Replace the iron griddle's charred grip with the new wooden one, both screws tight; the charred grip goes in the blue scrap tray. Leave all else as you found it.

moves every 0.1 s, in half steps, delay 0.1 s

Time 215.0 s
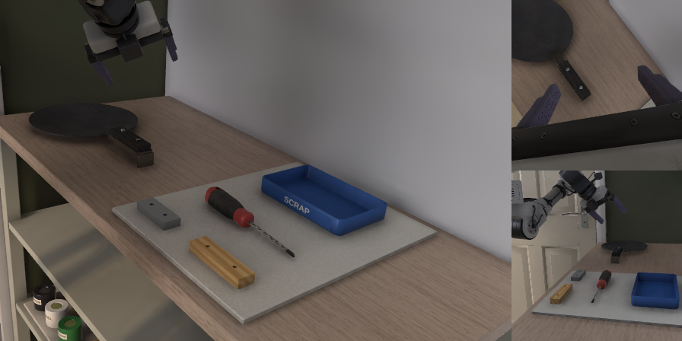C523 R457562498515570570590461520110e371525504

hold
B496499500
B486498500
B472496500
B458494500
B447492500
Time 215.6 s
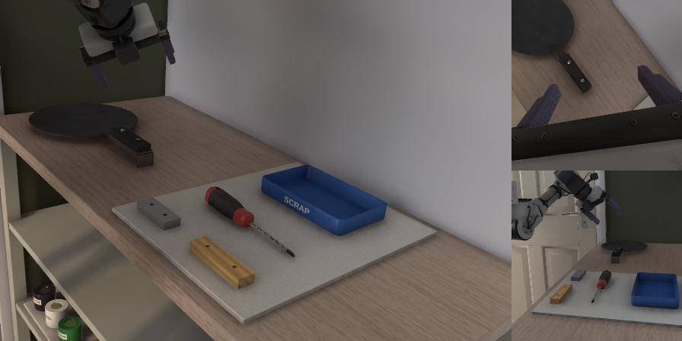C523 R457562491515570570590461520110e370525498

B440491500
B437491500
B438491501
B442491501
B450492500
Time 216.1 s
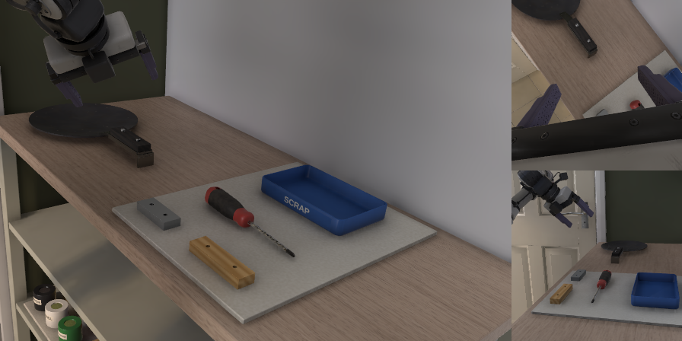C523 R454562460515570570590461520110e368525468

B462494500
B476497500
B490499500
hold
hold
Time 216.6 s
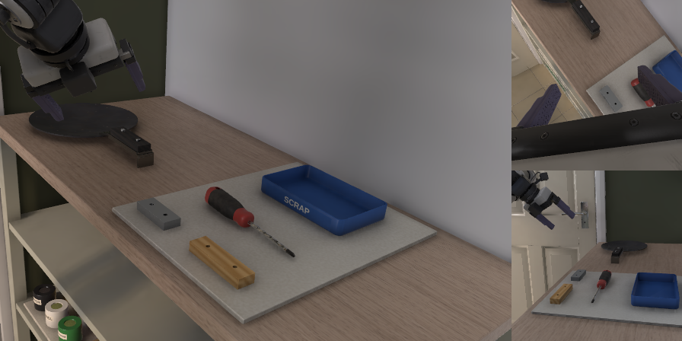C523 R453561445515570570590461520110e366525450

hold
hold
hold
hold
R500496500
R500486500e500486500
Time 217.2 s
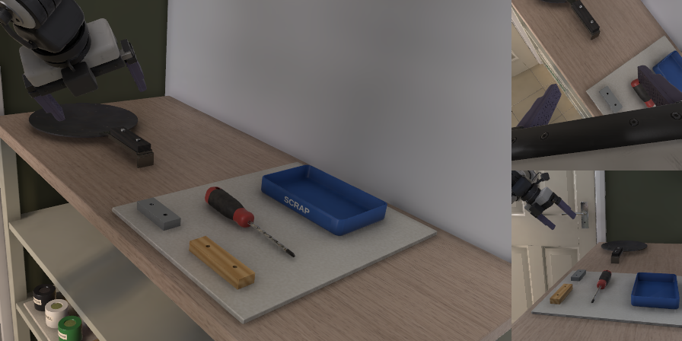C523 R453562445515570570590461520110e366525451

R500472500e500470500
R500458500e500458500
R500450500e500454500
R500446500e500452500
R500448500e500452500
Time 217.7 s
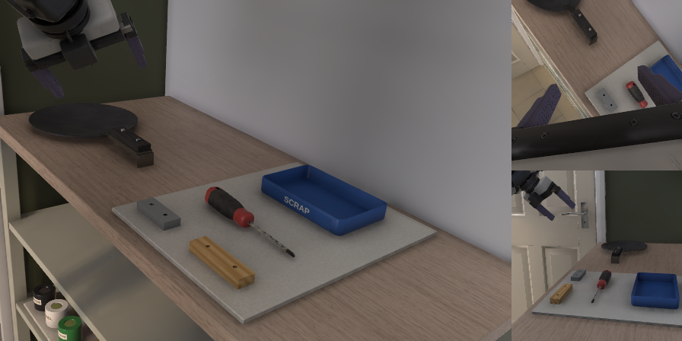C523 R453552445515570570590461520110e366518450

R500450500e500454500
R500456500e500454500
R500456500e500454500
R500454500e500454500
R500454500e500454500
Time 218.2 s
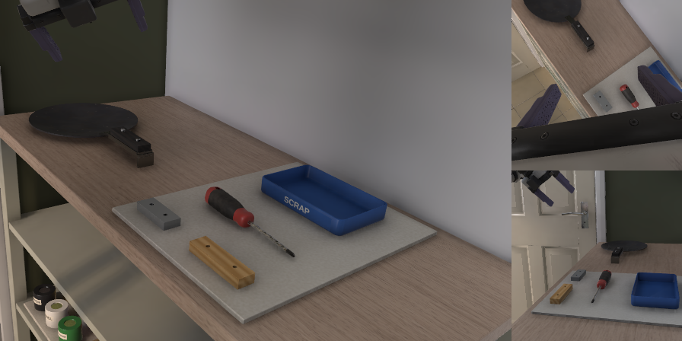C523 R453539445515570570590461520110e366506450

R500456500e500454500
R500462500e500456500
R500472500e500462500
hold
hold
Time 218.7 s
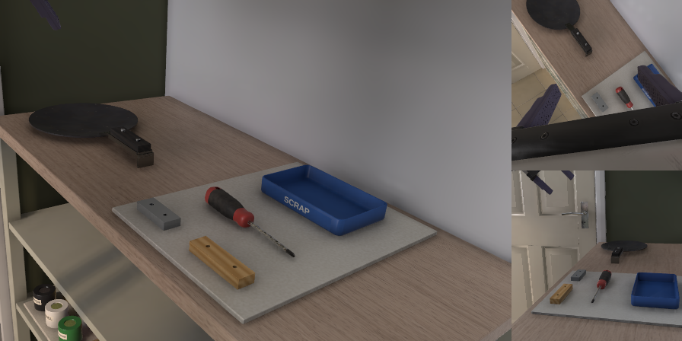C523 R453530445515570570590461520110e366494450

hold
hold
hold
R515520507488488486500
R529542513476474470500
R542560519460458452500
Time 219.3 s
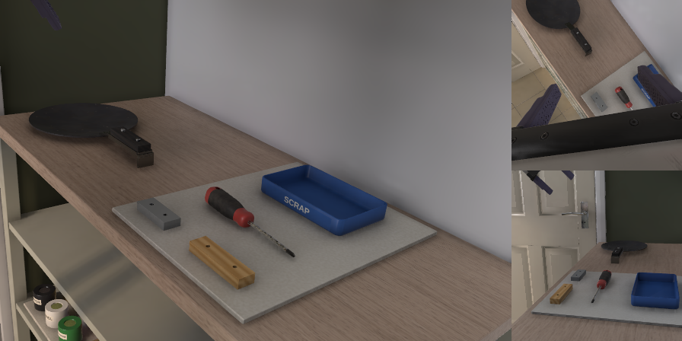C523 R454531446515571569588459523110e367495451

R546566520447446442460
R547566518439436440460
R545560516438430443460e496584526
R543556515440424450460
R540554514439422454466
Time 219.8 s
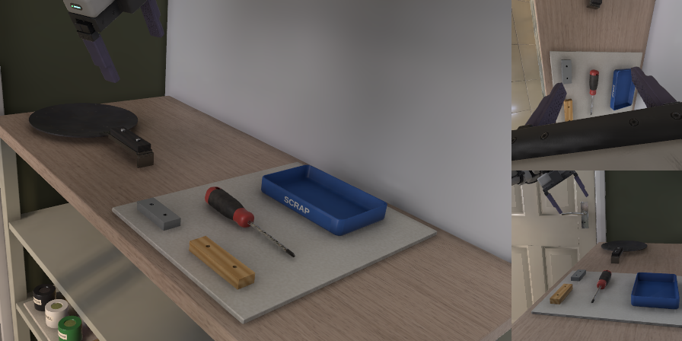C523 R465547450526588541538452579086e367514460

R538554514439420461500
R538550514438418464500
R538548514435416472500e506570506
R538548514434418478500e503568503
R536548511430420483500e508570500
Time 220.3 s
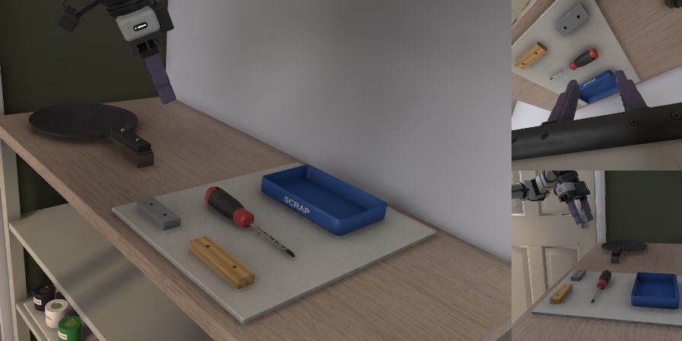C523 R476561454538592512462504592052e368535463

R534548510424422487500e511576497
R534544510420426495500e510574495
R533544508416432500500e515574492
R534544506411438504500e522574490
R536542507407442509500e526570489
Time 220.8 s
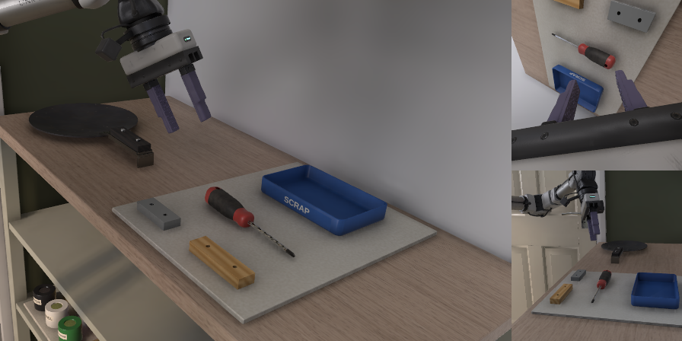C523 R485573457547585478419552527052e371554462

R534544510407446518500e533562489
R536550511411450523500e537556488
R538554514418456527500e541548489
R535556515429462528500e540540491
R526546512447474524500e531528493
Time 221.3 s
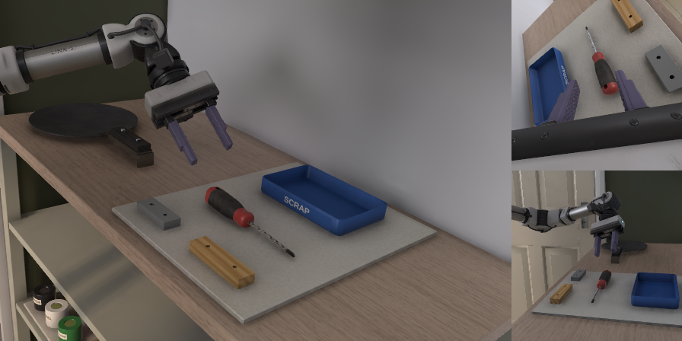C523 R494585459554560442417526450052e380569459

R515534507468484515500
R506518502486492506500
hold
R499500502500500500500
hold
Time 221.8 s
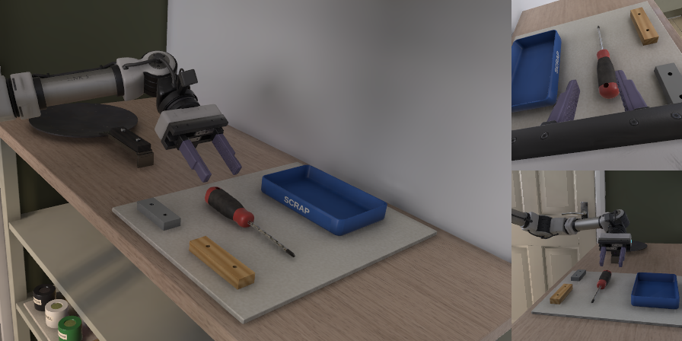C523 R498593461556550434424500435052e385574458

hold
R505502483500500500494
R512506468500502500500
R515512457
R515518458
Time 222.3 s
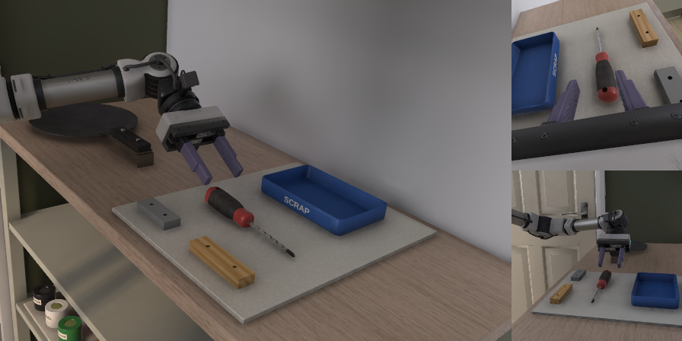C523 R499593458555550433423500436052e385575457

R509532471
R503542489500502500500
R500534500
R500518500
hold
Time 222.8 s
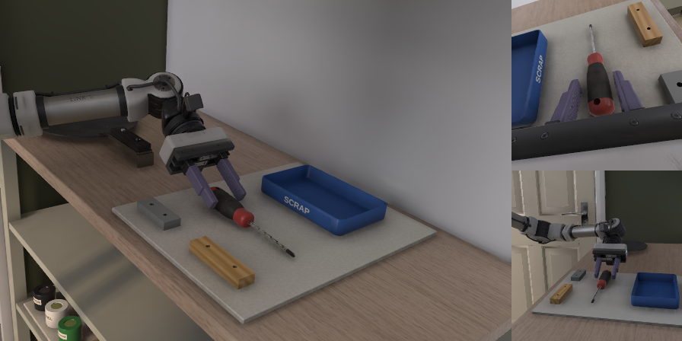C523 R501601452555550433422500437046e386580455

hold
hold
R499502502
R499506502
R500510500
R501512498
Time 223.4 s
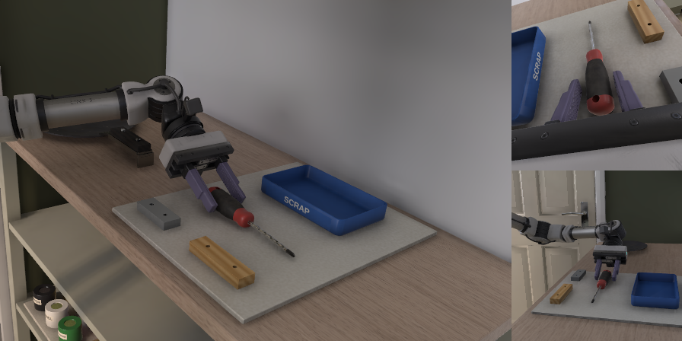C523 R501602452555550433422500437046e386580455

R500512500e496500499
R500512500e496500499
R500500500
hold
hold
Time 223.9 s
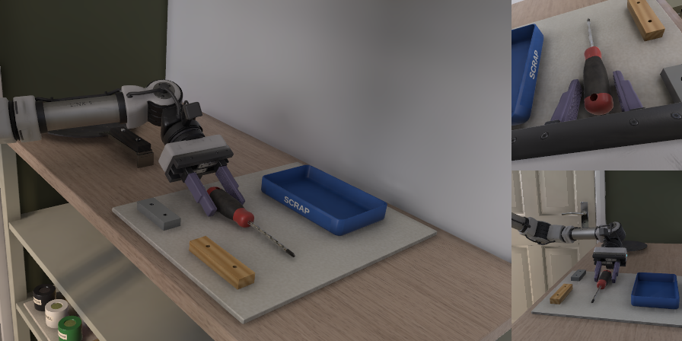C523 R501604452555550433422500437046e386580455

hold
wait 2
R499500502
R499502502500500500460
R499502502500500500460
R500502500500500500460
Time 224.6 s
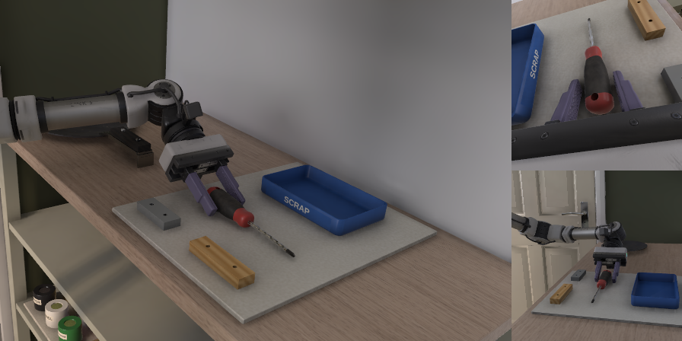C523 R501604452555550433422500437046e386580455

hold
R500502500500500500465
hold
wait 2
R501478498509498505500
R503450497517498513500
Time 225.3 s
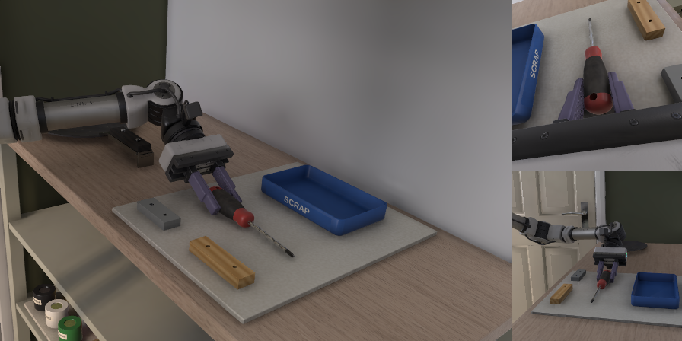C523 R501604452555550433422500437033e386580455

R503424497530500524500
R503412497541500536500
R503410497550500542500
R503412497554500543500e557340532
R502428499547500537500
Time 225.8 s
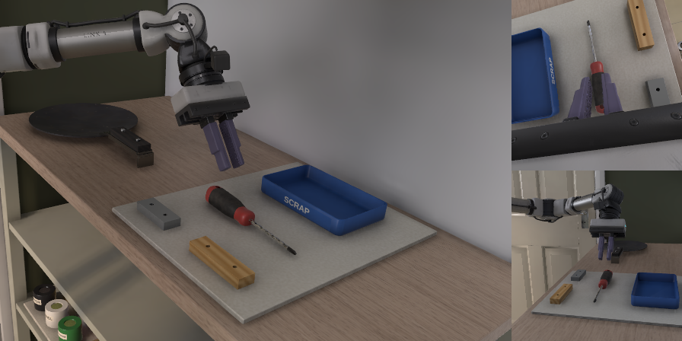C523 R502584451536582456423500436008e390556464

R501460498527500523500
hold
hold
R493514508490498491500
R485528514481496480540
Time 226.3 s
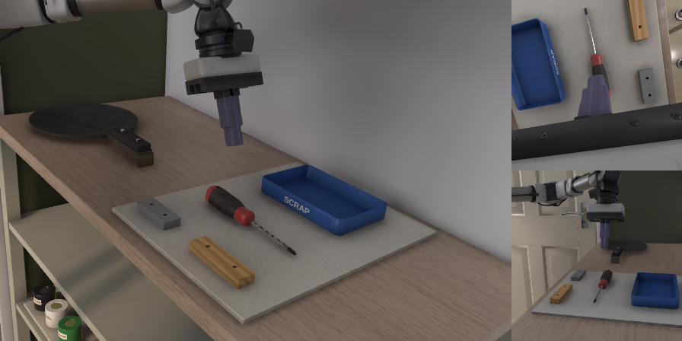C523 R502576451524592471423500436000e398538466

R477544522462494466540
R475550526447492453540
R477550527446492452540
R481544521456494459538
R488534513471496472500e477574466
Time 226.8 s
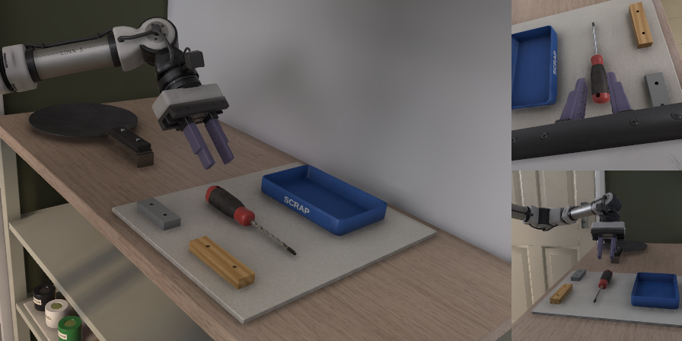C523 R496586457551566446427501432029e382566461

R493526508484498485500e489540480
R497514503494500494500
hold
hold
R512510489499502502493
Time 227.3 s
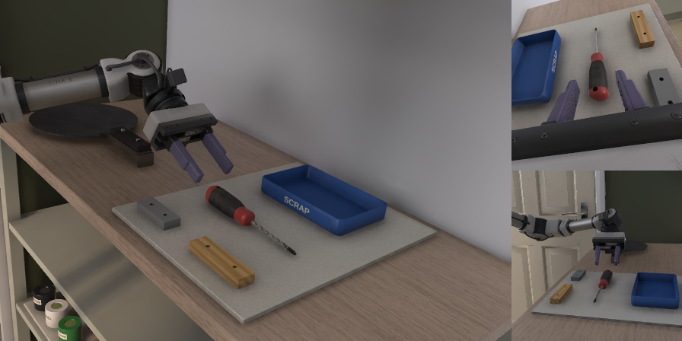C523 R495592459560550438428500431052e379577455

R525522478499506502500
R533536473500510500500
R528540475500510500500
R517540484
R506536494
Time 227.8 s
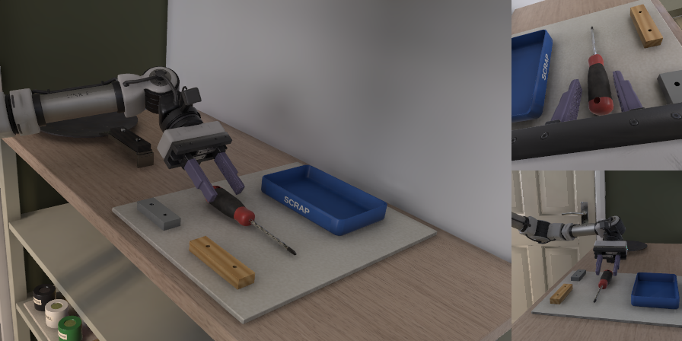C523 R501599453556550434424500435045e385580455

R500524500
R499512502500500500460
R499504502500500500460
R500502500500500500467
hold
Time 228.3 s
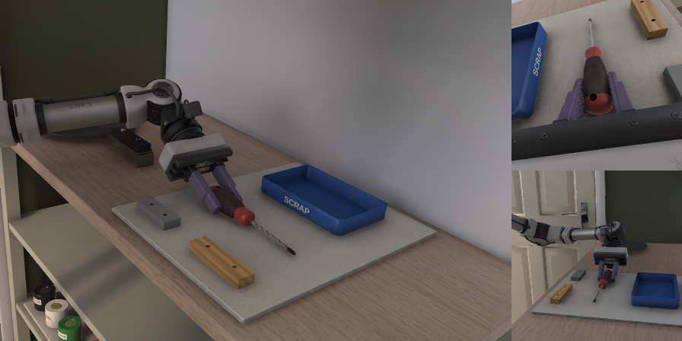C523 R501603453556550434424500435033e386582454

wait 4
R500478500508500507500
R502452499517500513500e500444529
R503424497530500526500e507400546
R503414497541500536500e524370551
R503410497550500542500e542348546
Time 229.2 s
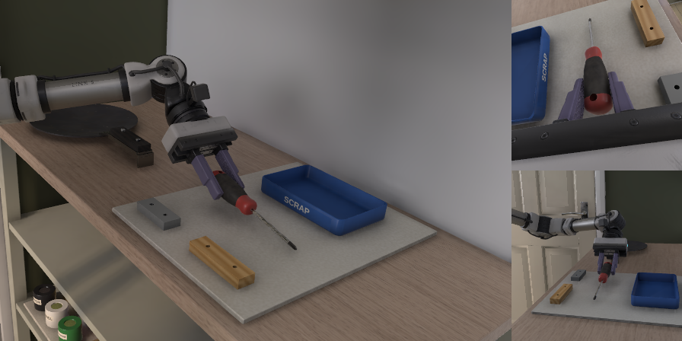C523 R501595453551562440424500435033e386571459

R503412497552500543500e559342533
R502418499551500545500e568348517
R502426499549500544500e578358499
R502436499549500544500e584370484
R502448499552502543500
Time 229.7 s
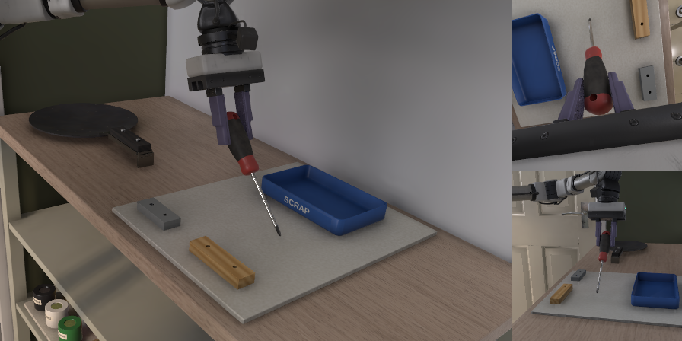C523 R502576452522594473424500435033e401533466

R501464498551502545500
R501476498551500545500
R502488501548500542500
R502498501543500536500e576462456
R500502500527500521500
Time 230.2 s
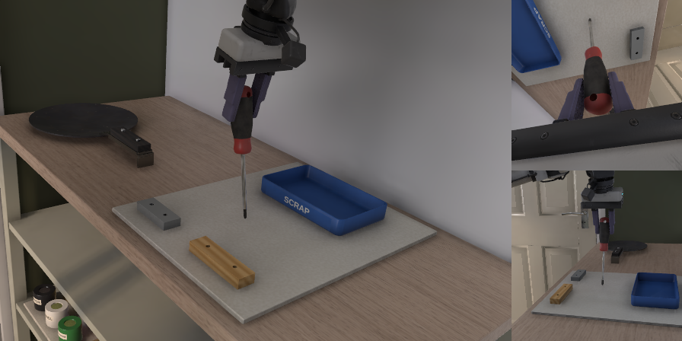C523 R502565452483597519424499435033e425510456

R500500500510500507500
hold
hold
hold
hold
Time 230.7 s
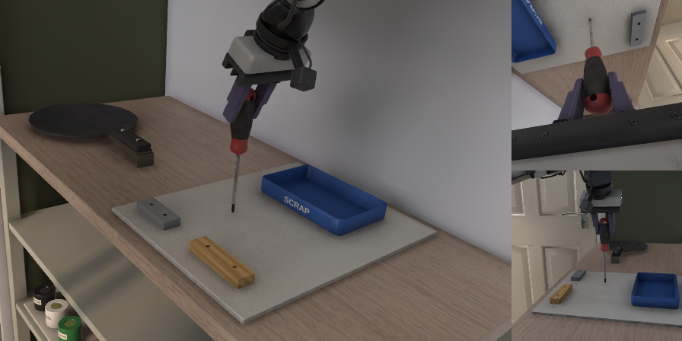C523 R503565452471590534424500435033e431508453

R498504499500500500507
R498508499
R500510500
R500510500
R501510498
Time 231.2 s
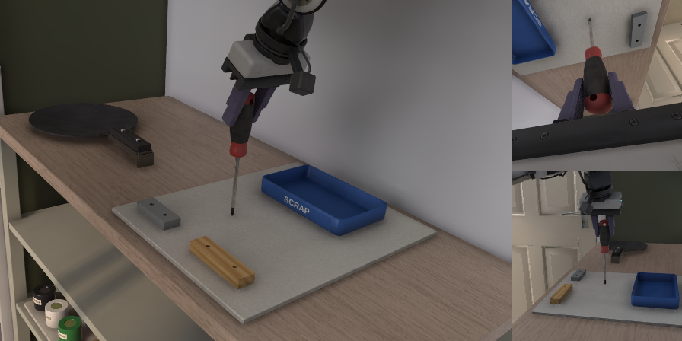C523 R502567452471590534424500435033e431508453

R500500500500500500507
hold
hold
hold
hold
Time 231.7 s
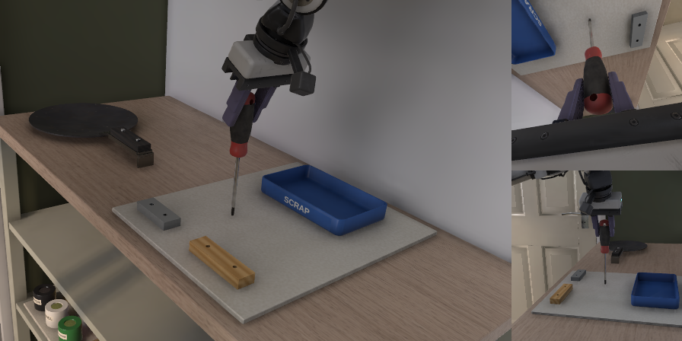C523 R502567452471590534424500435033e431509453

hold
R501504498495500496500
R503510497488500490500
R504512495478500483500
R506512495472500477507
R505512497468500474500
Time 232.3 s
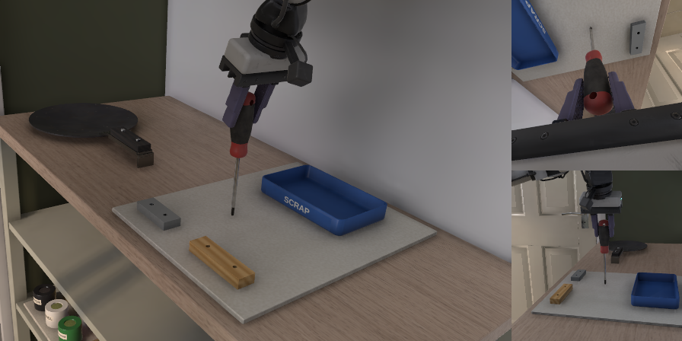C523 R503567451478594525424500435034e428510455

R506512495469500472500
R506512495470500474500
R506512495475500478500e456532520
R504518499483500487500e471522512
R502526501494500494507
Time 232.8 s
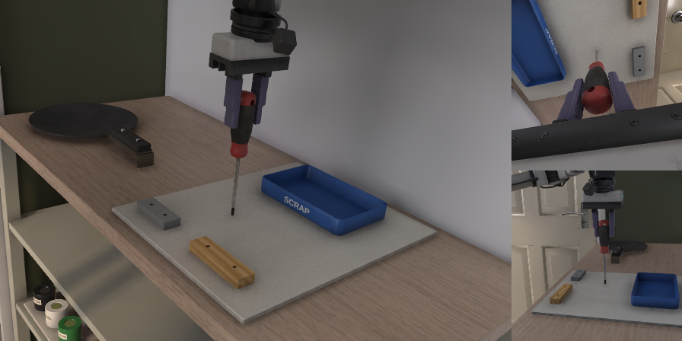C523 R504567450498600502424500435034e416518461

R502532501
R501534502
R499528502
R500514500500500500507
R500494500
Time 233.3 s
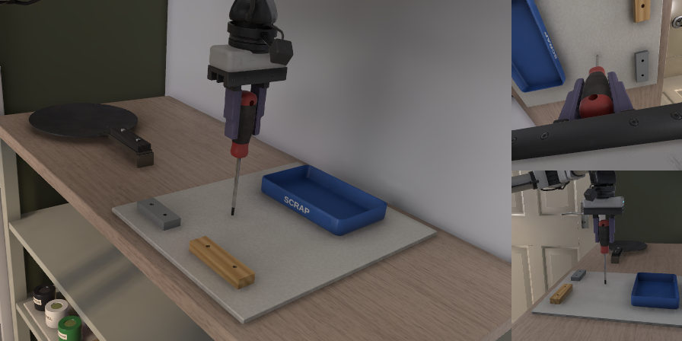C523 R504572450499600500424500435032e414520462

R502482501
R500482500
hold
hold
hold
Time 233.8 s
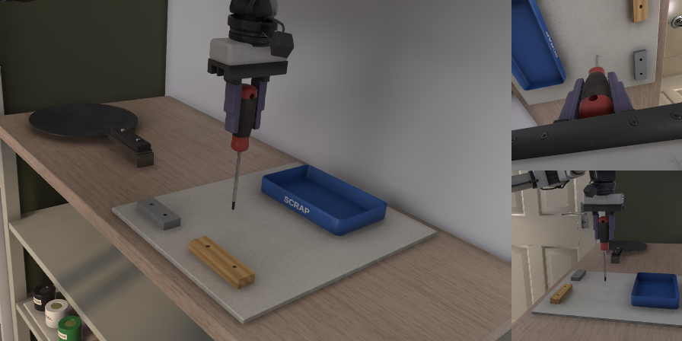C523 R504569450499600500424500435032e414520462

hold
hold
R500478500500500500490
R497458503500508500500
R477454522500546500500e474486503
R454466542498588499500e455498509
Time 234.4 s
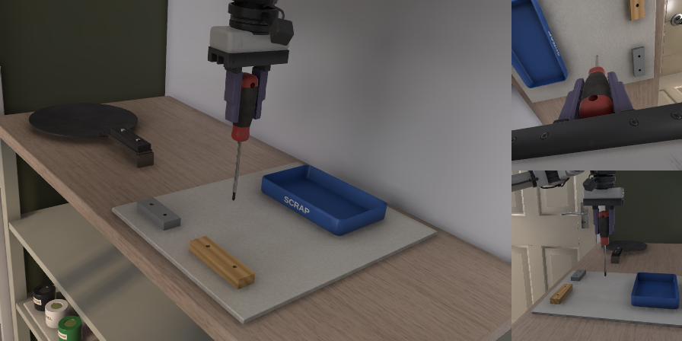C523 R503564450500600500420500439032e414518462

R444480554498612499500e446510513
R447490551500618500500e453514511
R453496544500620500500e458512508
R456496541499620502500e460492502
R458496542500620500500e462490501
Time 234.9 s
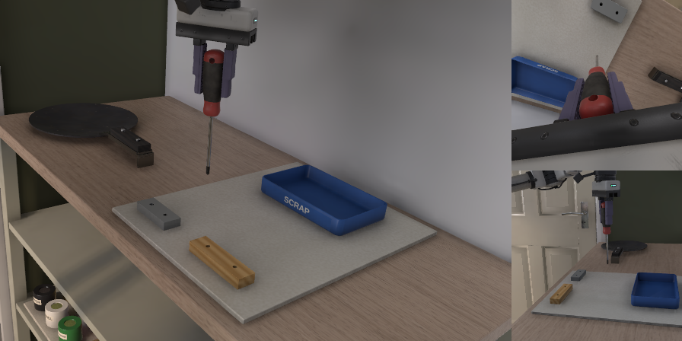C523 R490560463500600500406500534031e402520464

R461496540500620500500e461506503
R461500538500620500500e466506502
R463500539500618500500e467490498
R464498537500618500500e469494499
R466496536500620500500e472512502
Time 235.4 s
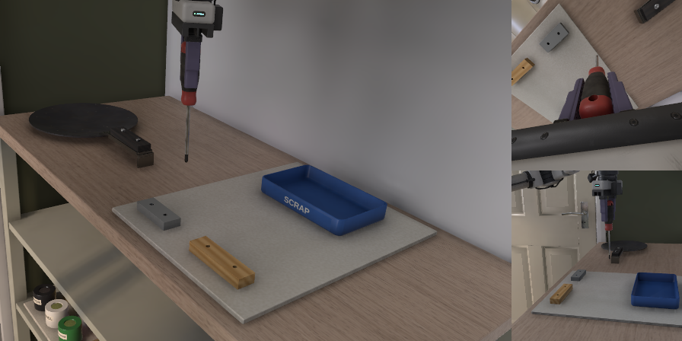C523 R480560474500600500484500599031e392519464

R466500538500620500500e473496498
R465500540502620501500e472488496
R466498538502620501500e471500498
R466500536500620500500e475516501
R463502539499620502500e475506499
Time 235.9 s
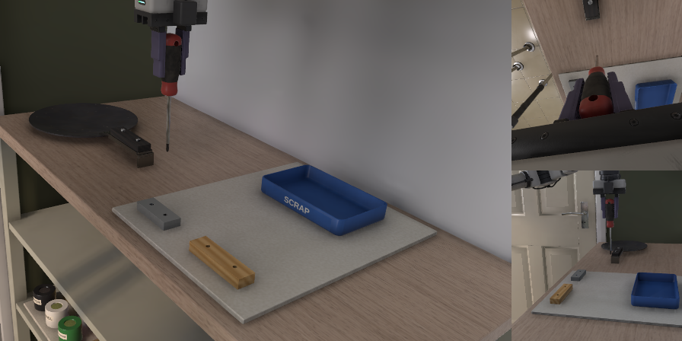C523 R471559483500600500579500562031e385519464

R463500541499620502500e473490494
R461498540500620500500e475490494
R458498542500620500500e472506496
R454500547500616500500e473516498
R453502546498608499500e475516499
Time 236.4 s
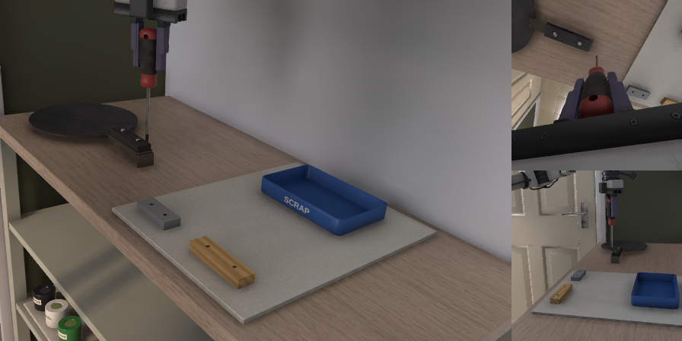C523 R461560494500600500592500461031e378519463

R459500540500584500500
R470500529500556500500
R485500514499528502500
hold
R500500500
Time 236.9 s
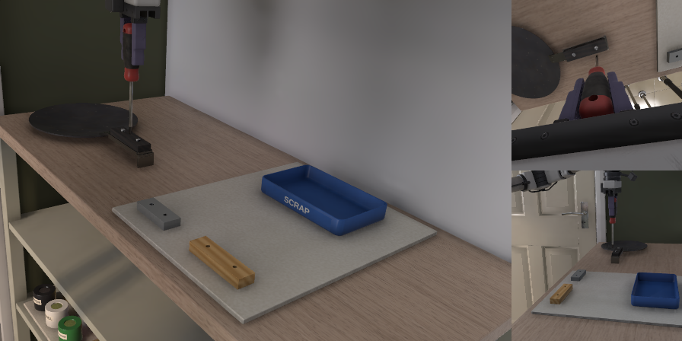C523 R454560502500600500559500419031e374522463

hold
hold
R503500503
R507502504
R509502505
R507502504
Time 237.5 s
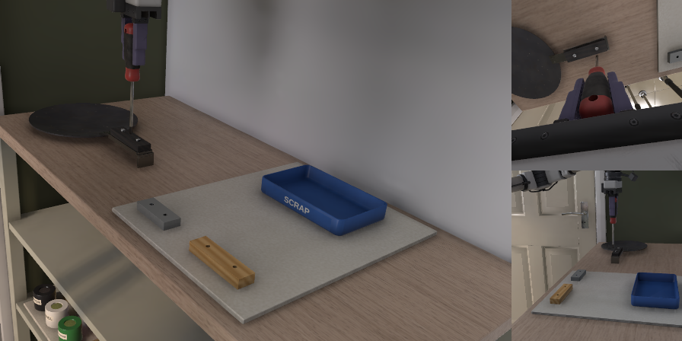C523 R454560502500600500559500419031e375522463

R507502504501502498500
R510502503
R510502503
R508504502
R504506501
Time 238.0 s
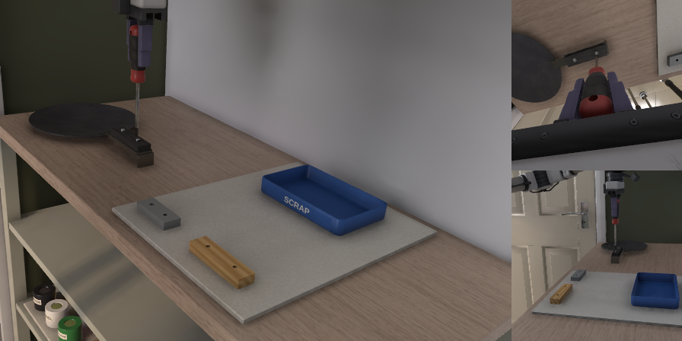C523 R456561503500600500558500418031e377523464

R500508500
R496510499
R496512499
R496512499
R500498500
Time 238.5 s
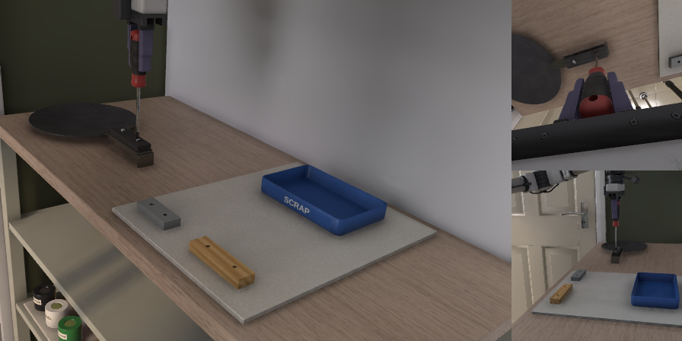C523 R457563503501600500558500419031e376524464

hold
hold
hold
hold
hold
R500504500
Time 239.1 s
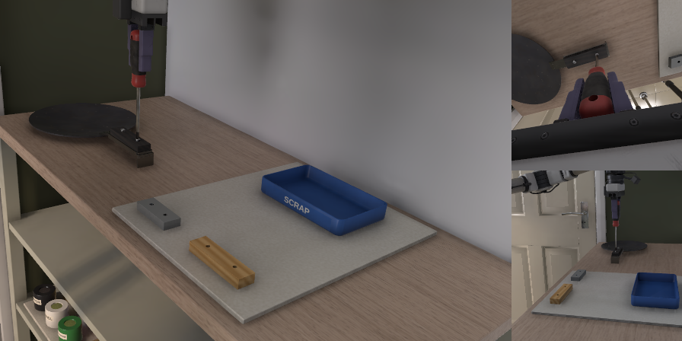C523 R456563503500600500558500419031e377524464

R500506500
hold
R500504500
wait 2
R500506500499450502500
R500508500499400502500e502498501
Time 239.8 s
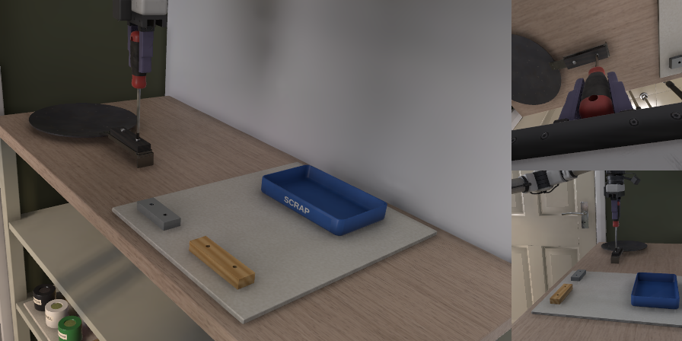C523 R457563503501600500558500419031e376525464

R498510499500376500500e498492499
R498510499500374500500e495488496
R500510500498374499500e497492497
R500510500498374499500e502496501
R500510500498374499500e498496499
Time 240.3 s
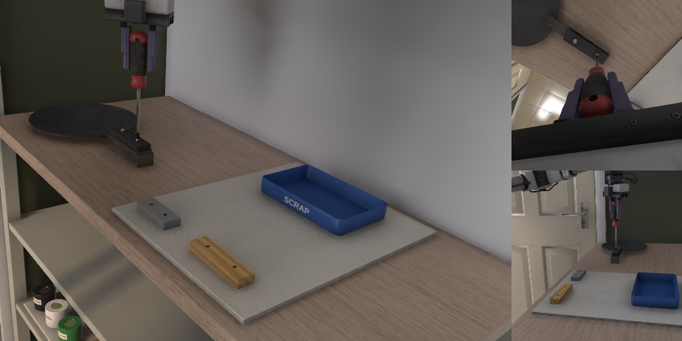C523 R456563503500600501600500505031e376522463

R500510500500374500500e500498500
R500510500500374500500e497492497
R502510501501374498500e495490496
R502510501501374498500e495490496
R502510501501374498500e498496499
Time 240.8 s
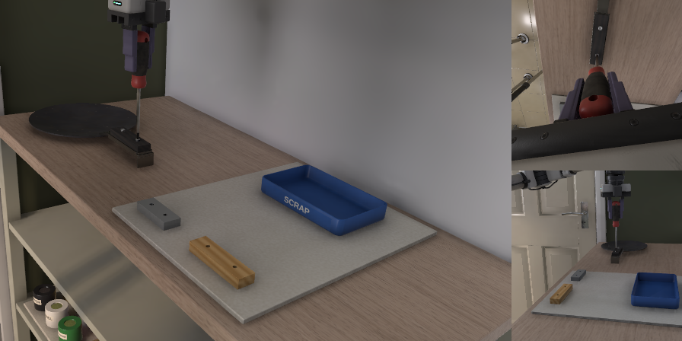C523 R456563503499600500550500586031e376519463

R502510501501374498500e496496499
R502510501502374499500e495490496
R502510501502374499500e497488497
R501510502502374499500e497488497
R501510502502374499500e497488497
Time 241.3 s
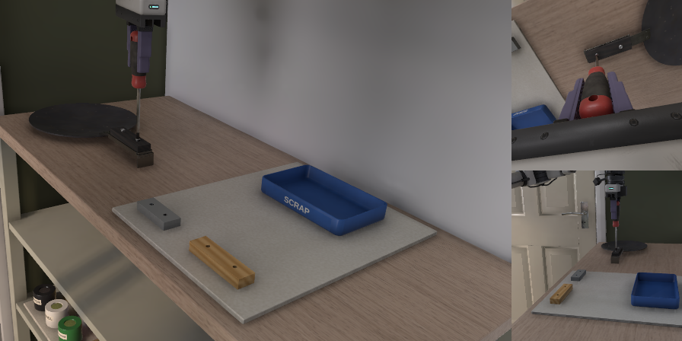C523 R456563503499600500436500577031e376516462

R501510502502374499500e495484494
R501510502502374499500e495482494
R499510504502374499500e497482495
R499510504502374501500e498482493
R499510504502374501500e500482494
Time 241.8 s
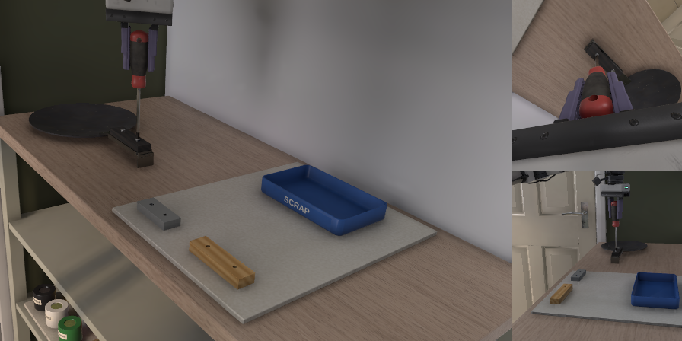C523 R456563502500600499403500477031e376512461

R499510504502372501500e502480494
R499510504502372501500e502480494
R499510504501374502500e504478493
R499510504501382502500e507476492
R498510501501422502500e504484495
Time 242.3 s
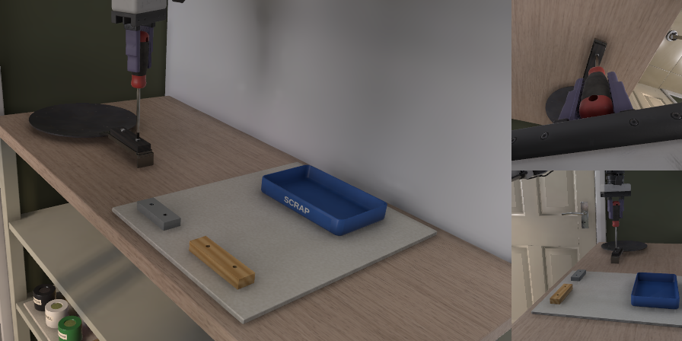C523 R457563503501600500467500405031e376506459

R498510501e501494498
R498510501499494502500
hold
R498508501
R500496500
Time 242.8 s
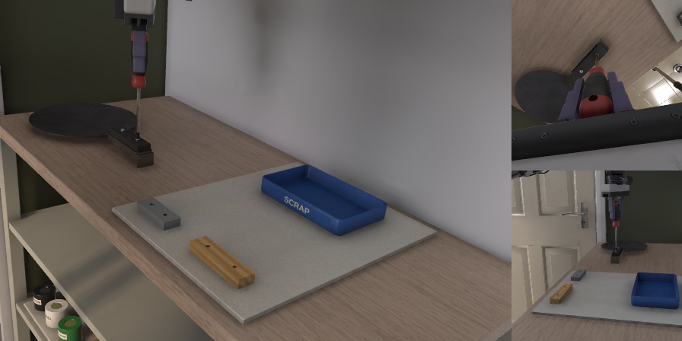C523 R457563503501600500512500401031e377504459

R500484500499506502500
R498480501499540502500
R493484504500580500500e495508503
R489494507500604500500e491516503
R489498509500610500500e492520506
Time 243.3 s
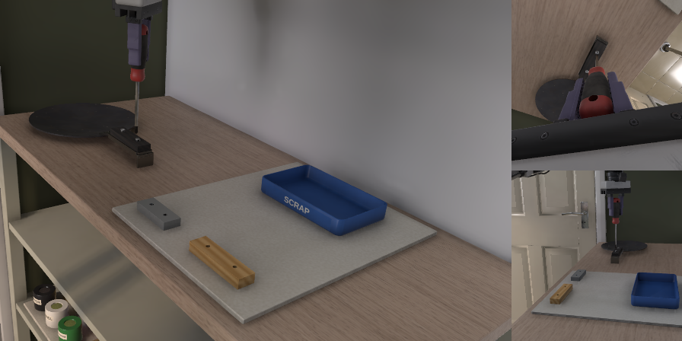C523 R456560503500600500475500403031e377505459

R491500508500610500500e494522506
R491498508500612500500e494520506
R492500506499612502500e496518505
R492500506499612502500e496520505
R494500506498612501500e497518503
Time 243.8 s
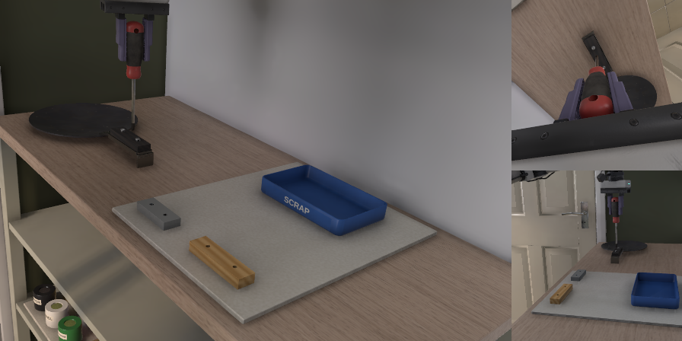C523 R453560505500600500405500468031e375510460

R493498508498612499500e498520506
R494500506500614500500e496518505
R492502506500614500500e495514503
R492500506500612500500e497514503
R494500506500612500500e499516504
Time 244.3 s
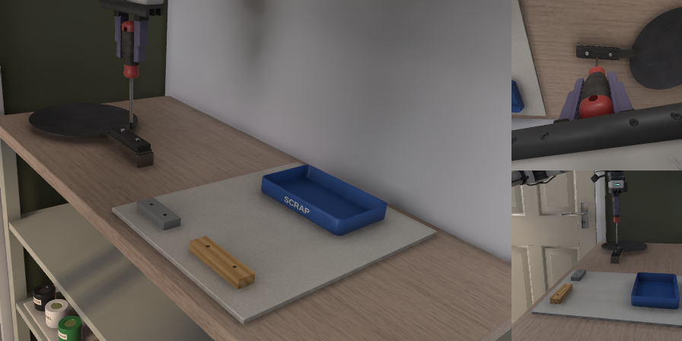C523 R452560507500600500417500555031e374514461

R494500506500612500500e499514504
R494500505499614502500e499512502
R494500506499614502500
R494500506500612500500e498510501
R494500506500612500500e498508501
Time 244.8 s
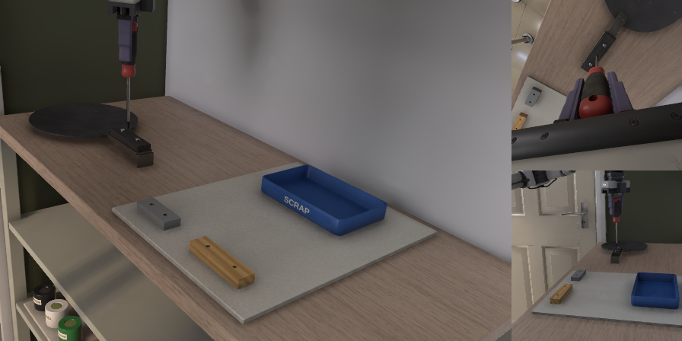C523 R450560509500600500512500599031e374518462

R494500506500612500500e498508501
R494500506500612500500e498510501
R494500506500612500500e498510501
R494500506500614500500e499510502
R494500506499614502500e503508503
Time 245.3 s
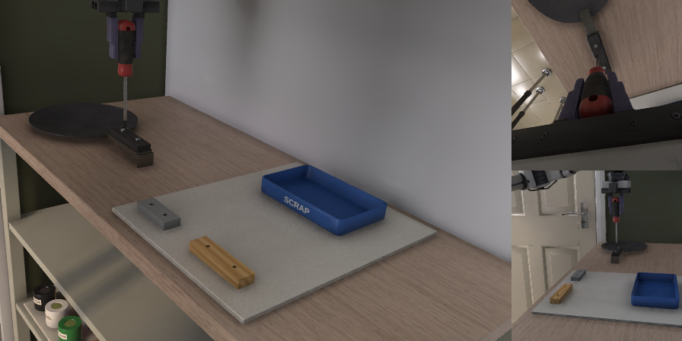C523 R448560511500600500590500543031e373521463

R492500506499612502500e501508502
R491500508498612499500e499508502
R489500509498610499500e498508501
R489500509500602500500e494502498
R492500506500566500500
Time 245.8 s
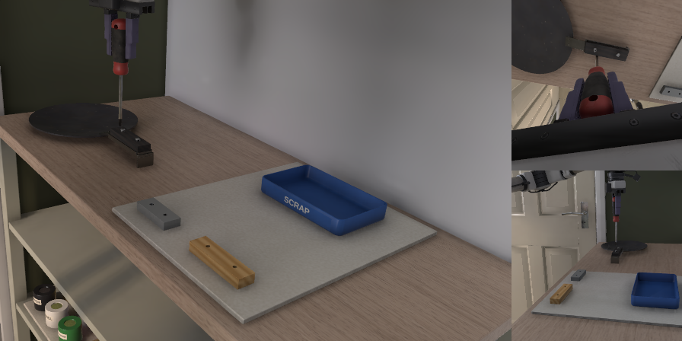C523 R446560513500600500586500448031e373523463

R497500503500526500500
hold
hold
R501500498500500500500
R502502501
R505504504
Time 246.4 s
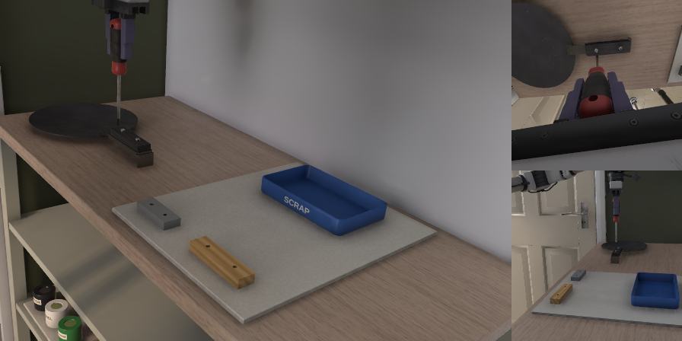C523 R446560513500600500573500432031e373523463

R506504506
R506504506
R506506506
R505506504
R504506501
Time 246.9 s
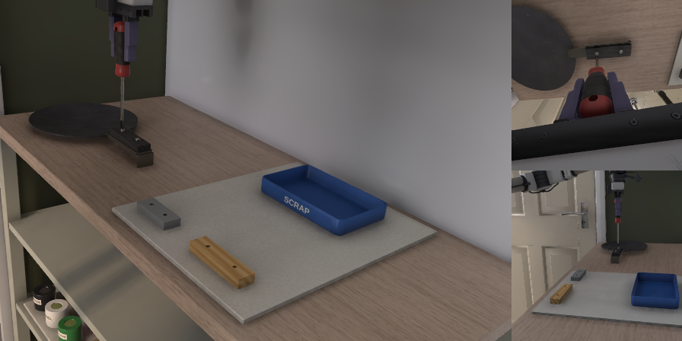C523 R447562515500600500574500432031e374524463

R500508500
R498510499
R496510499
R500500500
hold
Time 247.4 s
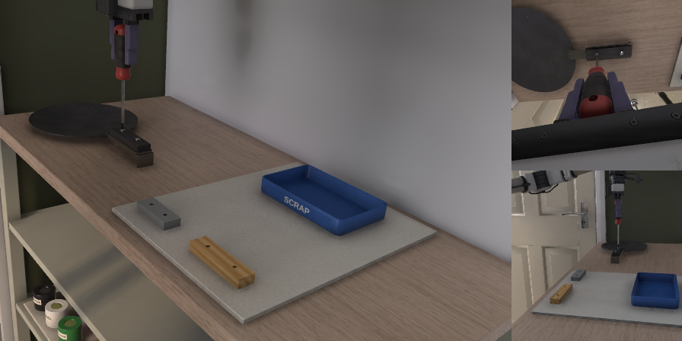C523 R447563515500600501573500432031e374525463

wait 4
R500504500
R500506500
hold
hold
hold
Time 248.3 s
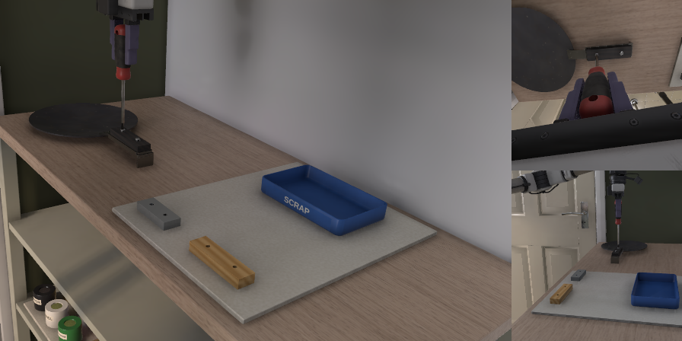C523 R447563515500600500573500432031e374525463

R500510500498452499500
R499512502500404500500e498502499
R499512502500378500500e500496500
R499512502498376499500e500498500
R500510500498374499500e498500499
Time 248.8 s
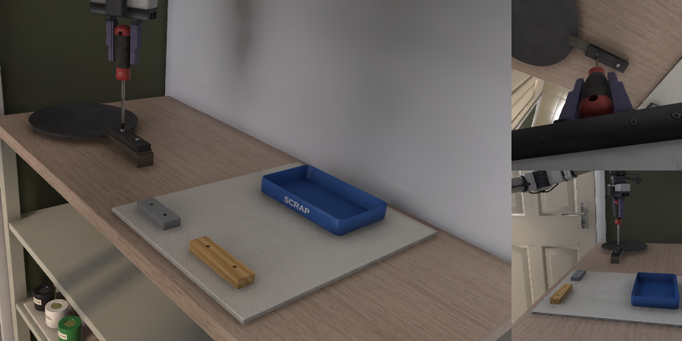C523 R447563515500600500600500490032e374524463

R500510500500376500500e496500499
R501510498500376500500e496500499
R500510500501376498500e494498498
R500510500501374498500e494498498
R502510501501374498500e496498499
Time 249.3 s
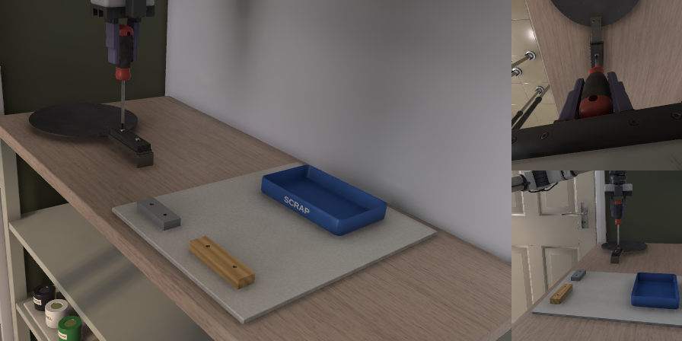C523 R446563515500600500554500584031e374523463

R502510501500376500500e500498500
R502510501501376498500e496498499
R502510501501376498500e496496499
R502510501502376499500e496496499
R502510501502376501500e498498499
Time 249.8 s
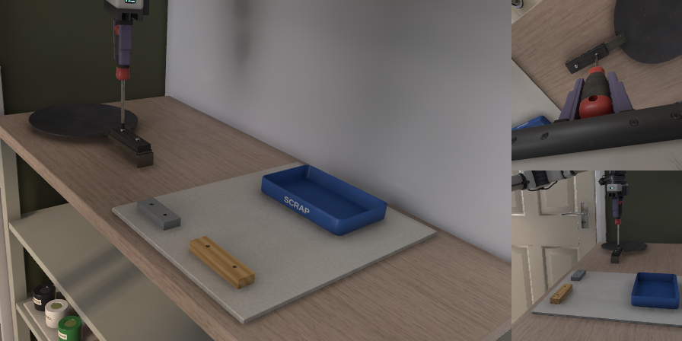C523 R446563514500600499449500586031e374521463

R502510501502374499500e496494499
R501510502502374499500e498492499
R501510502502376499500e498492499
R501510502502376501500e497492497
R501510502502376501500e499490498
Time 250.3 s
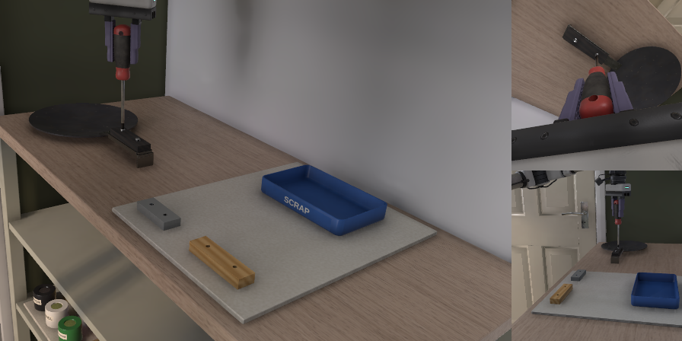C523 R447563514500600499400500504031e374519462

R501510502502376501500e499490498
R501510504502374501500e499490498
R499510504502374501500e499490498
R499510504502376501500e501490498
R499510502501376502500e501488496
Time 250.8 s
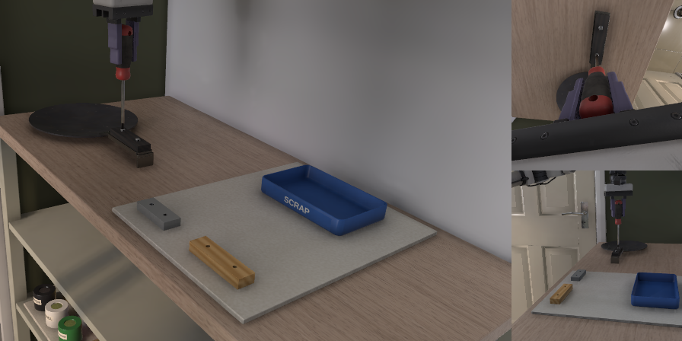C523 R447563514501600499461500408031e374515462

R499510502501382502500e501486496
R499510502501424502500e501492498
R499510502499470502500e501496498
R499510502499494502500e500502500
Re498504499
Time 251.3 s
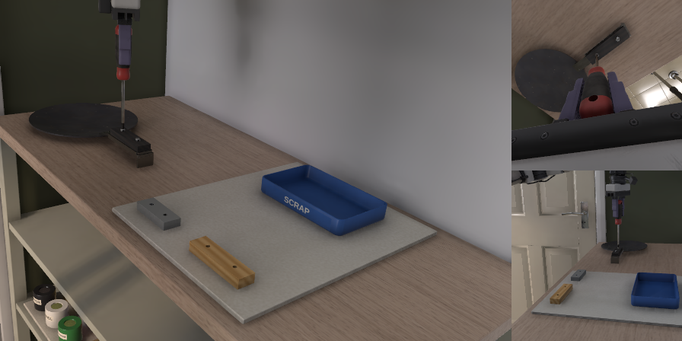C523 R447563514500600500526500403031e374513461

hold
hold
R500498500
R503486497
R513478483
R529478465500502500500
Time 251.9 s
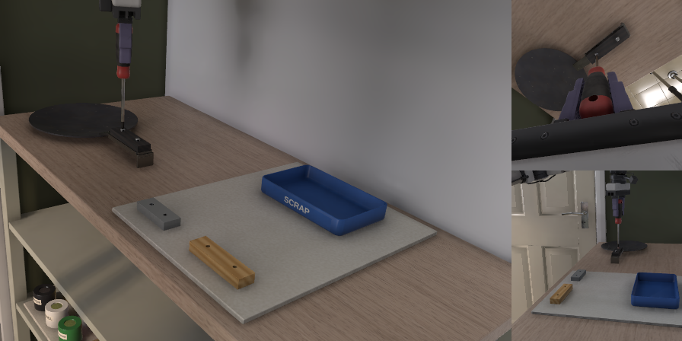C523 R447563514500600500526500404031e374512461

R551486442494510494500e509490498
R567492424487518488500
R577498411479530479500
R583504406474542469500
R583514404469552459500
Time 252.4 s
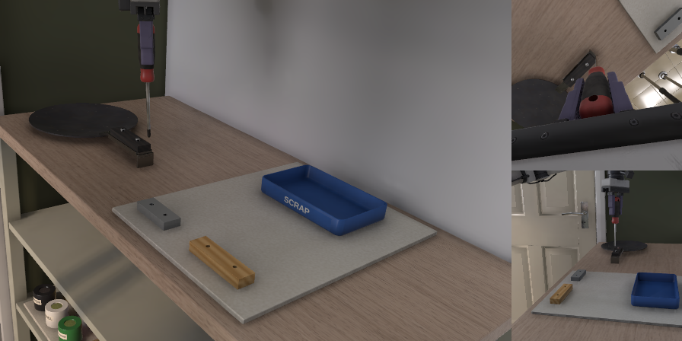C523 R463559496509599489510488401031e377512461

R583522404469558451500e504584516
R580532407471558445500
R579538411474554440500
R577544413480548442500
R574546414484542443500
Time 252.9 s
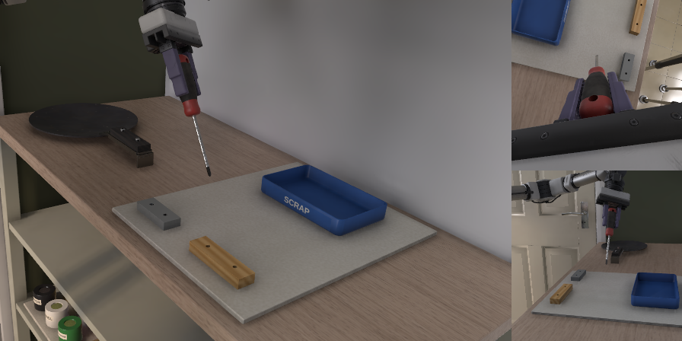C523 R483566472537581454453474416031e379535465

R572546415488534448500e520604489
R569548418489526453500e524596484
R566548422493520460500
R561550429493516467500
R548548444497512476500
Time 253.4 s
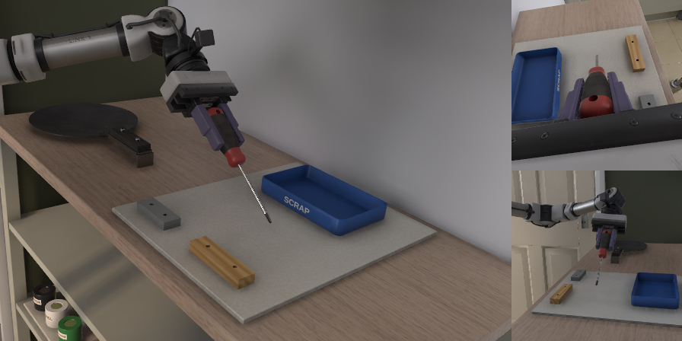C523 R501579451552557436426493433031e385562462

R533544462498506485500
R514534481498502491500
R504524493
R499514502
hold
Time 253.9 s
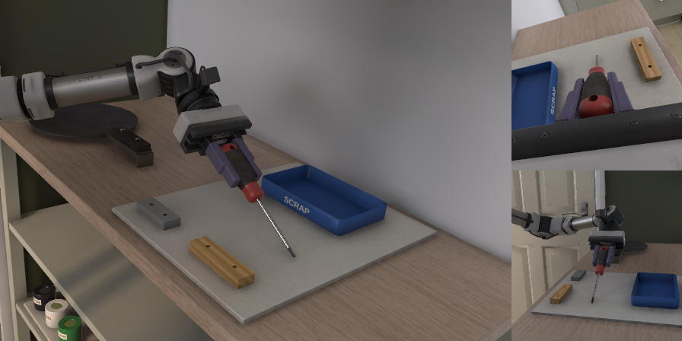C523 R507588444555549433423500437031e389574458

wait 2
R498506501502500501508
R497516503
R493526508
R493534510e494504498
R491536510e494506498
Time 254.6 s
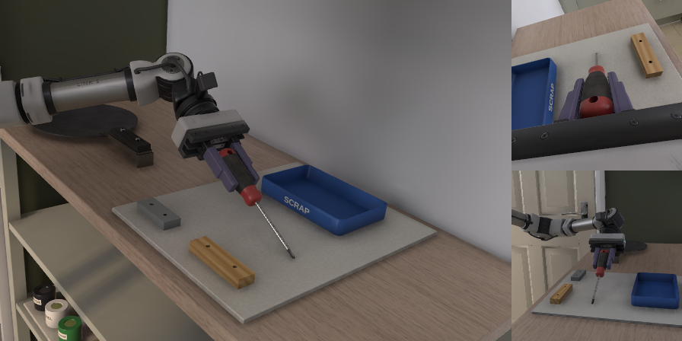C523 R506590445555549433423500437032e388576457

R491538510e495512494
R491538510e496514493
R493536508
R496530505
R497522503
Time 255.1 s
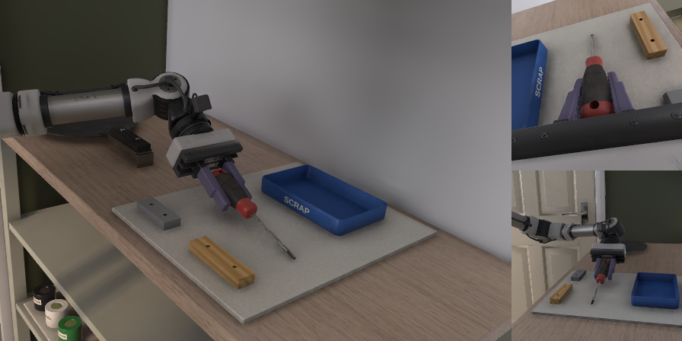C523 R504600448555550433423500437032e387579456

R499514502
R499510502
hold
hold
hold
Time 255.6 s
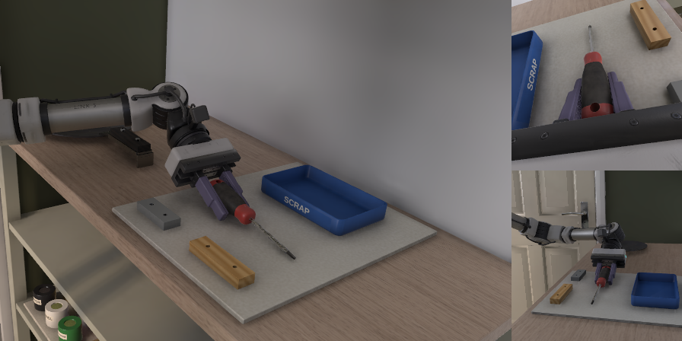C523 R504604448555550433423500437032e387581455

R500500500500500500518
hold
hold
hold
hold
hold
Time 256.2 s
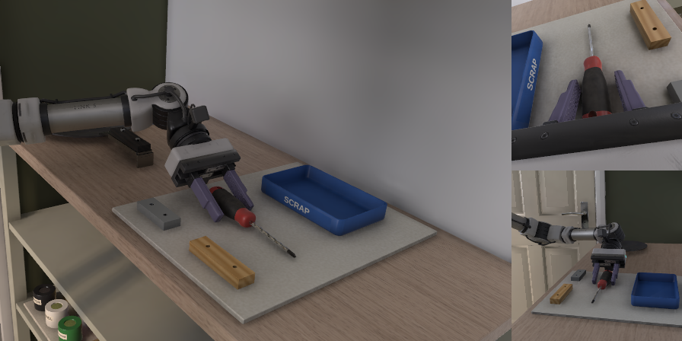C523 R504604448555550433423500437050e387581455

R496490505
R487474515
R474464530516512488500
R459464544545536468500
R454470549566554453500e483468514
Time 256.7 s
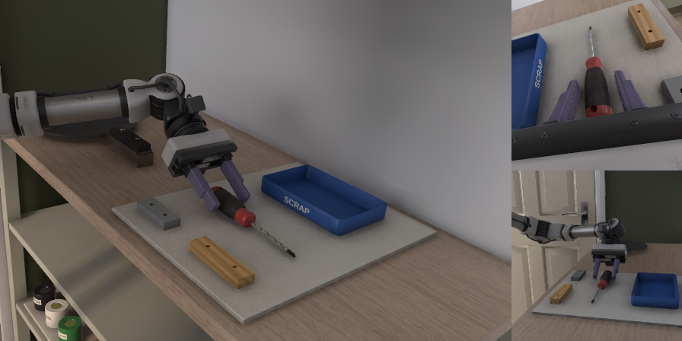C523 R501599451554551433421505439050e386579456

R454476549574562449500e483468514
R458482544573568451500e486472510
R461488540573572453500e491476510
R466492538576570463497e487474509
R469494539584564471500e476464509
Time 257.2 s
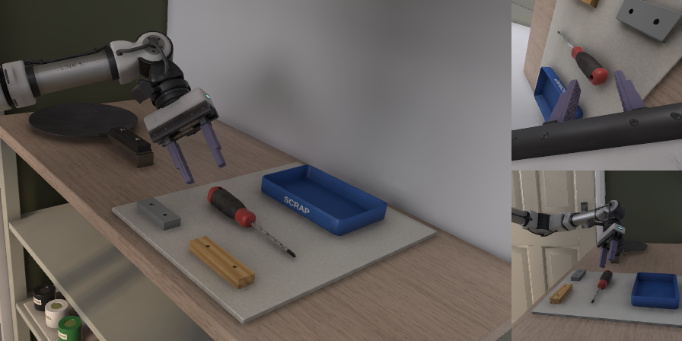C523 R490594463546568443421560508050e382572459

R472494537588562479496e470458510
R470494537585568482500e470458510
R470492537579576486500e475464507
R470490537573584493497e477464506
R470490537568588498500e477460506
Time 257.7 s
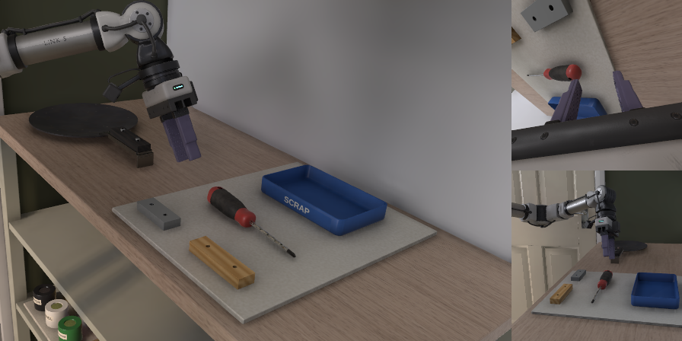C523 R482592473538590478463536586046e375562461

R470490537563590500497e478462504
R468490536559594505500e480464502
R466488536553596510497e479462502
R467488534548600515500e480460502
R467488534541602517497e485462502
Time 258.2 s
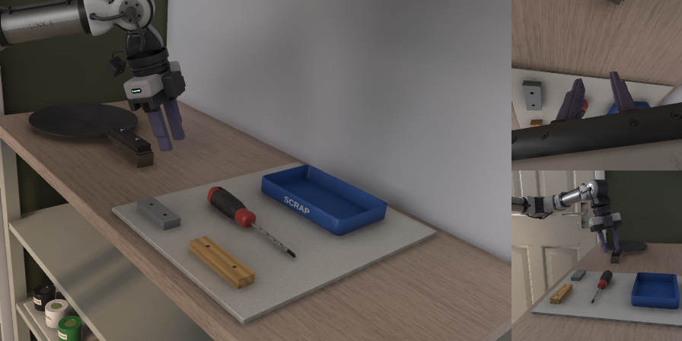C523 R474589482530595503542484589037e370553462

R465488533532606520500e493466502
R462488535523606522497e495462503
R460488534514608523500
R458486535509608526497
R454486536505608526500
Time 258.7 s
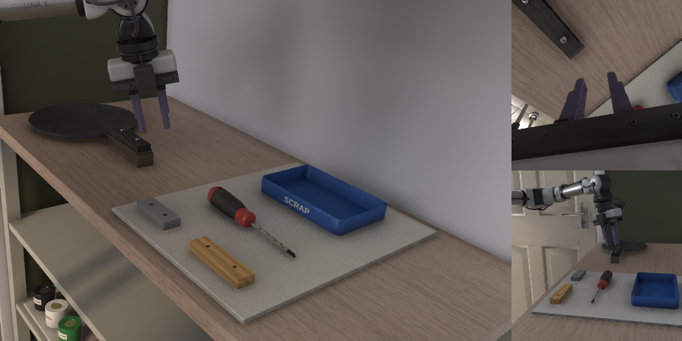C523 R465586491519598506597481513031e367543462

R450486539501606525497e515466507
R452490540500592521500e513468504
R462494535500566515497e508480502
R477498522502540507500e500492500
R489500509501518502497
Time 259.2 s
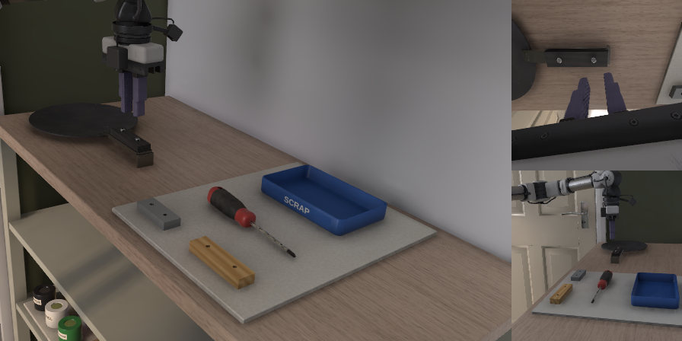C523 R454583500502600499579498439022e371536463

hold
hold
hold
R510520503500510500500
R517540505500522500500
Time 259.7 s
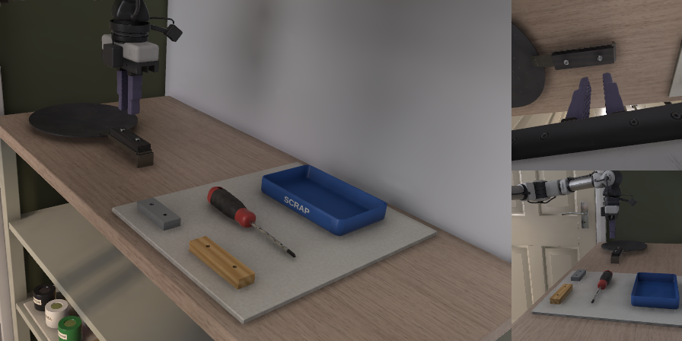C523 R452583502500600500571500430019e370536463

R522554504500528500500
R518554503502526501500
R510542501500518500500
R502526501
R499512502
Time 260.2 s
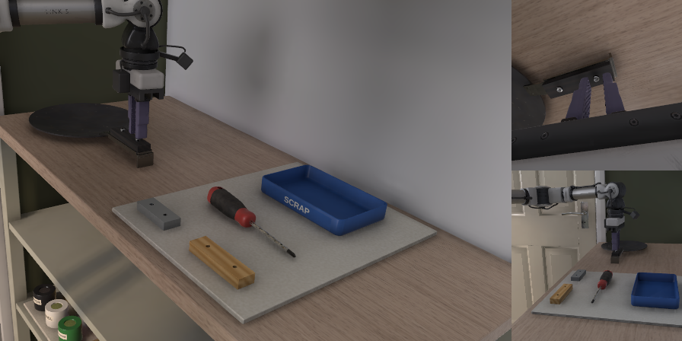C523 R456595503500600500556500417019e374542464

hold
hold
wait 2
R500500500e496492499
R500502500
R498506499
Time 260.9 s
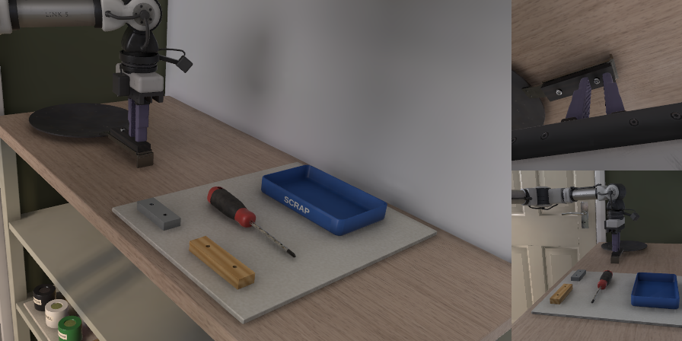C523 R456596503500600500556500417019e374542464

R498512499
R500512500
R500510500
R500500500
hold
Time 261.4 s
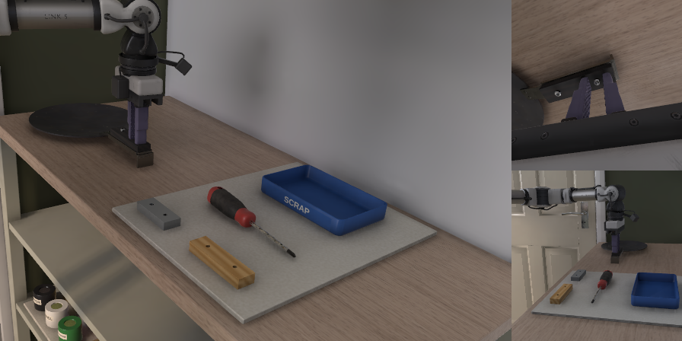C523 R456598503500600500556500417019e374543464

hold
R500500500500500500497
hold
hold
R500500500502500501500
R500502500502500501484
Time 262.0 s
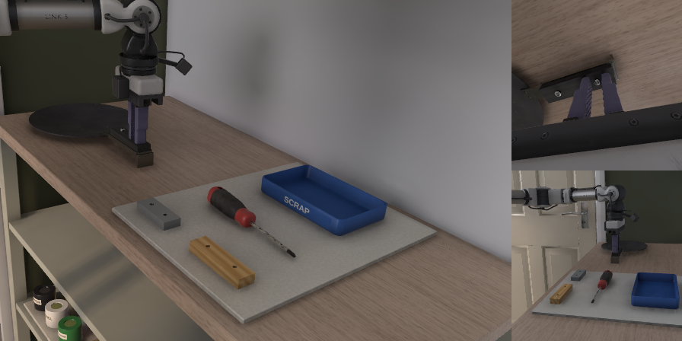C523 R456598503500600500556500417016e374543464

hold
R500502500
hold
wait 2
R500500500500450500500
R500500500500400500500e502504501
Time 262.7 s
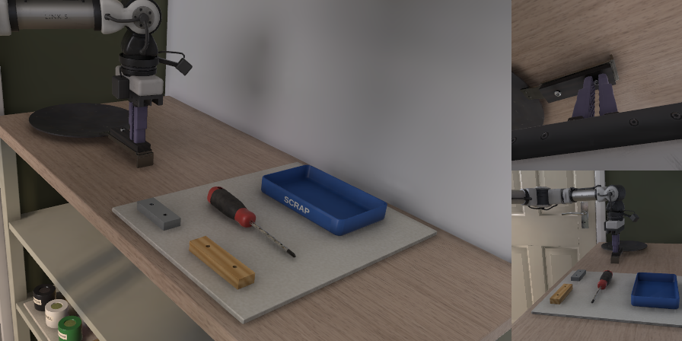C523 R456598503500600500558500418008e374543464

R500500500500376500500
R500500500501376498500e502506501
R500500500501376498500
R500500500502374501500e501508498
R500500500500374500500
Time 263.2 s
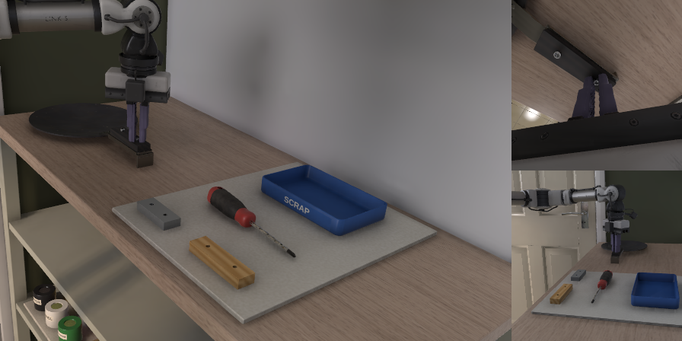C523 R456597503500600500599500513008e374545464

R500500500500374500500e502504501
R500500500500376500500
R500500500502376501500
R500500500502376501500e501510498
R500500500500374500500
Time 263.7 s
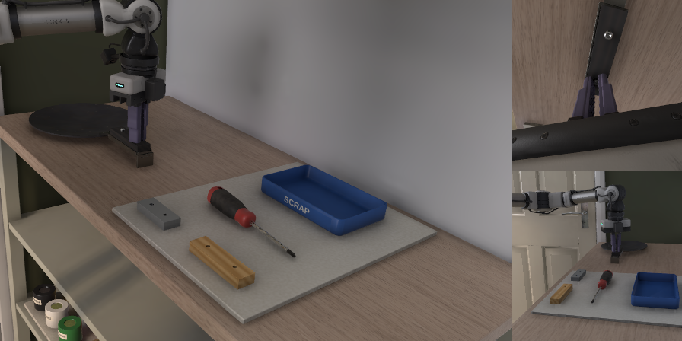C523 R456597503500600500532500595008e374547464

R500500500501374498500e499510498
R500500500501374498500
R500500500500376500500e501512498
R500500500500376500500
R500500500500374500500e501512498
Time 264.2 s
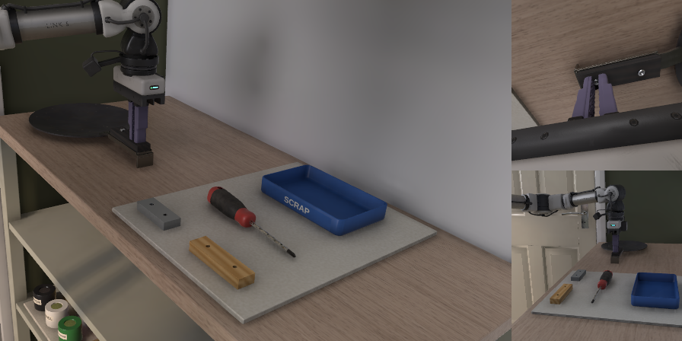C523 R456597503500600500429500570008e375550463

R500500500500374500500
R500500500500376500500e504512499
R500500500502376501500
R500500500502374501500e503516497
R500500500501374498500e496498499
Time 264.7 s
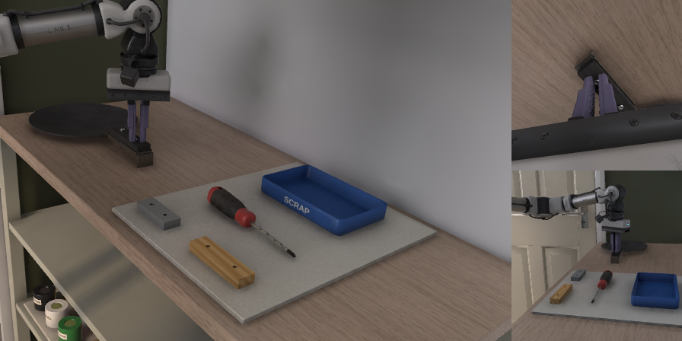C523 R456597503500600500406500467008e376554463

R500500500501376498500e494490500
R500500500500376500510
R500500500500374500507e504512499
R502500501502390501500
R500500500502474501500
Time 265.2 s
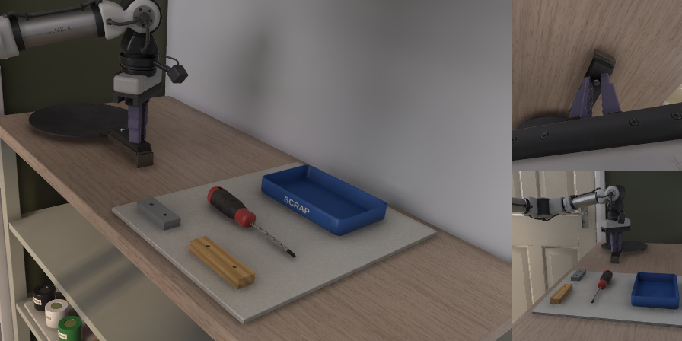C523 R456597503500600500488500401018e376555463

R500502500500564500500e496490501
R500500500498614499500
R500500500500624500500e495482503
R500502500500626500500
R500500500500626500500e495480503
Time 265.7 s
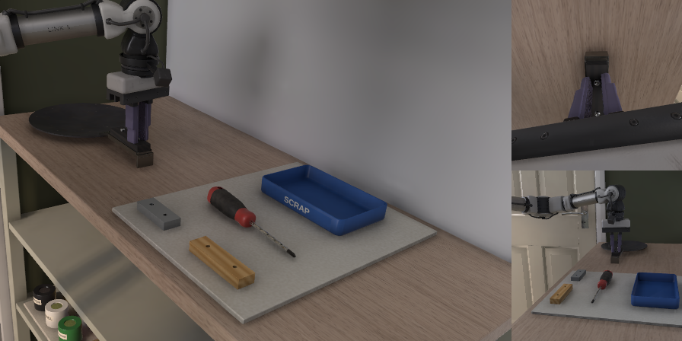C523 R456598503500600500430500429015e375553463

R498500499498626501500
R500500500498626501500
R500500500500624500500e496486501
R500500500500624500500
R498500499500624500500e494486500
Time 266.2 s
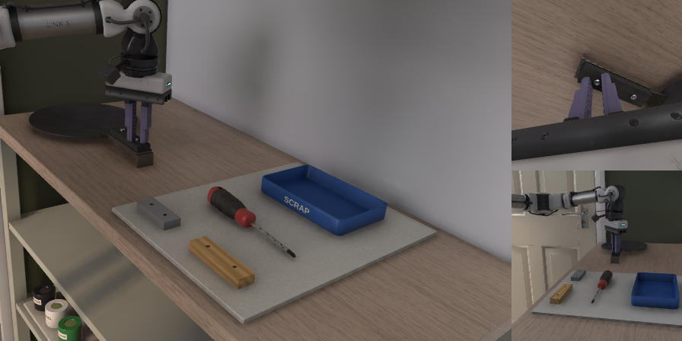C523 R456598503500600500402500521015e375550463

R500500500500626500500
R499500502499626502500e499486502
R500500500499626502500
R500500500498624499500e499486502
R500500500498624499500
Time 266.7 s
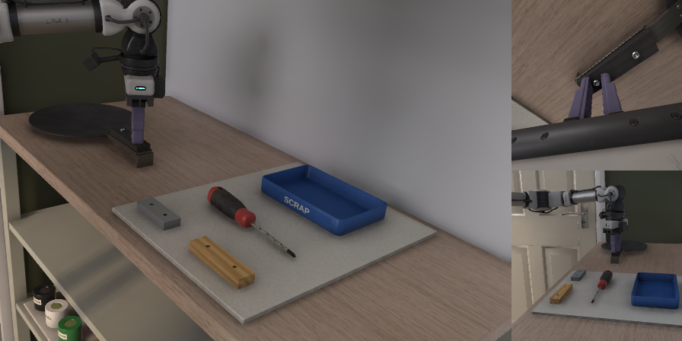C523 R456598503500600500487500599015e374546464

R500500500500624500500
R501500498500626500500e501488502
R500500500500626500500
R499500502500626500500
R500500500500624500500e498494499
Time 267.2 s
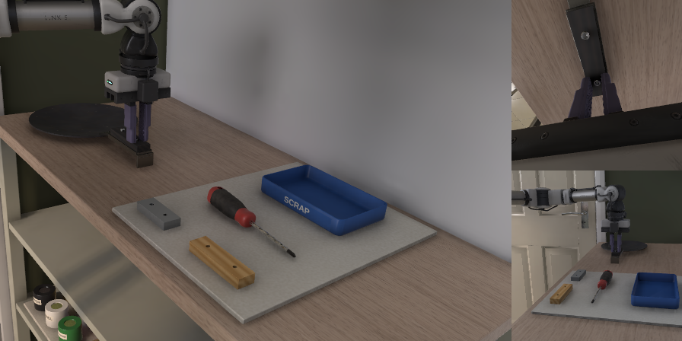C523 R456598503500600500583500555015e374544464

R500500500500624500500
R500500500500626500500e498492499
R500502500499626502485
R500500500499624502500e500492500
R500500500500608500500
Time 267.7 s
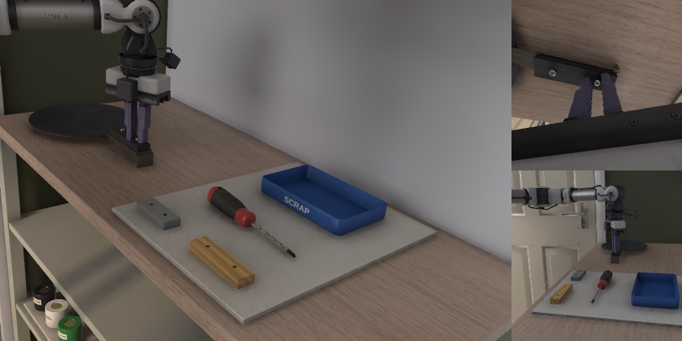C523 R456598503500600500586500450015e374542464

R500500500500526500500e498498499
R500500500500436500500
R500500500500386500500e500504500
R500500500500376500500
R500500500500374500500e500504500
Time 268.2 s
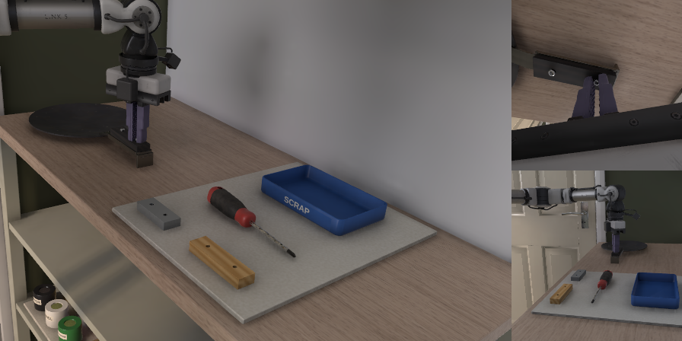C523 R456597503500600500595500469008e374543464

R499500502500374500500
R499500502502376501500e502502501
R499500502502376501500
R500500500502374501500e502502501
R500500500502374501500
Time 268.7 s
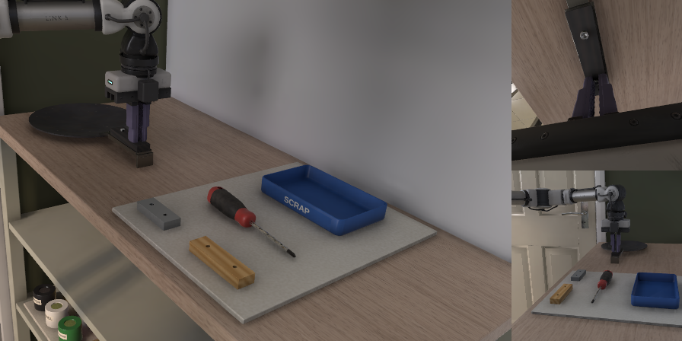C523 R456597503500600500569500572008e374544464

R500500500502376501500e502504501
R500500500501376498500
R500500500501374498500
R500500500500374500500e501510498
R500500500500374500500
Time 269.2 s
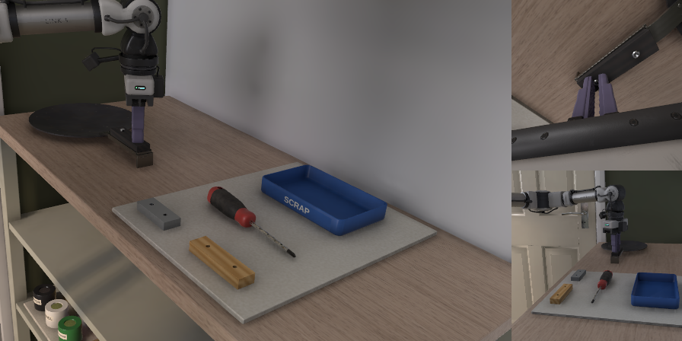C523 R456597503500600500466500594008e374547464

R500500500502376501500e501508498
R500500500502376501500
R500500500500376500500e501510498
R500500500501374498500
R500500500501374498500e499512498
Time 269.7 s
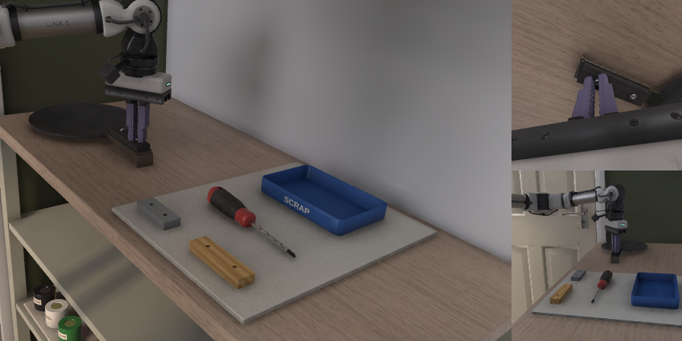C523 R456597503500600500401500511008e375549463

R500500500500374500500
R500500500500376500500e504512499
R502500501500376500500
R502500501502374499510e502514499
R500500500502374499507
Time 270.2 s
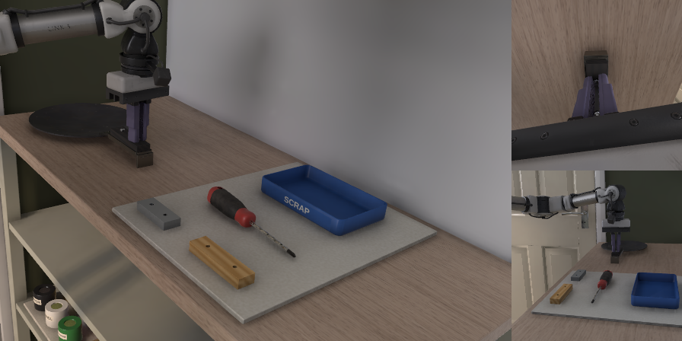C523 R456597503499600499446499416008e376553463

R500500500501384498500e502512499
R500500500500424500500
R500500500
hold
hold
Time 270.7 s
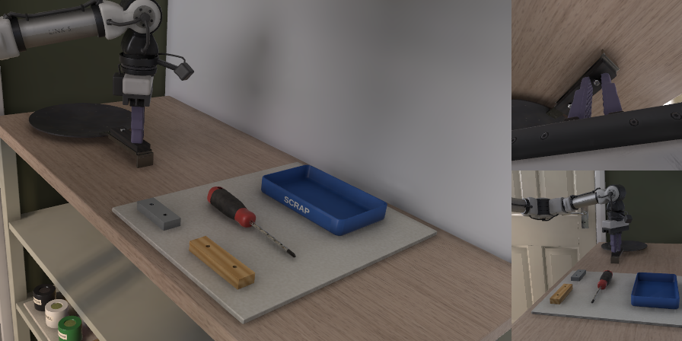C523 R456597503500600500511500401015e376555463

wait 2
R500500500500550500500
R500500500500598500500
R500500500500622500500e493482502
R500502500498624499500
R500500500498626499500e495480503
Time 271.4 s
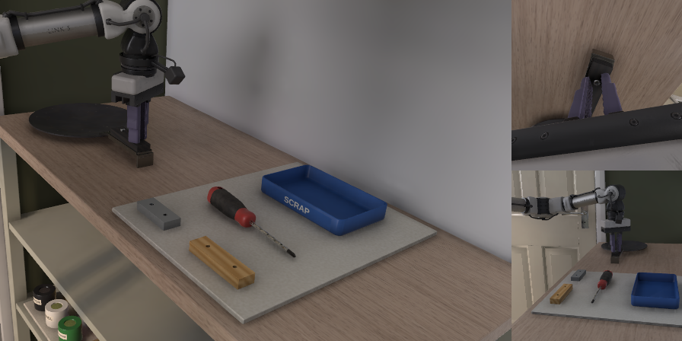C523 R456597503500600500467500405015e375554463

R500500500500626500500
R500500500500626500500e497480503
R500500500499624502500
R500500500499624502500
R501500498500624500500e498488501
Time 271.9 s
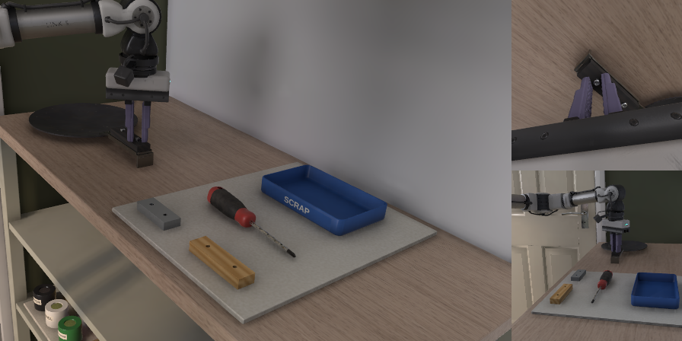C523 R456597503500600500401500488015e374549463

R500500500498626499500
R498500501500626500500e498486501
R500502500499626502500
R500500500500624500500
R502500499500624500500e501486502
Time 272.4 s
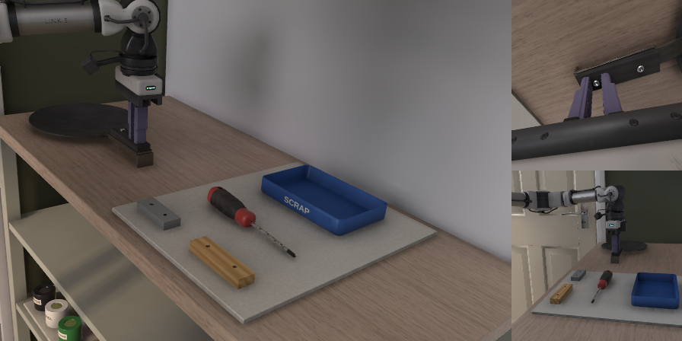C523 R456598503500600500455500589015e374547464

R500500500500624500500
R498500499499626502500
R500500500498626499500e498494499
R500500500500626500500
R499500502500624500500e501486502
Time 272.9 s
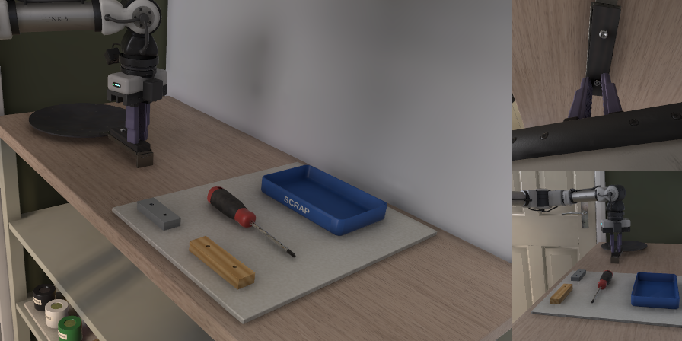C523 R456598503500600500561500580015e374544464

R500500500500624500500
R500500500500624500500
R500500500500626500500e498496499
R500500500499626502485
R500500500499626502500e500490500
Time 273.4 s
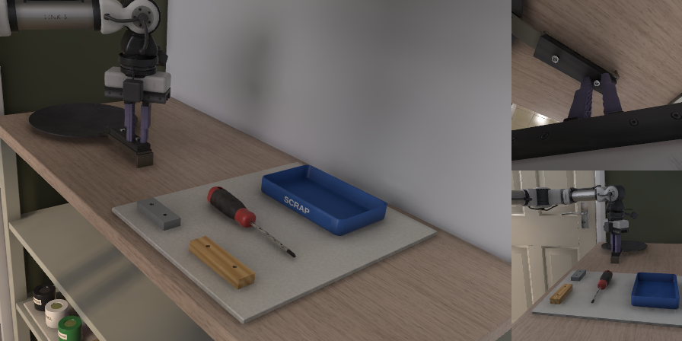C523 R456598503500600500598500481015e373543464

R500502500500608500500
R500500500500526500500
R500500500500436500500e502500501
R500500500500386500500
R500500500500376500500e502500501
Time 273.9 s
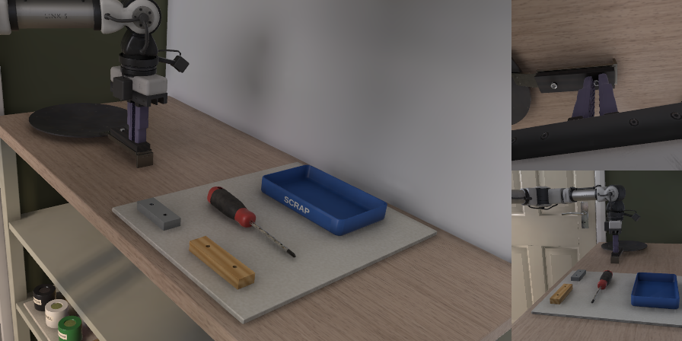C523 R456598503500600500580500440008e374542464

R500500500500374500500
R500500500500374500500
R500500500502374501500e502504501
R500500500502376501500
R500500500502376499500
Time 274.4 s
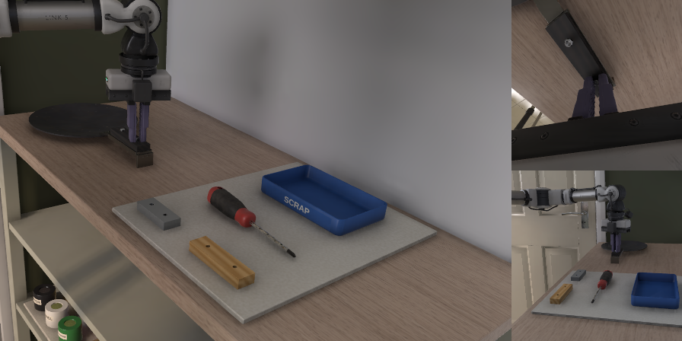C523 R456597503500600500589500546008e374543464

R500500500501374498500e502506501
R500500500500374500500
R500500500500376500500
R500500500500376500500e499512498
R500500500500374500500
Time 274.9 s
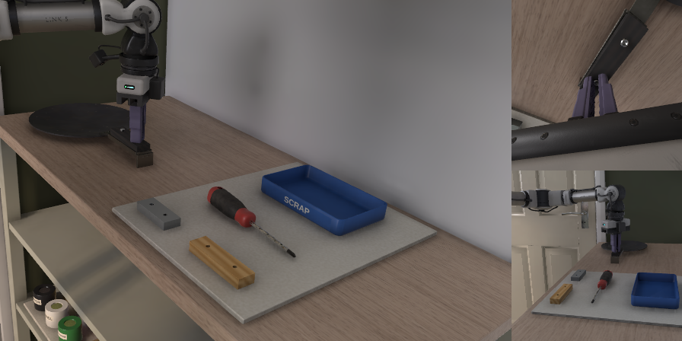C523 R456597503500600500499500600008e374546464

R500500500500374500500e502504501
R500500500502374501500
R500500500502376501500
R500500500501376498500e501512498
R500500500501376498500
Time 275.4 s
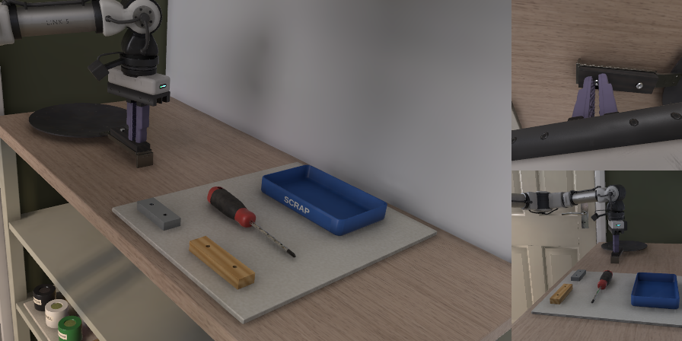C523 R456597503500600500410500543008e374548464

R500500500500374500500e502510499
R500500500500374500500
R500500500500374500500e502512499
R500500500502376501500
R500500500502376501510e504512499
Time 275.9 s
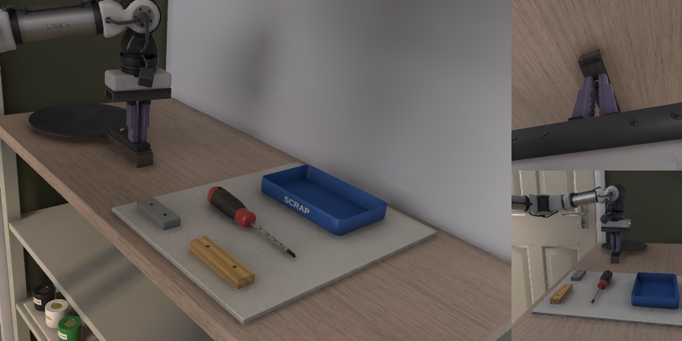C523 R456597503500600500422500438008e375552463

R500500500501374498507
R500500500501390498500
R500500500500474500500e502500501
R502502499500566500500
R500500500500614500500
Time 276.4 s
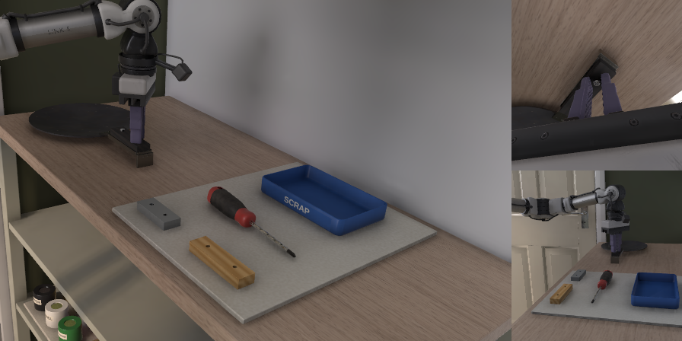C523 R456597503500600500500500400015e376555463

R500500500500624500500e497482503
R500500500500626500500
R500500500500626500500e497480503
R500500500500624500500
R499500502499624502500
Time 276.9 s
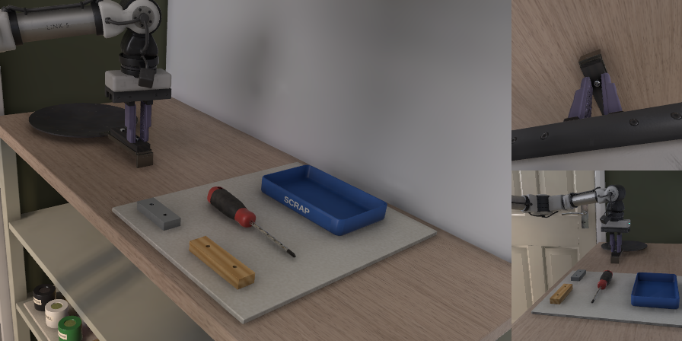C523 R456597503500600500410500456015e375551463

R500500500499626502500e499484502
R500500500500626500500
R498500499498624499500
R498500499498624501500e501486502
R500500500499626502500
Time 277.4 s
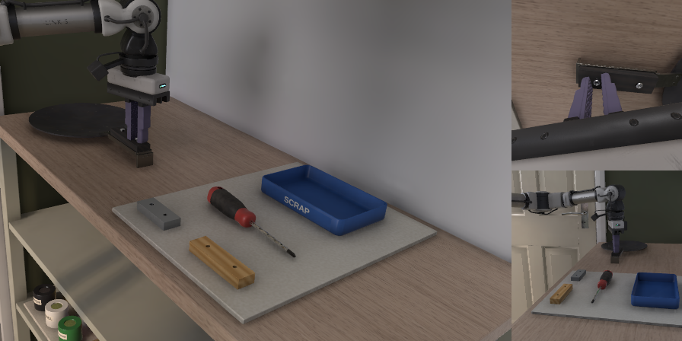C523 R456597503500600500421500561015e374548463

R502500501500626500500e499484502
R502500501500624500500
R500500500500624500500
R499500498500626500500e496494499
R498500499500626500500
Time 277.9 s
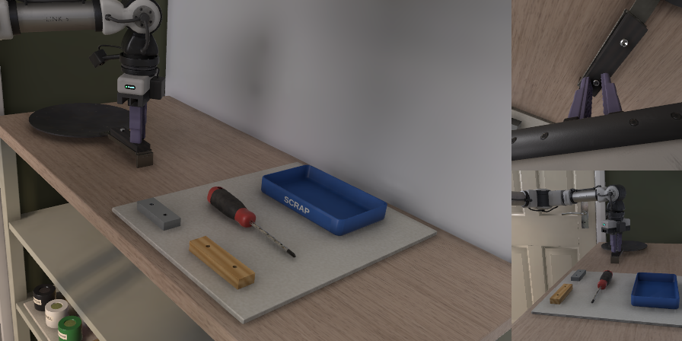C523 R456597503500600500520500598015e374545464

R500500500500624500500e501486502
R502502501498624499500
R500500500499626502500
R500500500500626500500e498494499
R500500500500624500500
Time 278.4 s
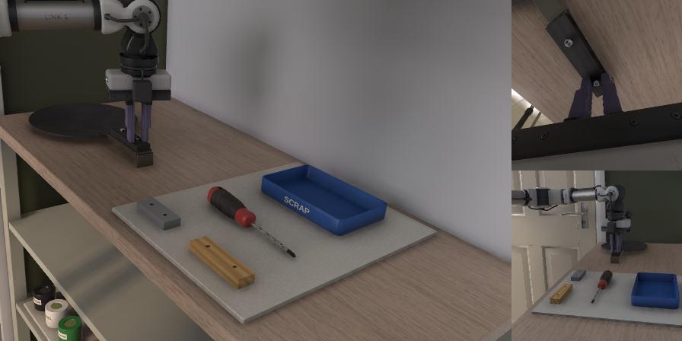C523 R456597503500600500593500536015e374543464

R499500502500624500485e498492499
R500500500499626502500
R500500500499618502500e498494499
R500500500500576500500
R500500500
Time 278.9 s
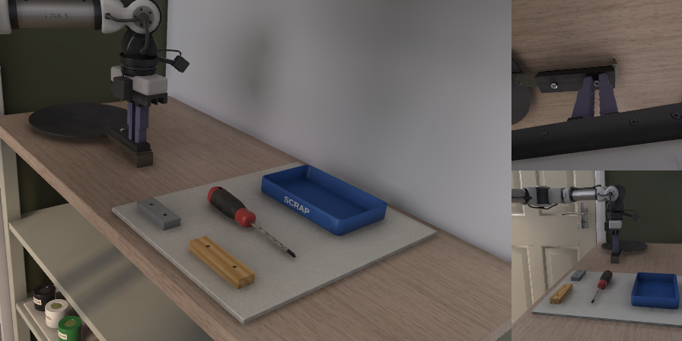C523 R456597503500600500566501425008e374542464

hold
R500500500500500500500
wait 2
R500500500498450499500e498498499
R500500500498400499500
R500500500500376500500
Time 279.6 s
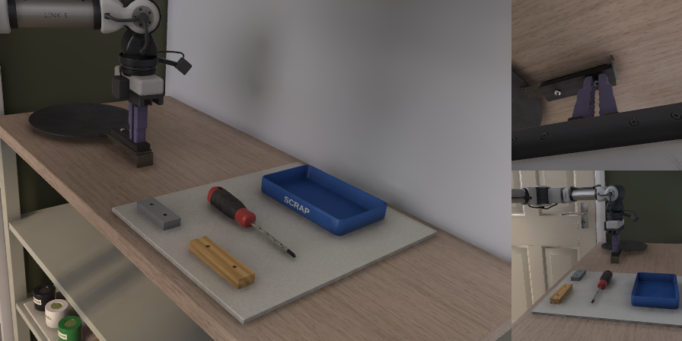C523 R456597503500600500565500424008e373541464

R500500500502376501500e500504500
R500500500502376501500
R500500500500376500500e500500500
R500500500500374500500
R500500500500374500500
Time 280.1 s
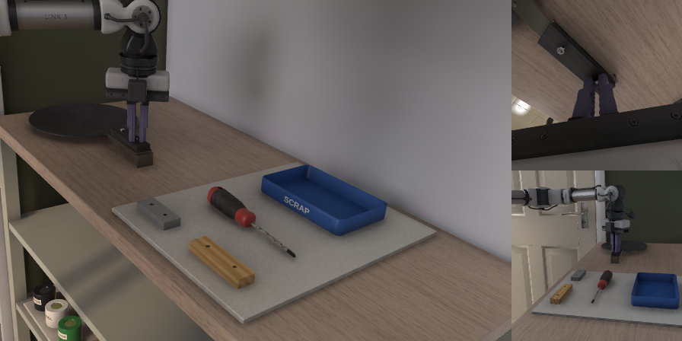C523 R456597503500600500597500524008e374543464

R500500500500376500500e502504501
R500500500500376500500
R500500500502374501500
R500500500502374501500e501510498
R500500500500376500500
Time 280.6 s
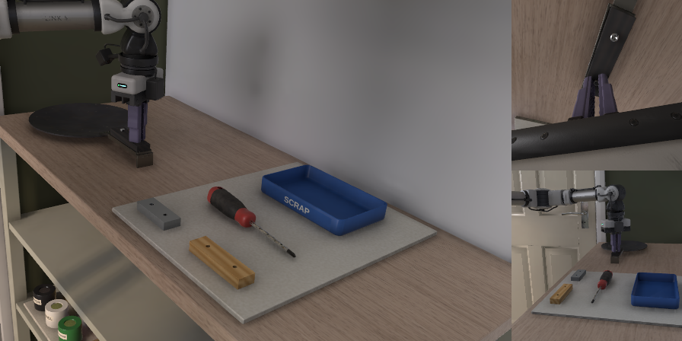C523 R456597503500600500521500598008e374545464

R500500500500376500500e502502501
R502500501500374500500
R502500501500374500500
R500500500502376501500e499512498
R500500500502376501500
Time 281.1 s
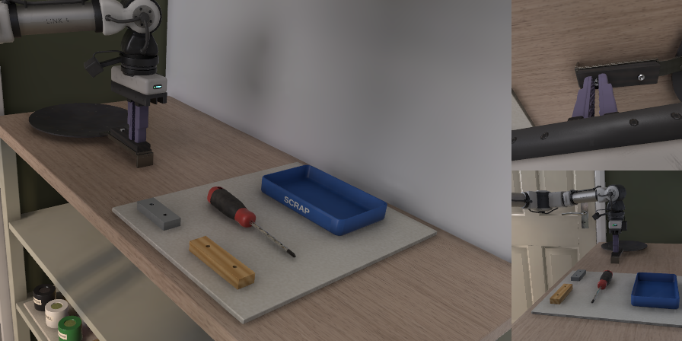C523 R456597503500600500421500562008e374547464

R500500500500374500500e499510498
R500500500501374498500
R500500500501374498500e499512498
R501500498500376500500
R500500500500376500500e504512499
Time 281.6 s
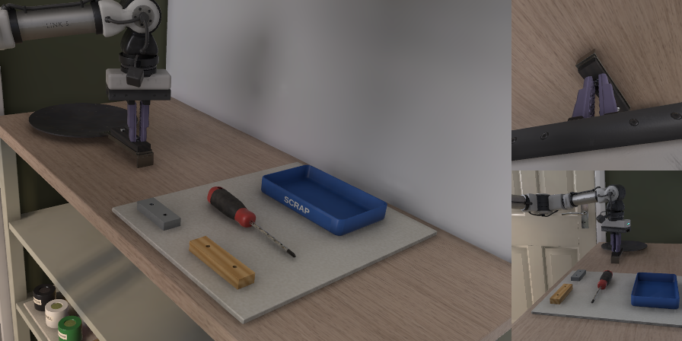C523 R456597503501600500410500456008e375551463

R500500500500376500500
R500498500500374500500e502510499
R500496500500382500500
R500494500502424501500
R500494500500470500500
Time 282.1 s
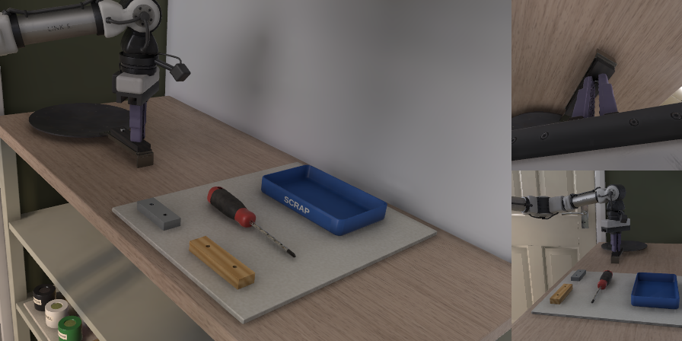C523 R456597503500600500498500400008e376554463

hold
hold
hold
R501478498
R501456496502506501500
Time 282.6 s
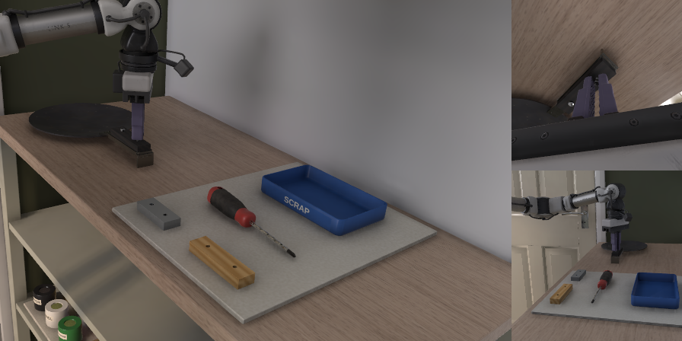C523 R456596503500600500511500401008e376554463

R510440482509536497500e487470502
R519442464518568495500e477472499
R525456451527586494500e466478496
R528472448533588495500
R526486449534588498500
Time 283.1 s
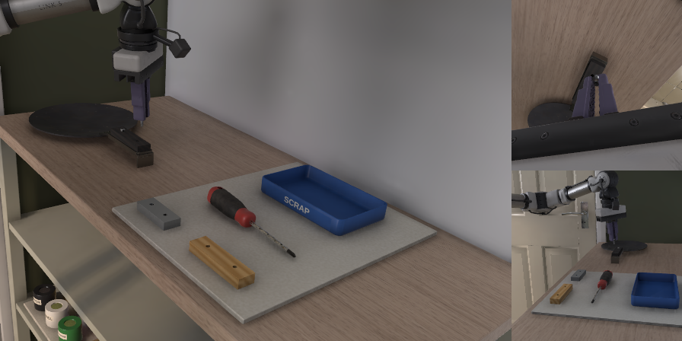C523 R459583497506599511471512405008e372548463

R527490452533590502500e469492493
R525494451531590507500e475484494
R523494451529590513500
R521498450524590518500
R521502450520590523500e503474503
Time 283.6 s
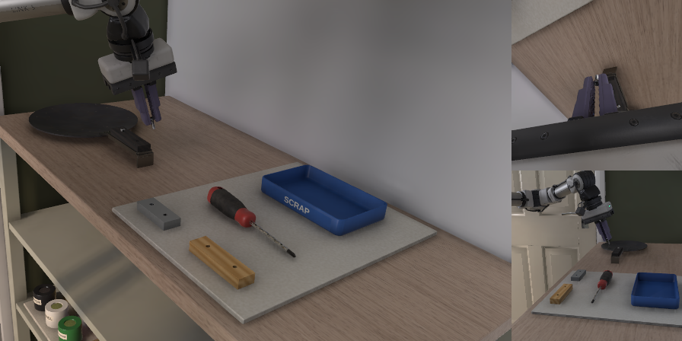C523 R466581484520593530413531461008e365546461

R522502448517590526500e513468506
R522502448515590527500e517468507
R520506448510592528500e523474507
R518508447505592531500e529474509
R517508443501590532500
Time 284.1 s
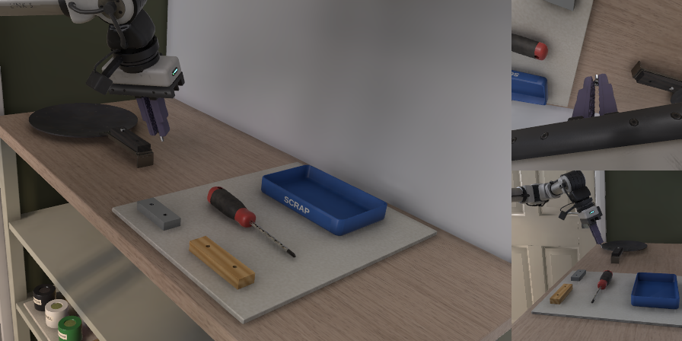C523 R471581470522594527410510542008e368539463

R517508443496590532500
R517512438492590533500
R517514436488590532500
R520518435486586527500e565494507
R520520435485580521500
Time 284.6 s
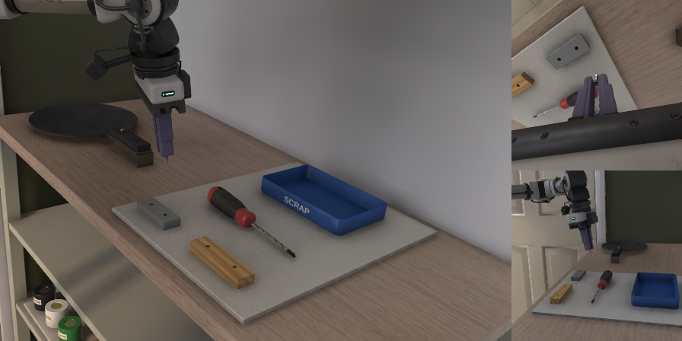C523 R475584455509599509468494595008e381535465

R516522448490560514500
R510522467496540507500
R505514485499520502500
hold
hold
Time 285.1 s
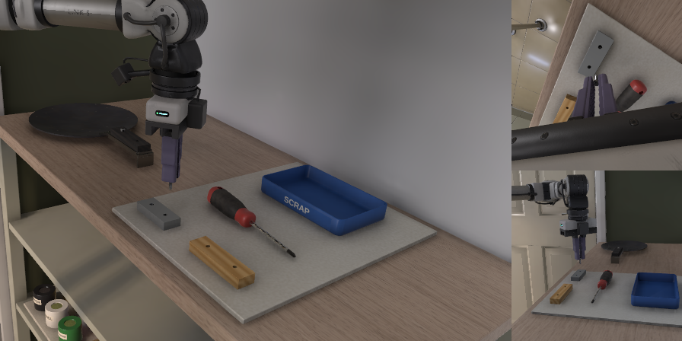C523 R479589444500600500516500599008e391537466

hold
R495516490
R492530479e498512499
R493532483e498508499
R497520495
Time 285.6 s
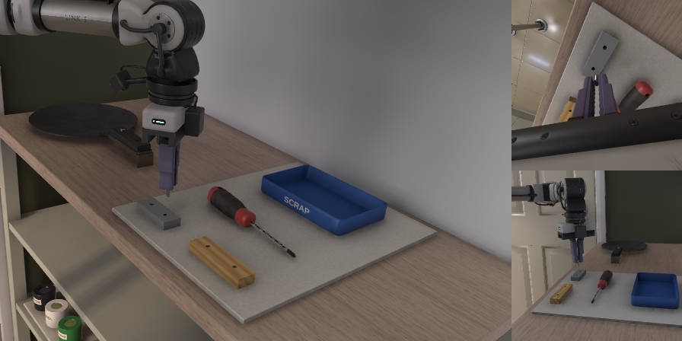C523 R478592441500600500516500599008e390538466

hold
hold
R500500500
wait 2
R500504500
R501506498
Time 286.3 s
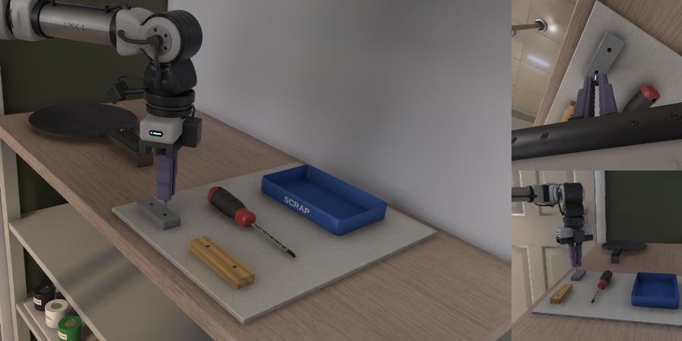C523 R478595441500600500516500599008e390539466

R501506498
R500506500
R500508500
R500510500
R500510500
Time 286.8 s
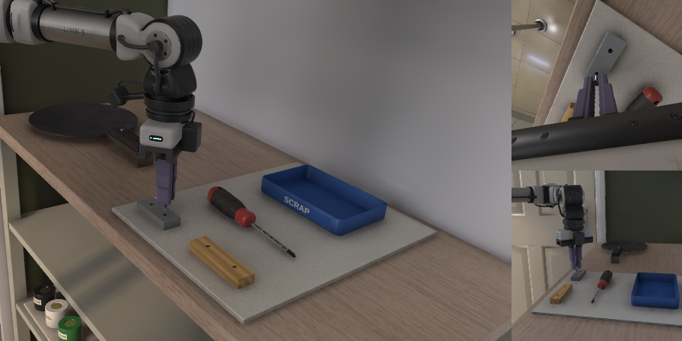C523 R478597440500600500516500599008e390540466

R500512500
R500512500
R500512500
R500510500
R500510500
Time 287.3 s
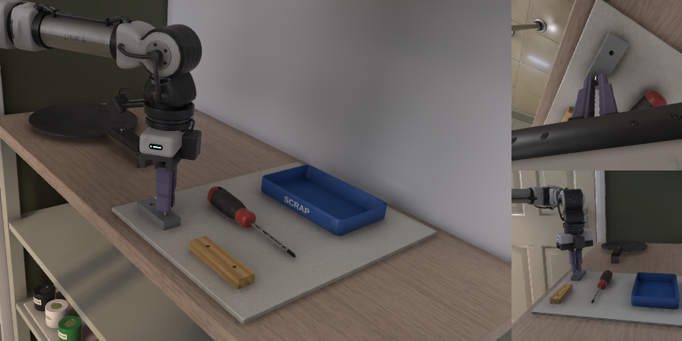C523 R478600440500600500516500599008e390541466

R500510500
R500512500
R500512500
R500512500
R500500500
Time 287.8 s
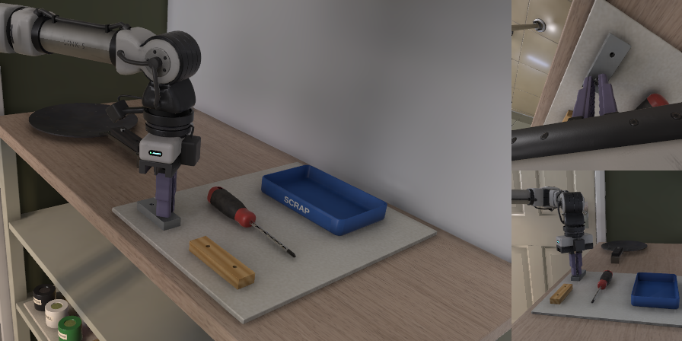C523 R478602440500600500516500599008e390543466

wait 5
R500502500
hold
hold
hold
hold
R500502500499500502510
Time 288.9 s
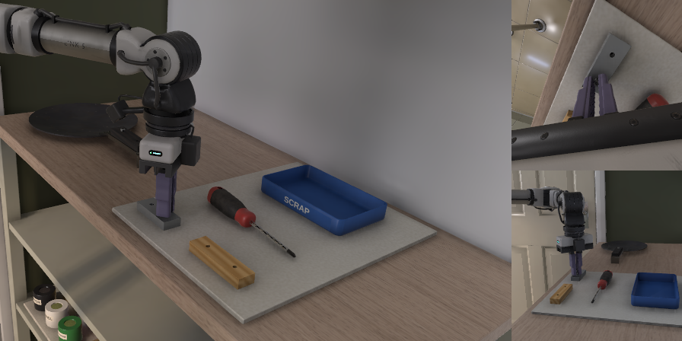C523 R478602440500600500516500599008e390543466

R500502500499500502509
hold
hold
hold
hold
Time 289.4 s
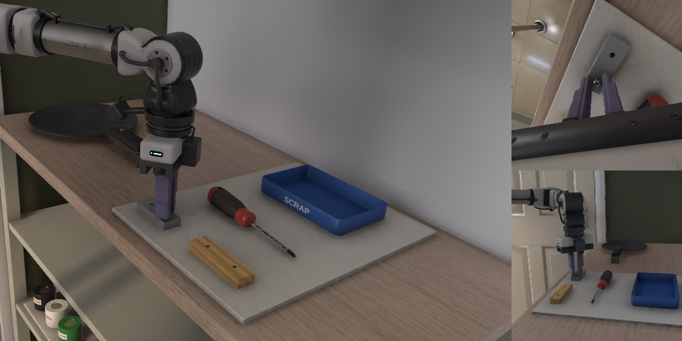C523 R478602440499600500516500599017e391543466

R500494500
R500484500
R497462511504510495500
R488438532510528488500
R478430560524550482500
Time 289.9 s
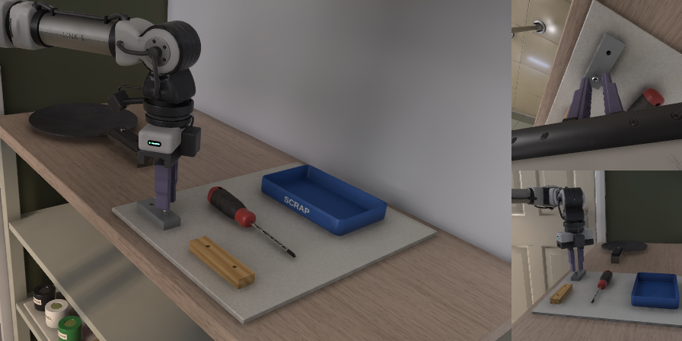C523 R477597442502600502521498598017e390541466

R470436591542570477500e397460488
R463448608554584481500e384462477
R459458613561588491500e386466470
R456470612560590510500e405460467
R452478611552592528500e430450468
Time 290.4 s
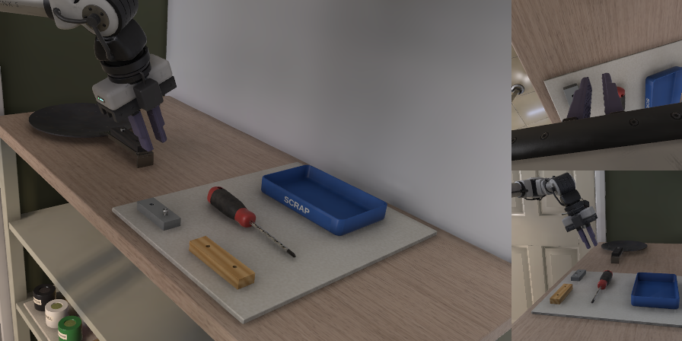C523 R469582467527591533573459555017e365532462

R449486606535590544500e458430473
R448490597514584550500e485430481
R448496589496578553500e508452494
R450502581479574550500
R452506575466570544500
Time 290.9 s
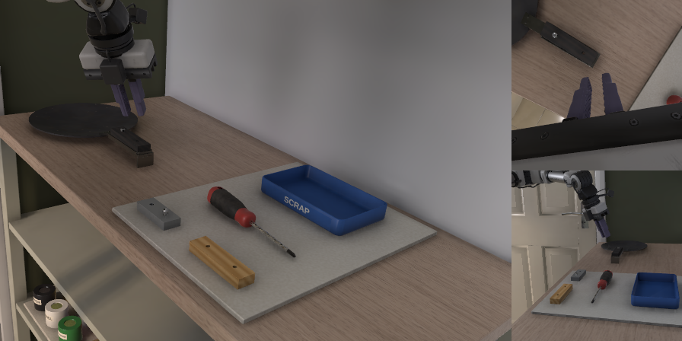C523 R456580492517594530597489480017e356517456

R456508570464562535500
R459510565470552524500
R470514551479536514500
R479518535489524507500
R490512518497512503500
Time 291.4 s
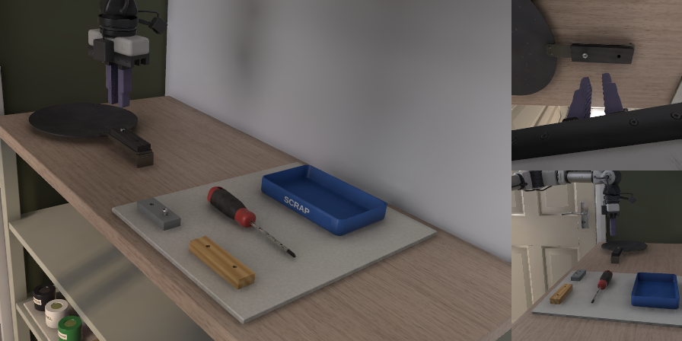C523 R446583508500600500580500440017e367521461

R496504507
hold
hold
R503520509500508500500e506504502
R506540521500516500500
R507554525500520500500
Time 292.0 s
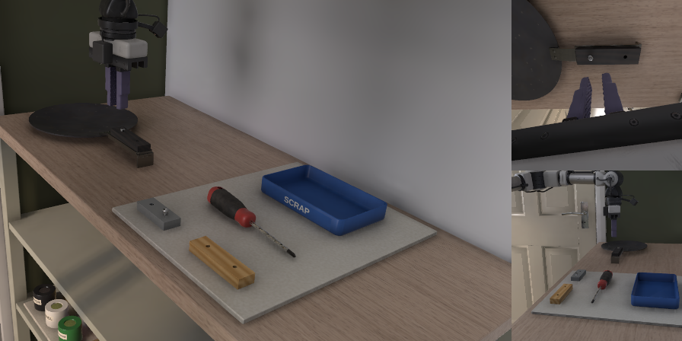C523 R445585510500600500577500436017e369523462

R506554523501520498500
R503540511
R501526502502504501500
R500512500
hold
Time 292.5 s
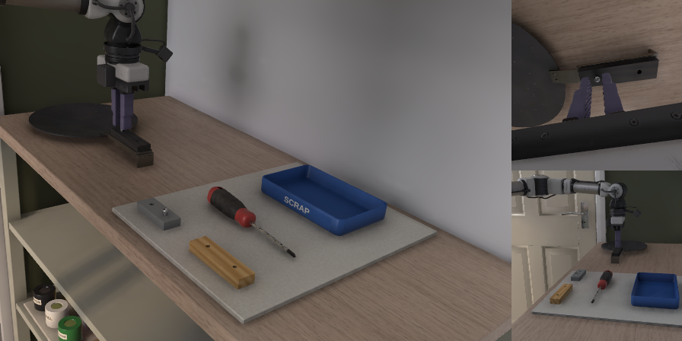C523 R447596515500600500568500427017e371530463

R499500502500500500500
hold
hold
hold
R500500500500502500500
R500504500
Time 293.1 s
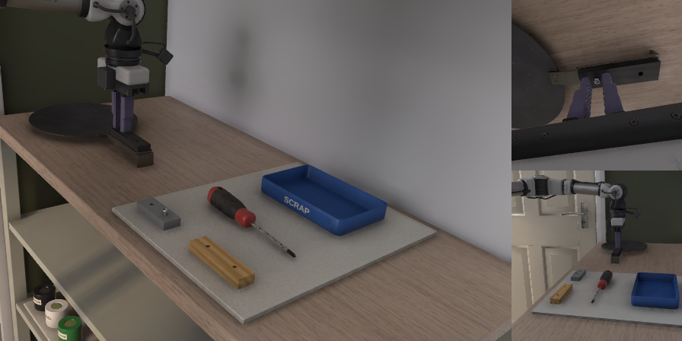C523 R447597515500600500568500427017e372530464

R500508500
R498510499
R500510500
R500500500
hold
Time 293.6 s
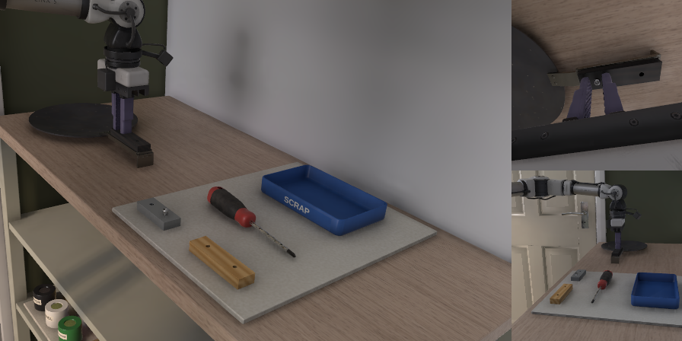C523 R447598515500600500568500426017e372531464

hold
hold
hold
hold
hold
R500502500500500500483
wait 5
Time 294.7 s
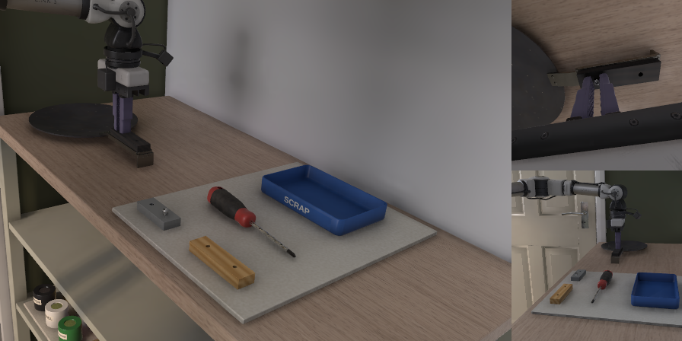C523 R447598515500600500568500426009e372531464

hold
hold
R498500499500450500500
R498500501500400500500e500496500
R498500501500376500500
R498500501502376501500e502490501
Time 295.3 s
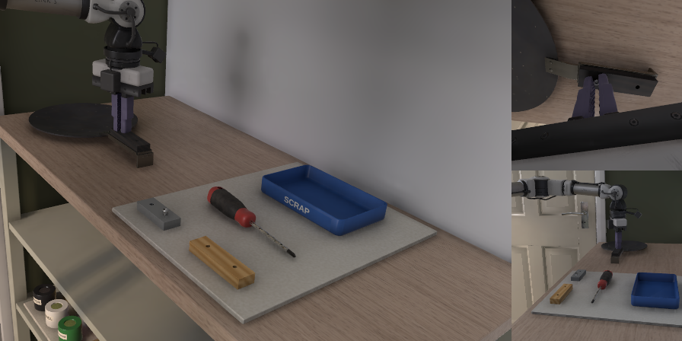C523 R447598514500600499593500463008e372531463

R498500501502376501500e497486497
R498500501502376501500
R498500501500374500500e499488498
R498500501500374500500
R498500501502374501500e504488501
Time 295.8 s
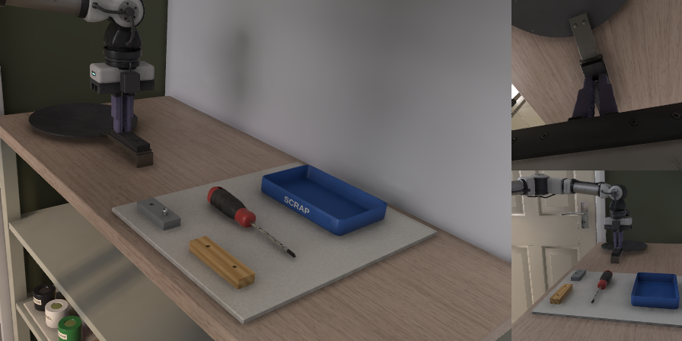C523 R447598514501600499574500567008e372529463

R498500501501376502500
R498500501500376500500e501486498
R498500501500374500500
R498500501500374500500e502486499
R498500501499374502500
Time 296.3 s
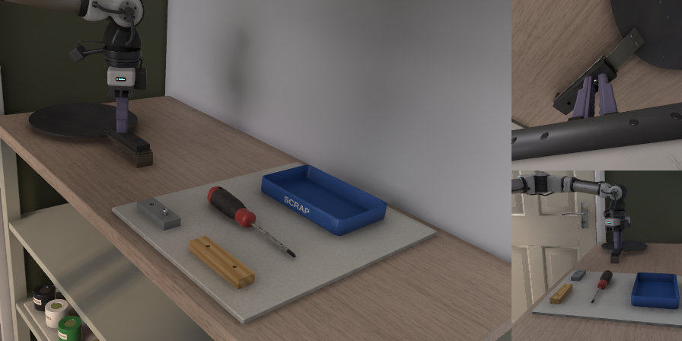C523 R447598514501600500473500596008e372526463

R498500501500376500500e504482499
R498500501500376500500
R498500501502374501500e504484499
R498500501499374502500
R498500501500376500500e506484500
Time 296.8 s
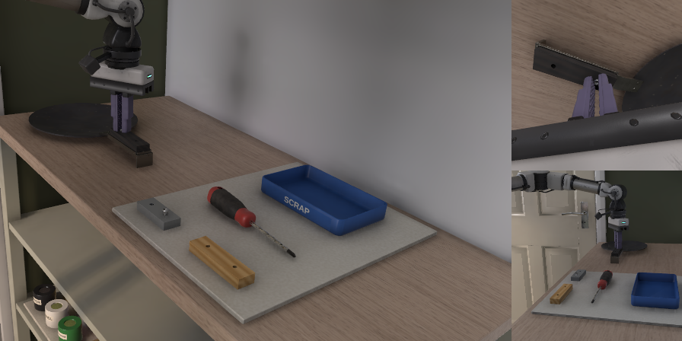C523 R447598514501600500402501518008e373523463

R498500501500376500500
R498500501502374501500e507478498
R498500501502374501500
R499500502500374500500e509476497
R499500502500376500510
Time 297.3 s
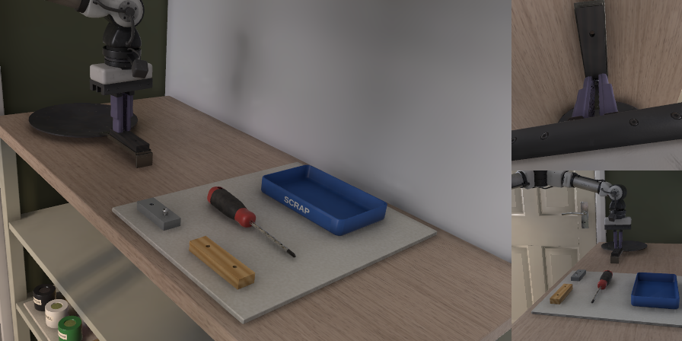C523 R447598514501600500440500420008e374519462

R499500502500376500507
R499500502502392501500e507478496
R499500502502472501500
R500500500499564502500
R500502500499614502500e494522505
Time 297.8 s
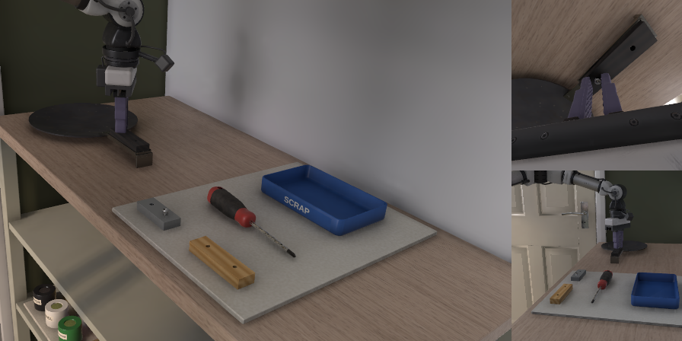C523 R446597515500600500503500400015e376515462

R500500500500624500500
R500500500500626500500e493516502
R500500500498626499500
R502500501500626500500e497516503
R500502500500624500500
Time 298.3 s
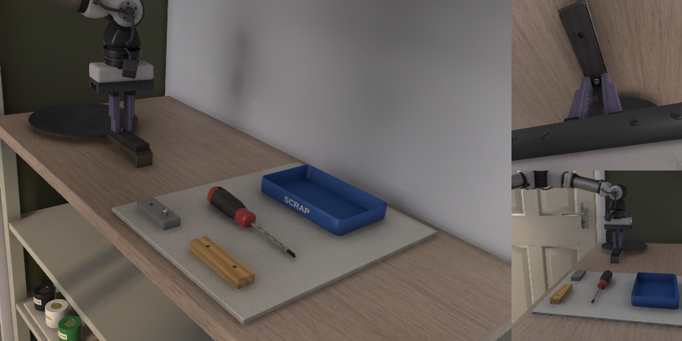C523 R446598515501600500412500453015e374520463

R500500500499624502500e499512502
R501500498499624502500
R500500500500626500500e498510501
R500500500500626500500
R500500500500626500500e498512501
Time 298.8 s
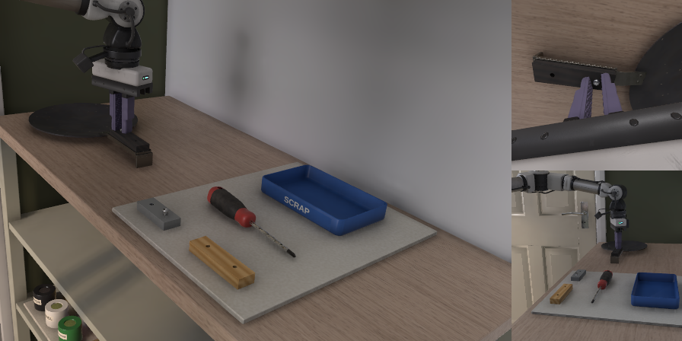C523 R446598515500600500419500558015e373524463

R500500500500624500500
R498500499499624502500e496506499
R500500500499626502500
R502500501500626500500e498506499
R500502500498624499500
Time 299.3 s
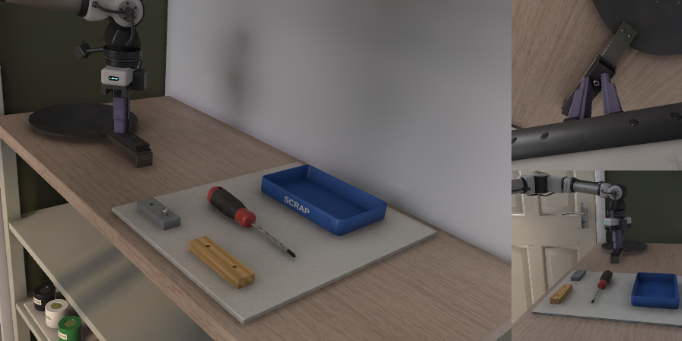C523 R446597515500600500517500599015e372527463

R498500499500624500500e498510501
R500500500500626500500e501508502
R502500501500626500500
R500500500500624500500e501508502
R500500500500624500500
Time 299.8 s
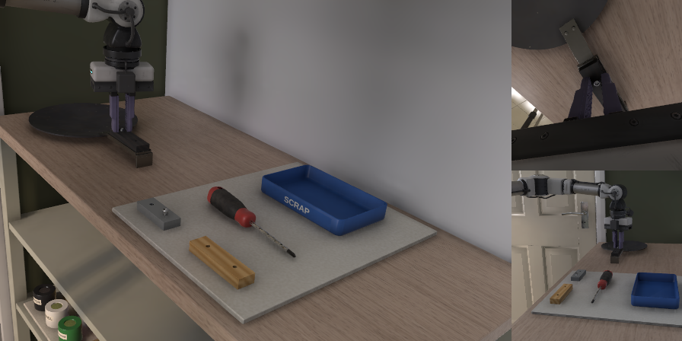C523 R447598515500600500596500528015e371530463

R500500500500626500485e500502500
R501502498500626500500
R500500500500608500500
R500500500500526500500e500500500
R500500500500436500500
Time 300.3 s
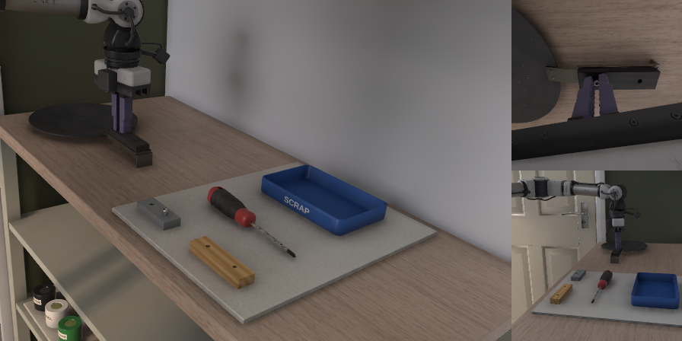C523 R447598515500600500575500434008e371532463

R500500500500386500500e504492501
R500500500500376500500e504492501
R500500500500374500500e504490501
R499500502500374500500
R499500502500374500500e501488498
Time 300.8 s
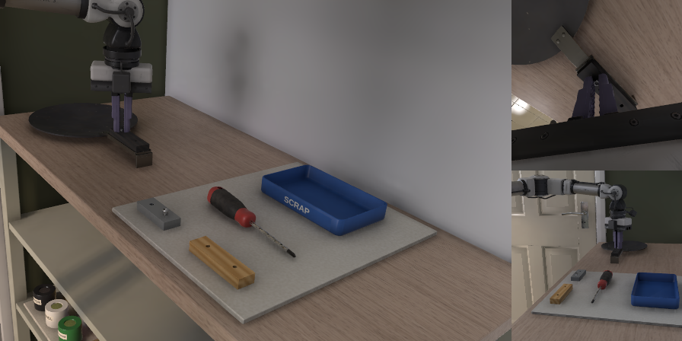C523 R446598515500600500596500528008e371530463

R500500500500376500500
R500500500502376501500e501486498
R499500502502374501500
R499500502500374500500e502486499
R499500502500374500500
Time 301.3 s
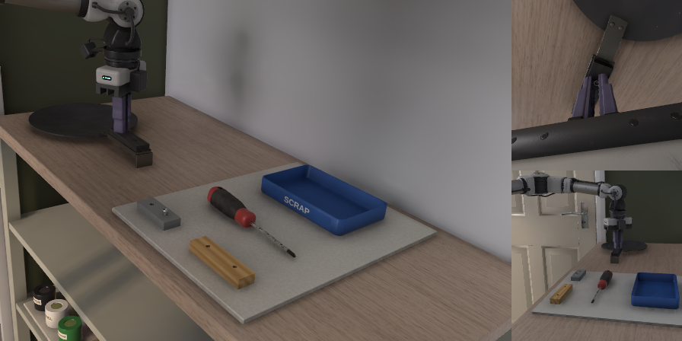C523 R446598514500600500517500599008e372528463

R499500502500376500500e501488498
R499500502500376500500
R499500502500374500500e502486499
R499500502500374500500
R498500501502374501500e506482500
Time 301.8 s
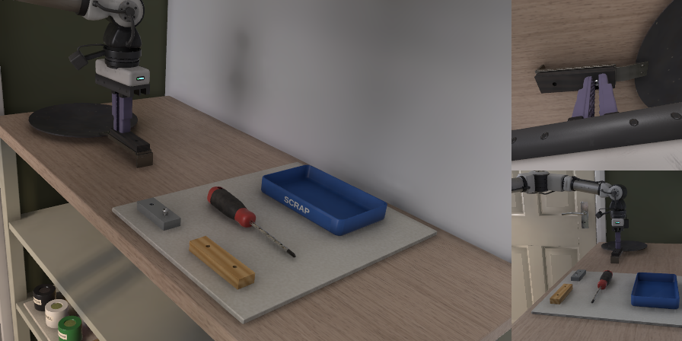C523 R447598514500600499419501559008e372525463

R498500501502374501500
R498500501500376500500e503480497
R498500501500376500500
R498500501500374500500e505480497
R498500501502374501500
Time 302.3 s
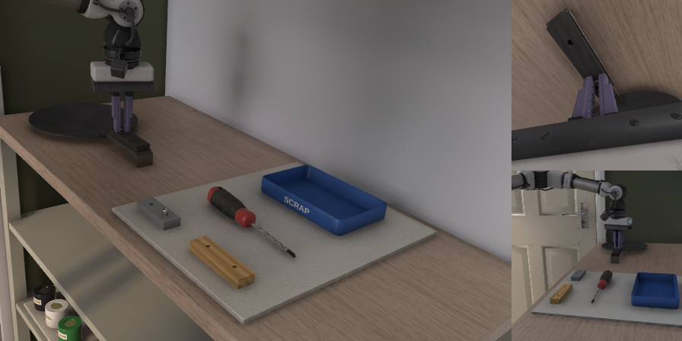C523 R447598514501600500407500464008e373521463

R498500501502374501500e507480498
R498500501500376500510
R498500501500376500507e509478497
R498500501500382500500
R498500501500424500500
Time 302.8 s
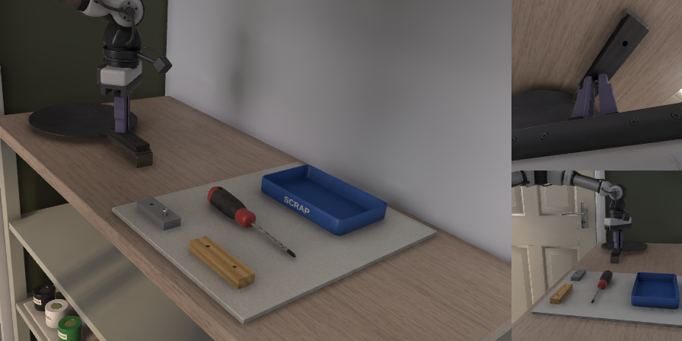C523 R447598514501600500502500400008e375516462

R498500501499470502500
hold
hold
hold
hold
R500500500500550500500e494502498
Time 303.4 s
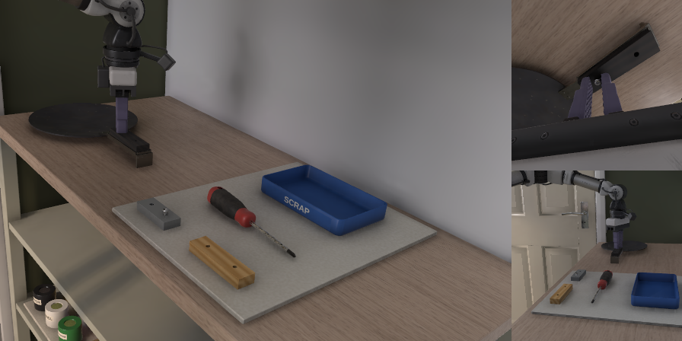C523 R446597515500600499525500403015e376515462

R500500500500598500500
R500500500500622500500e493520504
R500502500500624500500
R500500500500626500500e493516502
R500500500500626500500
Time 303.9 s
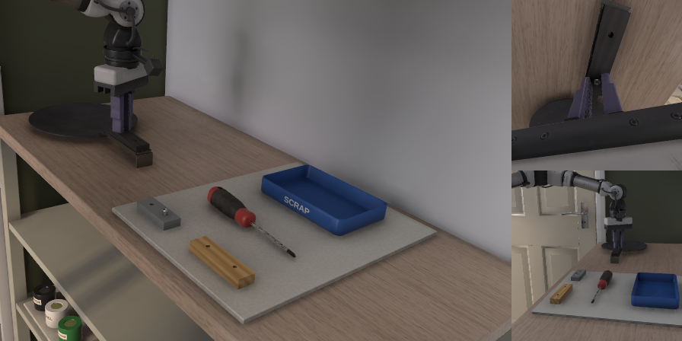C523 R446597515500600500450500413015e374519462

R500500500500626500500e495516503
R500502500499624502500
R500500500499624502500e499510502
R501500498500624500500
R500500500500626500500e498510501
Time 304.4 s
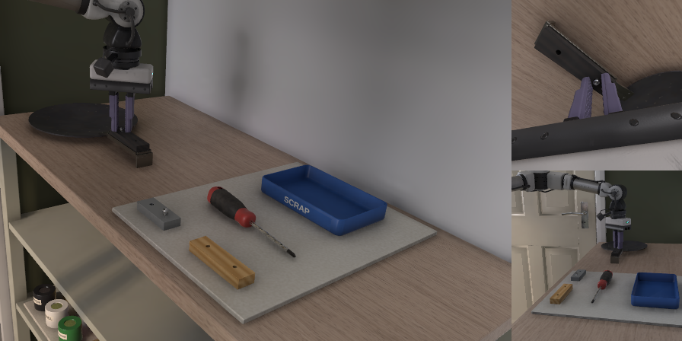C523 R446598515500600500400500507015e373523463

R500500500499626502500
R500500500499624502500e499514502
R500500500500624500500e498510501
R500500500500626500500
R500500500500626500500e499510502
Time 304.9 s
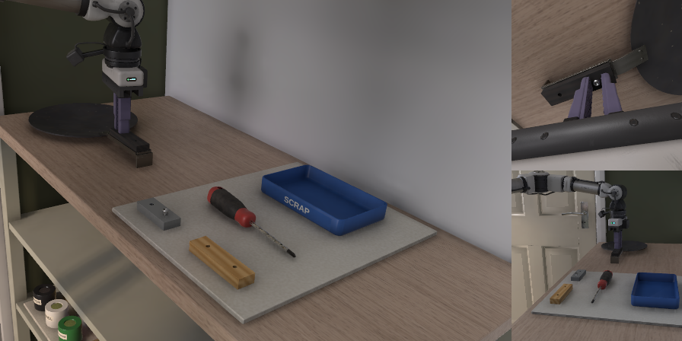C523 R446597515500600500462500592015e372526463

R500500500499624502500
R500500500499624502500e498506499
R500502500500626500500
R500500500500626500500e496504499
R500500500500624500500
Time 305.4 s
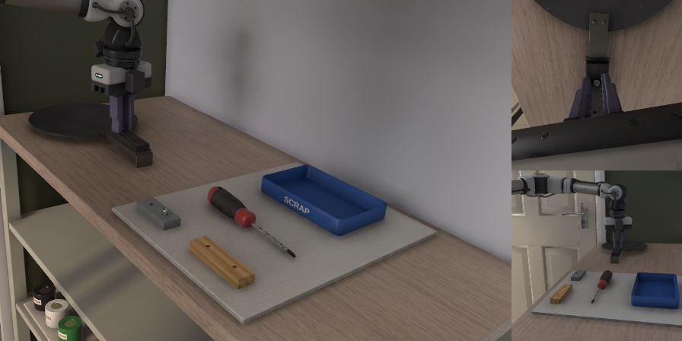C523 R446597515500600500566500575015e371529463

R502500501499624502500e502506501
R500500500499626502500
R500500500500626500485e498504499
R500500500498624499500
R500500500500608500500e498502499
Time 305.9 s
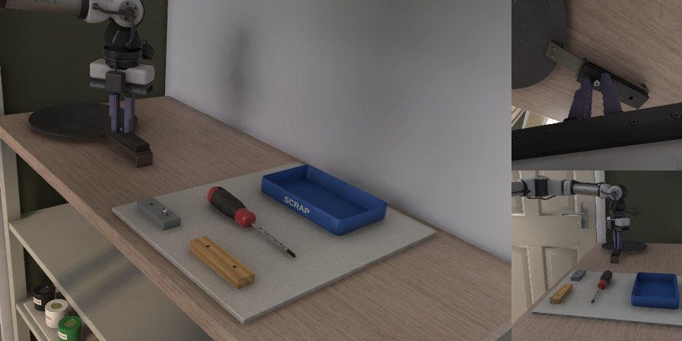C523 R446598515500600500596500473015e371531463

R500500500500526500500
R500500500500436500500
R500500500500386500500e504494501
R500500500500376500500
R500500500500374500500e504490501
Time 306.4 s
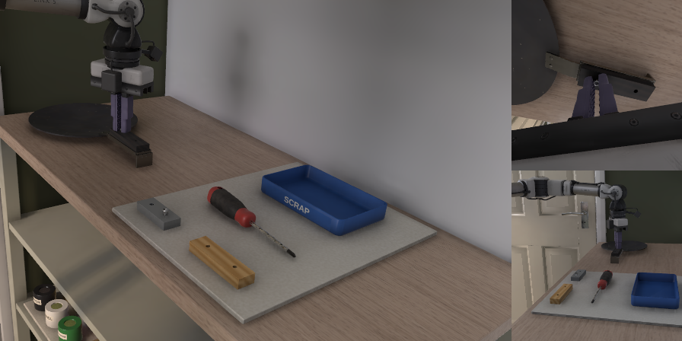C523 R446597515500600500596500473008e371531463

R500500500500374500500
R500500500500376500500e499488498
R500500500500376500500
R500500500502374501500e501486498
R500500500502374501500
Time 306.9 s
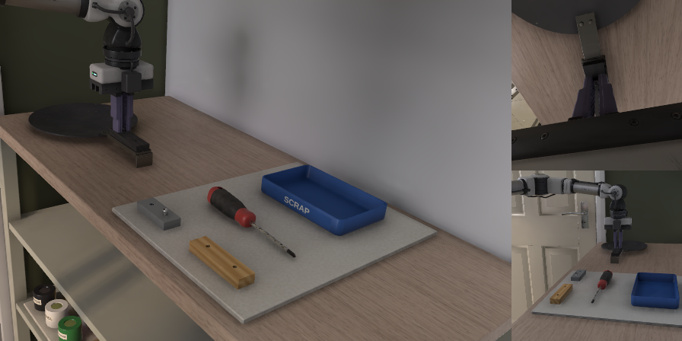C523 R446597515500600500567500574008e372529463

R500500500500376500500e501488498
R500500500501376498500
R500500500501374498500e501484498
R500500500500374500500
R500500500500376500500e506484500
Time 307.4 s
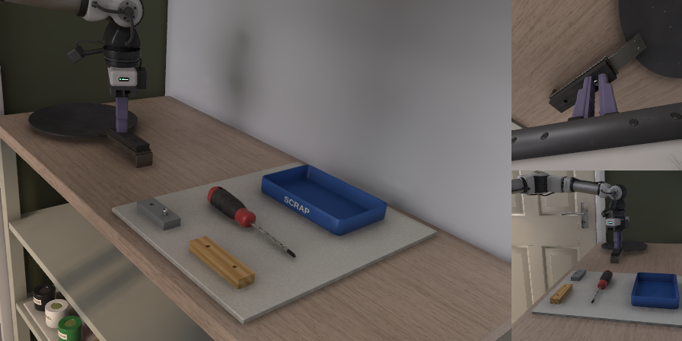C523 R446597515501600500462500593008e372526463

R499500502500376500500
R499500502500374500500e504488499
R499500502500374500500
R499500502500374500500e506486500
R499500502502376501500
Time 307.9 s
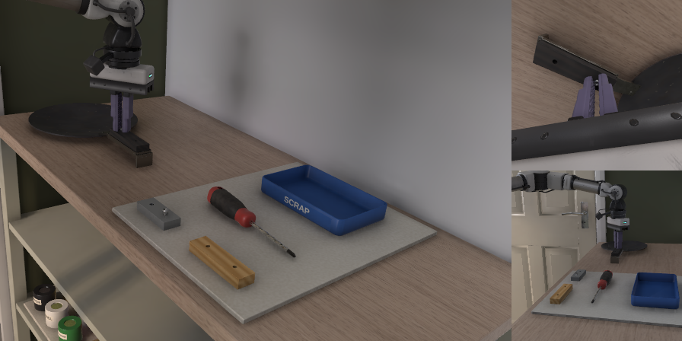C523 R447597514500600500400500507008e373523463

R499500502502376501500e505480497
R499500502502374499500
R499500502501374498500e505480497
R499500502500374500510
R499500502500376500507e509478497
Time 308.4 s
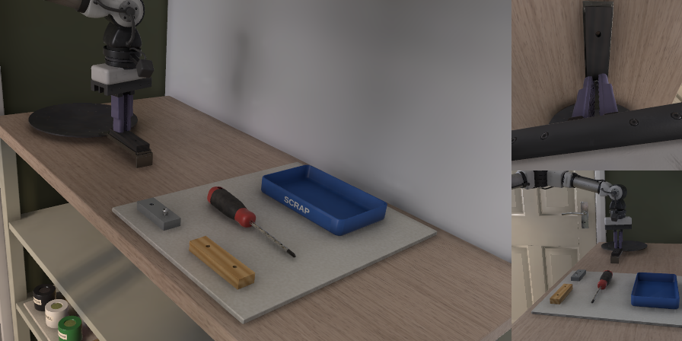C523 R447597514501600500450500414008e374519463

R498500501502392501500
R498500501502474501500
R501500498500564500500e496508501
R500500500500614500500
R500500500500624500500e491516502
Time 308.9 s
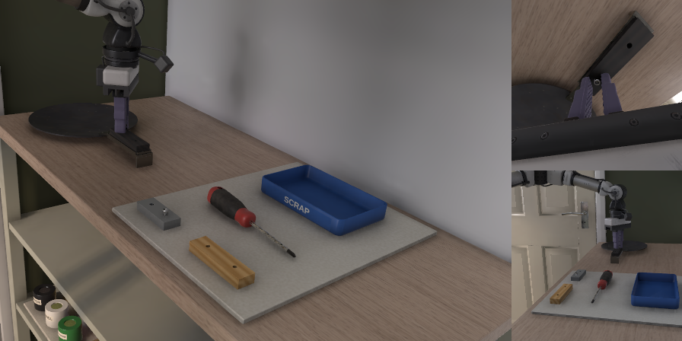C523 R446597515500600500492500400015e375517462

R500502500500626500500
R502500501499626502500e499518504
R502502499499624502500
R502500501500624500500e496512501
R498500499500626500500
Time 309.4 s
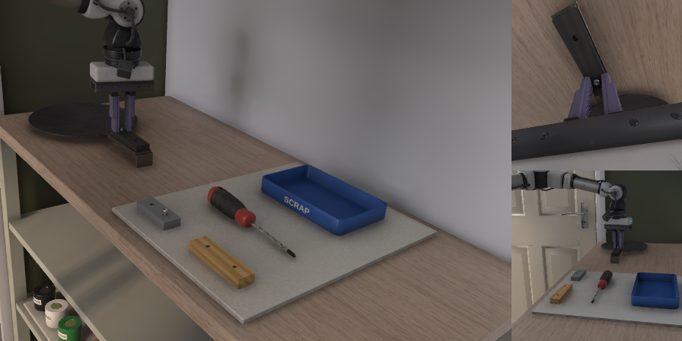C523 R447597515500600500407500463015e373522463

R500498500500626500500e498510501
R500500500499624502500
R500500500499624502500e501512502
R500502500500626500500
R500500500500626500500e498512501
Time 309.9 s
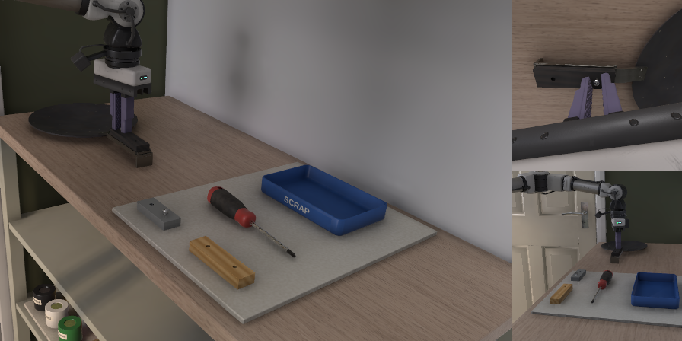C523 R447597515500600500426500567015e372525463

R500500500499624502500e498506499
R500500500499624502500
R500502500500626500500e496506499
R500502500500626500500
R500498500500624500500e496504499
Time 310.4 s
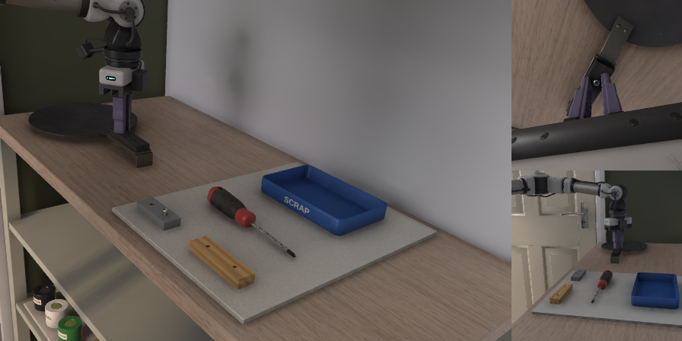C523 R447598515500600500528500596015e372528463

R500500500499624502500
R500500500500626500500e501508502
R500502500500626500500
R500500500500624500500e496504499
R500500500500624500485
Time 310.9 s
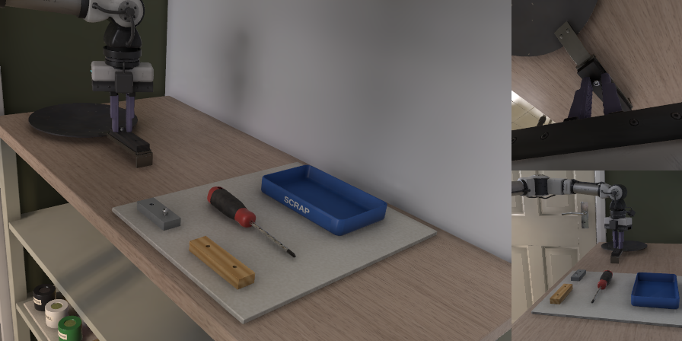C523 R447597515500600500598500518015e371530463

R500498500499626502500e502504501
R500500500499618502500
R500500500500576500500
hold
hold
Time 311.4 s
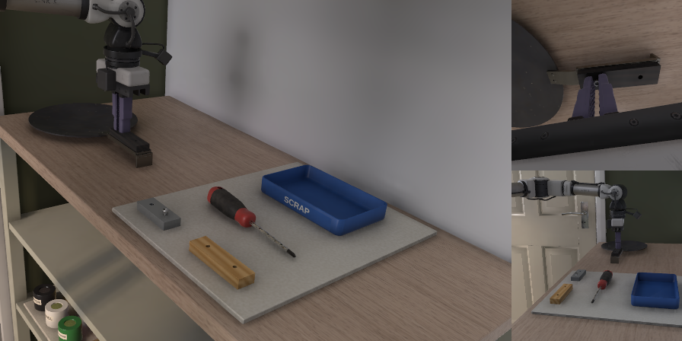C523 R446597515500600500569500428008e371532463

R500500500500500500500
hold
hold
R500500500500450500500e504492501
R500500500500402500500
R500500500500378500500e504492501
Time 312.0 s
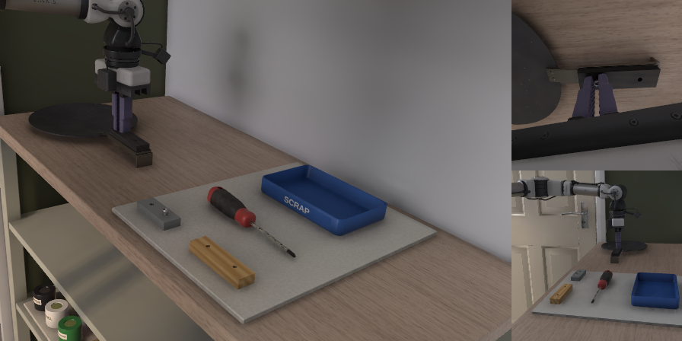C523 R446597515500600500582500443008e371532463

R500500500500376500500
R500500500500374500500e501488498
R500500500500374500500
R500500500502374501500e504490501
R500500500502376501500e502490501
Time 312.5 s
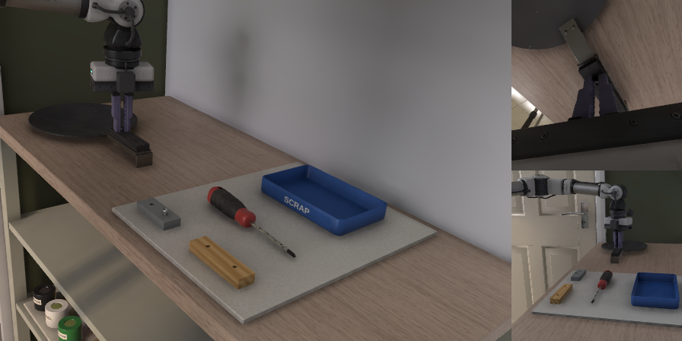C523 R446597515500600500592500539008e372530463

R500500500500376500500e501488498
R500500500501374498500
R500500500500374500500e499490498
R500500500500376500500
R500500500500376500500e502484499
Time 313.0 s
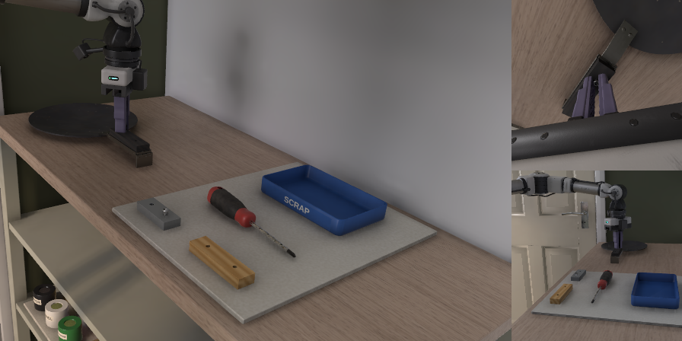C523 R446597515500600500495500600008e372528463

R500500500502374501500
R500500500502374501500e502486499
R500500500500376500500
R500500500501376498500e502484499
R500500500500374500500
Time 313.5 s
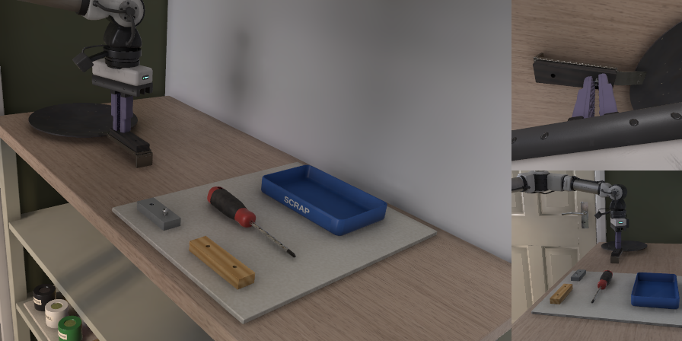C523 R446597515500600500408500540008e372525463

R500500500500374500500e508486500
R500500500500376500500
R499500502502376499500e504484499
R500500500501374498500e505478497
R500498500500374500500
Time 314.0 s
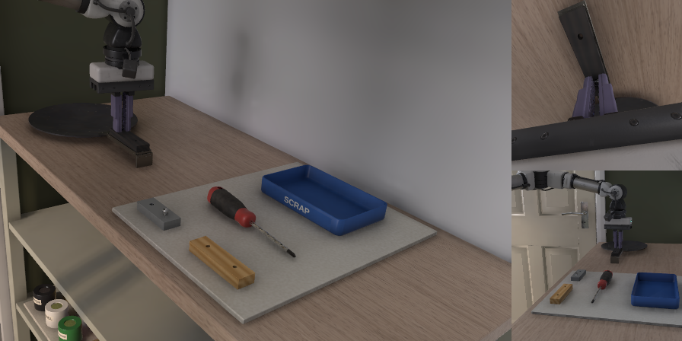C523 R446597515500600500424500435008e374521463

R500498500500376500500e509482498
R499496502502376501500
R499494502502382501500e507478496
R500496500500424500500
R500496500501470498500
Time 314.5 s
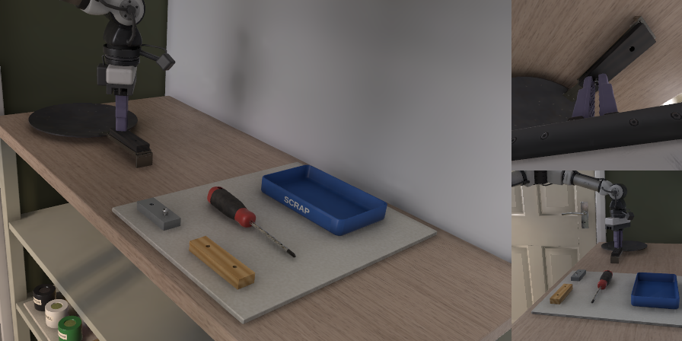C523 R446597515500600500520500402008e376516462

R500498500
R500498500500500500500
hold
hold
R500478500
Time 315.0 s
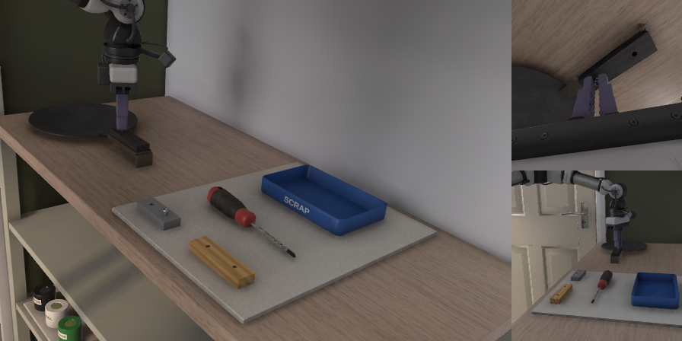C523 R447596515500600500525500403008e376515462

R501456496502506501500
R510440480511532497500e480456483
R522438461523560494500e463452476
R530452449533578493500e444476477
R535470446539582495500e434514484
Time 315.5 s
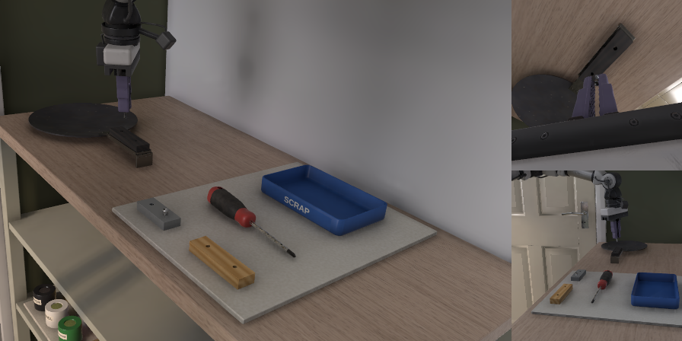C523 R450584509504599511497511401008e371507459

R535482448544582499500e441518486
R535488448545580503500e451526489
R533490447543580509500
R533494447540582514500
R531496447535582521500
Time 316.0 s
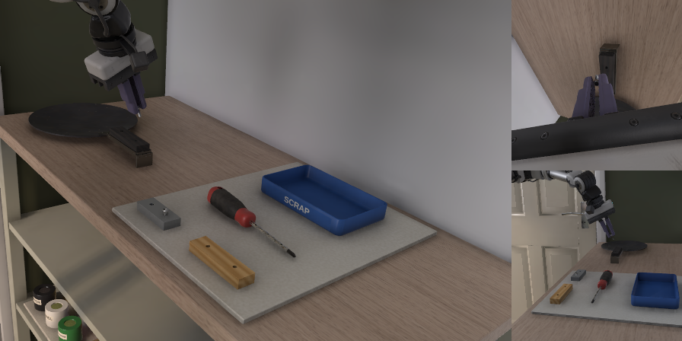C523 R458580496521589540433543439008e358511455

R530498444531582528500e498506501
R530500444526582533500e509500505
R528504442521584536500e517502507
R526504441517584539500e518504510
R527506439513584540500e529494509
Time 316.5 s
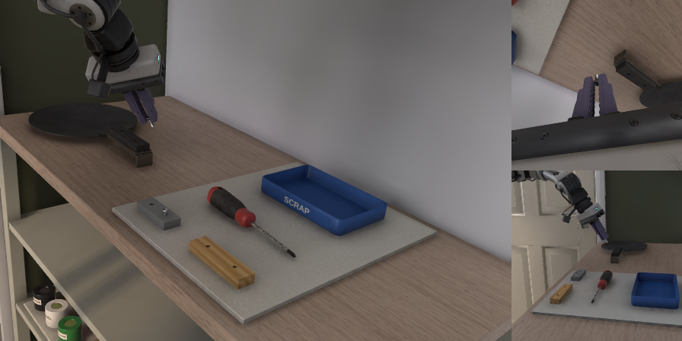C523 R465580481529586542404526513008e359510455

R527508439507582540500e536490511
R523510438500582542500e541508517
R522512436493584544500e548514521
R522514434489584543500e561506519
R525514432484584539500e570500517
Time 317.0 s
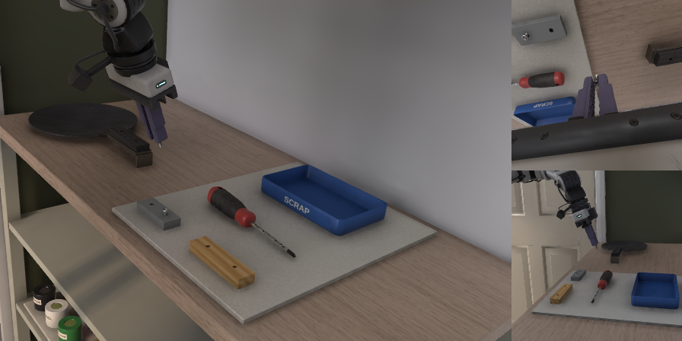C523 R471582465522595524436495577008e368511459

R523516430480582538500
R524518428482578532500
R525522432484570524500
R520522449490550514500
R512520468496532507500
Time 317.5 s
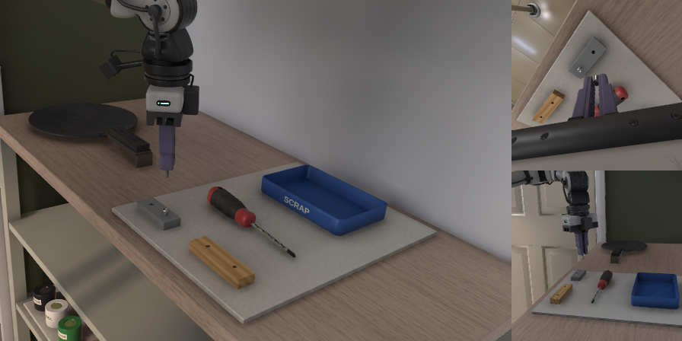C523 R478587447502600501500499600008e386514463

R505514485499516502500
Re504496499
hold
hold
R485506508
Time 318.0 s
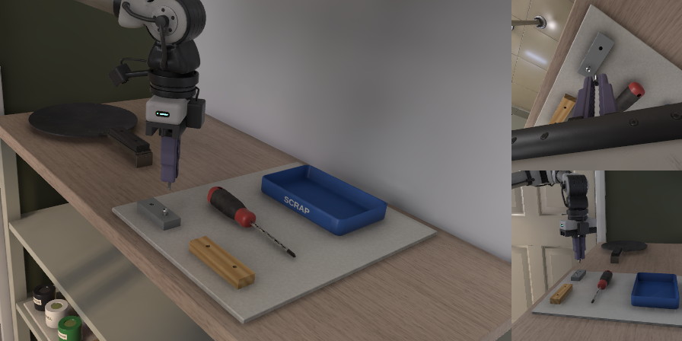C523 R478589444500600500511500599008e391516464

R469514518
R464522522
R469526518
R482524511
R493516504
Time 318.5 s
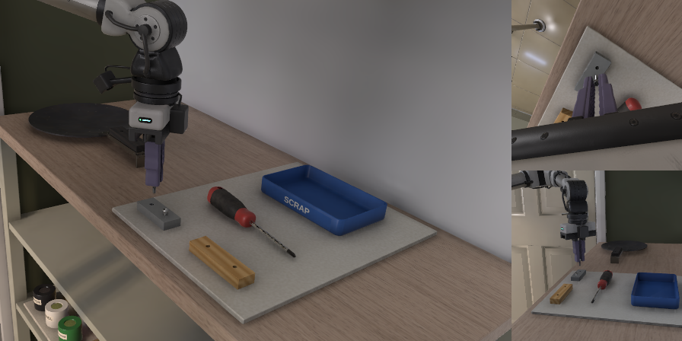C523 R472593448500600500510500599008e384518464

R499508502
hold
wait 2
R500502500
R501506498
R501510498
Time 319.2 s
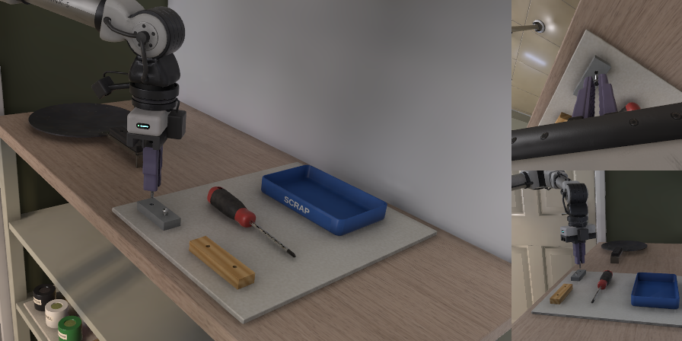C523 R471595448500600500510500599008e383520464

R498512499
R498512499e500500500
R500512500e506500500
R502512501
R500512500
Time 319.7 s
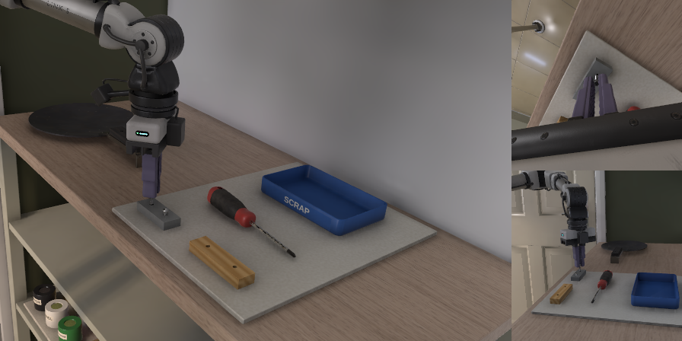C523 R471598448500600500510500599008e384521464

R500510500
R500510500
R500512500
R500512500
R500510500
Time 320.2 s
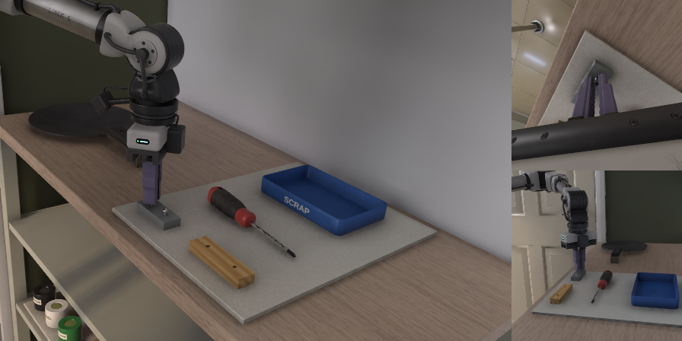C523 R471601448500600500510500599008e384522465

R500500500
hold
hold
hold
hold
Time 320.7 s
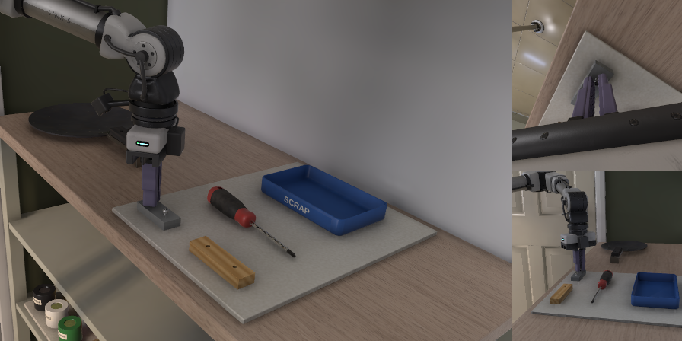C523 R471602448500600500510500599008e384523465

hold
R500502500
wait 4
R500502500499500502510
R500502500499500502509
hold
hold
hold
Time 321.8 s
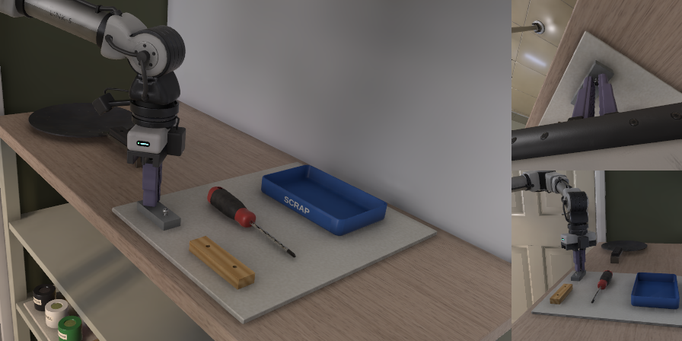C523 R471602448500600500510500599008e384523465

hold
R500494500
R500480500
R498458514507506498535
R490436539518516497500
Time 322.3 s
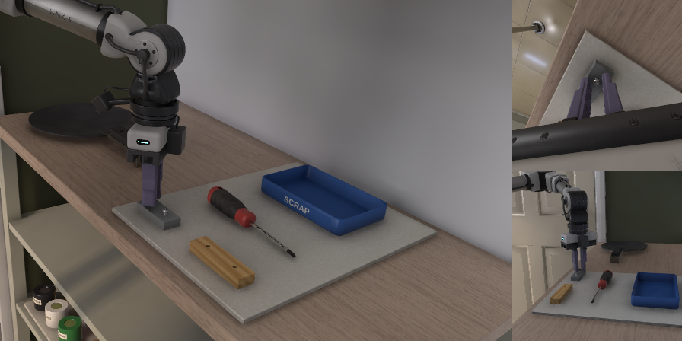C523 R471600448500600500510500599017e384522465

R482428572530528497500e463442483
R474434607541540496500e446444477
R467450628540550506500e454452478
R461464635532552524500e476478489
R457476633521548546500e512496502
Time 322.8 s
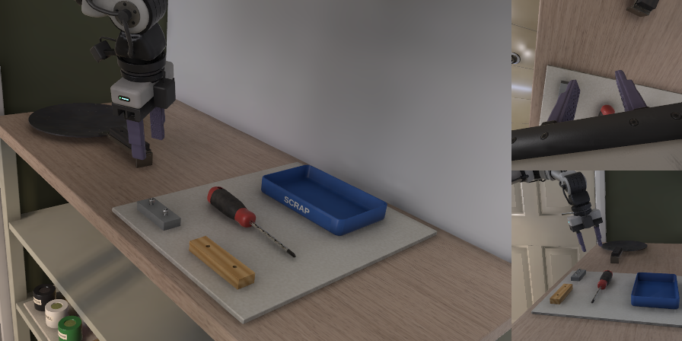C523 R466585469505597526537474589052e374510460

R452486630514542565500
R454492618509532567500
R460498599506524556500
R469506574503516539500
R480514551503510524500
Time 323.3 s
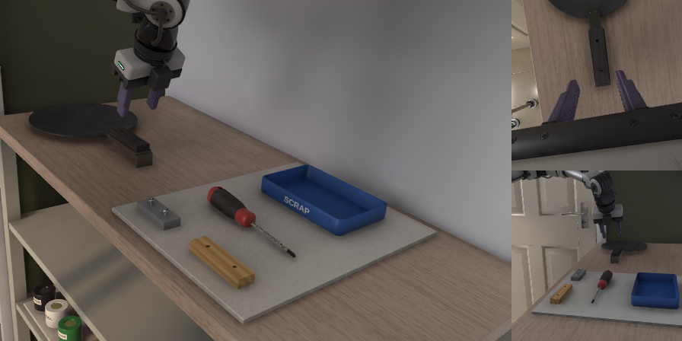C523 R456581498475588539572490569052e385508461

R491514529503504511500
R499508510501502504500e510500501
R499502502e504494499
hold
hold
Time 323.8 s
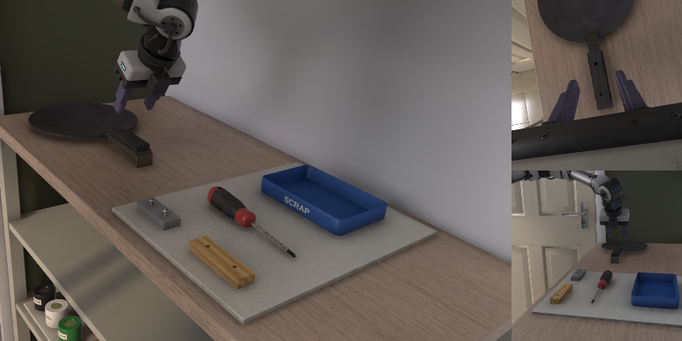C523 R453583507464583543577501564052e389509462

R495520503500500500492
R489542507
R486558510
R488560511502502499500
R492550506e503520505
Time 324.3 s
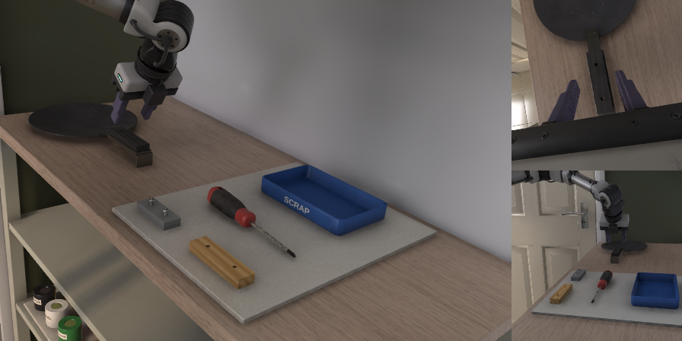C523 R451590508464583542577501564047e388513463

R496536501e503514503
R500518500500500500500
R500510500500500500460
R500504500500500500460
R500502500500500500470
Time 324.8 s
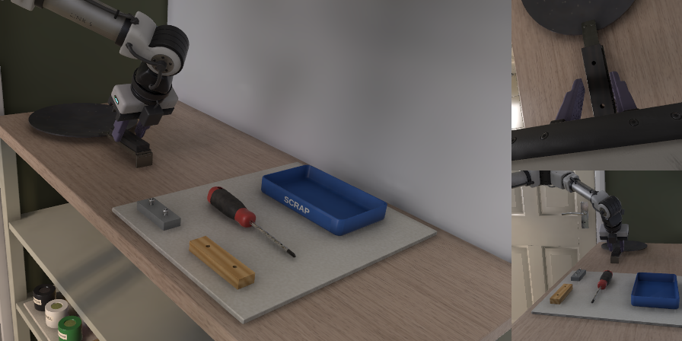C523 R450599509465583544578500563030e388517464

hold
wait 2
R500488500
R504472499499496496500
R526452489503478476500
R550442480508458454500e485484495
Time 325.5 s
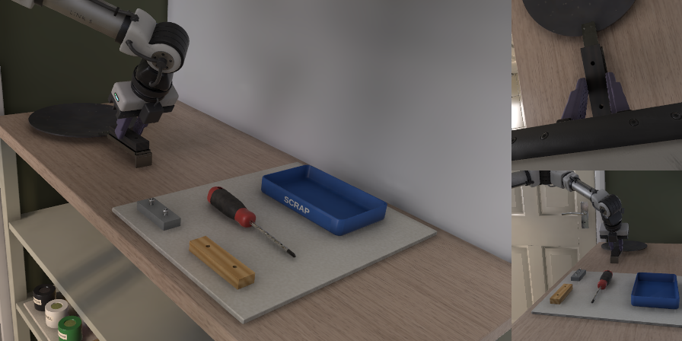C523 R450596509465583543577499564027e388516464

R569450471510446438500e478496497
R578464469509440430500e475512501
R580480470504438424500e468528503
R577484473502436423500e470534503
R575486473500436425500e472542504
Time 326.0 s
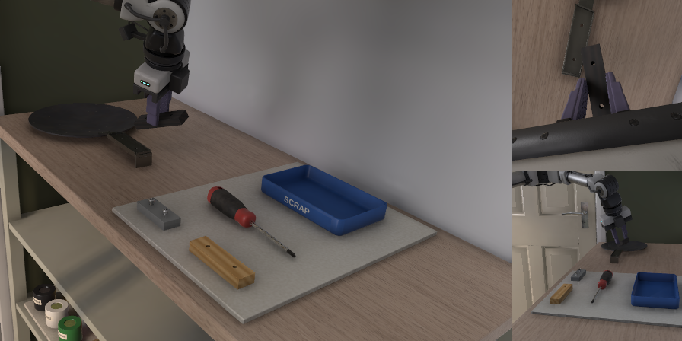C523 R467585502494592539530464589027e382517463

R573486474495434427500e480546504
R571488473490430430500e490548505
R571490473484428435500e506550506
R571492473479426439500e519554508
R569492473473422446500e531550507
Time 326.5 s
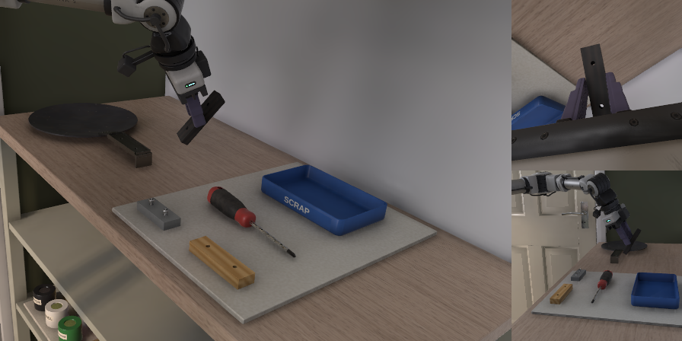C523 R486582495528587541452476584027e379528465

R568494470465420450500e546546508
R566498468459422456500
R568494470453422461500
R566500468450424466500e565538499
R565502465444426472500e566534495
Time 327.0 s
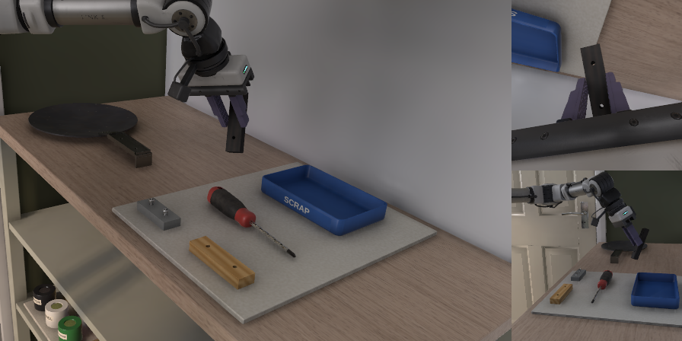C523 R503580488537586535409526531027e391541466

R563502465437428474500e569536492
R565502463434430478500e566536489
R568502462431432481500e565532486
R571502459427436484500e568532483
R574504458427438486500e565534480
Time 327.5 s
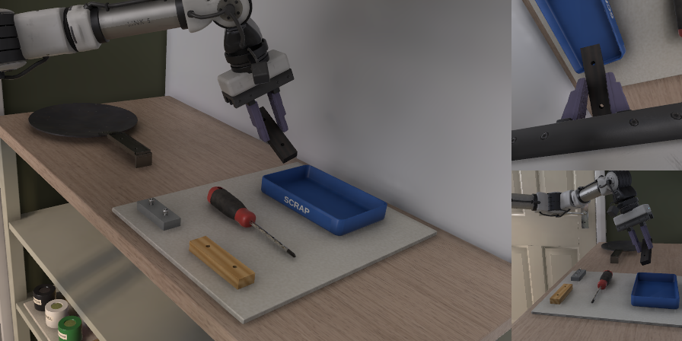C523 R520581478540591509421539452027e409550464

R577508459433442488500e561530479
R576510463442448491500
R559512472460460494500
R537514480476474497500
R517510493488488498500
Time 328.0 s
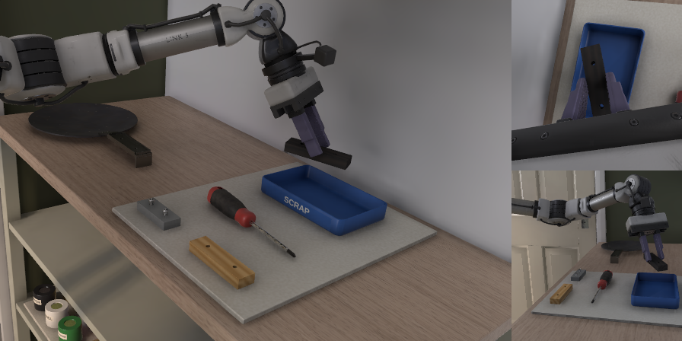C523 R539583468550584481458504409027e424557459

R505504497
hold
hold
R502516499
R505532497
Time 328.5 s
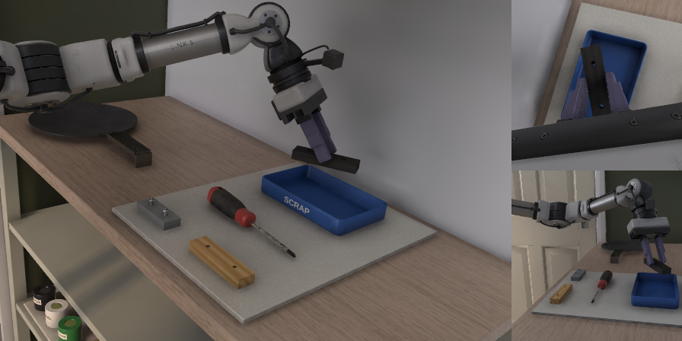C523 R541584467552583479463500407027e425558458

R506548495500502500500
R504552495500504500500
R502556494e498522493
R501550498
R499534502
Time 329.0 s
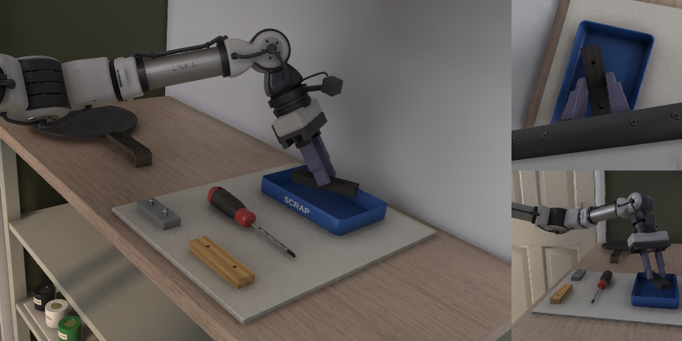C523 R542595466552583478461500408027e425564456

R499516502
R500504500
hold
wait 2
R500502500
R500506500
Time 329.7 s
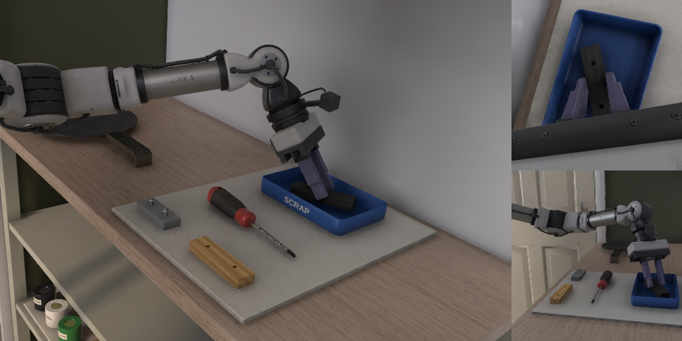C523 R542600466552583478461500408027e425566455

R500508500
R500510500
R500510500
R500500500
hold
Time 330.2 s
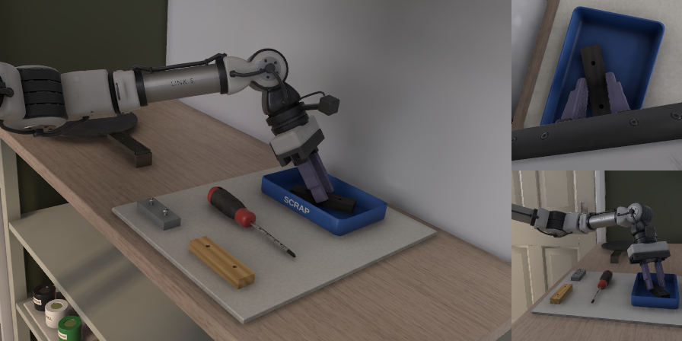C523 R542602466552582478461500408027e425567455

hold
hold
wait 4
R500502500502500501517
hold
R500502500500500500500
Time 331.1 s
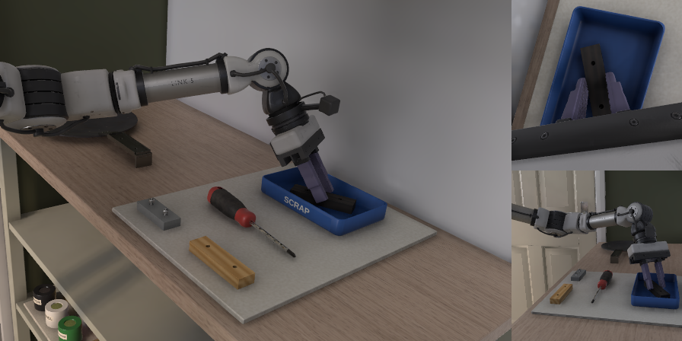C523 R542602466552583479461500408027e425567455

hold
hold
hold
hold
hold
R500470500
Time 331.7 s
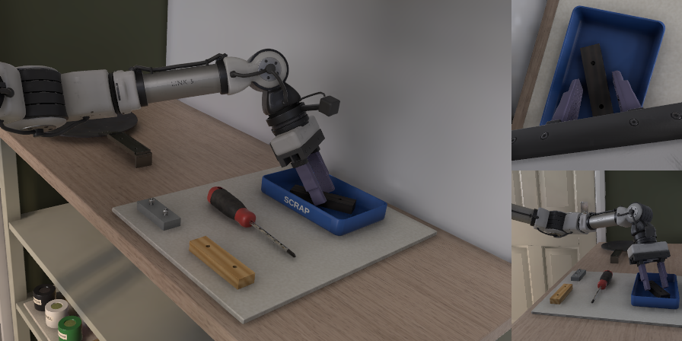C523 R542602466552583478461500408044e425567455

R499440498504506499512
R488426486525528499500
R475434472547554497500e485456521
R468452461559568499500e477460520
R466468460561572500500e476466518
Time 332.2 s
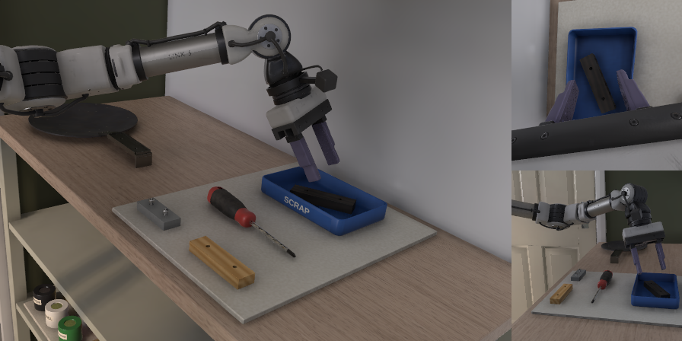C523 R539588462548586485440520423056e424560458

R467480459560572502500e474470515
R467484463560572503500e474466515
R468488461557574505500e479466513
R469488463555576506500e480470511
R470490462550578507500e480466511
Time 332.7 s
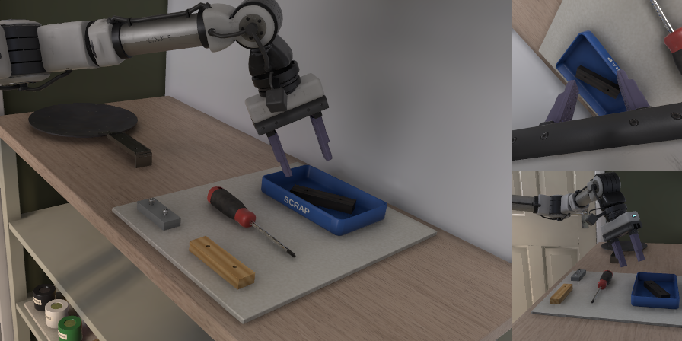C523 R530583452543590504410543493056e417551462

R470492462547580510500
R470494460544582513500
R470494460542582515500e490464505
R470496460539582516500e490460505
R469496459537584515500e495462503
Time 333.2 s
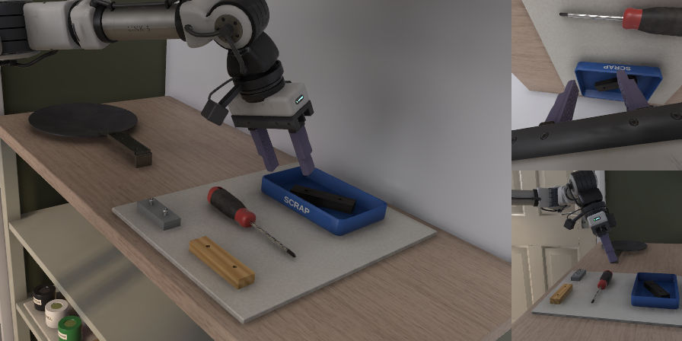C523 R522581442540591511431522569056e413543464

R468498455532586518500e498466501
R466498454528588523500
R464500454523588528500
R463506451518588531500
R461504449511586533500e525476493
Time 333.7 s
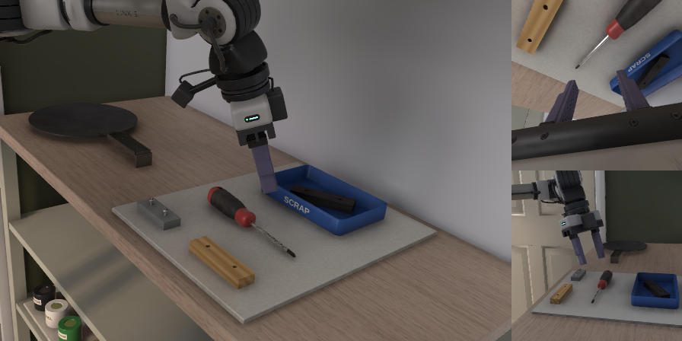C523 R514581432532594508492494599056e413534464

R457506447506586535500e528474492
R454508444504582535500
R456512445503576532500
R465516458501558523500
R477518472500538515500
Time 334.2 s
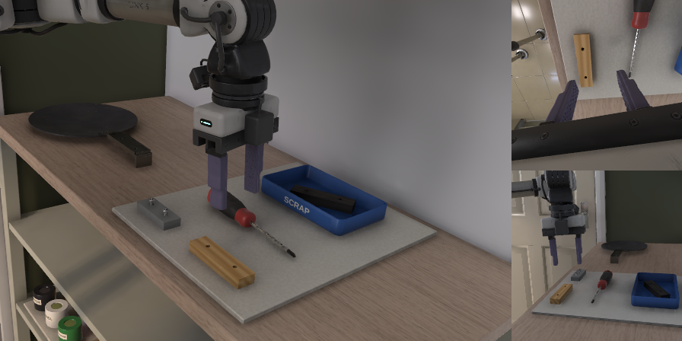C523 R502583417504600501568497573056e420530462

R490512486498520506500
hold
hold
hold
R498526499500500500488
R499556498e499524502
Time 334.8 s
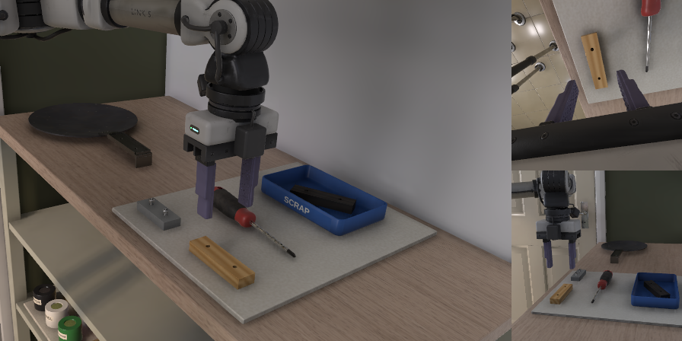C523 R500585414500600500577500564056e422531461

R499576496e502532501
R499576496
R499564498
R500540500501502498500
R500522500
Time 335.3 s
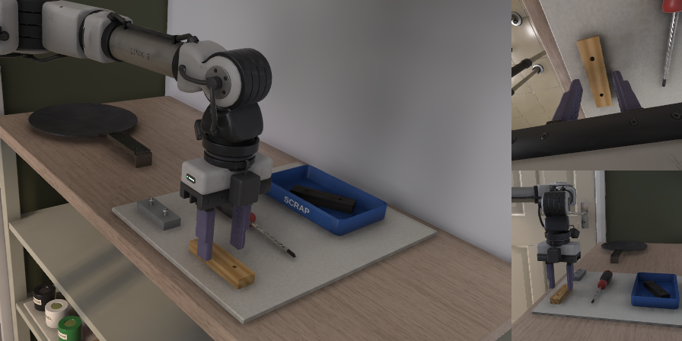C523 R500601413500600500577501564044e422539461

R498510499500500500460
R500504500500500500460
R500502500500500500460
R500500500500500500460
hold
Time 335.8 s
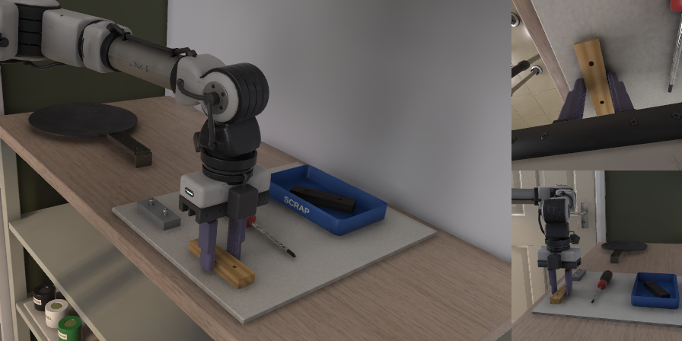C523 R500605413500600500577500564028e422541461

hold
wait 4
R500486500
R497472503
R487454523504500495500e472468510
R471442546506500487500
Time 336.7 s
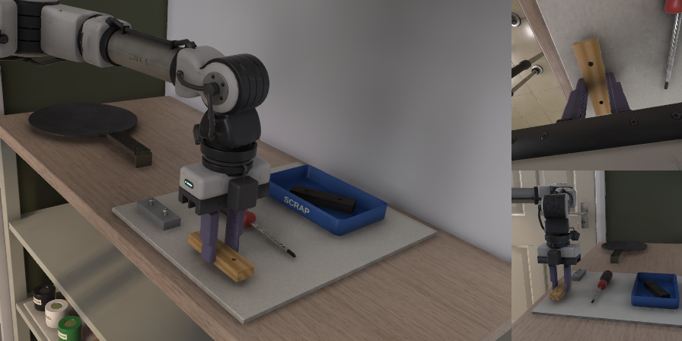C523 R499601414500600500577500564027e422540462

R455446574513500477500
R444458594520500468500
R438470607528500464500
R435476610532500464500e342490498
R431482611533498474500e358486486
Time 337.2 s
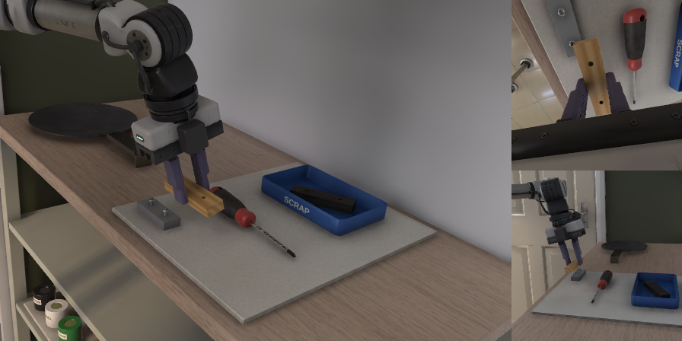C523 R486589436525595517573470561027e394534466

R430484608530498484500e375486477
R428490608524496497500e393484474
R424494606515496505500
R422500606505496516500
R421500603493496523500
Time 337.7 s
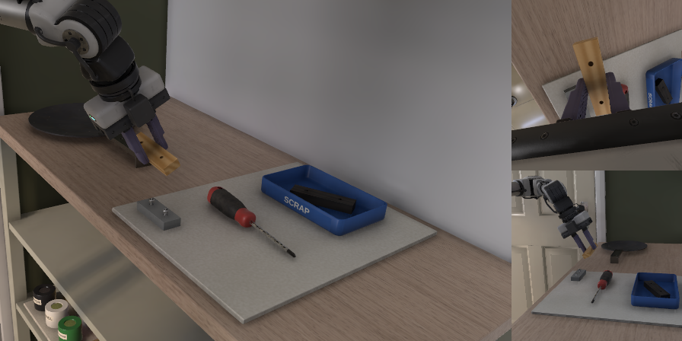C523 R468587464531588536569453554027e362530461

R420504599479498529500
R419508595467498532500
R421512589462500530500e504490501
R427512582461500526500e513496506
R439512571469500518500e513502506
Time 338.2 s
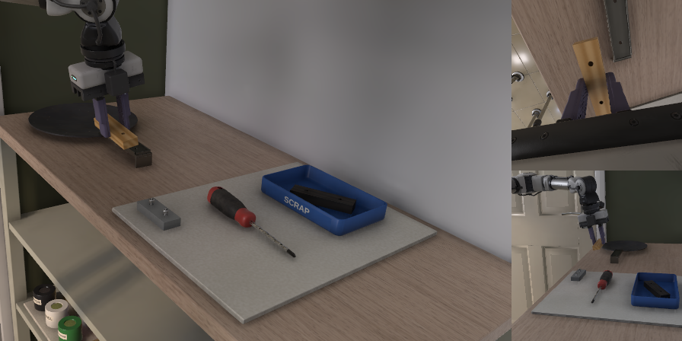C523 R447589489507599514577486562027e355527457

R451514558480500511500e509510505
R466516542490500505500e505512504
R479516527e503512503
R490510514e498504499
R496504505500500500500
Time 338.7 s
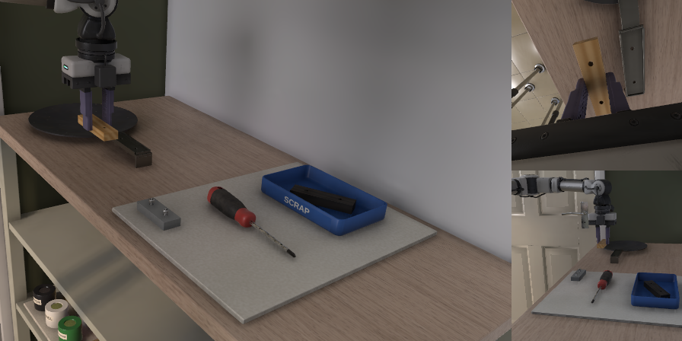C523 R438592501500600500578500563027e357529458

hold
hold
R517500507497500503500
R535502517492500506500
R549506523484500510500
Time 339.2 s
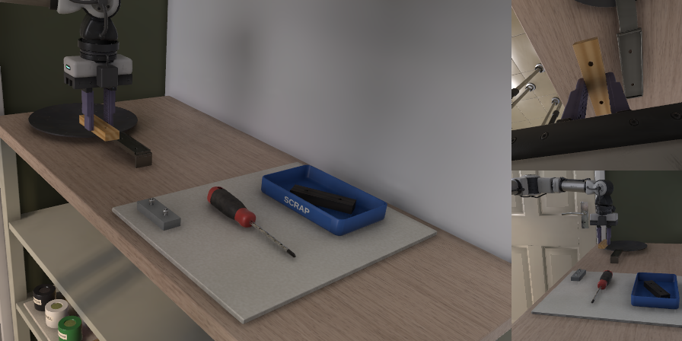C523 R439592502499600498578502563027e359529459

R553510526481500513500
R546514522486500512500
R535520517491500508500
R518518510495500503500
R507514504
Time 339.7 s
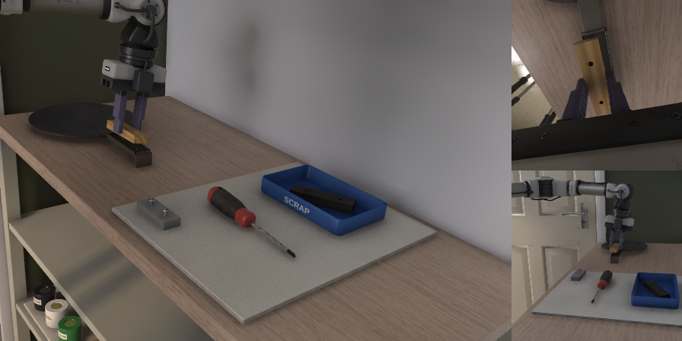C523 R451596508490598486577517562027e380532465

R500512500
R500510500
R497506503
R496502507e502496501
R496504505503500503500e506490502
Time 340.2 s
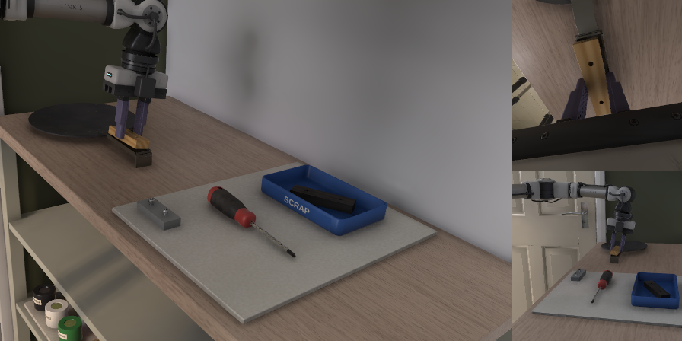C523 R451599508490598485577517562027e381534465

R501504502508502507500
R505504506
R508502509503500503500
R505502506505498497500
R501502502509498492500
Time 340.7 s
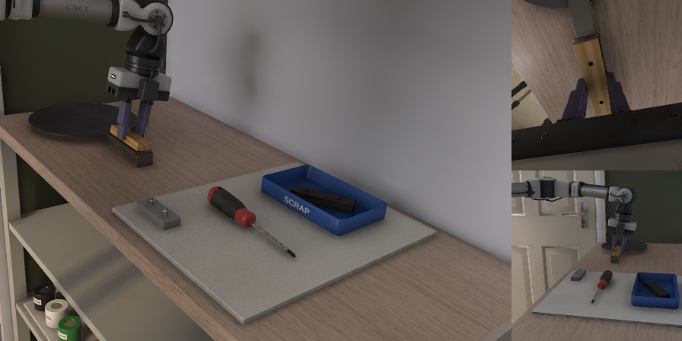C523 R452599509487598489576517562027e383533466

R499502502507498490500
R499502502507498492500
R499502502507498492500
R500502500507496490500
R500502500507498490500
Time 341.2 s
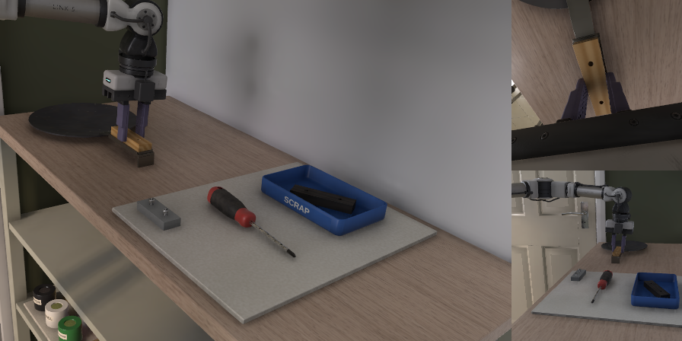C523 R452600510495600496576507564027e378533465

R498504499509500492500
hold
hold
hold
R500504500500500500517
hold
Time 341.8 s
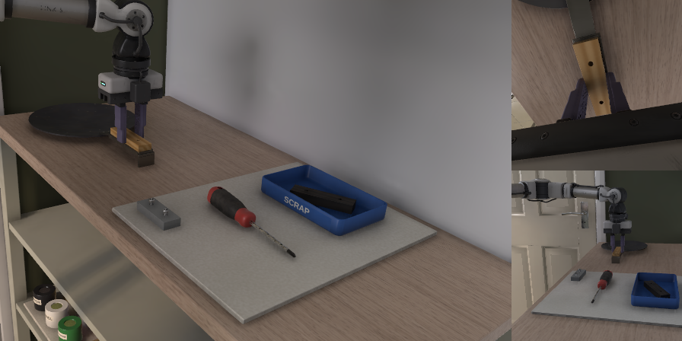C523 R452600509500600500576500565027e373534464

hold
hold
hold
R500500500
hold
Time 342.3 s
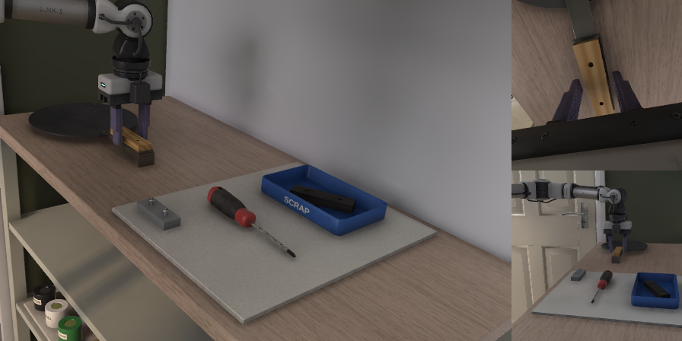C523 R451601509500600500576500565044e373534464

hold
R500486500
R500462500e499474498
R507442485507492496474
R518432462517476491500
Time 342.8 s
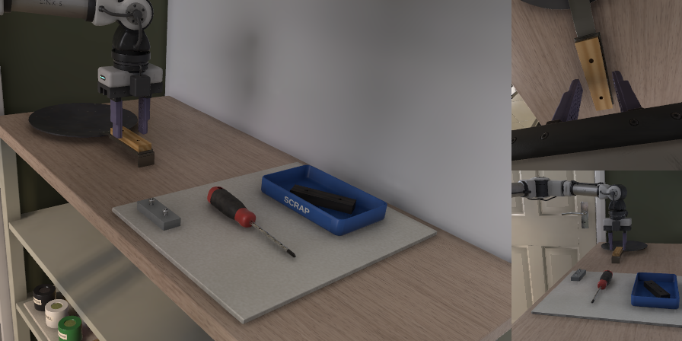C523 R452596509500600501576499565044e372532464

R532436437529460480500
R541456419537448467500
R546476403533440462500
R547488393514434460500
R545498386491432468500e511506505
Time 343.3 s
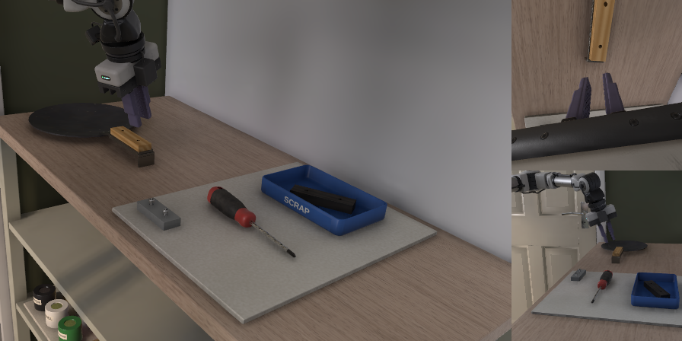C523 R460584490517594530539465585018e361524459

R542506383470430481500e541508517
R539510384459432496500e564508524
R535518385453438511500e582512525
R527520397457450518500
R521520417468462517500
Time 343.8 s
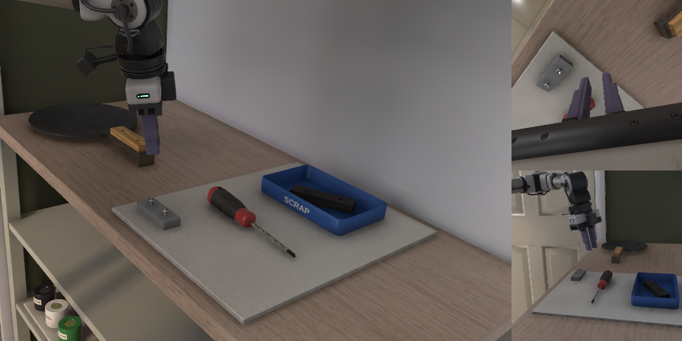C523 R470586460509599512481490598018e372526463

R516520440481474513500
R512520462491484508500
R506516479497492503500
hold
R501502498
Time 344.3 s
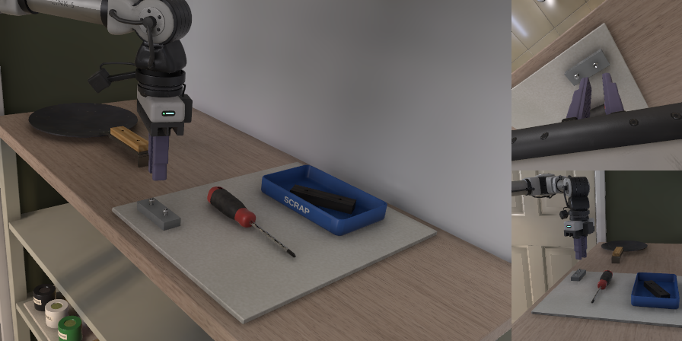C523 R473591449500600500465499594018e384529466

hold
hold
R494528498
R487554496e487520500
R489556497
R496538499
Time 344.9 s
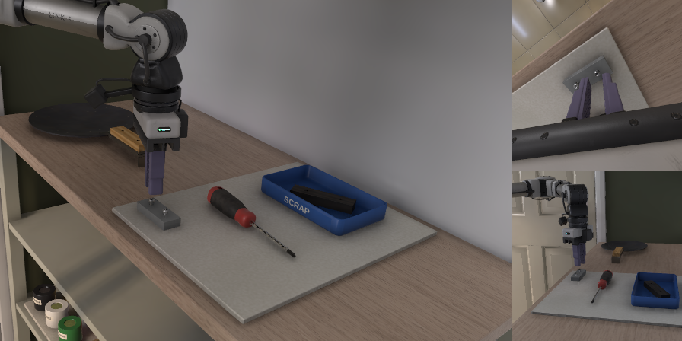C523 R472598448500600500465500594018e383532466

R500520500
R500510500
R500504500
R500502500498500499482
hold
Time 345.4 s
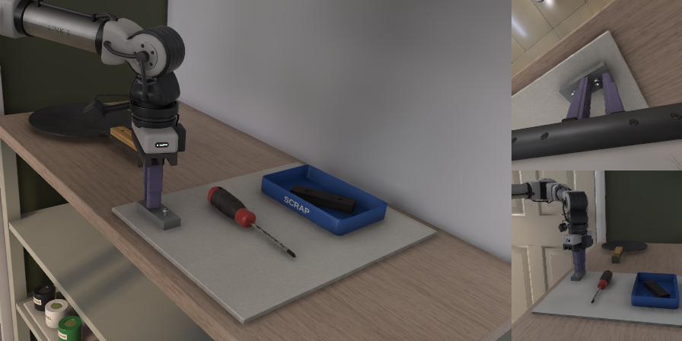C523 R472602448500600500465500594018e383534466

hold
hold
hold
hold
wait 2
R500482500
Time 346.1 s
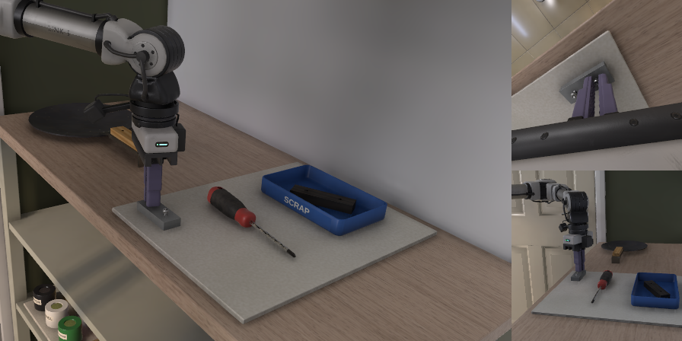C523 R472602448500600500465500594008e382535466

R499460504502494501500
R494438519506468494500
R488430540511440485500e455462490
R480438559515424477500e440466486
R477454568517418472500e434476482
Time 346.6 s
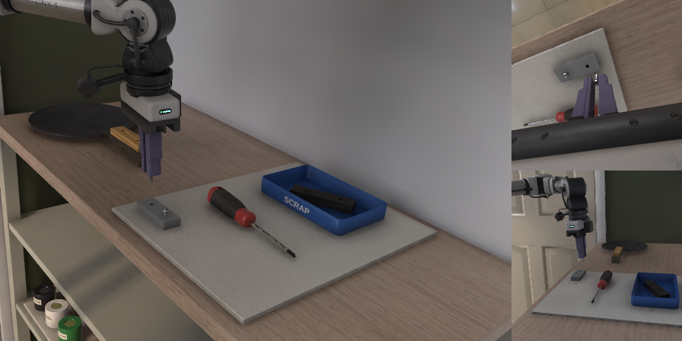C523 R470589454506600506440499580008e378529465

R478468571516414467500e432492482
R478474571515412465500e441502482
R478480566508412467500e450512485
R476484564502412467500e456518487
R474488563495412469500e470518489
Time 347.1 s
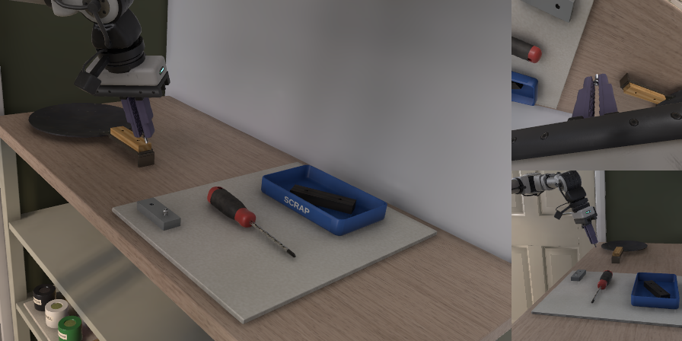C523 R464581471521594528403517516008e362527460

R472488565490412472500e478518491
R470490564483412474500e483524495
R471494562480412477500e496520499
R469498560473412486500e505514504
R468502557467412492500
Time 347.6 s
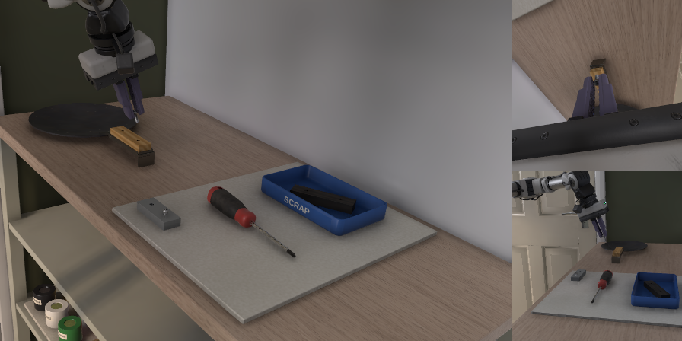C523 R457579488518593531427534440008e356532458

R467498559461414497500
R466504558461416503500
R465506560465424506500
R467512559470432508500
R475516547484450505500
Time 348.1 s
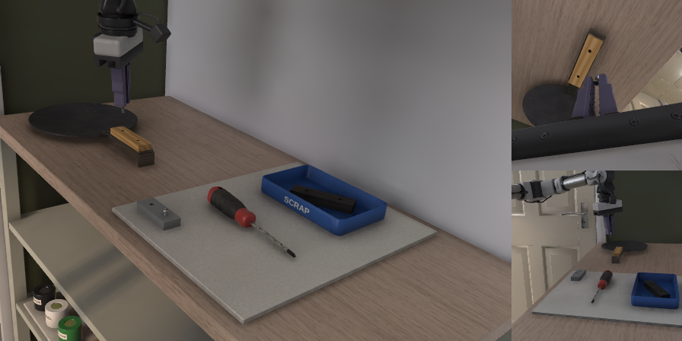C523 R448580503502600506489506401008e364535461

R485516529493470504500
R493510515499486502500
hold
hold
hold
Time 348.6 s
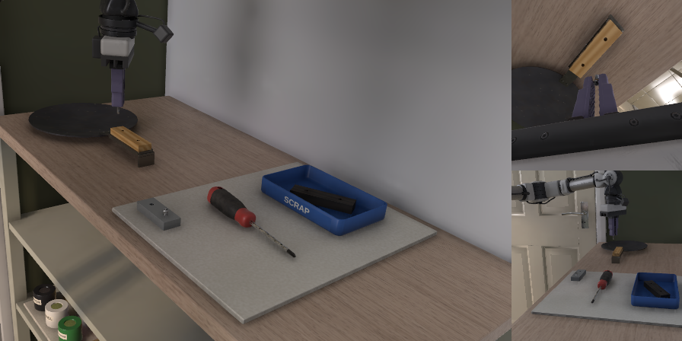C523 R446583509500600500509500400008e368537463

R502510515500492500500
R504522528500482500500e513492504
R505532533500476500500e515496505
R502530528501476498500e513504504
R501526517501484498500
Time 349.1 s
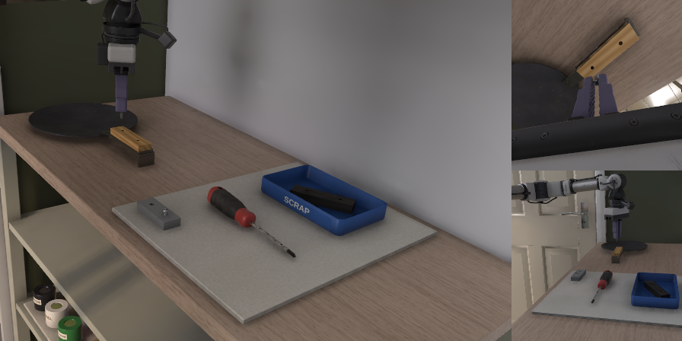C523 R446587514500600500522500402008e371536463

R500518506
hold
hold
R500500500
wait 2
R500502500
R502506501
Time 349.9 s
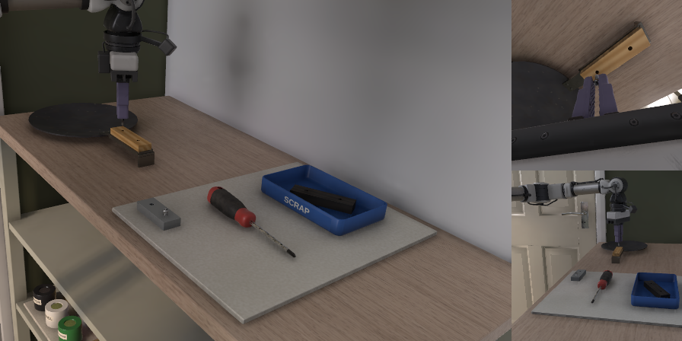C523 R446590515500600500527500404008e371538464

R502506501
R500506500
R500508500
R500512500
R500512500
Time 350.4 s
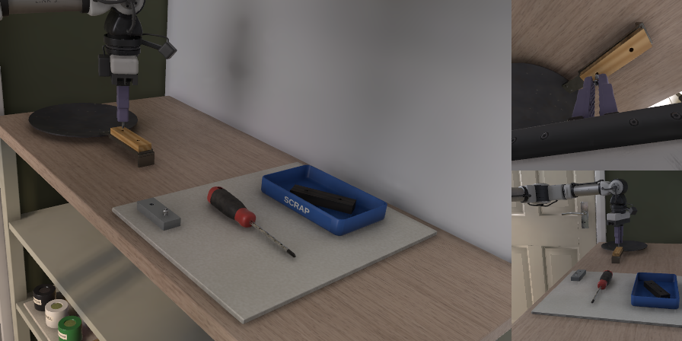C523 R447592515500600500527500404008e372539464

R500512500
R500512500
R500512500
R500512500
R500512500
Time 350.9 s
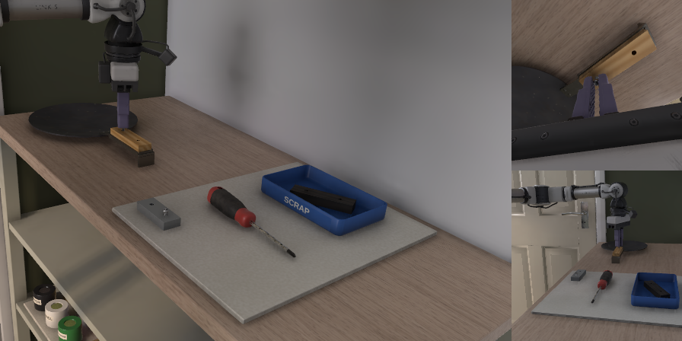C523 R447596515500600500527500404008e372541464

R500512500
R500512500
R498512499
R500500500
hold
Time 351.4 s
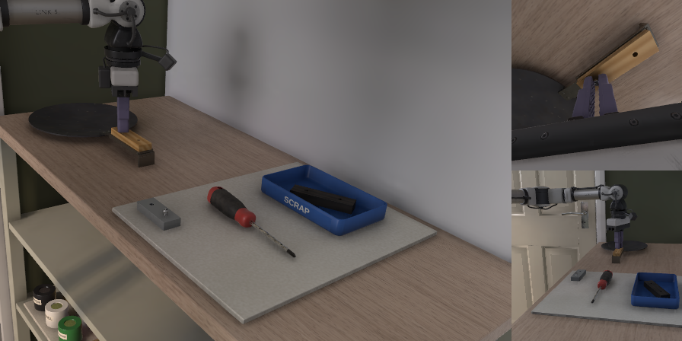C523 R447597515500600500527500404008e372542463

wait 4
R498502499
R498504499
hold
hold
hold
R498504499499548502500
R498504499499598502500e500498500
R498504499498624501500
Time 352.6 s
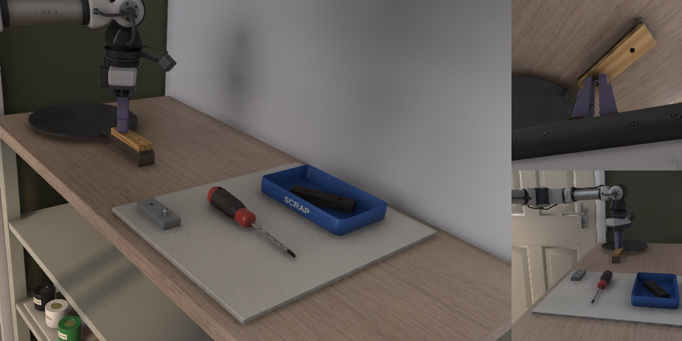C523 R447597515500600500516500401008e372542463

R498504499498626501500e500492500
R498504499498626501500
R498504499499626502500e498494499
R498504499499626502500
R498504499498626501500e500492500
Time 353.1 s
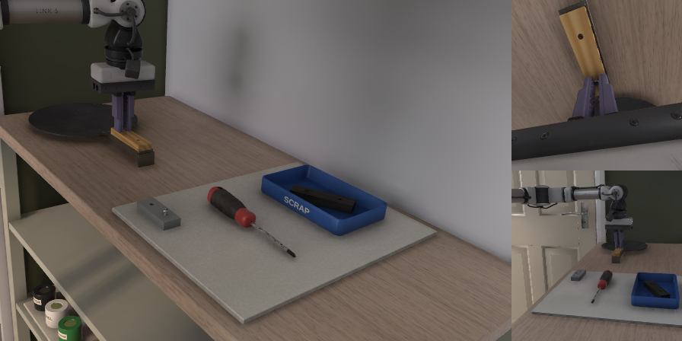C523 R447598515500600500413500451008e372541464

R498504499498626501500
R498504499499626502500
R498504499499626502500e500498500
R498504499498626501500
R498504499498626501500e502496501
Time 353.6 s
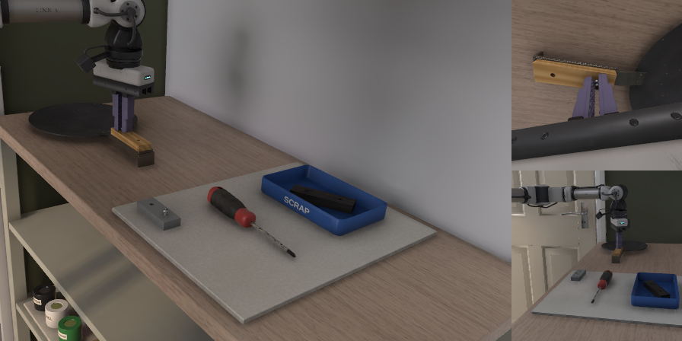C523 R447598515500600500412500547008e372540464

R498504499499626502500
R498504499499626502500e498492499
R498504499499628502500
R498504499499628502500e500498500
R498504499499626502500
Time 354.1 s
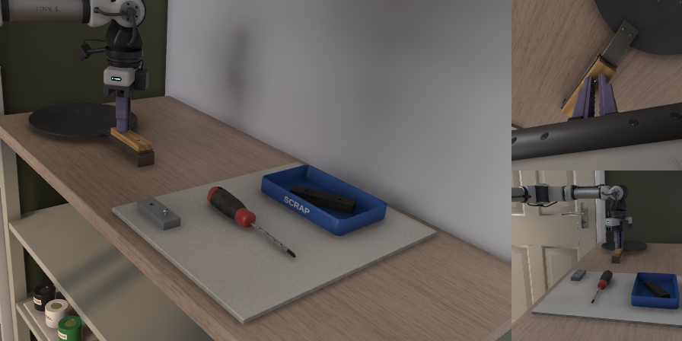C523 R447598515500600500514500599008e372539464

R498504499499626502500e500498500
R498504499498626501500
R498504499498626501500e502496501
R498504499500626500500
R498504499500626500500e496496499
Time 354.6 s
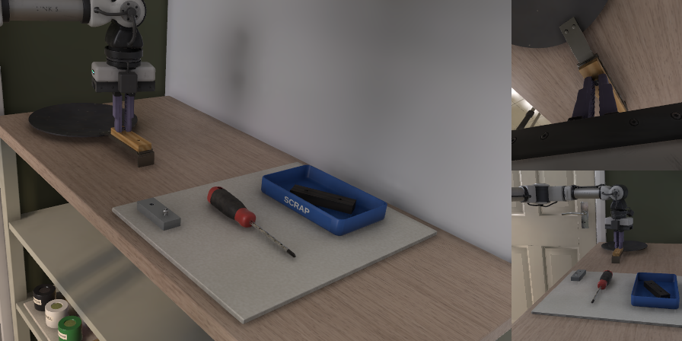C523 R447598515500600500595500531008e372539464

R498504499499626502510
R498504499498626501507e502498501
R498504499498610501500
R498502499499526502500e500496500
R500500500502436501500
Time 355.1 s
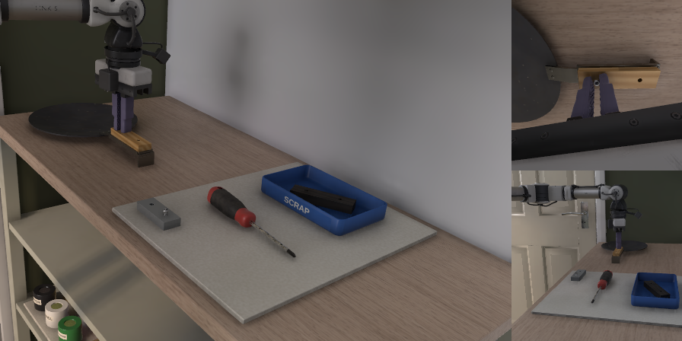C523 R446598515500600500576500436016e372539464

R502500501502386501500e502500501
R499500502500374500500
R500500500500374500500e502500501
R500500500500374500500
R502500501502376501500e502498501
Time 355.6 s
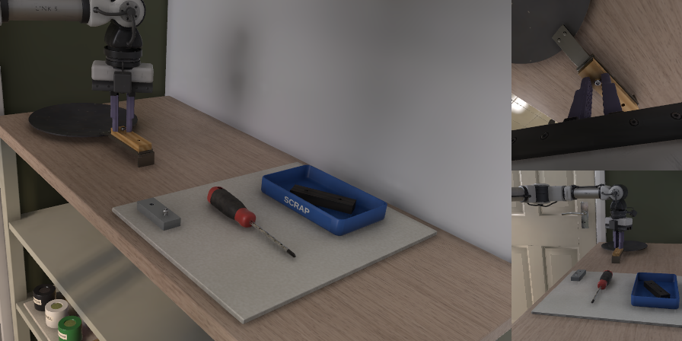C523 R446598515500600500595500530015e372539464

R502500501502376501500
R500500500502374501500e498494499
R500502500501374498500
R498500501500376500500
R500500500500376500500e502502501
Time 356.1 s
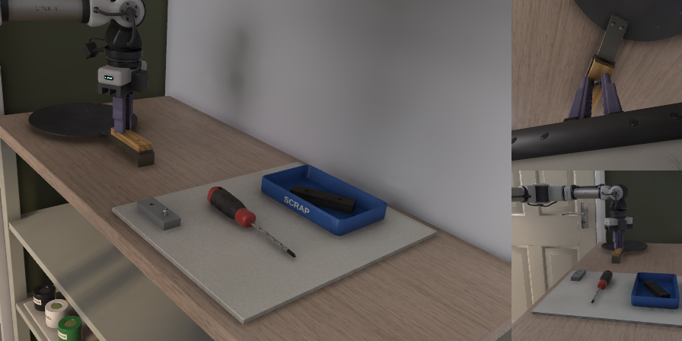C523 R447598515500600500515500599015e372539464

R500500500502374501500
R500500500502374501500e500500500
R500502500500374500500
R500500500500376500500e500496500
R500500500500376500500
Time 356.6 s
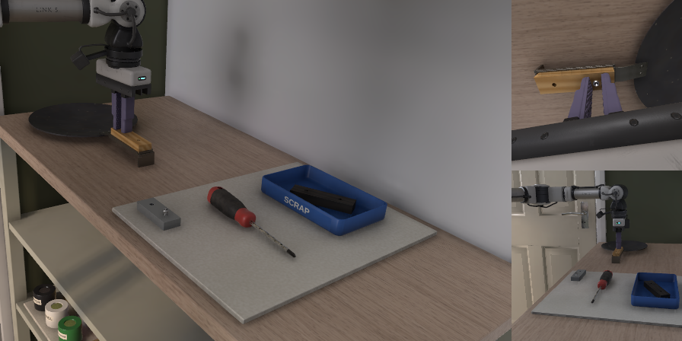C523 R447598515500600500418500557015e372540464

R500500500502374501500
R500500500502374501500e502506501
R500500500500376500500e502500501
R500500500500376500500
R500502500502374501500e500500500
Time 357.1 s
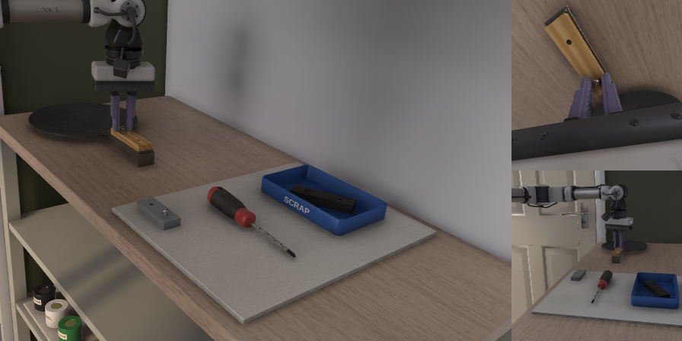C523 R447597515500600499412499452015e372540464

R500502500502374501500
R500500500502376499485
R500500500502376499500e498506499
R500500500500390500500
R500500500500472500500e500496500
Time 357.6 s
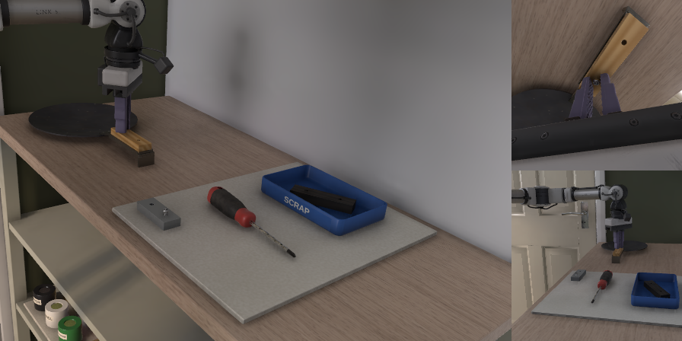C523 R447598515500600500504500400009e372542464

R500500500500564500500
R500500500500616500500e496496499
R500500500498626499500
R501500498498626499500e498494499
R501500498498624501500
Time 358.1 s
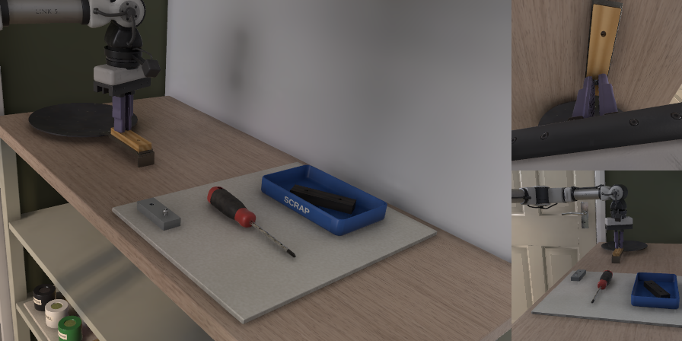C523 R447598515500600500442500418008e371541464

R501500498498624501500e502490501
R500500500498626501500
R500500500500626500500e498498499
R499500498500624500500
R499500498499624502500e498492499
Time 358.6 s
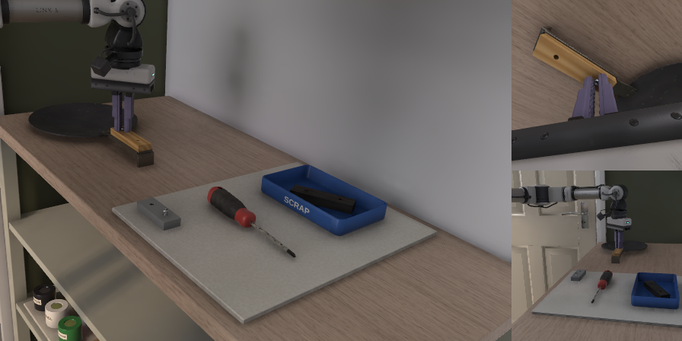C523 R447598515500600500401500516008e372540464

R500500500498626501500
R500500500498626501500e504496501
R500500500500626500500
R499500502500626500500e498492499
R499500502500624500500
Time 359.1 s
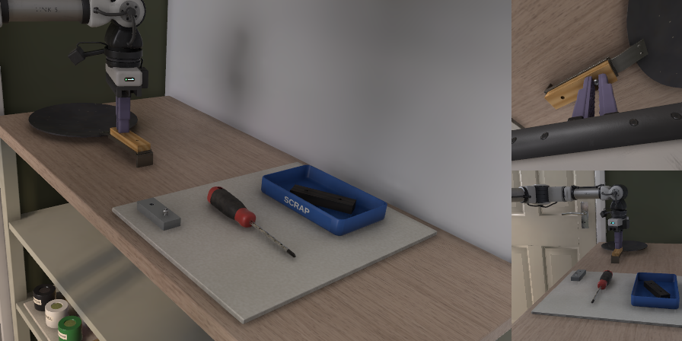C523 R447598515500600500471500596008e372540464

R499500502500624500500e498492499
R499500502500624500500
R499500502500626500500
R499500502500626500500e500500500
R499500504500626500500
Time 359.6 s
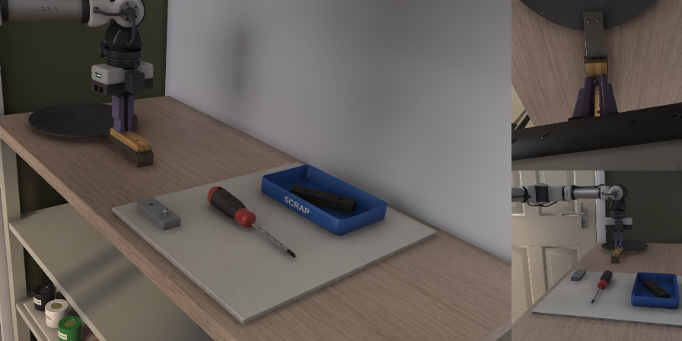C523 R447598515500600500573500568008e371539464

R499500504499624502500e504490501
R499500502499624502500
R499502502500626500510e500498500
R499502502500626500507
R499502502500616500500e500498500
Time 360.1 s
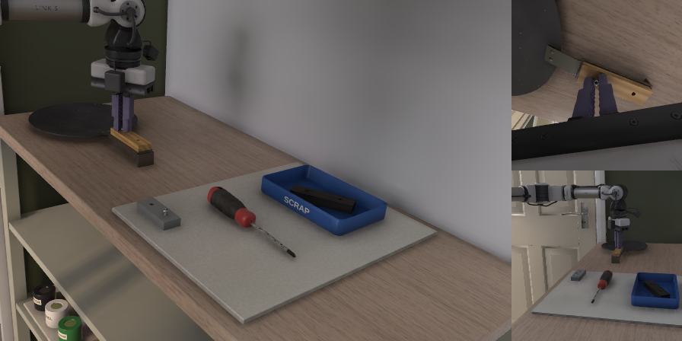C523 R447598515500600500593500465008e371539464

R499502502500576500500
hold
hold
R498502499499500502500
hold
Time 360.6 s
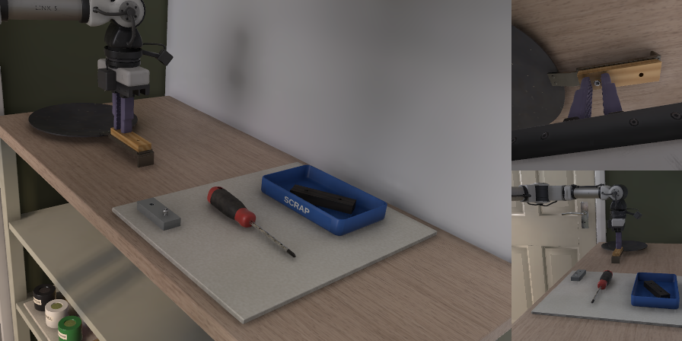C523 R447598515500600500569500428015e371538464

hold
R500500500500450500500
R500500500500400500500e500498500
R500500500500376500500
R500500500502376501500e500498500
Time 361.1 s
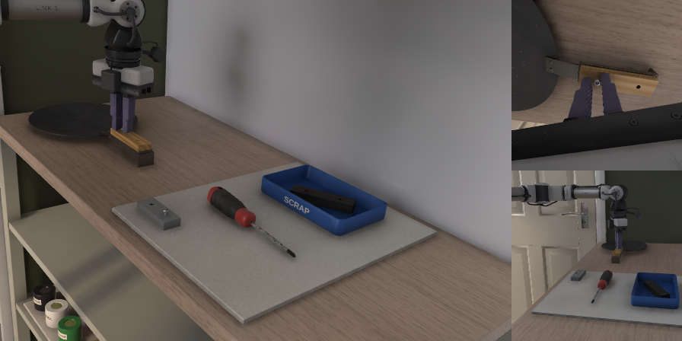C523 R446598515500600500593500464015e372538464

R500500500502376501500
R500500500502374501500e500496500
R500500500500374500500
R502500501502374501500
R502500501502376501500e502502501
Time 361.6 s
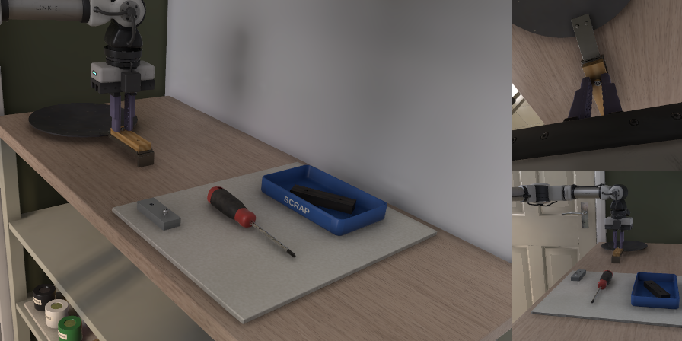C523 R446597515500600499573501568015e372538464

R500500500502376499500
R498500499501374498500e496500499
R500500500500374500500
R502500501500376500500e502496501
R501502498502376501500
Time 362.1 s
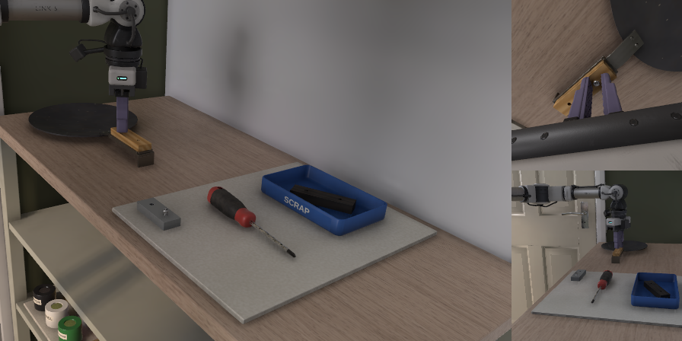C523 R447597515500600500471500596015e372539464

R498500499502374501500
R499500502500374500500e504504501
R500500500500376500500
R500500500502376501500e500496500
R500502500502374501500
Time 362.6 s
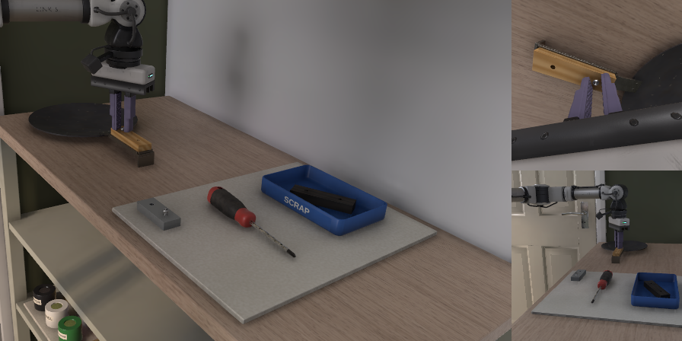C523 R447597515500600500401500517015e372540464

R499500502502374501500e502502501
R500500500501376498500
R500500500501376498500e496498499
R500500500501374498500
R500500500502374501485
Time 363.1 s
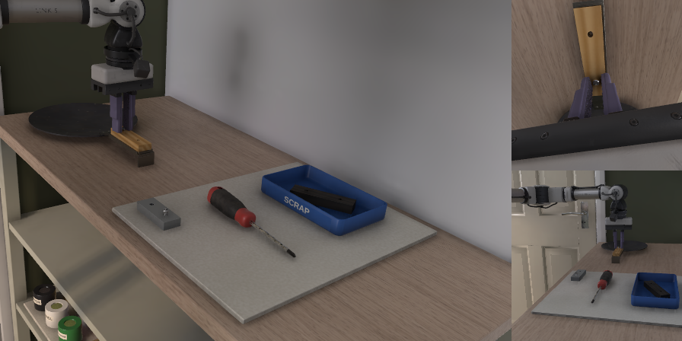C523 R446598515500600500442500419015e372541464

R501500498502374501500e500502500
R502500501500392500500
R500500500500474500500
R500500500500564500500e498498499
R500500500500614500500
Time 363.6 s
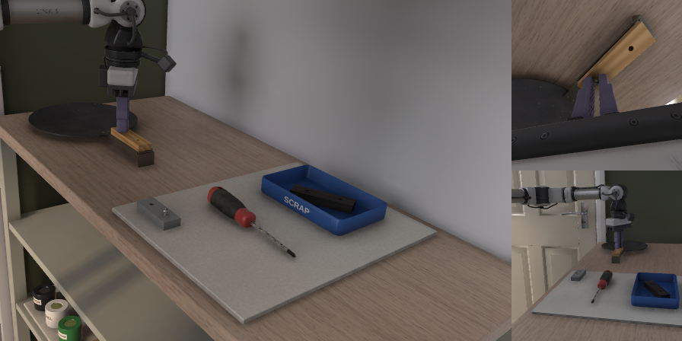C523 R447597515500600500504500400008e372541464

R500500500498624499500e498492499
R500500500498626501500
R500500500498626501500
R501500498498626501500e502494501
R499500498498624499500
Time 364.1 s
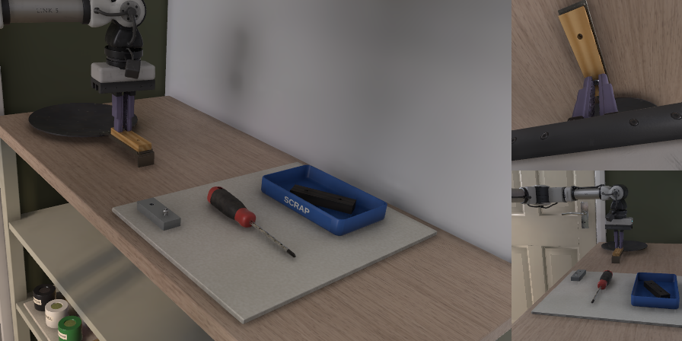C523 R447598515500600500413500451008e372541464

R499500498500624500500
R500500500500626500500e498494499
R500500500498626501500
R500500500498624501500
R500500500500624500500e498500499
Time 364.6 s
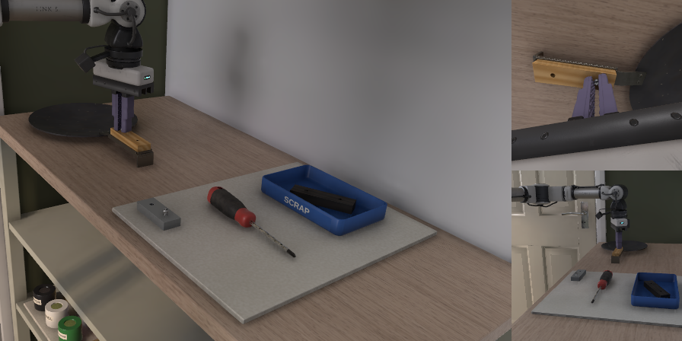C523 R447598515500600500418500557008e372539464

R500500500500626500500
R500500500500626500500e498494499
R499500502500624500500
R499500502500624500500e498496499
R499500502499626502500
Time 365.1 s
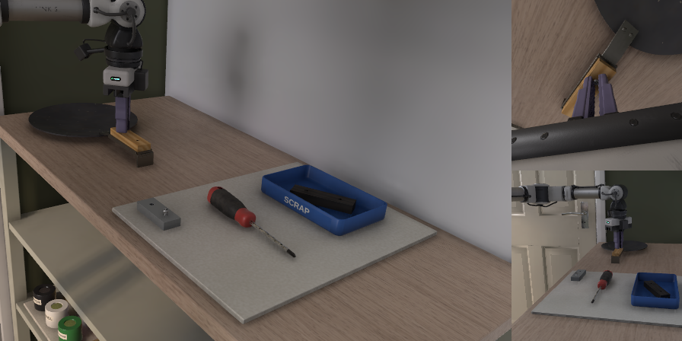C523 R447598515500600500514500599008e371539464

R499500502499626502500e502494501
R499500502500626500500
R499500502498624499500e500494500
R499500502500624500500
R499500502500626500500e500498500
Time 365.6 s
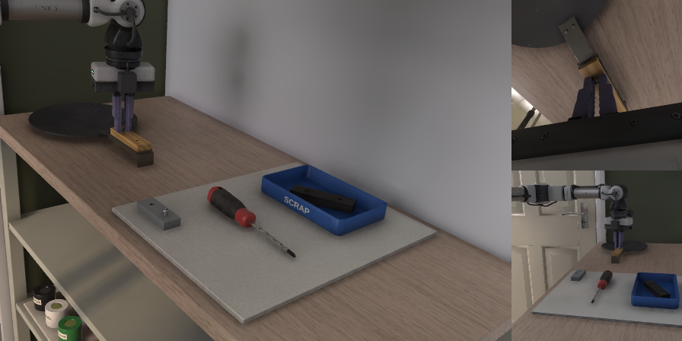C523 R447598515500600499595500531008e372539464

R499500502500626500510
R499500502500624500507e500496500
R499500502500608500500
R499500502500526500500
R500502500500436500500e500500500
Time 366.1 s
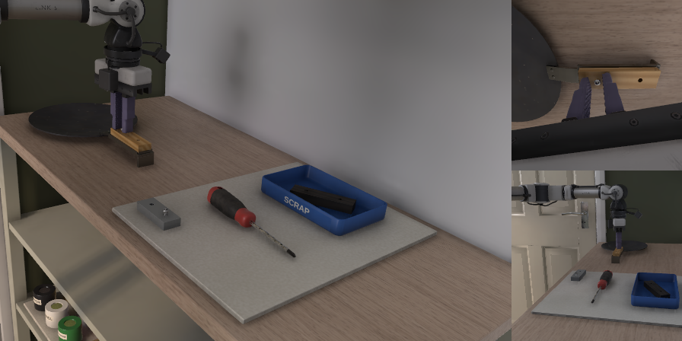C523 R446598515500600500577500436018e371538464

R501500498500386500500
R500500500502376501500
R500500500502376501500e500500500
R500500500500376500500e500494500
R500500500500374500500
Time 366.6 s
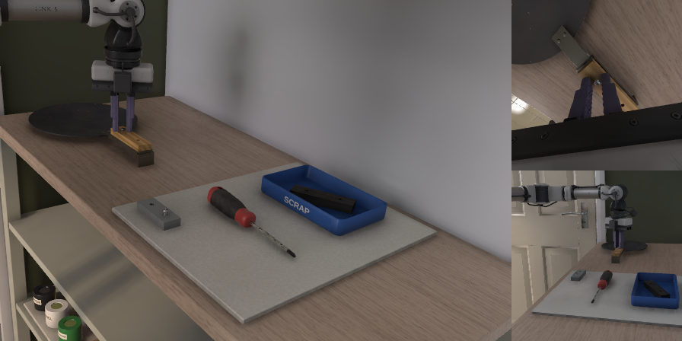C523 R446597515500600500596500529015e371539464

R500500500500374500500e500498500
R500500500502374501500
R500500500502376501500
R500500500500376500500e502502501
R500500500500374500500
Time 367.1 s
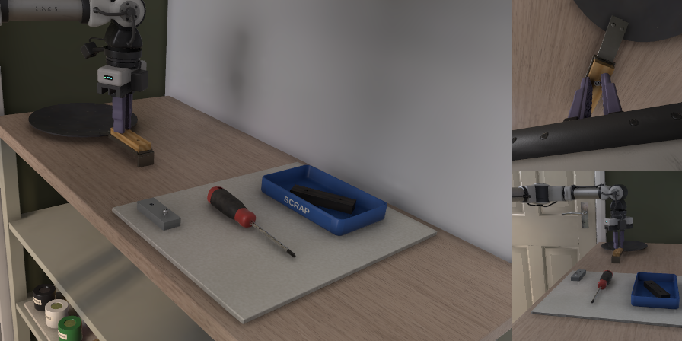C523 R446598515500600500516500599015e371539464

R500500500502374501500e500496500
R502500501502376501500
R500500500501376498500
R500500500501374498500e498504499
R498502499500374500500
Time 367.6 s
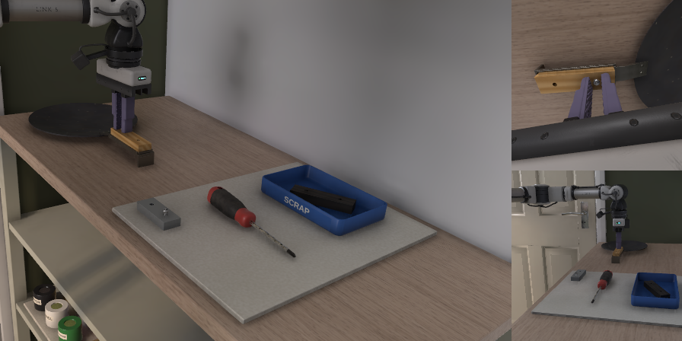C523 R447598515500600500418500557015e372540464

R500500500500376500500e502500501
R500502500500376500500
R500500500502374501500e498496499
R500500500502374501500
R500500500502374501500
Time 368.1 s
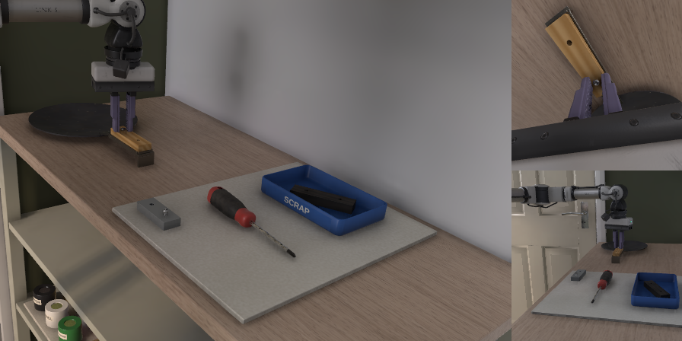C523 R447598515500600500413500452015e372540464

R500500500500376500500e504506501
R500500500500376500485
R500500500501374498500e498502499
R500502500502382499500
R500500500502424501500
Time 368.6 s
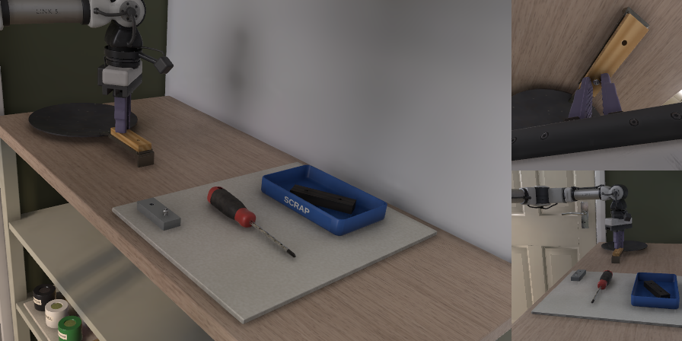C523 R446598515500600500505500400009e372542464

R500500500500470500500
hold
hold
hold
hold
R500500500500550500500e501490502
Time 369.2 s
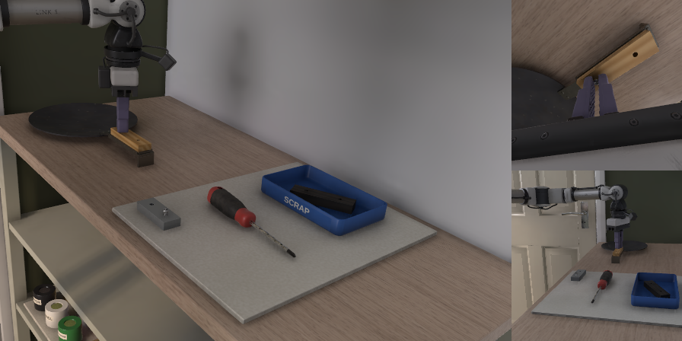C523 R446597515500600500527500404008e372542463

R500500500500600500500
R500500500500624500500e498494499
R500500500499624502500
R500500500499624502500e502492501
R500500500498624501500
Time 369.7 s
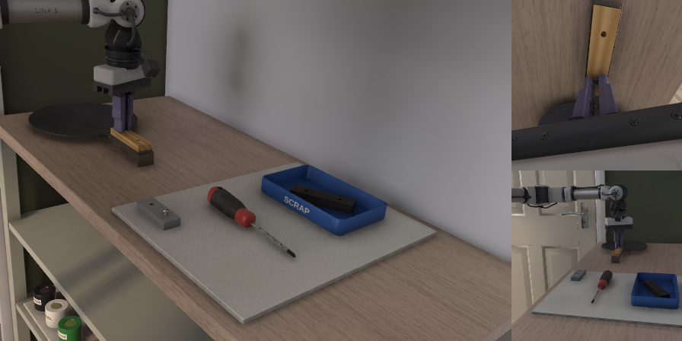C523 R447598515500600500452500413008e371541463

R500500500498626501500e500494500
R500500500498626499500
R500500500498626499500e500496500
R500500500499624502500
R500500500499624502500e502492501
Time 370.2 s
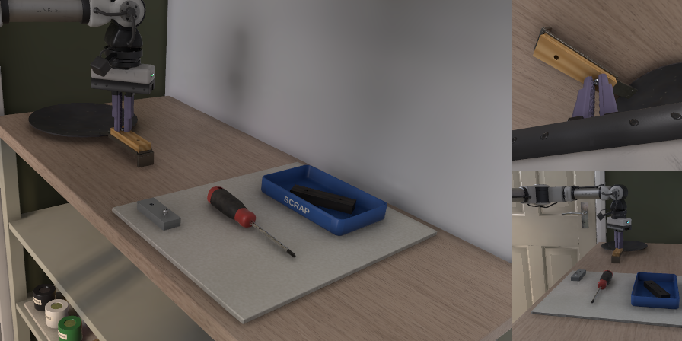C523 R447598515500600500401500516008e372540464

R498500499500626500500
R498500499498626499500e498498499
R500500500499624502500
R500500500499624502500e504496501
R500500500500626500500
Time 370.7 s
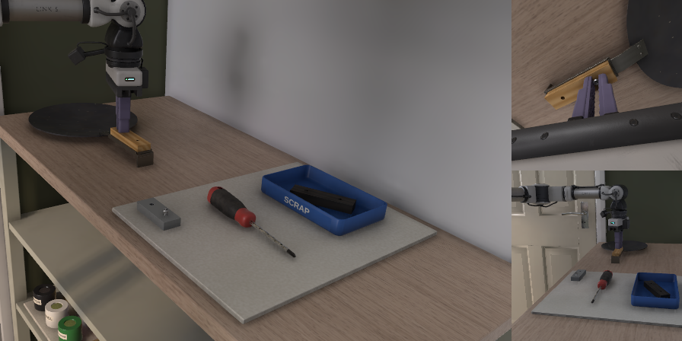C523 R447598515500600500470500596008e372539464

R499500502500626500500e496492499
R499500502500624500500
R499500502500624500500e498494499
R499500502499626502500
R499500502499626502500
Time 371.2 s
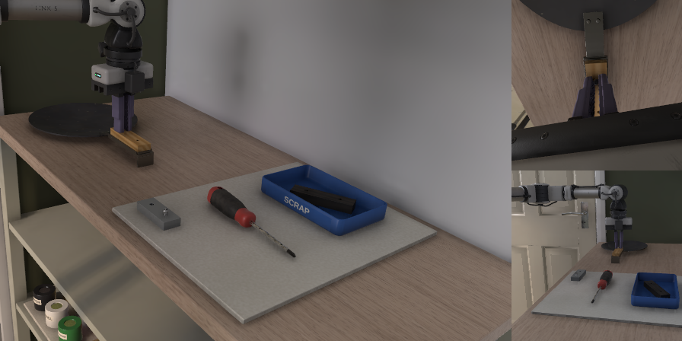C523 R447598515500600500573500569008e371539464

R499500502499626502500e504498501
R499500502500626500500
R499500502500624500510e498494499
R499500502500624500507
R499500502500610500500e498496499
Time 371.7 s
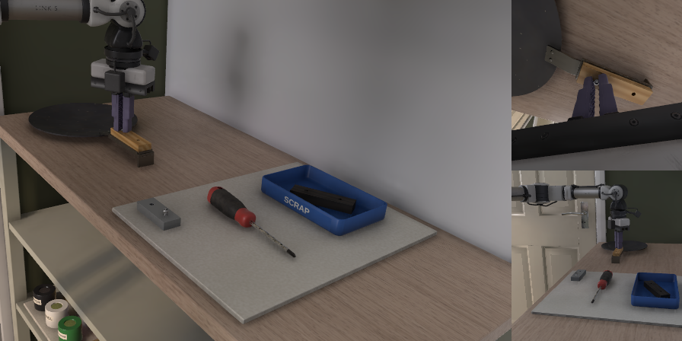C523 R447598515500600500594500465008e371538464

R499500502500528500500
R500500500500436500500e500494500
R501500498500384500500
R501500498500374500500
R500502500500376500500e502504501
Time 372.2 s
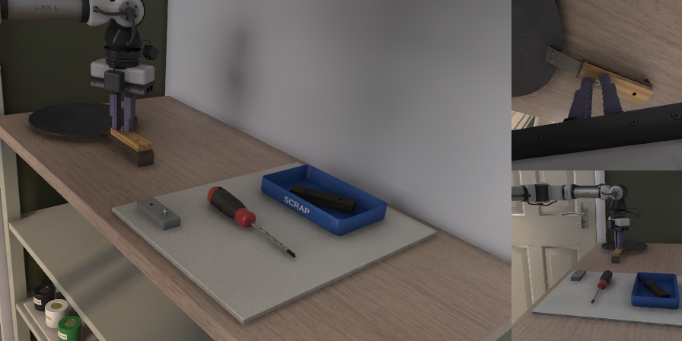C523 R447598515500600500599500486015e371538464

R500500500502376501500
R500500500502374501500e500500500
R500502500500374500500e500496500
R500500500500374500500
R500500500502376501500
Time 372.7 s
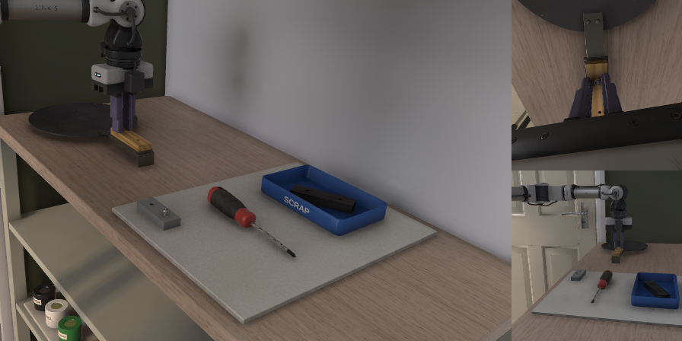C523 R447598515500600500557500583015e371538464

R500500500502376501500e500504500
R500500500500374500500
R500500500501374498500e498500499
R502502501500376500500
R500500500502376501500e500498500
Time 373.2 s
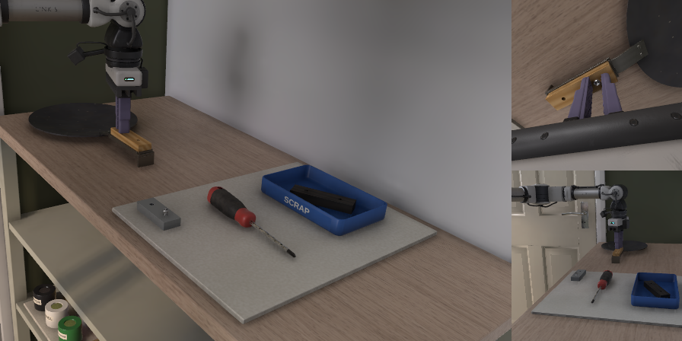C523 R447598515500600500451500587015e371540464

R500502500502374501500
R498500501502374501500e498500499
R500500500501374498485
R500500500501376498500e498502499
R500500500500392500500
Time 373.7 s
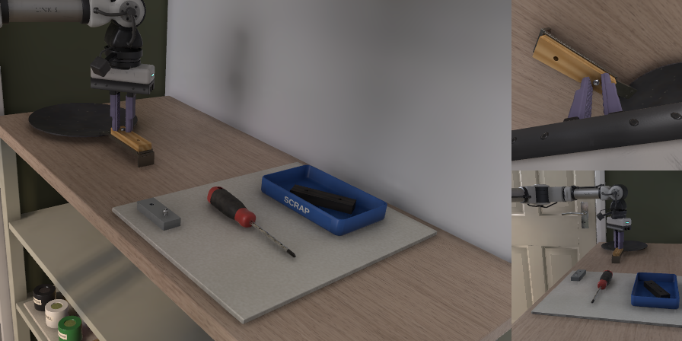C523 R447598515500600500400500494015e371540464

R500500500500474500500e500498500
R500502500500564500500
R500502500500614500500e498496499
R500500500499624502500
R500502500499626502500e500494500
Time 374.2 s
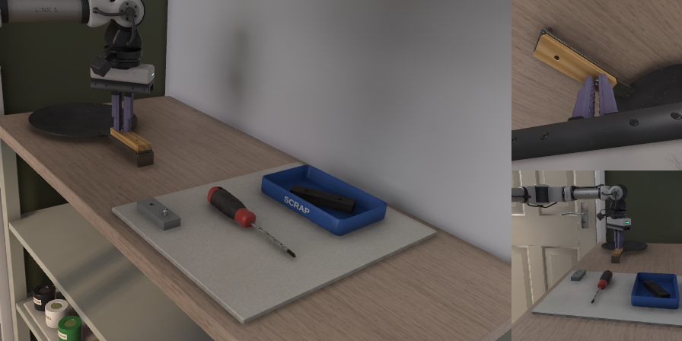C523 R446597515500600500401500516008e371540463

R500502500498626501500
R500502500498626499500e503494503
R500502500498624499500
R500502500500624500500e498496499
R502500501500624500500
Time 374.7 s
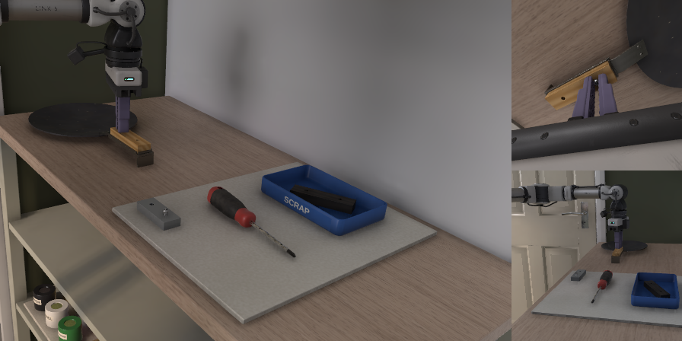C523 R446598515500600500471500596008e371539464

R502502501500626500500e502498501
R500502500500626500500
R500500500498626499500e498494499
R500500500498624501500
R500500500499624502500
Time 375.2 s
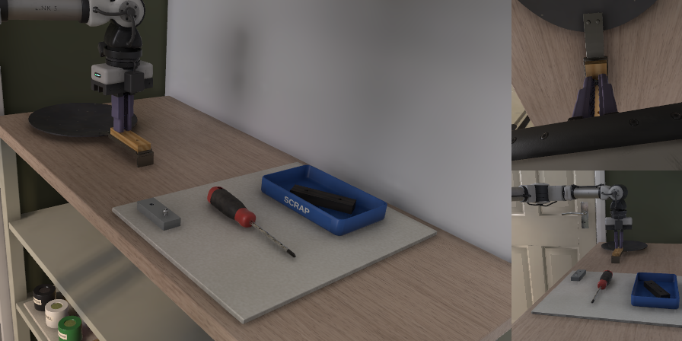C523 R446598515500600500573500568008e371538464

R500502500500626500500e498498499
R500502500498626499500
R500502500498626499510e500496500
R500502500500624500507
R500502500500616500500
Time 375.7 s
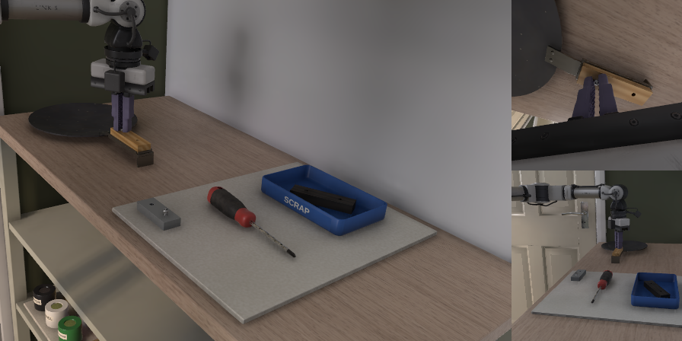C523 R447598515500600500593500465008e372538464

R500502500499576502500e502496501
R500502500499532502500
hold
hold
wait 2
R501478498
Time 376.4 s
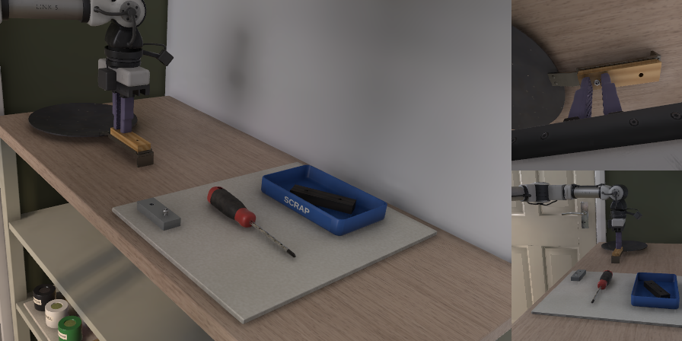C523 R447598515499600500569501427015e372537464

R504452495501494498503
R516432476513470491500
R527432452526444483500
R538450436535430473500e436476478
R542470431539424462500e440492478
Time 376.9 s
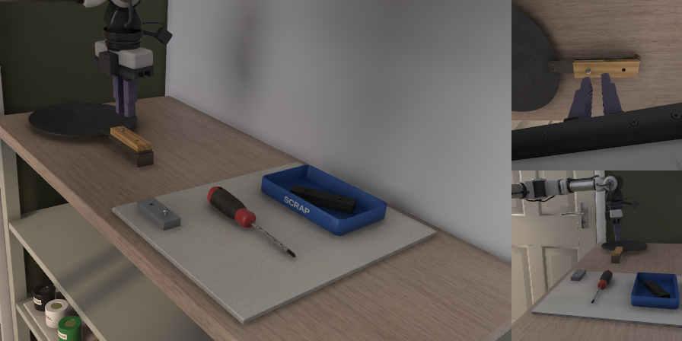C523 R449586510504599509582502442015e366533462

R544484432534422452500e449514480
R542488431523422444500e460540486
R542490429509422442500
R541498427495422442500
R540502424478422447500
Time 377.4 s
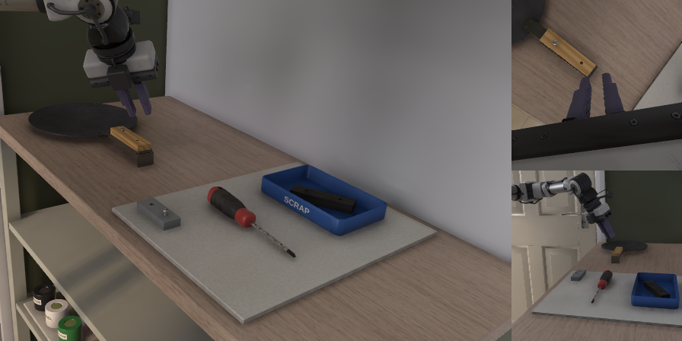C523 R460580493525587543595470505018e355538458

R536504421466420452500
R535508421458420460500
R533512420453420469500e563550513
R531514419447420482500e574536516
R530516415444420493500e577498521
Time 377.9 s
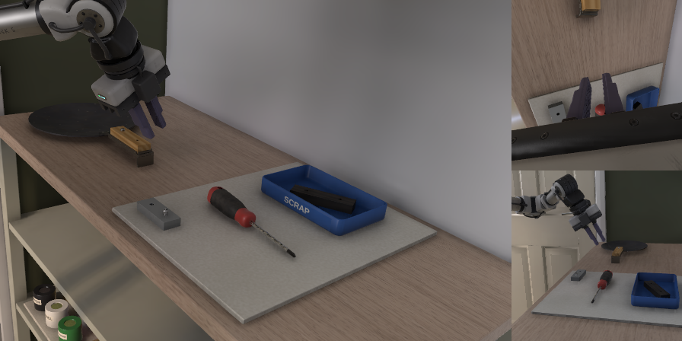C523 R469582472529588538550453572018e365554460

R529518413444420506500e580454526
R527518410449422516500e580424526
R529520413459428519500e580442518
R526522420469438518500e572456509
R519524443481454513500e553474504
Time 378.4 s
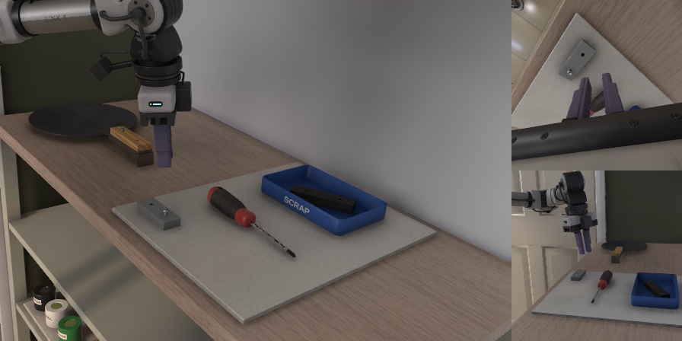C523 R476586450507599508488493599018e385545466

R512522466492472506500e527490502
R507516483498488501500e513506500
R502506494500496500500
hold
hold
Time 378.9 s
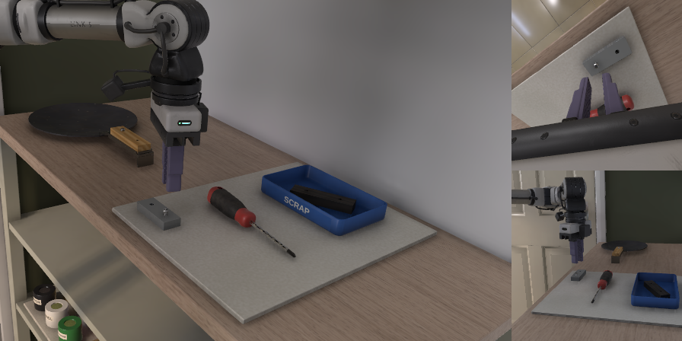C523 R479591441500600500465500594018e393543466

R494528498
R489554497
R489554497
R494536498
R500520500
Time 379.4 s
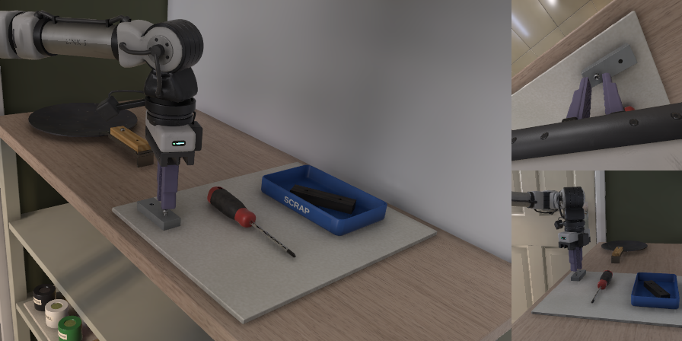C523 R478599441500600500465500594018e390547466

R500512500
hold
R500502500500500500482
hold
hold
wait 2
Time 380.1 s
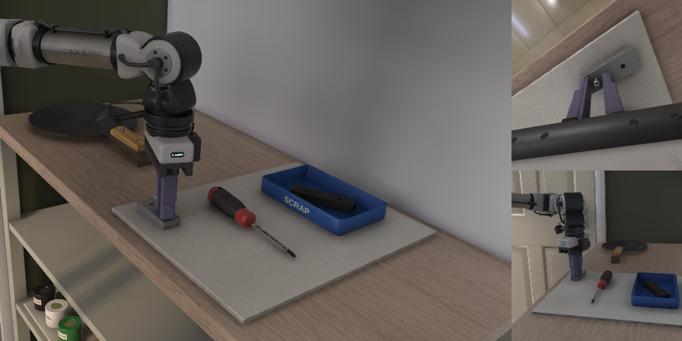C523 R478602440500600500465500594018e390549465

hold
hold
hold
hold
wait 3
R500480500e501484502
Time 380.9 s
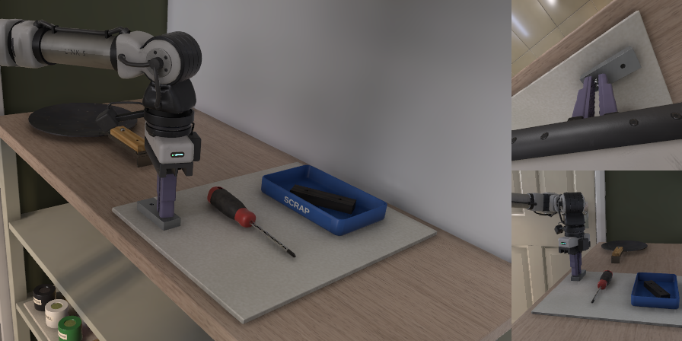C523 R478602440500600500465500594008e390549465

R499460504501496498500e497474503
R493438523505474491500
R484428545512448483500
R477434568517430472500
R474452580522422463500e414496488
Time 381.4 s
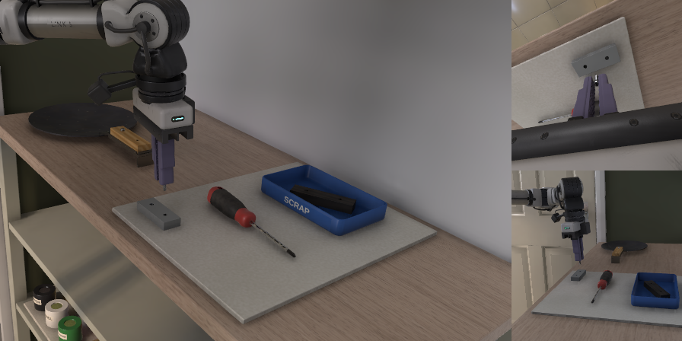C523 R476589447508599507443499582008e385544466

R473466584521418458500e411508483
R471472581518418455500e421522478
R472478579509416457500e432536477
R470482579502416459500e448540478
R468486578493414462500e464540481
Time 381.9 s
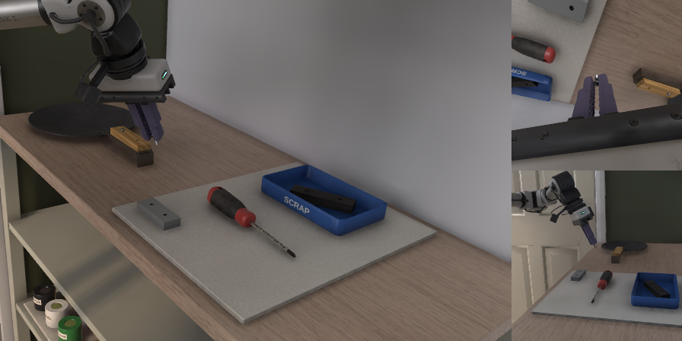C523 R468581468528590534405521524008e365547461

R464490577485414466500e476536484
R463494574478414470500e491534489
R463496572472414477500e506530495
R460498569463414485500e520514504
R459502567456418495500e523480513
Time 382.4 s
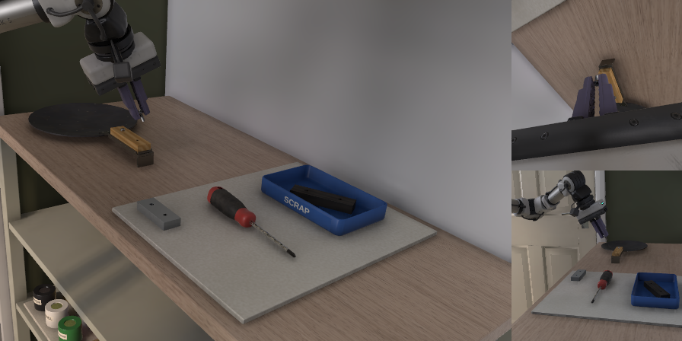C523 R459578487523590538425541448008e360556458

R457506566451420502500e523446520
R457506566452424508500e525422522
R459508565457430510500e526422518
R464508562468440509500e528450513
R473512548482458505500e524482509
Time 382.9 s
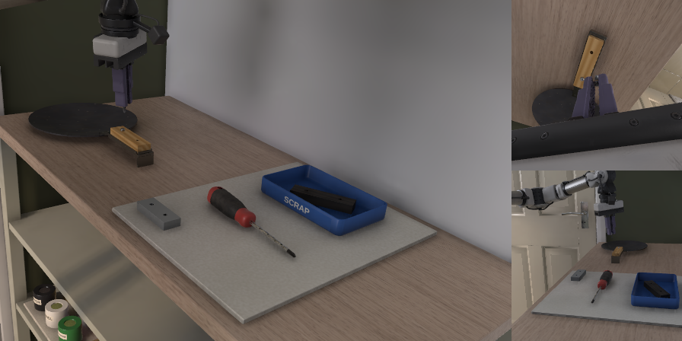C523 R450580503504600509473509404008e366544462

R482518530491476503500e513500504
R491512516498488501500
hold
hold
hold
R521510486500492500500
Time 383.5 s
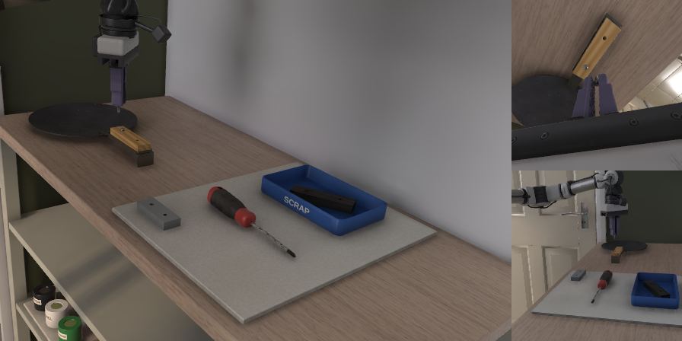C523 R446583510500600500495500400008e370542463

R544520474500482500500
R554530468500476500500
R546534472500476500500
R528530483500484500500
R512520493
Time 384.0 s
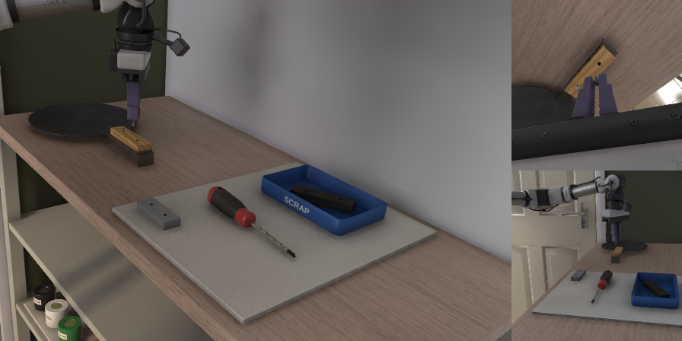C523 R454587505500600500508500400008e375546464

hold
R500502500
hold
hold
R500502500
R498506501
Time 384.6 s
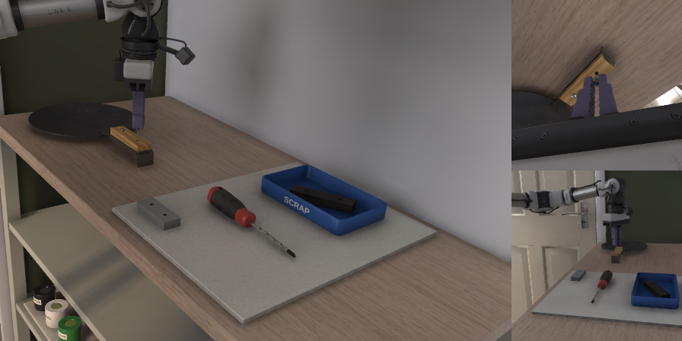C523 R456591504500600500512500401008e376547464

R498510501
R499512502e496498499
R500512500
R500512500
R500512500
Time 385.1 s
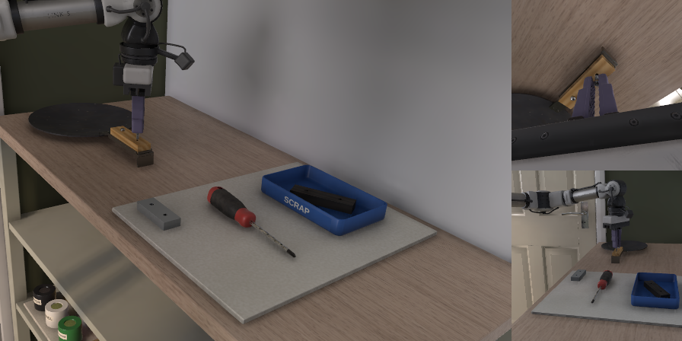C523 R456593504500600500512500401008e375547464

R500512500
R500512500
R500512500
R500512500
R500512500
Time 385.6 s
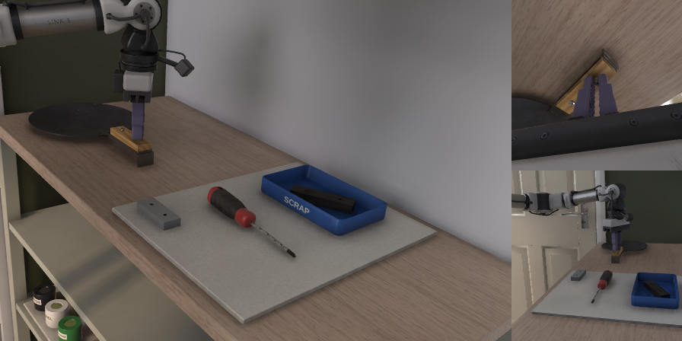C523 R456596504500600500512500401008e375549464

R500512500
R498512499
R500500500
hold
hold
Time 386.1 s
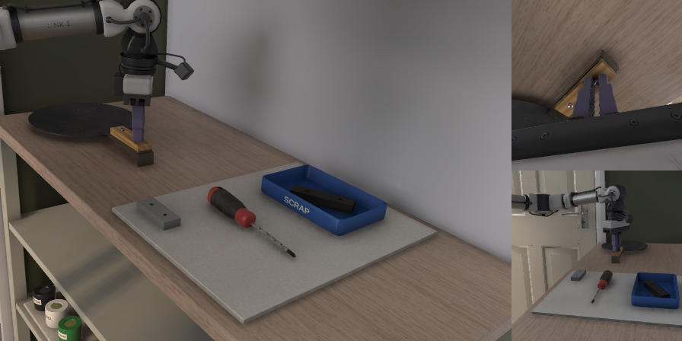C523 R456598504500600500512500401008e375550463

hold
hold
hold
R498502499
R498504499
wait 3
R498504499500548500500
R498504499500598500500e496490501
R498504499500624500500
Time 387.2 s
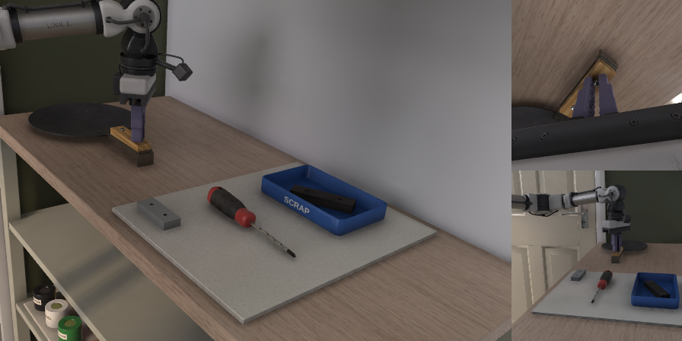C523 R456598504500600500491500400008e375550463

R498504499499626502500e498486501
R498504499499626502500
R498504501499626502500e498484501
R498504501499626502500
R498504501499626502500
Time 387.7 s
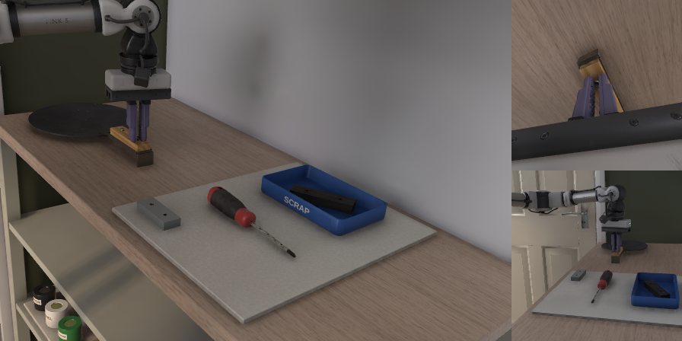C523 R456598504500600500407500464008e374547464

R498504501499626502500e498492499
R498504501499628502500
R498504501499628502500e499484502
R498504501499626502500
R498504501499626502500e496492499
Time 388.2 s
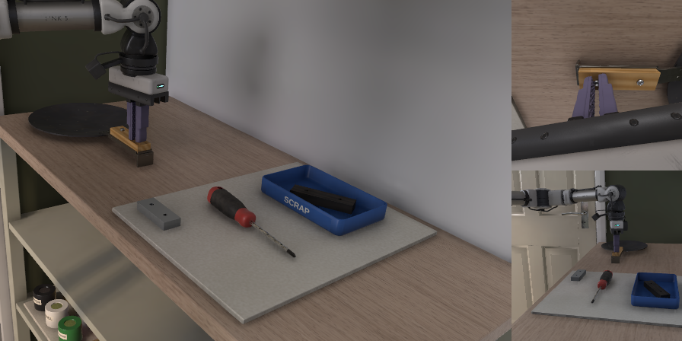C523 R456598504501600500427501568008e374545464

R498504501499626502500
R498504501499626502500e498490499
R498504501500626500500
R498504501499626502500e496492499
R498504501499626502500
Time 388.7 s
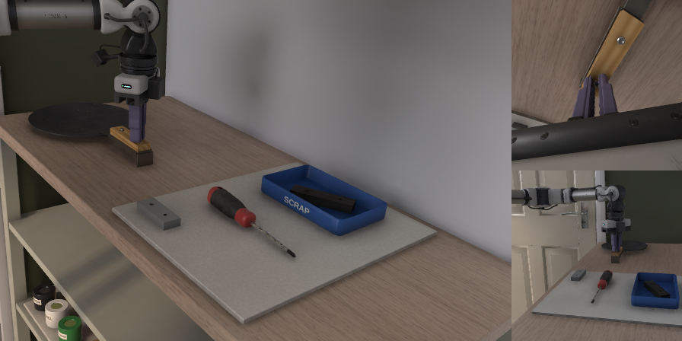C523 R456598504501600500528500596008e374543464

R498504501500626500500e498494499
R499504502500626500500
R499506502499626502500e500492500
R499506502499626502500
R499506502499626502500e498494499
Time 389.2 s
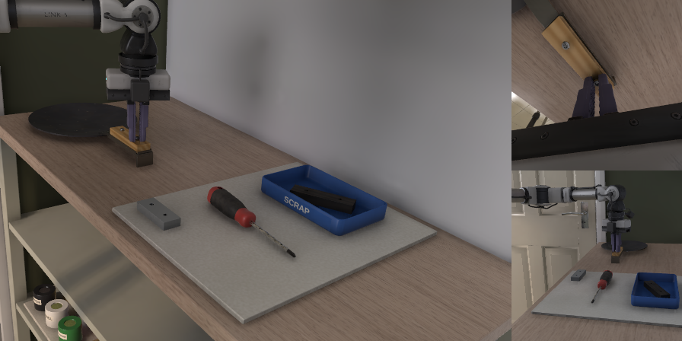C523 R456598504500600500598500518008e374541464

R499506502500628500510
R499506502500628500507e498496499
R499504502501610502500
R498504501501526502500
R500502500500436500500e500500500
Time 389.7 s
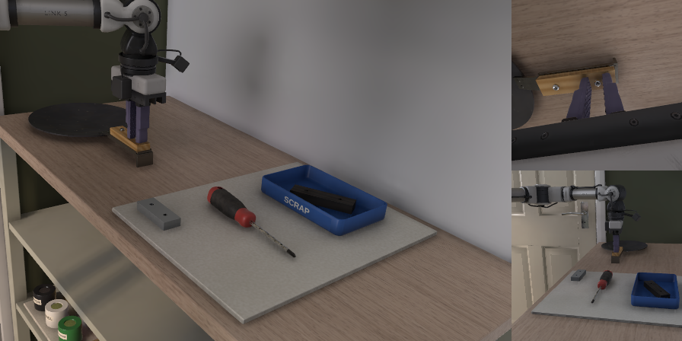C523 R456598504500600500567500426018e374540464

R500500500501386498500
R499500502500376500500e502502501
R500500500500376500500
R500500500502374501500e500500500
R501500498502374501500
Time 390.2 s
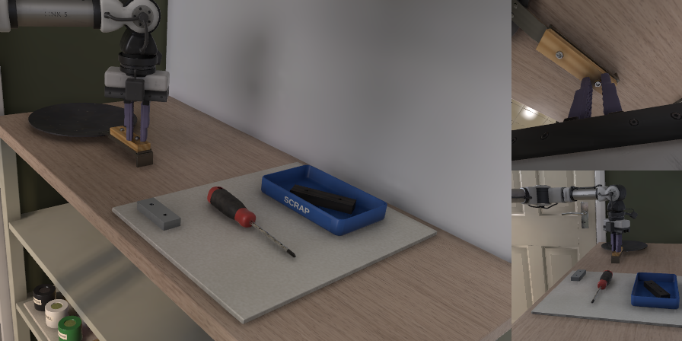C523 R456598504500600500599500516015e374541464

R500500500500376500500e502502501
R502502501500376500500
R502500501502374501500e502502501
R500500500502374501500
R499500502501376498500e500504500
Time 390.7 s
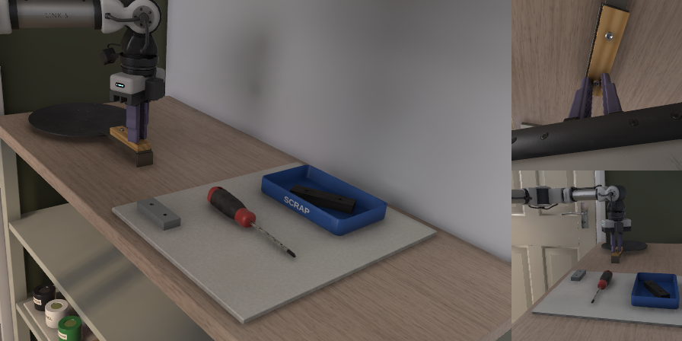C523 R456598504500600500529500596015e374542464

R500500500501376498500
R500502500500374500500e499506498
R500502500500374500500
R500500500500376500500e502506501
R501502498500376500500
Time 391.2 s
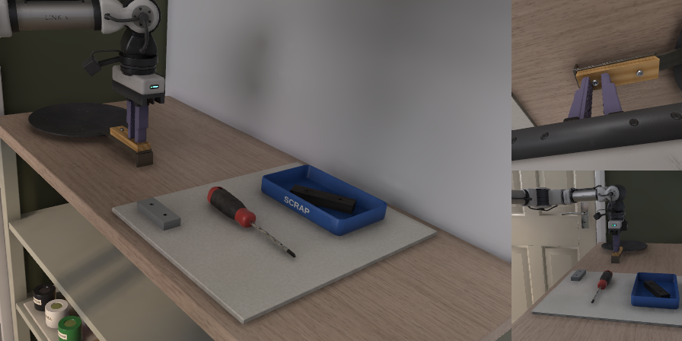C523 R456598504500600500427500568015e374544464

R500500500500376500500e500504500
R500500500500374500500
R500500500502374501500
R500502500502376501500e499512498
R500500500502376499500
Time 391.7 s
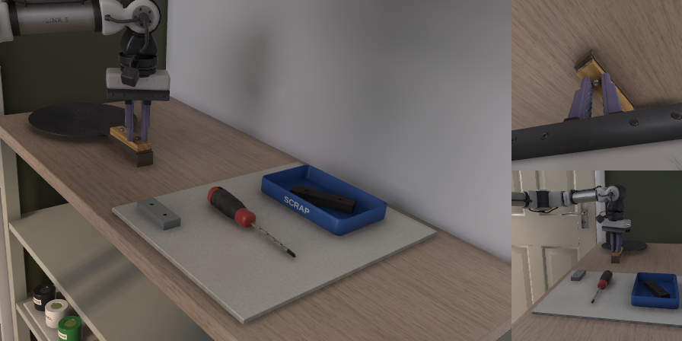C523 R456598504500600500406500465015e374546464

R500500500501374498500e502504501
R500502500501374498485
R499500502500376500500
R500500500500392500500e502512499
R502502501500474500500
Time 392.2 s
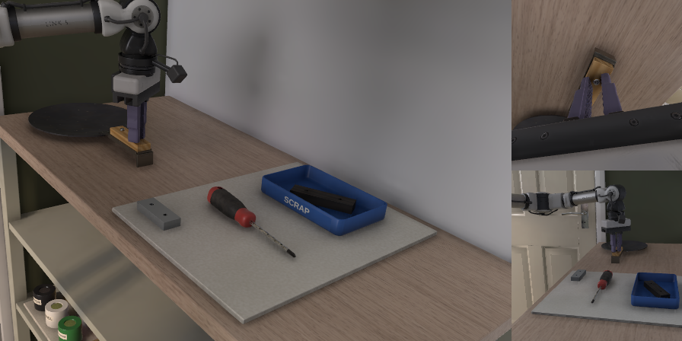C523 R455597504500600500479500402015e374549463

R500500500500564500500e498488501
R500500500500614500500
R500500500500624500500e498488501
R500500500499624502500
R498500499499626502500e499484502
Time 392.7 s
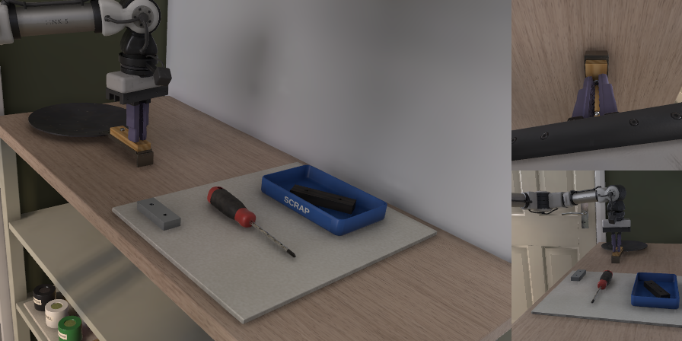C523 R456598504500600500431500427008e374548464

R498500499500626500500
R500500500499626502500e501486502
R500500500499624502500
R500500500500624500500e498492499
R500500500500624500500
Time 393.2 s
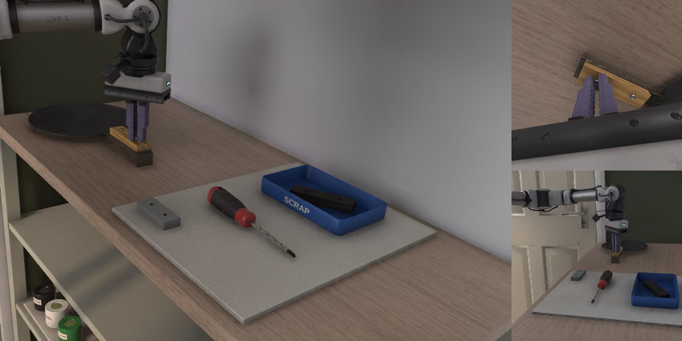C523 R456598504500600500404500530008e374545464

R499502502500626500500e498490499
R499500502500626500500
R499500502499626502500e498490499
R499502502499624502500
R498502501500624500500e501488502
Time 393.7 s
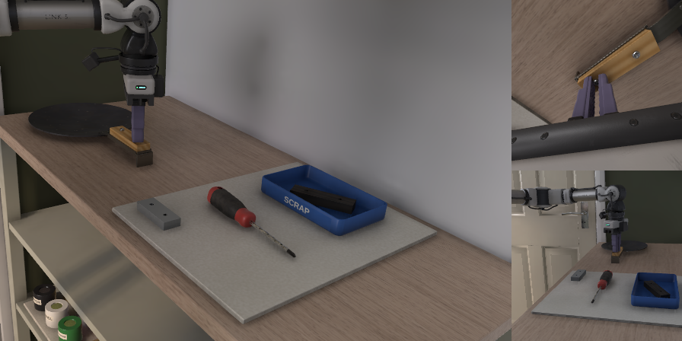C523 R456598504500600500485500599008e374543464

R498502501500626500500
R498502501502626501500
R498502501502624501500e498496499
R499502504499624502500
R499502504499624502500e500492500
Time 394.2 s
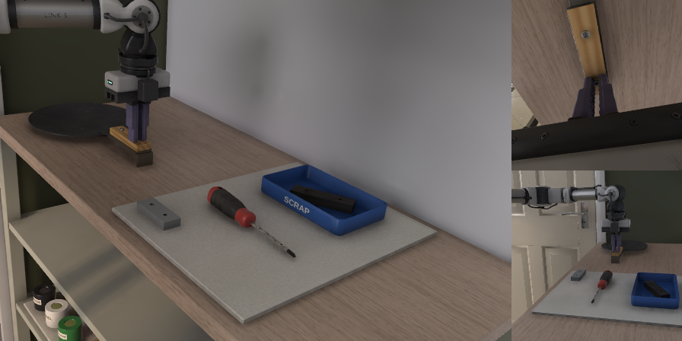C523 R456598504500600500582500558008e373542464

R498502501500626500500
R498502501500626500500e496496499
R499502502500624500510
R499502502502624501507e499492502
R499502502499618502500
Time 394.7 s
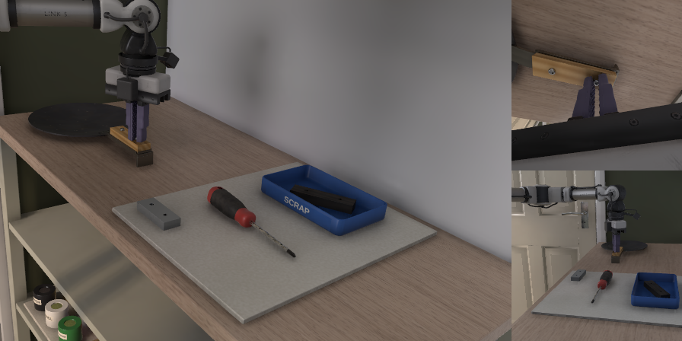C523 R456598504501600500588499452008e373540464

R499502502499576502500
R499502502500530500500
hold
hold
hold
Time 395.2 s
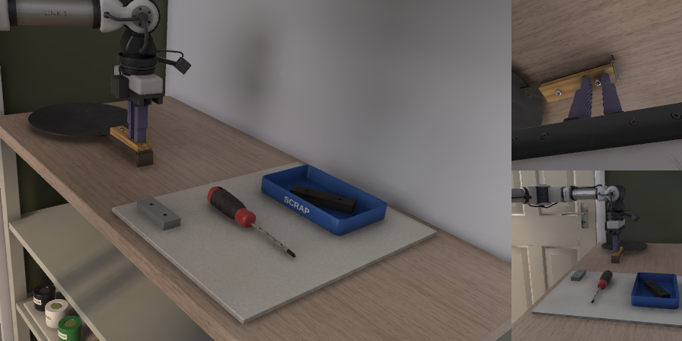C523 R456598504500600500558500419015e373540464

hold
R500500500500450500500
R500500500500402500500e500500500
R500500500500376500500
R500500500502376501500
R501500498502376501500e500500500
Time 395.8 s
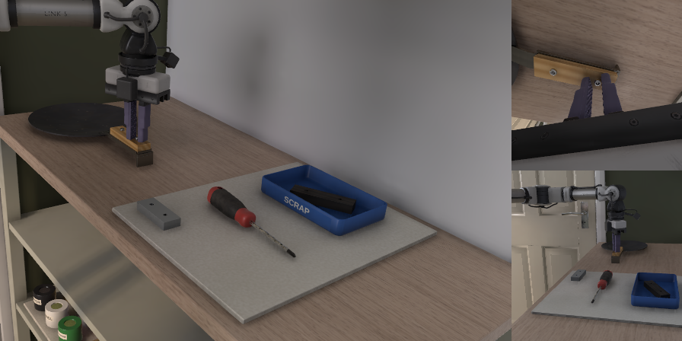C523 R456598504500600500592500461015e374541464

R500500500500374500500
R499500502500374500500
R500500500500376500500e502502501
R500500500502376501500
R500500500502374501500e502500501
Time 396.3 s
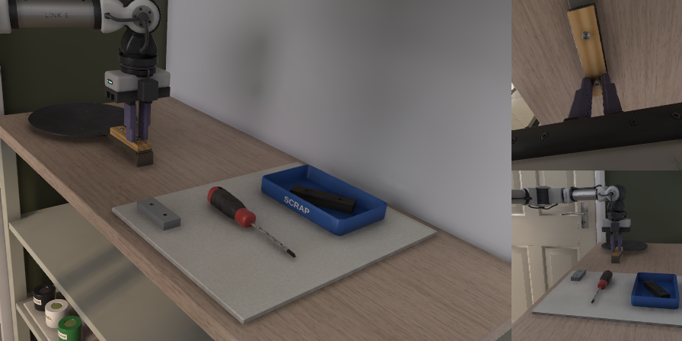C523 R456598504500600500568500573015e374542464

R500500500501374498500
R500500500501376498500e498504499
R500500500500376500500
R500500500500374500500e504502501
R500500500500374500500
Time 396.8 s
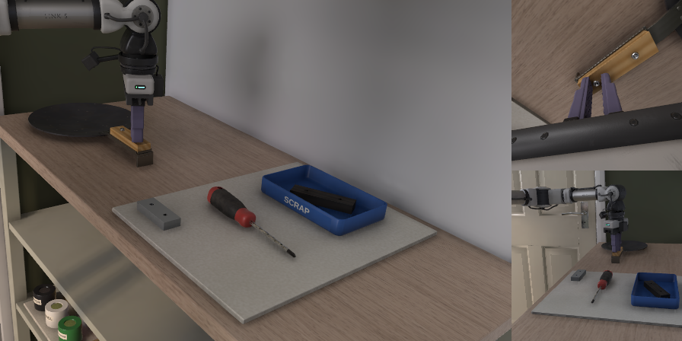C523 R456597504500600500464500593015e374543464

R500500500500376500500
R501500498500376500500e502504501
R500500500502376499500
R500500500502374499500
R500500500500374500500e501510498
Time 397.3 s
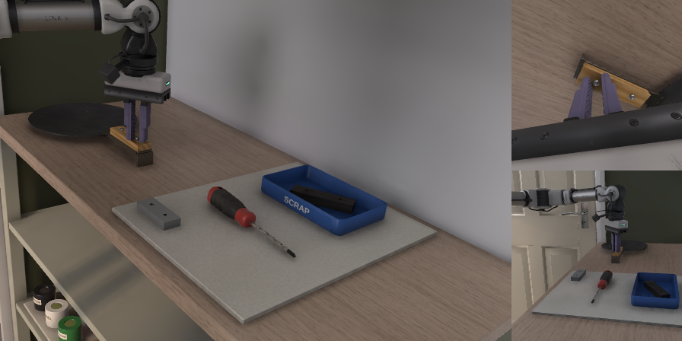C523 R456597504500600501400500509015e374544464

R500502500500376500500
R500500500500376500500e504502501
R500500500501374498500
R499500502501374498485e500506500
R500500500500376500500
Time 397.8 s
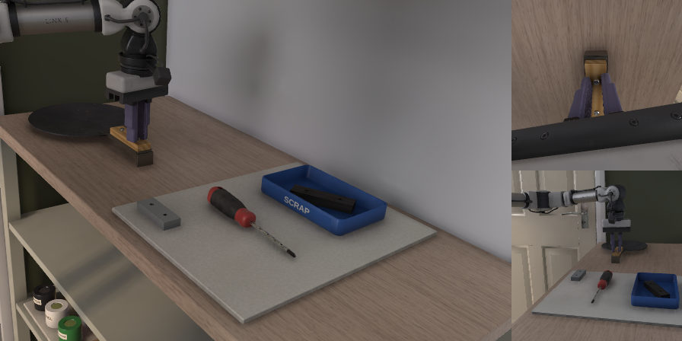C523 R456597504500600500449500414015e374547464

R500500500500392500500
R501502498500474500500e500502500
R500502500500564500500
R500502500500614500500e499486502
R500502500500624500500
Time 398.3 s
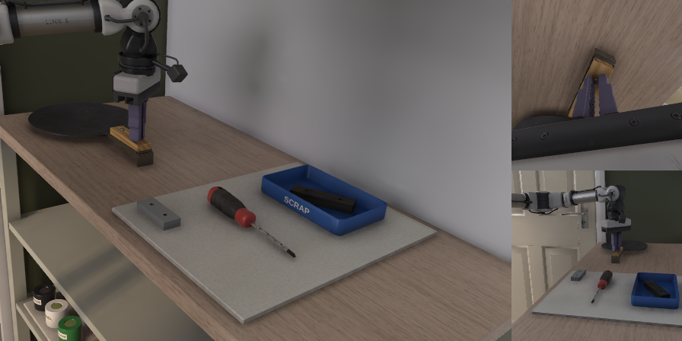C523 R456597504500600500469500405008e374548464

R500502500500626500500
R501502498499626502500e498492499
R501502498499624502500
R501502498499624502500e501486502
R498502499498626501500
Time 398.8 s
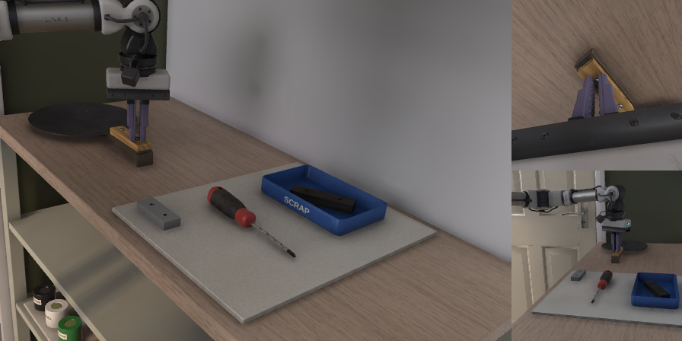C523 R456597504500600501401500485008e374546464

R498502499498626501500e498494499
R500502500499624502500
R500502500500624500500e498492499
R500502500500626500500
R498502499499626502500e496492499
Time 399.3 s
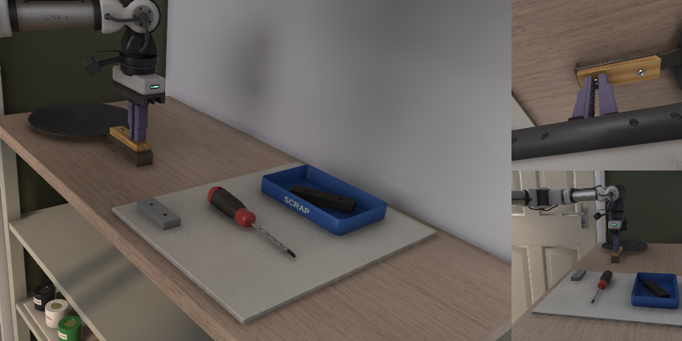C523 R456597504500600500444500583008e374544464

R498502501499624502500
R498502501499624502500e498492499
R498502501500624500500
R498500501500624500500e499490502
R499500504500624500500
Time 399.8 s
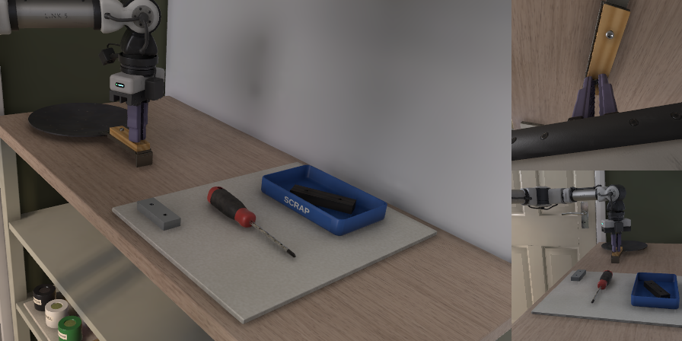C523 R456597504500600500549500587008e374542464

R499502504500626500500e498496499
R499500504502626501500
R499500504502624501500e500494500
R499500502500624500500
R499500502499624502510e502492501
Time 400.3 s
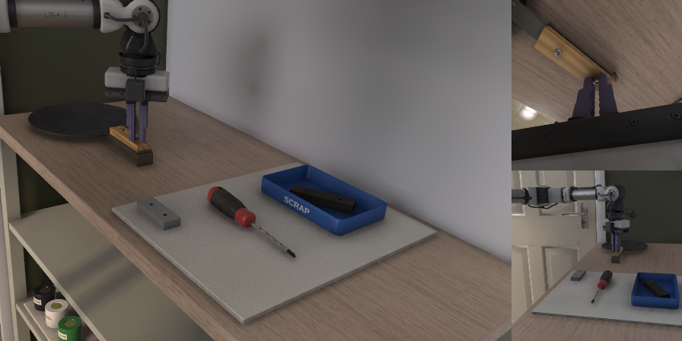C523 R456597504500600500600500495008e373541464

R499500502500626500507
R499500502500610500500e498496499
R499500502500526500500
R499500502502434501500e500500500
R500500500500386500500e500498500
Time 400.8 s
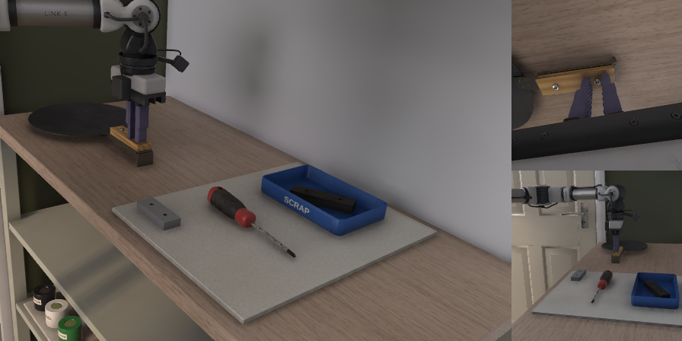C523 R456597504500600500570500429015e374541464

R501500498500376500500
R500500500500376500500e502502501
R501502498502376501500
R500500500502374501500e500500500
R500500500501374498500
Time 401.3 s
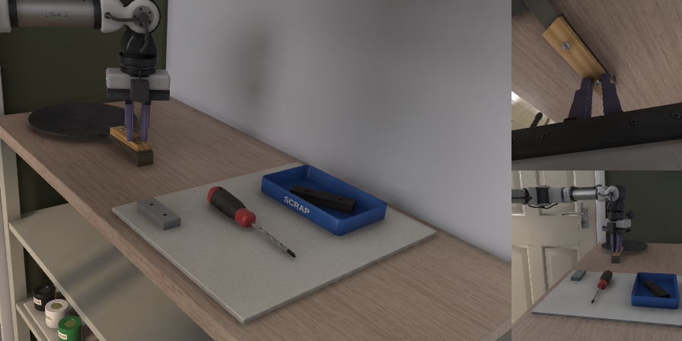C523 R456598504500600500593500537015e374541464

R499500502501374498500e498504499
R500500500500376500500
R502500501500376500500e504500501
R502502501500374500500
R500500500502374501500
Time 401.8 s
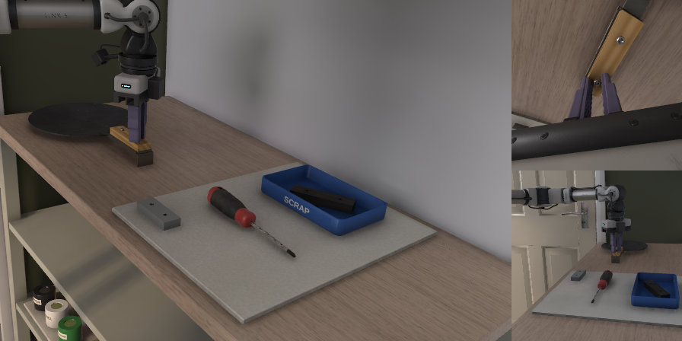C523 R456598504500600500508500600015e374542464

R500500500502376501500e502504501
R501500498500376500500
R500500500501374498500e502504501
R500502500501374498500
R500500500500376500500e502502501
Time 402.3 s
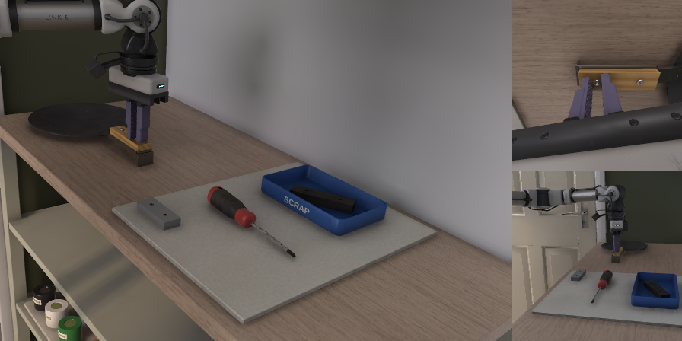C523 R456598504500600500420500560015e374544464

R500500500500376500500
R499500502500376500500
R500500500501374498500e502508501
R500500500500374500500
R500500500500376500500e499508498
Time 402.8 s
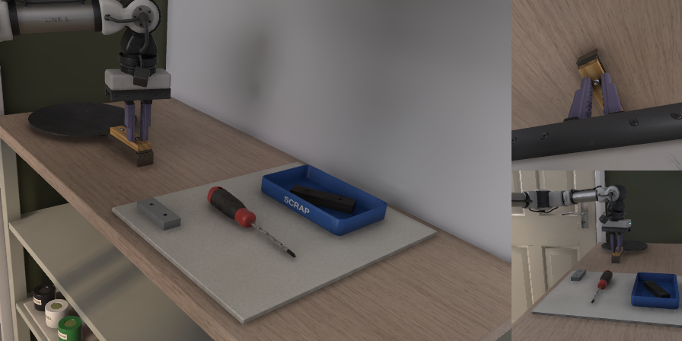C523 R456597504500600500417500445015e374546464

R500502500500376500485
R500500500502374501500e499508498
R501502498502382501500
R500500500500424500500
hold
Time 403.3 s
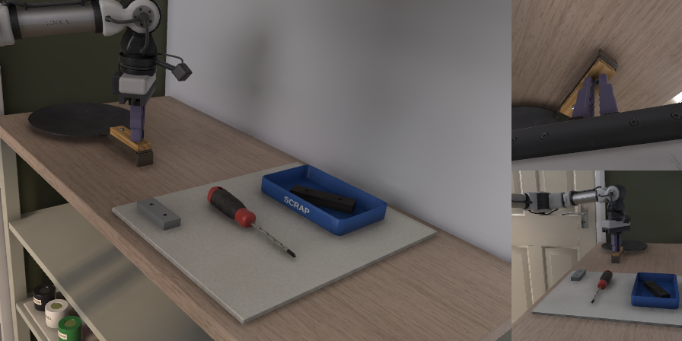C523 R456597504500600500508500400008e374548464

hold
hold
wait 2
R500500500500548500500e498488501
R500500500500598500500
R500500500500624500500e496486501
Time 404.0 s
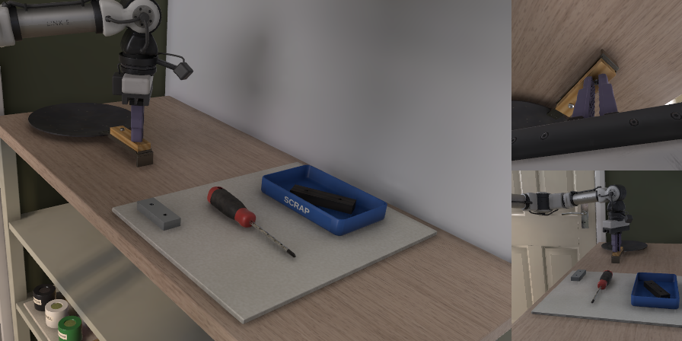C523 R456597504500600500501500400008e375548464

R500500500500624500500
R500500500500624500500e499488502
R500500500500624500500
R501500498499626502500e498492499
R501500498499626502500
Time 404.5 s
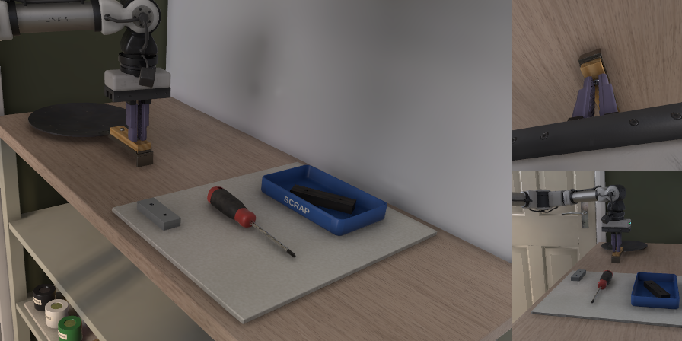C523 R456597504500600500411501454008e374546464

R501500498499626502500e498490499
R500500500498624499500
R500500500498624501500e498492499
R500500500499624502500
R500500500500626500500e496490499
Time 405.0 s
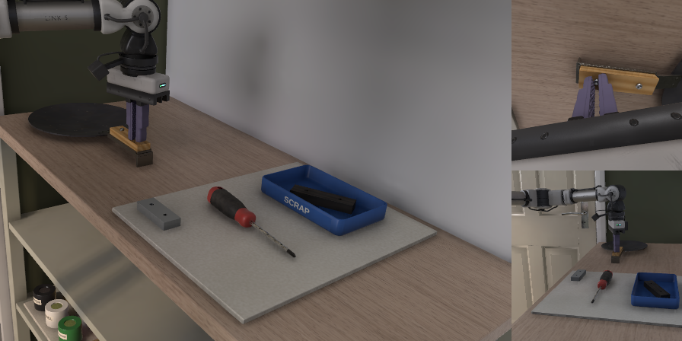C523 R456598504500600500419500559008e374544464

R500500500500626500500
R500500500500624500500e496492499
R500500500500624500500
R500500500499626502500e498492499
R499500502499626502500
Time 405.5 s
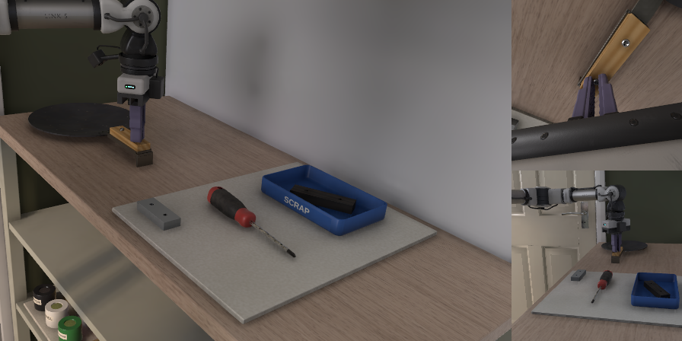C523 R456598504500600500518500598008e374543464

R499500502500624500500e498494499
R499500502500624500500
R499500502500626500500e496494499
R499500502500626500500
R499500502502624501500e499492502
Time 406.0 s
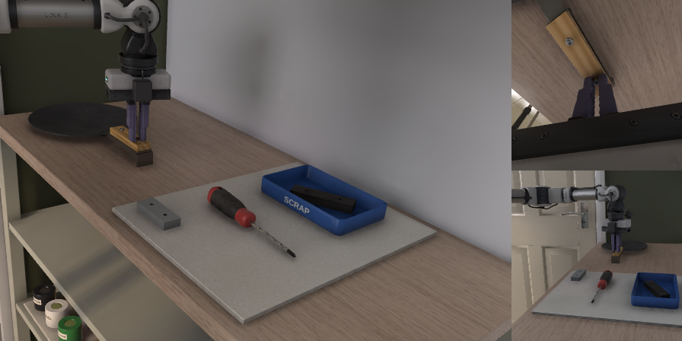C523 R456598504500600500596500527008e374541464

R499500502502624501510
R498500499499626502507e500492500
R500500500499610502500
R500500500500526500500
R500504500500436500500e502504501
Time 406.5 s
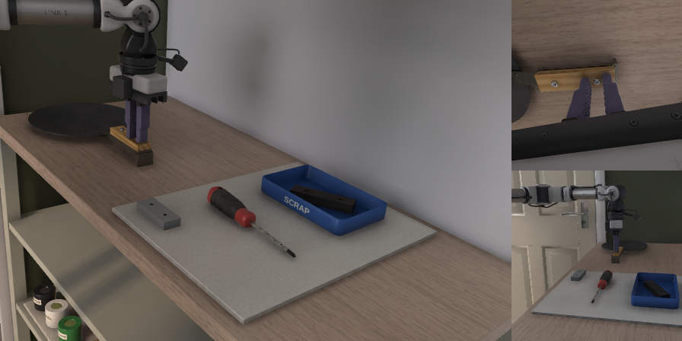C523 R456597504500600500570500428017e374540464

R500500500500386500500
R500500500502376501500e502502501
R500500500502374501500
R500500500500374500500e502500501
R500500500501374498500
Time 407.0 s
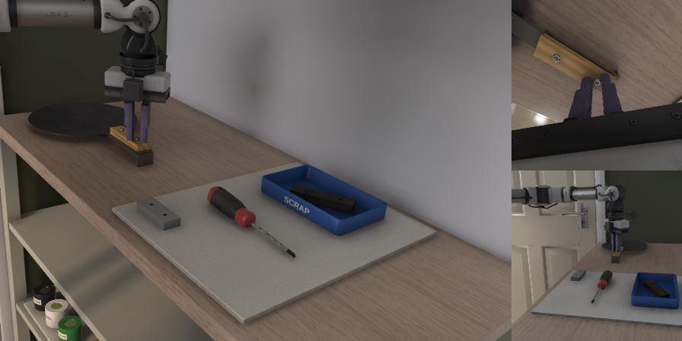C523 R456597504500600500600500505015e374541464

R500500500502376499500e496502499
R500500500500376500500
R500500500500376500500e502500501
R502502501500374500500
R500500500500374500500e502502501
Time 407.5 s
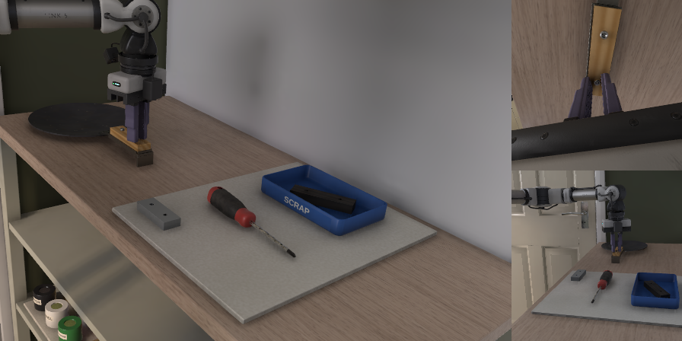C523 R456598504500600500540500592015e374542464

R500500500501374498500
R500500500502376501500e500502500
R500502500500376500500
R500500500500376500500e502502501
R500500500501374498500
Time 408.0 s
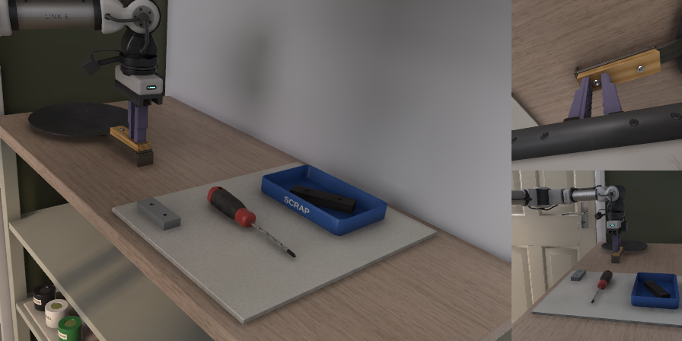C523 R456598504500600500435500576015e374543464

R500500500500374500485e499506498
R500502500500376500500
R502502501502392501500e502502501
R501502498500474500500
R498500499500564500500
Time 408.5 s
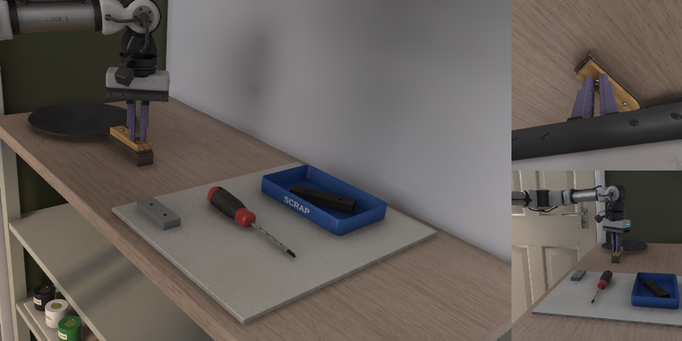C523 R456598504500600500402500479008e374545464

R500500500500614500500e496494499
R500500500500624500500
R500500500499626502500e498490499
R500500500499626502500
R500500500499626502500e498490499
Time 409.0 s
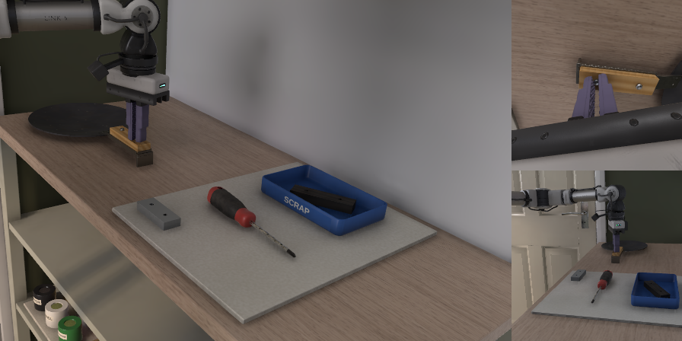C523 R456598504500600500420500559008e374544464

R500500500500624500500
R500500500500624500500e498492499
R500500500499624502500
R500500500499626502500e498492499
R500500500500626500500
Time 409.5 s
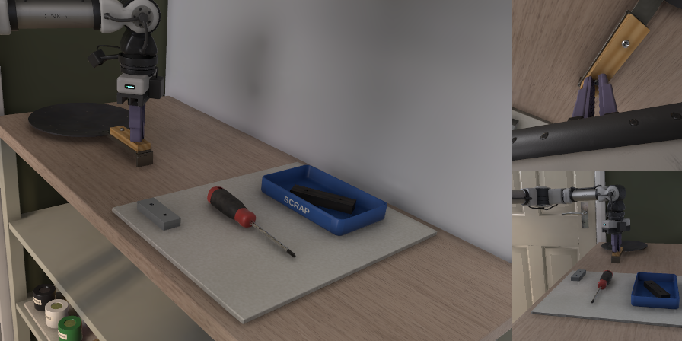C523 R456598504500600500517500598008e374542464

R500500500500626500500e496494499
R500500500500624500500
R500500500500624500500e498494499
R500500500499626502500
R500502500499626502500e498492499
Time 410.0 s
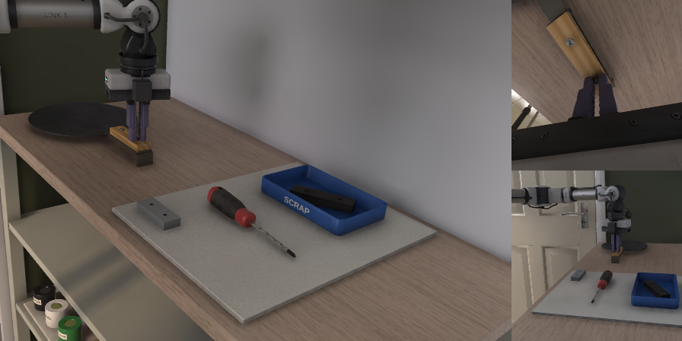C523 R456598504501600500596500528008e374541464

R500502500500626500510
R500502500500624500507e496496499
R500502500500616500500
R498502499499576502500
R500502500500532500500
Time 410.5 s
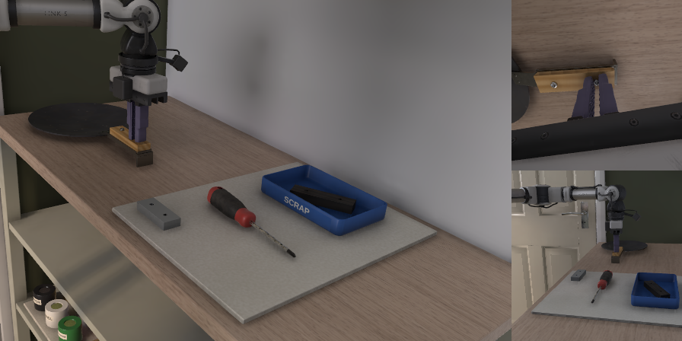C523 R456598504500600500569500427014e373540464

hold
hold
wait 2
R500490500
R501478498500492500500
R512462487498456493500
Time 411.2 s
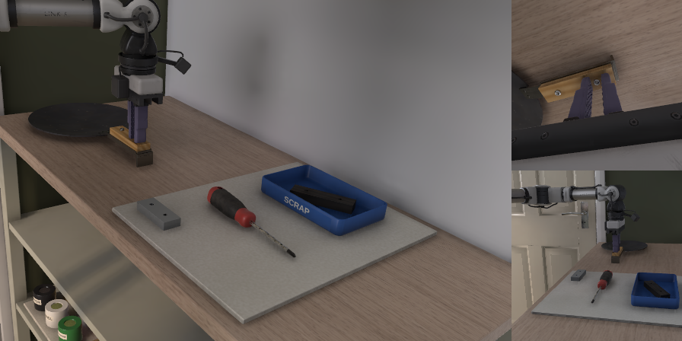C523 R456597504500600500558500418015e373541464

R527456475494418486537e488486498
R535464467493396481500e485494495
R538478465491390481500e482502497
R538488465487390481500e485514495
R536494465484390483500e489516497
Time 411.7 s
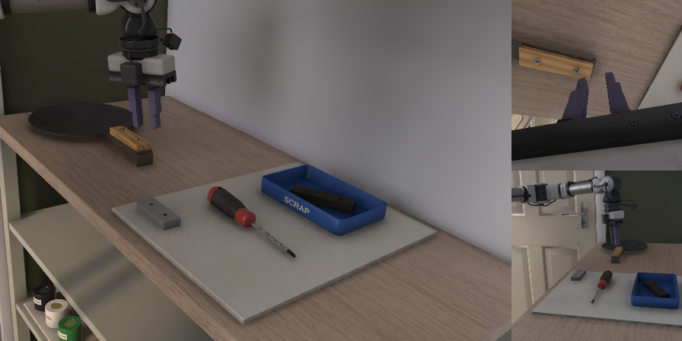C523 R462588498513599500596488473033e371539463

R535494467479390485500e494512498
R531502468472390487500e498516499
R530500469464392489500e501520498
R529500467459394492500e504522499
R529500467453398496500e508518500
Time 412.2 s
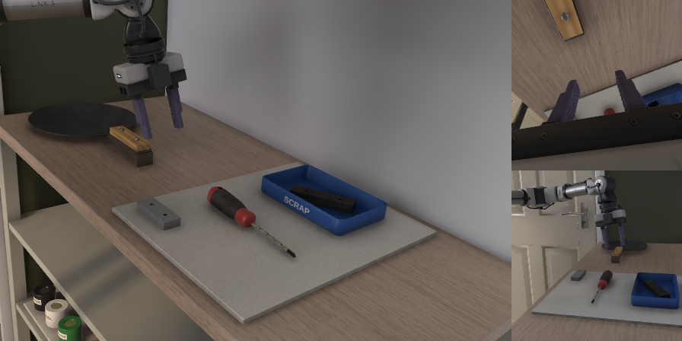C523 R471588489526597497573483567052e369543463

R527504466448400499500e510524501
R528500469443402502500e512518502
R527502466439404507500e512518502
R528502464434408511500e513524500
R528502464429412514500e513524500
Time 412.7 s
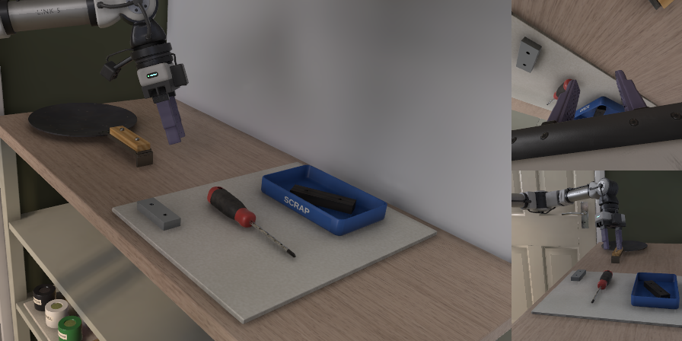C523 R478588480535591479493525597052e372548463

R527502466425418519500
R525502466422424524500
R528500464418428529500e521524500
R528500464419430534500
R530502463423430539500
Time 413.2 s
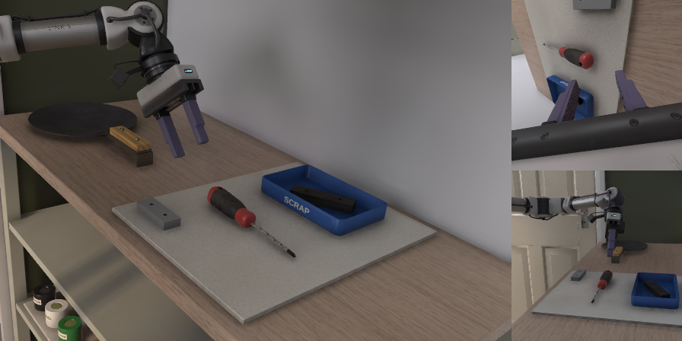C523 R485588471544575450431564534052e376555463

R533506462426430544500e507514498
R536512459426434551500e508504500
R536514459428438551500
R531516468441452543500
R522516477457466531500
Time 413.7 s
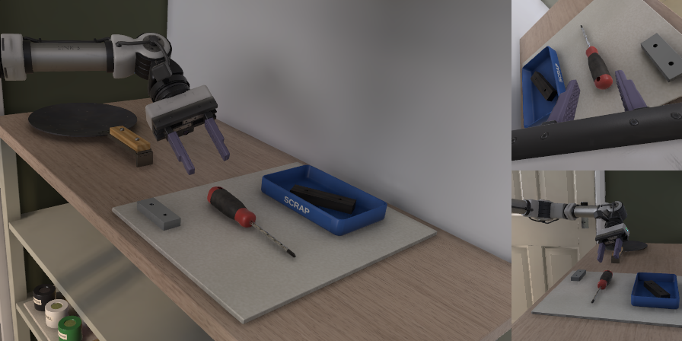C523 R492589462552557436414530458052e379558463

R510512486478482516500
R504506495492494506500
R500500500
hold
R502502499500500500494
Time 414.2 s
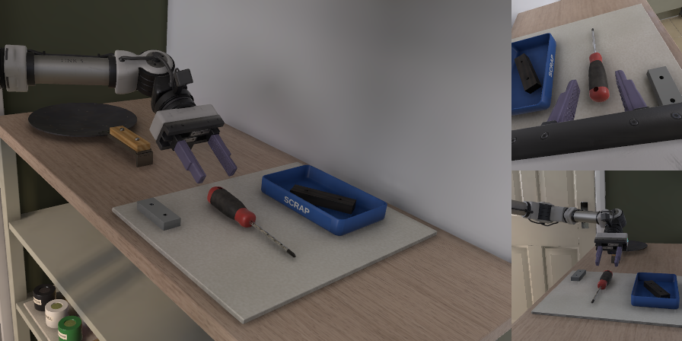C523 R496592458555550433423500436052e380560462

R512514489
R523526478502502501500
R528538471
R524544476501502498500
R515540486e516518496
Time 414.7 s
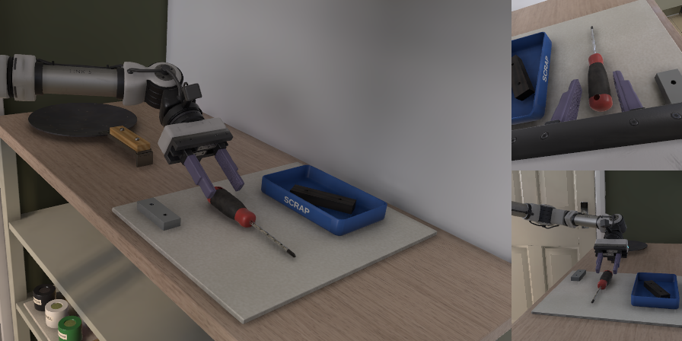C523 R501598454554550433422500437046e383562462

R506530495500502500500
R500516500
R500508500500500500460
R500504500500500500460
R500502500500500500460
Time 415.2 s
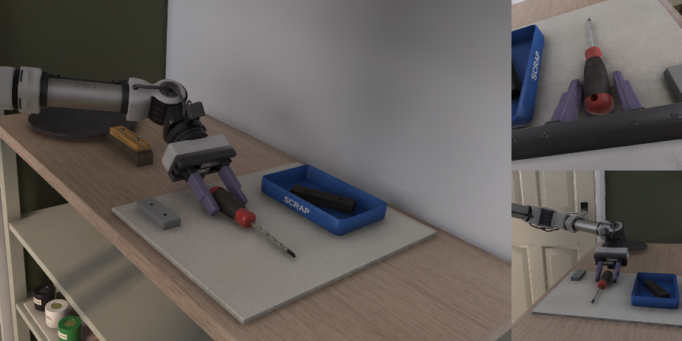C523 R502604452554550432422500438046e385565462

R500502500
hold
R500502500502500501464
hold
hold
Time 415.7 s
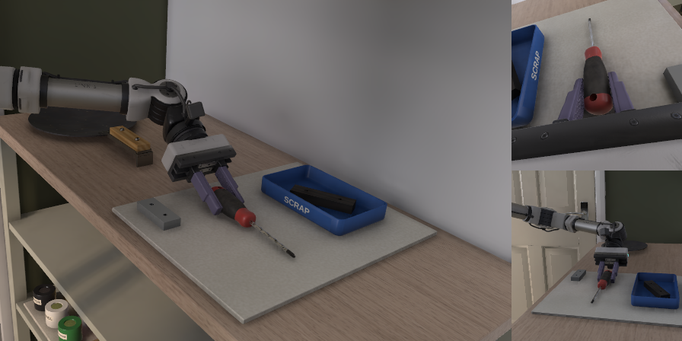C523 R502604452554550432422500438033e385565462

hold
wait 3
R500478500506500506500
R502452499517500513500
R502424499532500524500
R503414497544500534500e524340524
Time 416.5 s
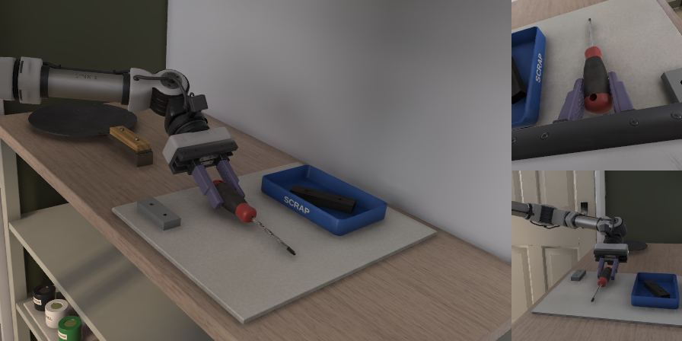C523 R502599452551556435422500438033e385560463

R503408497550500540500
R503412497552500543500
R502416499552500543500
R502424499552500541500e576372469
R503436497552500541500e582416471
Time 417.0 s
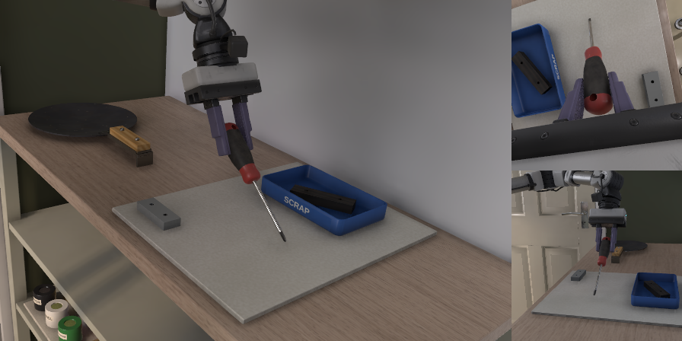C523 R503578451525591468422500438033e397518464

R502450499552500543500e592458474
R501466498554500543500e595474468
R502476499552500543500
R501488498550500540500
R500500500544500534500
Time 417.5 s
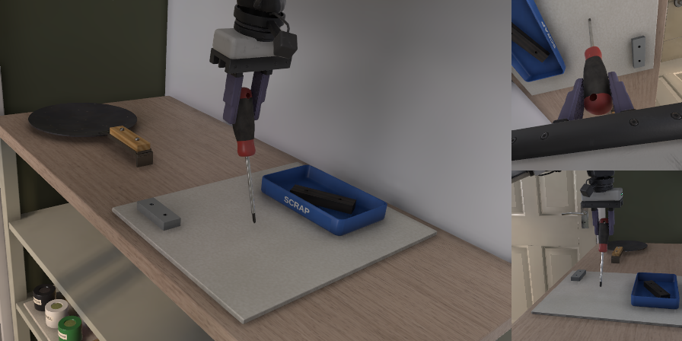C523 R503566451488598515422500438033e420503455

R499504502527500521500
R499502502510500509500
hold
R501500498500500500500
hold
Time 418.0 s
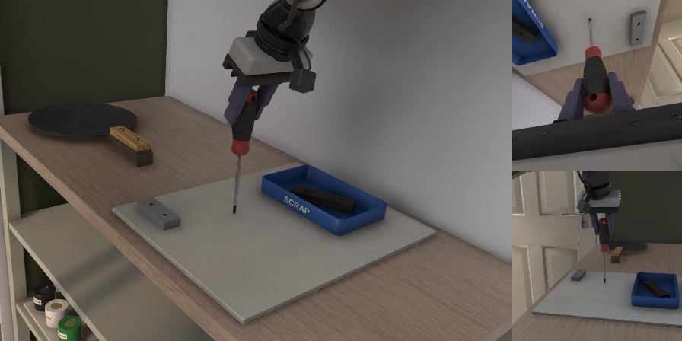C523 R503565451472589535422500438033e431500449

R500502500500500500507
R500506500
R500508500
R500510500
R500512500
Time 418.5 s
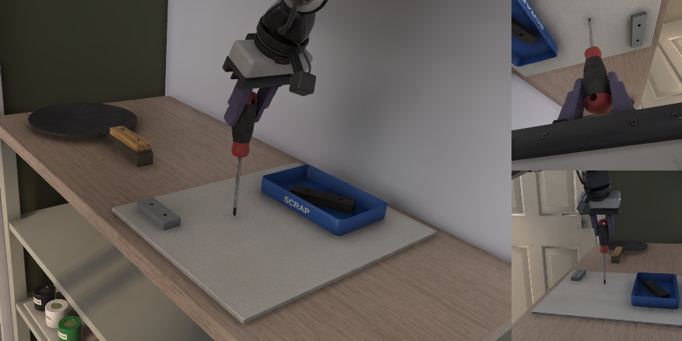C523 R503567451472589535422500438033e431501449

R500500500500500500507
hold
hold
hold
hold
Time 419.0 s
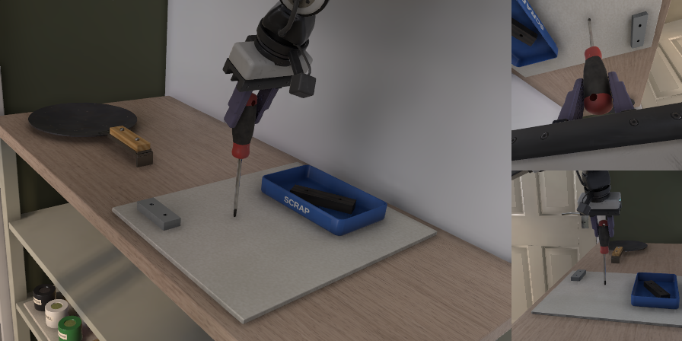C523 R503567451472589535422500438033e431501449

hold
R500500500498500499500
R501506498493500496500
R501510496488500490500
R503512497480500483500
R505512497472500477507
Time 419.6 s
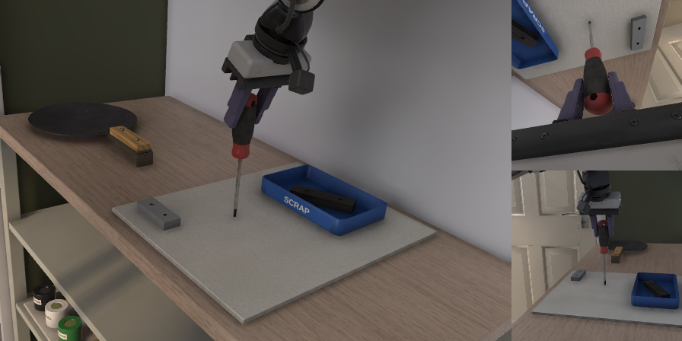C523 R503567450475591532422500438034e430502450

R505512497466500473500
R503512497468500474500
R503512497470500476500
R505514497475500480500e458528523
R502520499483500487507
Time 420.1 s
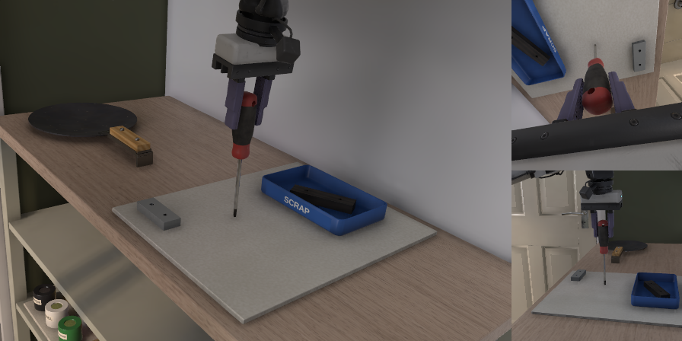C523 R504568449494600507422500438034e417508458

R502526499
R502530501
R499530502
R499526502
R499514502500500500507
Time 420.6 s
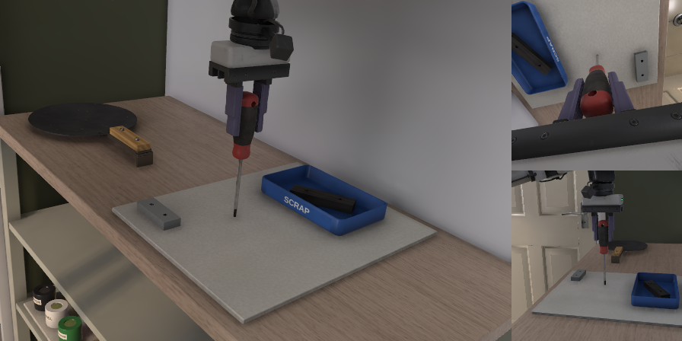C523 R505571449500600500422500438032e414511460

R499492502
R499480502
R500482500
R500492500
hold
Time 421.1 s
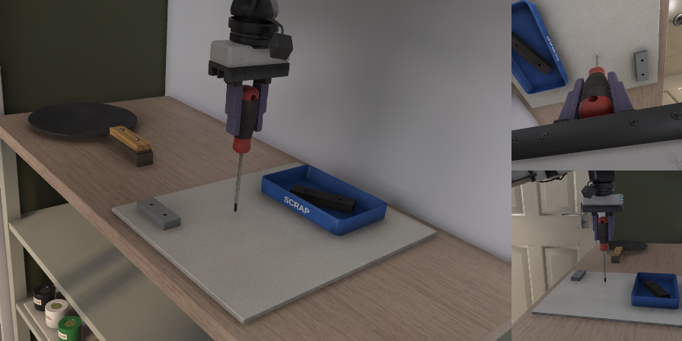C523 R505570449500600500422500438032e414511460

hold
hold
hold
R500478500500500500490
R494458505500498500500
R469454532500490500500e467474498
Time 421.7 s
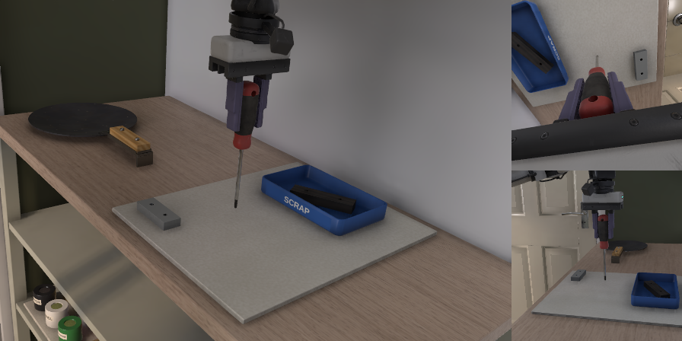C523 R505567449500600500422500438032e414511460

R441466564500480500500e438478504
R421480587500472500500e422486508
R418488592500466500500e421490505
R415494593500462500500
R415496593500458500500
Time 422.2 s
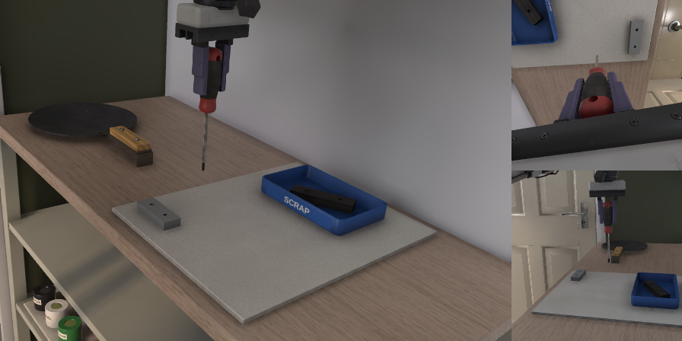C523 R488560467500600500437500422031e399506460

R415496593500456500500
R415498593500454500500e441496495
R413500593501456502500e446494492
R413500593501458502500e456500495
R416498591500460500500e459504496
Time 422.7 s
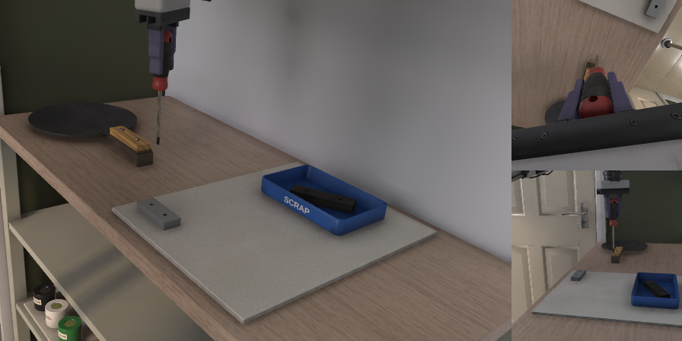C523 R466560492500600500472500404031e382506460

R418500590500464500500e466506496
R427502580502470501500e474506496
R440502565502478501500e484508499
R456500547502486501500e490504499
R469500532500492500500e496504501
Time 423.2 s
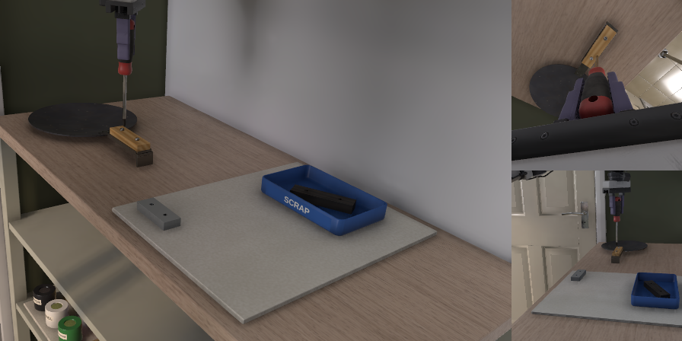C523 R448560512500600500499500400031e374507459

R485500516
hold
hold
hold
hold
hold
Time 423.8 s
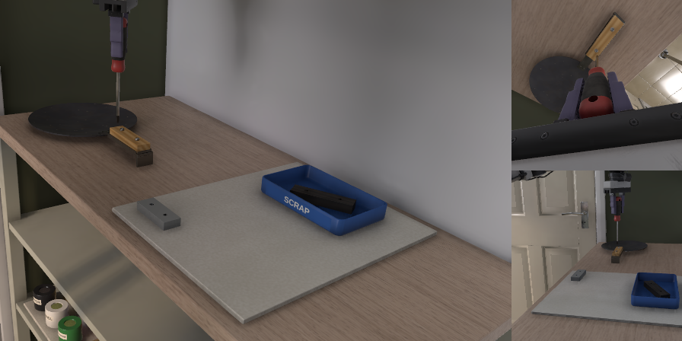C523 R445560515500600500501500400031e373508459

R504500501
R508502500
R509504498
R509504498
R510502501
R510504501
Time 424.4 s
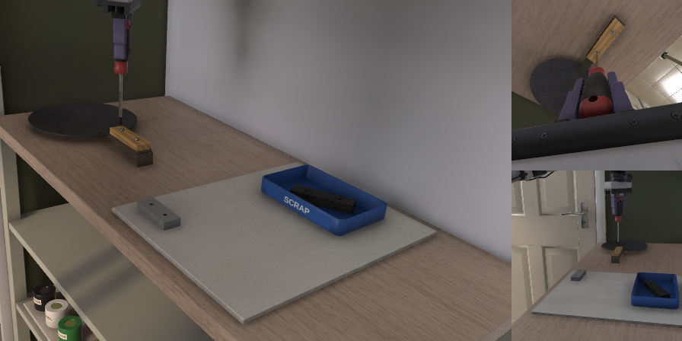C523 R447561515500600500501500400031e374509459

R504506499
R500508500
R496510501
R496512501
R496512501
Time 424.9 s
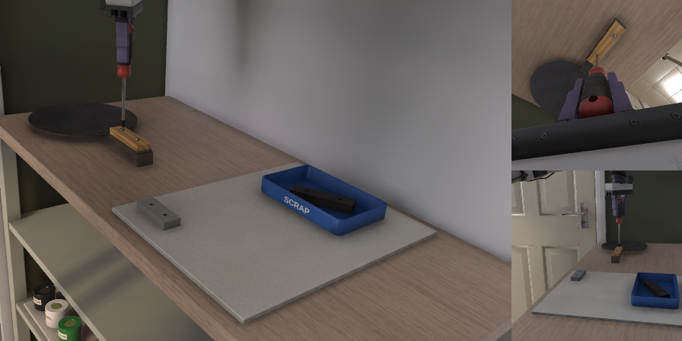C523 R448563515500600500501500400031e375510460

R500500500
hold
hold
hold
hold
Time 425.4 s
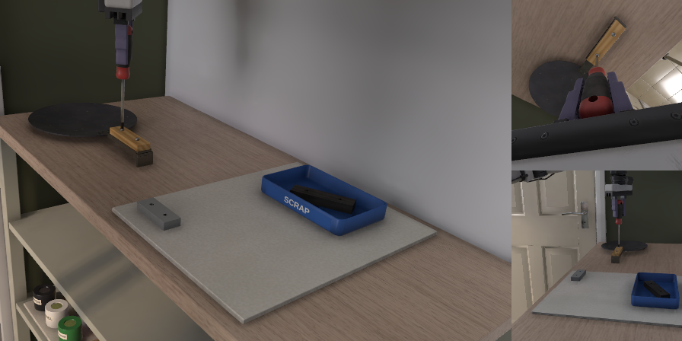C523 R447563515500600500501500400031e375510460

hold
hold
R502504501
R502506501
hold
R500508500
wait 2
R499510502500532500500
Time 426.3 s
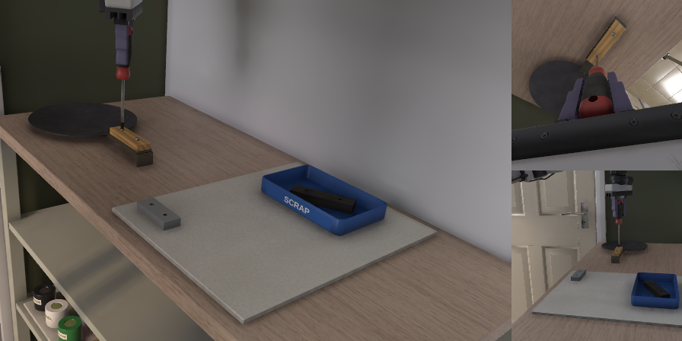C523 R447563515500600500501500400031e375510460

R499510502500564500500
R499510502500580500500e495514503
R499512502500582500500e497512503
R498510499500582500500e495512503
R498508499500582500500e493512502
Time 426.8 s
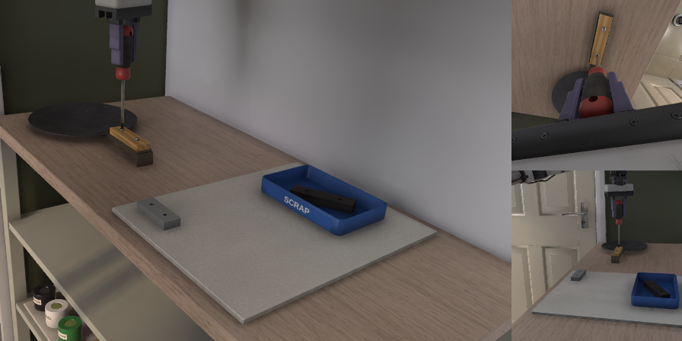C523 R447564515500600500453500412031e375512461

R498508501500582500500e495512503
R498508501500580500500e495512503
R499508502500562500500
R502500501500482500500
hold
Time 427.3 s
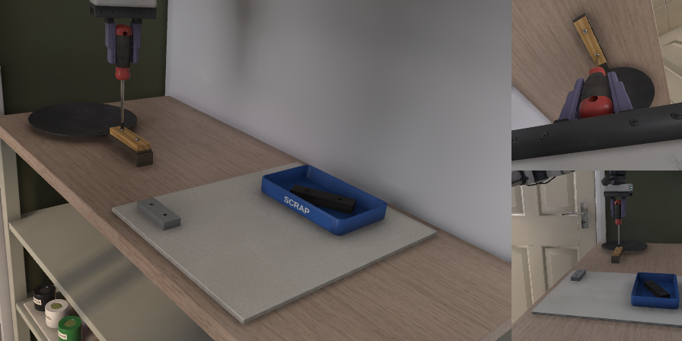C523 R447564515500600499409500459031e374515461

R500500500
hold
hold
R500506500
R500512500502502501500
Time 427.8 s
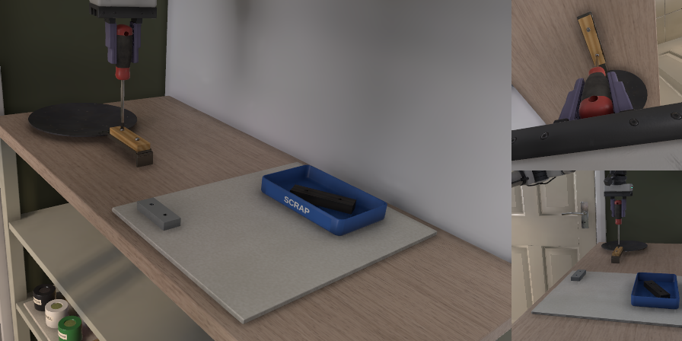C523 R447564515500600499417500444031e374515461

R499512502502516501500e498500499
R499512502500532500500e498502499
R499512504500540500500e498506501
R499512502500542500500e496508501
R499512502500542500500
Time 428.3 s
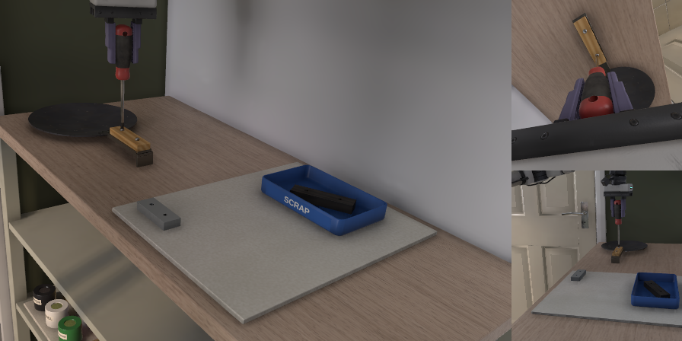C523 R447564515500600500409500459031e374515461

R499512502500544500500
R499512502500546500500
R499512502500546500500
R499512502502546501500
R499512502502542501500e498504501
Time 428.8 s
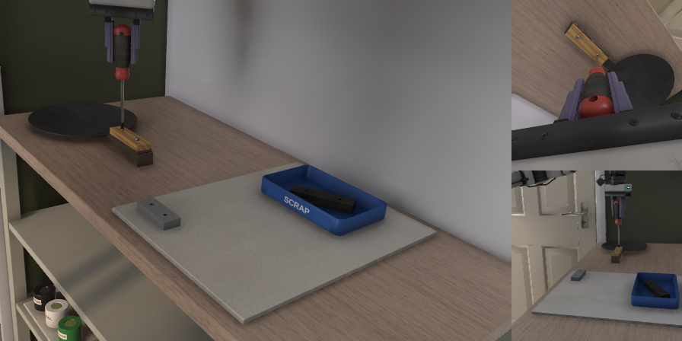C523 R446564515500600500400500494031e374517462

R499512502500530500500
hold
hold
hold
R499508502500498500500
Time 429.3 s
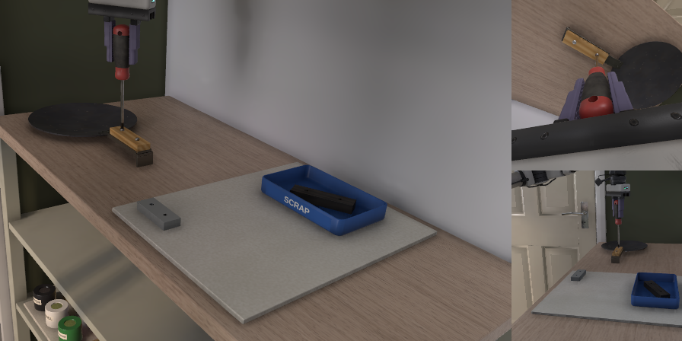C523 R446564515500600500401500512031e373517462

R500500500500492500500
R500492500500492500500
R502484499500490500500
R510482488500460500500
R517486478502424501500e504478495
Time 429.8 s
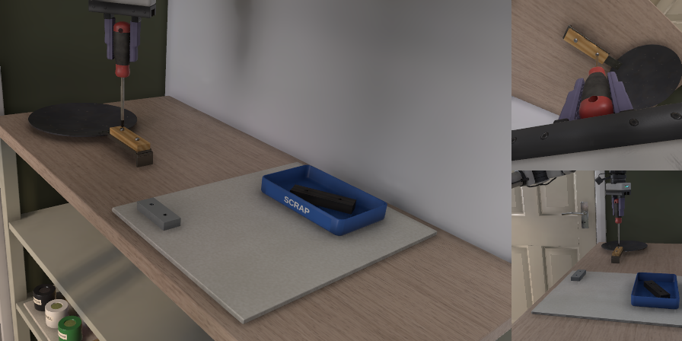C523 R446562515500600500400500507031e374516462

R520492475502398501500e502474492
R520496475501386498500e504476495
R520498475501382498500e504480495
R520500475500384500500e504478493
R520500475500396500500e506478494
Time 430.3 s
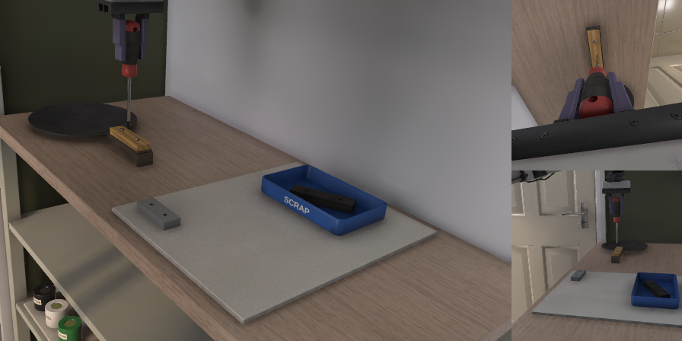C523 R451560509500600500430500428031e374510460

R518500476501416498500e506482495
R510500486501450498500e501490496
R504500495
hold
R500500500500500500500
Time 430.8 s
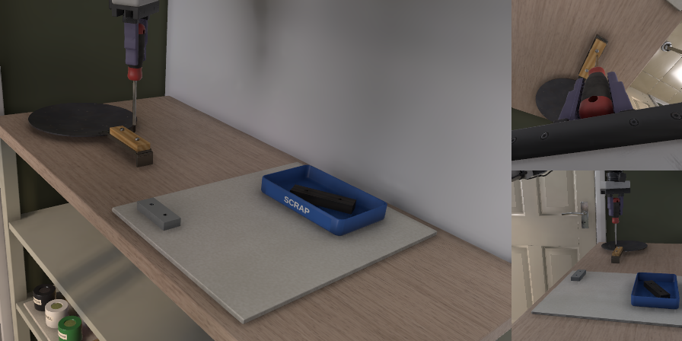C523 R455561504500600500483500401031e375507459

hold
R502502499
R504504499
R507506498
R507504498
R507504498
R505506497
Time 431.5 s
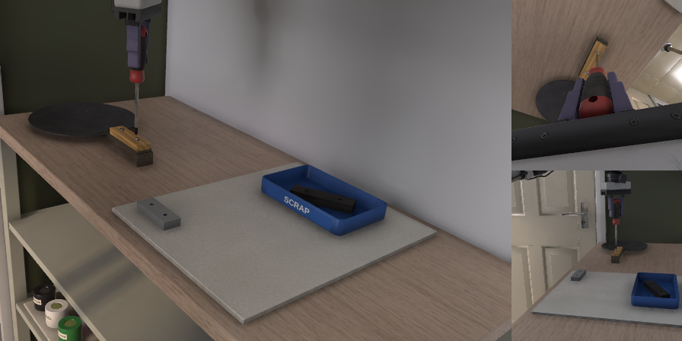C523 R456561504500600500483500401031e376507459

R502508499
R500508500
R498508501
R498510501
R498510501
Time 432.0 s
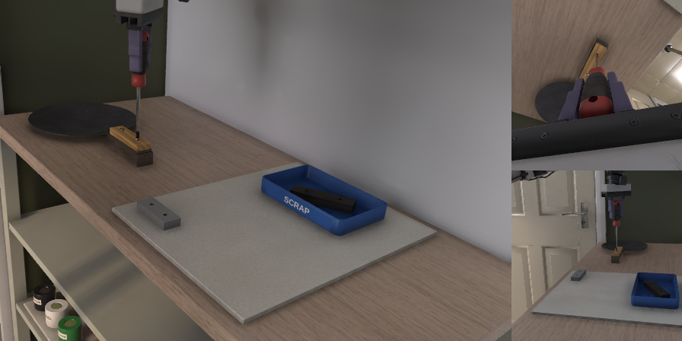C523 R456563504500600500483500401031e376508460

R500500500
hold
hold
hold
hold
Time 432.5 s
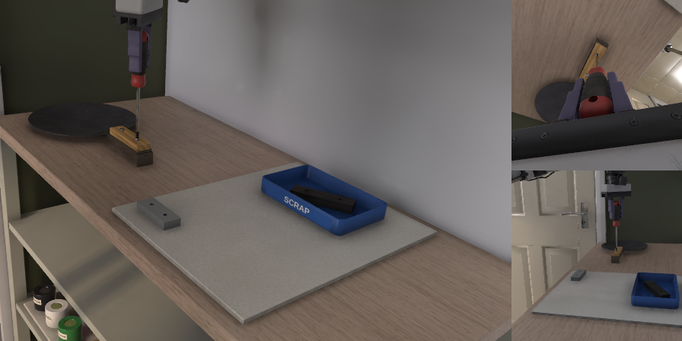C523 R456563504500600500483500401031e376509460

hold
R500504500
R500506500
hold
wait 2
R500510500499530502500
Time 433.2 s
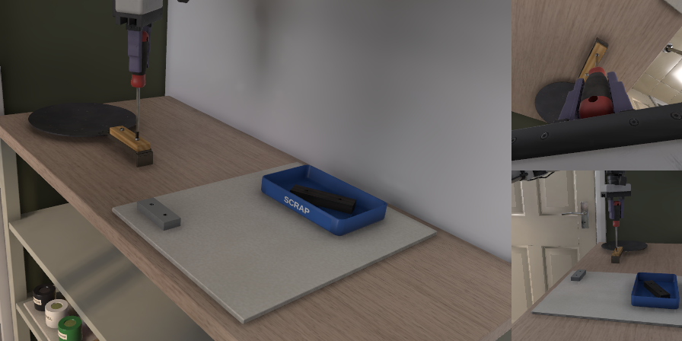C523 R456563503500600500483500401031e376509460

R499512502499562502500
R499512502498580501500e500520506
R499512502498582501500e499516504
R499512502500582500500e497514503
R499512502500582500500e498518506
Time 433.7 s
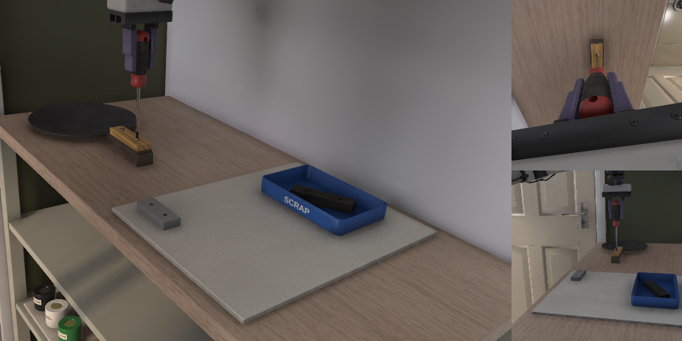C523 R456563503500600500433500426031e376511461

R499510502500580500500e498518506
R499510502500580500500e497514503
R499510502500582500500e497514503
R499510502500580500500e497516503
R499510502500562500500e497514503
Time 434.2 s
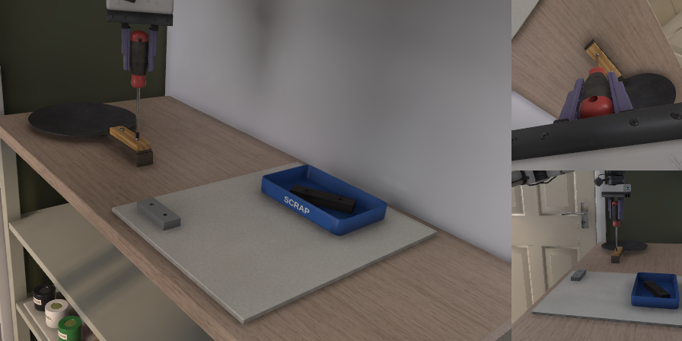C523 R456564503500600499401500487031e376514462

R501502502500476500500e501494498
hold
hold
R500502500
hold
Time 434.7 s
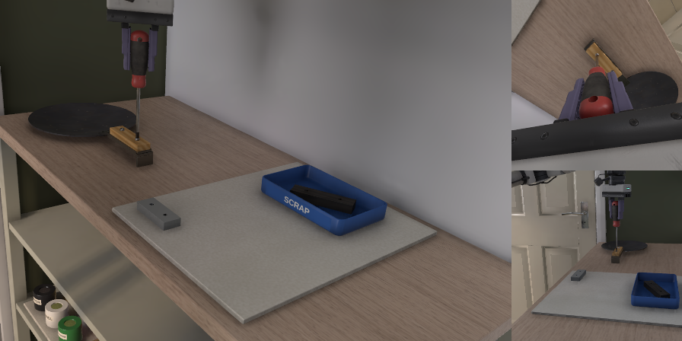C523 R456564504499600499401499483031e377514462

R500504500
R498508499502498499500
R498510499502506499500
R498512501502522499500
R499512502500536500500
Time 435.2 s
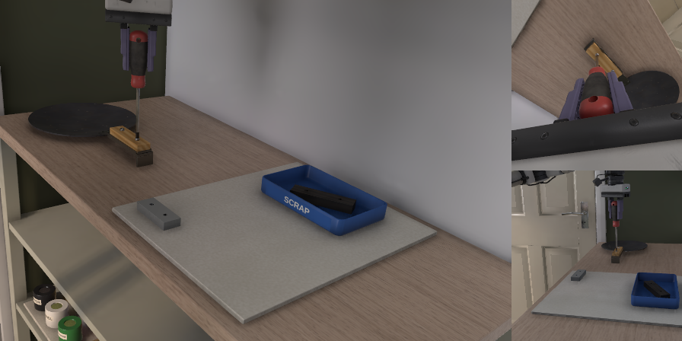C523 R456564503500600500401500486031e375514461

R499512502500542500500
R499512502500542500500
R499512502500544500500
R501512502500544500500e499506502
R501512502500546500500e501506502
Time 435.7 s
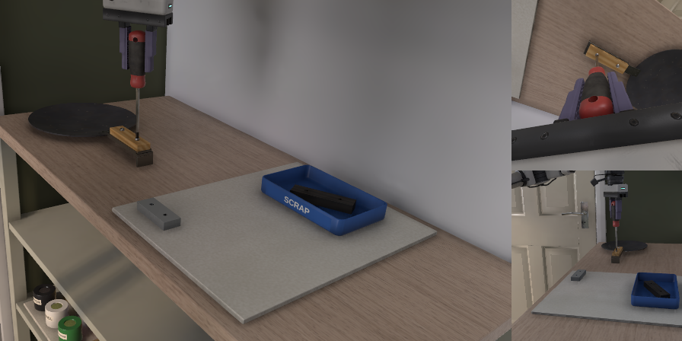C523 R456564503500600500402500521031e375517462

R501512502502546501500e499506502
R499512502502546501500e498508501
R499512502500538500500
R499512502500524500500
hold
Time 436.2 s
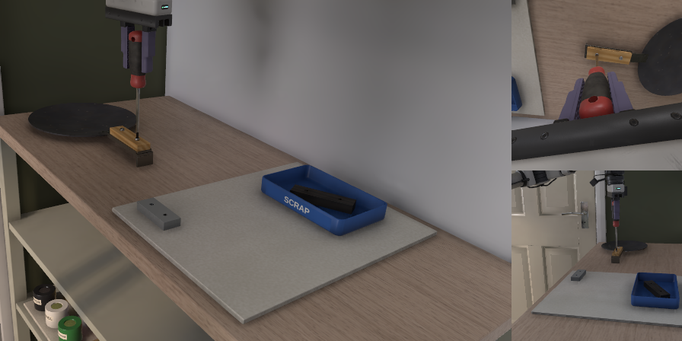C523 R456564503500600500414500551031e375517462

hold
R500506500500498500500
R500498500500492500500
R500490500
R503482497
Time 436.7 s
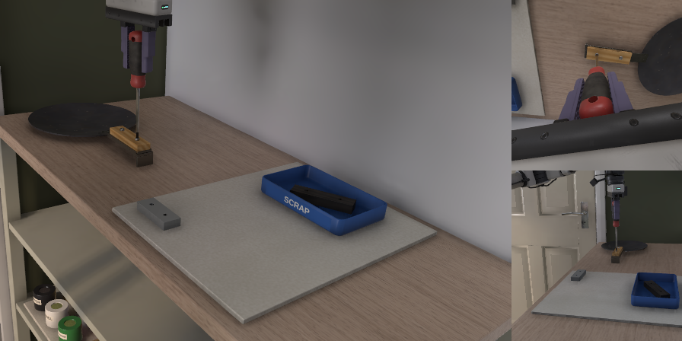C523 R456563503500600500413500549031e375517462

R513478483
R529482467498498499500
R550486444492486493500e516492501
R569492423481472486500e520502504
R582500410467456479500e519522508
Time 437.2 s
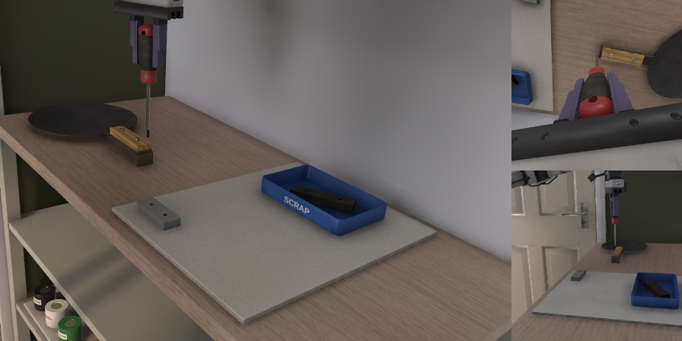C523 R463559495503600497410505543031e378515462

R585510407451442475500e509546511
R585524407439432475500
R582536410429430478500
R579544413427436486500
R576550416428444491500e501592504
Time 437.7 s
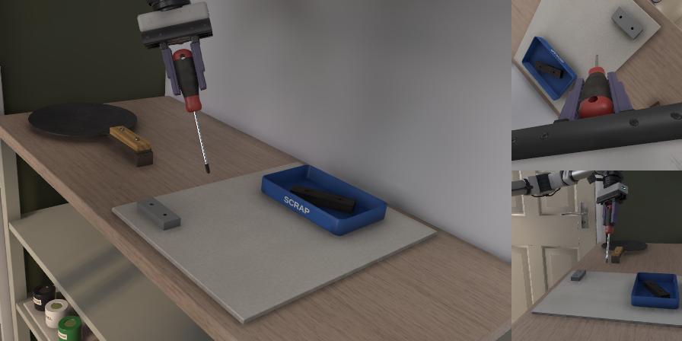C523 R484564471533585460406528481031e380528465

R575554418435454495500e506586500
R570554421442462499500e509582497
R566554426452472500500e518576495
R560554433460480500500
R547552449473488500500
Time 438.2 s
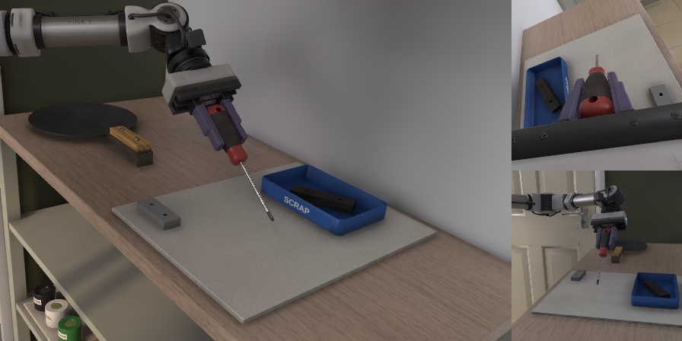C523 R502578451552557437420508441031e383549465

R529548467481492501500
R513536485
R504526495
hold
hold
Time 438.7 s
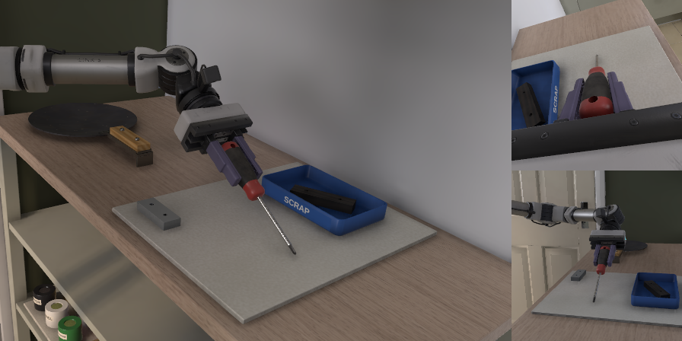C523 R508587445555550433423500436031e386560463

hold
R497508503500500500508
R494518505
R493526508
R491534510
R491540510e497506497
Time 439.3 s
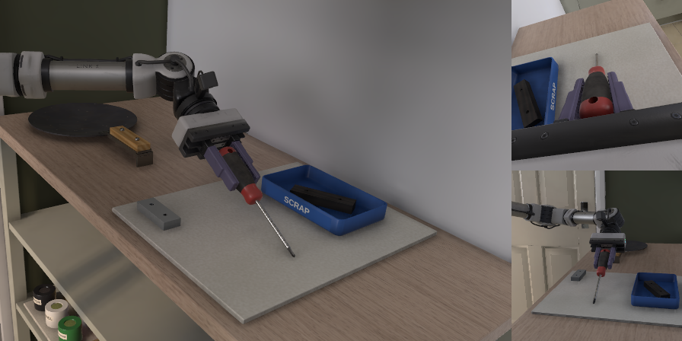C523 R507589445556549433423501436032e386563462

R491540510
R491538510
R493536508
R496530505
R497522503
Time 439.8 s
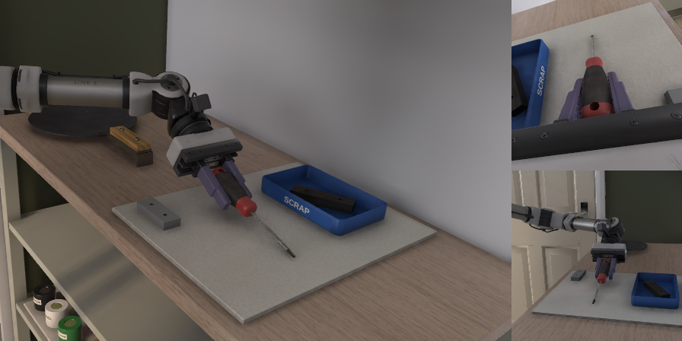C523 R505600448555550433423501436032e385567461

R498514501
R500510500
R500506500
hold
hold
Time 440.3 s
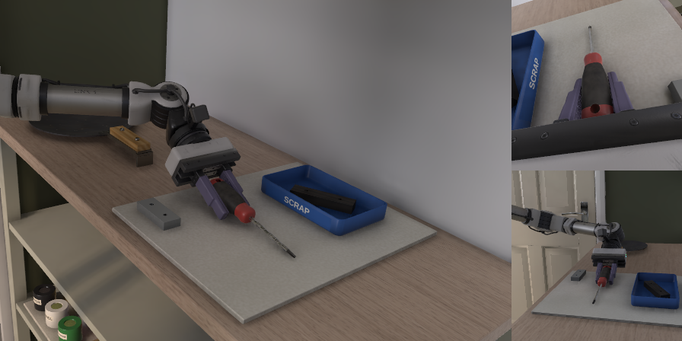C523 R504603449555550433423501436032e385569460

R500500500499500502518
hold
hold
hold
hold
hold
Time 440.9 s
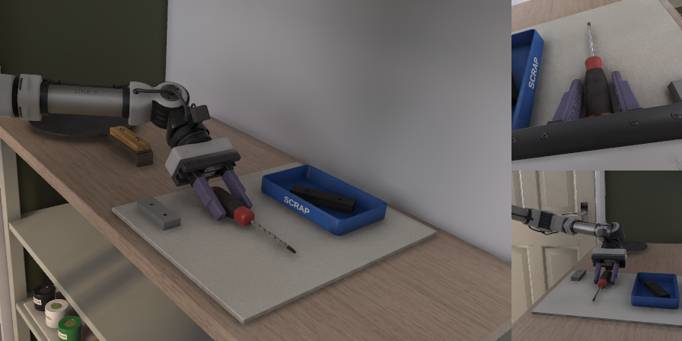C523 R504604449555550433423500436050e385569460

R499496502
R491482510
R481464521504500501540e485472508
R467438538515500511540e481424521
R460418550528500523540e486386527
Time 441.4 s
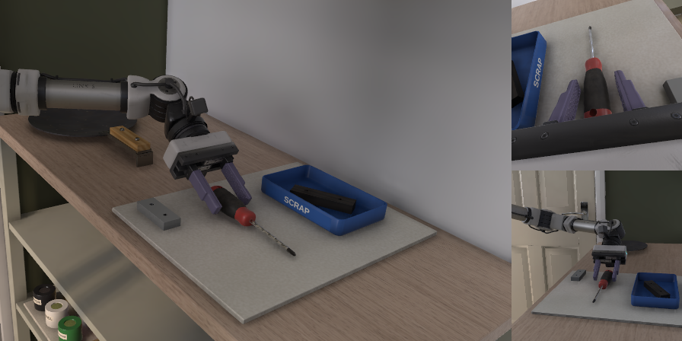C523 R502600451555551434423500436050e384566461

R457412552534500531540e489368522
R463422545535500529500
R473442534525500520500
R483460522513500512500
R490480512505500506500
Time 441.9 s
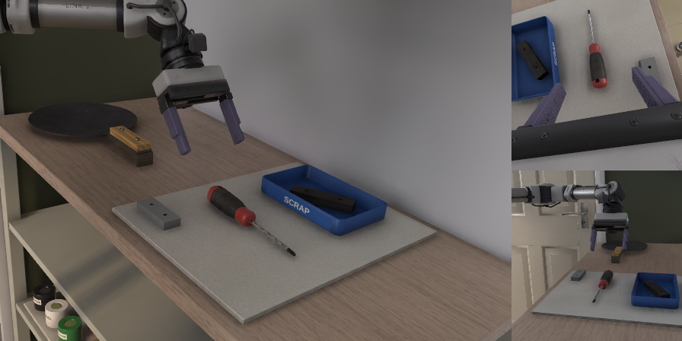C523 R493581462541577451423501436095e381538466

hold
hold
hold
hold
hold
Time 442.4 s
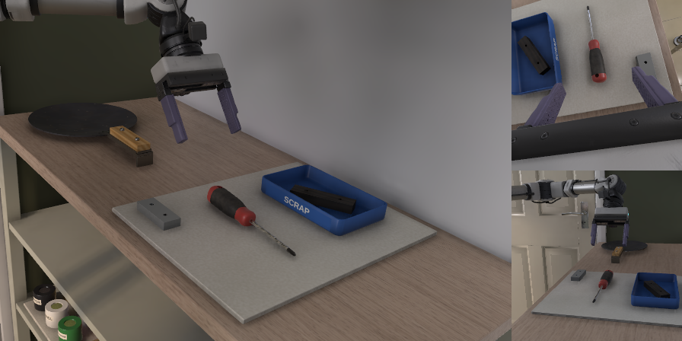C523 R492578464539579452423500436095e381535465

hold
hold
hold
hold
hold
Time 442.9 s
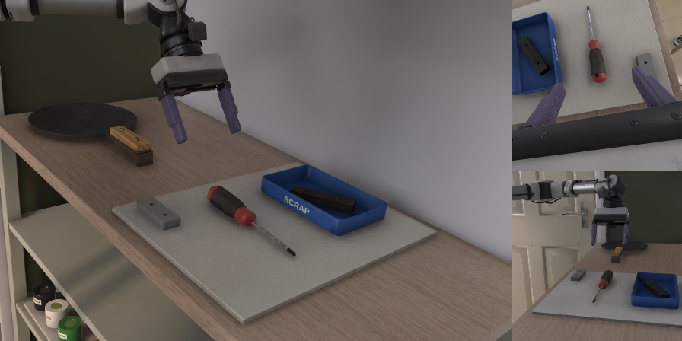C523 R492578464539579452423500436095e381535465

done
